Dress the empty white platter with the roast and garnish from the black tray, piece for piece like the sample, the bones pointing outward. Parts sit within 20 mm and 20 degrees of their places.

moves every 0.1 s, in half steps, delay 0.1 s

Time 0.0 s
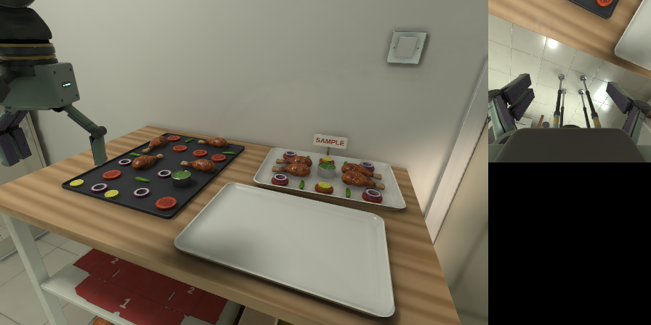C526 R430547344500600500600500499120e367512285

hold
B501501499
B504505497
B509510494
B513515491
B517519488
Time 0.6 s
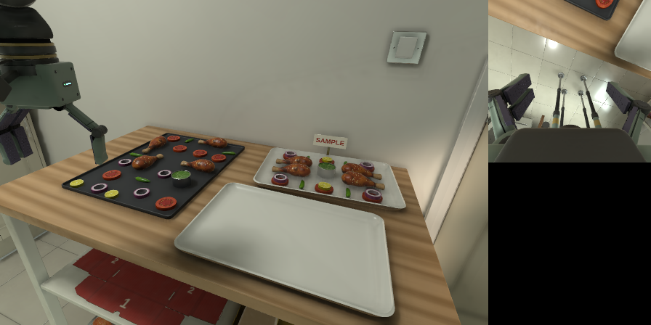C526 R429547347500600500600500498120e365512290

B522524486
B526528483
B529531481
B531534479
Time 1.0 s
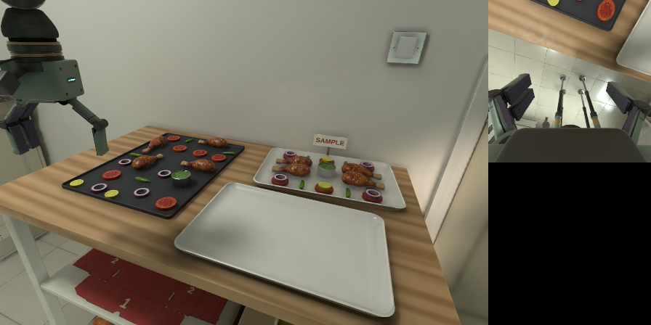C526 R426547355500600500600500494120e360512300

B534537477
B536540475
B538541475
B538541474
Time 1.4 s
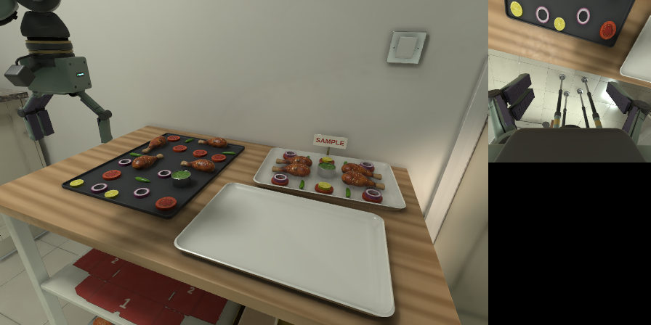C526 R421547371500600500599500487120e352512320

B540542473
B540543473
B539543474
B538541475
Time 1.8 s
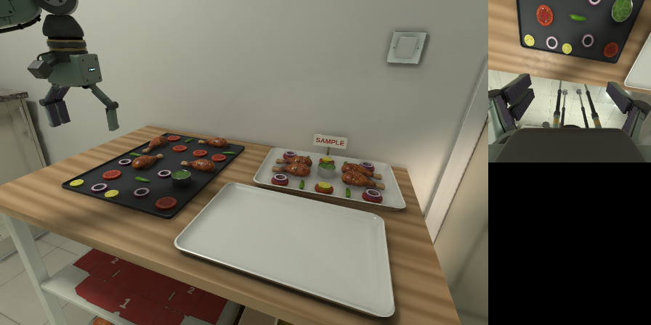C526 R417547390500600500598500480120e344512344

B537540475
B535538476
B533536478
B531533480
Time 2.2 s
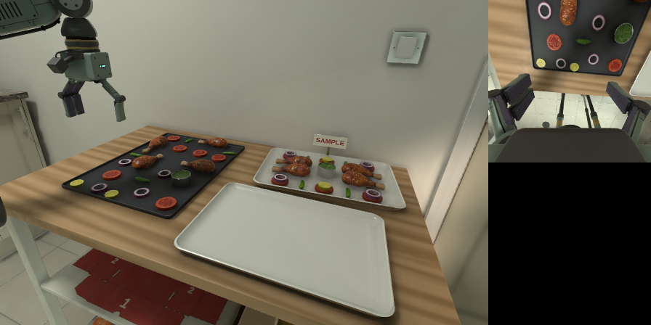C526 R414547407500600500596500472120e338512367

B527529482
B523526484
B518521487
B515517490
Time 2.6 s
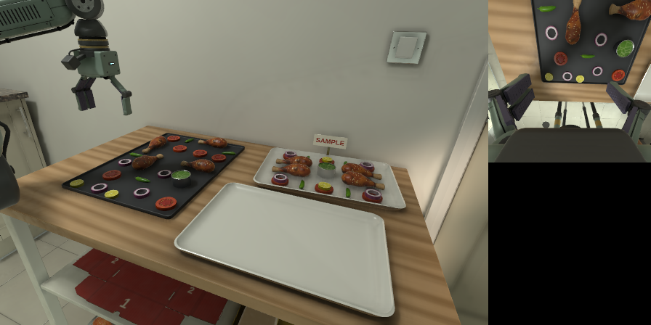C526 R413547421500600500594500467120e334512385

B511512493
B507507495
hold
hold
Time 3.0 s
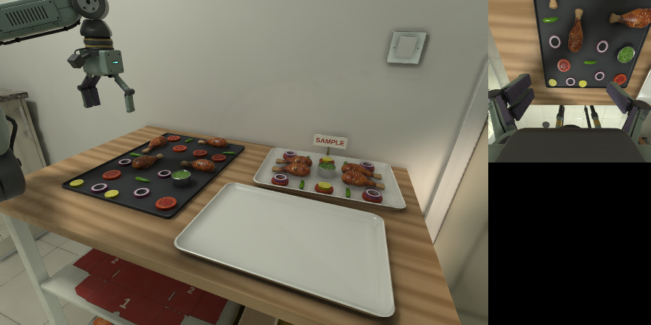C526 R413547426500600500594500465120e333512392

hold
hold
hold
hold
R503506518500500500460
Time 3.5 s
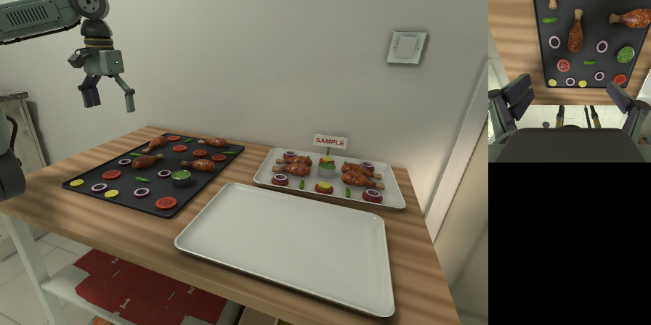C526 R413547426500600500594500465120e333512392

R506514542500500500460
R511526570500502500460
R514534593500502500460
R515540609500502500460e540518550
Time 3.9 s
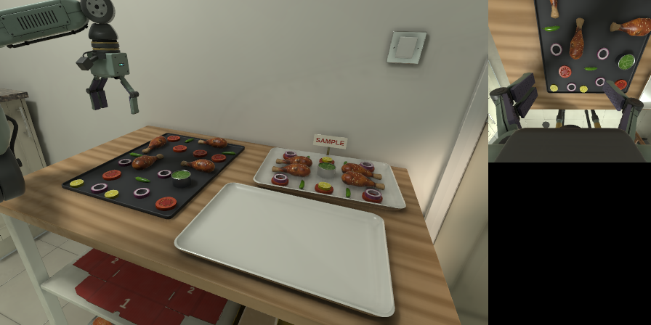C526 R414549434500600500593499464108e336514397

R517546619502502500466
R517548619504504500500
R517552617
R517552609502502500500
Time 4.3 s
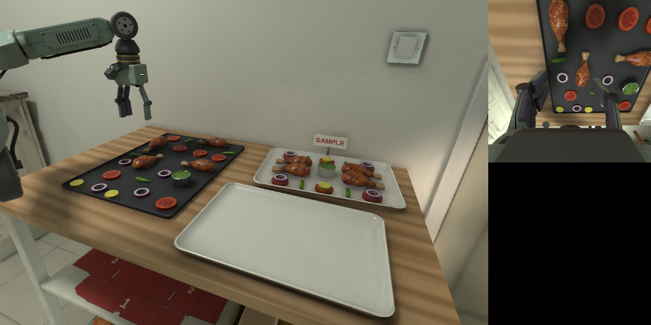C526 R418559458500600499593499462072e346519408

R514552595
R511550576504502500500
R508544554
R503536530
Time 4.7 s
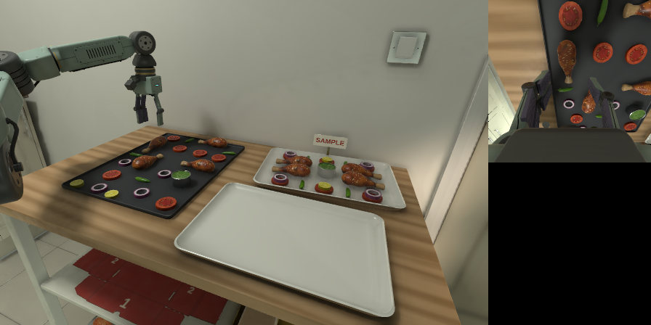C526 R421570478500600499592499461065e356526418

R503526514502500500500
R500514504
hold
R500500500
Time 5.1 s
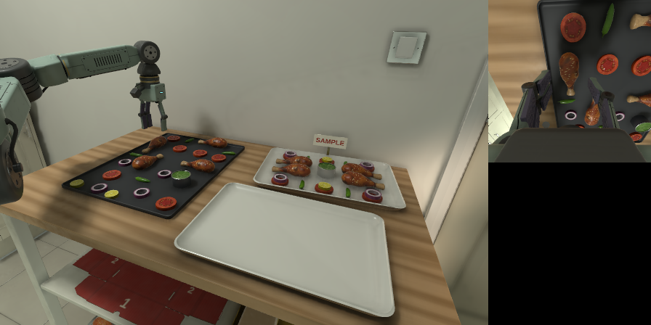C526 R421576482500600500592500461065e358529419

hold
R500502500
R502514502
R504526506
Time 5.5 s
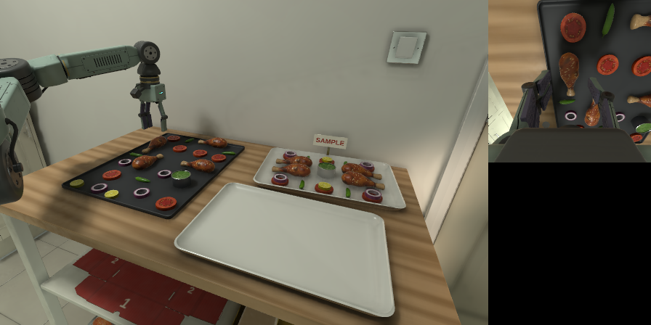C526 R421576482500600500592500461065e358529419

R504536506
R502542504500498500500
R502540500
R500534500
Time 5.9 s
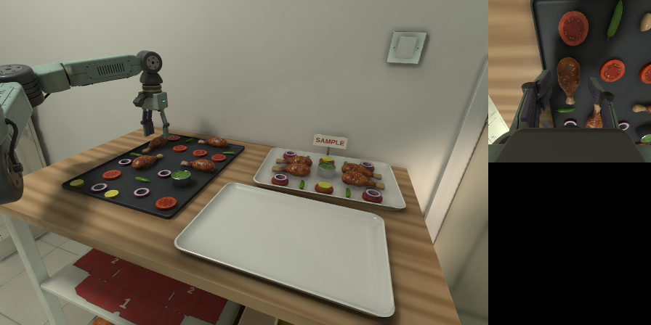C526 R422584483500600500592500462065e358533420

R500524500
R500516500
R500508500
hold
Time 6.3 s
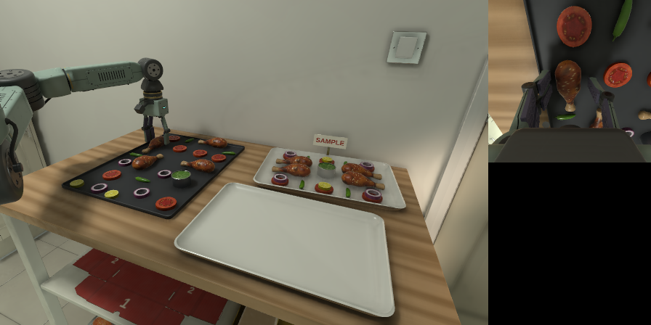C526 R422589483500600500592500462065e358536421

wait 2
R500502500
R500506500
R500510500
R500512500
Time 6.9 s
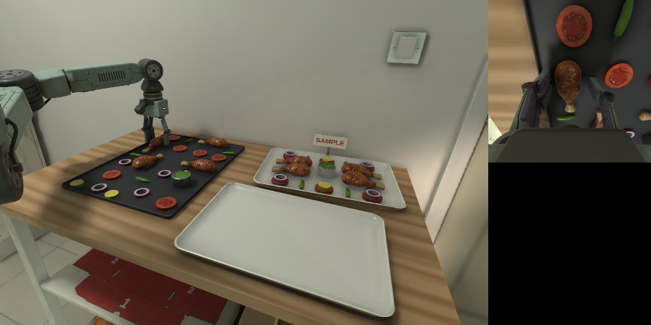C526 R422589483500600500592500462065e357536421

R500510500
R500510500
R500510500
R500512500
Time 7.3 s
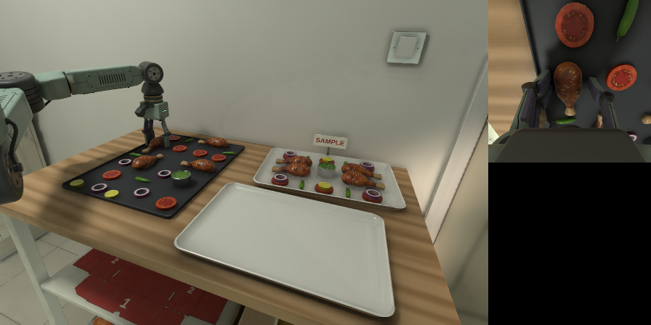C526 R422592483500600500592500462065e357537421

R500510500
R500510500
R500500500
hold
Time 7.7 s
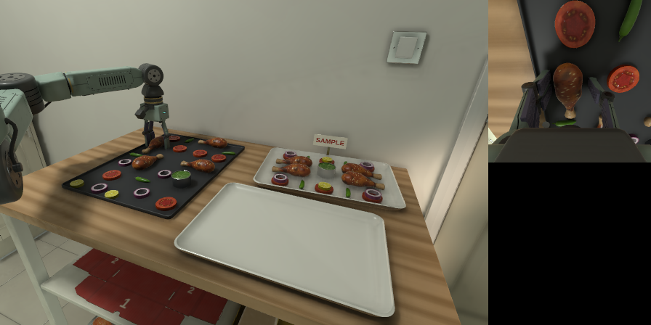C526 R422593483500600500592500462065e357538421

hold
hold
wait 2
R500500500500500500474
hold
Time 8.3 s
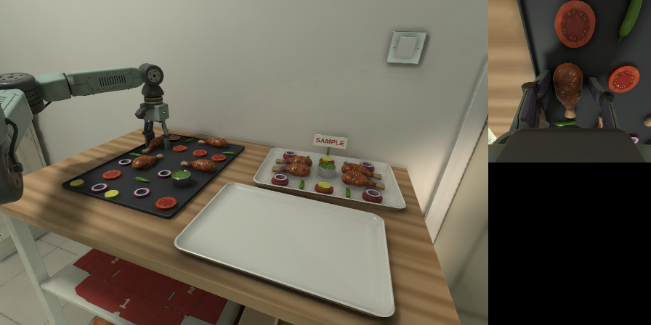C526 R422593483500600500592500462065e357538421

hold
hold
hold
hold
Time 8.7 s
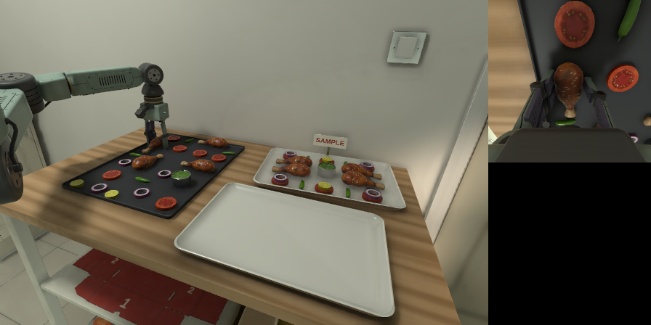C526 R422593483500600500592500462044e357538421

R498504500500500500493
hold
hold
hold
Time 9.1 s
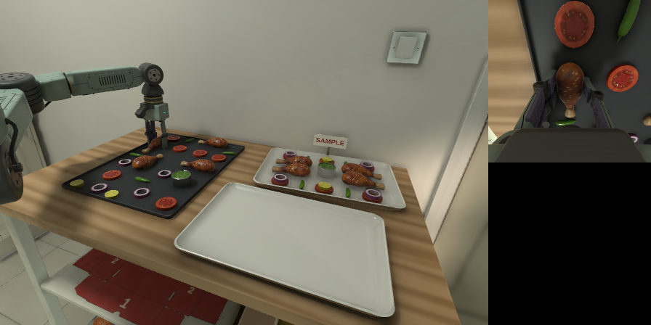C526 R422592483500600500592500462042e357538421

R500492500
R500472500
R506448496
R513430485
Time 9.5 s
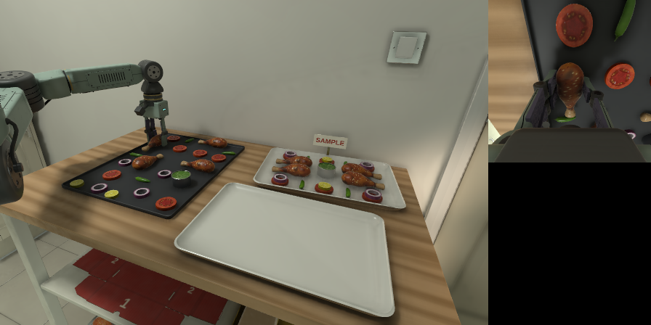C526 R422589483500600500592500462041e357536421

R517436479500500502500
R519458479
R515482483
hold
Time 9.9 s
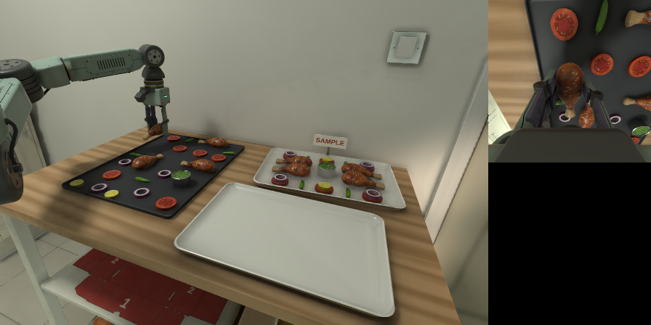C526 R426577479499600500592501462041e359530420

R502498498
hold
hold
R513496485500496500500
R531494467500488500500
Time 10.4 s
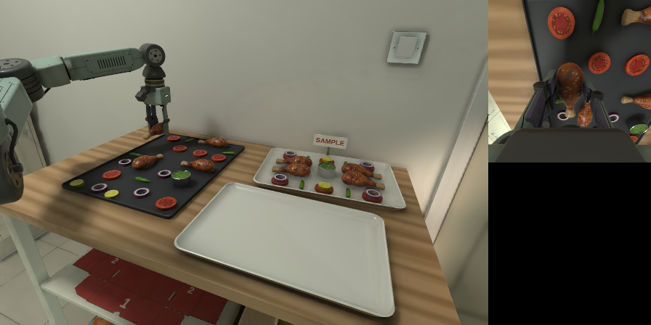C526 R426577479500600500592500462041e359530420

R551492442500480500500
R569496425500474500500
R582498410500468500500
R588498402500466500500
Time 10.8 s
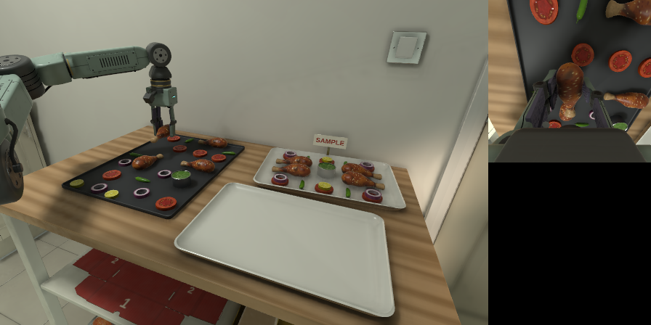C526 R436576468499600501597501474041e361527420

R589498398498464498500
R589500398498464498500
R591500398498464498500
R590500400500466498500
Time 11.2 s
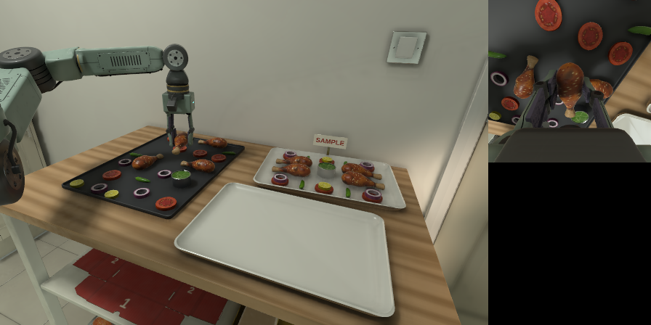C526 R455576446499600500600501500041e369523422

R592500400500464500500e575498517
R588500402498464500500e581504516
R590500400498464498500e588492508
R590500400500464498500e594506508
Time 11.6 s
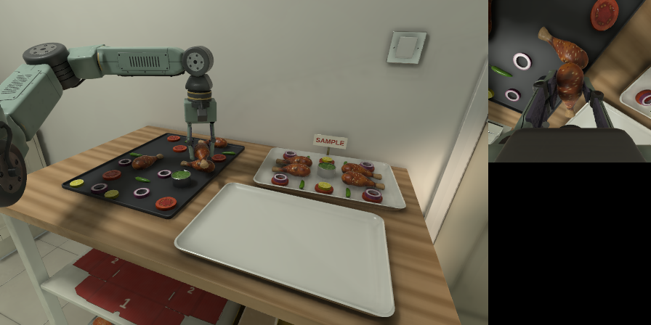C526 R474576425499600500597501526041e385520424

R591500398500464498500e600510503
R592500400500464498500
R591498398500464500500e612506487
R588498400500464500500e611514481
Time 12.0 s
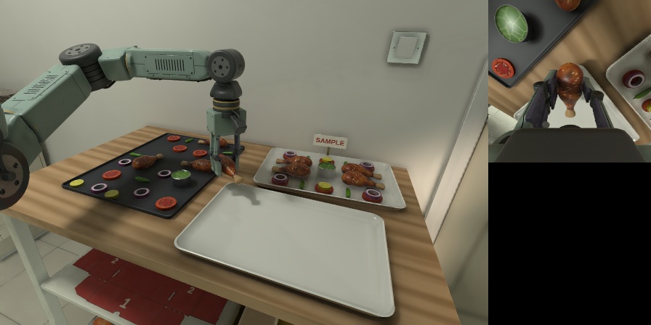C526 R494576404499600500586500550041e406520424

R590502400500464498500e613504469
R590500400500464498500e606486455
R590498400500464498500e604488447
R590500402500464498500
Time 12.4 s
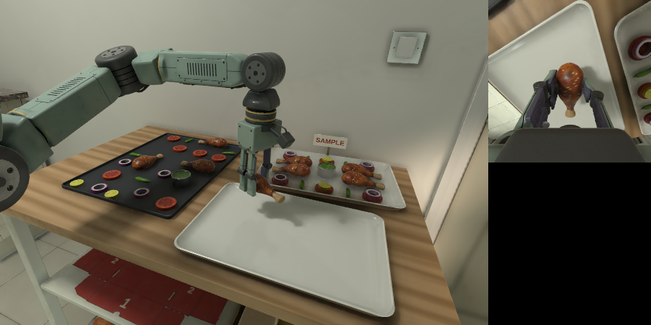C526 R513576382499600500570501571041e430520418

R590506404500466498500
R588512404500466498500
R578524412500468498500
R567538427500472498500
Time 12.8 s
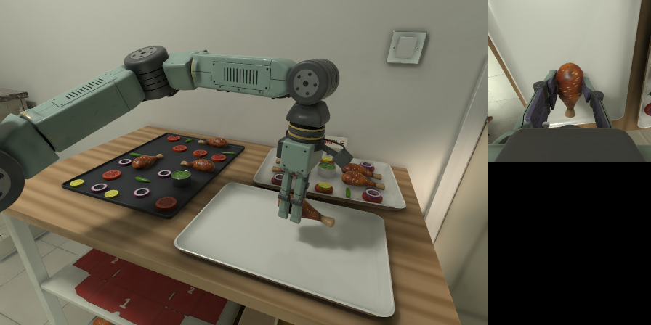C526 R532578361499600500550501587041e453520403

R548552450500482498500
R527556475500490498500
R512548493
R504532500500498498500
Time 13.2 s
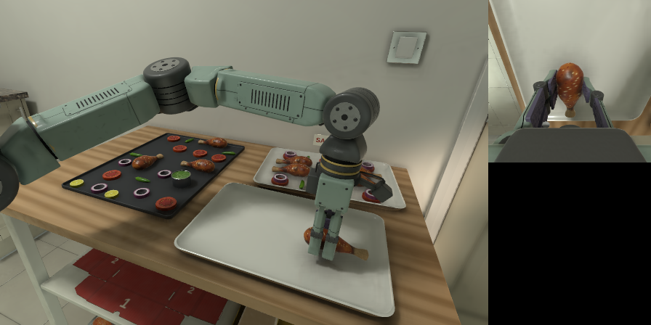C526 R542588349499600500537501593041e464525393

R500516502
hold
hold
hold
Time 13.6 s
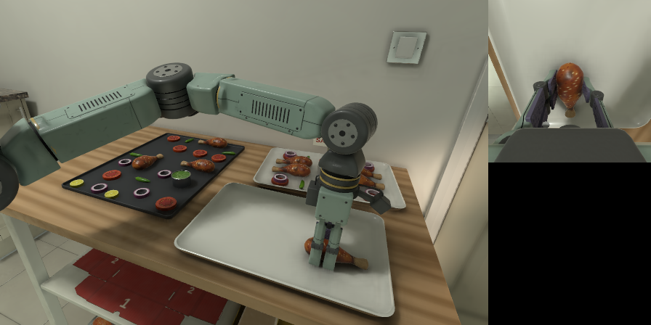C526 R543592348500600500536500593041e465527394

hold
R500500502
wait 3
R500502500500500500516
hold
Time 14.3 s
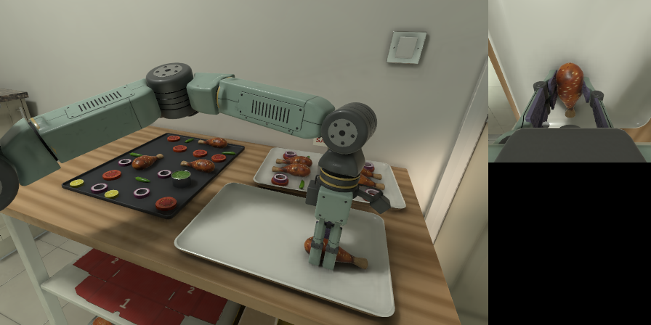C526 R543592349500600500536500593041e464527394

hold
R500500500
hold
hold
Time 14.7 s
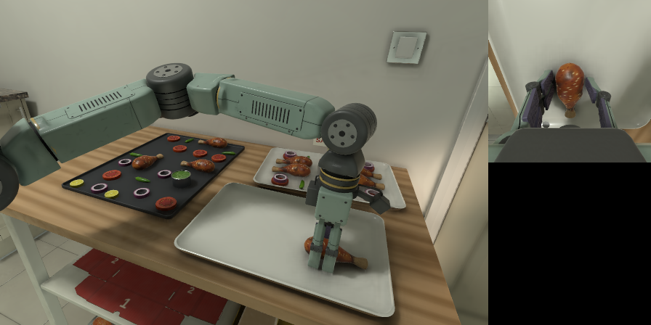C526 R543592349500600500536500593057e464527394

R500488500
R498470502
R489450517
R470436539
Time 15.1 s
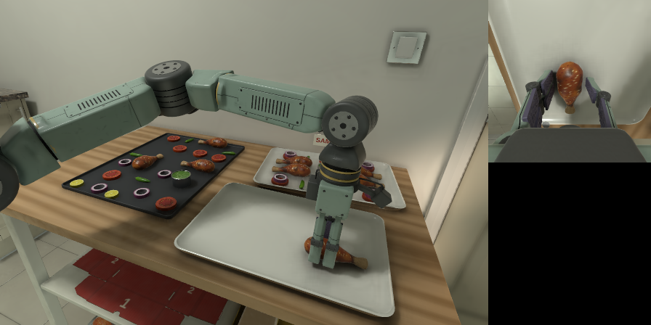C526 R542588349500600500536500593057e464526394

R447440564500498500500
R428456587e423490572
R418478598500498502500e414510580
R417492604500498502500
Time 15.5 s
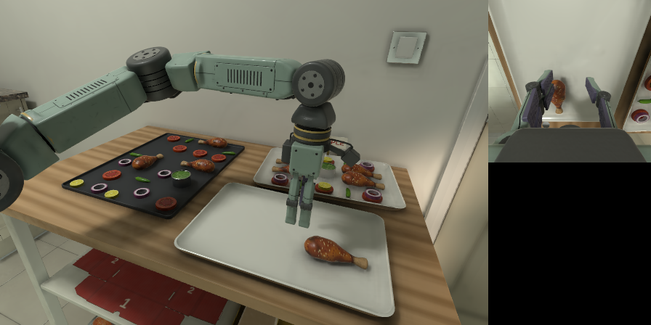C526 R530577364500600500535500594057e452520404

R415498608500498502500
R415502606500498502500
R417502604500496502500
R415502606
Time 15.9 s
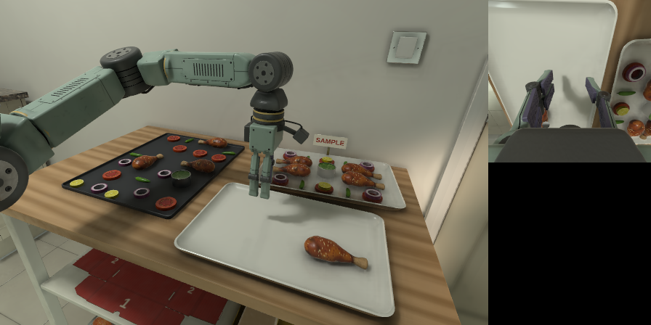C526 R512576386500600500533500594057e431521418

R417500602
R415500604500498502500
R417500604
R415500604500496500500
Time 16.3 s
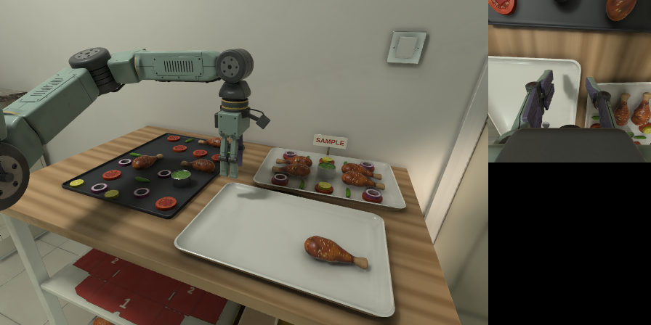C526 R492576411500600500532500595057e403523426

R418502600
R424500594500498502500
R438500579
R451502562502498502500e456496494
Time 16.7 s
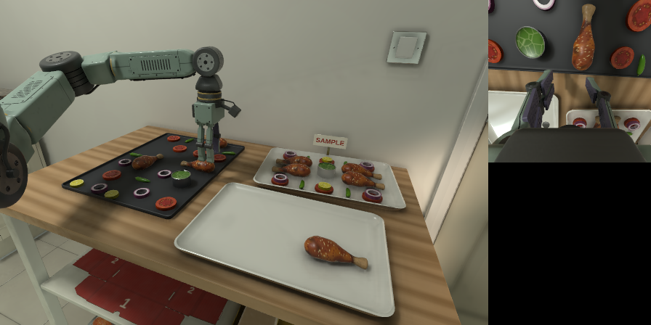C526 R477576429500600499530500595057e389525426

R464504546e468494493
R477506529e480500497
R489508515500500500500e490506500
Re496502500
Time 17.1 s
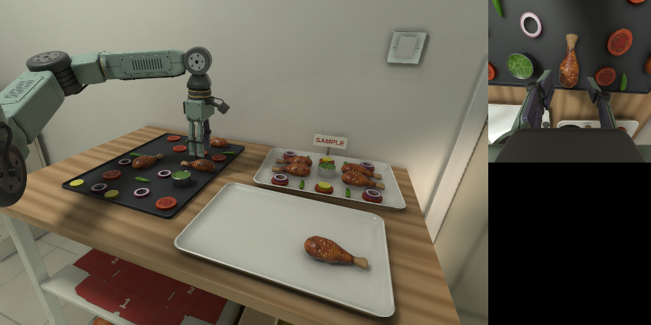C526 R470577438500600500529500596057e382525426

R500502500
hold
hold
hold
hold
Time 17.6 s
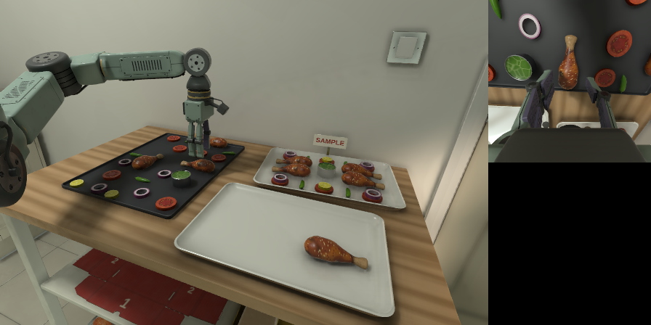C526 R470578438500600500529500596057e381526426

R500500498
hold
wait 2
R504518496500502500500
R508536492500506500500
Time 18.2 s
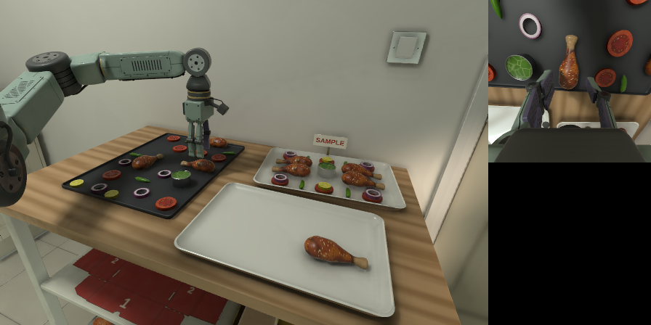C526 R470578438500600500529500596057e381526426

R506546492
R502544496500502500500
R500536498
R500524500
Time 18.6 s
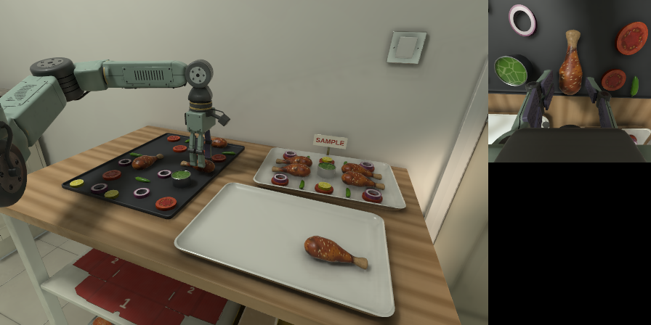C526 R471586436500600500532500595057e382529427

R500512500
R500504500
hold
hold
R500500500500500500481
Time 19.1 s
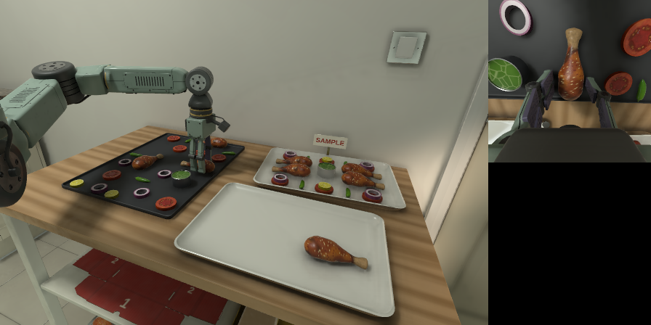C526 R471589436500600500532500595057e381531427

hold
hold
hold
hold
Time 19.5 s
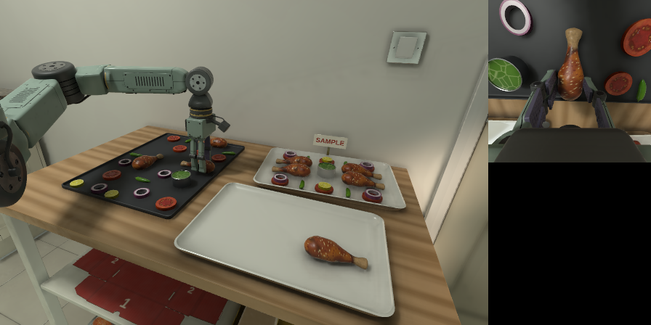C526 R471589436500600500532500595045e381531427

hold
hold
hold
R500490500500500500494
R500474500
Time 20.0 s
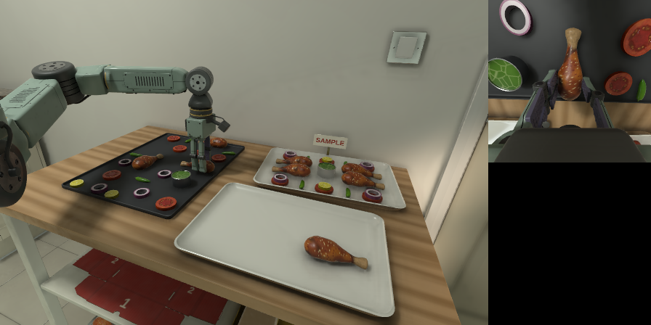C526 R471589436500600500532500595042e381531427

R502456494
R507446482
R513452473
R511468473
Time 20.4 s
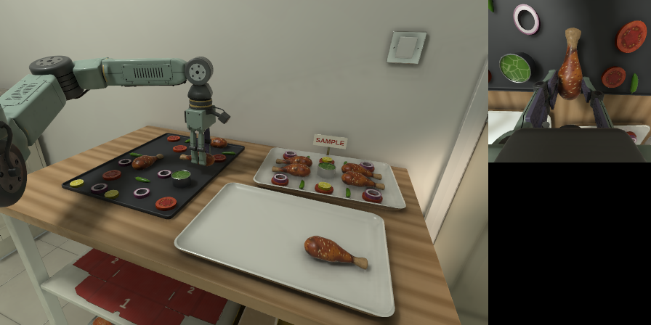C526 R472581435500600500532500595042e382527426

R507486480
R504496492
hold
hold
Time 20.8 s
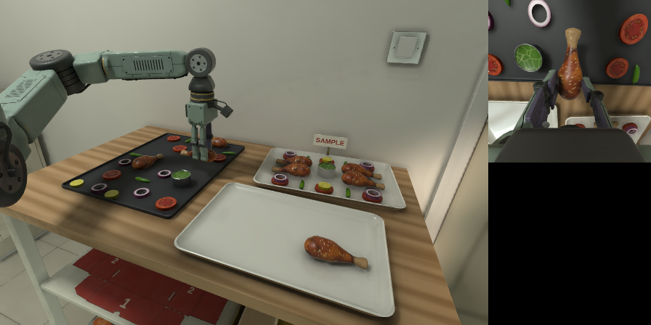C526 R474577431500600500532500595042e384524426

hold
R507496482
R518494459500502500500
R531494429
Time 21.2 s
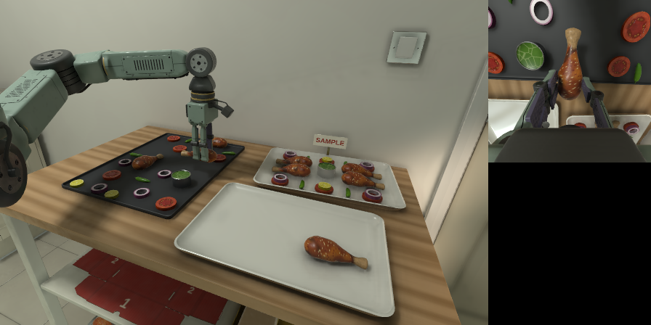C526 R475577428500600500532500595042e384524426

R540496408
R547498390500502500500
R549498384
R552498375498502500500
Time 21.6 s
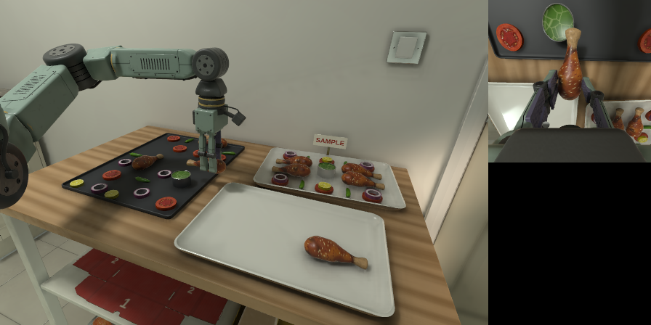C526 R483576408500600501534500594042e393521425

R552500375498502500500e592512496
R553504377e598520494
R551508384500502500500e595508484
R547516388e591496474
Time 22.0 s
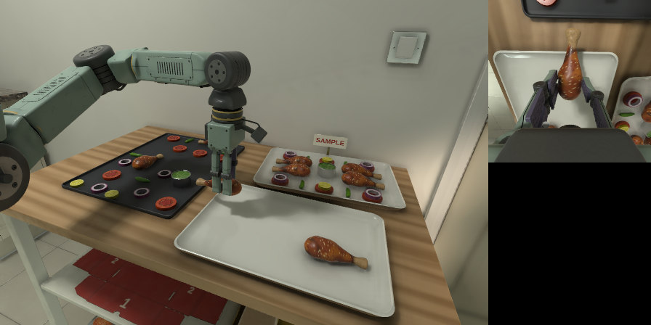C526 R496577378499600500535500594042e418521422

R540526404500502498500
R529540433498502498500
R518548459
R509542482
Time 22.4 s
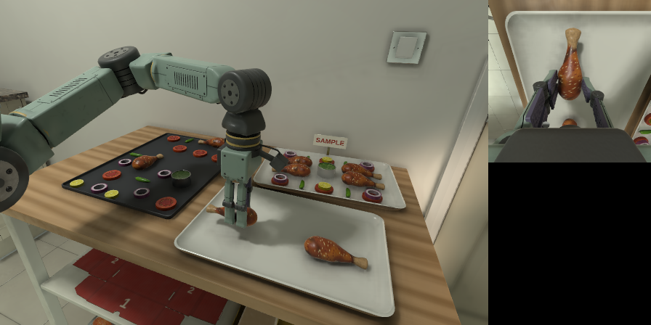C526 R502583363499600500536500593042e430521418

R502530494
R498516500
hold
hold
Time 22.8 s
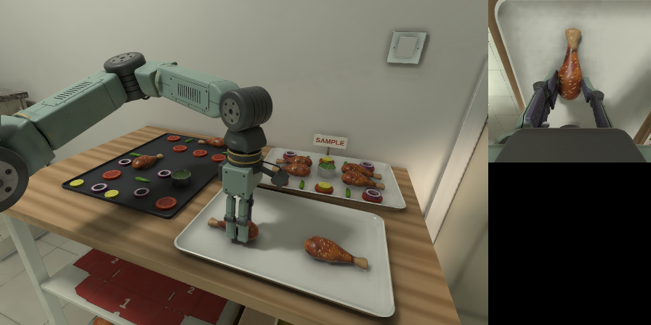C526 R503589362500600500536500593042e432524418

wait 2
R502500500500500500524
hold
R500500500
hold
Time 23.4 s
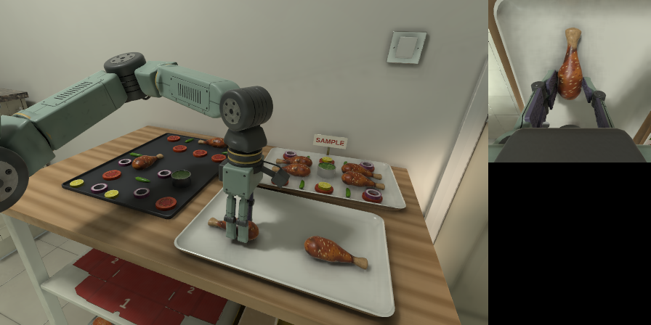C526 R503589362500600500536500593049e432524418

hold
hold
R500496500
R500482502
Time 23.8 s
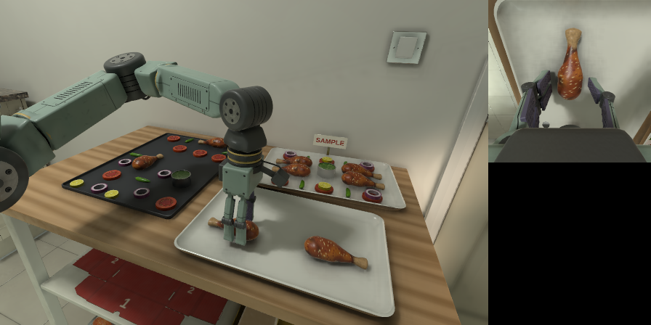C526 R503589362500600500536500593066e432524418

R496464506
R477452527
R454448552
R437462577
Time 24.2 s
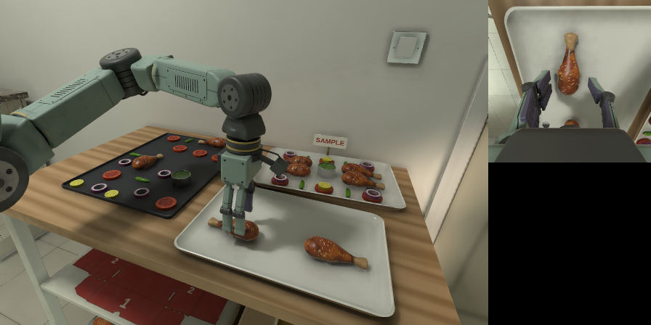C526 R501582364500600500536500593066e429521419

R426476591
R420490594
R418498596
R418500598
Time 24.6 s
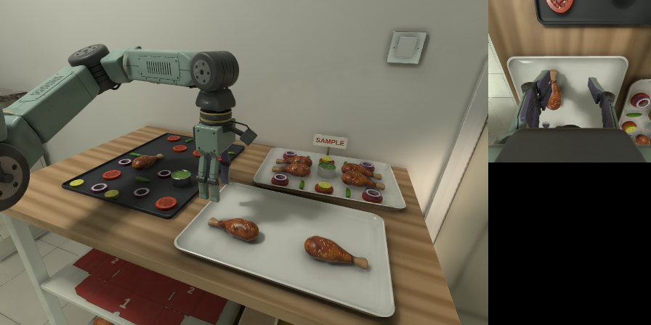C526 R486576382501600500536500593066e406521425

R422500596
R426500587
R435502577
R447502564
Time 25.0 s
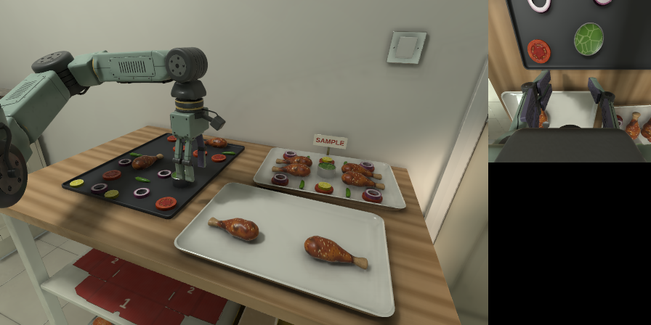C526 R468576404501600499536500593066e378527425

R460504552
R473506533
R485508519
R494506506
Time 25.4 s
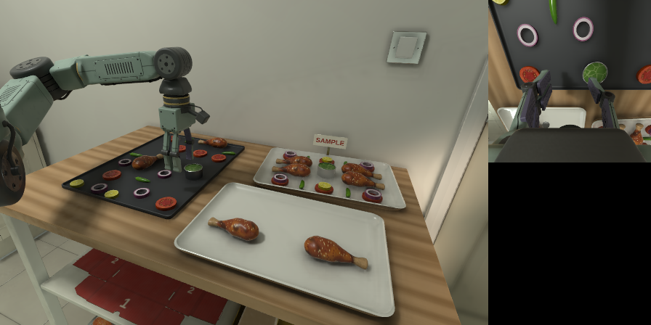C526 R460577414500600500536500593066e371530424

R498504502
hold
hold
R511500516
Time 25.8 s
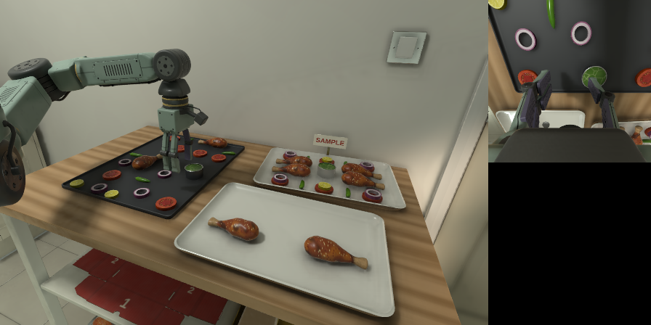C526 R459578414500600500536500593066e370530424

R519500531
R526500541
R526500545
R522500535
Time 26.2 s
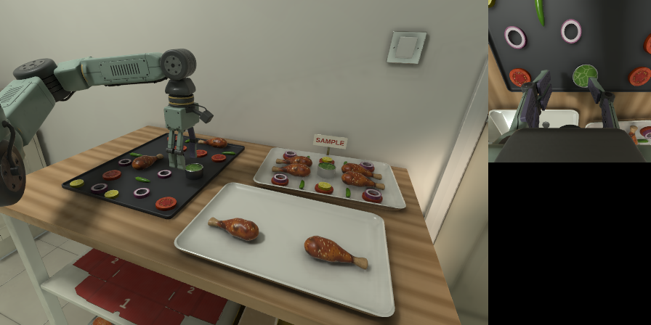C526 R463578420500600500536500593066e374530425

R515500523
R507500512
hold
hold
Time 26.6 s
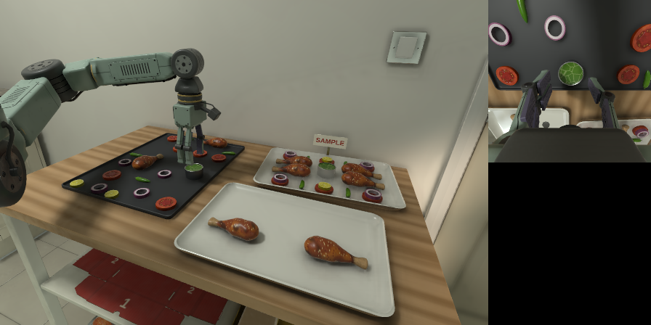C526 R466578425500600500536500593066e377530426

hold
R498518502
R496536504e494522504
R496546502e498530506
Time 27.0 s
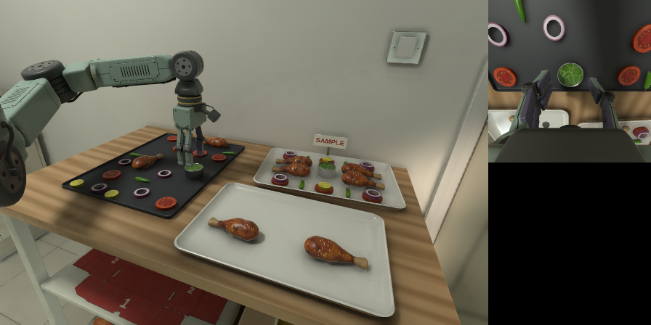C526 R466580426500600500536500593066e377531426

R498544500
R500536500
R500524500
R500512500
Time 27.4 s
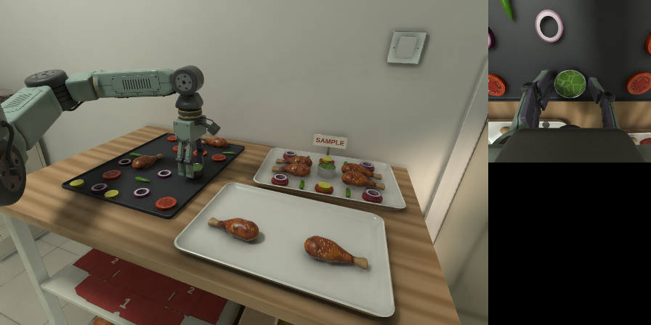C526 R466589426500600500536500593066e376536427

hold
hold
R500500500500500500483
hold
hold
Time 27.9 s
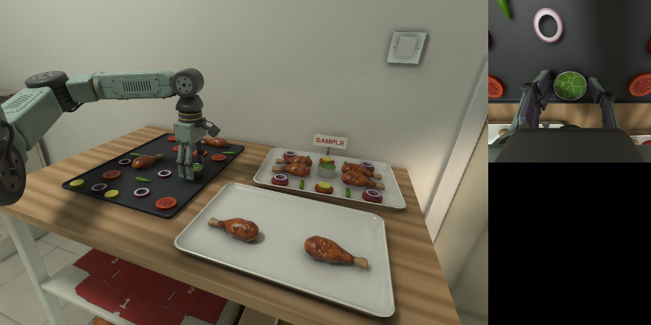C526 R466589426500600500536500593065e376537427

hold
hold
hold
R500496500500500500495
R500482500
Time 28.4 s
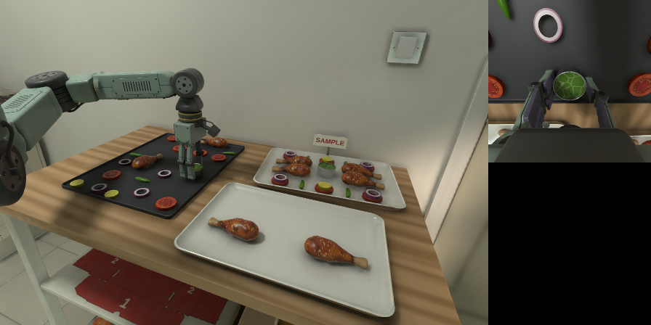C526 R466589426500600500536500593052e376537427

R502464498
R510450490
R517446481
R521460479
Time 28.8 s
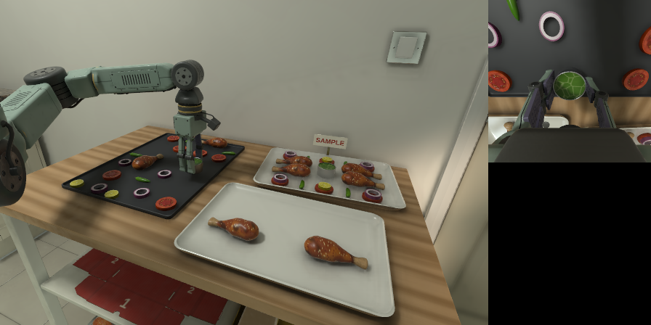C526 R466583425500600500536500593052e377534427

R517478481
R510492490
R504498496
hold
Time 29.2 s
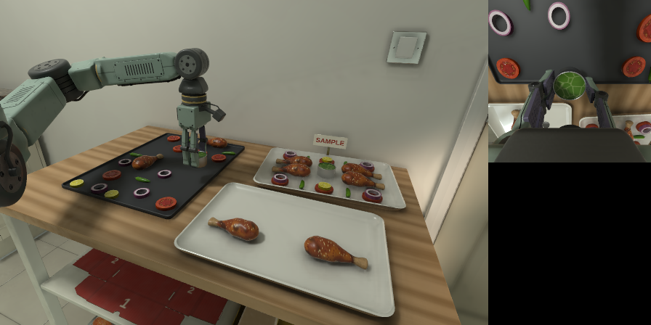C526 R470577422500600500536500593052e381530427

hold
R515496485
R533494466
R557494443
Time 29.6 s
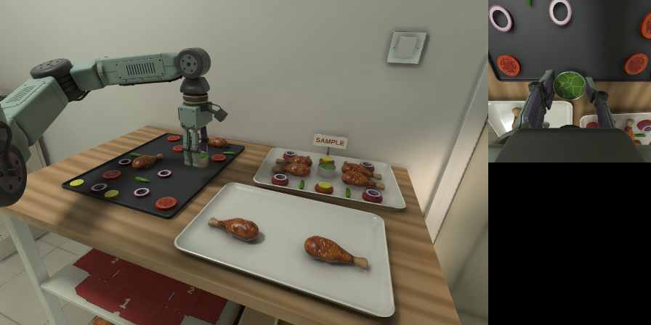C526 R472577419500600500536500593052e382530427

R575496425
R588498410
R594500404
R596500400
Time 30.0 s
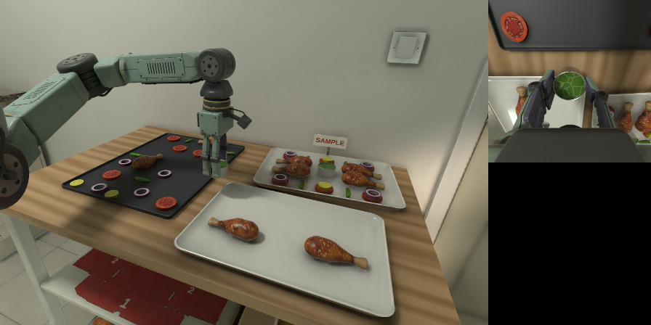C526 R488576403499600500536500593052e399526427

R596500400
R596502402
R596506402
R590516408
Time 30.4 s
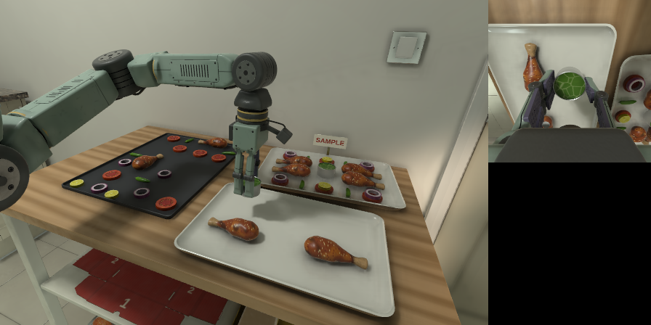C526 R509576382499600500536500593052e424523421

R578526420
R557540441
R536548464
R517544485
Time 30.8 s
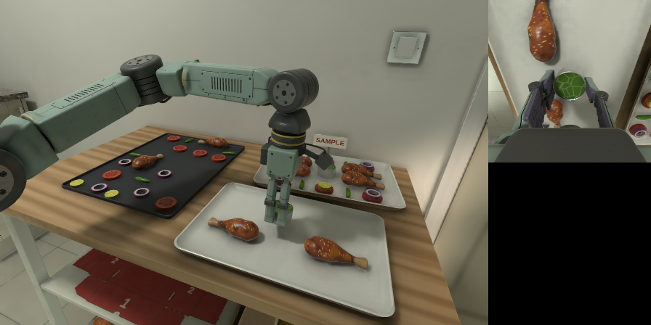C526 R524585366499600500536500593052e446526411

R506532496
R500518502
hold
hold
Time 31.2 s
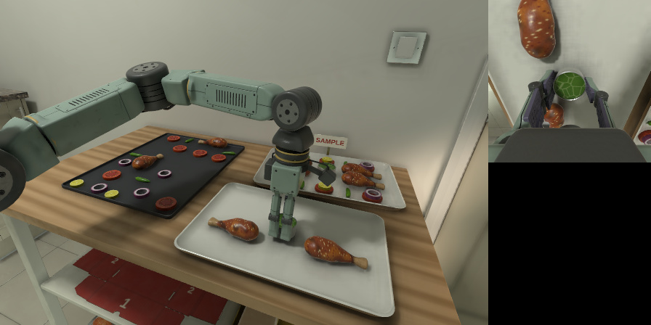C526 R525589365500600500536500593052e447528411

hold
R498500500500500500511
hold
hold
hold
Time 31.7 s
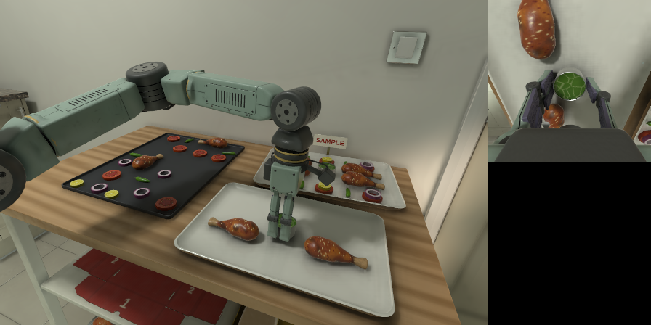C526 R525589365500600500536500593061e447528411

hold
hold
R500488500
R500470502
R483454513500492500500e482484507
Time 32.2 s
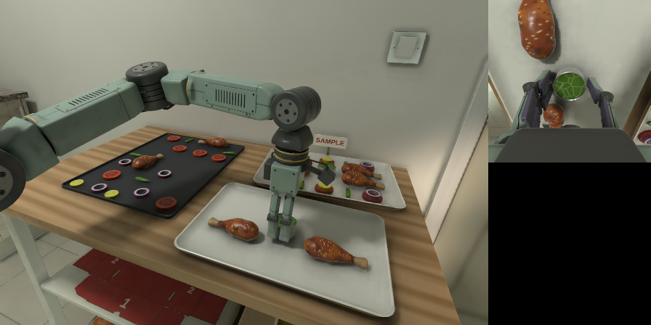C526 R525588365500600500536500593063e447528411

R455448534500480500500
R428454553500470500500
R409470566500464500500
R397484575500458502500
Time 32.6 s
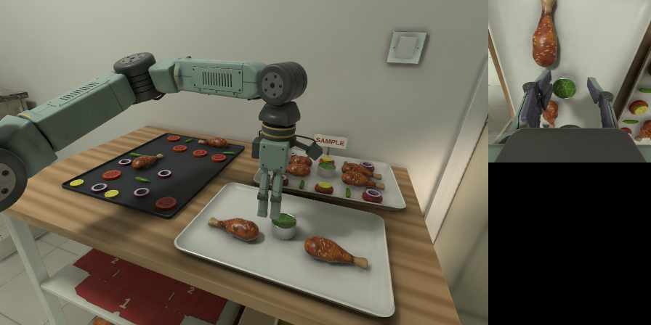C526 R516578372500600500524500597063e437523415

R395494577500458502500
R395498579500456502500
R395500579500456502500
R393500579500456502500
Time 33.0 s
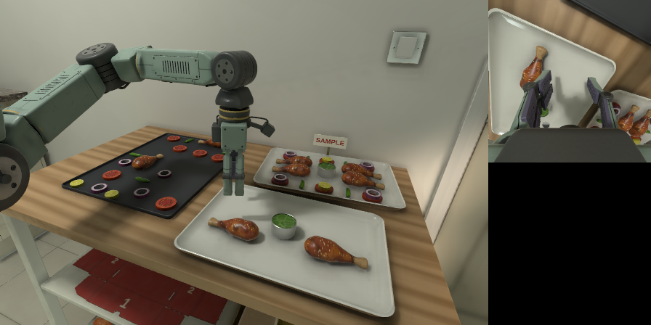C526 R495576387500600500494500600063e412520423

R395502577500458502500
R395502577500458502500
R395500577500456502500e379510485
R395500577500456502500e383510477
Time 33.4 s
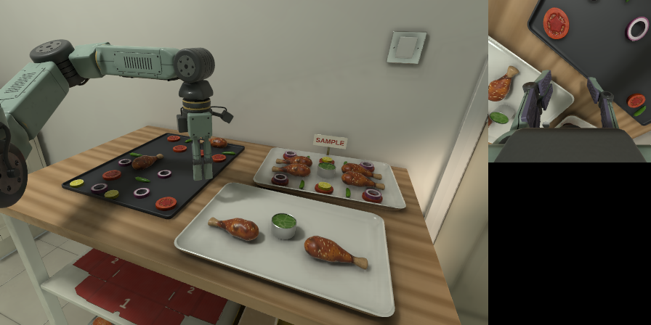C526 R472576404500600500462500593063e384519424

R397500577500458500500
R395500579500458502500
R393500579500456502500
R401500575500458502500
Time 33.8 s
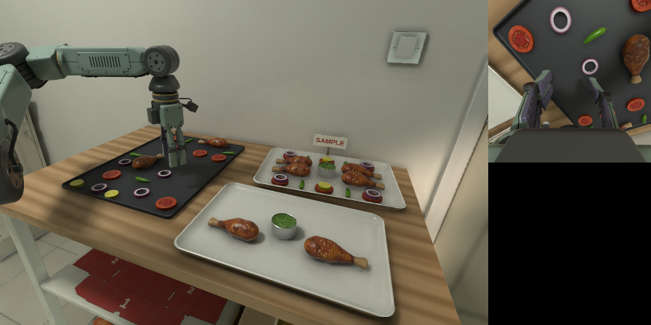C526 R450576420500600500435500576063e359521417

R411502566500464500500
R421502558500468502500
R436502547500474502500
R455502534502482502500
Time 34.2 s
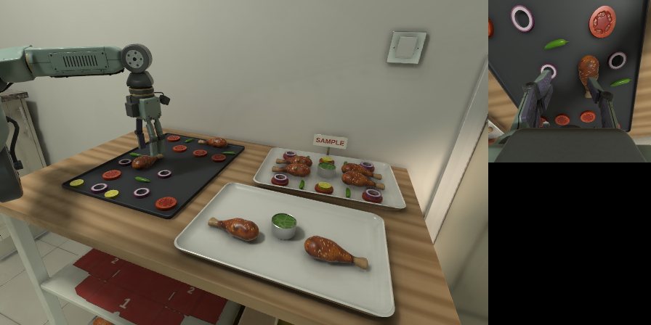C526 R430576435500600499417501555063e344523408

R473508521502490500500
R488508509500494500500
R496504502
hold
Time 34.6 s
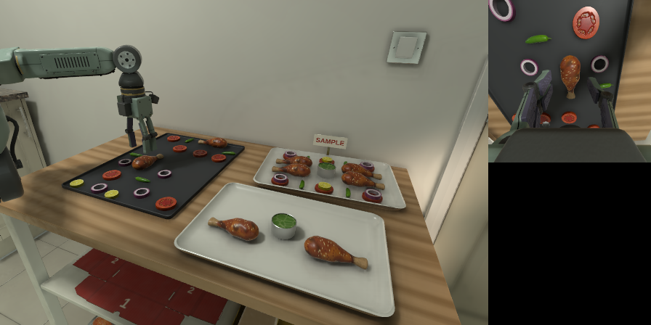C526 R423577440500600500412500547063e340524406

R500500500
hold
R500510500500502500494
R500528500500504500500
R500542500500504500500
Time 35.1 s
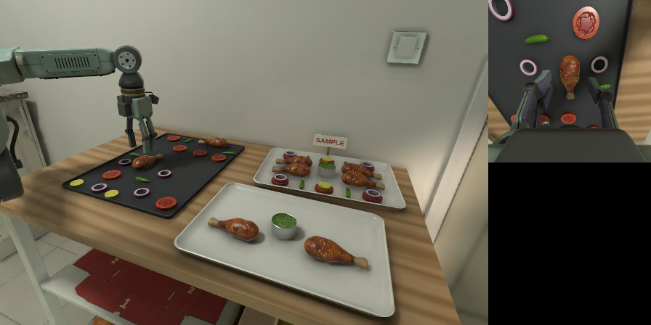C526 R423578440500600500412500547062e340524406

R502546500
R502540498500502500500
R500530500
R500518500
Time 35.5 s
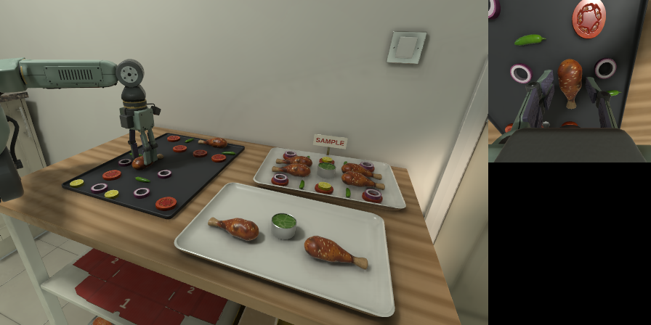C526 R423587440500600500413500549057e339528407

R500508500
hold
hold
hold
R500500500500500500482
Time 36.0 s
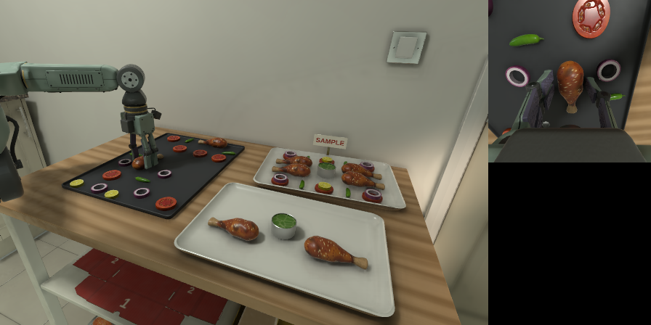C526 R423590440500600500413500549057e339529407

hold
hold
hold
hold
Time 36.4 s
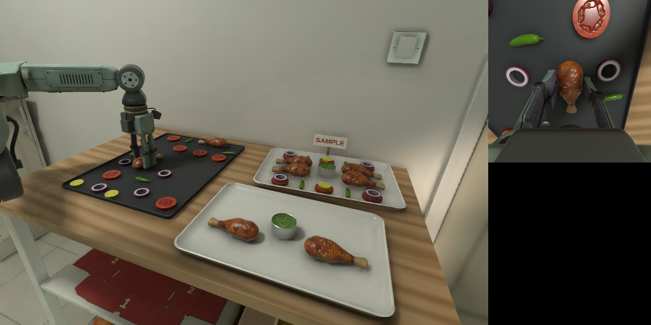C526 R423590440500600500413500549045e339529407

hold
R500500500500500500493
hold
R500490500e500500500
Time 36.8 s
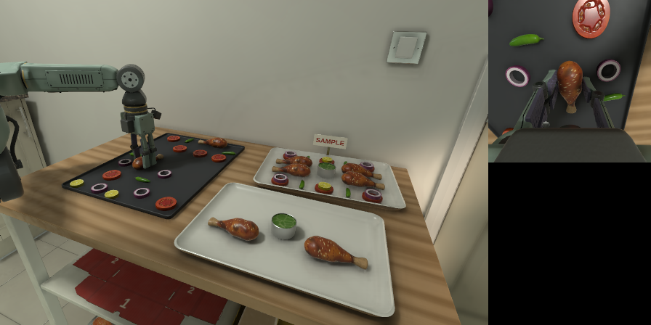C526 R423590440500600500413500549043e339529407

R500474500e500494498
R506456496e506484500
R518446489
R525452485
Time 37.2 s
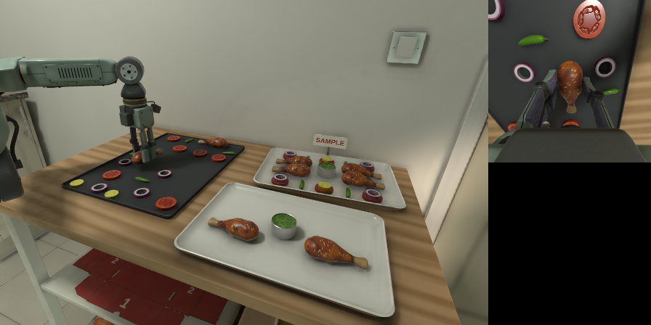C526 R424583439500600500413500549042e340528407

R523470485
R518486489
hold
hold
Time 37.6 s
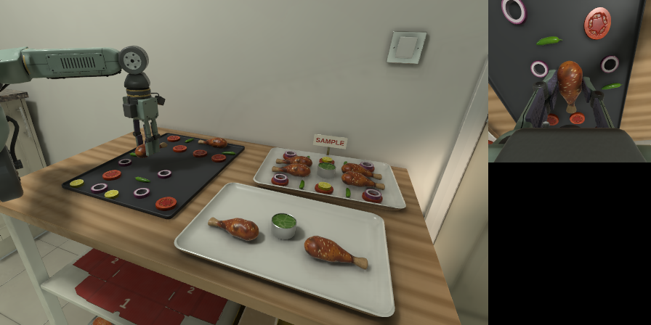C526 R429577436500600500413500549042e343523408

hold
hold
R516496491500506500500
R535492478500512500500
R562494463502520500500
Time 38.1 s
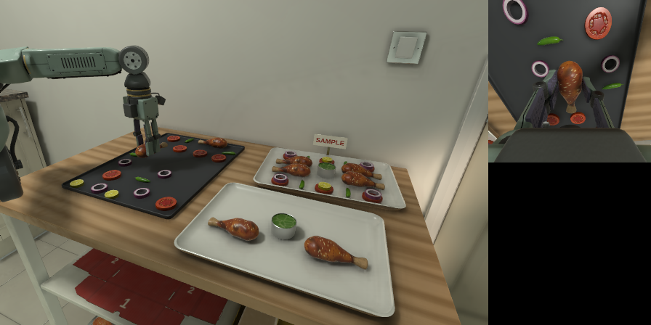C526 R430577436500600499414500550042e344523409

R582496452502528500500
R597498442500534500500
R605498435498536500500
R609500433500538500500
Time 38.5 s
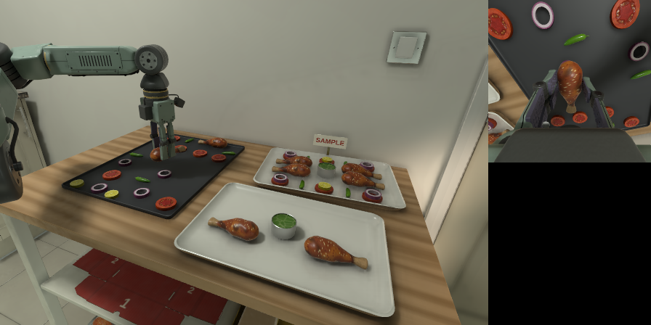C526 R446576426499600500425499566042e357521416

R609500433500538498500
R611500433500538498500
R611500433500538498500
R611500433500538498500e623504512
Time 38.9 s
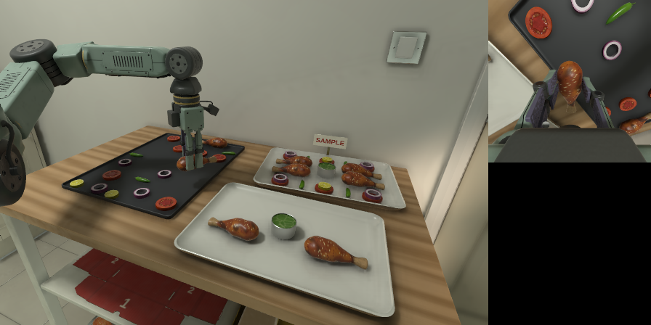C526 R469576412499600500446499584042e380519423

R607500433500538498500e622510504
R607500435498538498500
R609498435500538498500
R609500435500536498500
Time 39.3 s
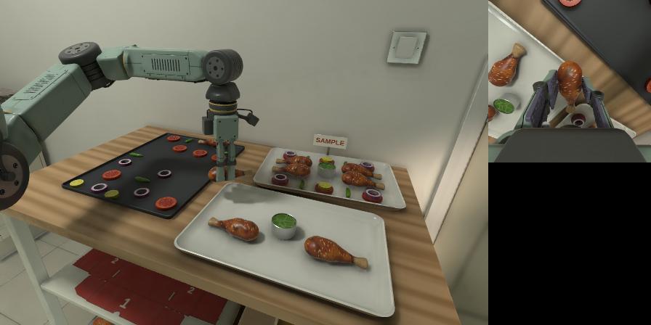C526 R493576398499600500472500596042e407520424

R611500433500538498500
R611500433500538498500
R609500435500536498500
R609504435500538498500
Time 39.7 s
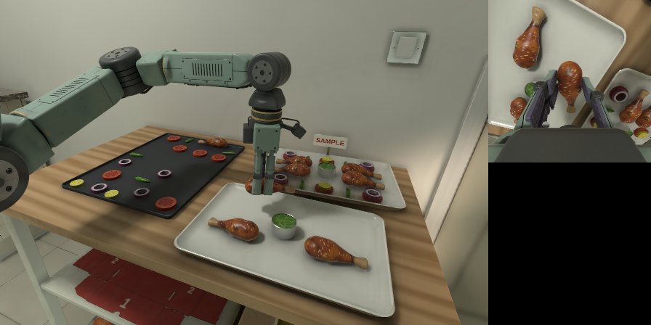C526 R516576383499600500500500600042e433522417

R605510439500536498500
R598520444500534498500
R582528452502528498500
R557540467502520498500
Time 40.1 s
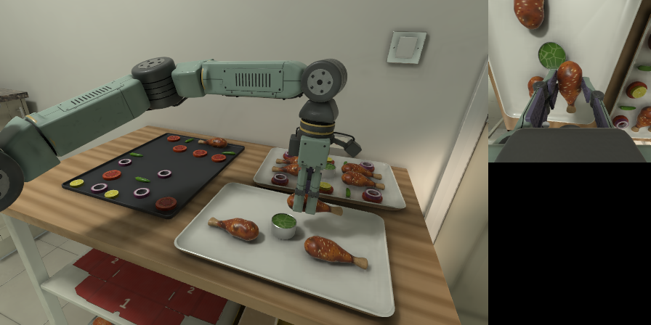C526 R541579368499600500529501596042e459527400

R535546482500512498500
R516542497
R504530502
R500516502
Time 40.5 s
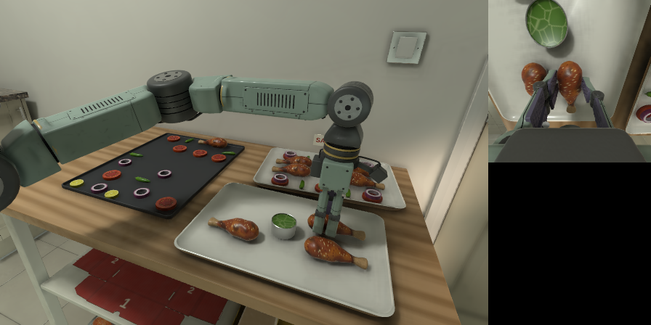C526 R547587364499600500536500593042e463531397

hold
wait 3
R498500502
hold
hold
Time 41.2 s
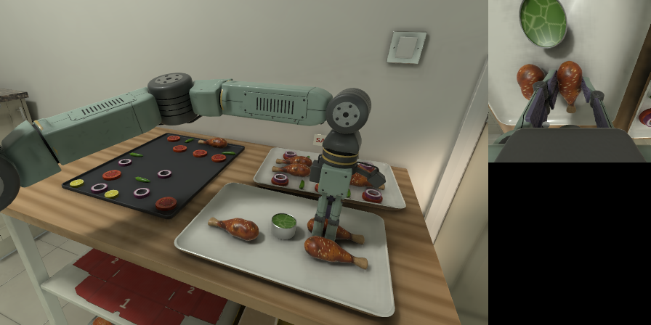C526 R547589365500600500536500593042e463532397

hold
R500500500500500500515
hold
hold
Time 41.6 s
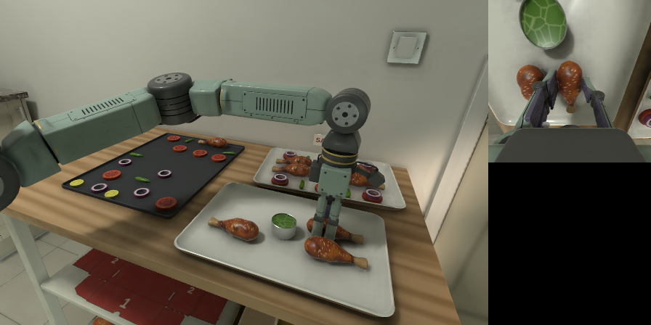C526 R547589365500600500536500593046e463532397

hold
hold
hold
R500490502
R500470502
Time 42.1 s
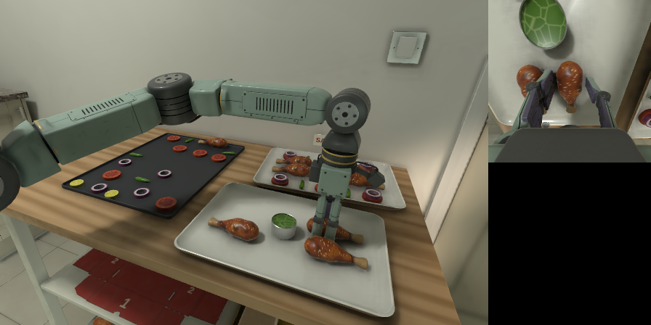C526 R547589365500600500536500593057e463532397

R489454519
R472446547500498500500
R454454580500496500500
R445470601500496500500
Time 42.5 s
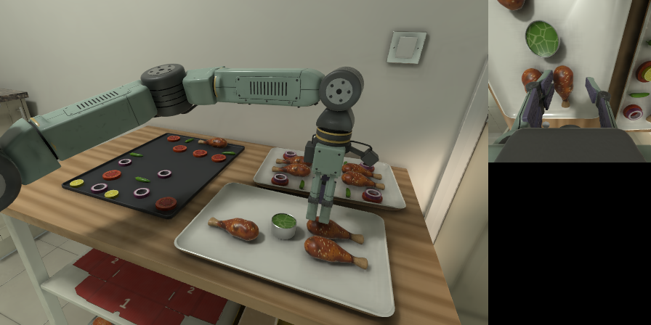C526 R543579372500600500535500594057e460528400

R437484609500496500500
R435494611500496502500
R435498613500494502500
R435500615
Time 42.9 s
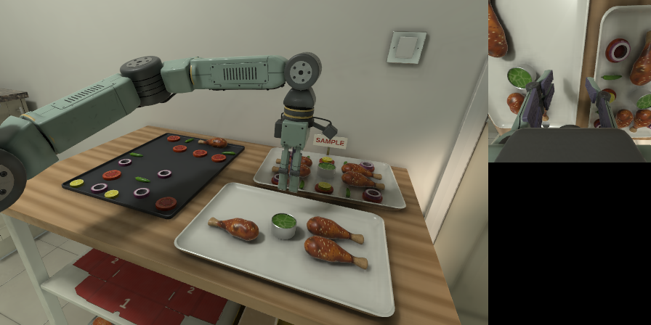C526 R530576395500600500532500595057e444525412

R437500611500496500500
R435500615500494500500
R435500611500494502500
R433500615500494502500
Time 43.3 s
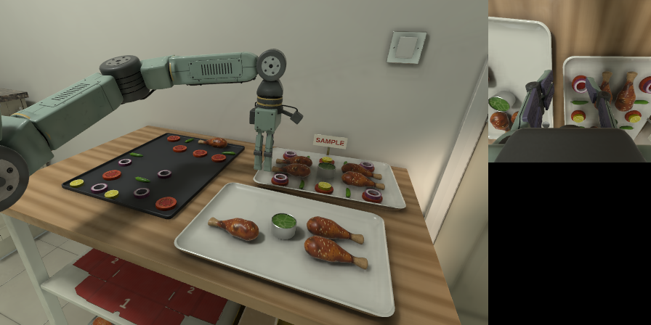C526 R516576419500600500528500596057e428526421

R435500613
R435500613500496500500
R437500613502494500500
R437500611502494500500
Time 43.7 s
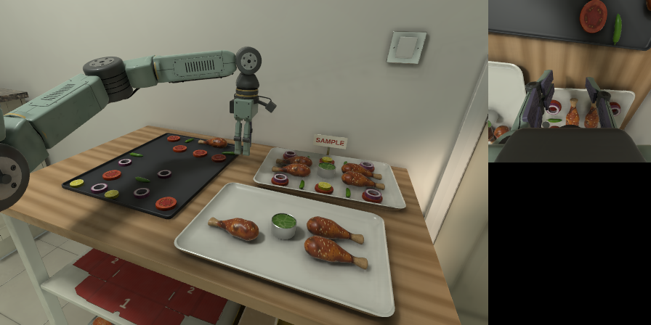C526 R502576443500600499525501597057e415527425

R435500613500494502500
R433500613500496502500
R439500609502496500500
R444500599502496500500
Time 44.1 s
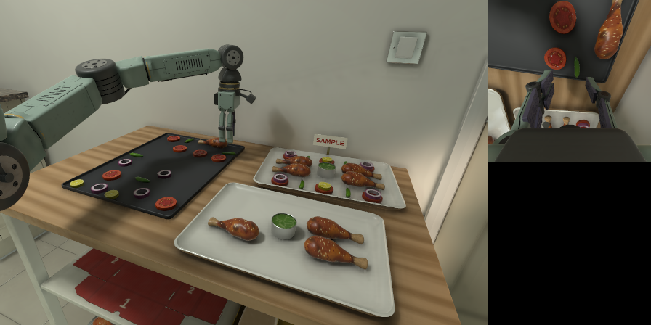C526 R488576467500600499521501598057e409529427

R452500584502496500500
R463502568
R472504549502498500500
R485508529
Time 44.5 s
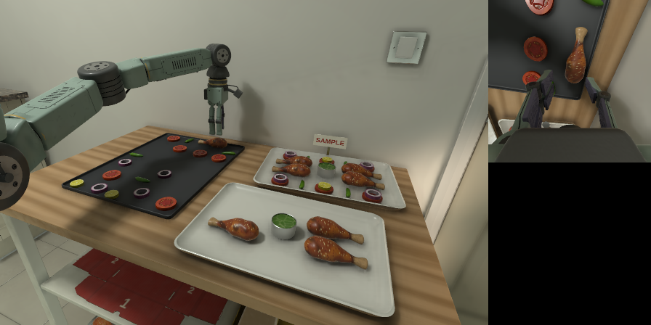C526 R478576484500600499519501598057e410530427

R495508514
hold
R500500500
hold
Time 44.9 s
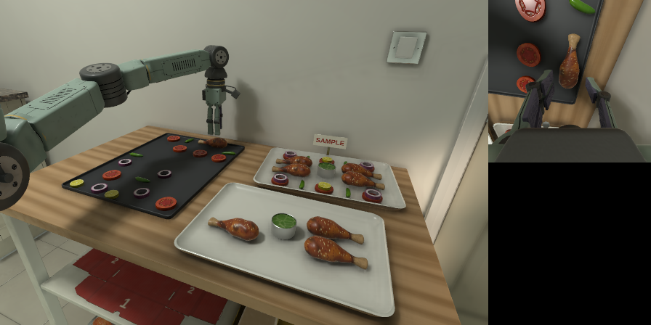C526 R477578487500600500519500598057e411531427

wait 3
R502500500
hold
hold
R500500498
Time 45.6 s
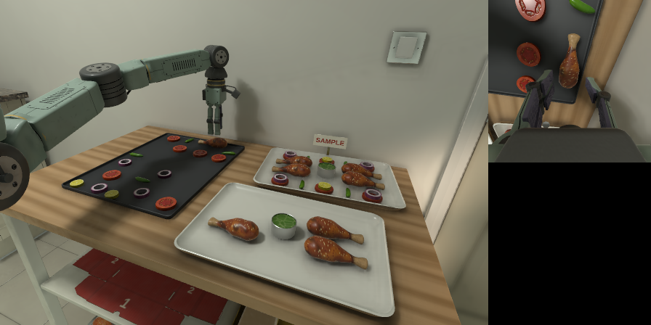C526 R477578487500600500519500598057e411531427

hold
R500502500
R502518498500508500500
R504536496500516500500
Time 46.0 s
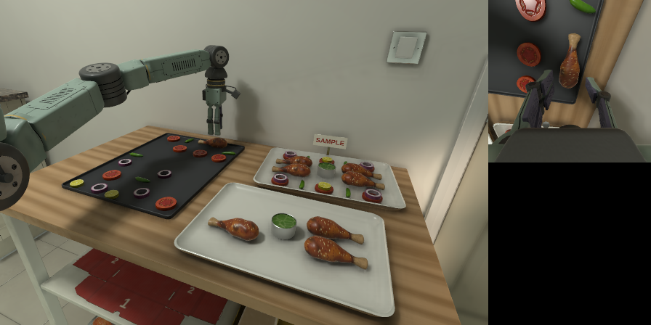C526 R477578487500600500519500598057e410531427

R504546498500514500500
R502546500500508500500
R498536500
R498524500
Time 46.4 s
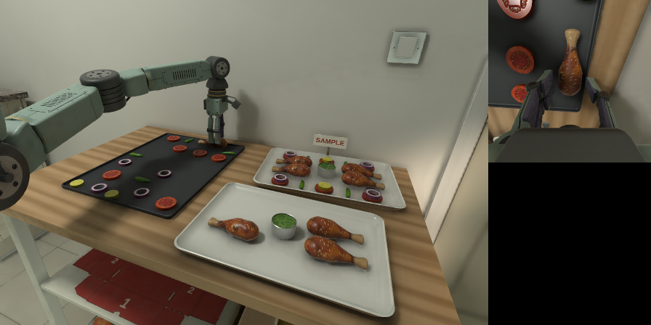C526 R478587486500600500528500596057e409535428

R500512500
hold
hold
hold
R500498500500500500482
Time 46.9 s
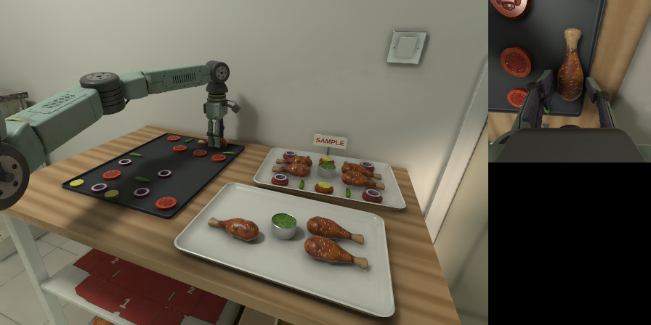C526 R477590486500600500528500596057e408537429

hold
hold
hold
hold
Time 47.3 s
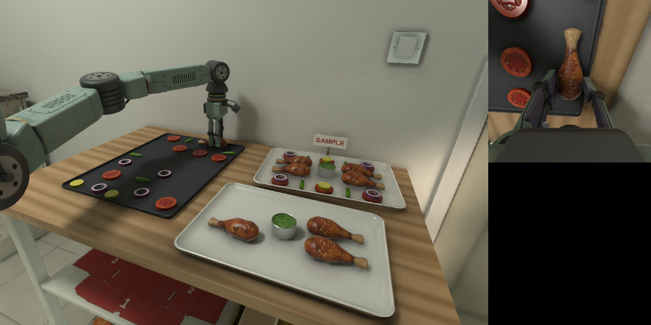C526 R477589486500600500528500596044e408537429

R500500500500500500492
hold
hold
R500492500
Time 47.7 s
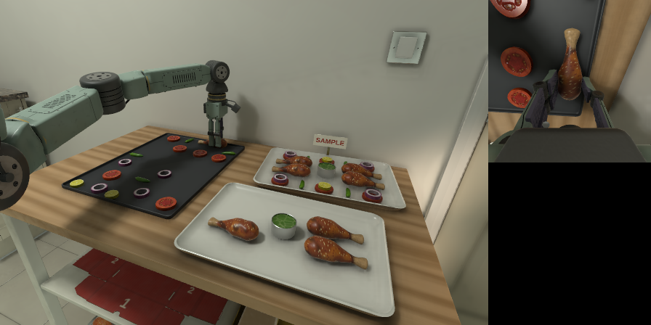C526 R477589486500600500528500596042e408537429

R500474498
R502456492
R505444480
R509452474
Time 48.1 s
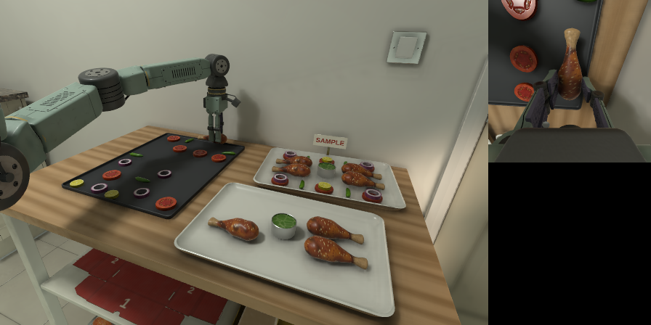C526 R478583485500600500527500596042e408534428

R507470474
R505486480
hold
hold
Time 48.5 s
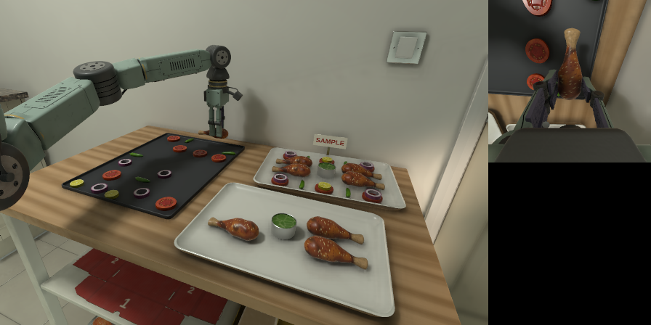C526 R479577480500600500528500596042e407530427

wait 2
R500500500
R502500496
R507498480
R512494457500502500500
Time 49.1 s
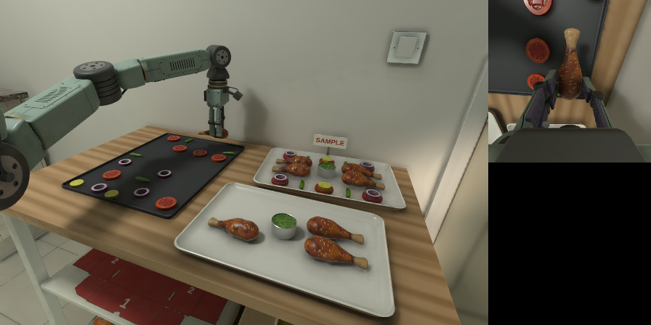C526 R479577480500600500528500596042e407530427

R521492427
R528494401498502500500
R533498384498504500500
R536500374
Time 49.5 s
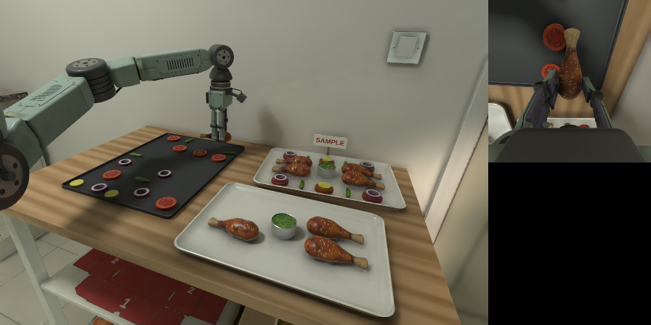C526 R483576466500600501529499596042e402528427

R538500368498504502500
R538498368e514496497
R538500368498504500500
R538500366
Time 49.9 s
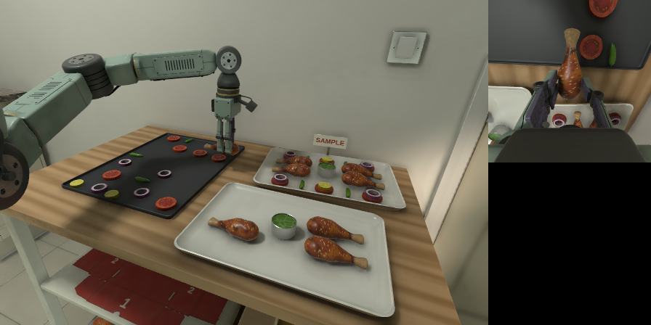C526 R491576439499600501531499595042e402526427

R538500366498504500500
R538500370
R538502372498504500500
R536506374
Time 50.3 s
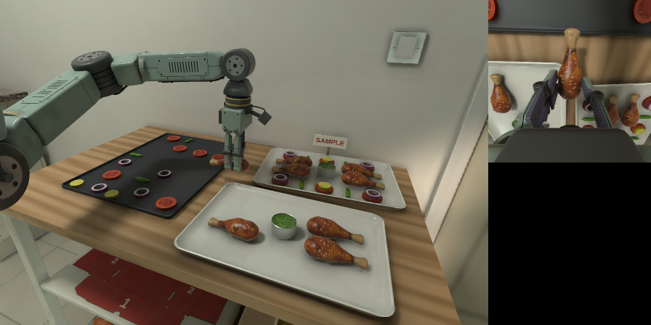C526 R499576411499600500533500594042e410524425

R533516382
R529528397500502500500
R523540423
R514548453498502498500
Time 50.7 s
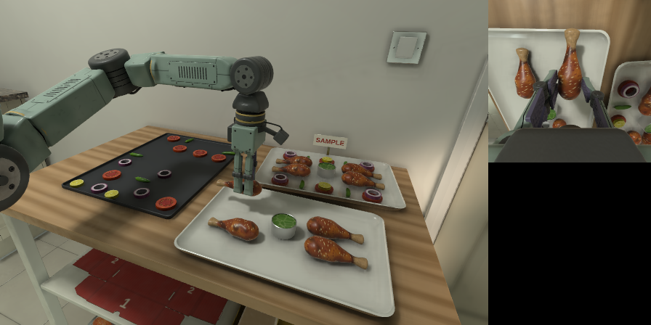C526 R506580386499600501535500594042e423523421

R505542480498502498500
R502530496
R500516500
hold
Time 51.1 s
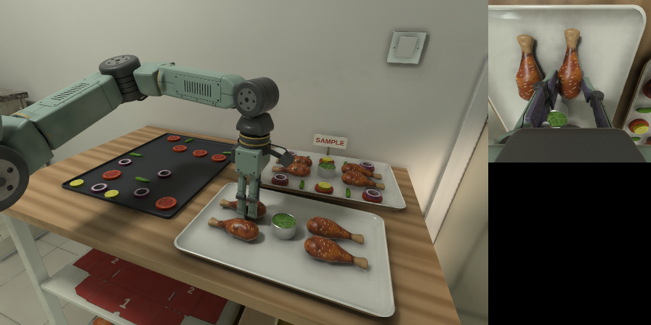C526 R508588380500600500536500593042e427526421

hold
R500502500500500500520
hold
hold
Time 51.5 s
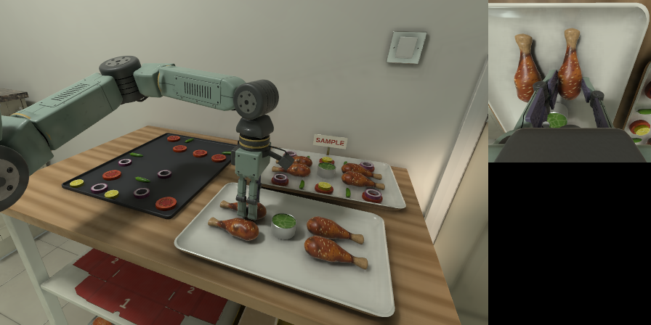C526 R508589380500600500536500593043e427526421

hold
hold
hold
R500490502
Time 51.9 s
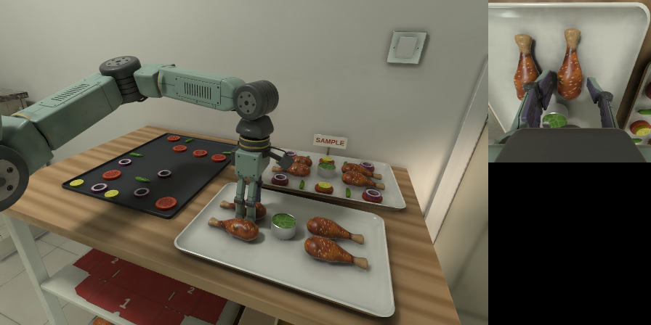C526 R508589380500600500536500593062e427526421

R498470502
R489454521
R476446549
R462454580
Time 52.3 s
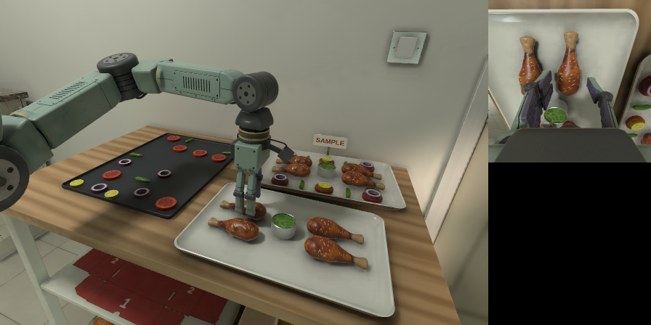C526 R507584381500600500536500593062e426524421

R450470598
R443484611
R441494617
R443500613500500502500
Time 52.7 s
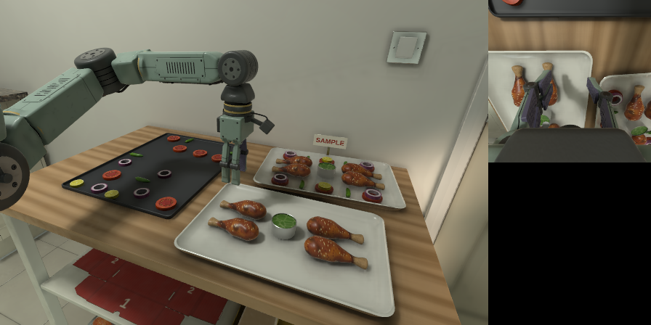C526 R497576402501600500536500593062e410523425

R441500615
R441500615
R443500613
R441500617
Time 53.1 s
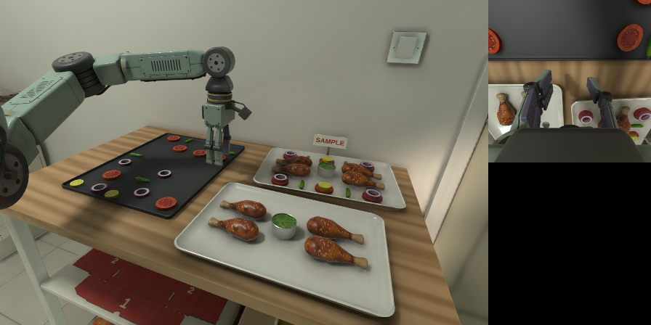C526 R485576426500600499536500593062e395526427

R443500613
R447502609
R450504598
R458506586
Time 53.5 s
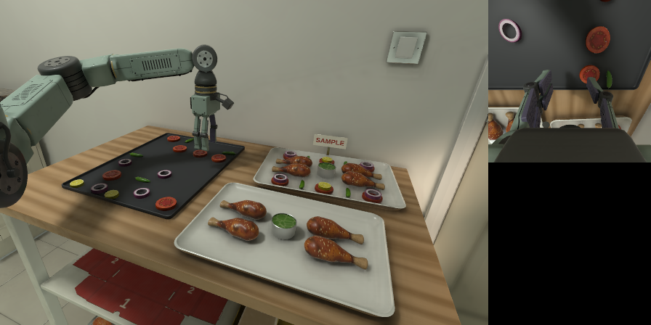C526 R472576450500600499536501593062e386528427

R465510570
R476514549
R487516527
R496514510
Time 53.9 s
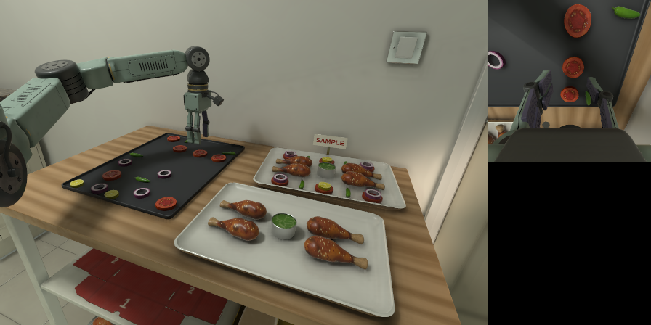C526 R464578465500600499536501593062e384531427

hold
hold
hold
R500518500
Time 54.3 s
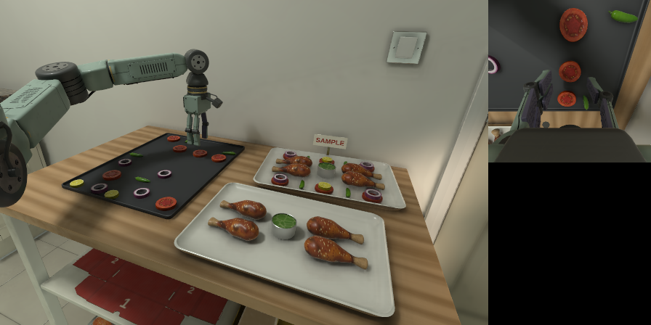C526 R464580467500600500536500593062e383531428

R500538500
R500548500
R500546500
R500536500
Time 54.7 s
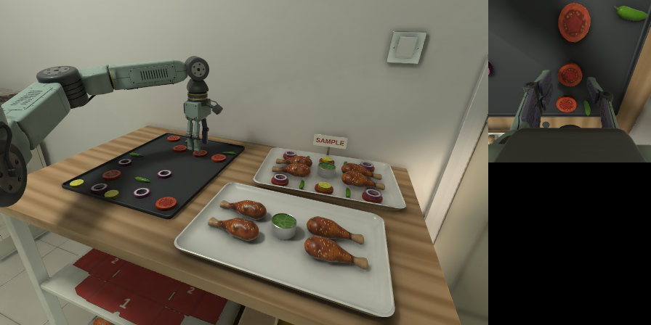C526 R464586467500600500536500593062e383534428

R500526500
hold
R500504500
hold
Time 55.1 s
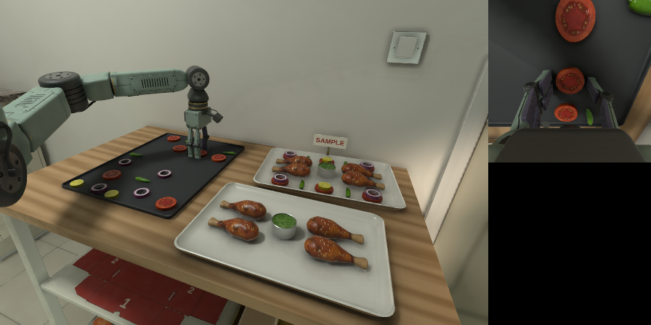C526 R464592467500600500536500593062e382537428

R500500500
R500500500500500500481
hold
hold
hold
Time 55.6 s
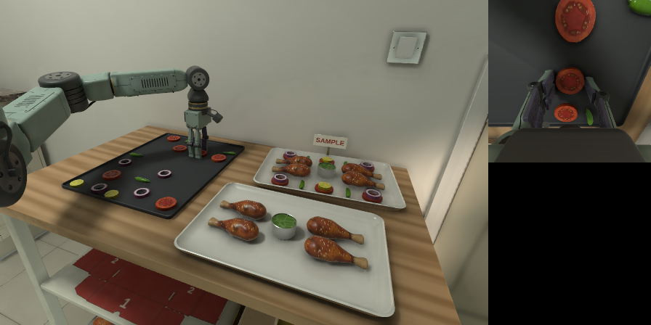C526 R464592467500600500536500593050e382537429

hold
hold
R500500500500500500494
hold
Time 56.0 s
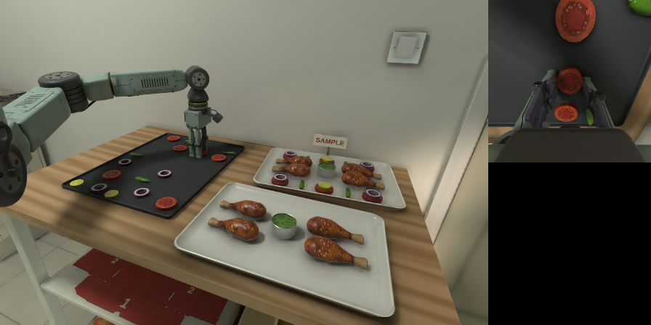C526 R464592467500600500536500593045e382537429

hold
hold
R500500500500500500490
R500500500500500500490
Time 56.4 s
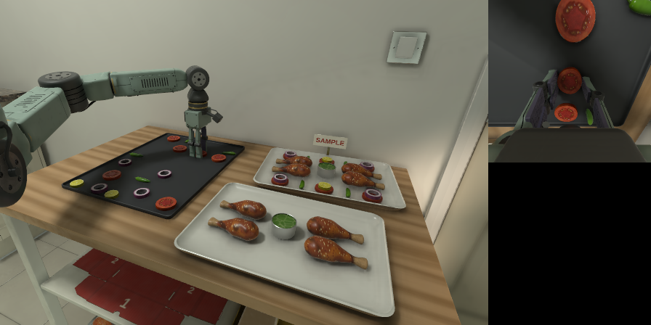C526 R464592467500600500536500593042e382537429

hold
R500498500500500500505
R502480500
R506458496500502500500
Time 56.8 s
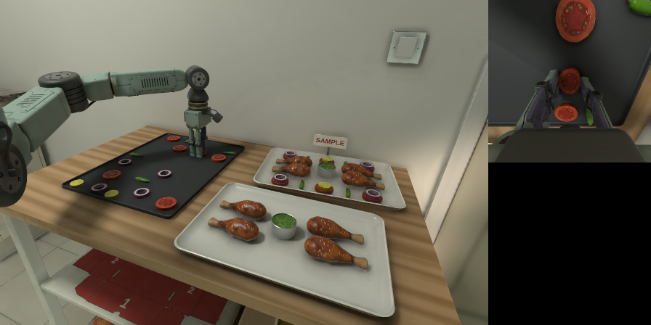C526 R464592467500600500536500593040e382537428

R521438475500510500500
R542434450500518500497
R548452444500520500500
R529482467500512500500
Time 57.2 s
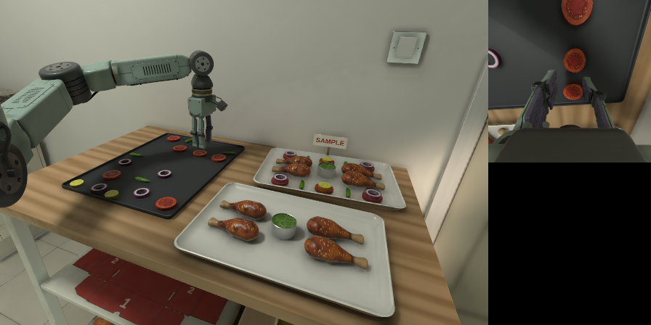C526 R470579460500600500544500590046e385531428

R508498492
hold
hold
R500500500
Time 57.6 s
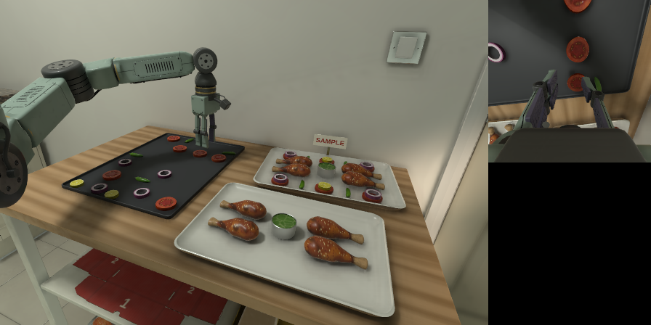C526 R472578457500600500547500588043e387530428

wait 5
R489502513500506500519
R475504527500512500500
R468506536500514500500
R466506538500514500500
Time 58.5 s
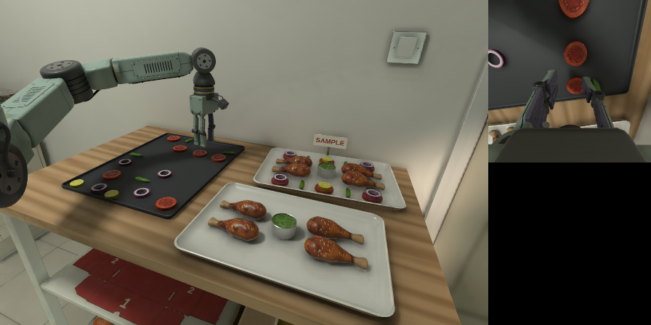C526 R469578460500600500551500586047e386531428

R473506531500512500500
R481506521500508500500
R492504508500504500500
R498502502500502500500
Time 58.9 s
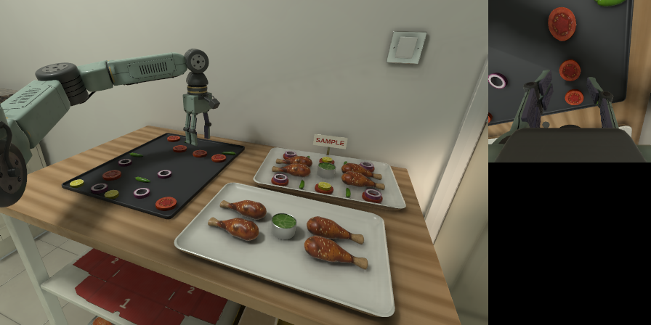C526 R464580466500600500558500581062e383532428

hold
hold
R502518498
R504536498
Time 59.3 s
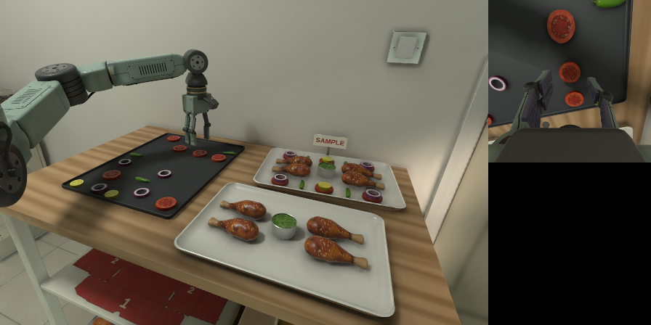C526 R463580467500600500559500581062e383532428

R502548498
R500546498
R500536500
R500524500
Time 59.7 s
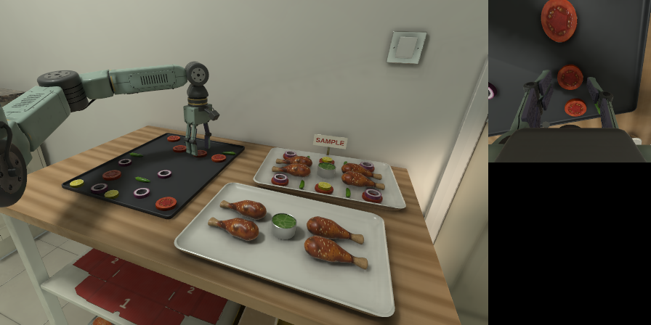C526 R464590466500600500559500581062e382536428

R500512500
R500504500
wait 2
R500500500500500500481
hold
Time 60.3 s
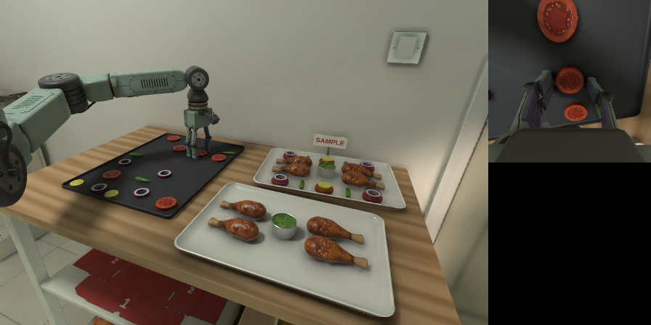C526 R464592466500600500559500581062e382538429

hold
hold
hold
R500500500500500500493
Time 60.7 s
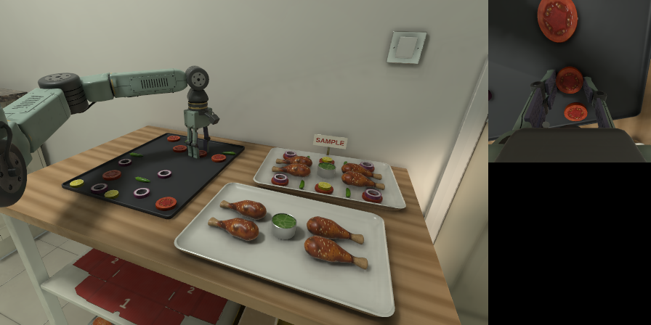C526 R464592466500600500559500581047e382538429

hold
hold
R500500500
R500500500500500500490
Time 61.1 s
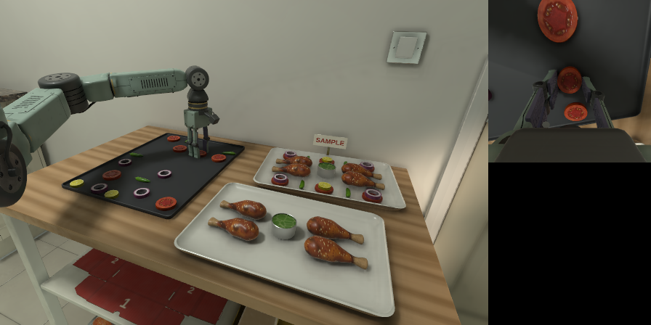C526 R464592466500600500559500581042e382538429

hold
R500500500500500500505
hold
hold
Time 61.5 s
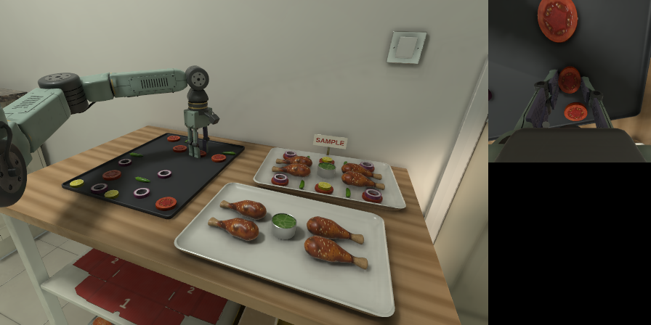C526 R464592466500600500559500581040e382538429

R500500500500500500497
hold
hold
R500500500500500500496
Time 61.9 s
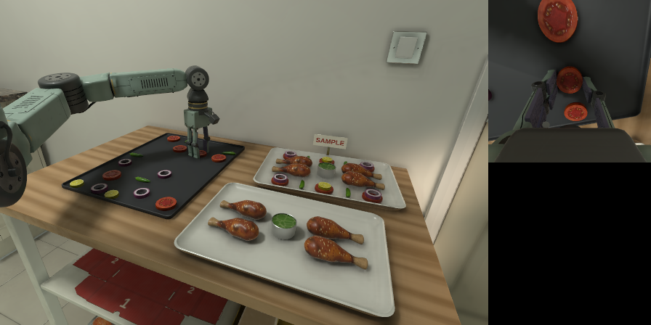C526 R464592466500600500559500581045e382538429

hold
hold
R500500500500500500496
R500500500500500500490
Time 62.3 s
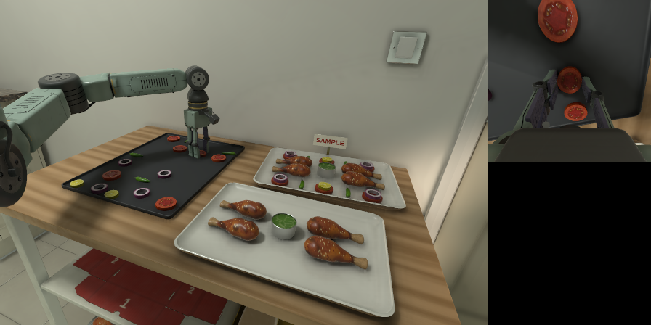C526 R464592466500600500559500581043e382538429

R500500500500500500510
hold
R500496500
R500478500500500500497
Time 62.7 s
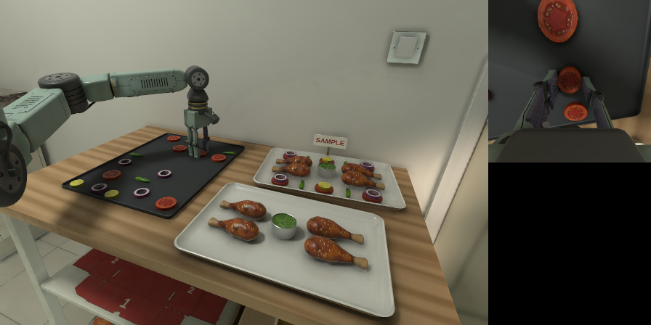C526 R464592466500600500559500581045e382538429

R506456494500502500500
R513456485500504500500
R511478487
hold
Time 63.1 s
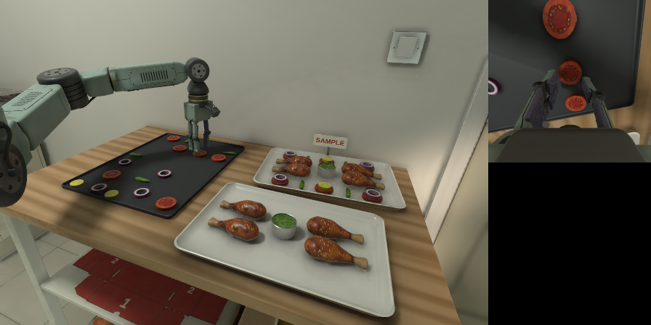C526 R465585465500600500560500580042e383535428

hold
R500500500500500500520
hold
hold
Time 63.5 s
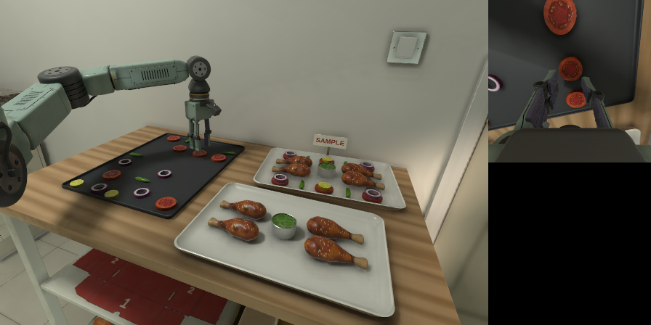C526 R466584464500600500560500580043e383534428

hold
hold
hold
hold
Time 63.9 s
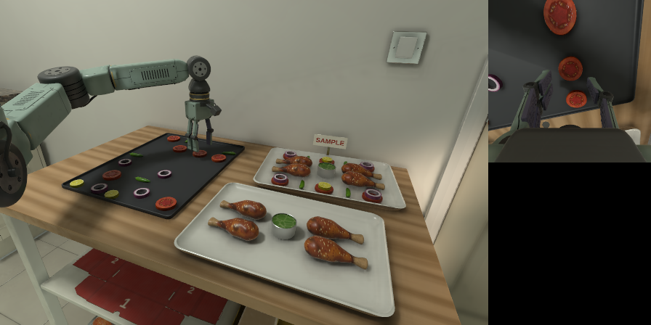C526 R466584464500600500560500580062e383534428

hold
R492510506
R487520515
R489528513
R492530508
R496526502
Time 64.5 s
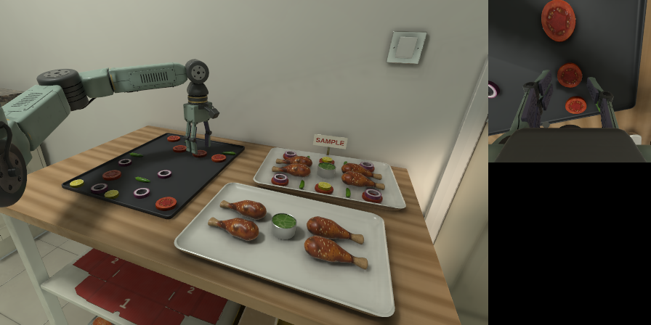C526 R464588466500600500560500580062e382536428

R498518500
R500508500
hold
hold
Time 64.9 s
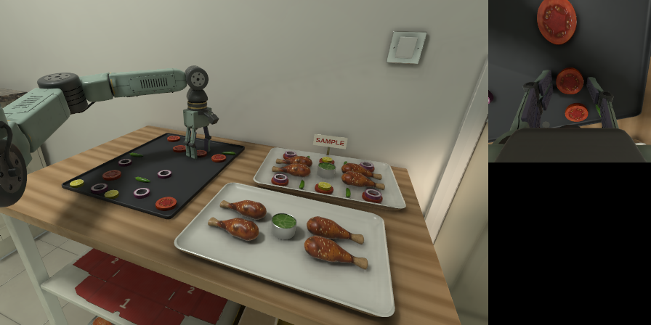C526 R463592467500600500560500580062e382538429

hold
R500500500500500500480
hold
hold
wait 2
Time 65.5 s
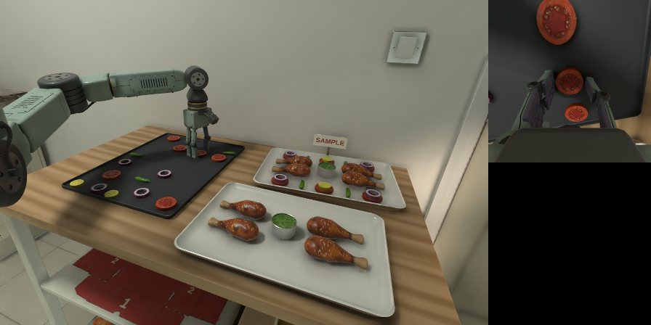C526 R463592467500600500560500580051e382538429

hold
hold
hold
hold
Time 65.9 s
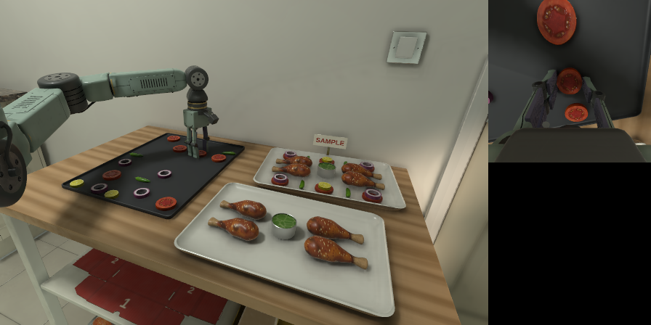C526 R463592467500600500560500580044e382538429

hold
R502480500
R506458494500502500500
R521440475500506500500
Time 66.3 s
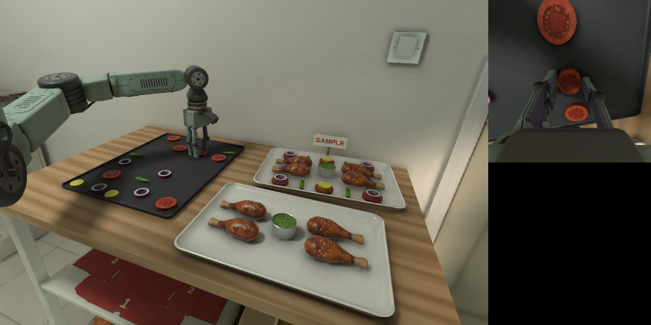C526 R463591467500600500560500580043e382537428

R542432452500514500500
R565446427500520500500
R578466408500524500500
R584486402500526500500
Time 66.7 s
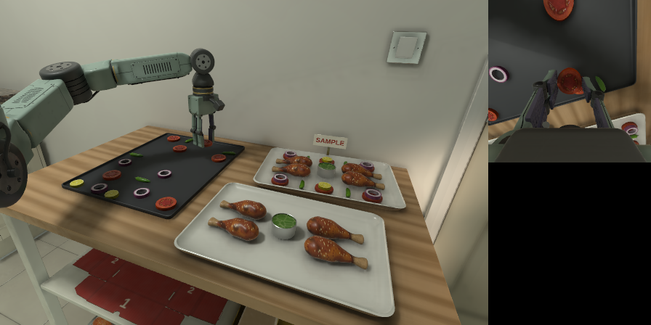C526 R472578457500600500567500574043e387531428

R590494400500528500500
R589498398500528500500
R587500398498528500500
R586500400498528500500
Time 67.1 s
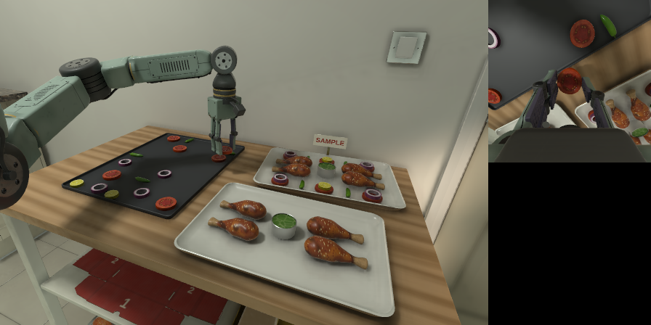C526 R490576436500600501581500559043e401528428

R586500402500528500500
R587500398500528498500
R586502400500528498500
R588506402500528498500
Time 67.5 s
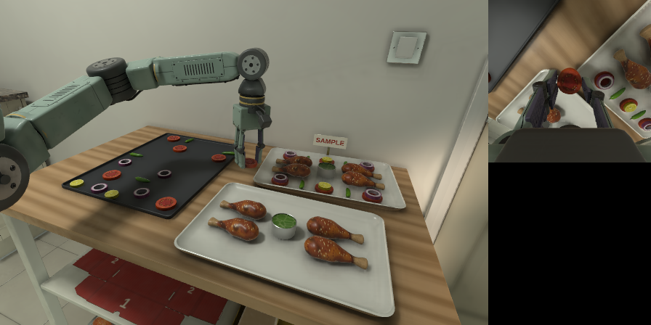C526 R509576414500600500591500541043e420528424

R586512404500526500500
R578526410500524500500
R565538423500520498500
R544552448498514498500
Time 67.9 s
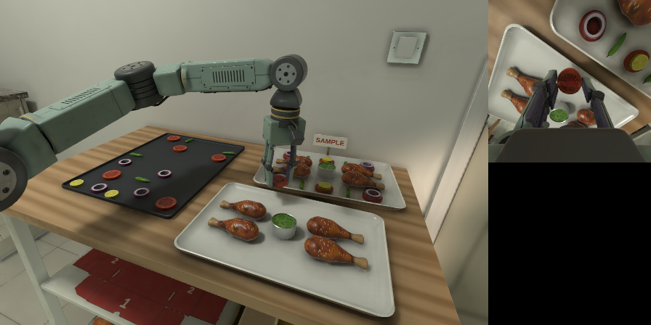C526 R527579394499600501597501523043e440529416

R525556473500508498500
R510546492
R502530498
R500516500498500500500
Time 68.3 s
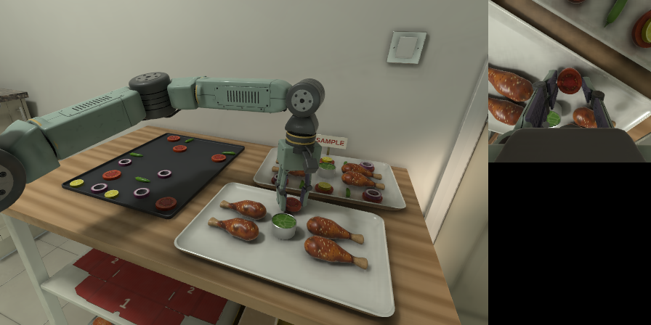C526 R533589386500600501599500516043e447534413

hold
hold
hold
R498500500500500500519
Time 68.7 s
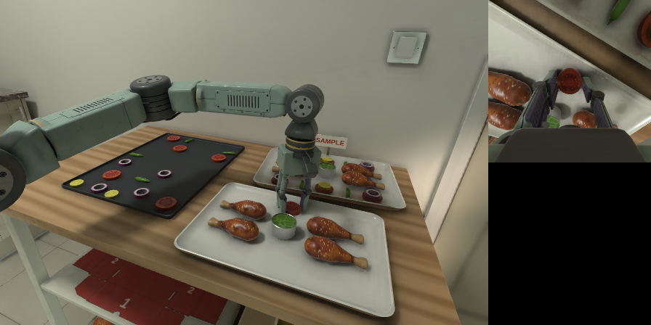C526 R533591386500600500599500516043e447536413

hold
R500500500
hold
hold
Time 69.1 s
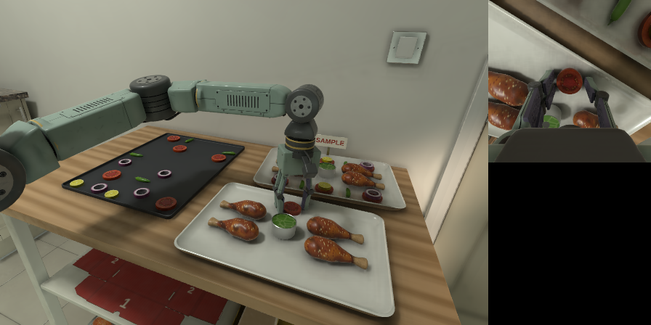C526 R533591386500600500599500516057e447536413

hold
R500488500
R498468502
R487448517500498500500
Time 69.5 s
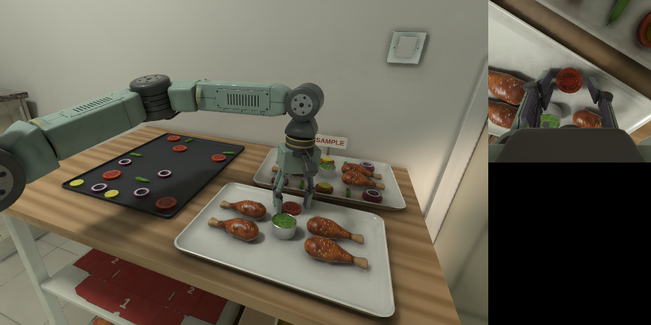C526 R533590386500600500599500516062e447535413

R468436545500496500500
R449442572500492500500
R432462593500490500500
R425480604500490500500
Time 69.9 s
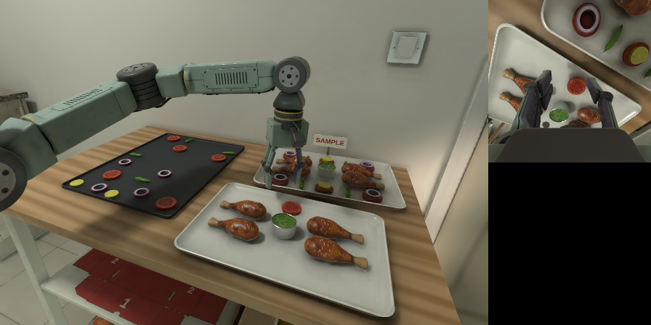C526 R525578398500600500598500520062e439529416

R419492610500488500500
R419498610500488502500
R421500612500488502500
R421500612500488502500
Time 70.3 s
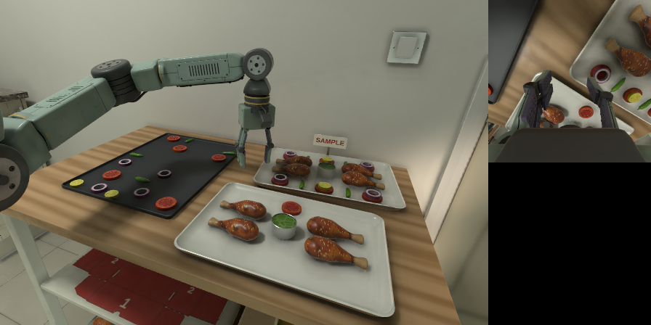C526 R508576421500600500596500528062e421529424

R419502612500488500500
R423502606500490500500
R428502597502490500500
R440506585502490502500
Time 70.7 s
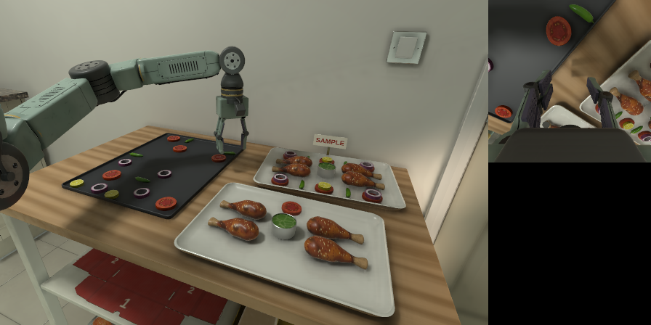C526 R491576444501600499593500536062e405530428

R451510568500492502500
R466514548
R479518529502496500500
R491514512502498500500
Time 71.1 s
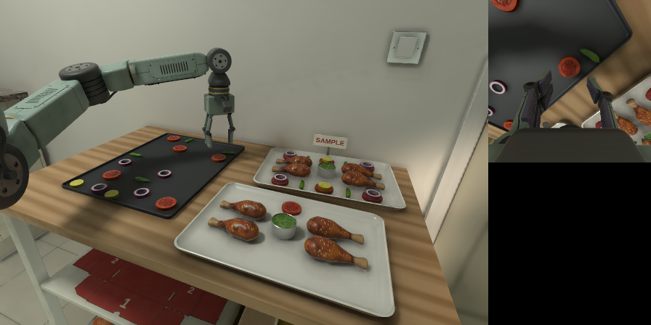C526 R482579457500600499592500540062e397531428

hold
R500502500
hold
hold
R502518500
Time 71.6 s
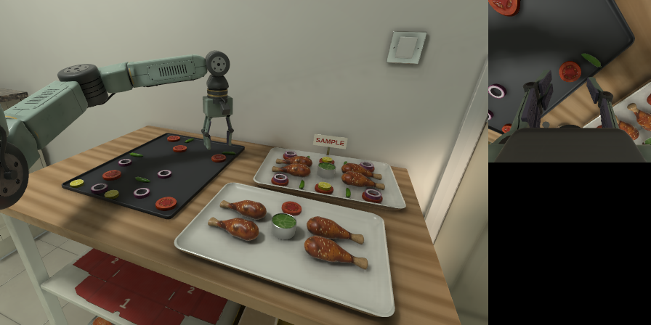C526 R481580458500600500591500541062e396532429

R502536500
R502548500
R500546500
R500536500
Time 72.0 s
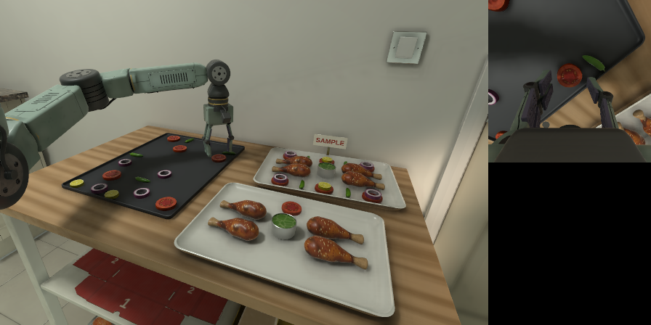C526 R481589458500600500591500541062e396537429

R500524500
R500512500
hold
R500500500
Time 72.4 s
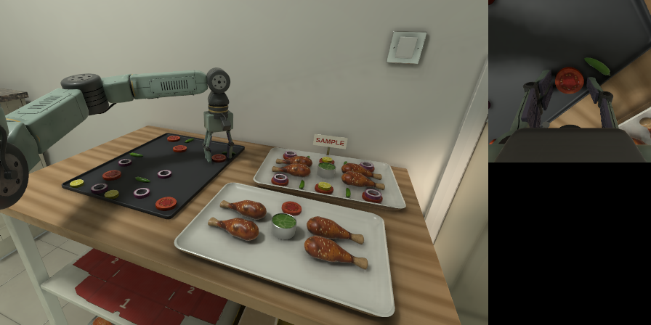C526 R481592458500600500591500541062e396538430

hold
R500500500500500500480
hold
hold
hold
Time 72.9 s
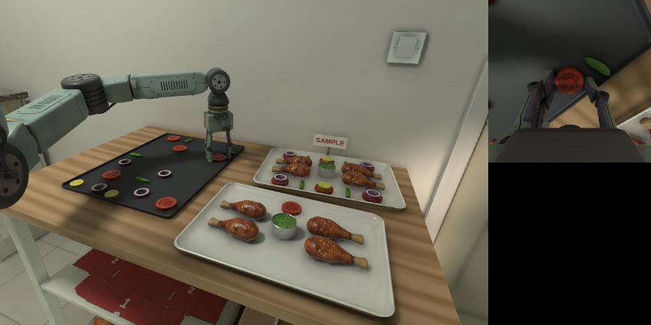C526 R481592458500600500591500541050e395538430

hold
hold
hold
hold
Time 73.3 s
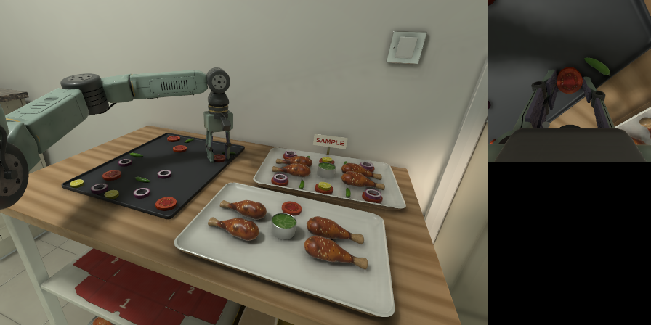C526 R481592458500600500591500541044e395538430

hold
R500482500
R504460496e506488498
R523438477500506500500
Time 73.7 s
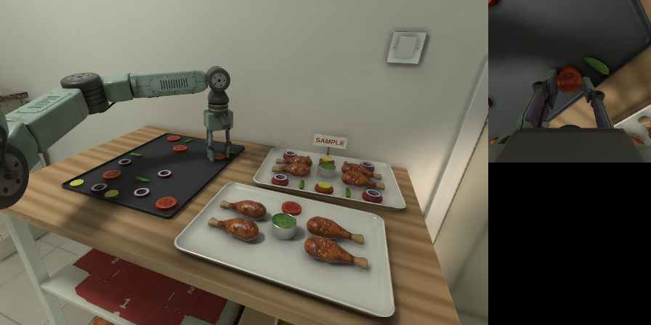C526 R481590458500600500591500541043e396538430

R542432456500512500500
R567444433500518500500
R580466418500522500500
R588484410500524502500
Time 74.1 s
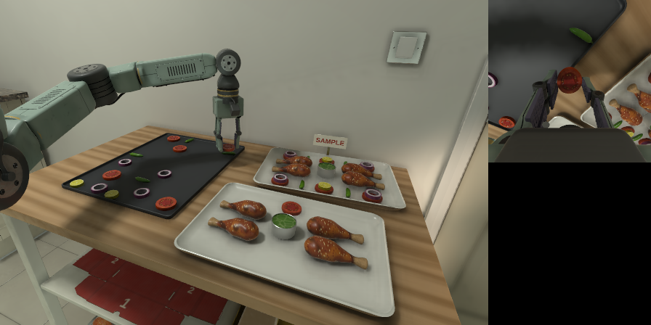C526 R492578447500600500595499532043e403532428

R590492406500526500500
R590498408500526500500
R590500410500524500500
R590500410500524500500
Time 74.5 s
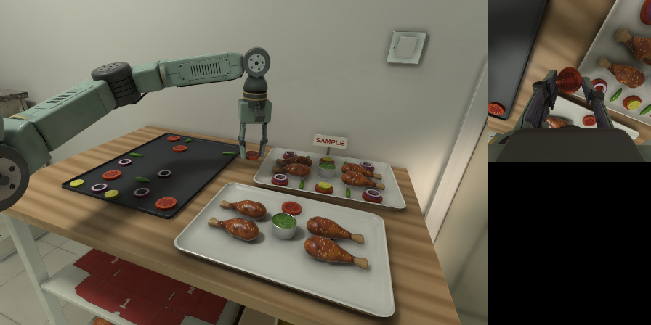C526 R511576427500600500599500513043e420530425

R592500406500526498500
R590500408500526498500
R588500410500524498500
R592500406500526500500
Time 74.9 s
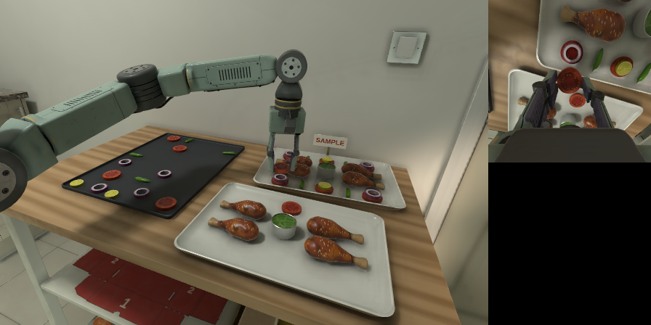C526 R531576408500600500600500494043e439530417

R590502408500526500500
R592506406500526498500
R588514410500524498500
R578528418500522498500
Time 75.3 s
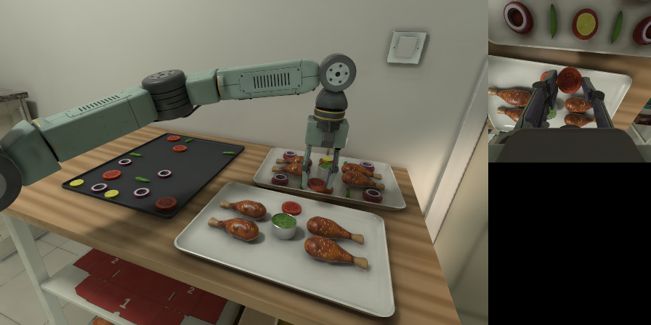C526 R550577388499600500597501476043e459531401

R567540433500518498500
R544550460500512498500
R525554479
R510548496500502498500
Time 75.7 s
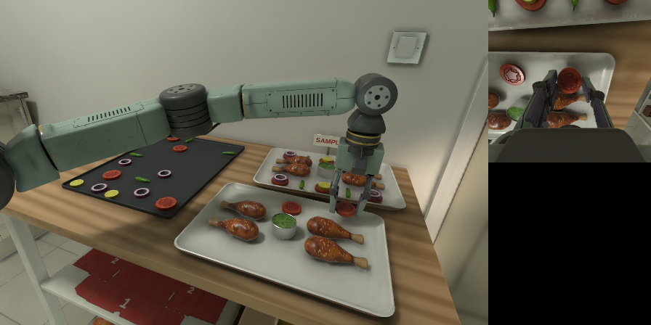C526 R562586375499600500594501465043e473535385

R502532498
hold
R500504500
hold
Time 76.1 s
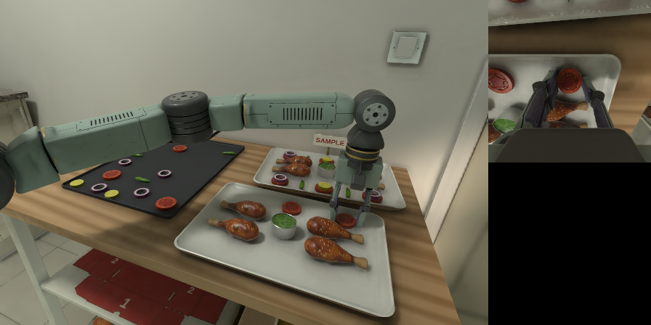C526 R562591375500600500593500464043e473539386

hold
R500500502500500500519
hold
R500500500
hold
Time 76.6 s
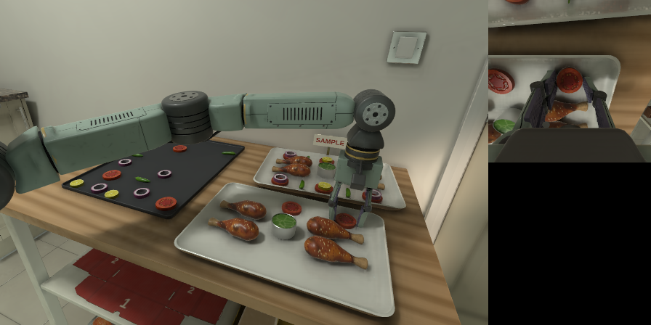C526 R563591375500600500593500464052e473539386

hold
hold
R500490500
R498470502
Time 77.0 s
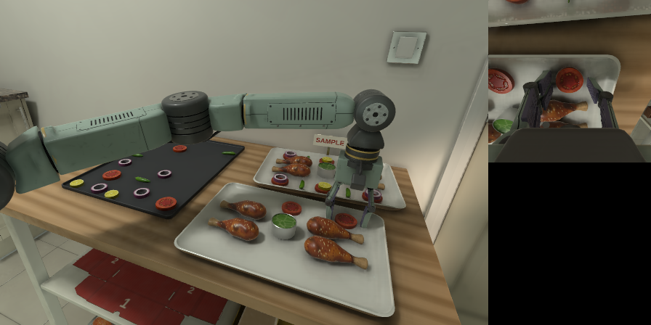C526 R562591375500600500593500464062e473539386

R487450513
R465436534500498500500
R441442559500496500500
R421458578500494500500
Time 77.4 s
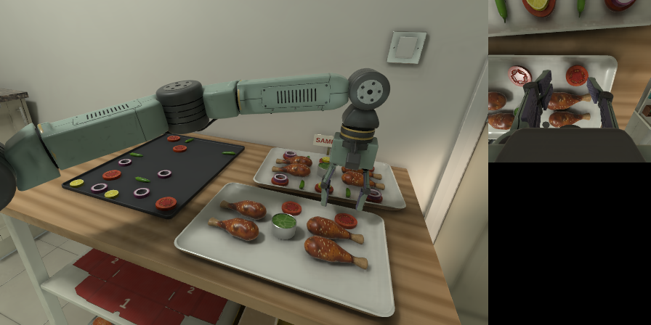C526 R558580380501600500594500465062e470534389

R410478588500494502500
R404492594500494502500
R406498592
R404500594498494502500
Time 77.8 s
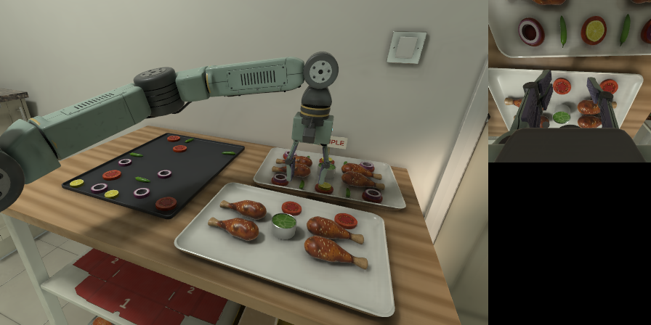C526 R536576401501600501595499469062e447530411

R404500592498494502500
R404500592500494502500
R404500592500494502500
R404502592
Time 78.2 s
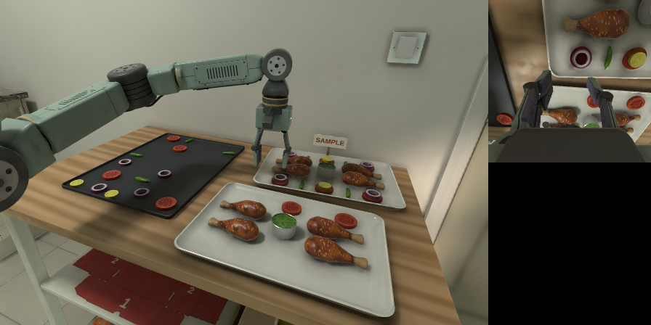C526 R516576420501600500596500473062e426530423

R406502590498496502500
R406500592500494502500
R408500592500494500500
R406500592500494500500
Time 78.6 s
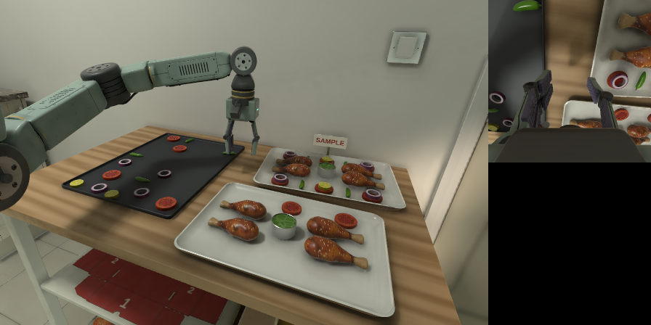C526 R498576437500600500597500476062e412531427

R404502592500494502500e426512509
R408500590500494502500
R406500594500494502500
R408500590500496500500
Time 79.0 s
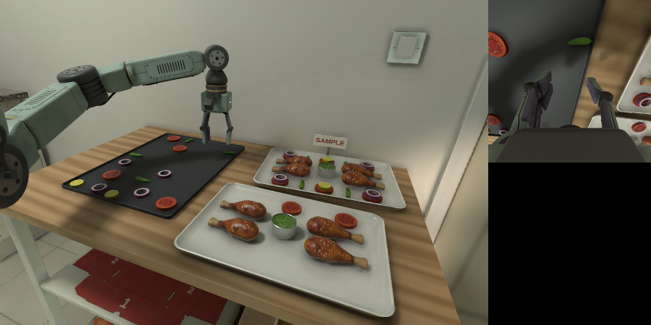C526 R478576457500600500598500481062e396533429

R406500590502494500500
R406500590502494500500
R406500590500494502500
R408502590500494502500
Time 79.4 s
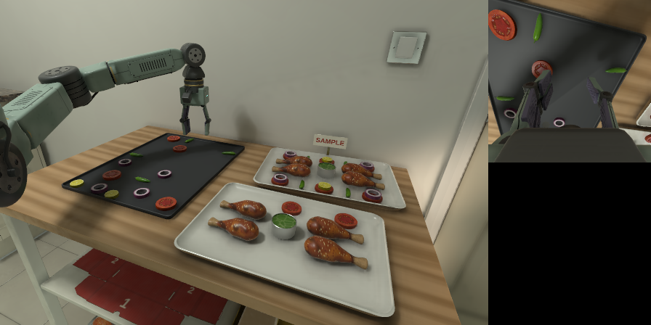C526 R458576476501600500599499484062e384534428

R414502586
R419504578502496500500
R431506567502496500500
R443508557502496502500
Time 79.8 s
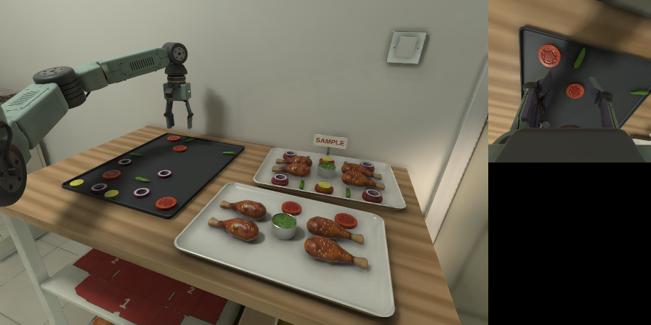C526 R439577494501600499599499488062e381534428

R462512540
R479516523502498500500
R492514510
hold
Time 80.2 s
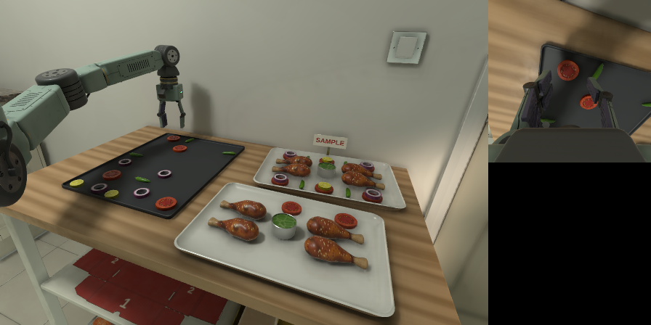C526 R432579501501600500599499490062e382535428

R500502500
hold
hold
R502518500
R500538500
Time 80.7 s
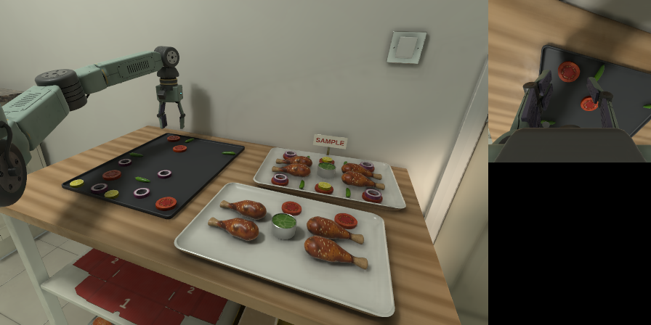C526 R432580502500600500599500490062e381536428

R500548500
R500546502
R502536500
R500526500
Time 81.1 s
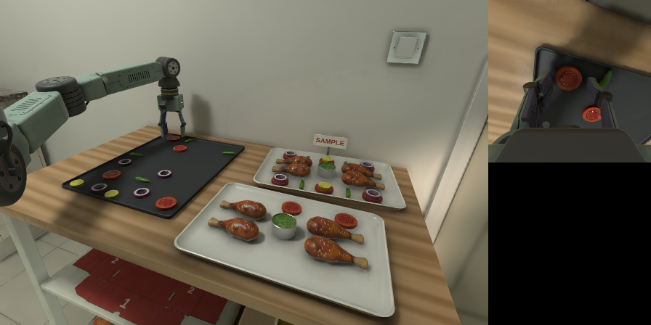C526 R432590502500600500599500490062e380540429

hold
R500504500
hold
R500500500
R500500500500500500480
hold
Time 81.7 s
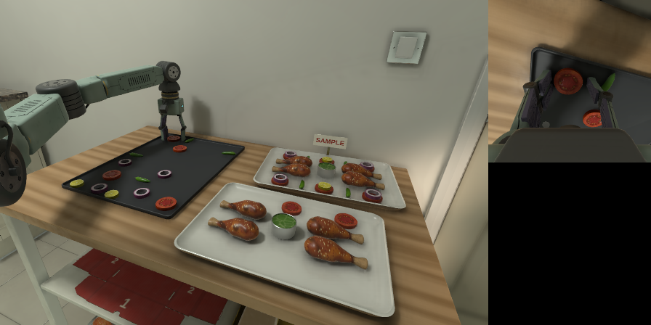C526 R432592502500600500599500490062e379542429

hold
hold
hold
hold
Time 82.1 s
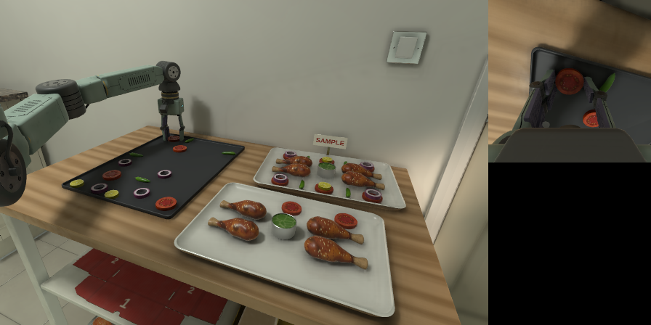C526 R432592502500600500599500490049e379542429

hold
hold
hold
R500482500
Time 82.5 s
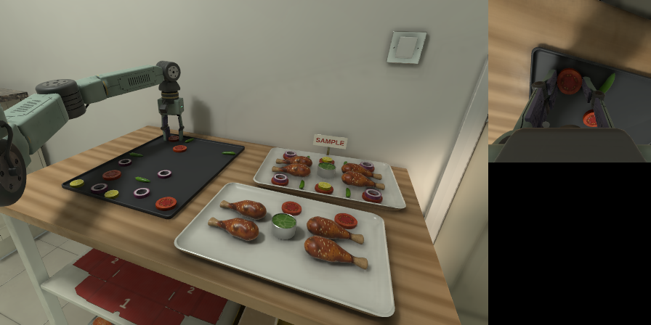C526 R432592502500600500599500490044e379542429

R504460494
R517440475
R534434452
R551444428
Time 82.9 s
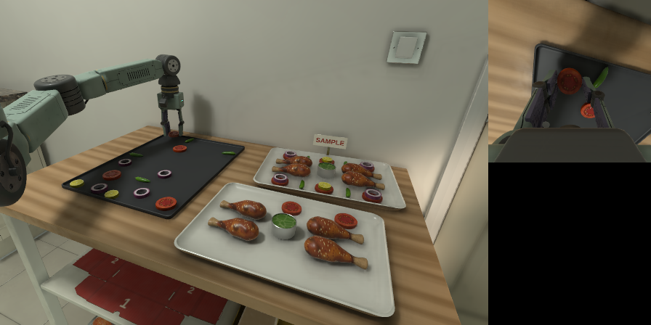C526 R433585499500600500599500490043e379538428

R564462407
R569482399
R573494395e496480494
R573500395e506474496
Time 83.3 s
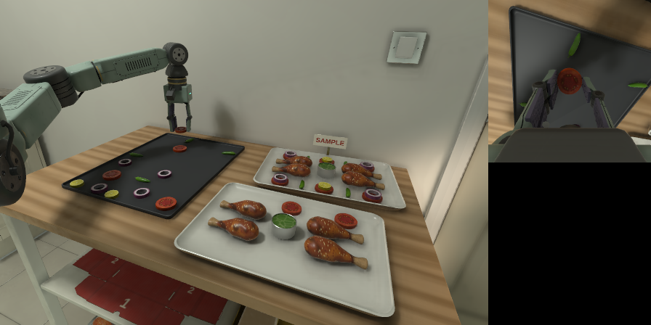C526 R446576481500600501599500490043e376533427

R573500395
R575500392
R575500392
R573502395
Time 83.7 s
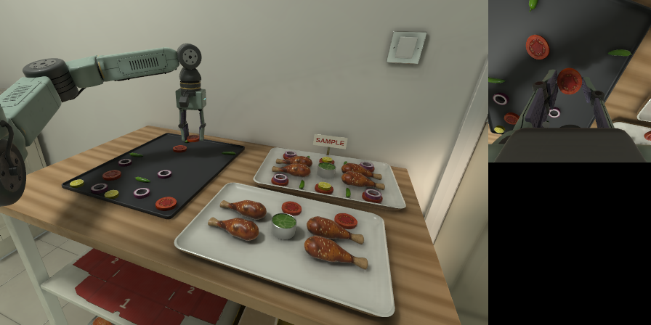C526 R462576459500600501599500490043e378529426

R575502394
R573500397498500500500
R575500394
R575500392
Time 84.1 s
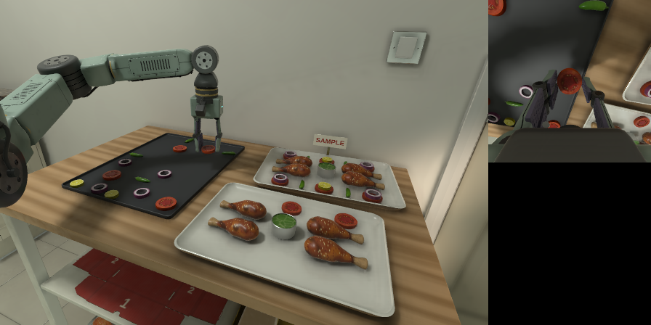C526 R477576437500600501599500490043e388527427

R575502392
R571508397
R569516399e582506492
R562528411e574522495
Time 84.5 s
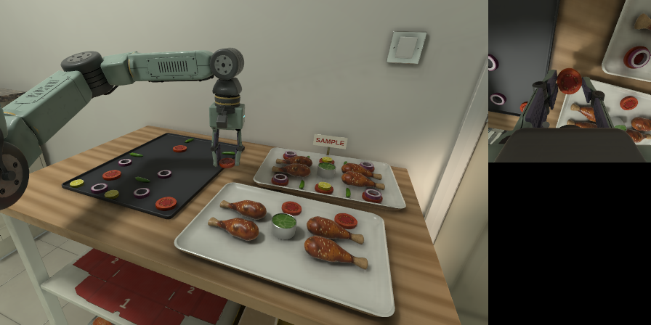C526 R493577414500600501599500490043e404525426

R551540428
R534550452
R519552473
R508542490
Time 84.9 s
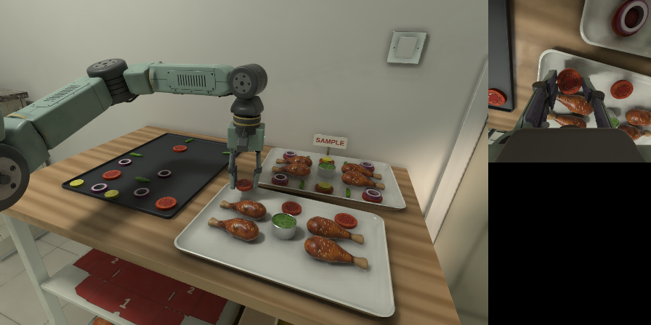C526 R504585398499600500599501490043e418529425

R502530498
R500514500
hold
hold
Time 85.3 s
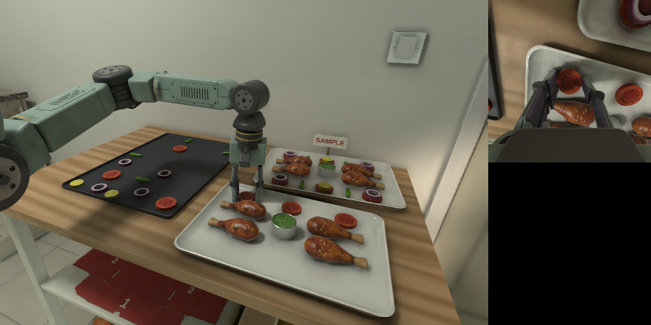C526 R505591397500600500599500490043e420532425

hold
hold
R500500502500500500519
hold
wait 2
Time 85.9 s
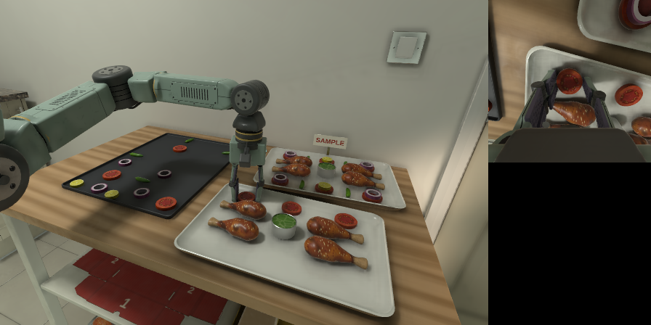C526 R505591397500600500599500490049e419532425

hold
hold
R500490500
R498470500
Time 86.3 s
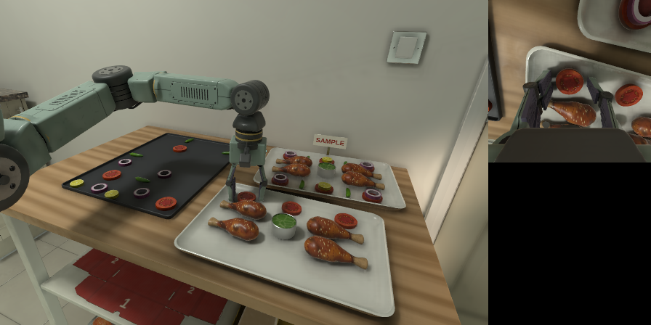C526 R505591397500600500599500490063e419532425

R487448515
R470436539
R449442568
R432462589
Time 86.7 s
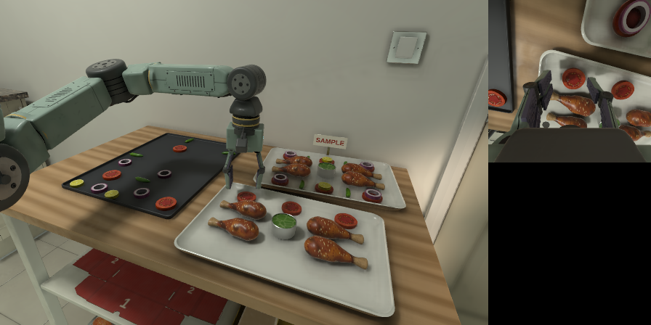C526 R502582401500600500599500490063e415528425

R423478602
R417490606
R419498606
R417500608
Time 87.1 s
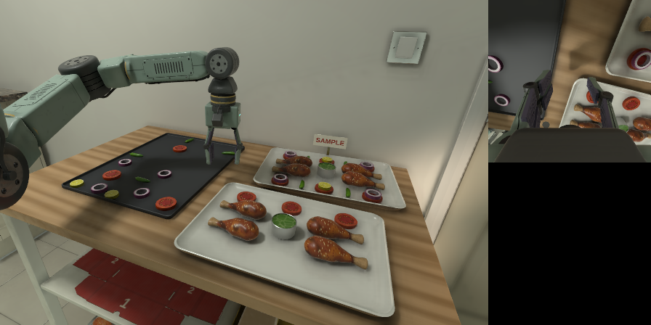C526 R486576421500600500599500490062e397528427

R421500604
R419500606
R419502606
R419502606
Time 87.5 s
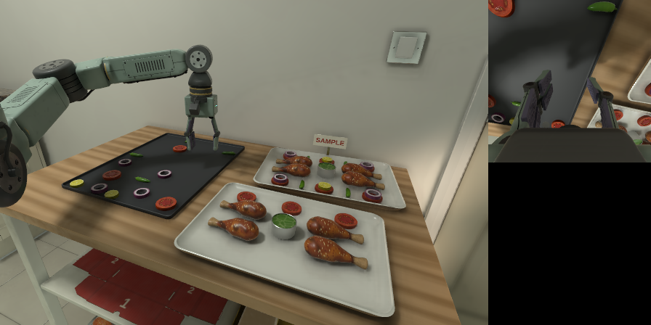C526 R469576444500600500599500490063e381530427

R423502602
R428504595
R438506581
R451510564
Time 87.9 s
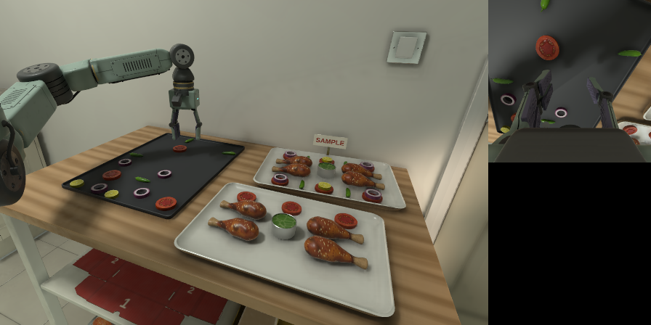C526 R452576465500600500599500490063e373533426

R466512546
R481516525
R493516512
hold
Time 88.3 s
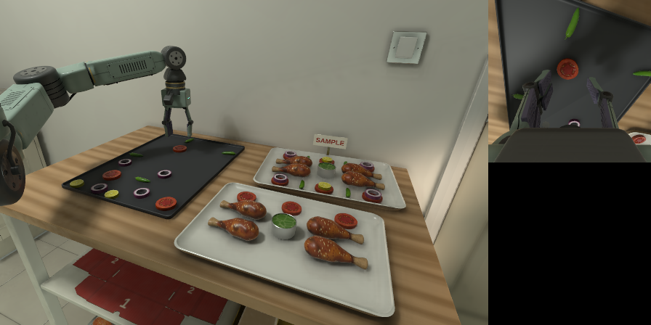C526 R444579475500600500599500490063e371534425

hold
hold
hold
R500518500
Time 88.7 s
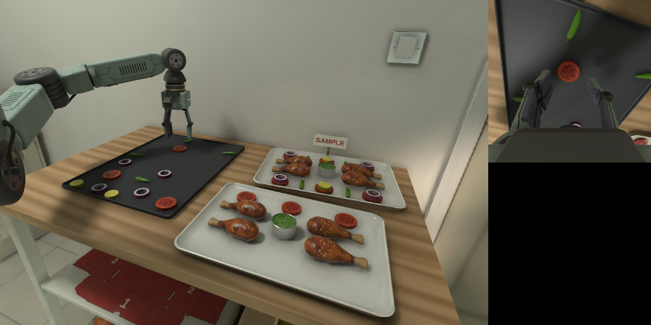C526 R444580476500600500599500490063e371535425

R500536502
R500548502
R500546500
R500536500
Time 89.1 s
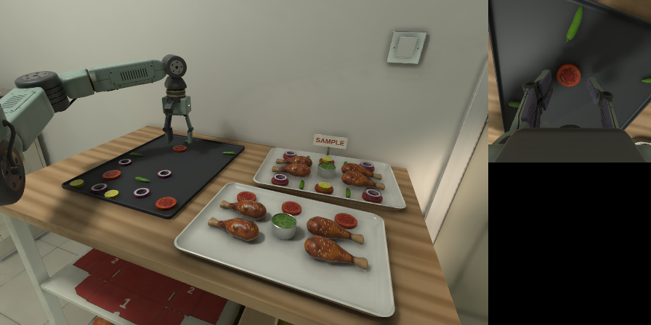C526 R444586476500600500599500490063e370538426

R500524500
R500512500
hold
hold
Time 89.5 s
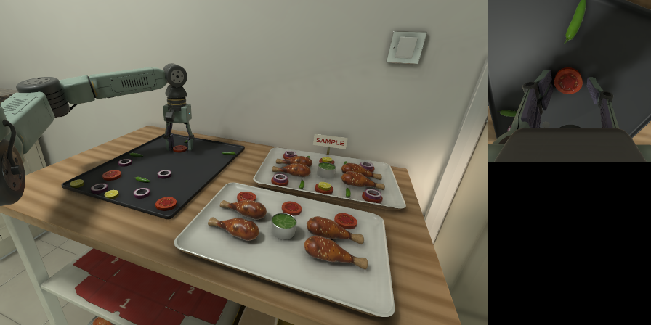C526 R444592476500600500599500490063e369541426

hold
R500500500500500500480
hold
hold
hold
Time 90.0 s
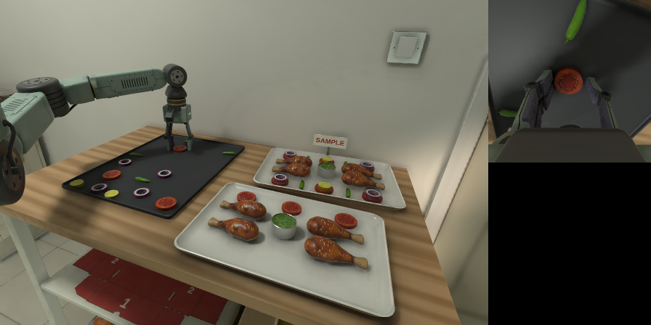C526 R444592476500600500599500490056e369541426

hold
hold
R500500500500500500493
hold
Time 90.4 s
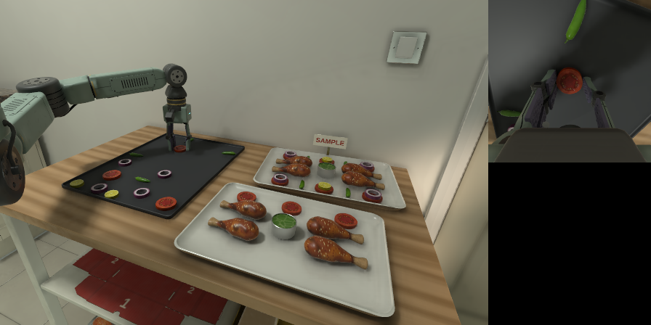C526 R444592476500600500599500490045e369541426

hold
hold
R500502500500500500490
R500502500500500500510
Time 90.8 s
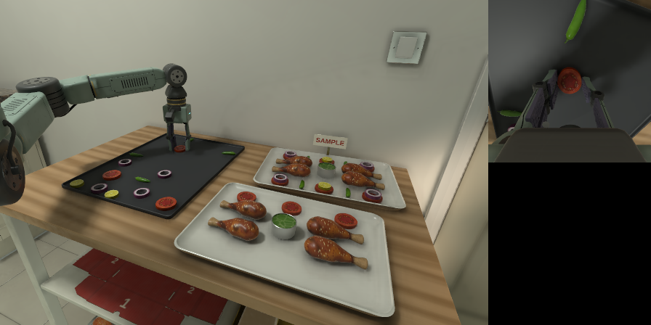C526 R444592476500600500599500490042e369541426

hold
hold
R500500500500500500497
hold
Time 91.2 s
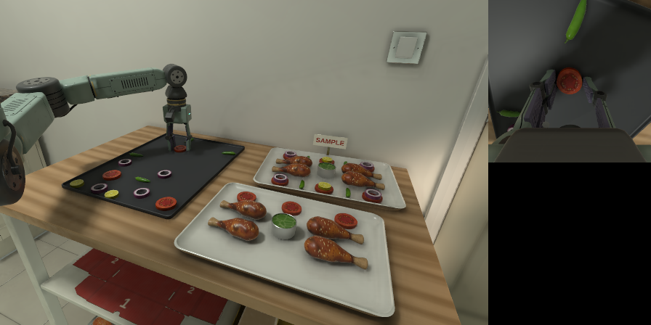C526 R444592476500600500599500490052e369541426

hold
hold
hold
hold
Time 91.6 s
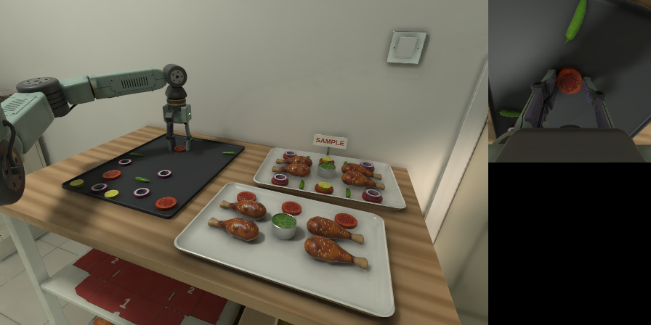C526 R444592476500600500599500490045e369541426

hold
hold
hold
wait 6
R500480500
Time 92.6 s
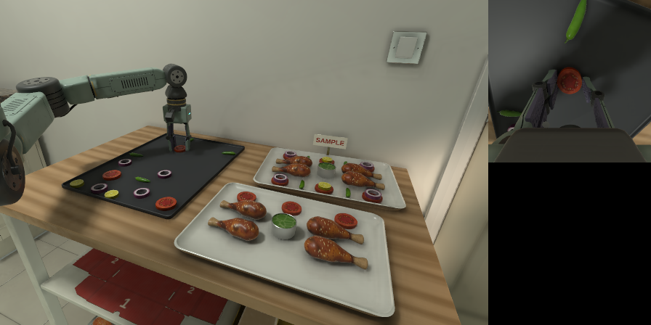C526 R444592476500600500599500490043e369541426

R504458494
R521438473500502500500
R538432446
R558444419500504500500
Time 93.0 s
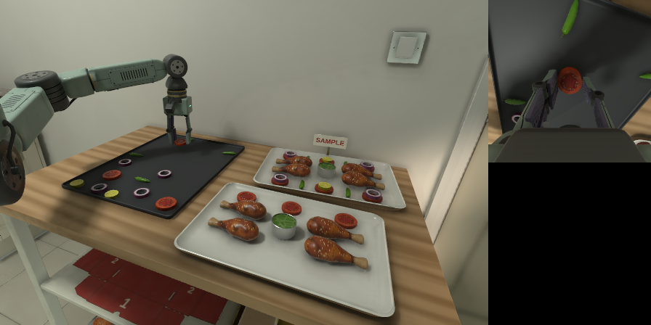C526 R447583472500600500599500489043e370537426

R568466403500506500500
R577486392498506500500
R577494392498506500500
R579500390498506500500
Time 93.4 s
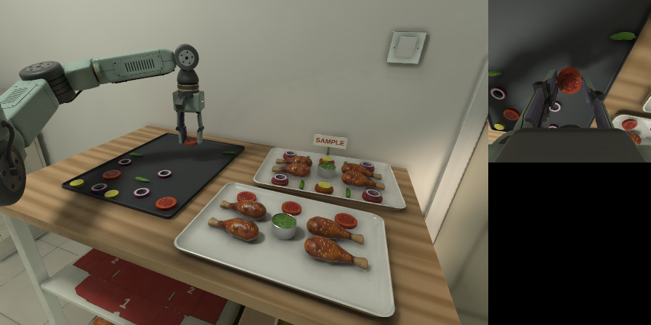C526 R461576452500600500599500485043e375531426

R577500390498506500500
R577500392500506500500
R577500390500506498500
R577500392498506498500
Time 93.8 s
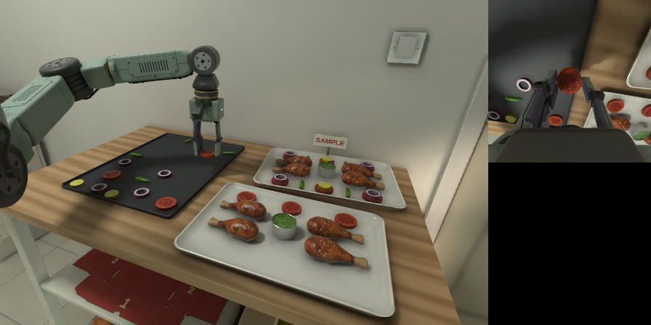C526 R478576428499600501598501481043e387529427

R575500394498506500500
R575500394500506500500
R577500390500506498500
R577500390498506498500
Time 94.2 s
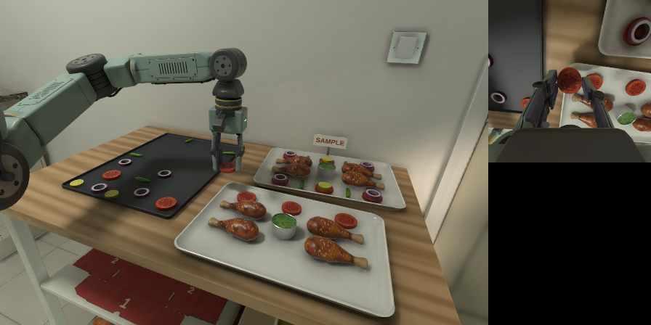C526 R494576405500600501597501477043e405526427

R577500392498506500500
R575500394500504500500
R577500390500504498500
R575500394500506498500
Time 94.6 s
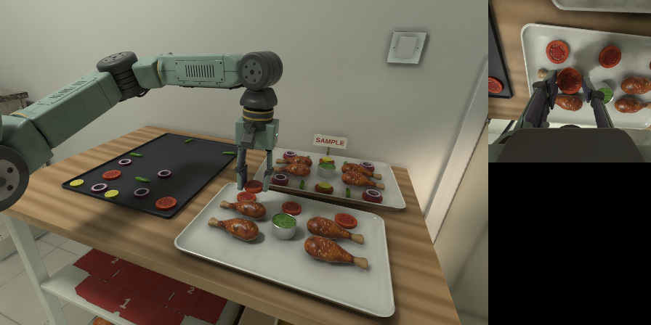C526 R511576382499600500596501473043e427524420

R577500392498506498500
R577500392500506498500
R577500392500506498500
R577504392500506498500
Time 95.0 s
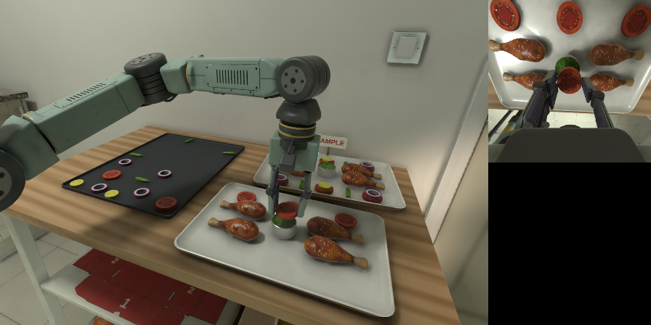C526 R527576359499600500595501469043e448523408

R575514396500506498500
R570526405
R558538421500504498500
R540550448
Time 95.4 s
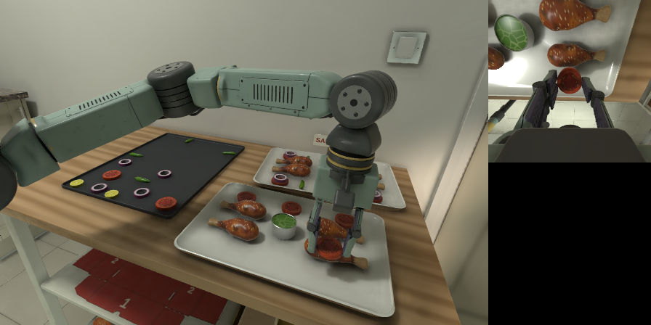C526 R543580337499600501594501466043e467526390

R523556471498502498500
R510548490
R504532500
R500516502
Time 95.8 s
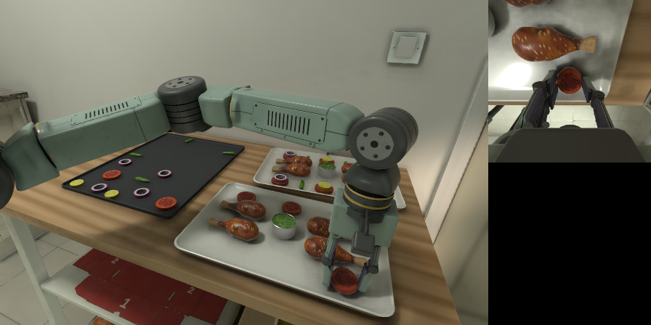C526 R547590331500600500593500464043e473532383

hold
R500500502
hold
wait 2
R500500500500500500519
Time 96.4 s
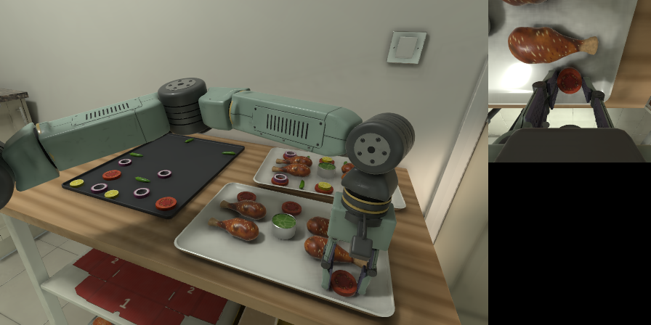C526 R547591331500600500593500464043e473533383

hold
hold
hold
hold
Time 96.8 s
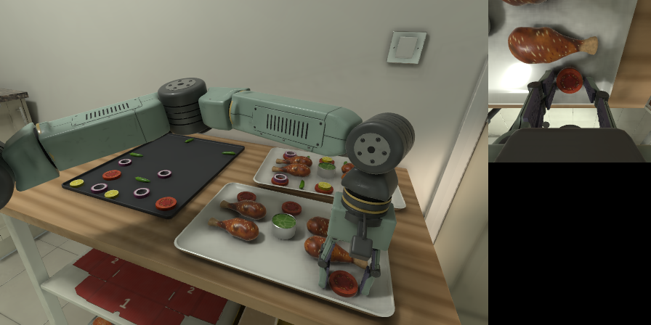C526 R547591331500600500593500464062e473533383

hold
R498490500
R498470502
R484450511
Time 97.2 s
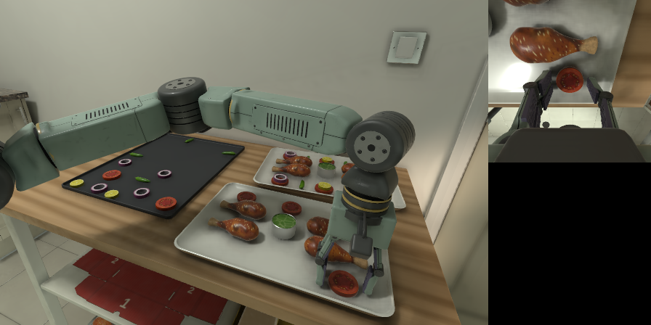C526 R547590332500600500593500464062e473532384

R459436526500502500500
R430442545500504500500
R409460560500506502500
R395480569500506502500
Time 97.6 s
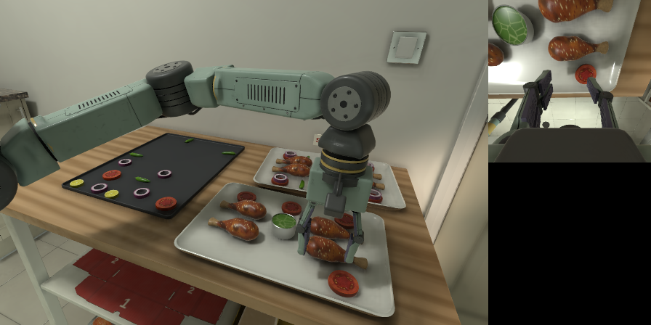C526 R536578338501600500593499463062e466526391

R389490573500506502500
R387496573500506502500
R387500573500506502500
R387502573500506502500
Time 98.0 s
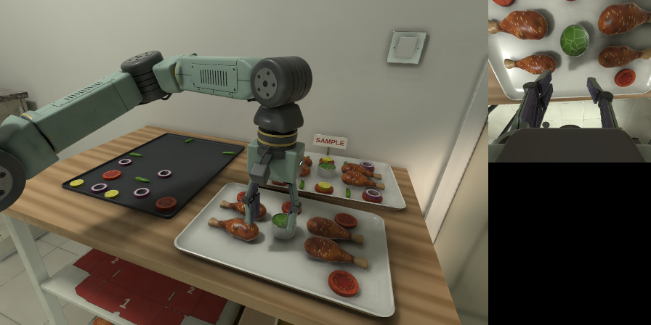C526 R513576353501600500591499458062e447523409

R387502571500506504500
R387500571500506504500
R387500573500506502500
R389502571500506502500
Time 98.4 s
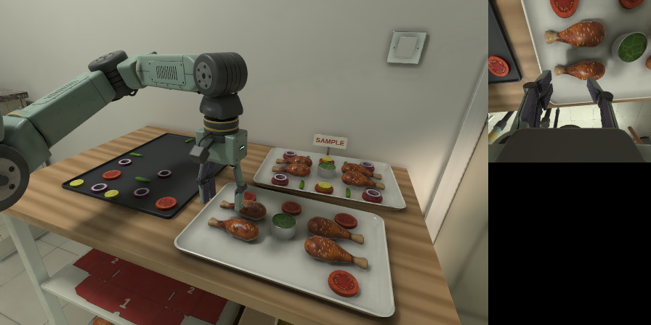C526 R489576369501600500589499455062e421524422

R389502571500506502500
R389500571500506504500
R387500573500506504500e350516497
R387502571500506502500e345504477
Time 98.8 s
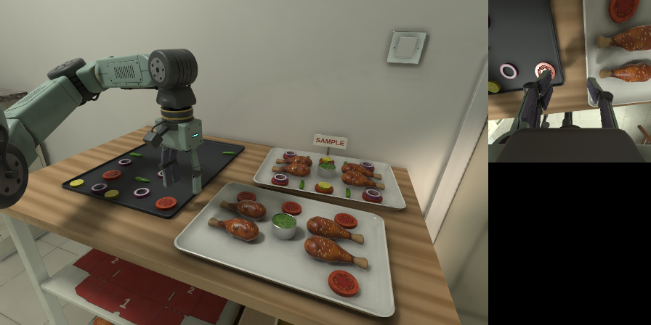C526 R466576384501600500587499451062e392530428

R387500571500506502500e342502461
R387500573498506502500e347502445
R391500571500506502500e357490428
R389500571500506502500e370500422
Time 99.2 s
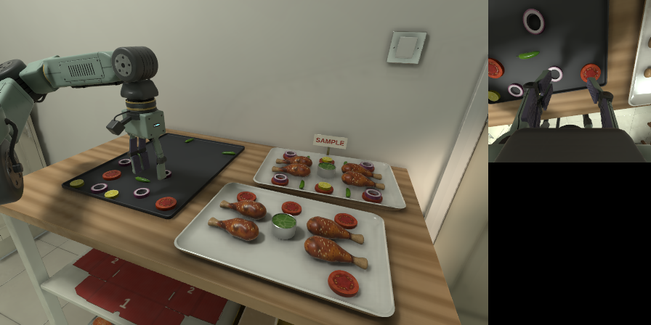C526 R442576399501600500585499447062e359531420

R387500571500506502500e382496411
R395504569500506502500e402498414
R405504564500506502500e420486416
R416506556e441494431
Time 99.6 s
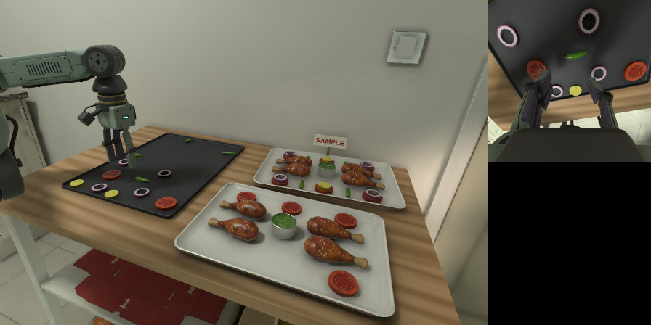C526 R419576413501600499582499443062e333531402

R432508543502504502500e460508452
R453514530e475520473
R473518519
R488516509
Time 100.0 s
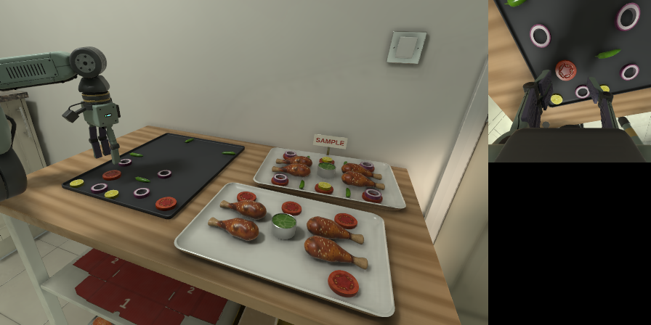C526 R406579422500600500581500441062e323532391

hold
hold
R500500500500500500500
R500500500
R500510500
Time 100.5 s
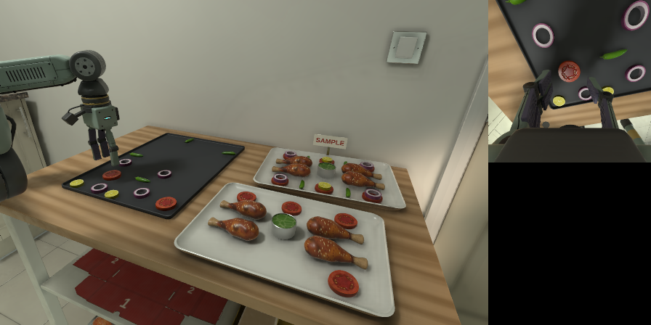C526 R406580422500600500581500441062e322534390

R502528502
R502542502
R502546502
R500542500
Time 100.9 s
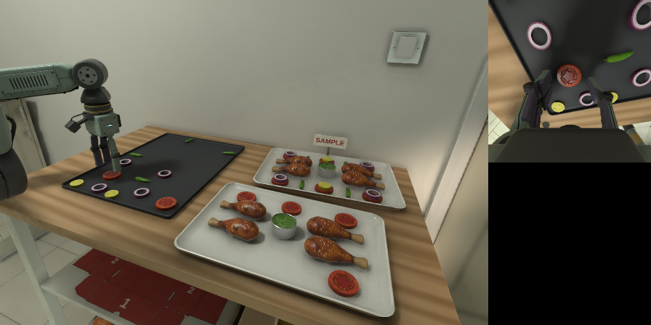C526 R406586423500600500581500441062e322536390

R500530500
R500516500
R500508500
hold
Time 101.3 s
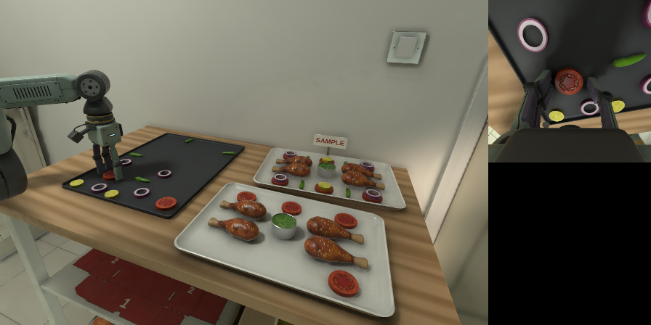C526 R406592423500600500581500441062e322540391

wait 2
R500498500500500500480
hold
R500500500
hold
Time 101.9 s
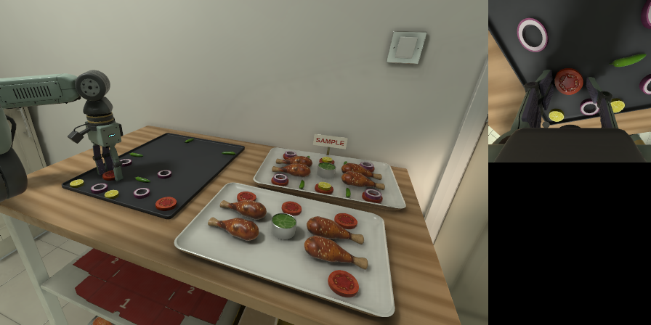C526 R406592423500600500581500441057e322540391

hold
hold
hold
hold
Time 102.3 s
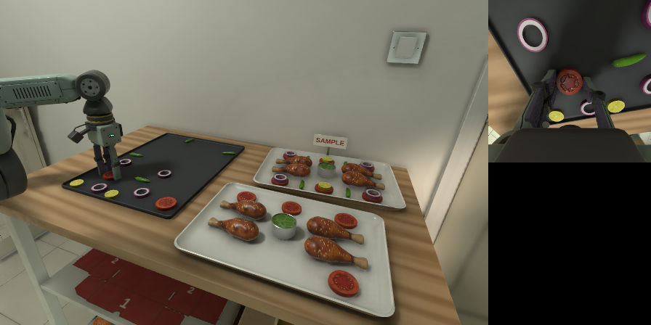C526 R406592423500600500581500441045e322540391

hold
hold
R500480500
R506458496
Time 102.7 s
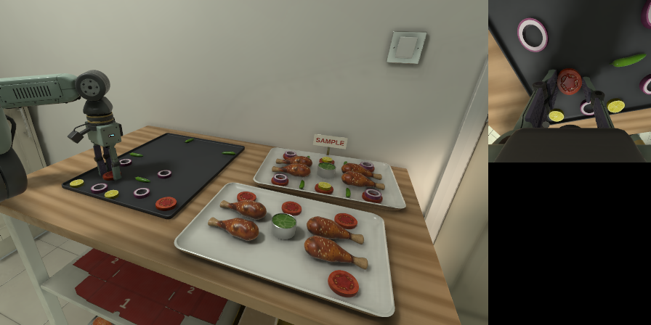C526 R406592423500600500581500441043e322540391

R527438479500502500500
R552432458500506500500
R575448437500508500500
R593466422500508500500e567444555
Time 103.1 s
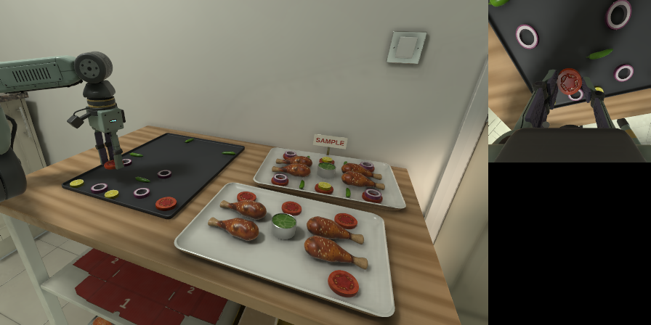C526 R413579417500600501579500439043e325533394

R602484415498508500500e583444562
R606494413498510500500e597446566
R604500413498510498500e611464569
R604502415500510498500e627484574
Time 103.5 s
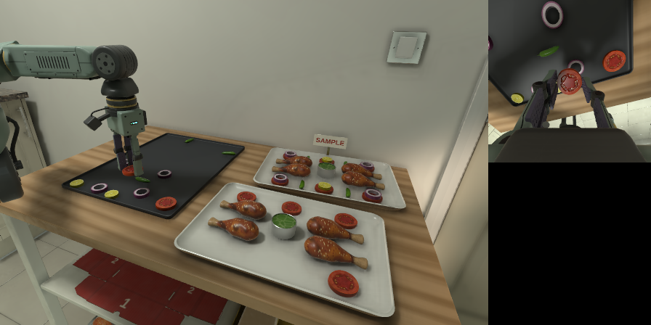C526 R435576399499600500575501434043e343521406

R604502413500510498500e646508577
R606502411498510498500e659506563
R604502413498508498500e664510547
R604502413500508498500e667504526
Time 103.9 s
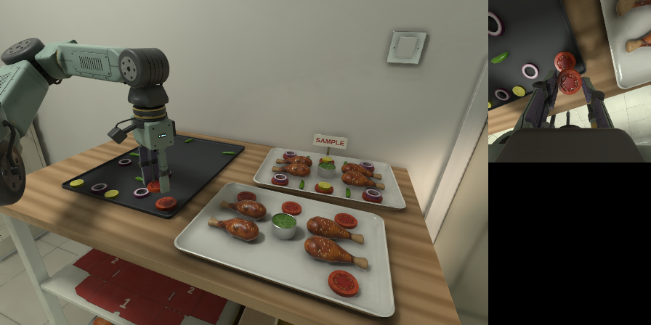C526 R457576381499600500570501429043e373519421

R606506413500510498500e669506508
R600512417498510498500e660518495
R591526424498508498500e637520486
R579540436500506498500
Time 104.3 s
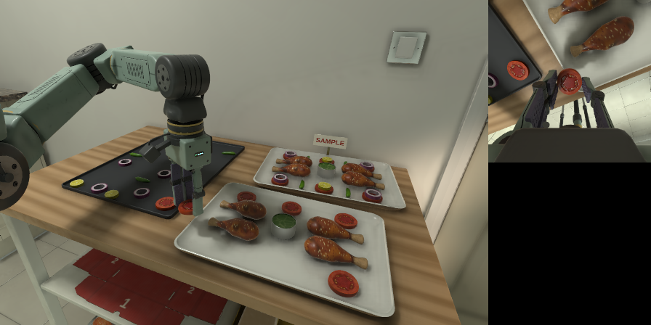C526 R478578362499600500565500424043e409520424

R554552458500506498500
R531556477
R514548491
R504532498
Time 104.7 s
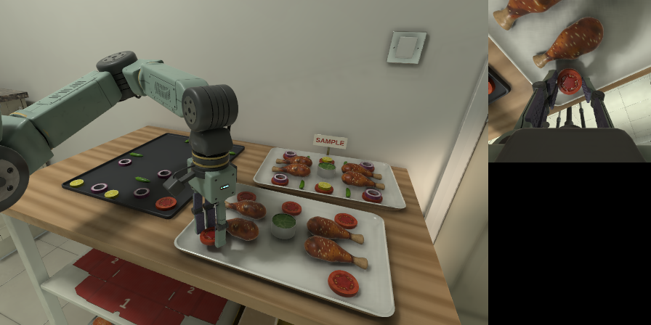C526 R488588354499600500563501422043e427524420

R500516500
hold
hold
hold
R500500500500500500513
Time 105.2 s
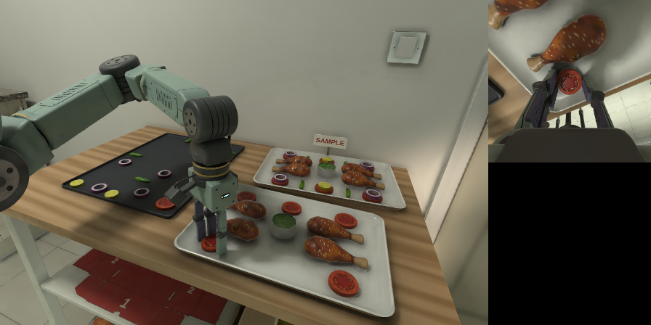C526 R489591354500600500563500422043e428526421

hold
hold
hold
hold
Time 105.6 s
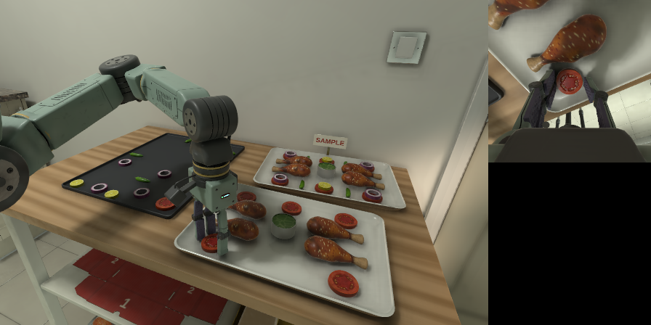C526 R489591354500600500563500422055e428526421

hold
R500488500
R498468502
R485446517500502500500
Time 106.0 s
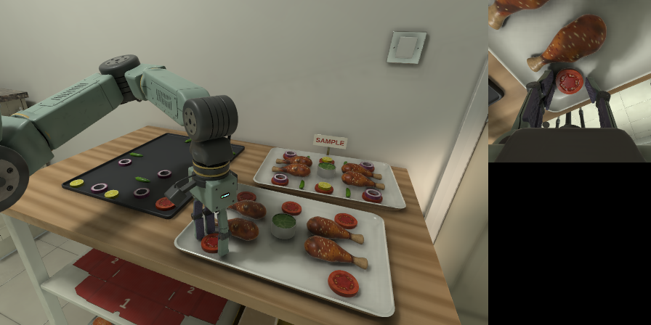C526 R489591354500600500563500422056e428525421

R460432542500506500500
R435440567500510500500
R416464586500512500500
R408486594500514502500
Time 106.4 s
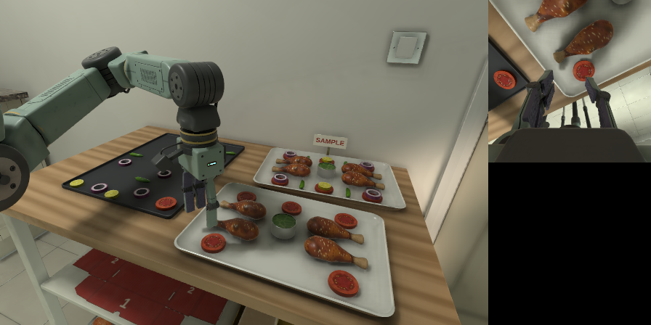C526 R481578362501600500560500420056e415522424

R408498592500514502500
R420504580500512502500
R433510567500510502500e393514491
R452514548500508502500e417492484
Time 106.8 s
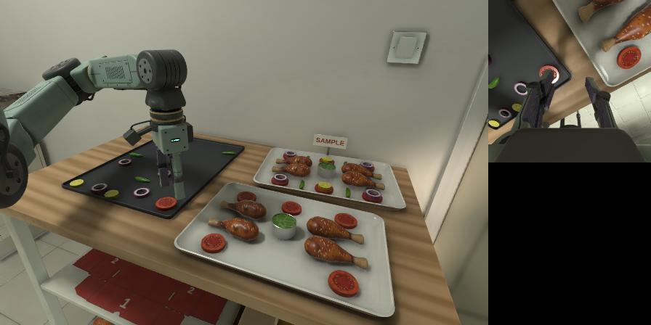C526 R462576381501600500552499415056e386531428

R473518525
R489518513
hold
hold
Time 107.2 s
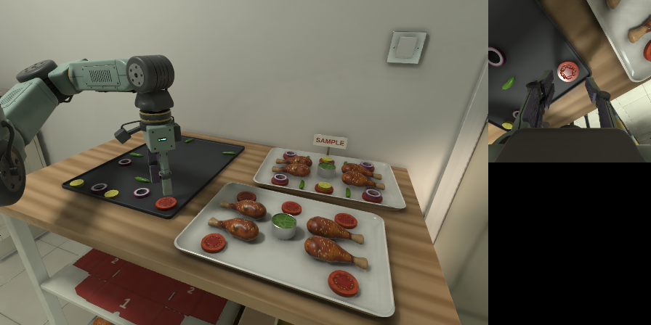C526 R455580388500600499549499413056e374531426

hold
R500518500500510500500
R500538502500518500500
R500548500500514500500
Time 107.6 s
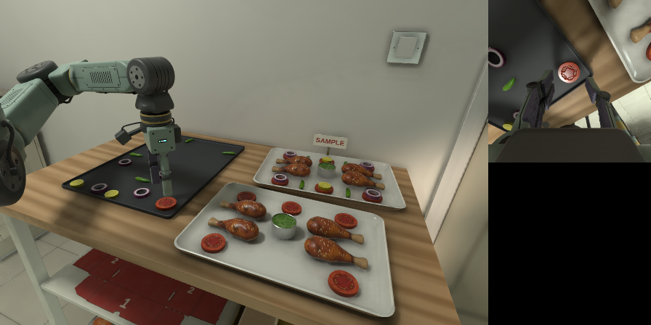C526 R455581388500600500547500412056e374532426

R500544500
R500536500500502500500
R500526500
hold
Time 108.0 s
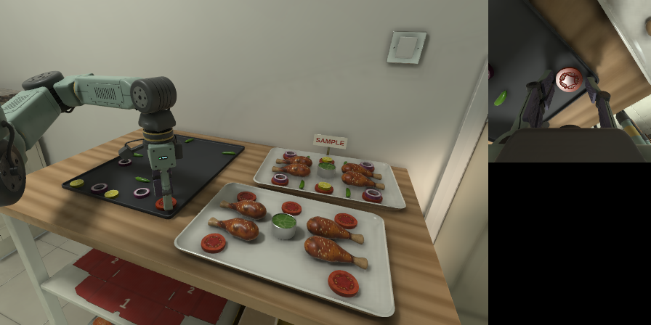C526 R455591388500600500541500409056e374538427

R500504500
hold
hold
R500500500500500500486
hold
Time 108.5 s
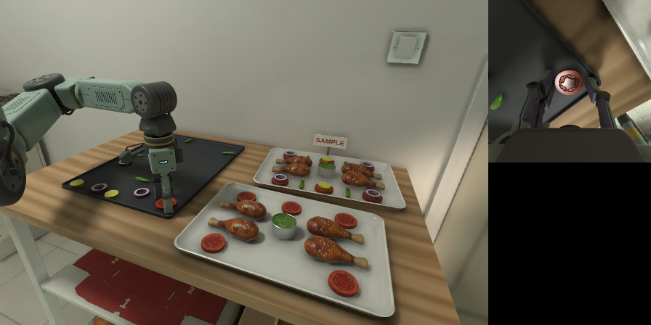C526 R455592388500600500541500409056e374539427

hold
hold
hold
hold
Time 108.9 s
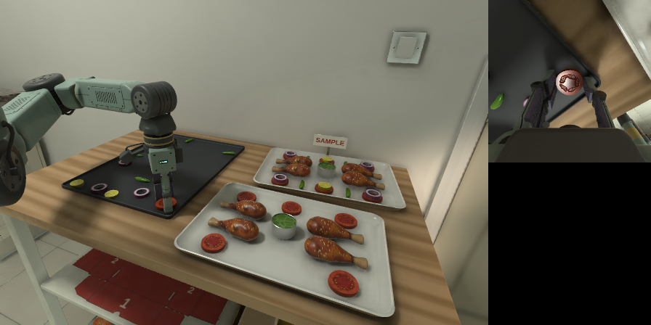C526 R455592388500600500541500409046e374539427

hold
hold
R500480498
R506458496
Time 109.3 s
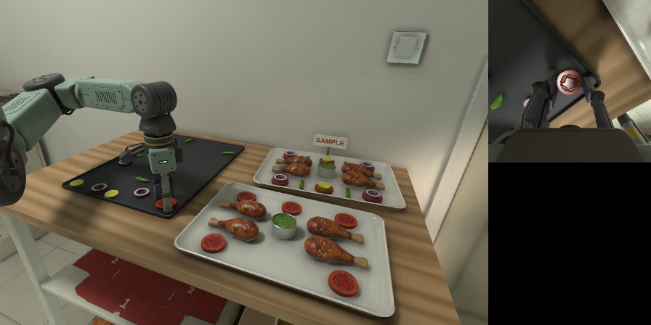C526 R455592388500600500541500409044e374539427

R527440481500496500500
R552434464500494500500
R580446444500490500500
R597464430500488500500
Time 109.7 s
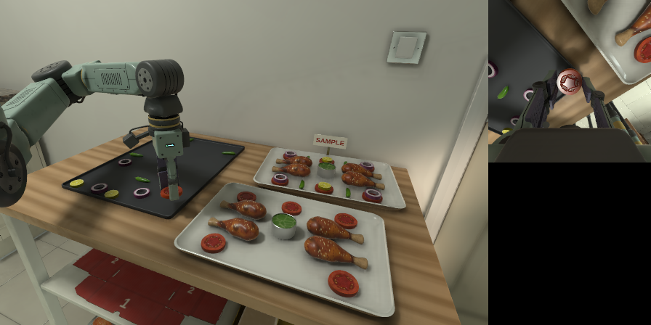C526 R463579383500600500544500410043e382531427

R605484425500488500500
R607494423500488500500e637458470
R609500421500486498500e634468460
R611502421500486498500e640506460
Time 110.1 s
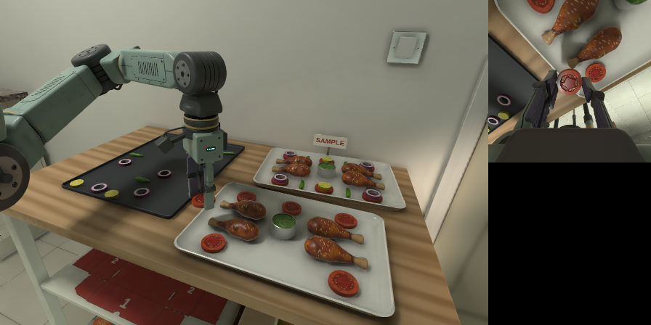C526 R485576367499600500551501414043e411521424

R609508423500488498500e634522456
R607516423500488498500e622514444
R595528432500488498500
R581540442500490496500
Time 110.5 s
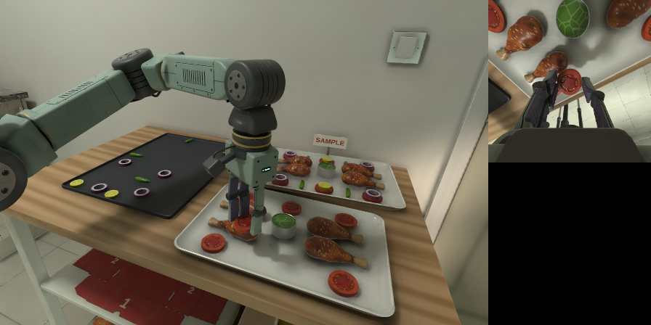C526 R508578350499600500559501419043e440522413

R556552463500494496500
R533558478500496498500
R514550493
R504534500
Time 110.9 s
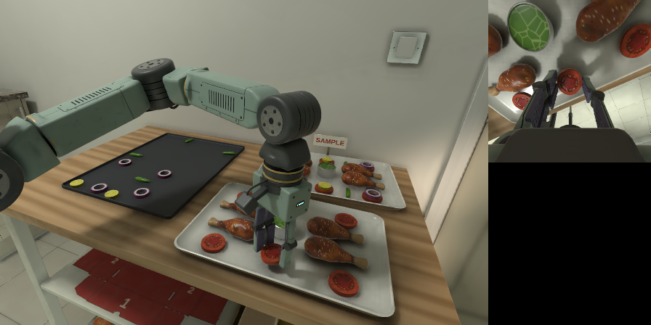C526 R518588343499600500563501422043e453526405

R500516502
hold
hold
hold
hold
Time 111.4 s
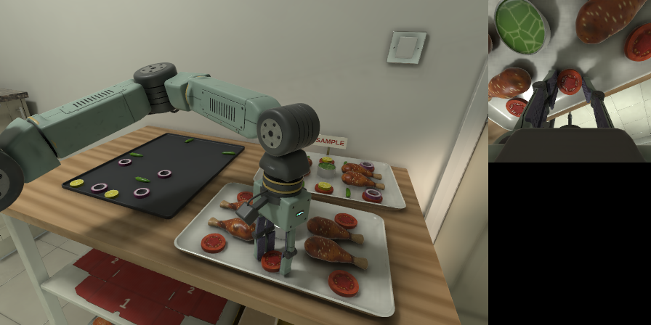C526 R518591343500600500563500422043e454528406

R500500500500500500515
hold
hold
hold
hold
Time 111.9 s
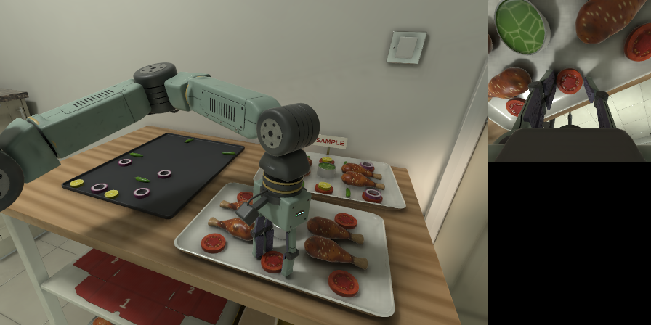C526 R518591343500600500563500422056e454528406

hold
R498490500
R498470500
R484450511500498500500
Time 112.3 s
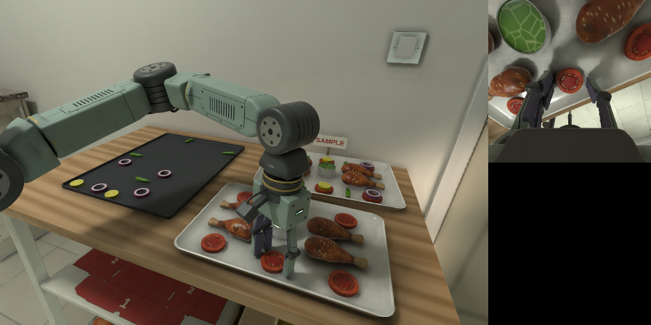C526 R518590343500600500563500422058e453528406

R459436530500496500500
R430444549500494500500
R409460564500492500500
R395478573500490500500
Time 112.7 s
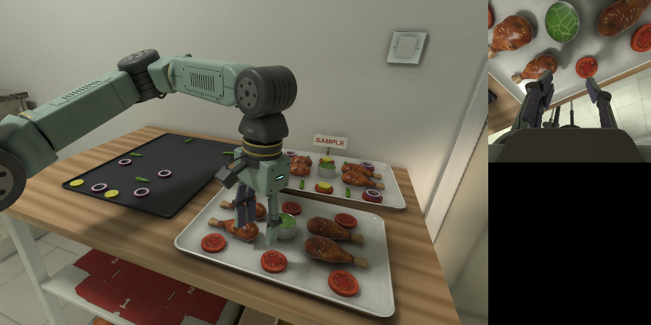C526 R507578350501600500565500424058e444522411

R389492575500490502500
R387498577500490502500
R389500577500490502500
R389500577500490502500
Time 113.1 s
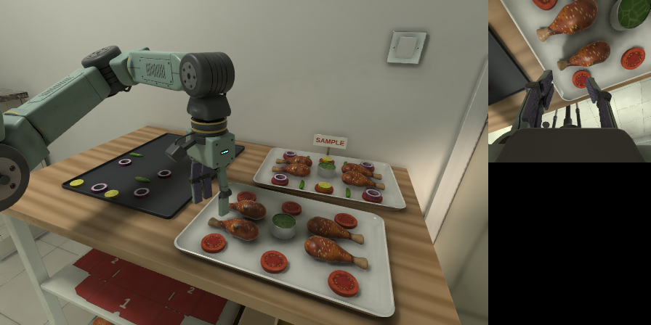C526 R484576366501600500571499429058e418521423

R389502577500490502500
R389502577500490504500
R391502575498490502500
R393502573500490502500e353532479
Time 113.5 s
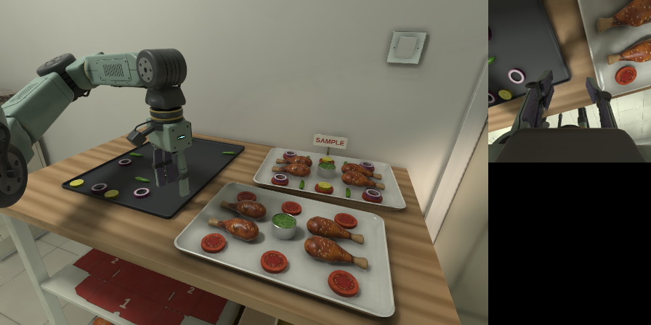C526 R461576382501600500576500435058e387527427

R403504566500490502500e362504458
R417508558500492502500e382496451
R432510547500494502500e412512460
R452512534500496502500
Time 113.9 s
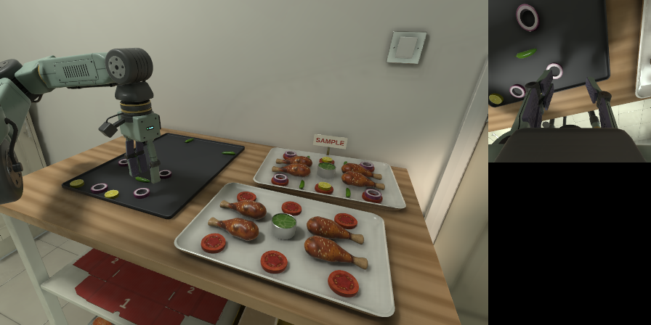C526 R441577396501600500580499440058e357531419

R473518519
R488516509
hold
hold
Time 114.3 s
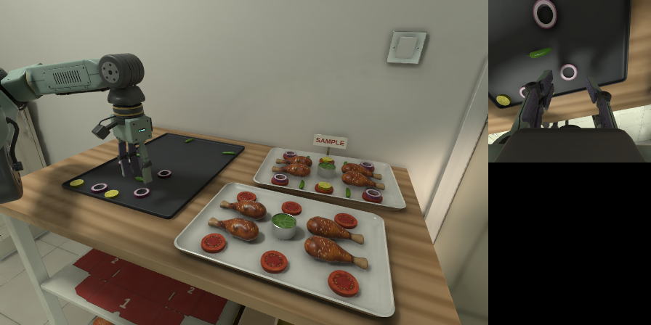C526 R436580399500600500581499441058e349535416

hold
R500518500500500500495
R500538500
R500548500
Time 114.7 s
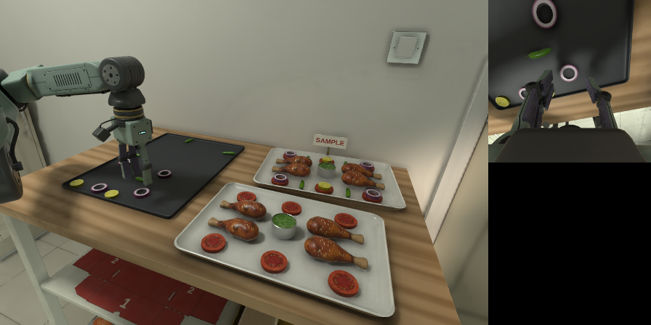C526 R436582399500600500581500441057e348536416

R500546500
R500534500
R500522500
R500512500
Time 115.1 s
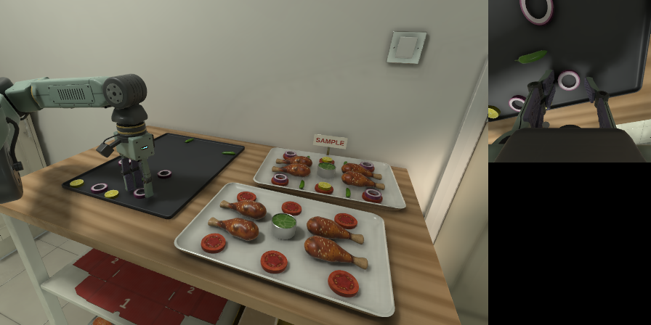C526 R436591399500600500581500441054e348541416

hold
hold
hold
R500500500500500500484
hold
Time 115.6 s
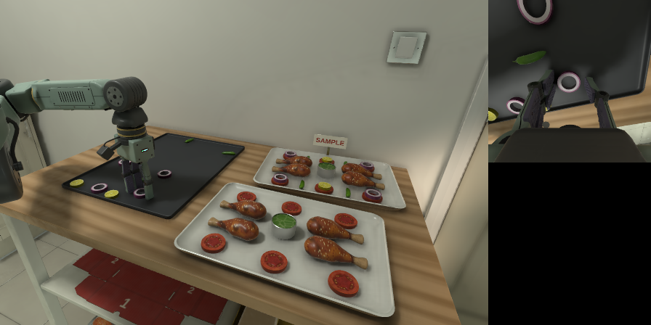C526 R436592399500600500581500441053e348542416

hold
hold
hold
hold
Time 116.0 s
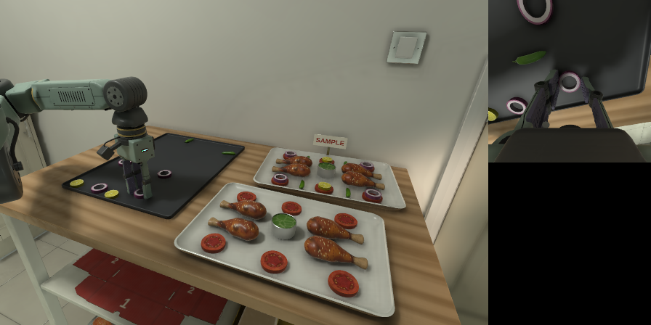C526 R436592399500600500581500441039e348542416

hold
hold
R500478500
R508454498
R538436492500498500500
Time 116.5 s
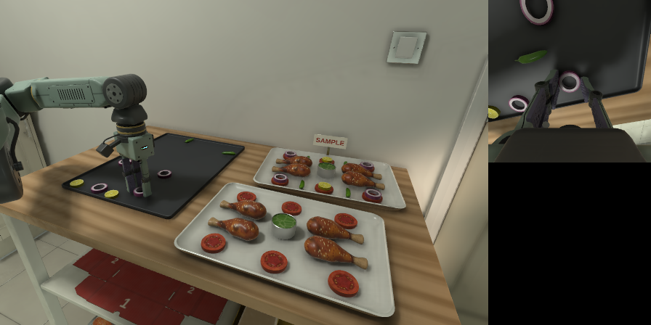C526 R436589399500600500581500441038e348541416

R571434487500494500500
R605448479500494502500
R627468474500492500500
R637486474500492500500
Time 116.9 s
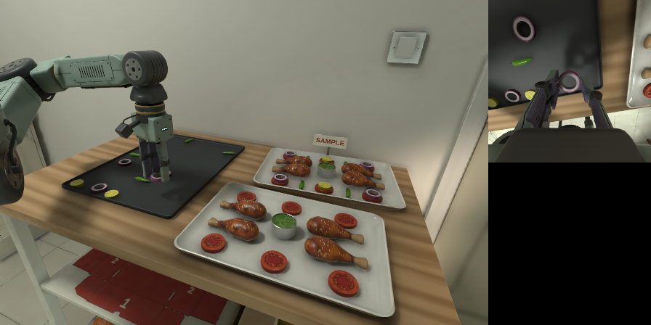C526 R453577396499600500583500444038e364530422

R635496474500492498500
R635500474502492498500
R639502474502492498500
R639502474500492498500
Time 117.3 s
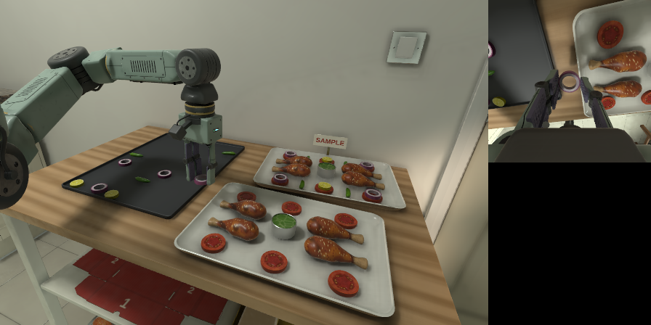C526 R482576390499600500586501449038e395523426

R635502474500492498500
R635500474502492498500
R639500474502492496500
R639502474500492496500
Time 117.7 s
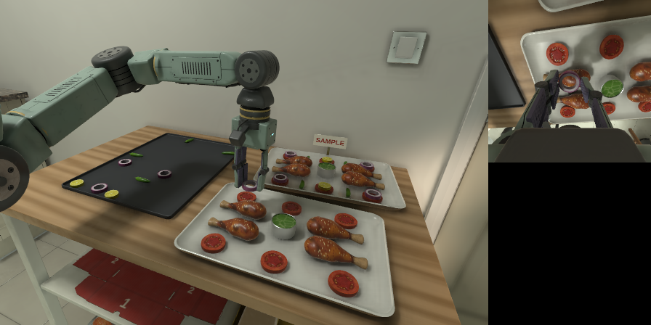C526 R515575384499600500589501455038e432522418

R635504476500492498500
R633506476502490498500
R637510476502492498500
R629520478502492498500
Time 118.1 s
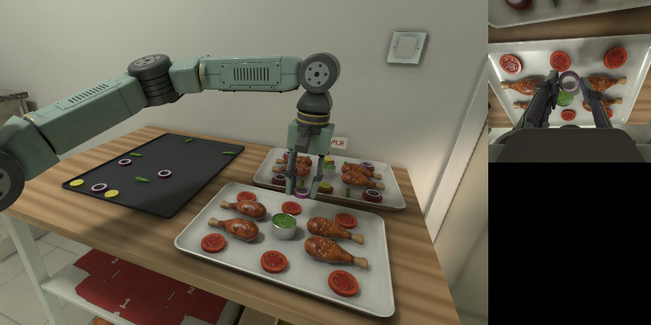C526 R540576379499600499592501460038e451524406

R611530481502494496500
R583544486502496496500
R550554494502496498500
R524550501
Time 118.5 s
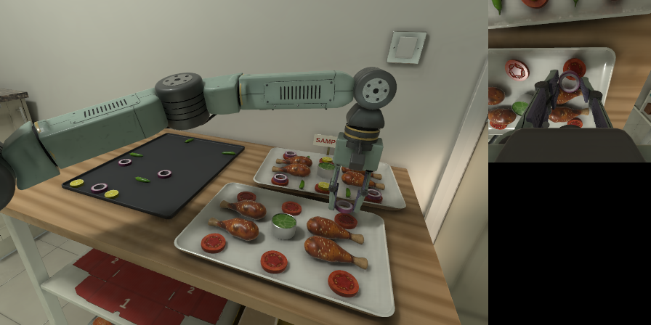C526 R561582374499600499593501463038e471531386

R508538504
R500520504
hold
hold
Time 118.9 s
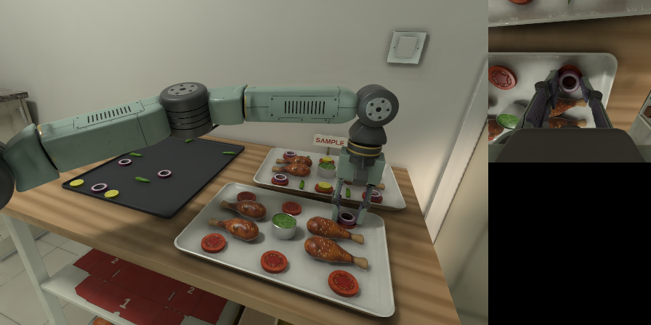C526 R563589374500600500593500464038e473535384

hold
hold
R500500502500500500515
hold
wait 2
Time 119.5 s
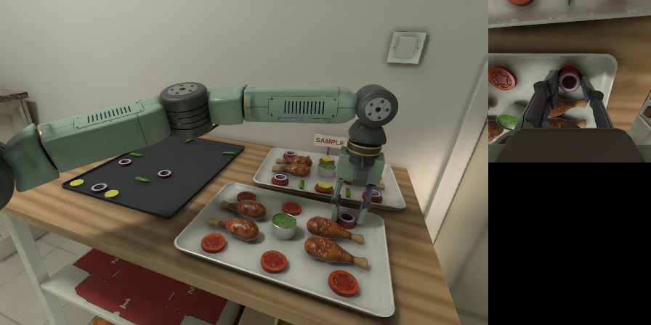C526 R563589375500600500593500464044e473535384

hold
hold
R500496500
R498480500
R490460502
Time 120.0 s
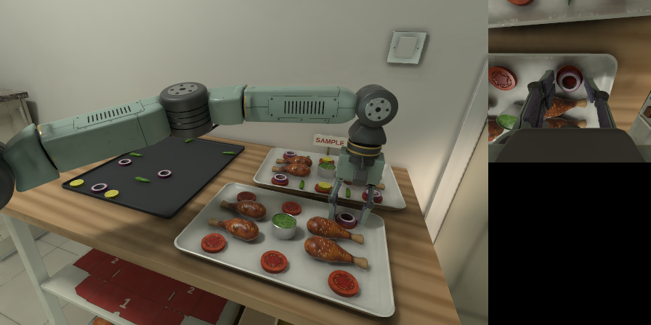C526 R563589375500600500593500464053e473535384

R463448516
R431446531
R402458546
R386478551e396464599
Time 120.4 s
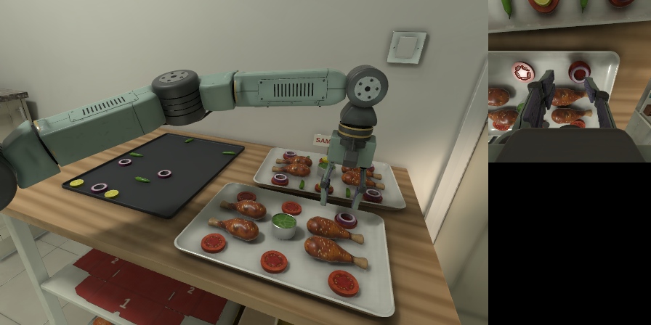C526 R555579378500600500593500464053e466529392

R376492554
R372496556
R374500556
R376500554
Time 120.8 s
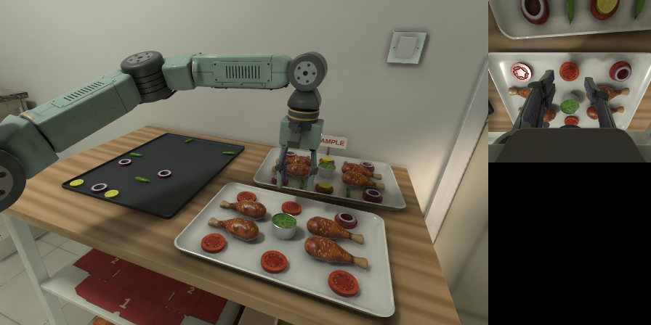C526 R530576389501600501593499464053e442522412

R378500552
R376500554
R372502556
R376502554
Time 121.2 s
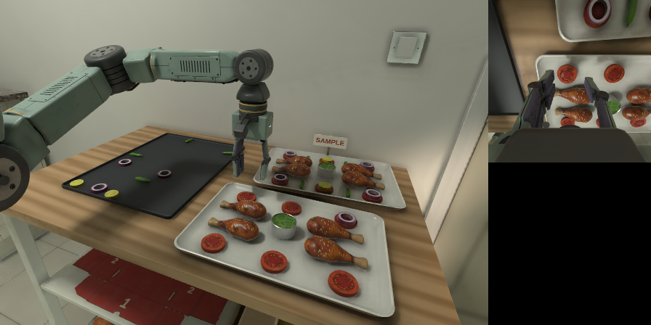C526 R504576400501600501593499464053e416521423

R378502554
R376500556
R378500554
R380502551
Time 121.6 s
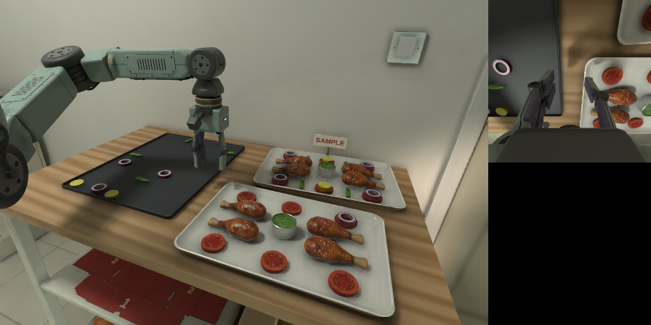C526 R478576412501600500593499464053e388523425

R384504551
R396504547
R414508538e419512472
R431512529
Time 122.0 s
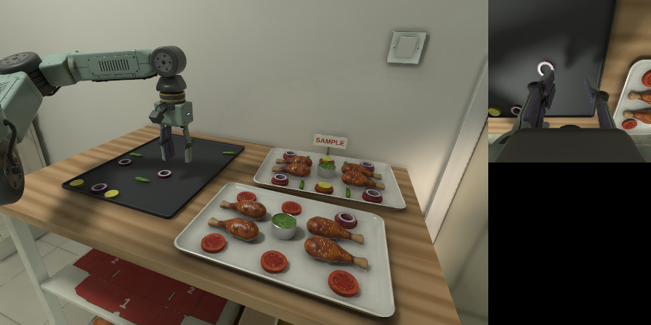C526 R454576422501600500593499464053e364527421

R457516518
R478518509
R494512504
hold
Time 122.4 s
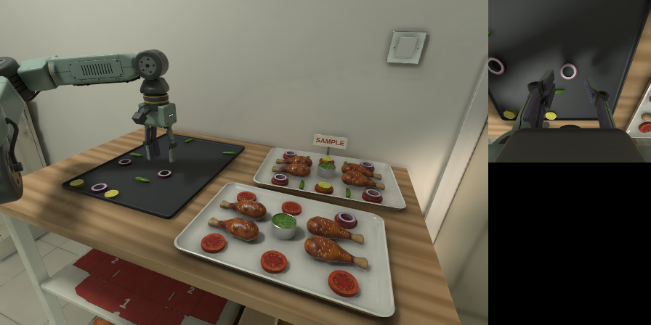C526 R444579426500600500593500464053e354529417

R500500500
hold
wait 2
R500518500
R502536500
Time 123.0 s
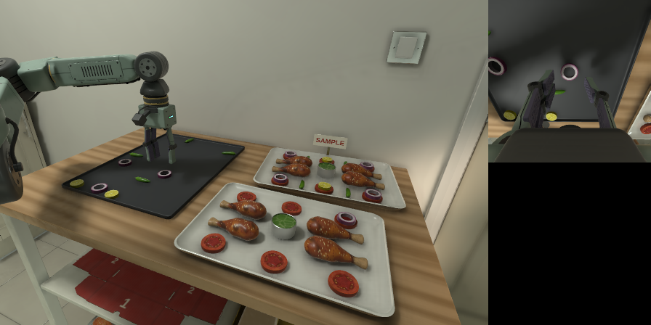C526 R443580426500600500593500464053e354530417

R502546500
R502546500
R500538500
R500524500
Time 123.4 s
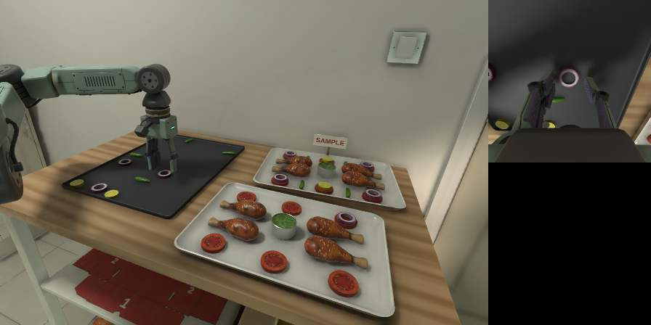C526 R444589426500600500593500464053e354534418

R500512500
hold
hold
hold
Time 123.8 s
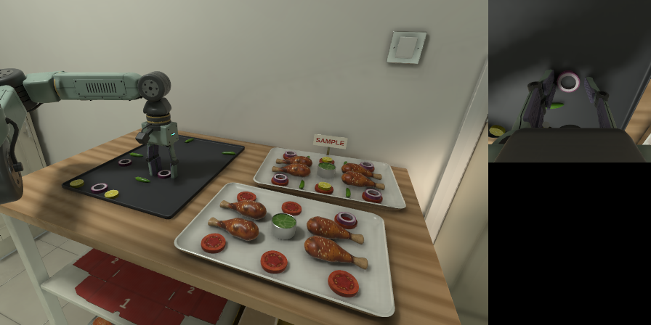C526 R444592426500600500593500464053e354535419

hold
R500500500500500500485
hold
hold
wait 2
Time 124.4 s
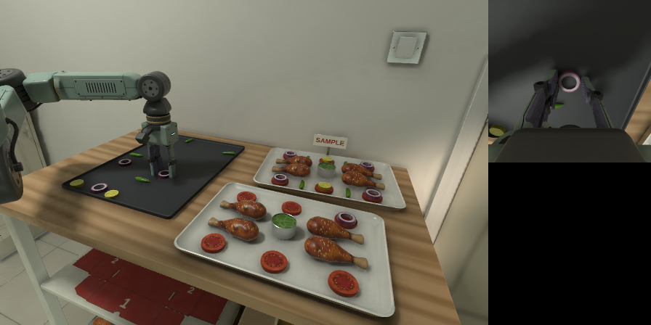C526 R444592426500600500593500464040e354535419

R500500500500500500497
hold
hold
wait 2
R500478500
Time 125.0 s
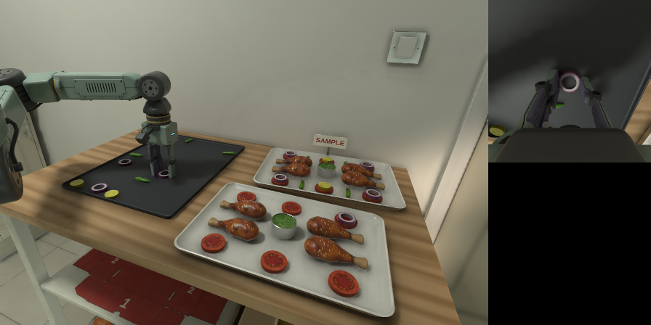C526 R444592426500600500593500464038e354535419

R506456498
R533436484
R565434469
R594448454
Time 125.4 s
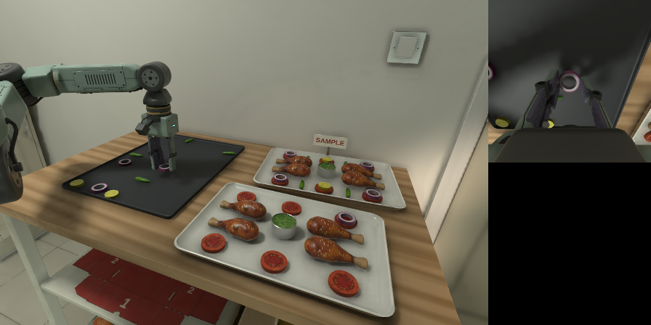C526 R448582424500600500593500464038e361529420

R614468445
R620486443
R623496440
R621502440
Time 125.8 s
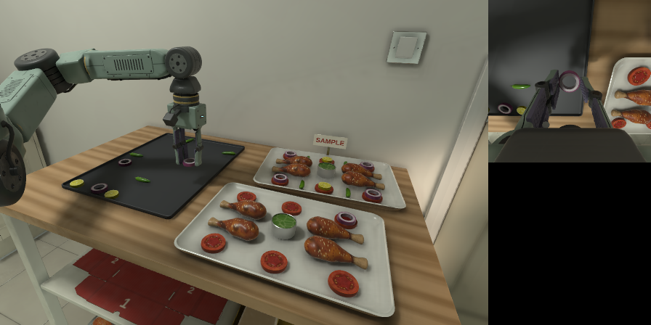C526 R469576414499600500593501464038e380523425

R619508441
R614518443
R598528452
R571542467
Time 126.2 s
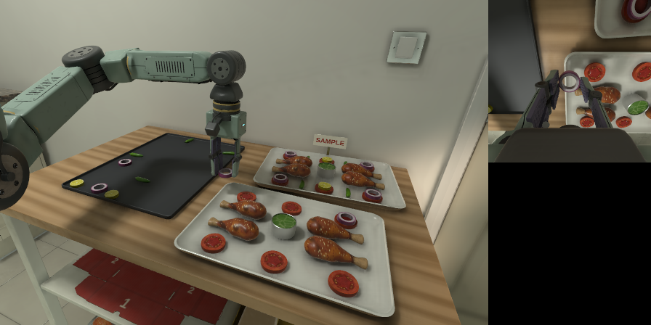C526 R494578402499600500593501464038e407522425

R545550480
R520546493
R506534498
R498518500
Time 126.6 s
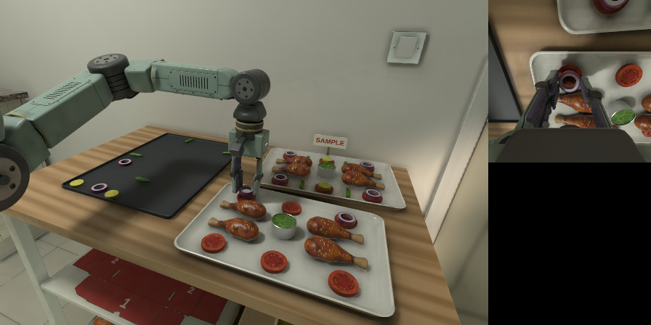C526 R505587396499600500593501464038e419526424

hold
R500500502
hold
hold
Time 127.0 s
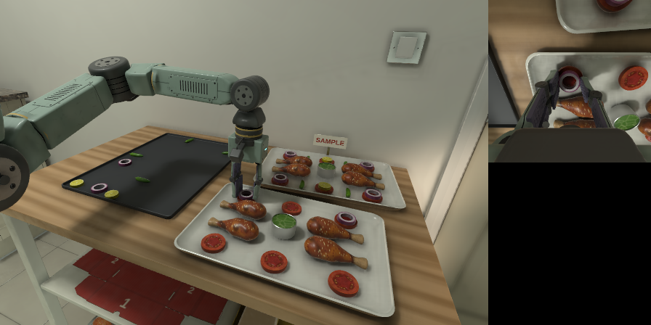C526 R505589397500600500593500464038e419527424

hold
R500500500500500500515
hold
hold
hold
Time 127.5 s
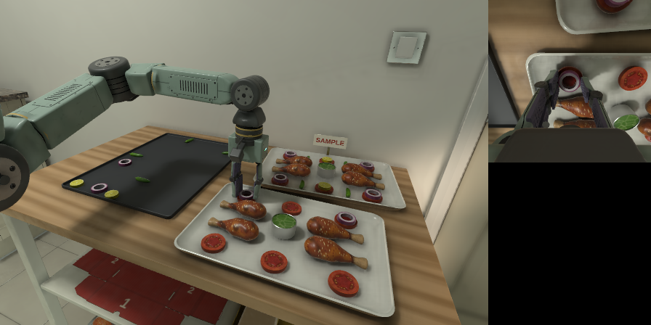C526 R505589397500600500593500464042e419527424

hold
hold
R500490500
R498472500
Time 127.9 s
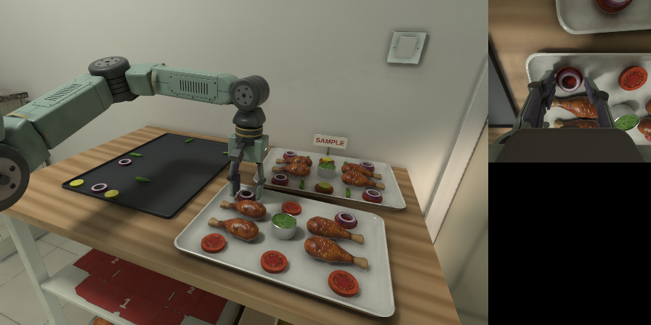C526 R505589397500600500593500464053e419527424

R480454509
R453446524
R424452537
R400468549e392482509
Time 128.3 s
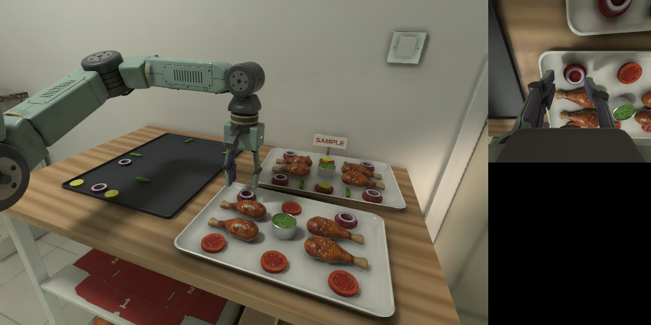C526 R501581399500600500593500464053e414523424

R388484555
R384494557
R382500557
R382500555
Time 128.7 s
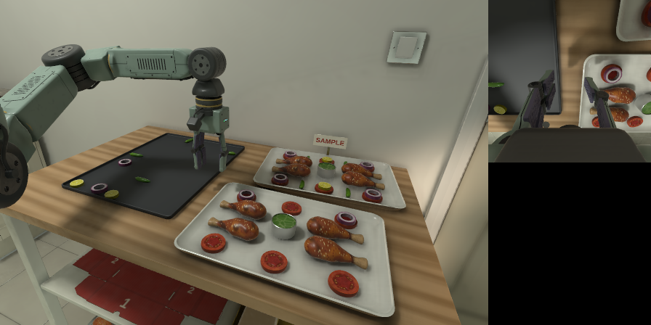C526 R478576410501600500593499464053e389522425

R384500555
R384500555
R384502557
R386502555
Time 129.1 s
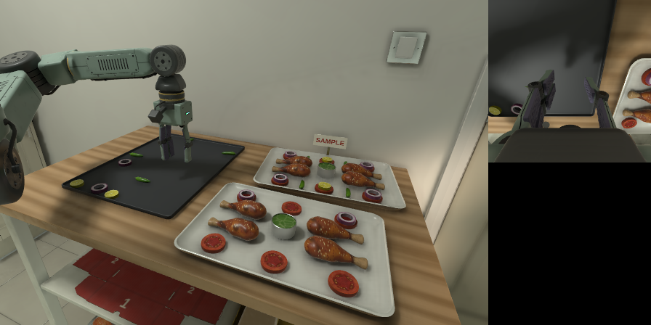C526 R453576422501600500593499464053e363526421

R386502557
R386502555e415512446
R390502553e425486437
R400504549e437484441
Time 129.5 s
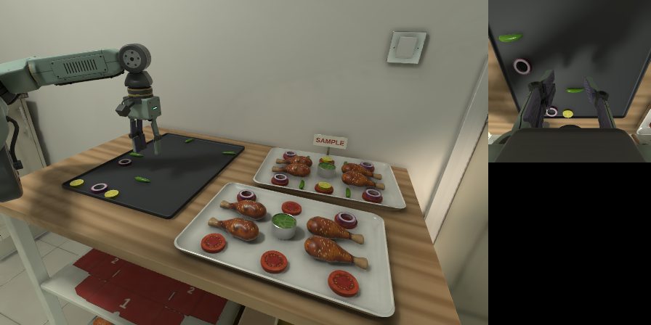C526 R429576433501600500593499464053e342531410

R416506542
R431510533
R451512524
R473516513
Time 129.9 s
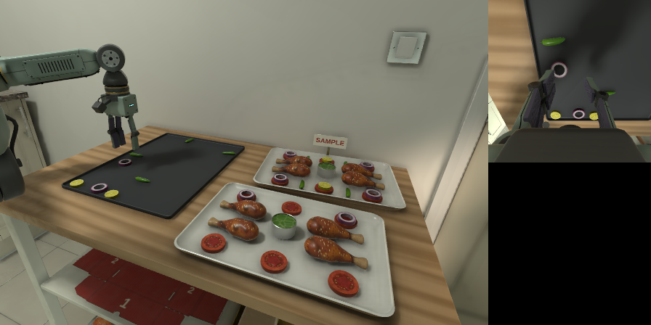C526 R410577442501600500593499464053e331531400

R488514507
R498508502
R500502500
hold
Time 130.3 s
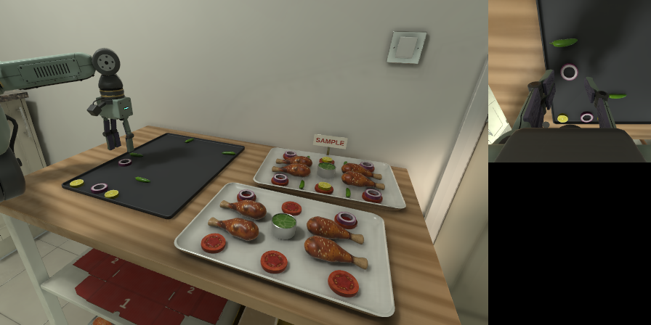C526 R406580444500600500593500464053e329533399

hold
R502518500
R502538500
R502548500
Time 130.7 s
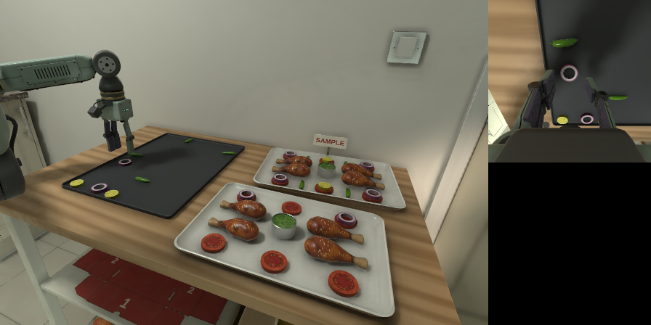C526 R407582444500600500593500464053e329533399

R500546500
R500536500
R500526500
R500512500
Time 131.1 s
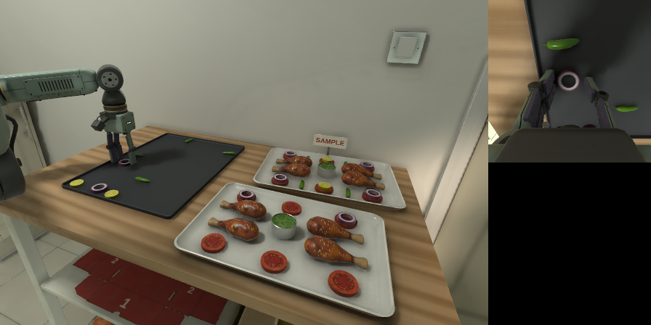C526 R407591444500600500593500464053e329538399

hold
hold
R500500500500500500485
hold
hold
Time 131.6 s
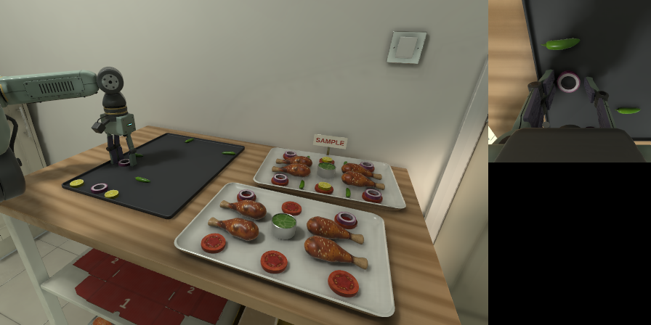C526 R407592444500600500593500464049e329539399

hold
hold
R500500500500500500497
hold
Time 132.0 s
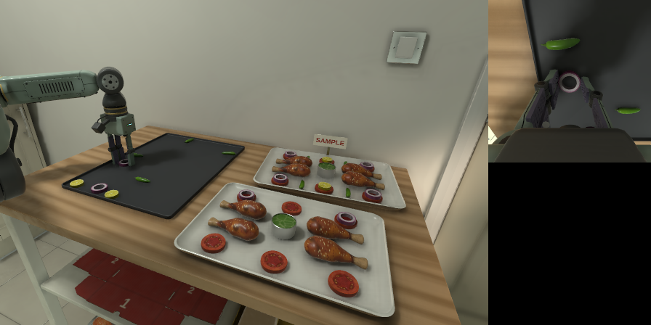C526 R407592444500600500593500464039e329539399

hold
R500478500
R506456496
R527438479
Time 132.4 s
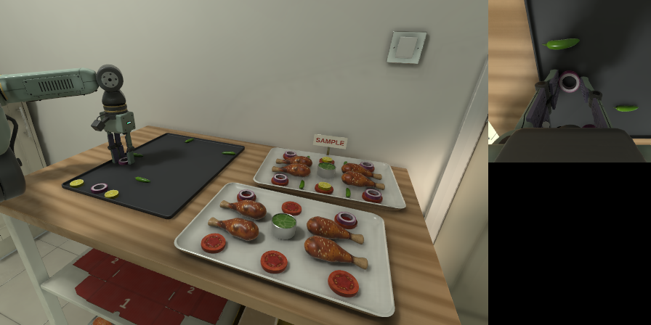C526 R407589444500600500593500464038e329538399

R550434460
R577446438
R593468424
R604486417e564462543
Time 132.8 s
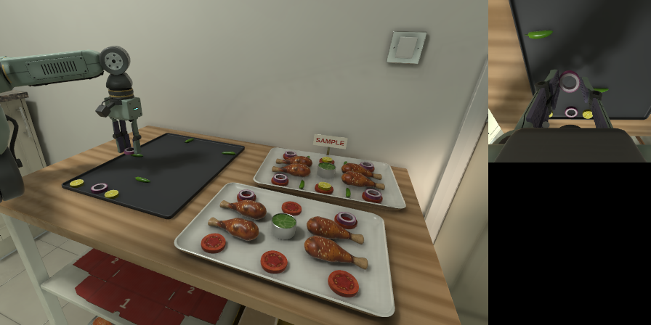C526 R419577434500600501593500464038e334530402

R602496417e572462543
R604500415
R606500415
R604500417e602482547
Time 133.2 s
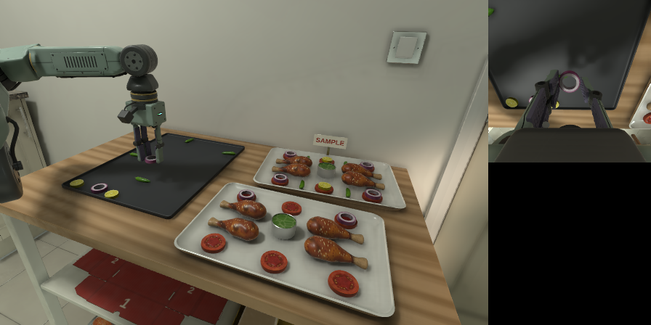C526 R444576414499600501593501464038e354520414

R606500415e617502553
R604502415e624498542
R604502417e630504534
R606500417e639512526
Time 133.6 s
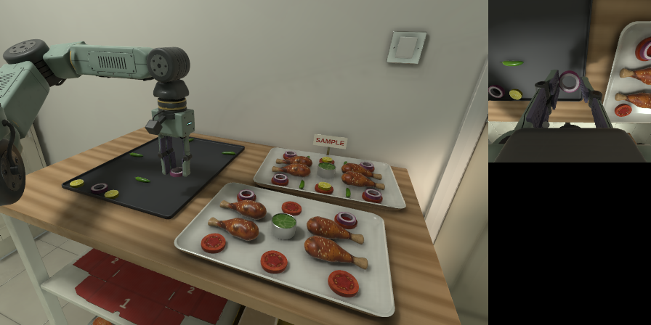C526 R464576398499600500593501464038e374519422

R604500417
R602500417e636500498
R602500417e640518492
R606502415e641516478
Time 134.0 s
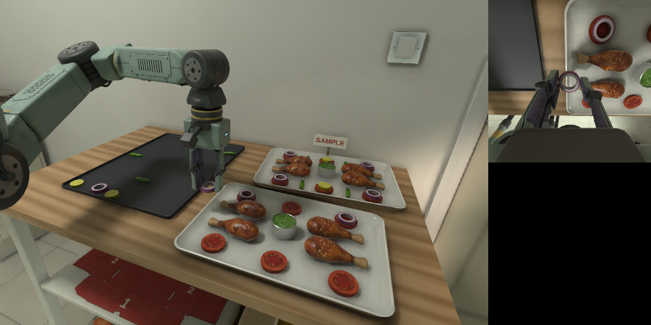C526 R486576380499600500593501464038e403519424

R604502419
R606500415
R604500417
R606500417
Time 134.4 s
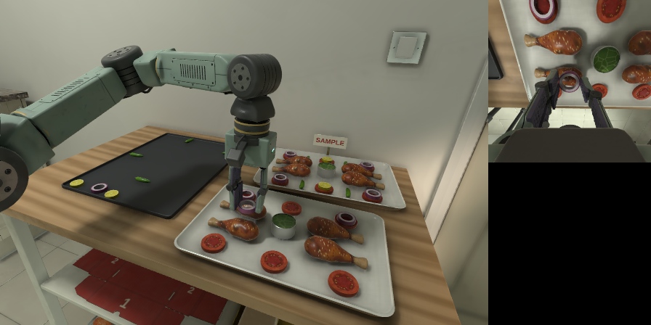C526 R508576362499600500593501464038e433521417

R606500419
R606504417
R602510419
R595518428
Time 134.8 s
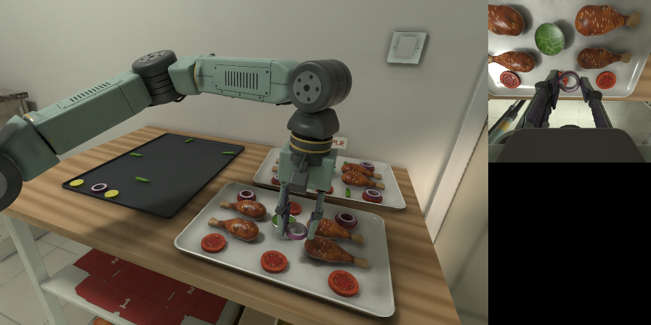C526 R530576344499600500593501464038e456521400

R583528436
R560542455
R537552476
R518546491
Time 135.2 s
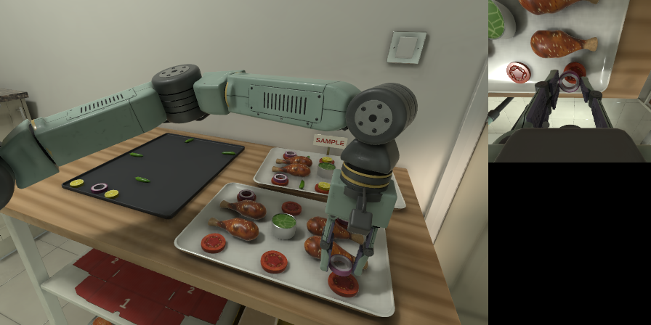C526 R545583332499600500593501464038e471526384

R506534500
R500516502
hold
hold
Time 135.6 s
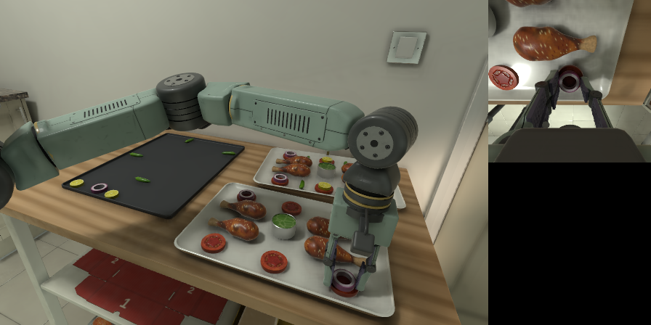C526 R547589331500600500593500464038e473530383

hold
R502500500500500500512
hold
R500500500
hold
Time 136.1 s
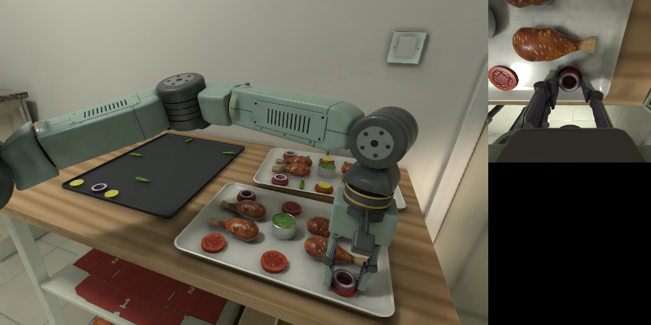C526 R547589331500600500593500464044e473530383

R500496500
R498478502
R490458506
R463446524500502500500
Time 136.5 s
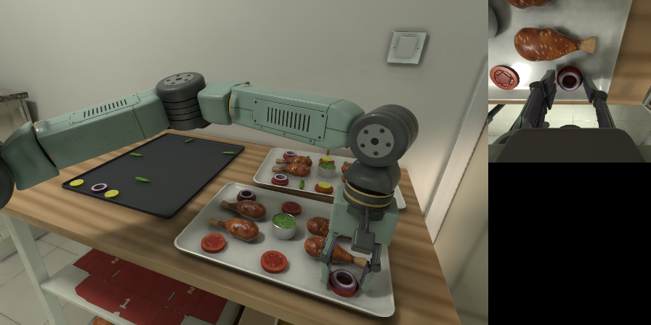C526 R547586332500600500593500464050e472528383

R430448543500504500500
R405462560500506500500
R389478571500506500500
R383492573500506502500
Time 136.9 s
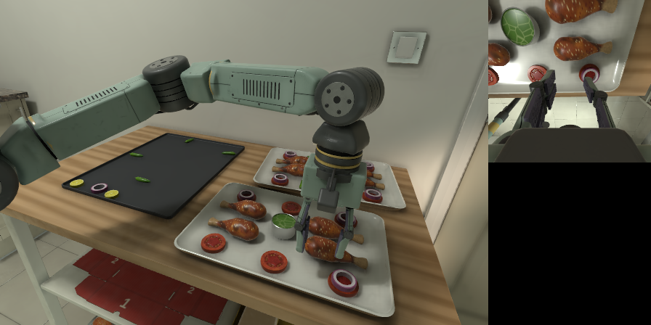C526 R534577340501600500592500462050e462523395

R381498573500506502500
R381500573500506502500
R379502576500506504500
R383502573500506504500
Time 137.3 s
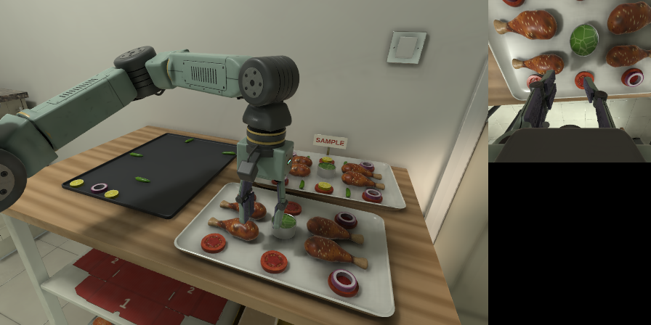C526 R509576355502600500591499458050e439520413

R379502576500506504500
R381500573500508502500
R381500573498508502500
R381502573498506504500
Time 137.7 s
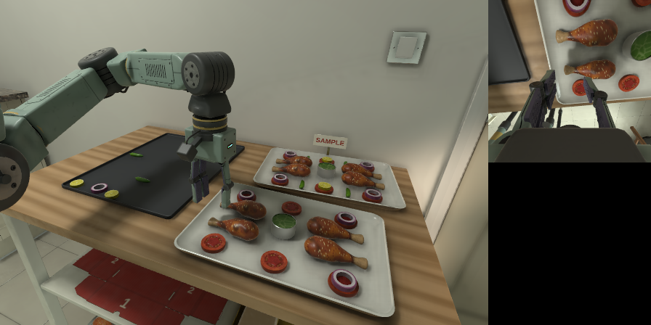C526 R484576371501600500589499454050e411523425

R379502576500506504500
R383500573500506502500e349532491
R381500573500506502500e336510467
R379500574500506502500e335498445
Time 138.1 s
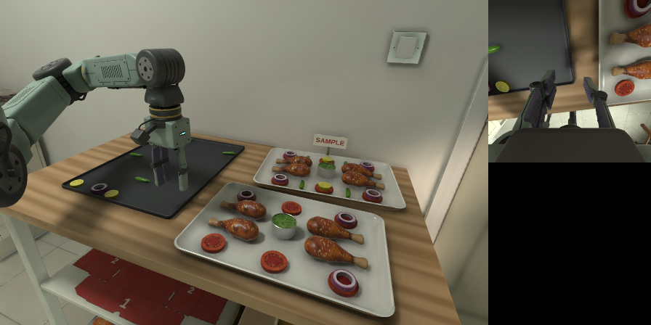C526 R459576386501600500586499450050e379531427

R379500576500506502500e341500429
R383502573500506502500e356494414
R383502573500508502500e370498406
R387500569500506502500e389492401
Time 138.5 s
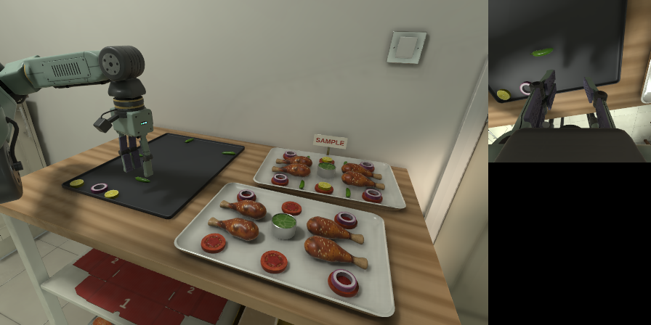C526 R434576402501600500584499446050e345531412

R397500565500506502500e414500412
R414500554e439490425
R430500543502504502500e457488440
R453500530e474496463
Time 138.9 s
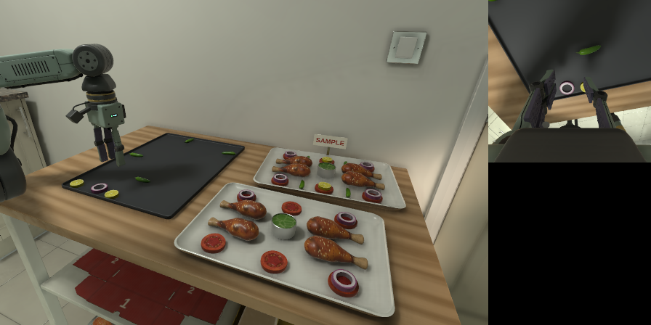C526 R412576415501600499582499442050e326531393

R471500519e487502481
R484500511
hold
hold
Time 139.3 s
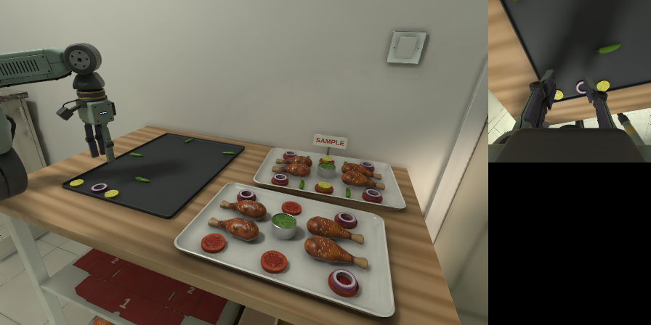C526 R405576420500600500581500441050e322530388

hold
B496498500
B485493500
B471488500
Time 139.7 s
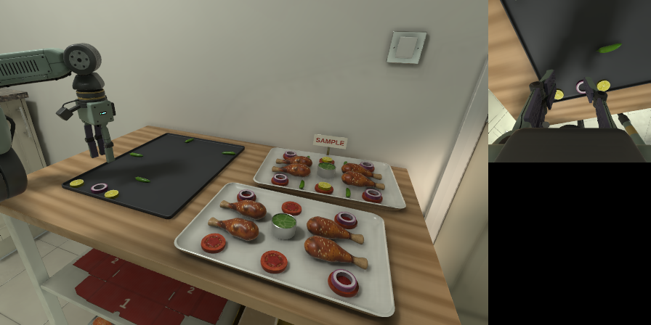C526 R405576419500600500581500441050e322530387

B464485500
B468486500
B482492500
hold
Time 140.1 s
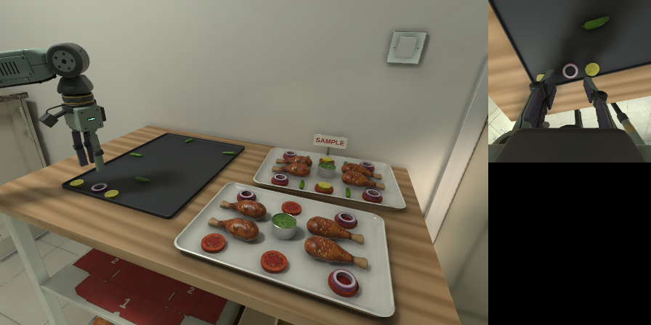C526 R406575404500600501581500441050e323530373

hold
hold
hold
hold
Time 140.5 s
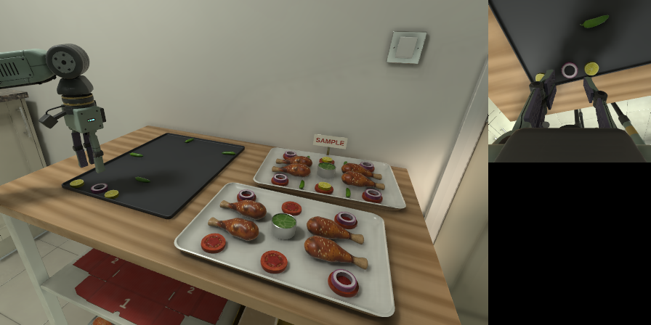C526 R406576404500600500581500441050e323530372

hold
R500516500500500500497
R500534500
R500546500
R498550500
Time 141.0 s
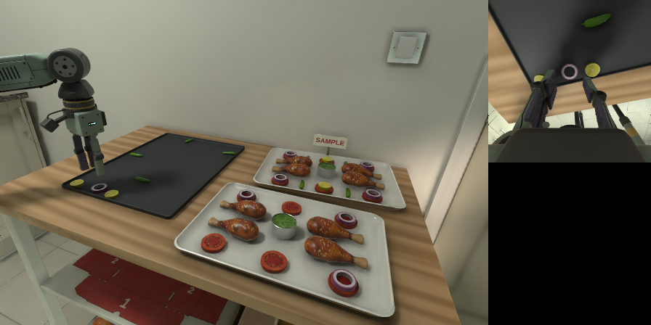C526 R406579404500600500581500441047e322532372

R498548500
R500540500
R500530500
R500520500500500500500
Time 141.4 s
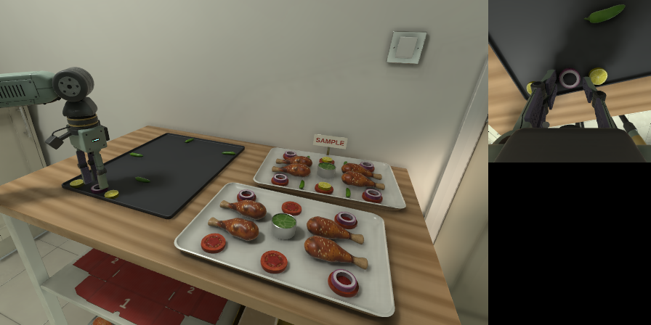C526 R406589404500600500581500441047e321537373

R500510500
R500504500
hold
hold
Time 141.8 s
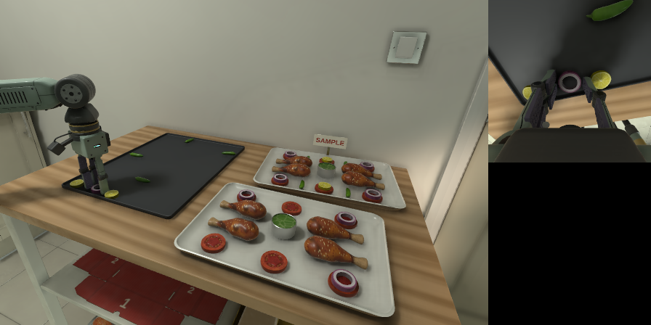C526 R406592404500600500581500441047e321539373

R500500500500500500491
hold
hold
hold
R500500500500500500497
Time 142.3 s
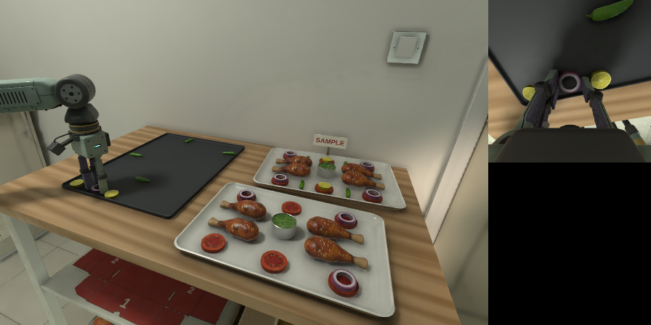C526 R406592404500600500581500441039e321539373

hold
hold
hold
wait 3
R500478500
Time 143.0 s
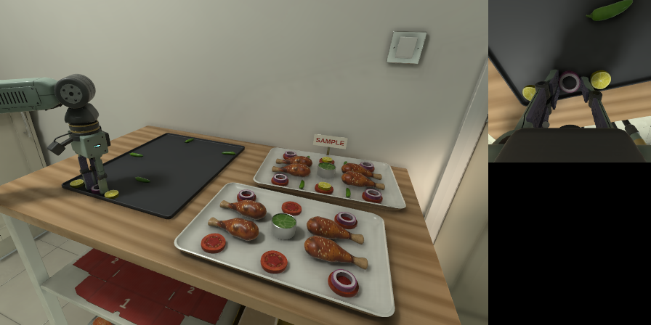C526 R406592404500600500581500441038e321539373

R506456498
R531438483
R560434465
R588448446e560438553
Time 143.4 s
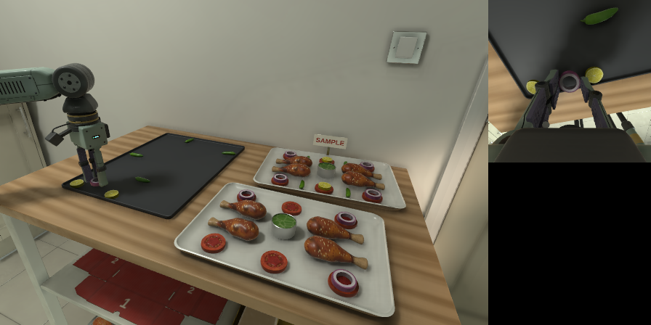C526 R408584403500600500581500442038e323534374

R607468435e579434564
R615486431e595440572
R617494429e614468583
R615500429e624490584
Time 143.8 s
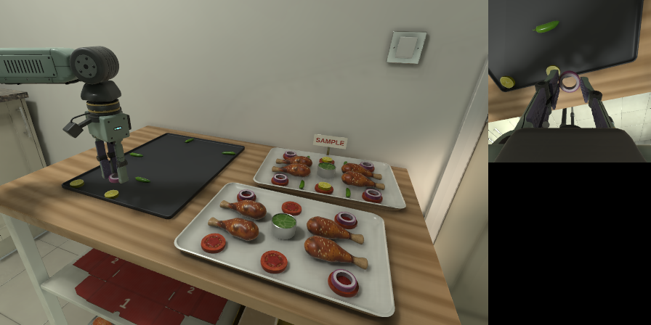C526 R429576390499600501581501441038e340521388

R617502429e640508584
R617502431e647500565
R619502429e659510555
R617504429e658504535
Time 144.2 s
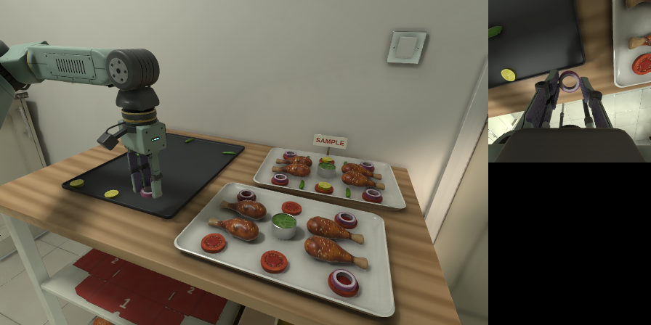C526 R454576375499600500581501441038e369519404

R615508431e655512521
R607518435e647522509
R595530442e626522498
R568542461
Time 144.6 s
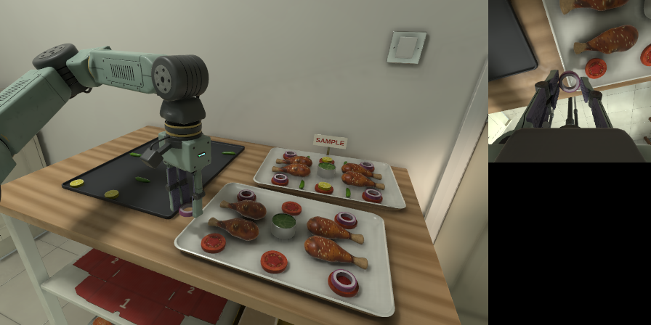C526 R481579359499600500581501441038e410522409

R541550476
R522546489
R508534498
R500518500
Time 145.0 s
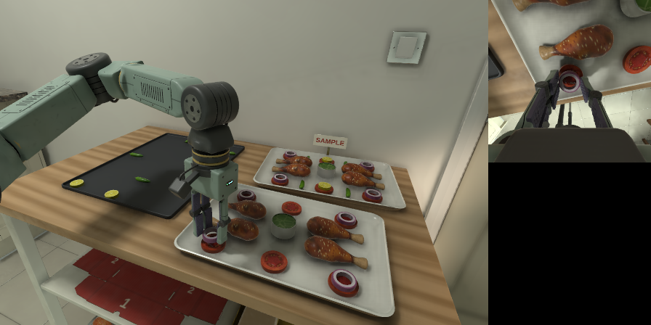C526 R489587354499600500581501441038e417525408

hold
hold
hold
R500500500500500500512
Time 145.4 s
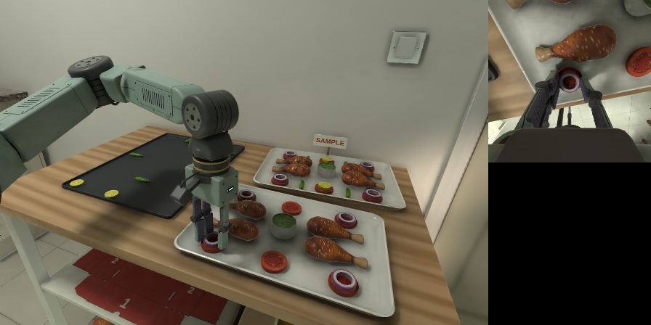C526 R489589354500600500581500441038e417526409

hold
hold
hold
hold
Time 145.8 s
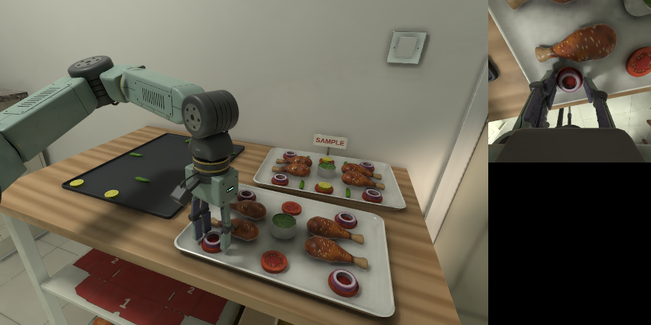C526 R489589354500600500581500441050e417526409

hold
R500488502
R498470502
R480454511
R453446528500498500500
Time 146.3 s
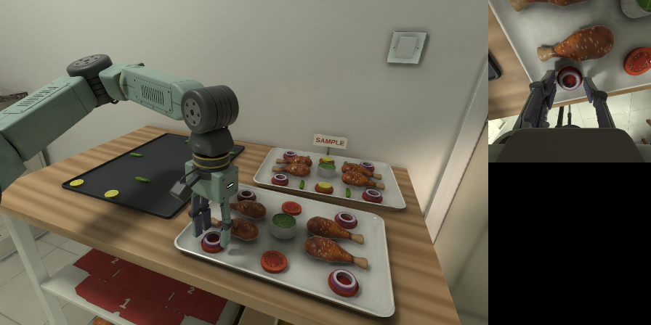C526 R488586354500600500581500441050e416525409

R426454547
R405470558500496500500
R391484565
R387494567500496502500
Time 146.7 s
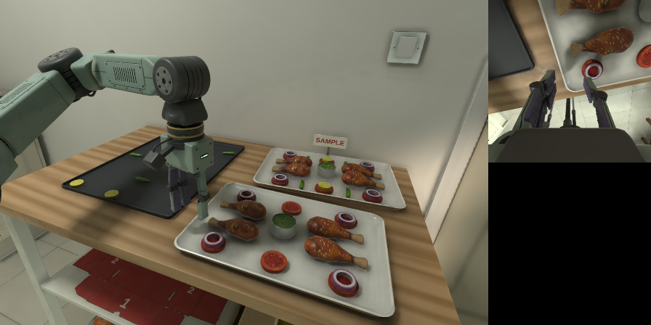C526 R474577363501600500582500443050e397523410

R385500569500496502500
R387502567500496502500e357536470
R391502567500496502500e355508446
R391502567500496502500e361502430
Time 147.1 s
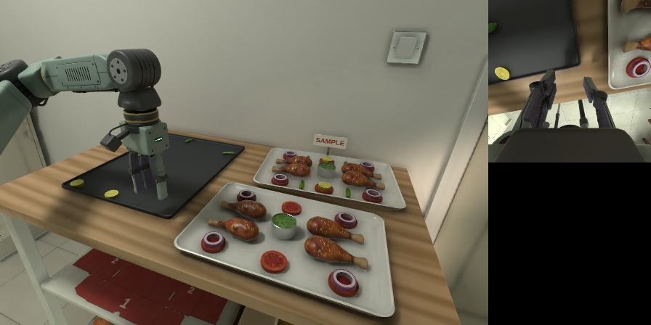C526 R450576377501600500584499445050e366531407

R393502563500496502500e374498420
R402504556e398506425
R418506550500498502500e421502432
R434510541500498502500e441490439
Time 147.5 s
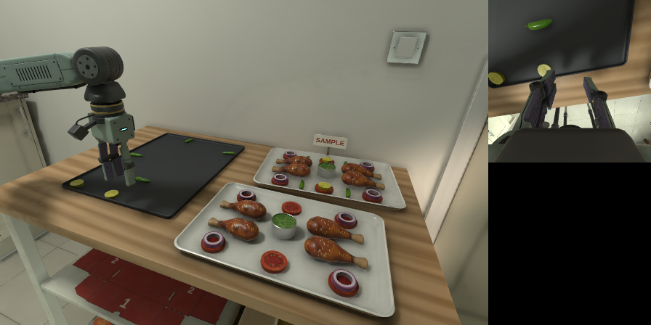C526 R428576391501600500585499447050e338532391

R451514530e460490454
R471518517
R488516507
hold
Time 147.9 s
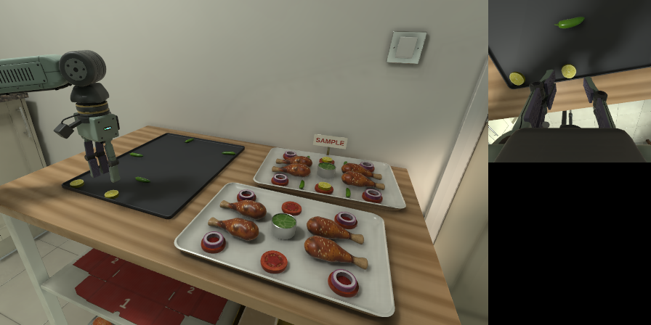C526 R417579397500600500585500448050e329531381

hold
R500500500500498500500
hold
hold
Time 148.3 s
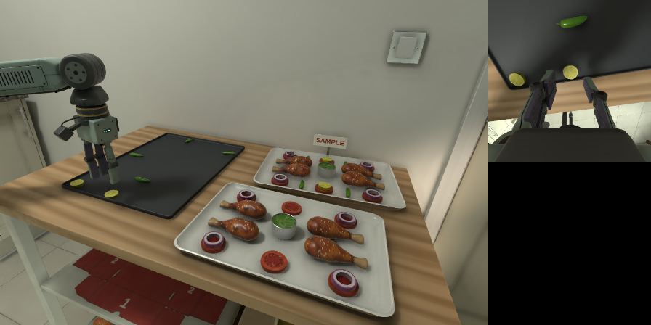C526 R417580397500600500586500449050e329532381

R502518500500500500496
R506536500
R504546500
R502544500
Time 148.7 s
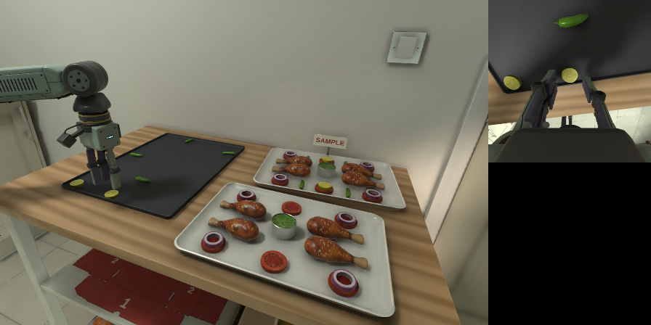C526 R417585397500600500586500449046e329534382

R500536500
R500524500
R500512500
R500504500
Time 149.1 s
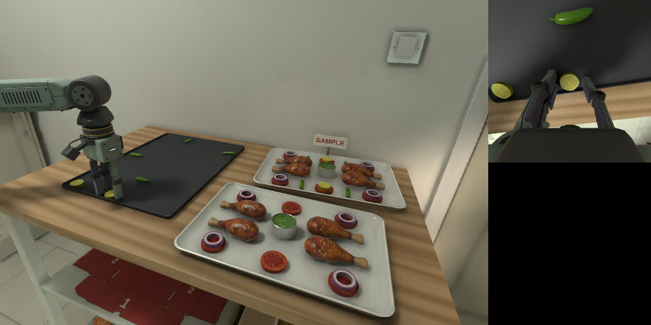C526 R417592397500600500586500449046e328537382

hold
hold
R500500500500500500485
hold
hold
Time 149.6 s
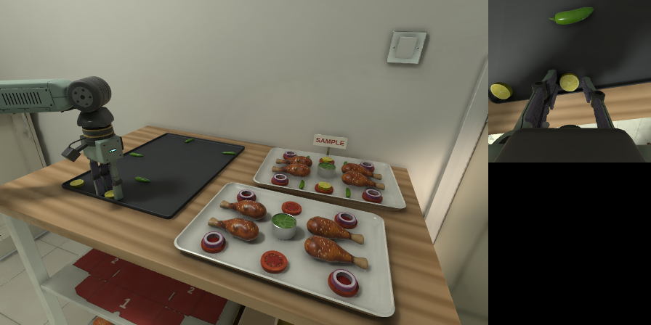C526 R417592397500600500586500449041e328538382

hold
hold
hold
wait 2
R500478500
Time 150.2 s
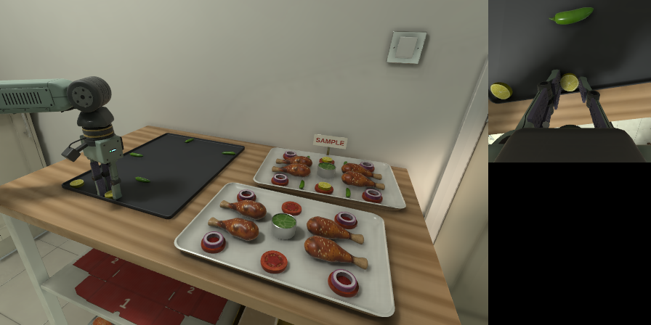C526 R417592397500600500586500449032e328538382

R508454496
R533436482
R564434465500502500500
R594448450500504500500
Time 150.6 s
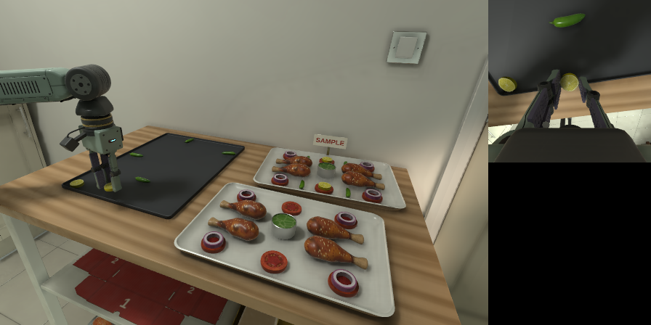C526 R420584396500600500586500449032e331533384

R611470441e611434565
R623486434500502500500e631438566
R621496434500504500500e641478570
R623500434e653496563
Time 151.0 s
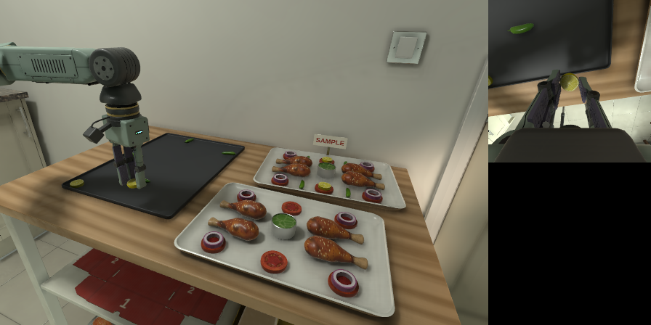C526 R442576384499600500585501447032e354519397

R623502434498502498500e659514555
R625500432500502498500e662508537
R625502432500504498500e659500515
R621502434500504498500e654516503
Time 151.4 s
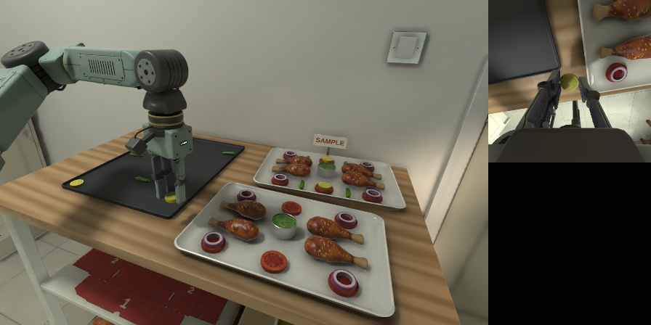C526 R469576370499600500584501445032e388520409

R621502436e650522491
R623506434500502498500e643508473
R625508434500504498500e634498458
R615516439
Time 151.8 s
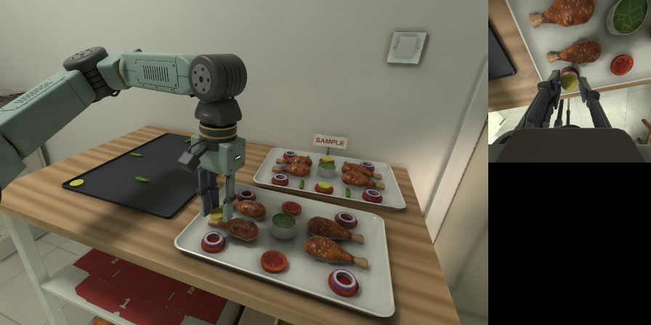C526 R494576356499600500582501443032e420521406

R602528447500502496500
R574544463
R547552478500502498500
R524548491
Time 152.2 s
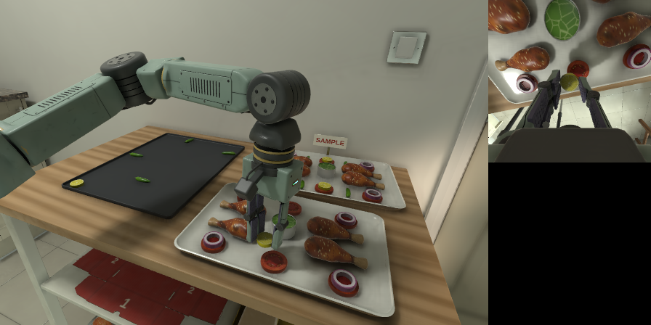C526 R515581344499600500581501442032e442523397

R506536500
R500520502
hold
hold
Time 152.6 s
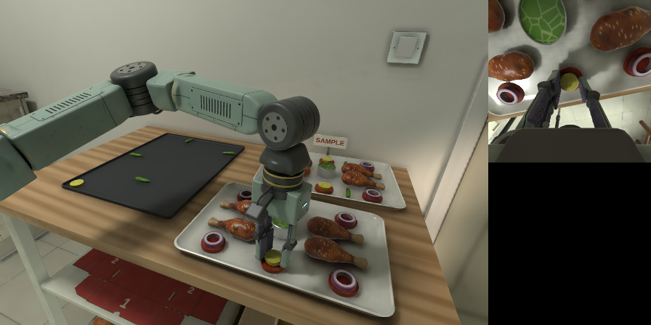C526 R518589343500600500581500441032e446527396

hold
R500500500500500500511
hold
hold
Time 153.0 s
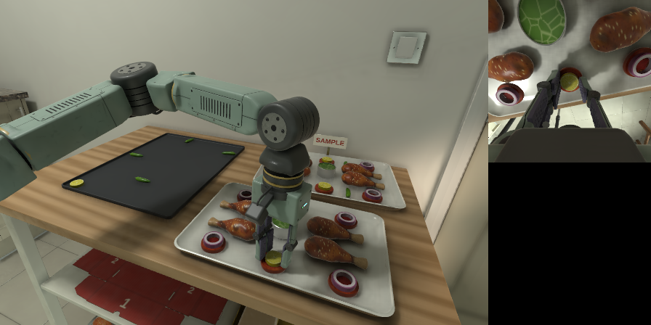C526 R518589343500600500581500441036e445527397

hold
R498490502
R496470502
R478452511500498500500
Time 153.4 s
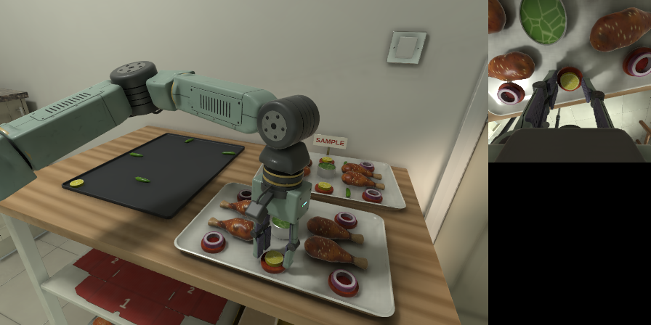C526 R518588343500600500581500441043e445527397

R447446526
R416452544500496500500
R394468555500496500500
R383484561500496500500
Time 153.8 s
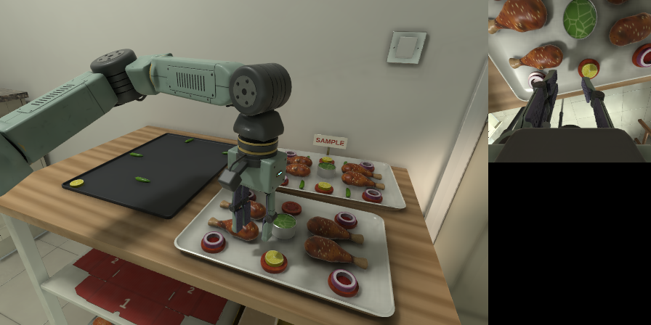C526 R505577350501600500582499443043e435522401

R381496561500496502500
R379500562500496502500
R379500562500496502500
R377500562500494502500
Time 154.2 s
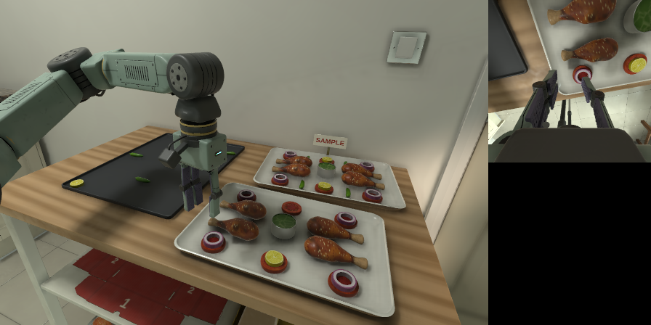C526 R480576363501600500584499445043e407522409

R379502562500494504500
R379502562498496504500
R379502562498496502500e350534469
R377502562500496502500e341508443
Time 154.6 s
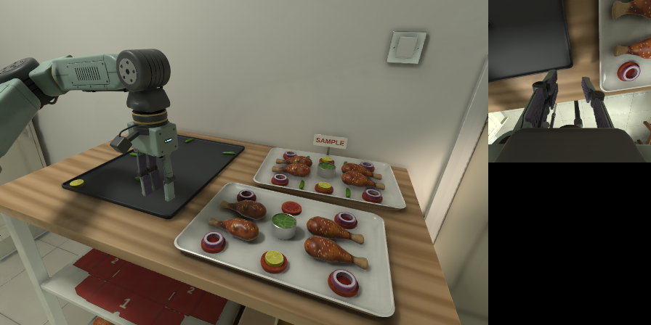C526 R455576375501600500586499448043e375529409

R375500564500496502500e346506425
R379500562500494502500e358498408
R383500561e375492398
R379500562500496502500e391492391
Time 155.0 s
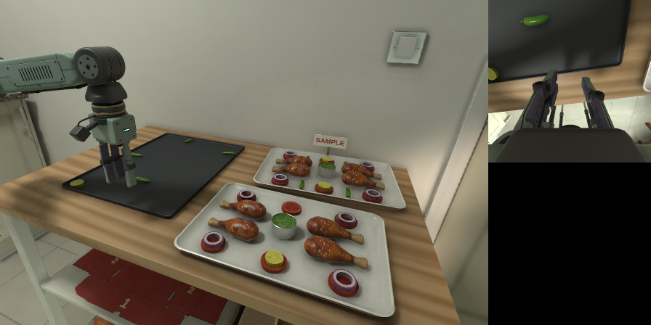C526 R425576390501600500588499452043e336531388

R381500559500496502500e409498394
R387502559500496502500e427496399
R394506555500496502500e446506416
R408508548502496502500
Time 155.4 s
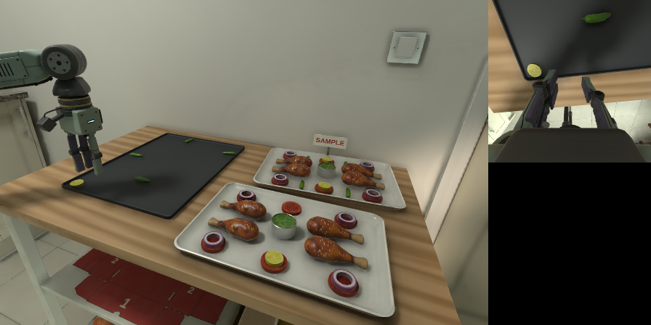C526 R404576401501600499589499454043e322531371

R426510539502496502500
R447512528
R471516515
R486516507
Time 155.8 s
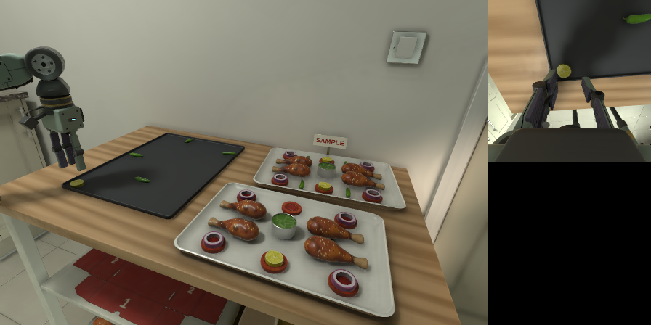C526 R389578408500600500590500456043e315536361

hold
R500502502
hold
hold
R502514508500492500500
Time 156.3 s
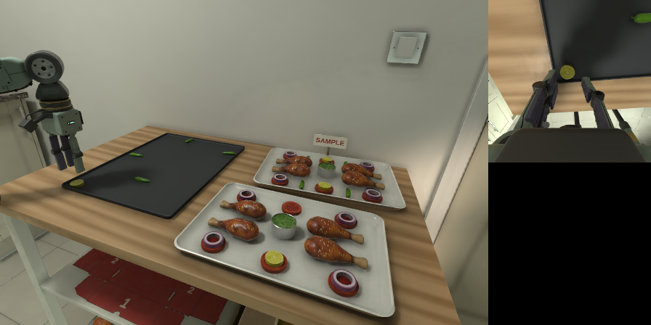C526 R388580409500600500590500456043e315537360

R505530512500484500500
R504538510500486500500
R502538506
R500530502500498500500
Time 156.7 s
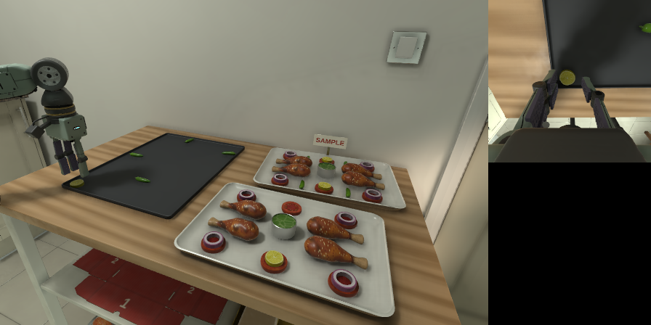C526 R389585411500600500593500463043e315539361

R500520500
R500510500
hold
hold
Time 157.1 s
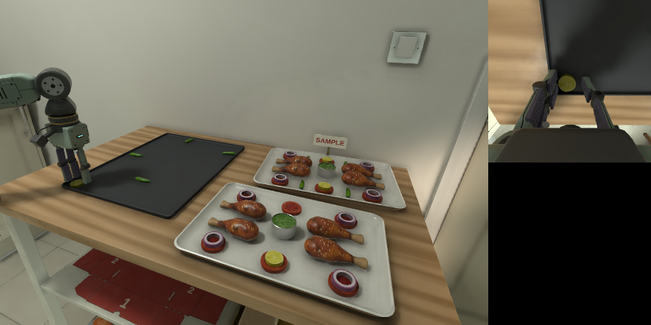C526 R389590411500600500593500464043e315541361

hold
R498502500
hold
R498504500
R500506500
R500506500
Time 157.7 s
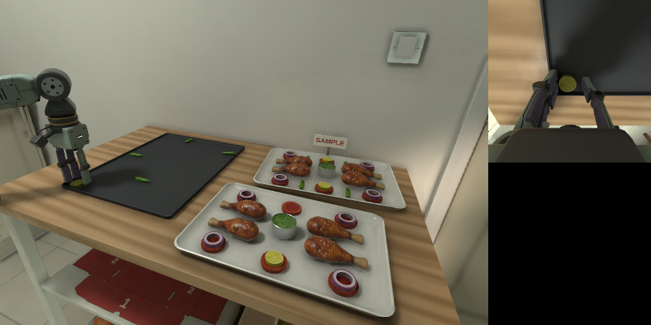C526 R389590411500600500593500464043e315541361

R502504500
R504504498
R508506498
R510504498
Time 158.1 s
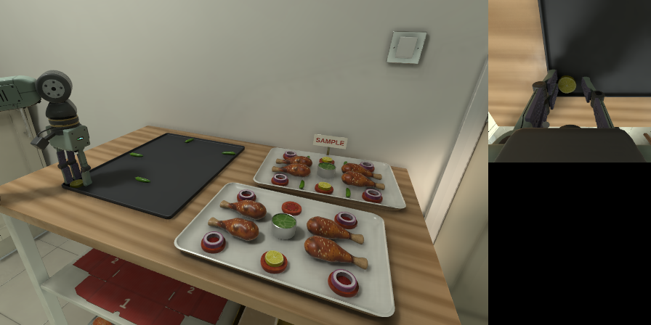C526 R389591411500600500593500464043e315542361

R510502496
R506502496
R500500494
R496500494
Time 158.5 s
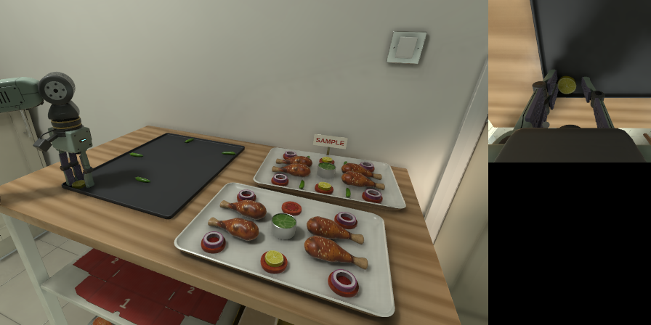C526 R391592410500600500593500464043e315542362

R496500496
R498500498
hold
hold
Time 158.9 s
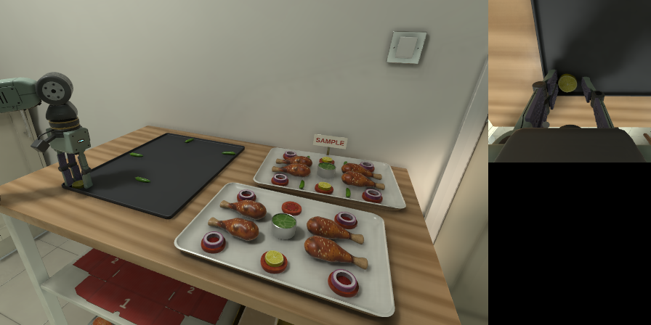C526 R390592409500600500593500464043e314542361

R500500500500500500488
hold
hold
hold
hold
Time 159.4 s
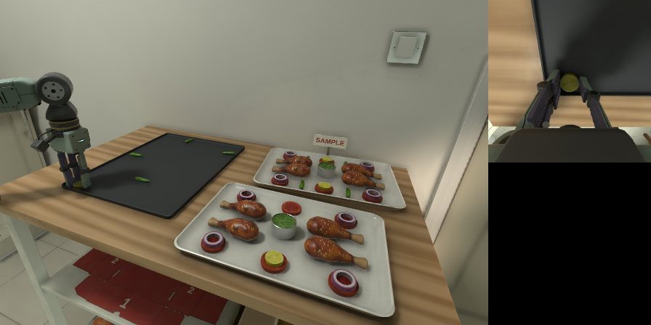C526 R390592409500600500593500464033e314542361

R500500500500500500497
hold
hold
R500480500
R506460498500500500496
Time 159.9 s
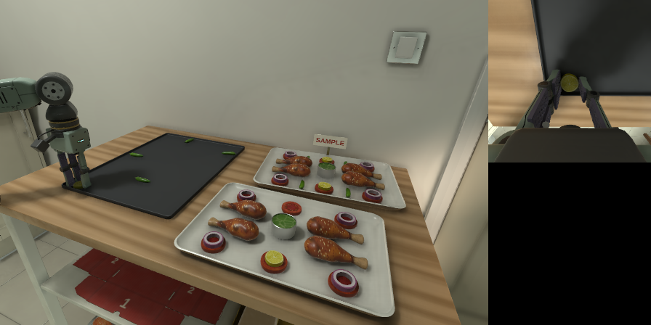C526 R390592409500600500593500464032e314542361

R530442495500500500509
R558436491500500500490
R590446488
R613464483e568444583
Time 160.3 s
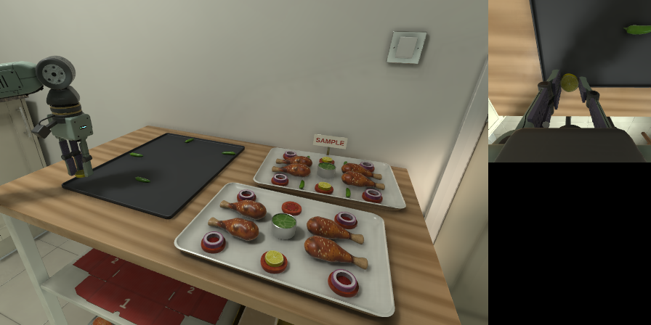C526 R396581408500600500593500464032e318535366

R625482480500500500509e580448588
R629492480500500498490e590456586
R627500482
R629500480500500498510
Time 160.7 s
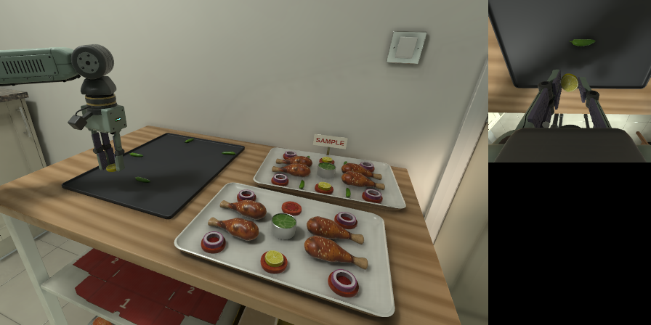C526 R421576404499600500593501464031e334524384

R625500480e611484573
R625502482500500498490e617510573
R629502482500500498495e625510564
R629502480e628496546
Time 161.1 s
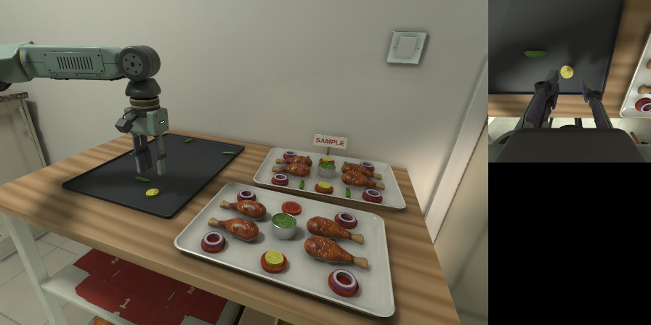C526 R449576400499600500593501464037e359520401

R603500483e601488525
R556500491
hold
hold
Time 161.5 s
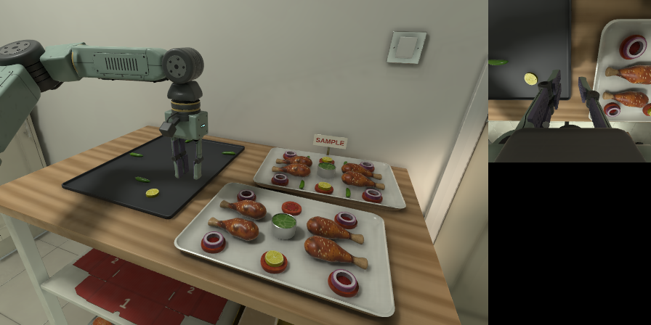C526 R470576397499600500593501464031e380519407

hold
hold
R500500500
hold
hold
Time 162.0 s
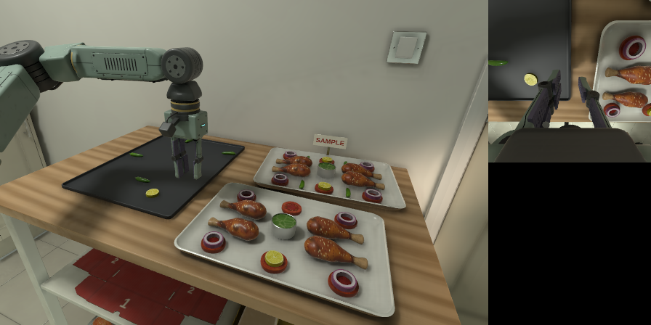C526 R469576397500600500593500464031e380519407

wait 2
R478502503500500500515
R454504504
R428508507
R412512510
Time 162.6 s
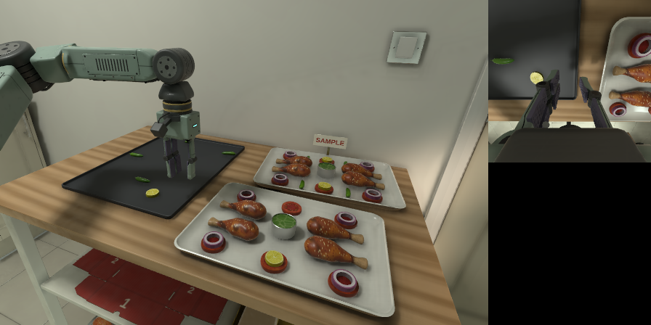C526 R463576398500600500593500464039e375520406

R412512510
R426510507
R450510506
R468510503
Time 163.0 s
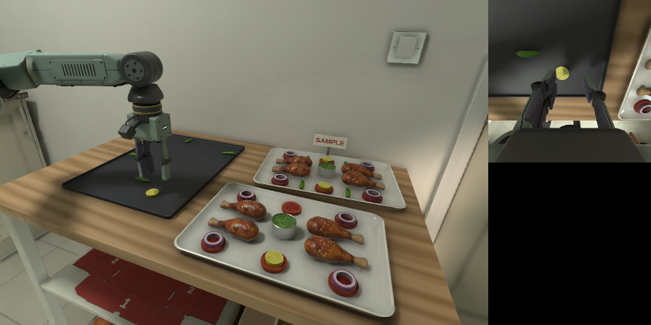C526 R446579399500600500593500464046e357524401

R484506501
hold
hold
hold
R500520502
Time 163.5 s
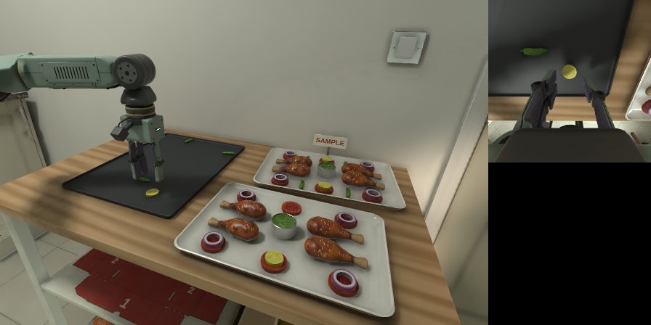C526 R443580400500600500593500464046e353525399

R500538500
R500546500
R500544500
R502536500
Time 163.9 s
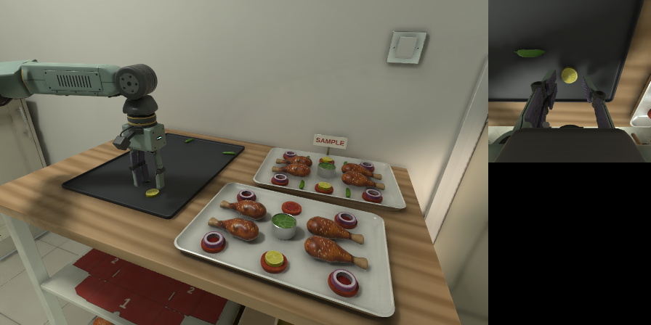C526 R443586400500600500593500464046e353528400

R500524500
R500512500
R500504500
hold
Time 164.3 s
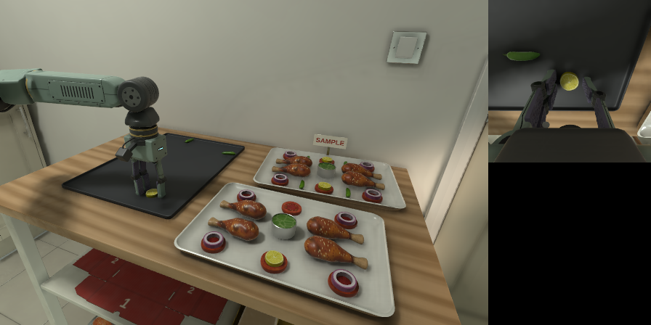C526 R443592400500600500593500464046e353531401

hold
R500500500500500500485
hold
hold
hold
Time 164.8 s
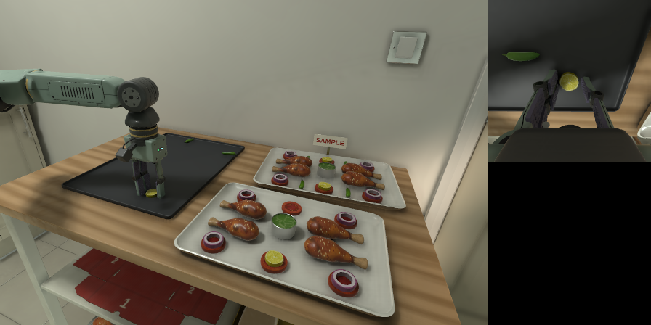C526 R443592400500600500593500464038e353531401

hold
R500500500500500500497
hold
hold
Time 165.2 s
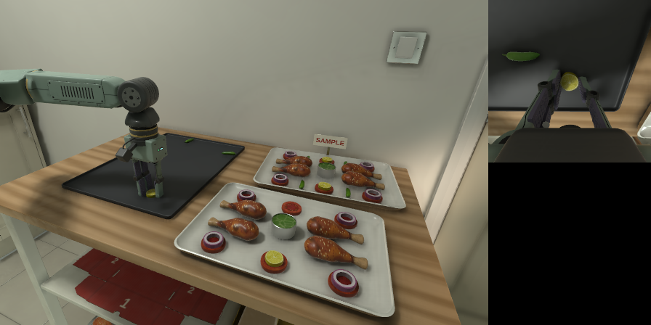C526 R443592400500600500593500464031e353531401

R500500500500500500490
hold
hold
R500500500500500500510
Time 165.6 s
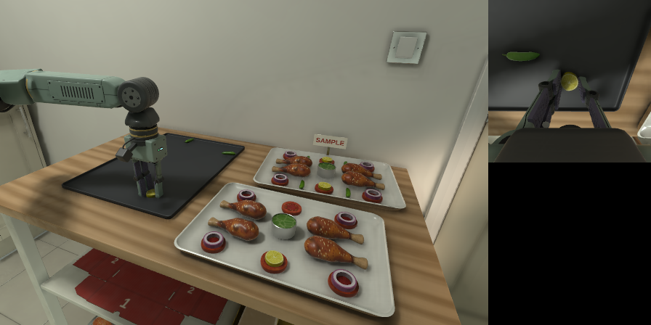C526 R443592400500600500593500464030e353531401

hold
hold
hold
R500500500500500500491
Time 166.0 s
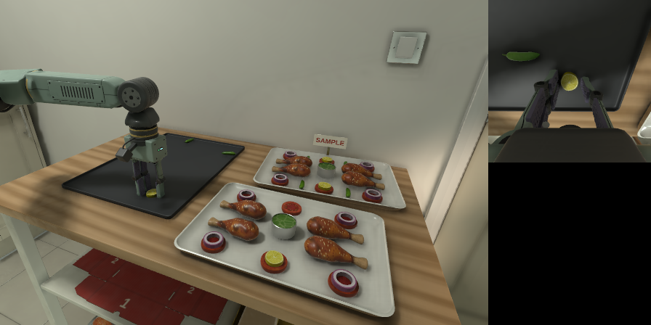C526 R443592400500600500593500464040e353531401

hold
hold
hold
hold
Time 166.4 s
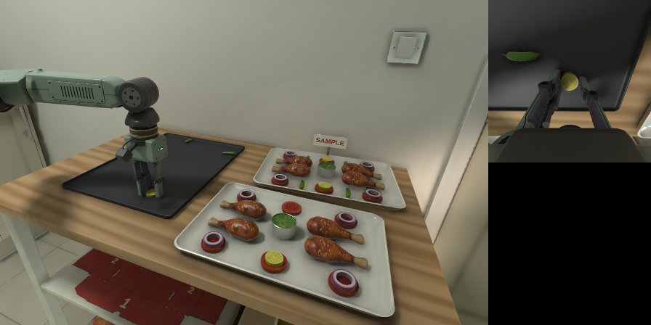C526 R443592400500600500593500464031e353531401

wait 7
R500500500500500500495
hold
hold
hold
hold
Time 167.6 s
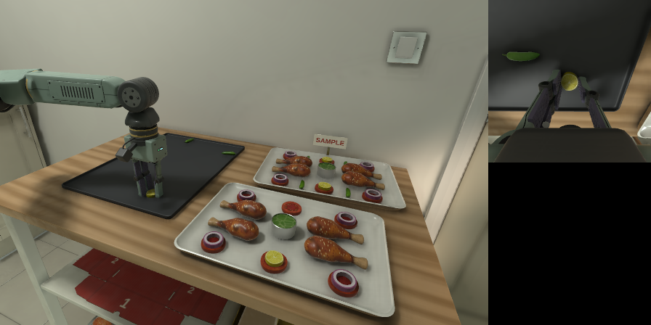C526 R443592400500600500593500464029e353531401

R500500500500500500508
hold
hold
hold
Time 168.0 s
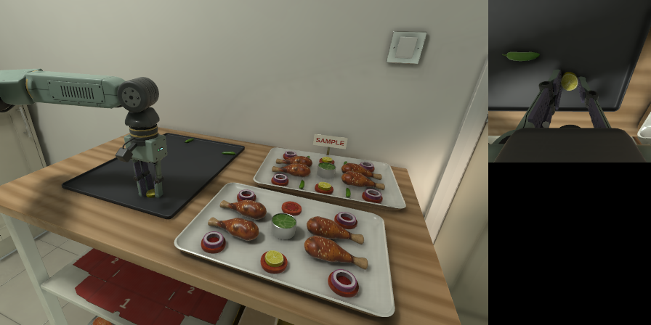C526 R443592400500600500593500464029e353531401

hold
R500480500
R506458498
R532440495
R562434491
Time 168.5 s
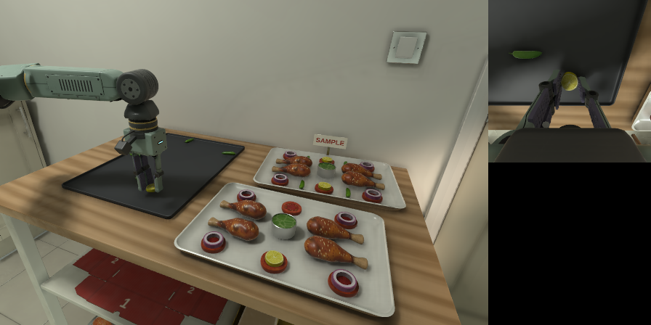C526 R444586400500600500593500464029e353529401

R596448488e597454528
R615468483
R627484480
R629494482
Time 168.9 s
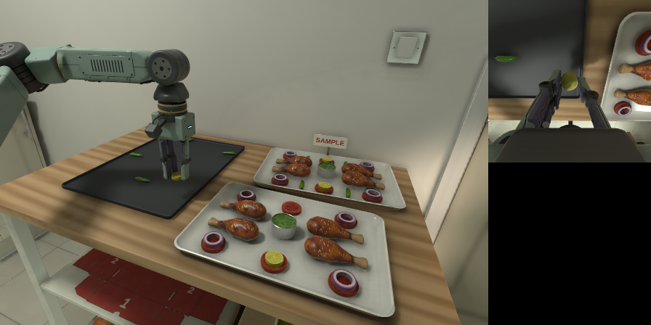C526 R465576397499600500593501464029e372520406

R631500482e633506516
R629500482e631528512
R631502480e632528500
R627504482
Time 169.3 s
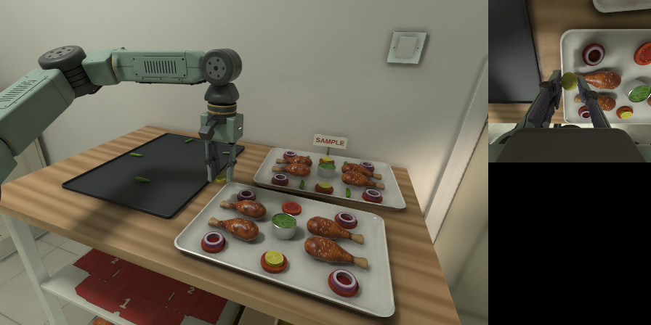C526 R493576393499600499593501464029e402521410

R627506482
R627512482
R617522483
R602532487
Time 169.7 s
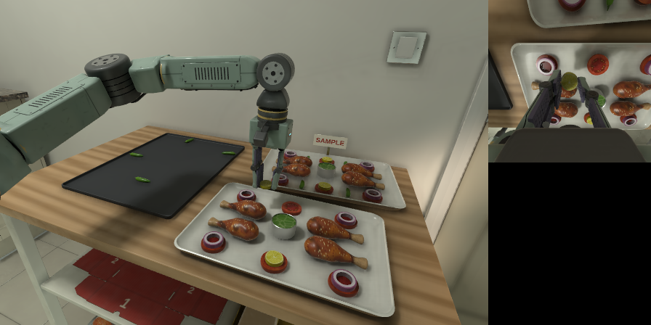C526 R520577388498600499593501464029e429524404

R572544493
R544552496
R520546499
R504532502
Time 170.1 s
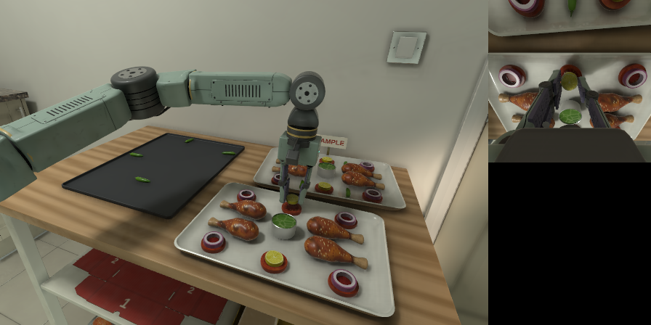C526 R533586386499600500593501464029e444530398

R498516502
R498506500
hold
hold
R500500502500500500514
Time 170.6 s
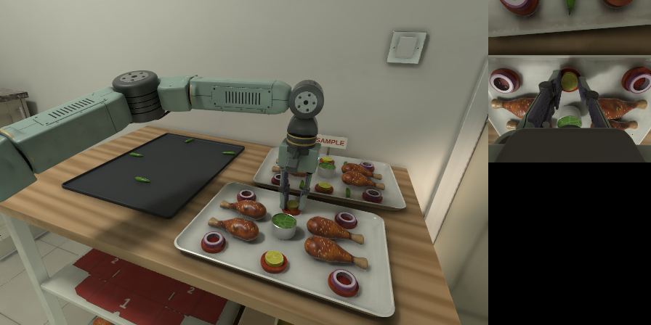C526 R533589387500600500593500464029e444532399

hold
hold
hold
hold
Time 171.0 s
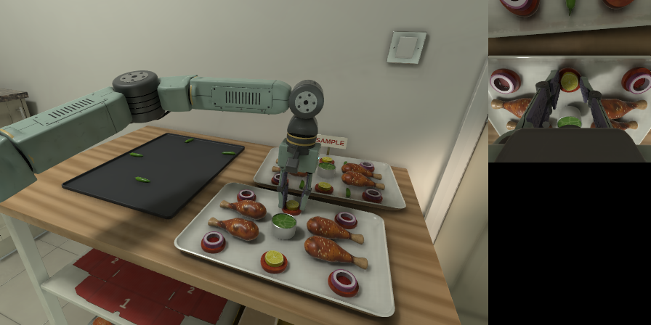C526 R533589387500600500593500464040e444532399

hold
R500496500
R500480500
R496460508500494500500
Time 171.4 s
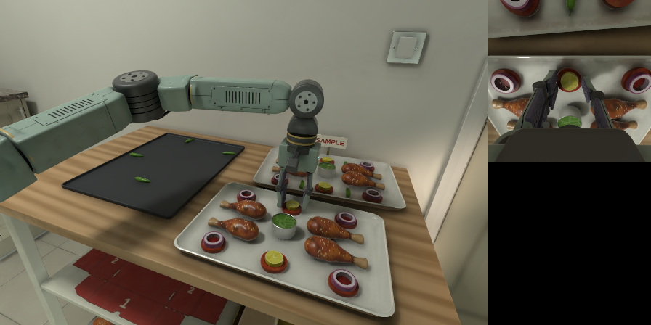C526 R533589387500600500593500464043e444532399

R482448535500478500500
R463448566500460500500
R450462588500444500500
R443476603500434500500
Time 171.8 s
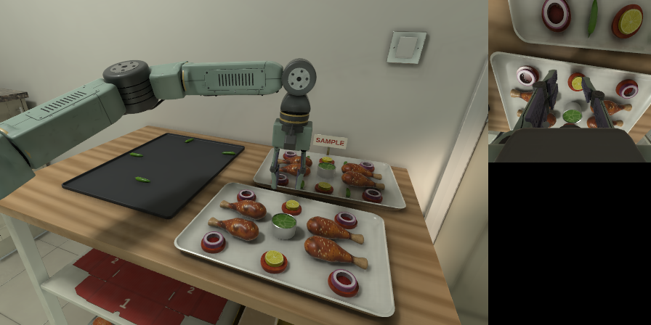C526 R528578396500600500599500484043e440527400

R441490607500434500500
R439496611500432500500
R441500607500432500500
R441500607500432500500
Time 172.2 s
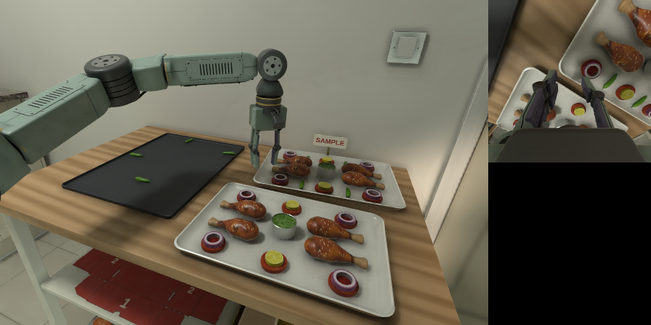C526 R514576422500600499592500539043e425525406

R439500609502432500500
R441500607502432502500
R439500609502432502500
R441502607500434500500
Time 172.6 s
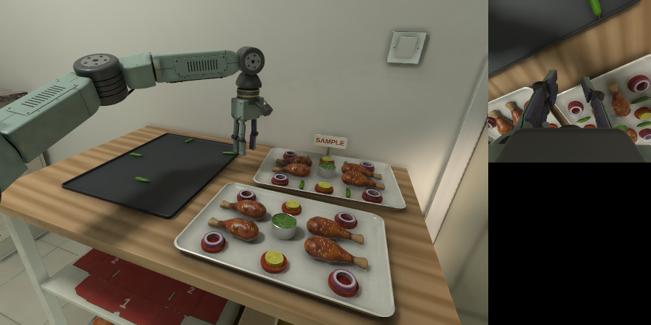C526 R503576442500600500566500575043e420525408

R445504601500438500500
R452506588502444500500
R461506572502454500500
R469508557502462500500
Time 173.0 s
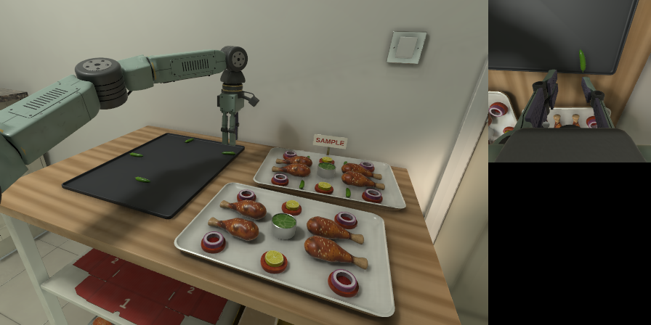C526 R491577462500600499527501596043e419527408

R482514537502476500500
R491518518502488502500
R498512506
R500504502
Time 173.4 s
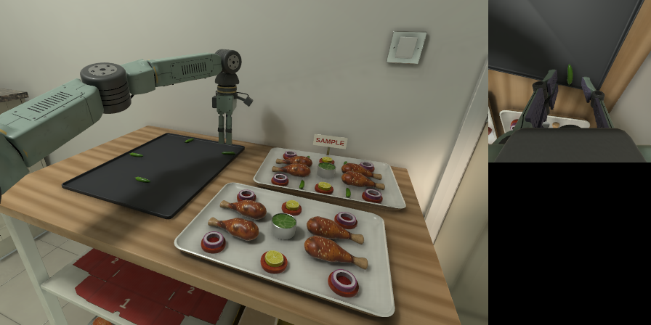C526 R487580469499600499512501599043e421530409

hold
hold
R502508500500500500482
R502518498
R500524498
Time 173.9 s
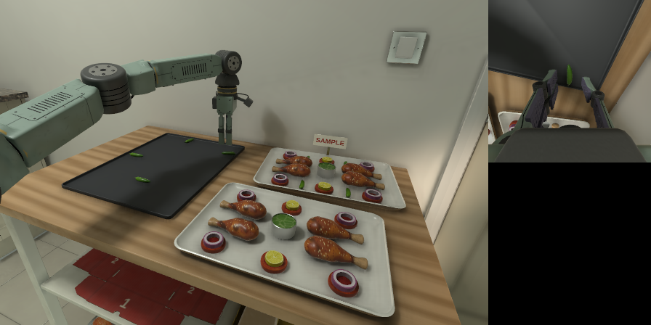C526 R487581469499600500512500599043e422530409

R498524498
R500532498500498500500
R500540500
R500536500
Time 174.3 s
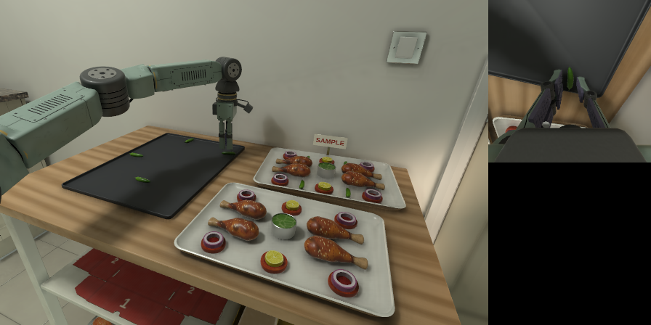C526 R487586469499600500511500599025e420532410

R500524500
R500512500
hold
hold
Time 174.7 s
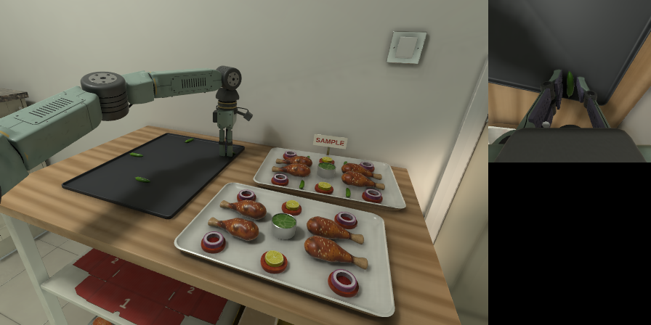C526 R487592469499600500511500599025e419535411

hold
R500500500500500500486
hold
hold
hold
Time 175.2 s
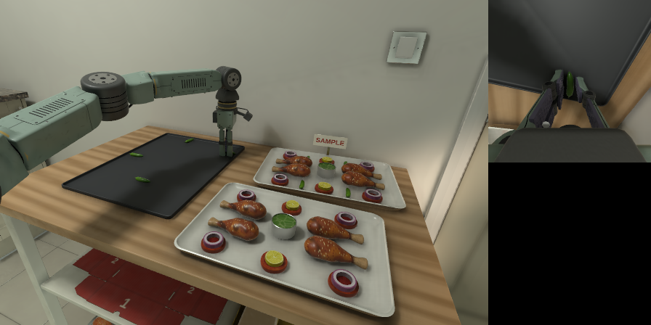C526 R487592469499600500511500599018e419535411

hold
R500500500500500500497
hold
hold
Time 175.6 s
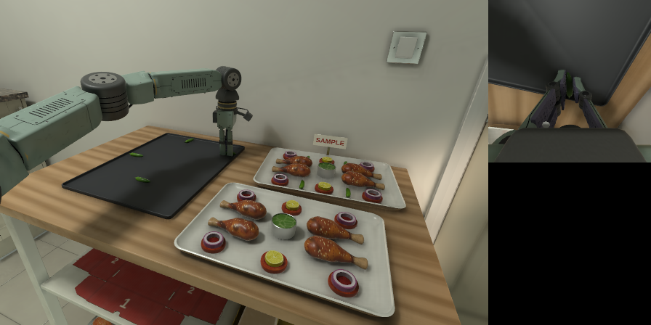C526 R487592469499600500511500599012e419535411

R500500500500500500496
R500500500500500500508
hold
hold
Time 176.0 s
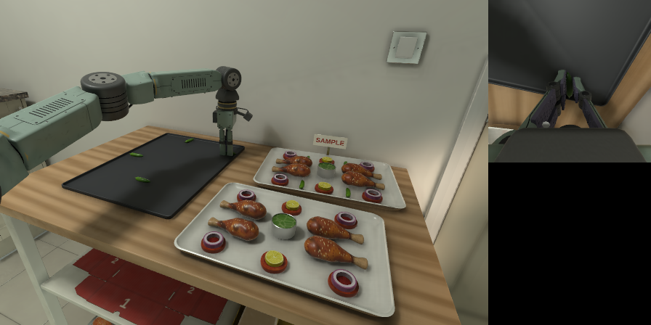C526 R487592469499600500511500599012e419535411

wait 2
R502478498
R506456494500498500500
R521436471500488500500
R537432442500476500500
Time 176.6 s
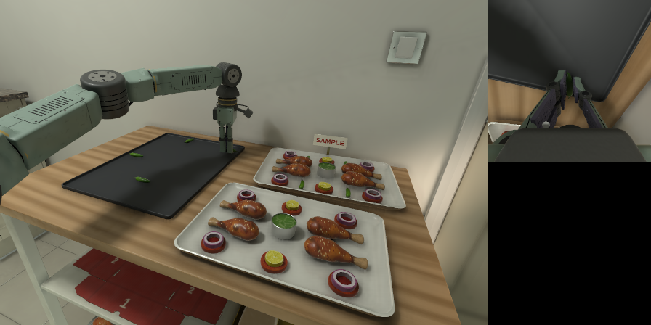C526 R488588469499600500510500599012e419533410

R556446415500466500500
R567468399500458500500
R575486388500454500500e519468483
R575494388500454500500
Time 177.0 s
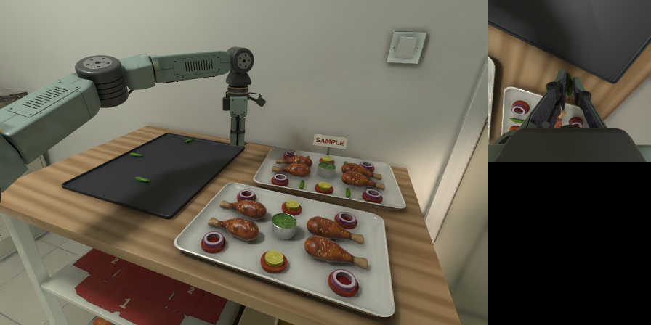C526 R499577452499600500487499599012e421525407

R577498384498452498500
R577500386498452498500
R575500388500452500500
R575500388500452500500
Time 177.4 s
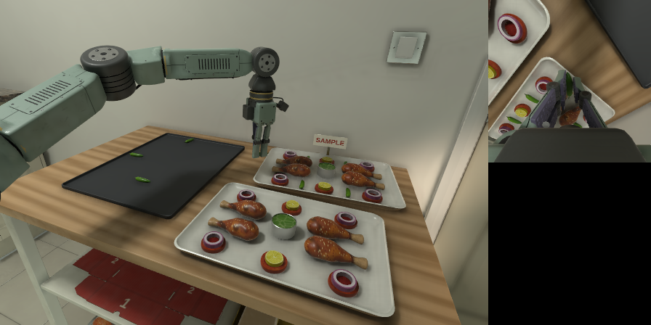C526 R515576428500600500454500589012e428520403

R575500388500454500500
R577502386500452498500
R575506386500452498500e566512463
R573512391500454498500e568520461
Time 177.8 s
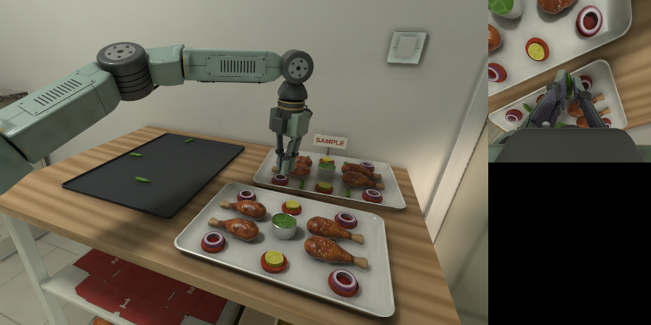C526 R531576404499600500427499568012e442518395

R567526399500458500500
R558538413500462500500
R539550440500474498500
R523556467500484498500
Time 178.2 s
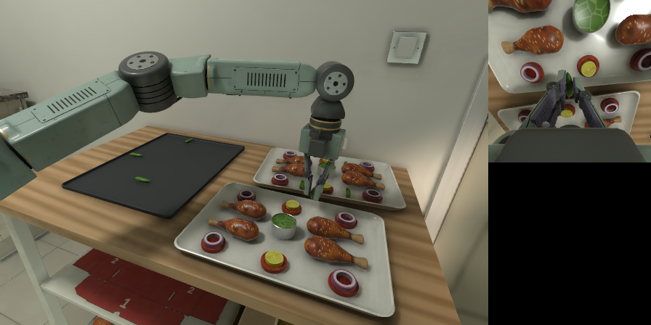C526 R545581383499600500409499542012e456523386

R509548488
R504532496
R500516500
hold
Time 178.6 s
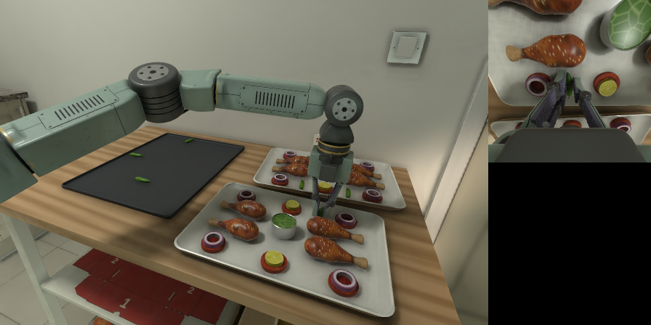C526 R549591378499600500407499536012e459527385

hold
hold
R500500500500500500513
hold
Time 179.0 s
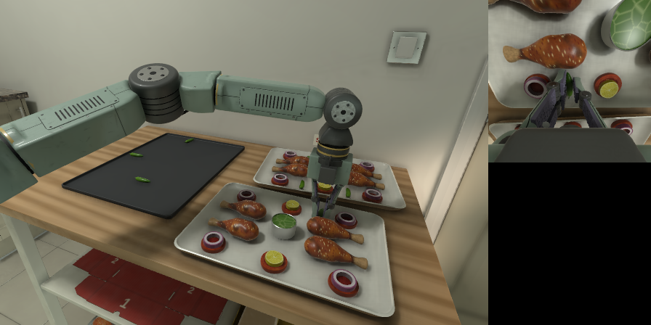C526 R548591378500600500407500536013e459527386

hold
hold
hold
hold
R498488500
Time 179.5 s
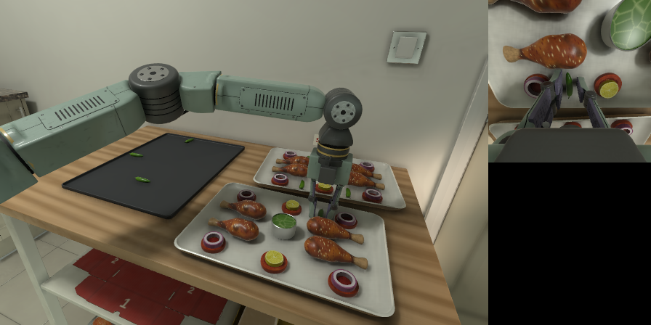C526 R548591378500600500407500536025e459527386

R498468500
R482448511500506500500
R455436528500514500500
R422440548500522500500
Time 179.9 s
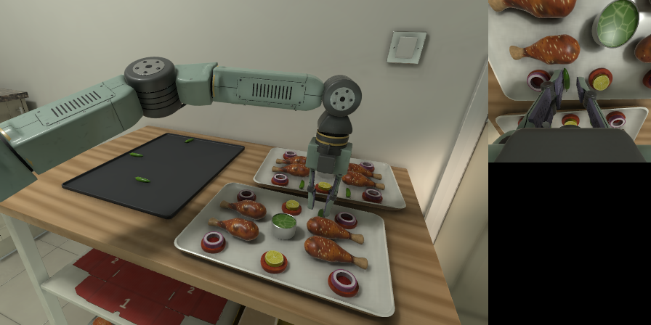C526 R546584380500600500408500539025e457524386

R399458559498530500500e401488571
R385480567498534502500
R385494569498534502500
R381498569500536502500
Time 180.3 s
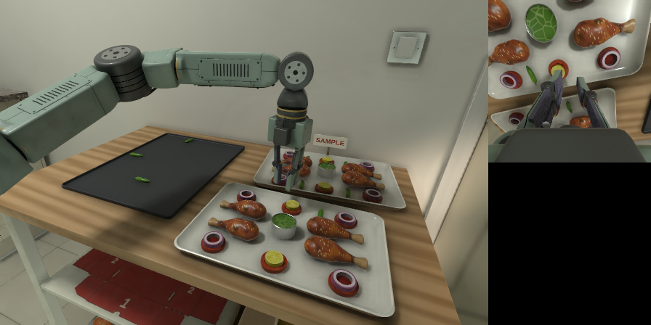C526 R524576392500600500418500557025e437520399

R381500569500536502500
R381500571498536502500
R379502572498536502500
R379502572498536502500
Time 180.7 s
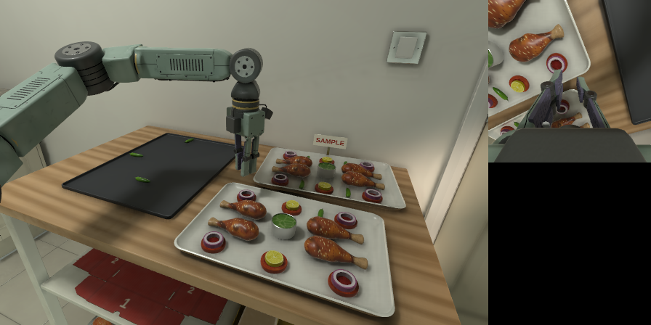C526 R500576407500600500436500577025e412519407

R381500569500534502500
R381500571500536502500
R383502569500536502500
R385502569498534502500
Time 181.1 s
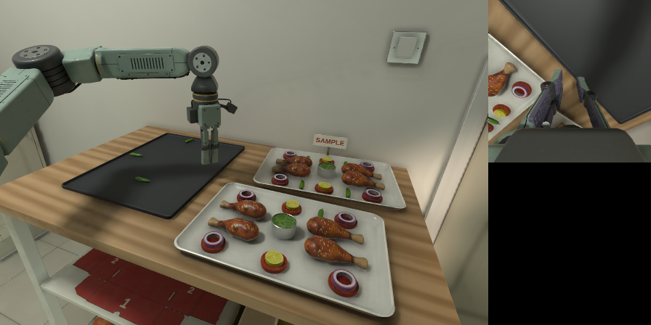C526 R474576422500600500458500591025e388521409

R383500567498534502500
R385500567500534500500e413512478
R385500569500534500500
R385500569500534502500
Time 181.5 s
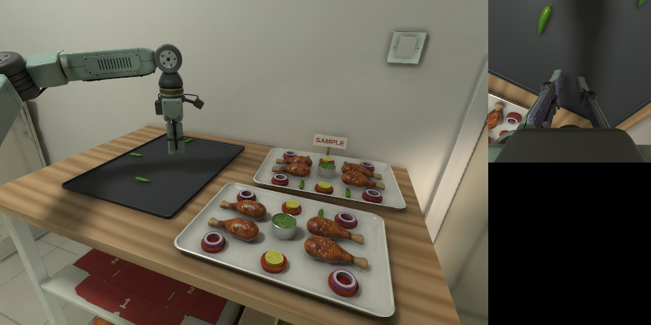C526 R449576436500600500482500598025e367525406

R385500567500534502500
R389502565500534502500
R393504563500532502500
R410506554500528500500
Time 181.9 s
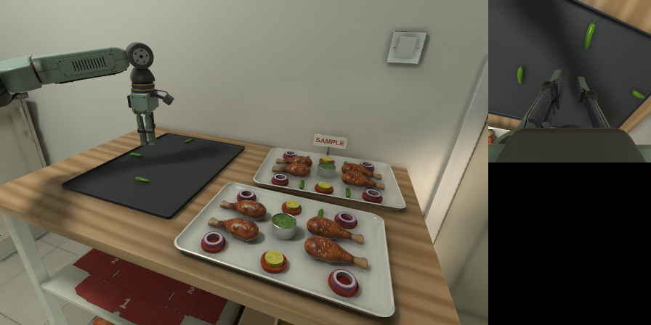C526 R422576452500600499510501600025e350530399

R430508543502522500500
R449512530502516502500
R471518517500510502500
R488516507
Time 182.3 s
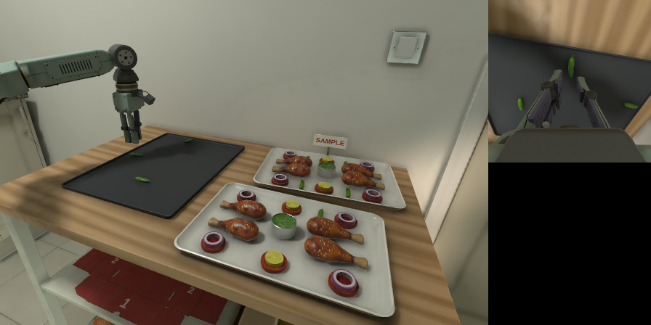C526 R411578459500600500522500598025e347532397

R496508502
hold
hold
hold
R502512500500502500500
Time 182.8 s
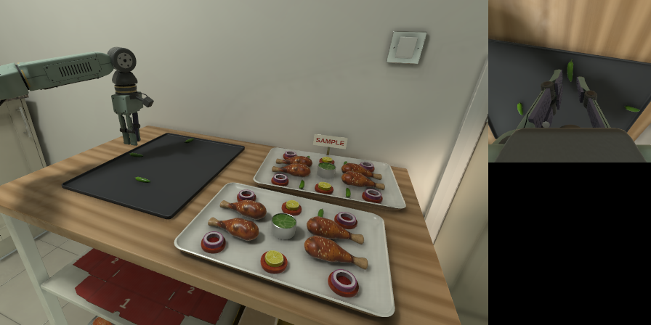C526 R410580459500600500522500597025e346533397

R502526500
R500538500500502500500
R500540500
R500536500
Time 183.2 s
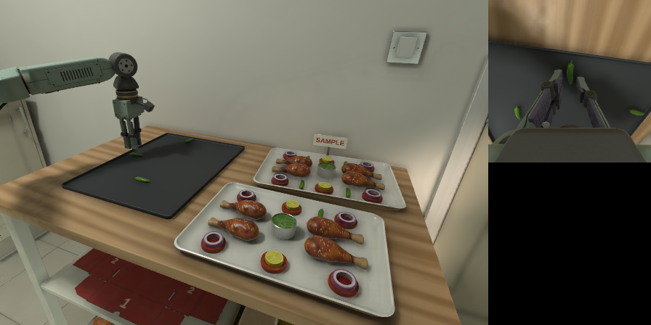C526 R410584459500600500524500597025e346535397

R500530500
R500522500
R500516500
R500508500
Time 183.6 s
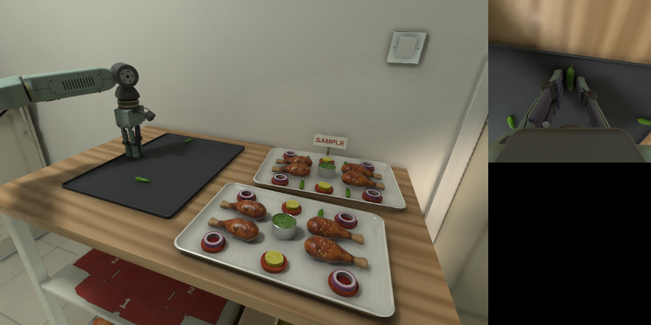C526 R410591459500600500524500597025e345539398

hold
hold
R500500500500500500486
hold
hold
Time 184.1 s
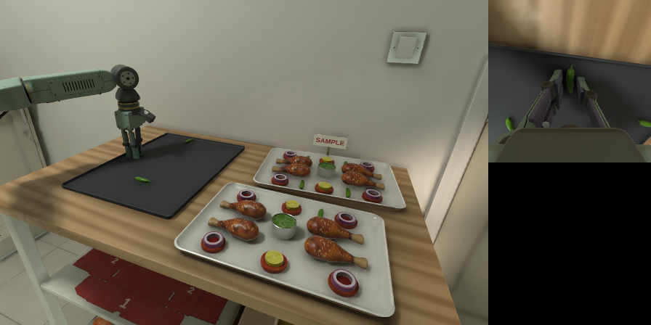C526 R410592459500600500524500597025e345539398

hold
hold
R500500500500500500497
hold
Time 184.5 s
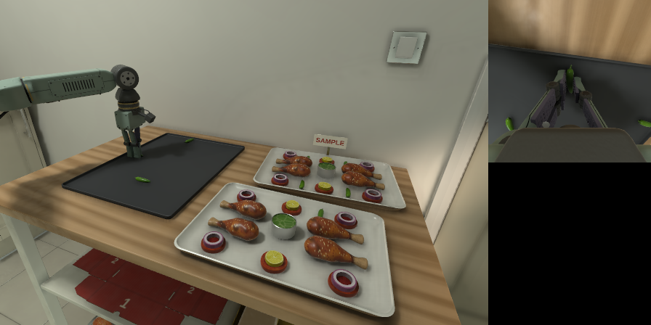C526 R410592459500600500524500597013e345539398

hold
R502480500
R506458496500498500500
R521440475500492500500
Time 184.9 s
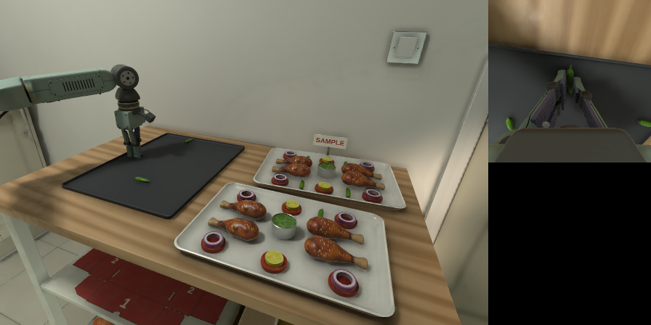C526 R410591459500600500524500597012e345538398

R538434452500484500500
R559446429500474500500
R576466412500466500500
R584484402500462500500
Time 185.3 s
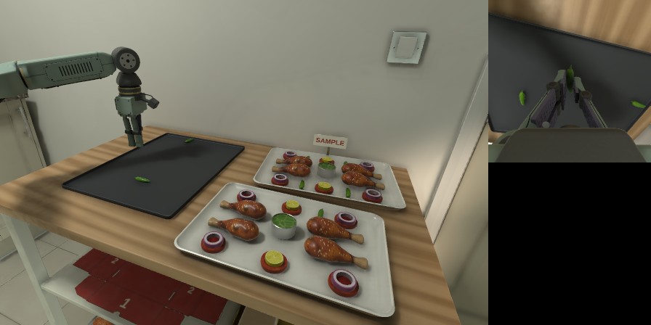C526 R418578450500600500512500599012e346531397

R583494398500462500500
R582500400498464500500
R586500400498462498500
R587500398498462498500
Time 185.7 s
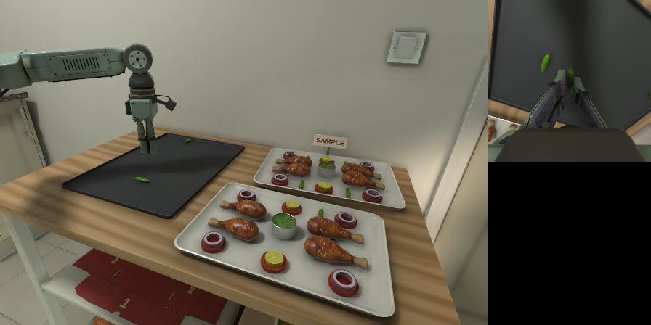C526 R435576429499600501485499599012e351524398

R586500400500462498500e557476519
R584502400500462498500e565498529
R584502402498462498500e575498529
R586500400498462500500e590504532
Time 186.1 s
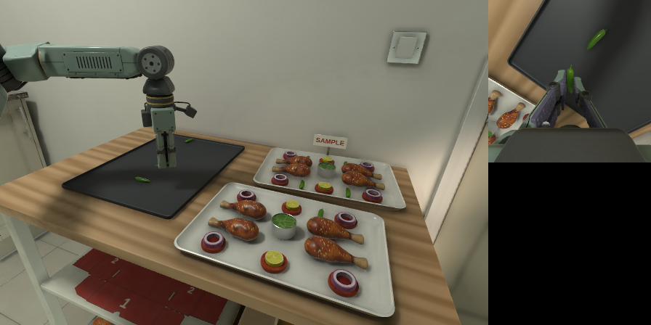C526 R453576408499600501458499591012e364520402

R584500402500464500500e595500528
R585500398500462498500e607510525
R585500398500462498500e615502515
R586502400498462498500e616500507
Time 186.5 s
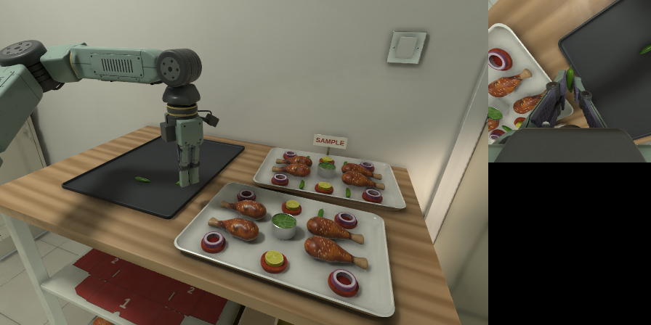C526 R474576384499600501433499574012e391520409

R584502402498462498500e622504498
R584506402500462498500e622502488
R582514404500462498500e623516482
R572526415500466498500e609522479
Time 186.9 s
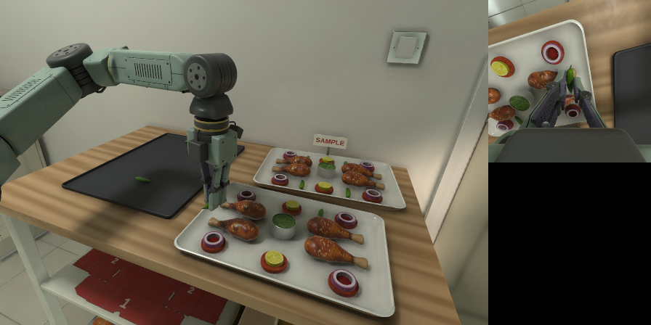C526 R490577365499600500417499556012e411520408

R561540427498472498500e587518478
R542550450500482500500e561514483
R523554475500490498500
R508544492
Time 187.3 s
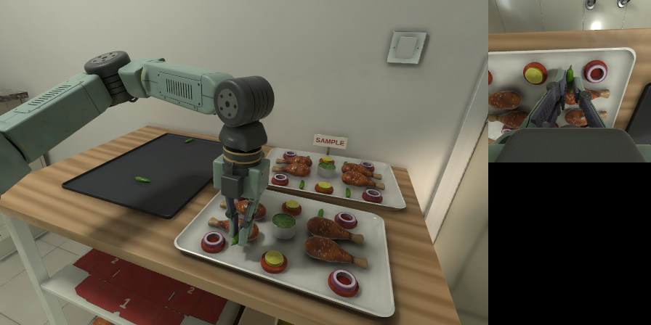C526 R502584349499600500408499538012e431523403

R502532498
R500516500
R500506502500500500500
R500500502
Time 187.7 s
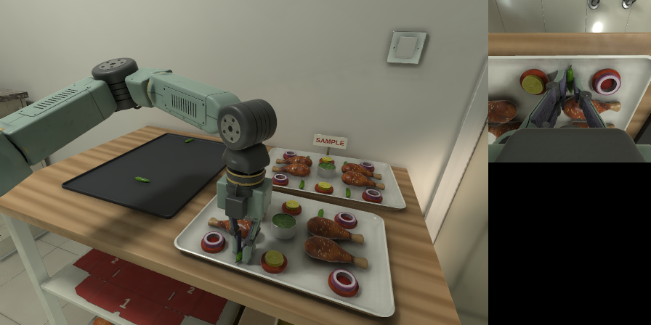C526 R504592348500600500407500536012e432526404

hold
R500500500500500500513
hold
hold
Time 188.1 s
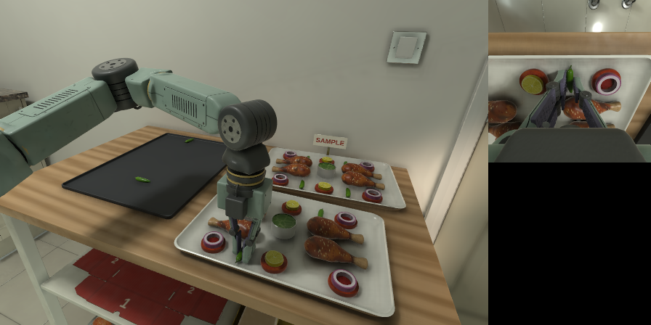C526 R504592348500600500407500536016e432526404

hold
R500496500
R500480502
R494460506500502500500
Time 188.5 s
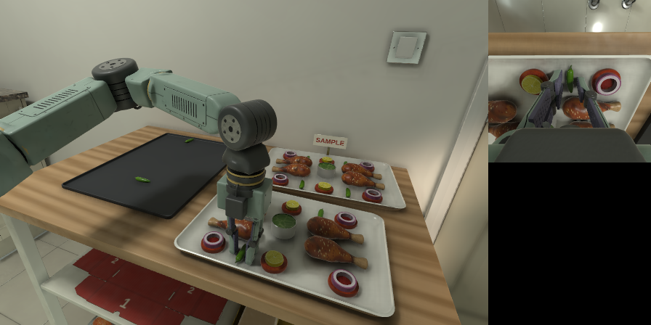C526 R504591348500600500407500536025e432526404

R475442523500514500500
R450436546500530500500
R427450569500544500500e405506532
R412470582500552502500e390526537
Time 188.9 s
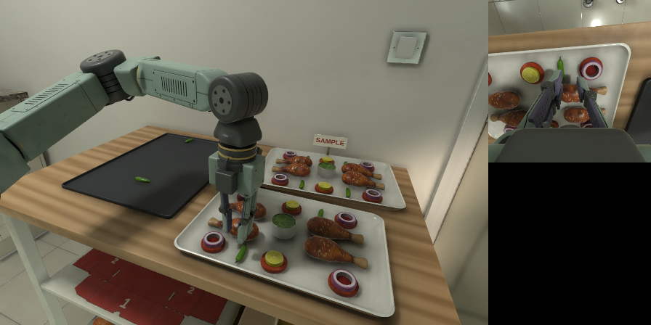C526 R498580353500600500411500546025e424522405

R404486590498558502500
R402496591500558502500
R402500593500558502500e368522508
R402502591500560502500e368508492
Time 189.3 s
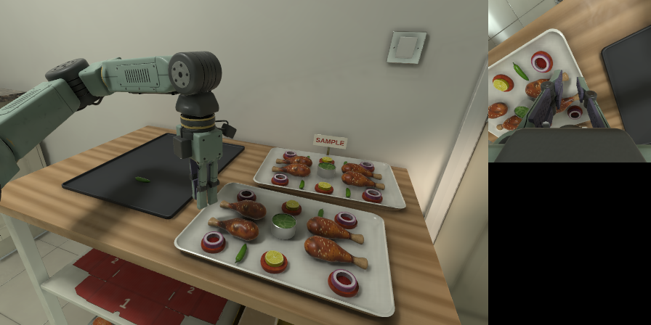C526 R479576372501600500437501577025e399529412

R402502591500560502500e367500480
R402502591500558502500e374494468
R402500593500558502500e382498461
R404500590500558502500e394494455
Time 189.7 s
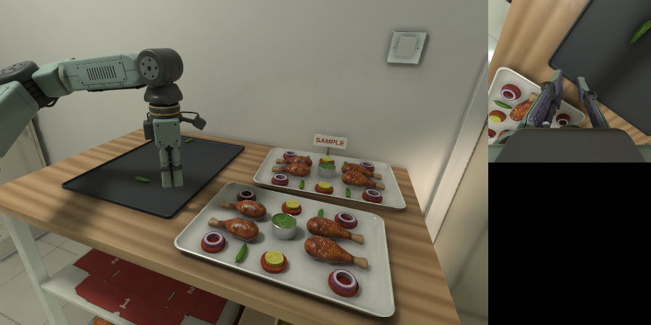C526 R455576394500600500480501598025e364530406

R412502584500554502500e408496456
R419506576502550502500e426492457
R437508561502540500500e446500466
R448510550500532500500
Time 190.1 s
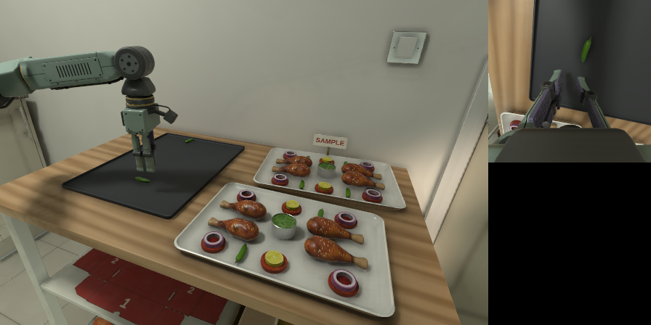C526 R437577411500600500518500598025e347530397

R465516532500522502500
R483518517500512502500
R496512504
hold
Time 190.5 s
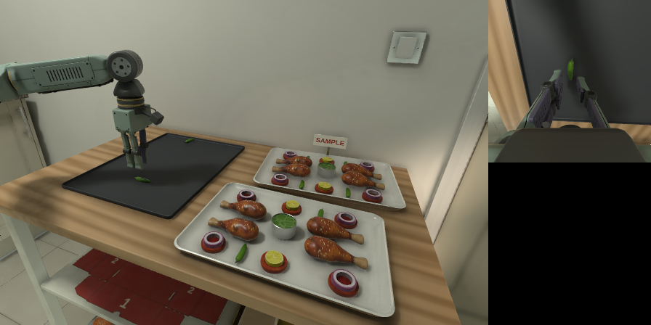C526 R431579416500600499531501595025e344533396

hold
R500500500
R500504500
R500518500500502500500
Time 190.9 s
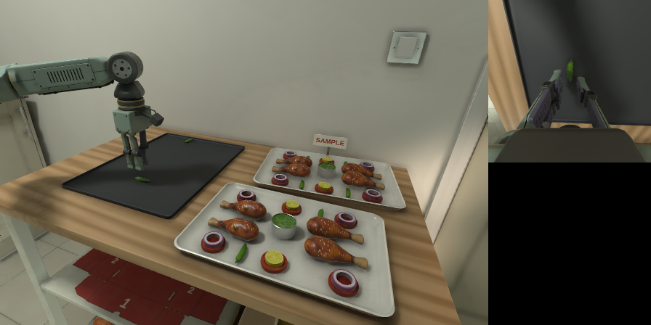C526 R431580417499600500531501595025e344533396

R502536500500504500500
R502544500
R500544500
R500536500
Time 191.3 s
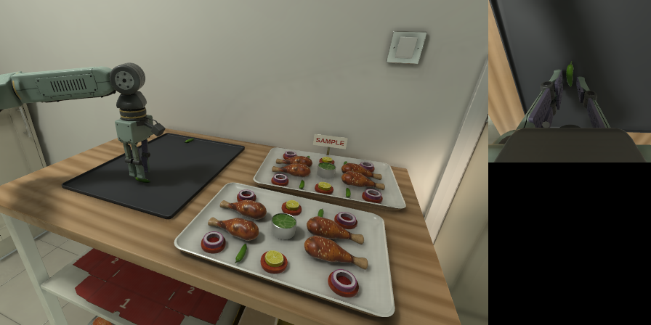C526 R431587416499600499533501594025e344536396

R500526500
R500512500
hold
hold
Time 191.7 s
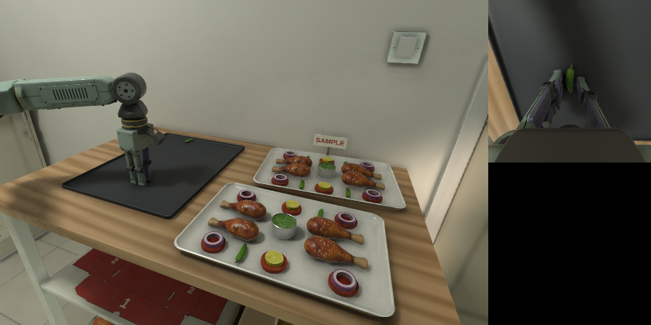C526 R431592416499600500533501594025e343539397

R500500500500500500486
hold
hold
hold
R500500500500500500497
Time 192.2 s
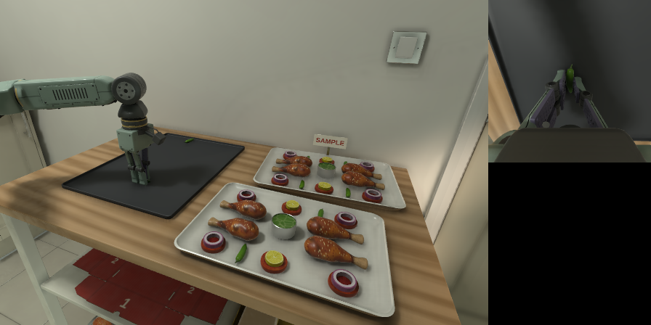C526 R431592416499600500533501594013e343539397

hold
hold
R500478500
R506456498500504500500
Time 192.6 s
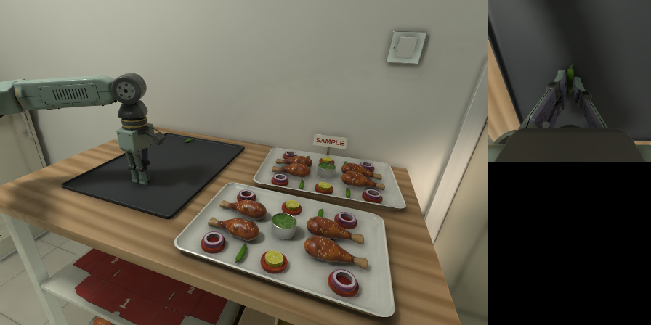C526 R431592416499600500533501594012e343538397

R532440491500518500500
R563434481500532500500
R597446474500548500500
R617466469500560500500
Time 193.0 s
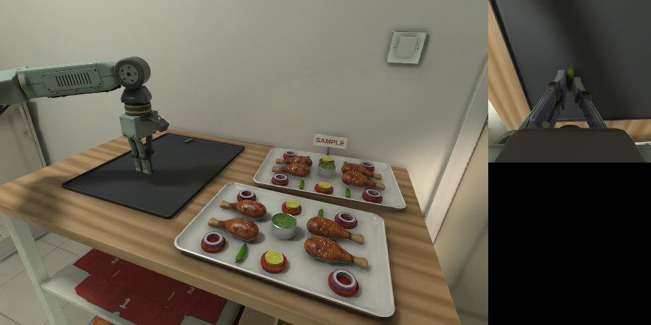C526 R440579414499600500548500588012e355532402

R625486464500564500500
R628494462500566500500
R629500464500566498500
R629502464500566498500
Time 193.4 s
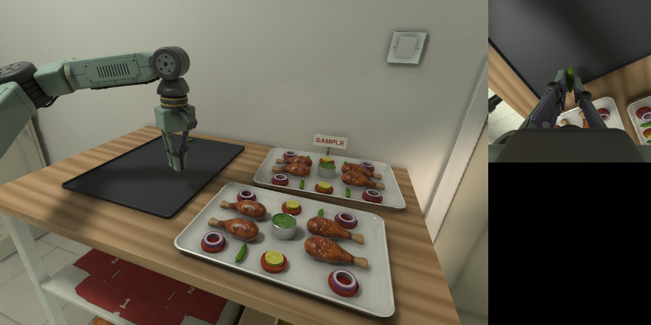C526 R463576407499600500580501561012e375530410

R629502464500566498500
R629502464500566498500
R629508464500566498500
R629514464500566498500
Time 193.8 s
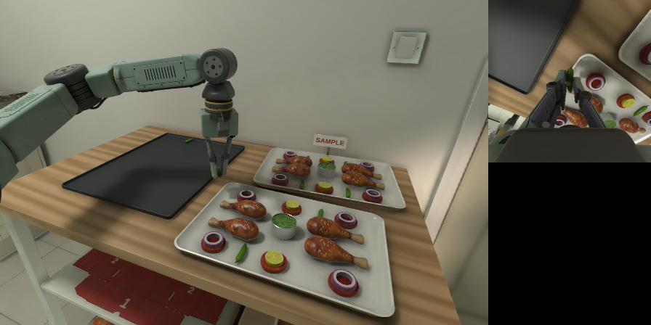C526 R490576400499600500599501516012e403531412

R615528469500560498500
R597540474500550498500
R565552483502534498500
R536556492502520498500
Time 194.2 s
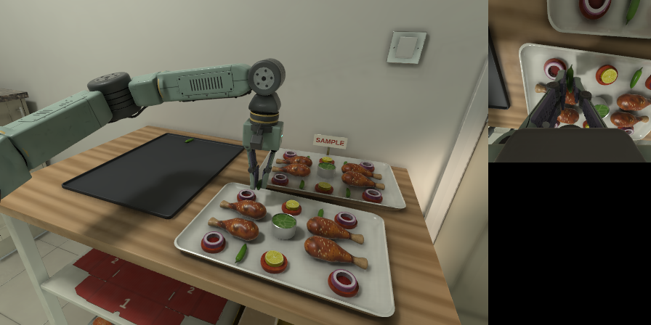C526 R515581392499600499596501473012e428535408

R514548497
R504536500
R500518502
hold
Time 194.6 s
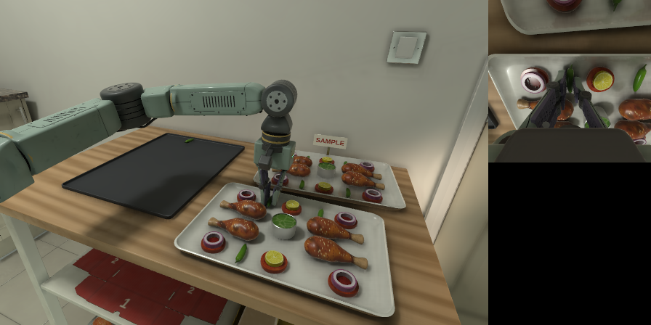C526 R520591391499600500593501464012e432540407

hold
R500500500
R500500500500500500513
hold
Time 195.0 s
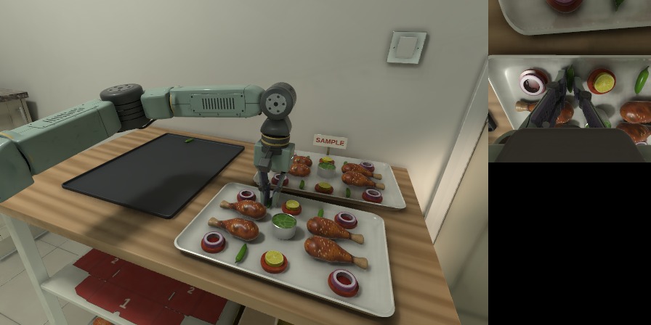C526 R520592391499600500593501464012e432540407

hold
hold
hold
hold
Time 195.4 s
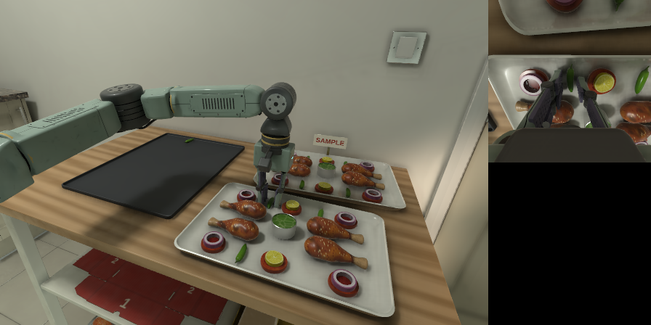C526 R520592391499600500593501464025e432540407

R500496500
R500482500
R496462504
R481444525500502500500
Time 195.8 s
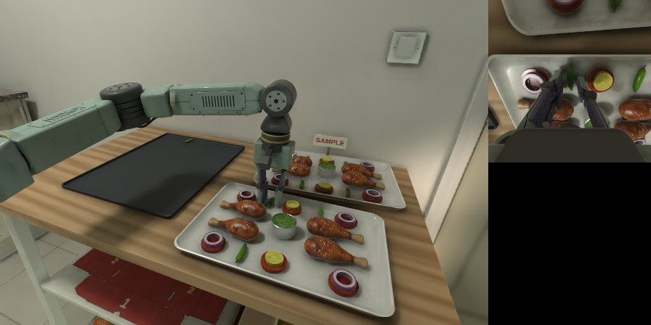C526 R520589391499600500593501464025e432539407

R464436550500504500500
R447450574500504500500
R434468591500506500500e429474517
R426484599498506500500e423476516
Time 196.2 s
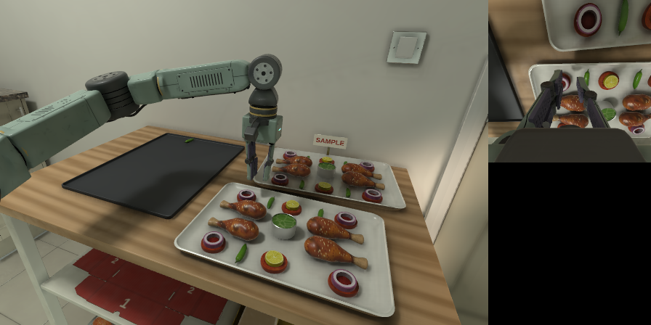C526 R511578404500600500592500462025e424534409

R425492602500506500500
R425498604500506502500
R427500603500506502500
R425502604500506500500
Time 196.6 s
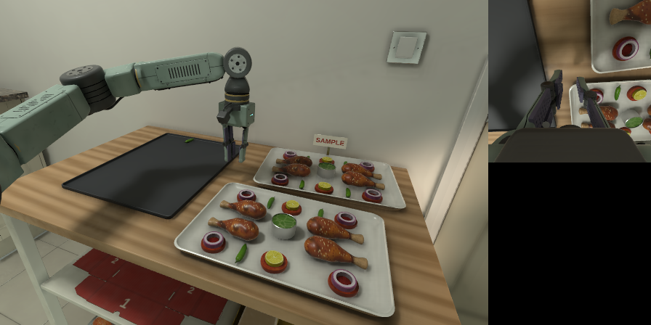C526 R495576425500600500590500457025e409531412

R425502602500508500500
R425500604502508500500
R427498601502506502500
R425500604502506502500
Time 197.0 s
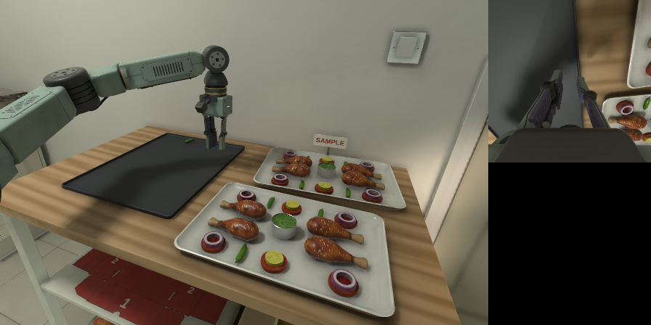C526 R479576447500600500588500452025e398533413

R428500599500506500500
R434500591500506500500
R440498583502506500500
R451500568
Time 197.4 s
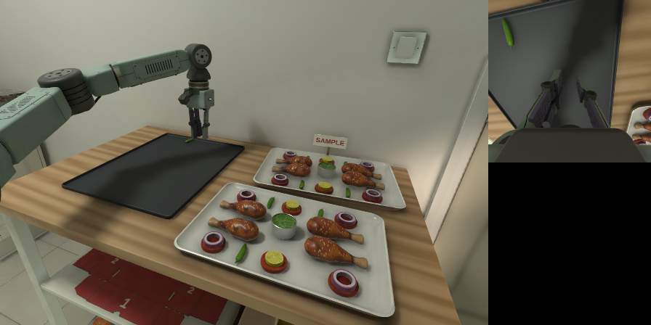C526 R464576468500600499586499449025e395533413

R462500554502502502500
R476500537502502502500
R485498525502502500500
R493498512
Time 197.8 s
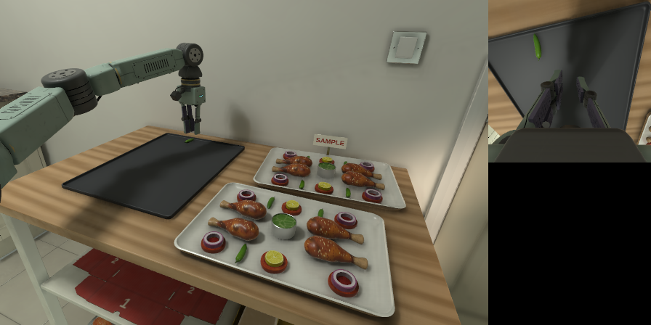C526 R456576478500600499585500447025e397533413

hold
hold
hold
B501501500
B507506500
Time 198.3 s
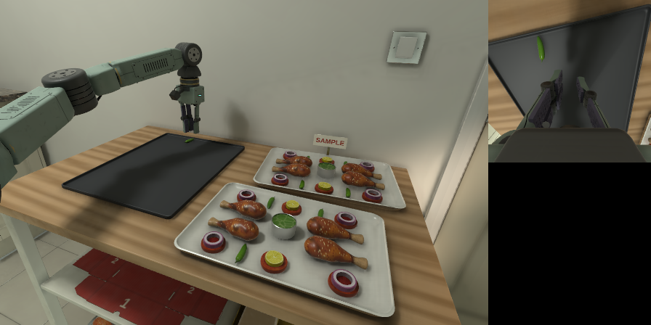C526 R455576479500600500585500447025e397533413

B518515500
B528524500
R498506504 B532527500
B529524500
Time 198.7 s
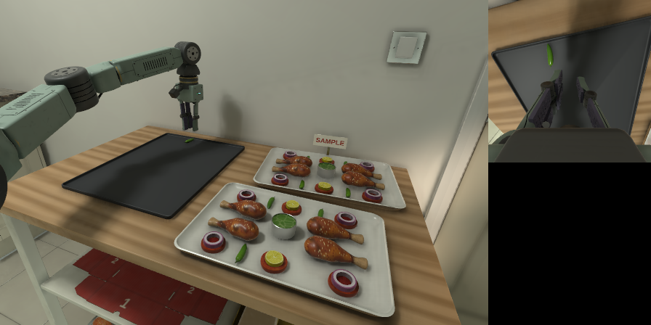C526 R453576487500600500585500447025e394533421

B519516500
hold
hold
hold
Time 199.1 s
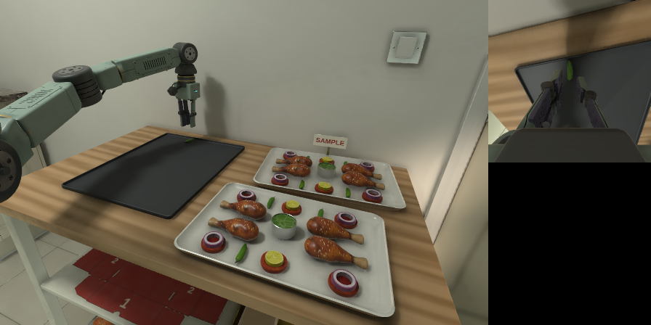C526 R449577499500600500585500447025e390533432

hold
hold
hold
hold
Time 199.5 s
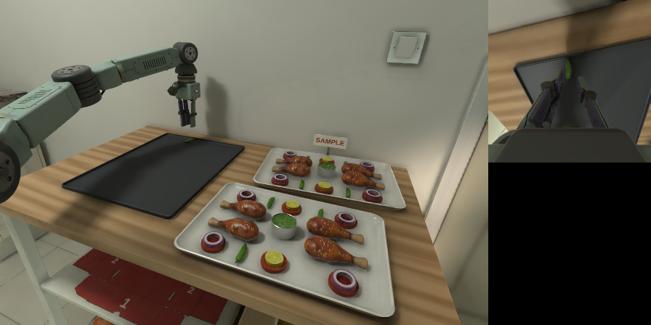C526 R449576497500600500585500447025e390533431

hold
R498516500
R498534500500498500500
R496548500
R498550500
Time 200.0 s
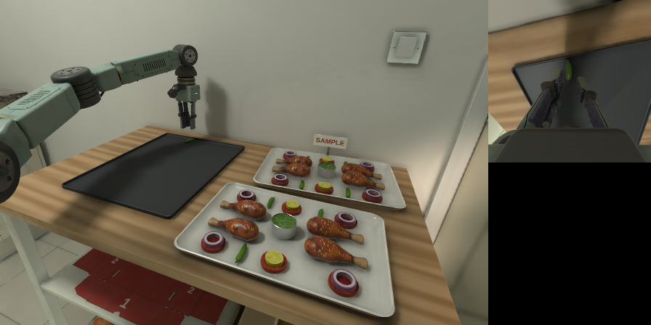C526 R449581498500600500585500447025e388536432

R500546500
R500542500
R498530500
R500520500
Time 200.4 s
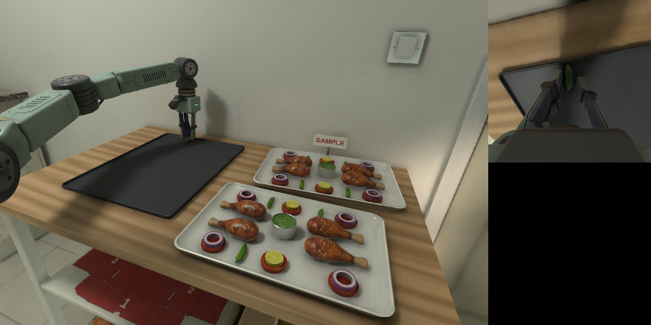C526 R448589498500600500585500448025e387540433

R500510500
R500504500
hold
hold
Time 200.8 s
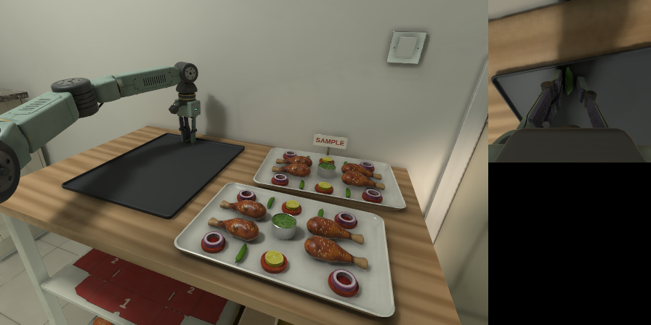C526 R448592498500600500585500448025e386541433

R500500500500500500486
hold
hold
hold
R500500500500500500497
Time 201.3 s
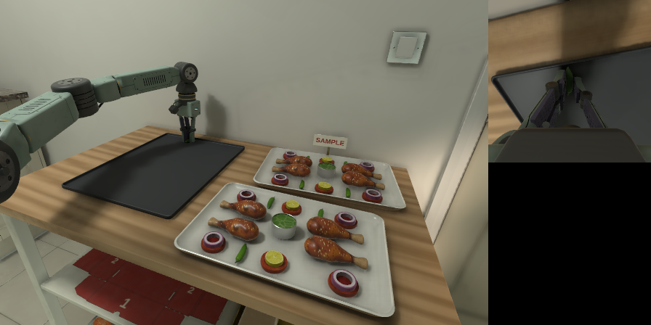C526 R448592498500600500585500448013e386541433

hold
hold
hold
R500478498
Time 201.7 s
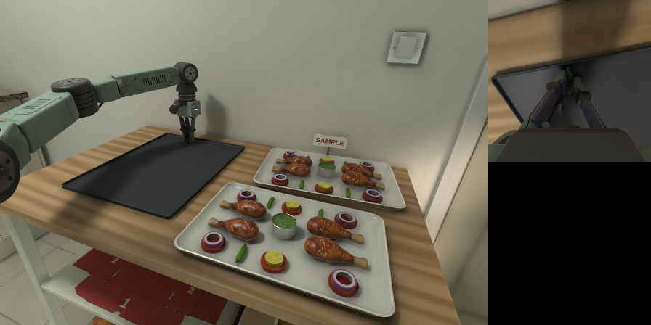C526 R448592498500600500585500448012e386541433

R504456494
R517436469500498500500
R531434441
R546446410500498500500
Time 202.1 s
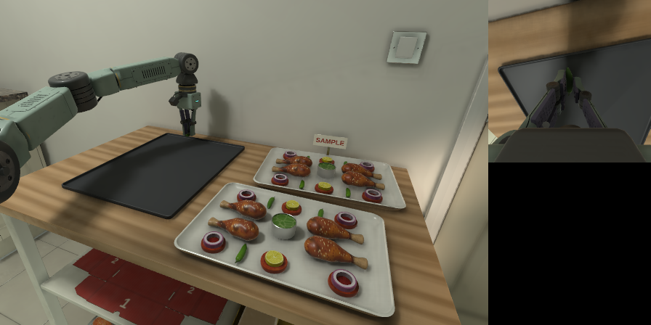C526 R451582493500600500586500448012e386537432

R557466391500496500500
R563484379498496500500
R563496381498496500500
R563500381498496500500
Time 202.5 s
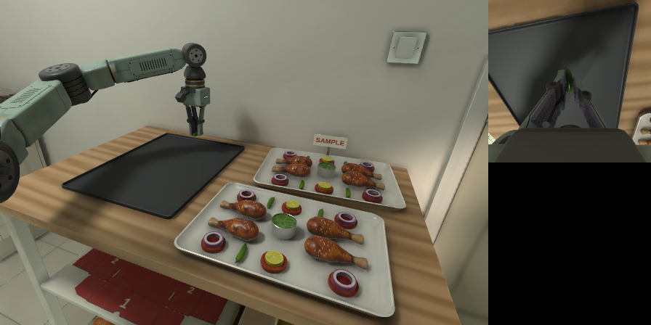C526 R464576467500600501587501451012e383532431

R565500379498496500500
R564500375498496500500
R565502379498496498500
R565502381498496498500
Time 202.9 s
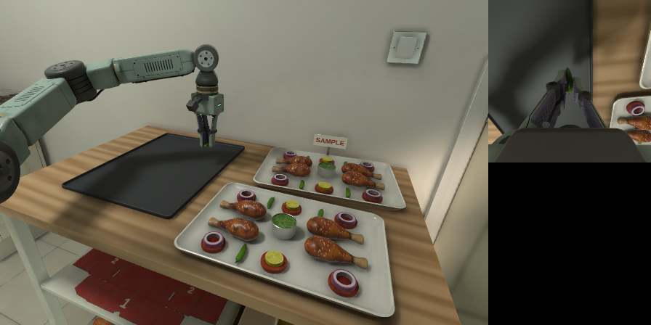C526 R476576444500600501588501453012e387531431

R563500381498496500500
R564500377498496500500
R564500377
R563502381498496500500
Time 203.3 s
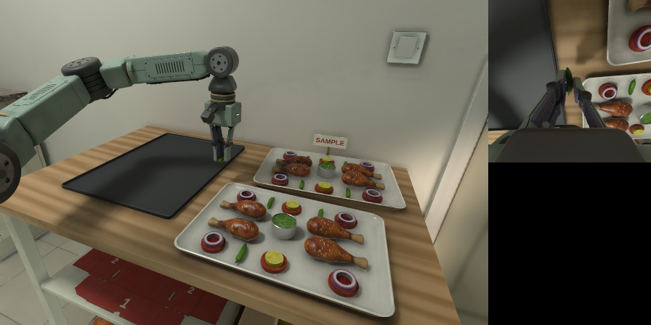C526 R490576419500600501590501456012e399528430

R563500379
R563500381500496498500
R563500381500496498500
R565500379498496498500
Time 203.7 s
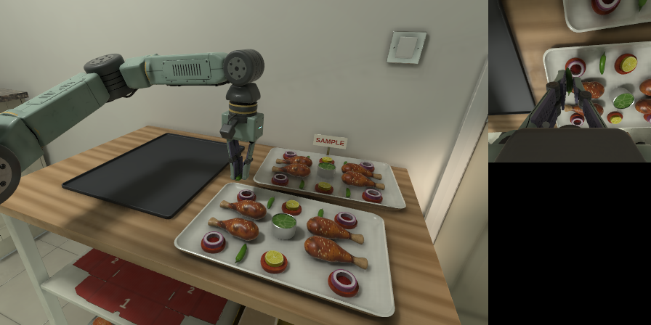C526 R503576393500600501591500458012e417526425

R563500379498496500500
R563500381500496500500
R563500383500496498500
R563504381
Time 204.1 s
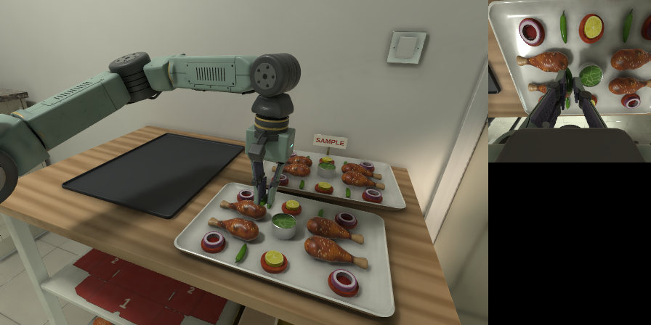C526 R517576368499600501592501461012e437524415

R561512381498496498500
R555526393
R548538412500498498500
R533552438500498498500
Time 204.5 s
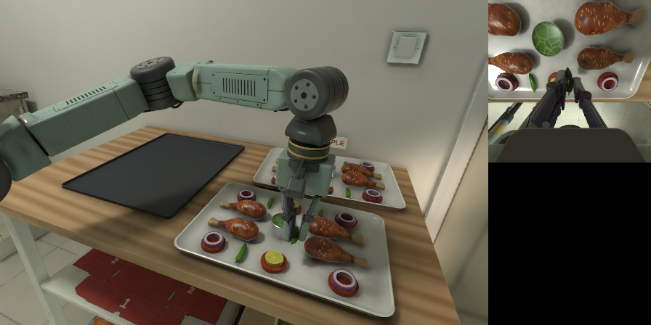C526 R529580344499600500593500463012e455525400

R519556467
R507548488
R502534496
R500516500
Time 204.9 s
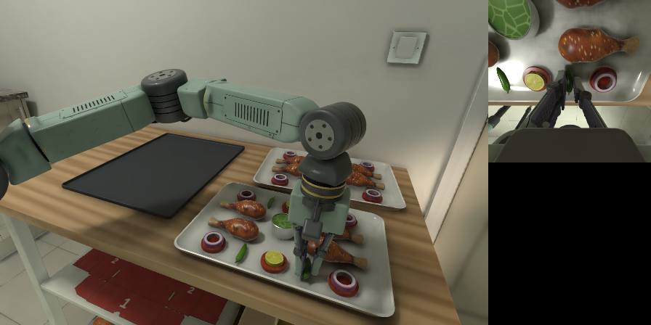C526 R533590337500600500593500464012e462530393

hold
R500500502
hold
R500500500500500500529
hold
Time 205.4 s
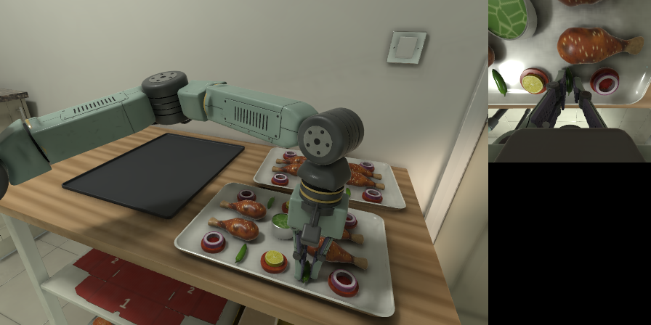C526 R533591337500600500593500464012e462531394

hold
hold
hold
hold
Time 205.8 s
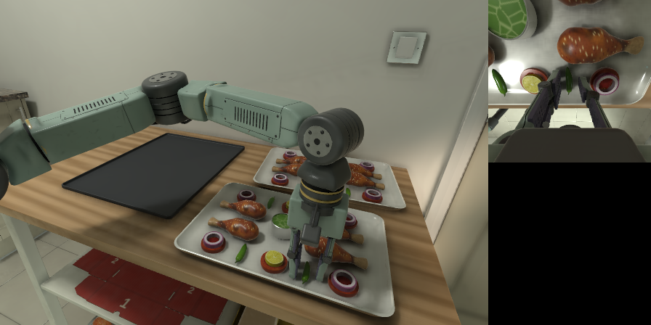C526 R533591337500600500593500464036e462531394

R500498500
R500482500
R498460500
R490434500
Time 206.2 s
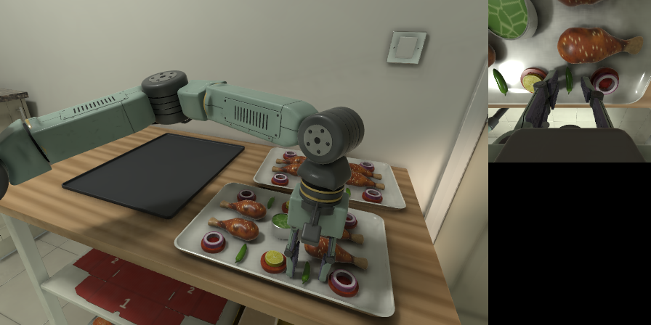C526 R533590337500600500593500464041e462530394

R478416501
R454406502
R432408503
R412418506
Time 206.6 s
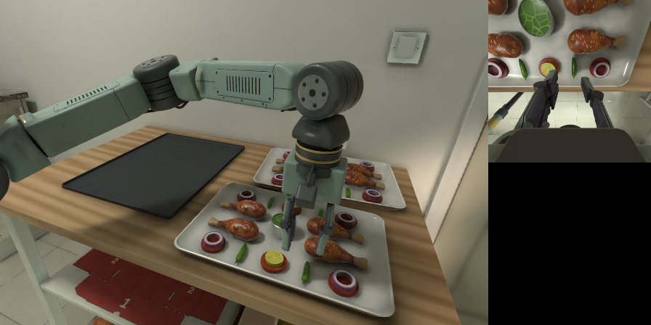C526 R527573337501600500593499464041e458522395

R398432505
R390446505
R388456505e446488542
R394466505e458510542
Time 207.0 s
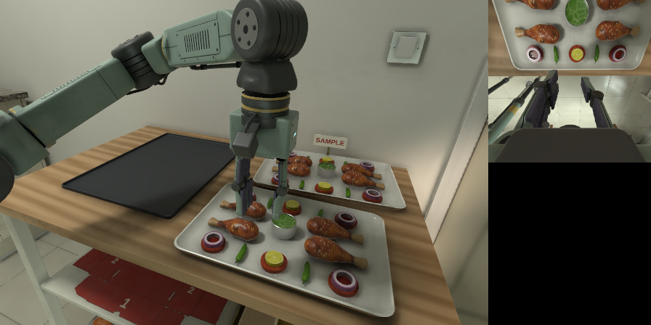C526 R507558338501600500593499464041e445513403

R406474504e462510536
R422480504
R438486503
R454492502
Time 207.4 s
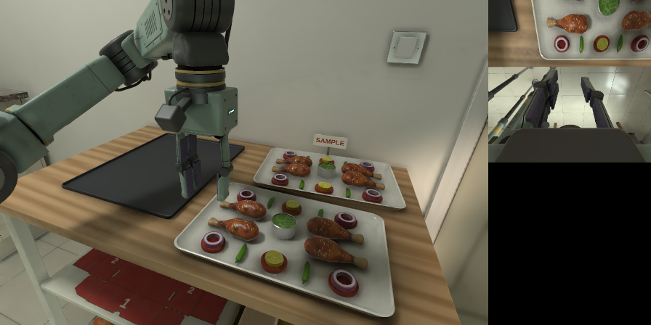C526 R485551339501600500593499464041e434513411

R470496501
R486498501
hold
hold
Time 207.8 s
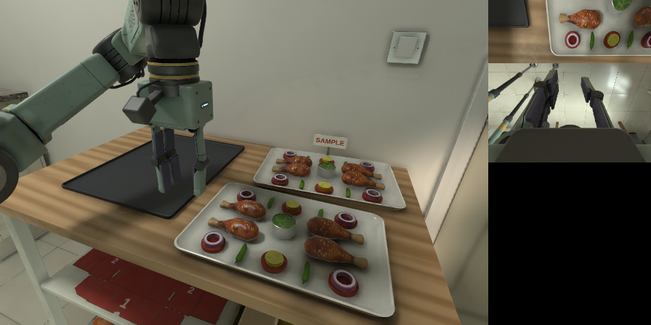C526 R480550339501600500593499464041e432512413

hold
hold
hold
R500500498
hold
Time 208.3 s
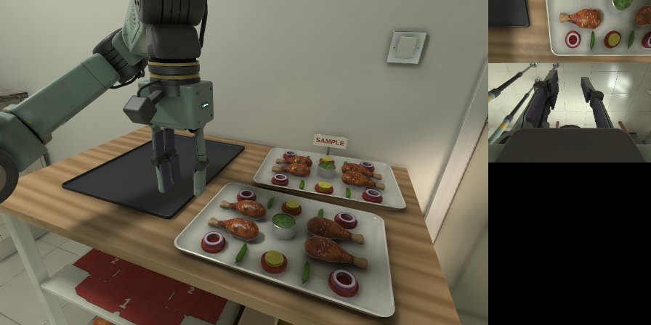C526 R480550339500600500593500464041e432512412

hold
hold
hold
hold
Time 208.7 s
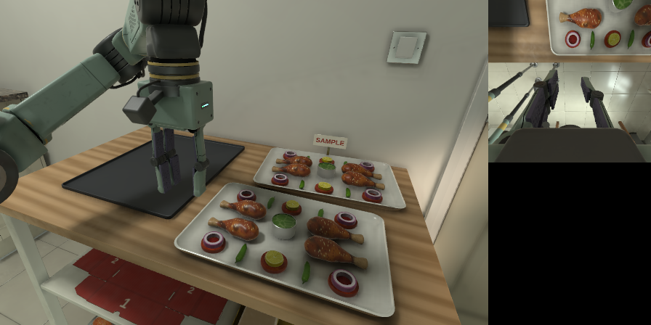C526 R480550339500600500593500464041e432512412

hold
hold
hold
hold
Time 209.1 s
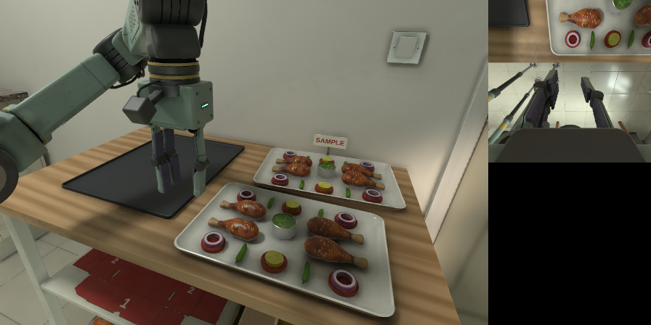C526 R480550339500600500593500464041e432512412

done
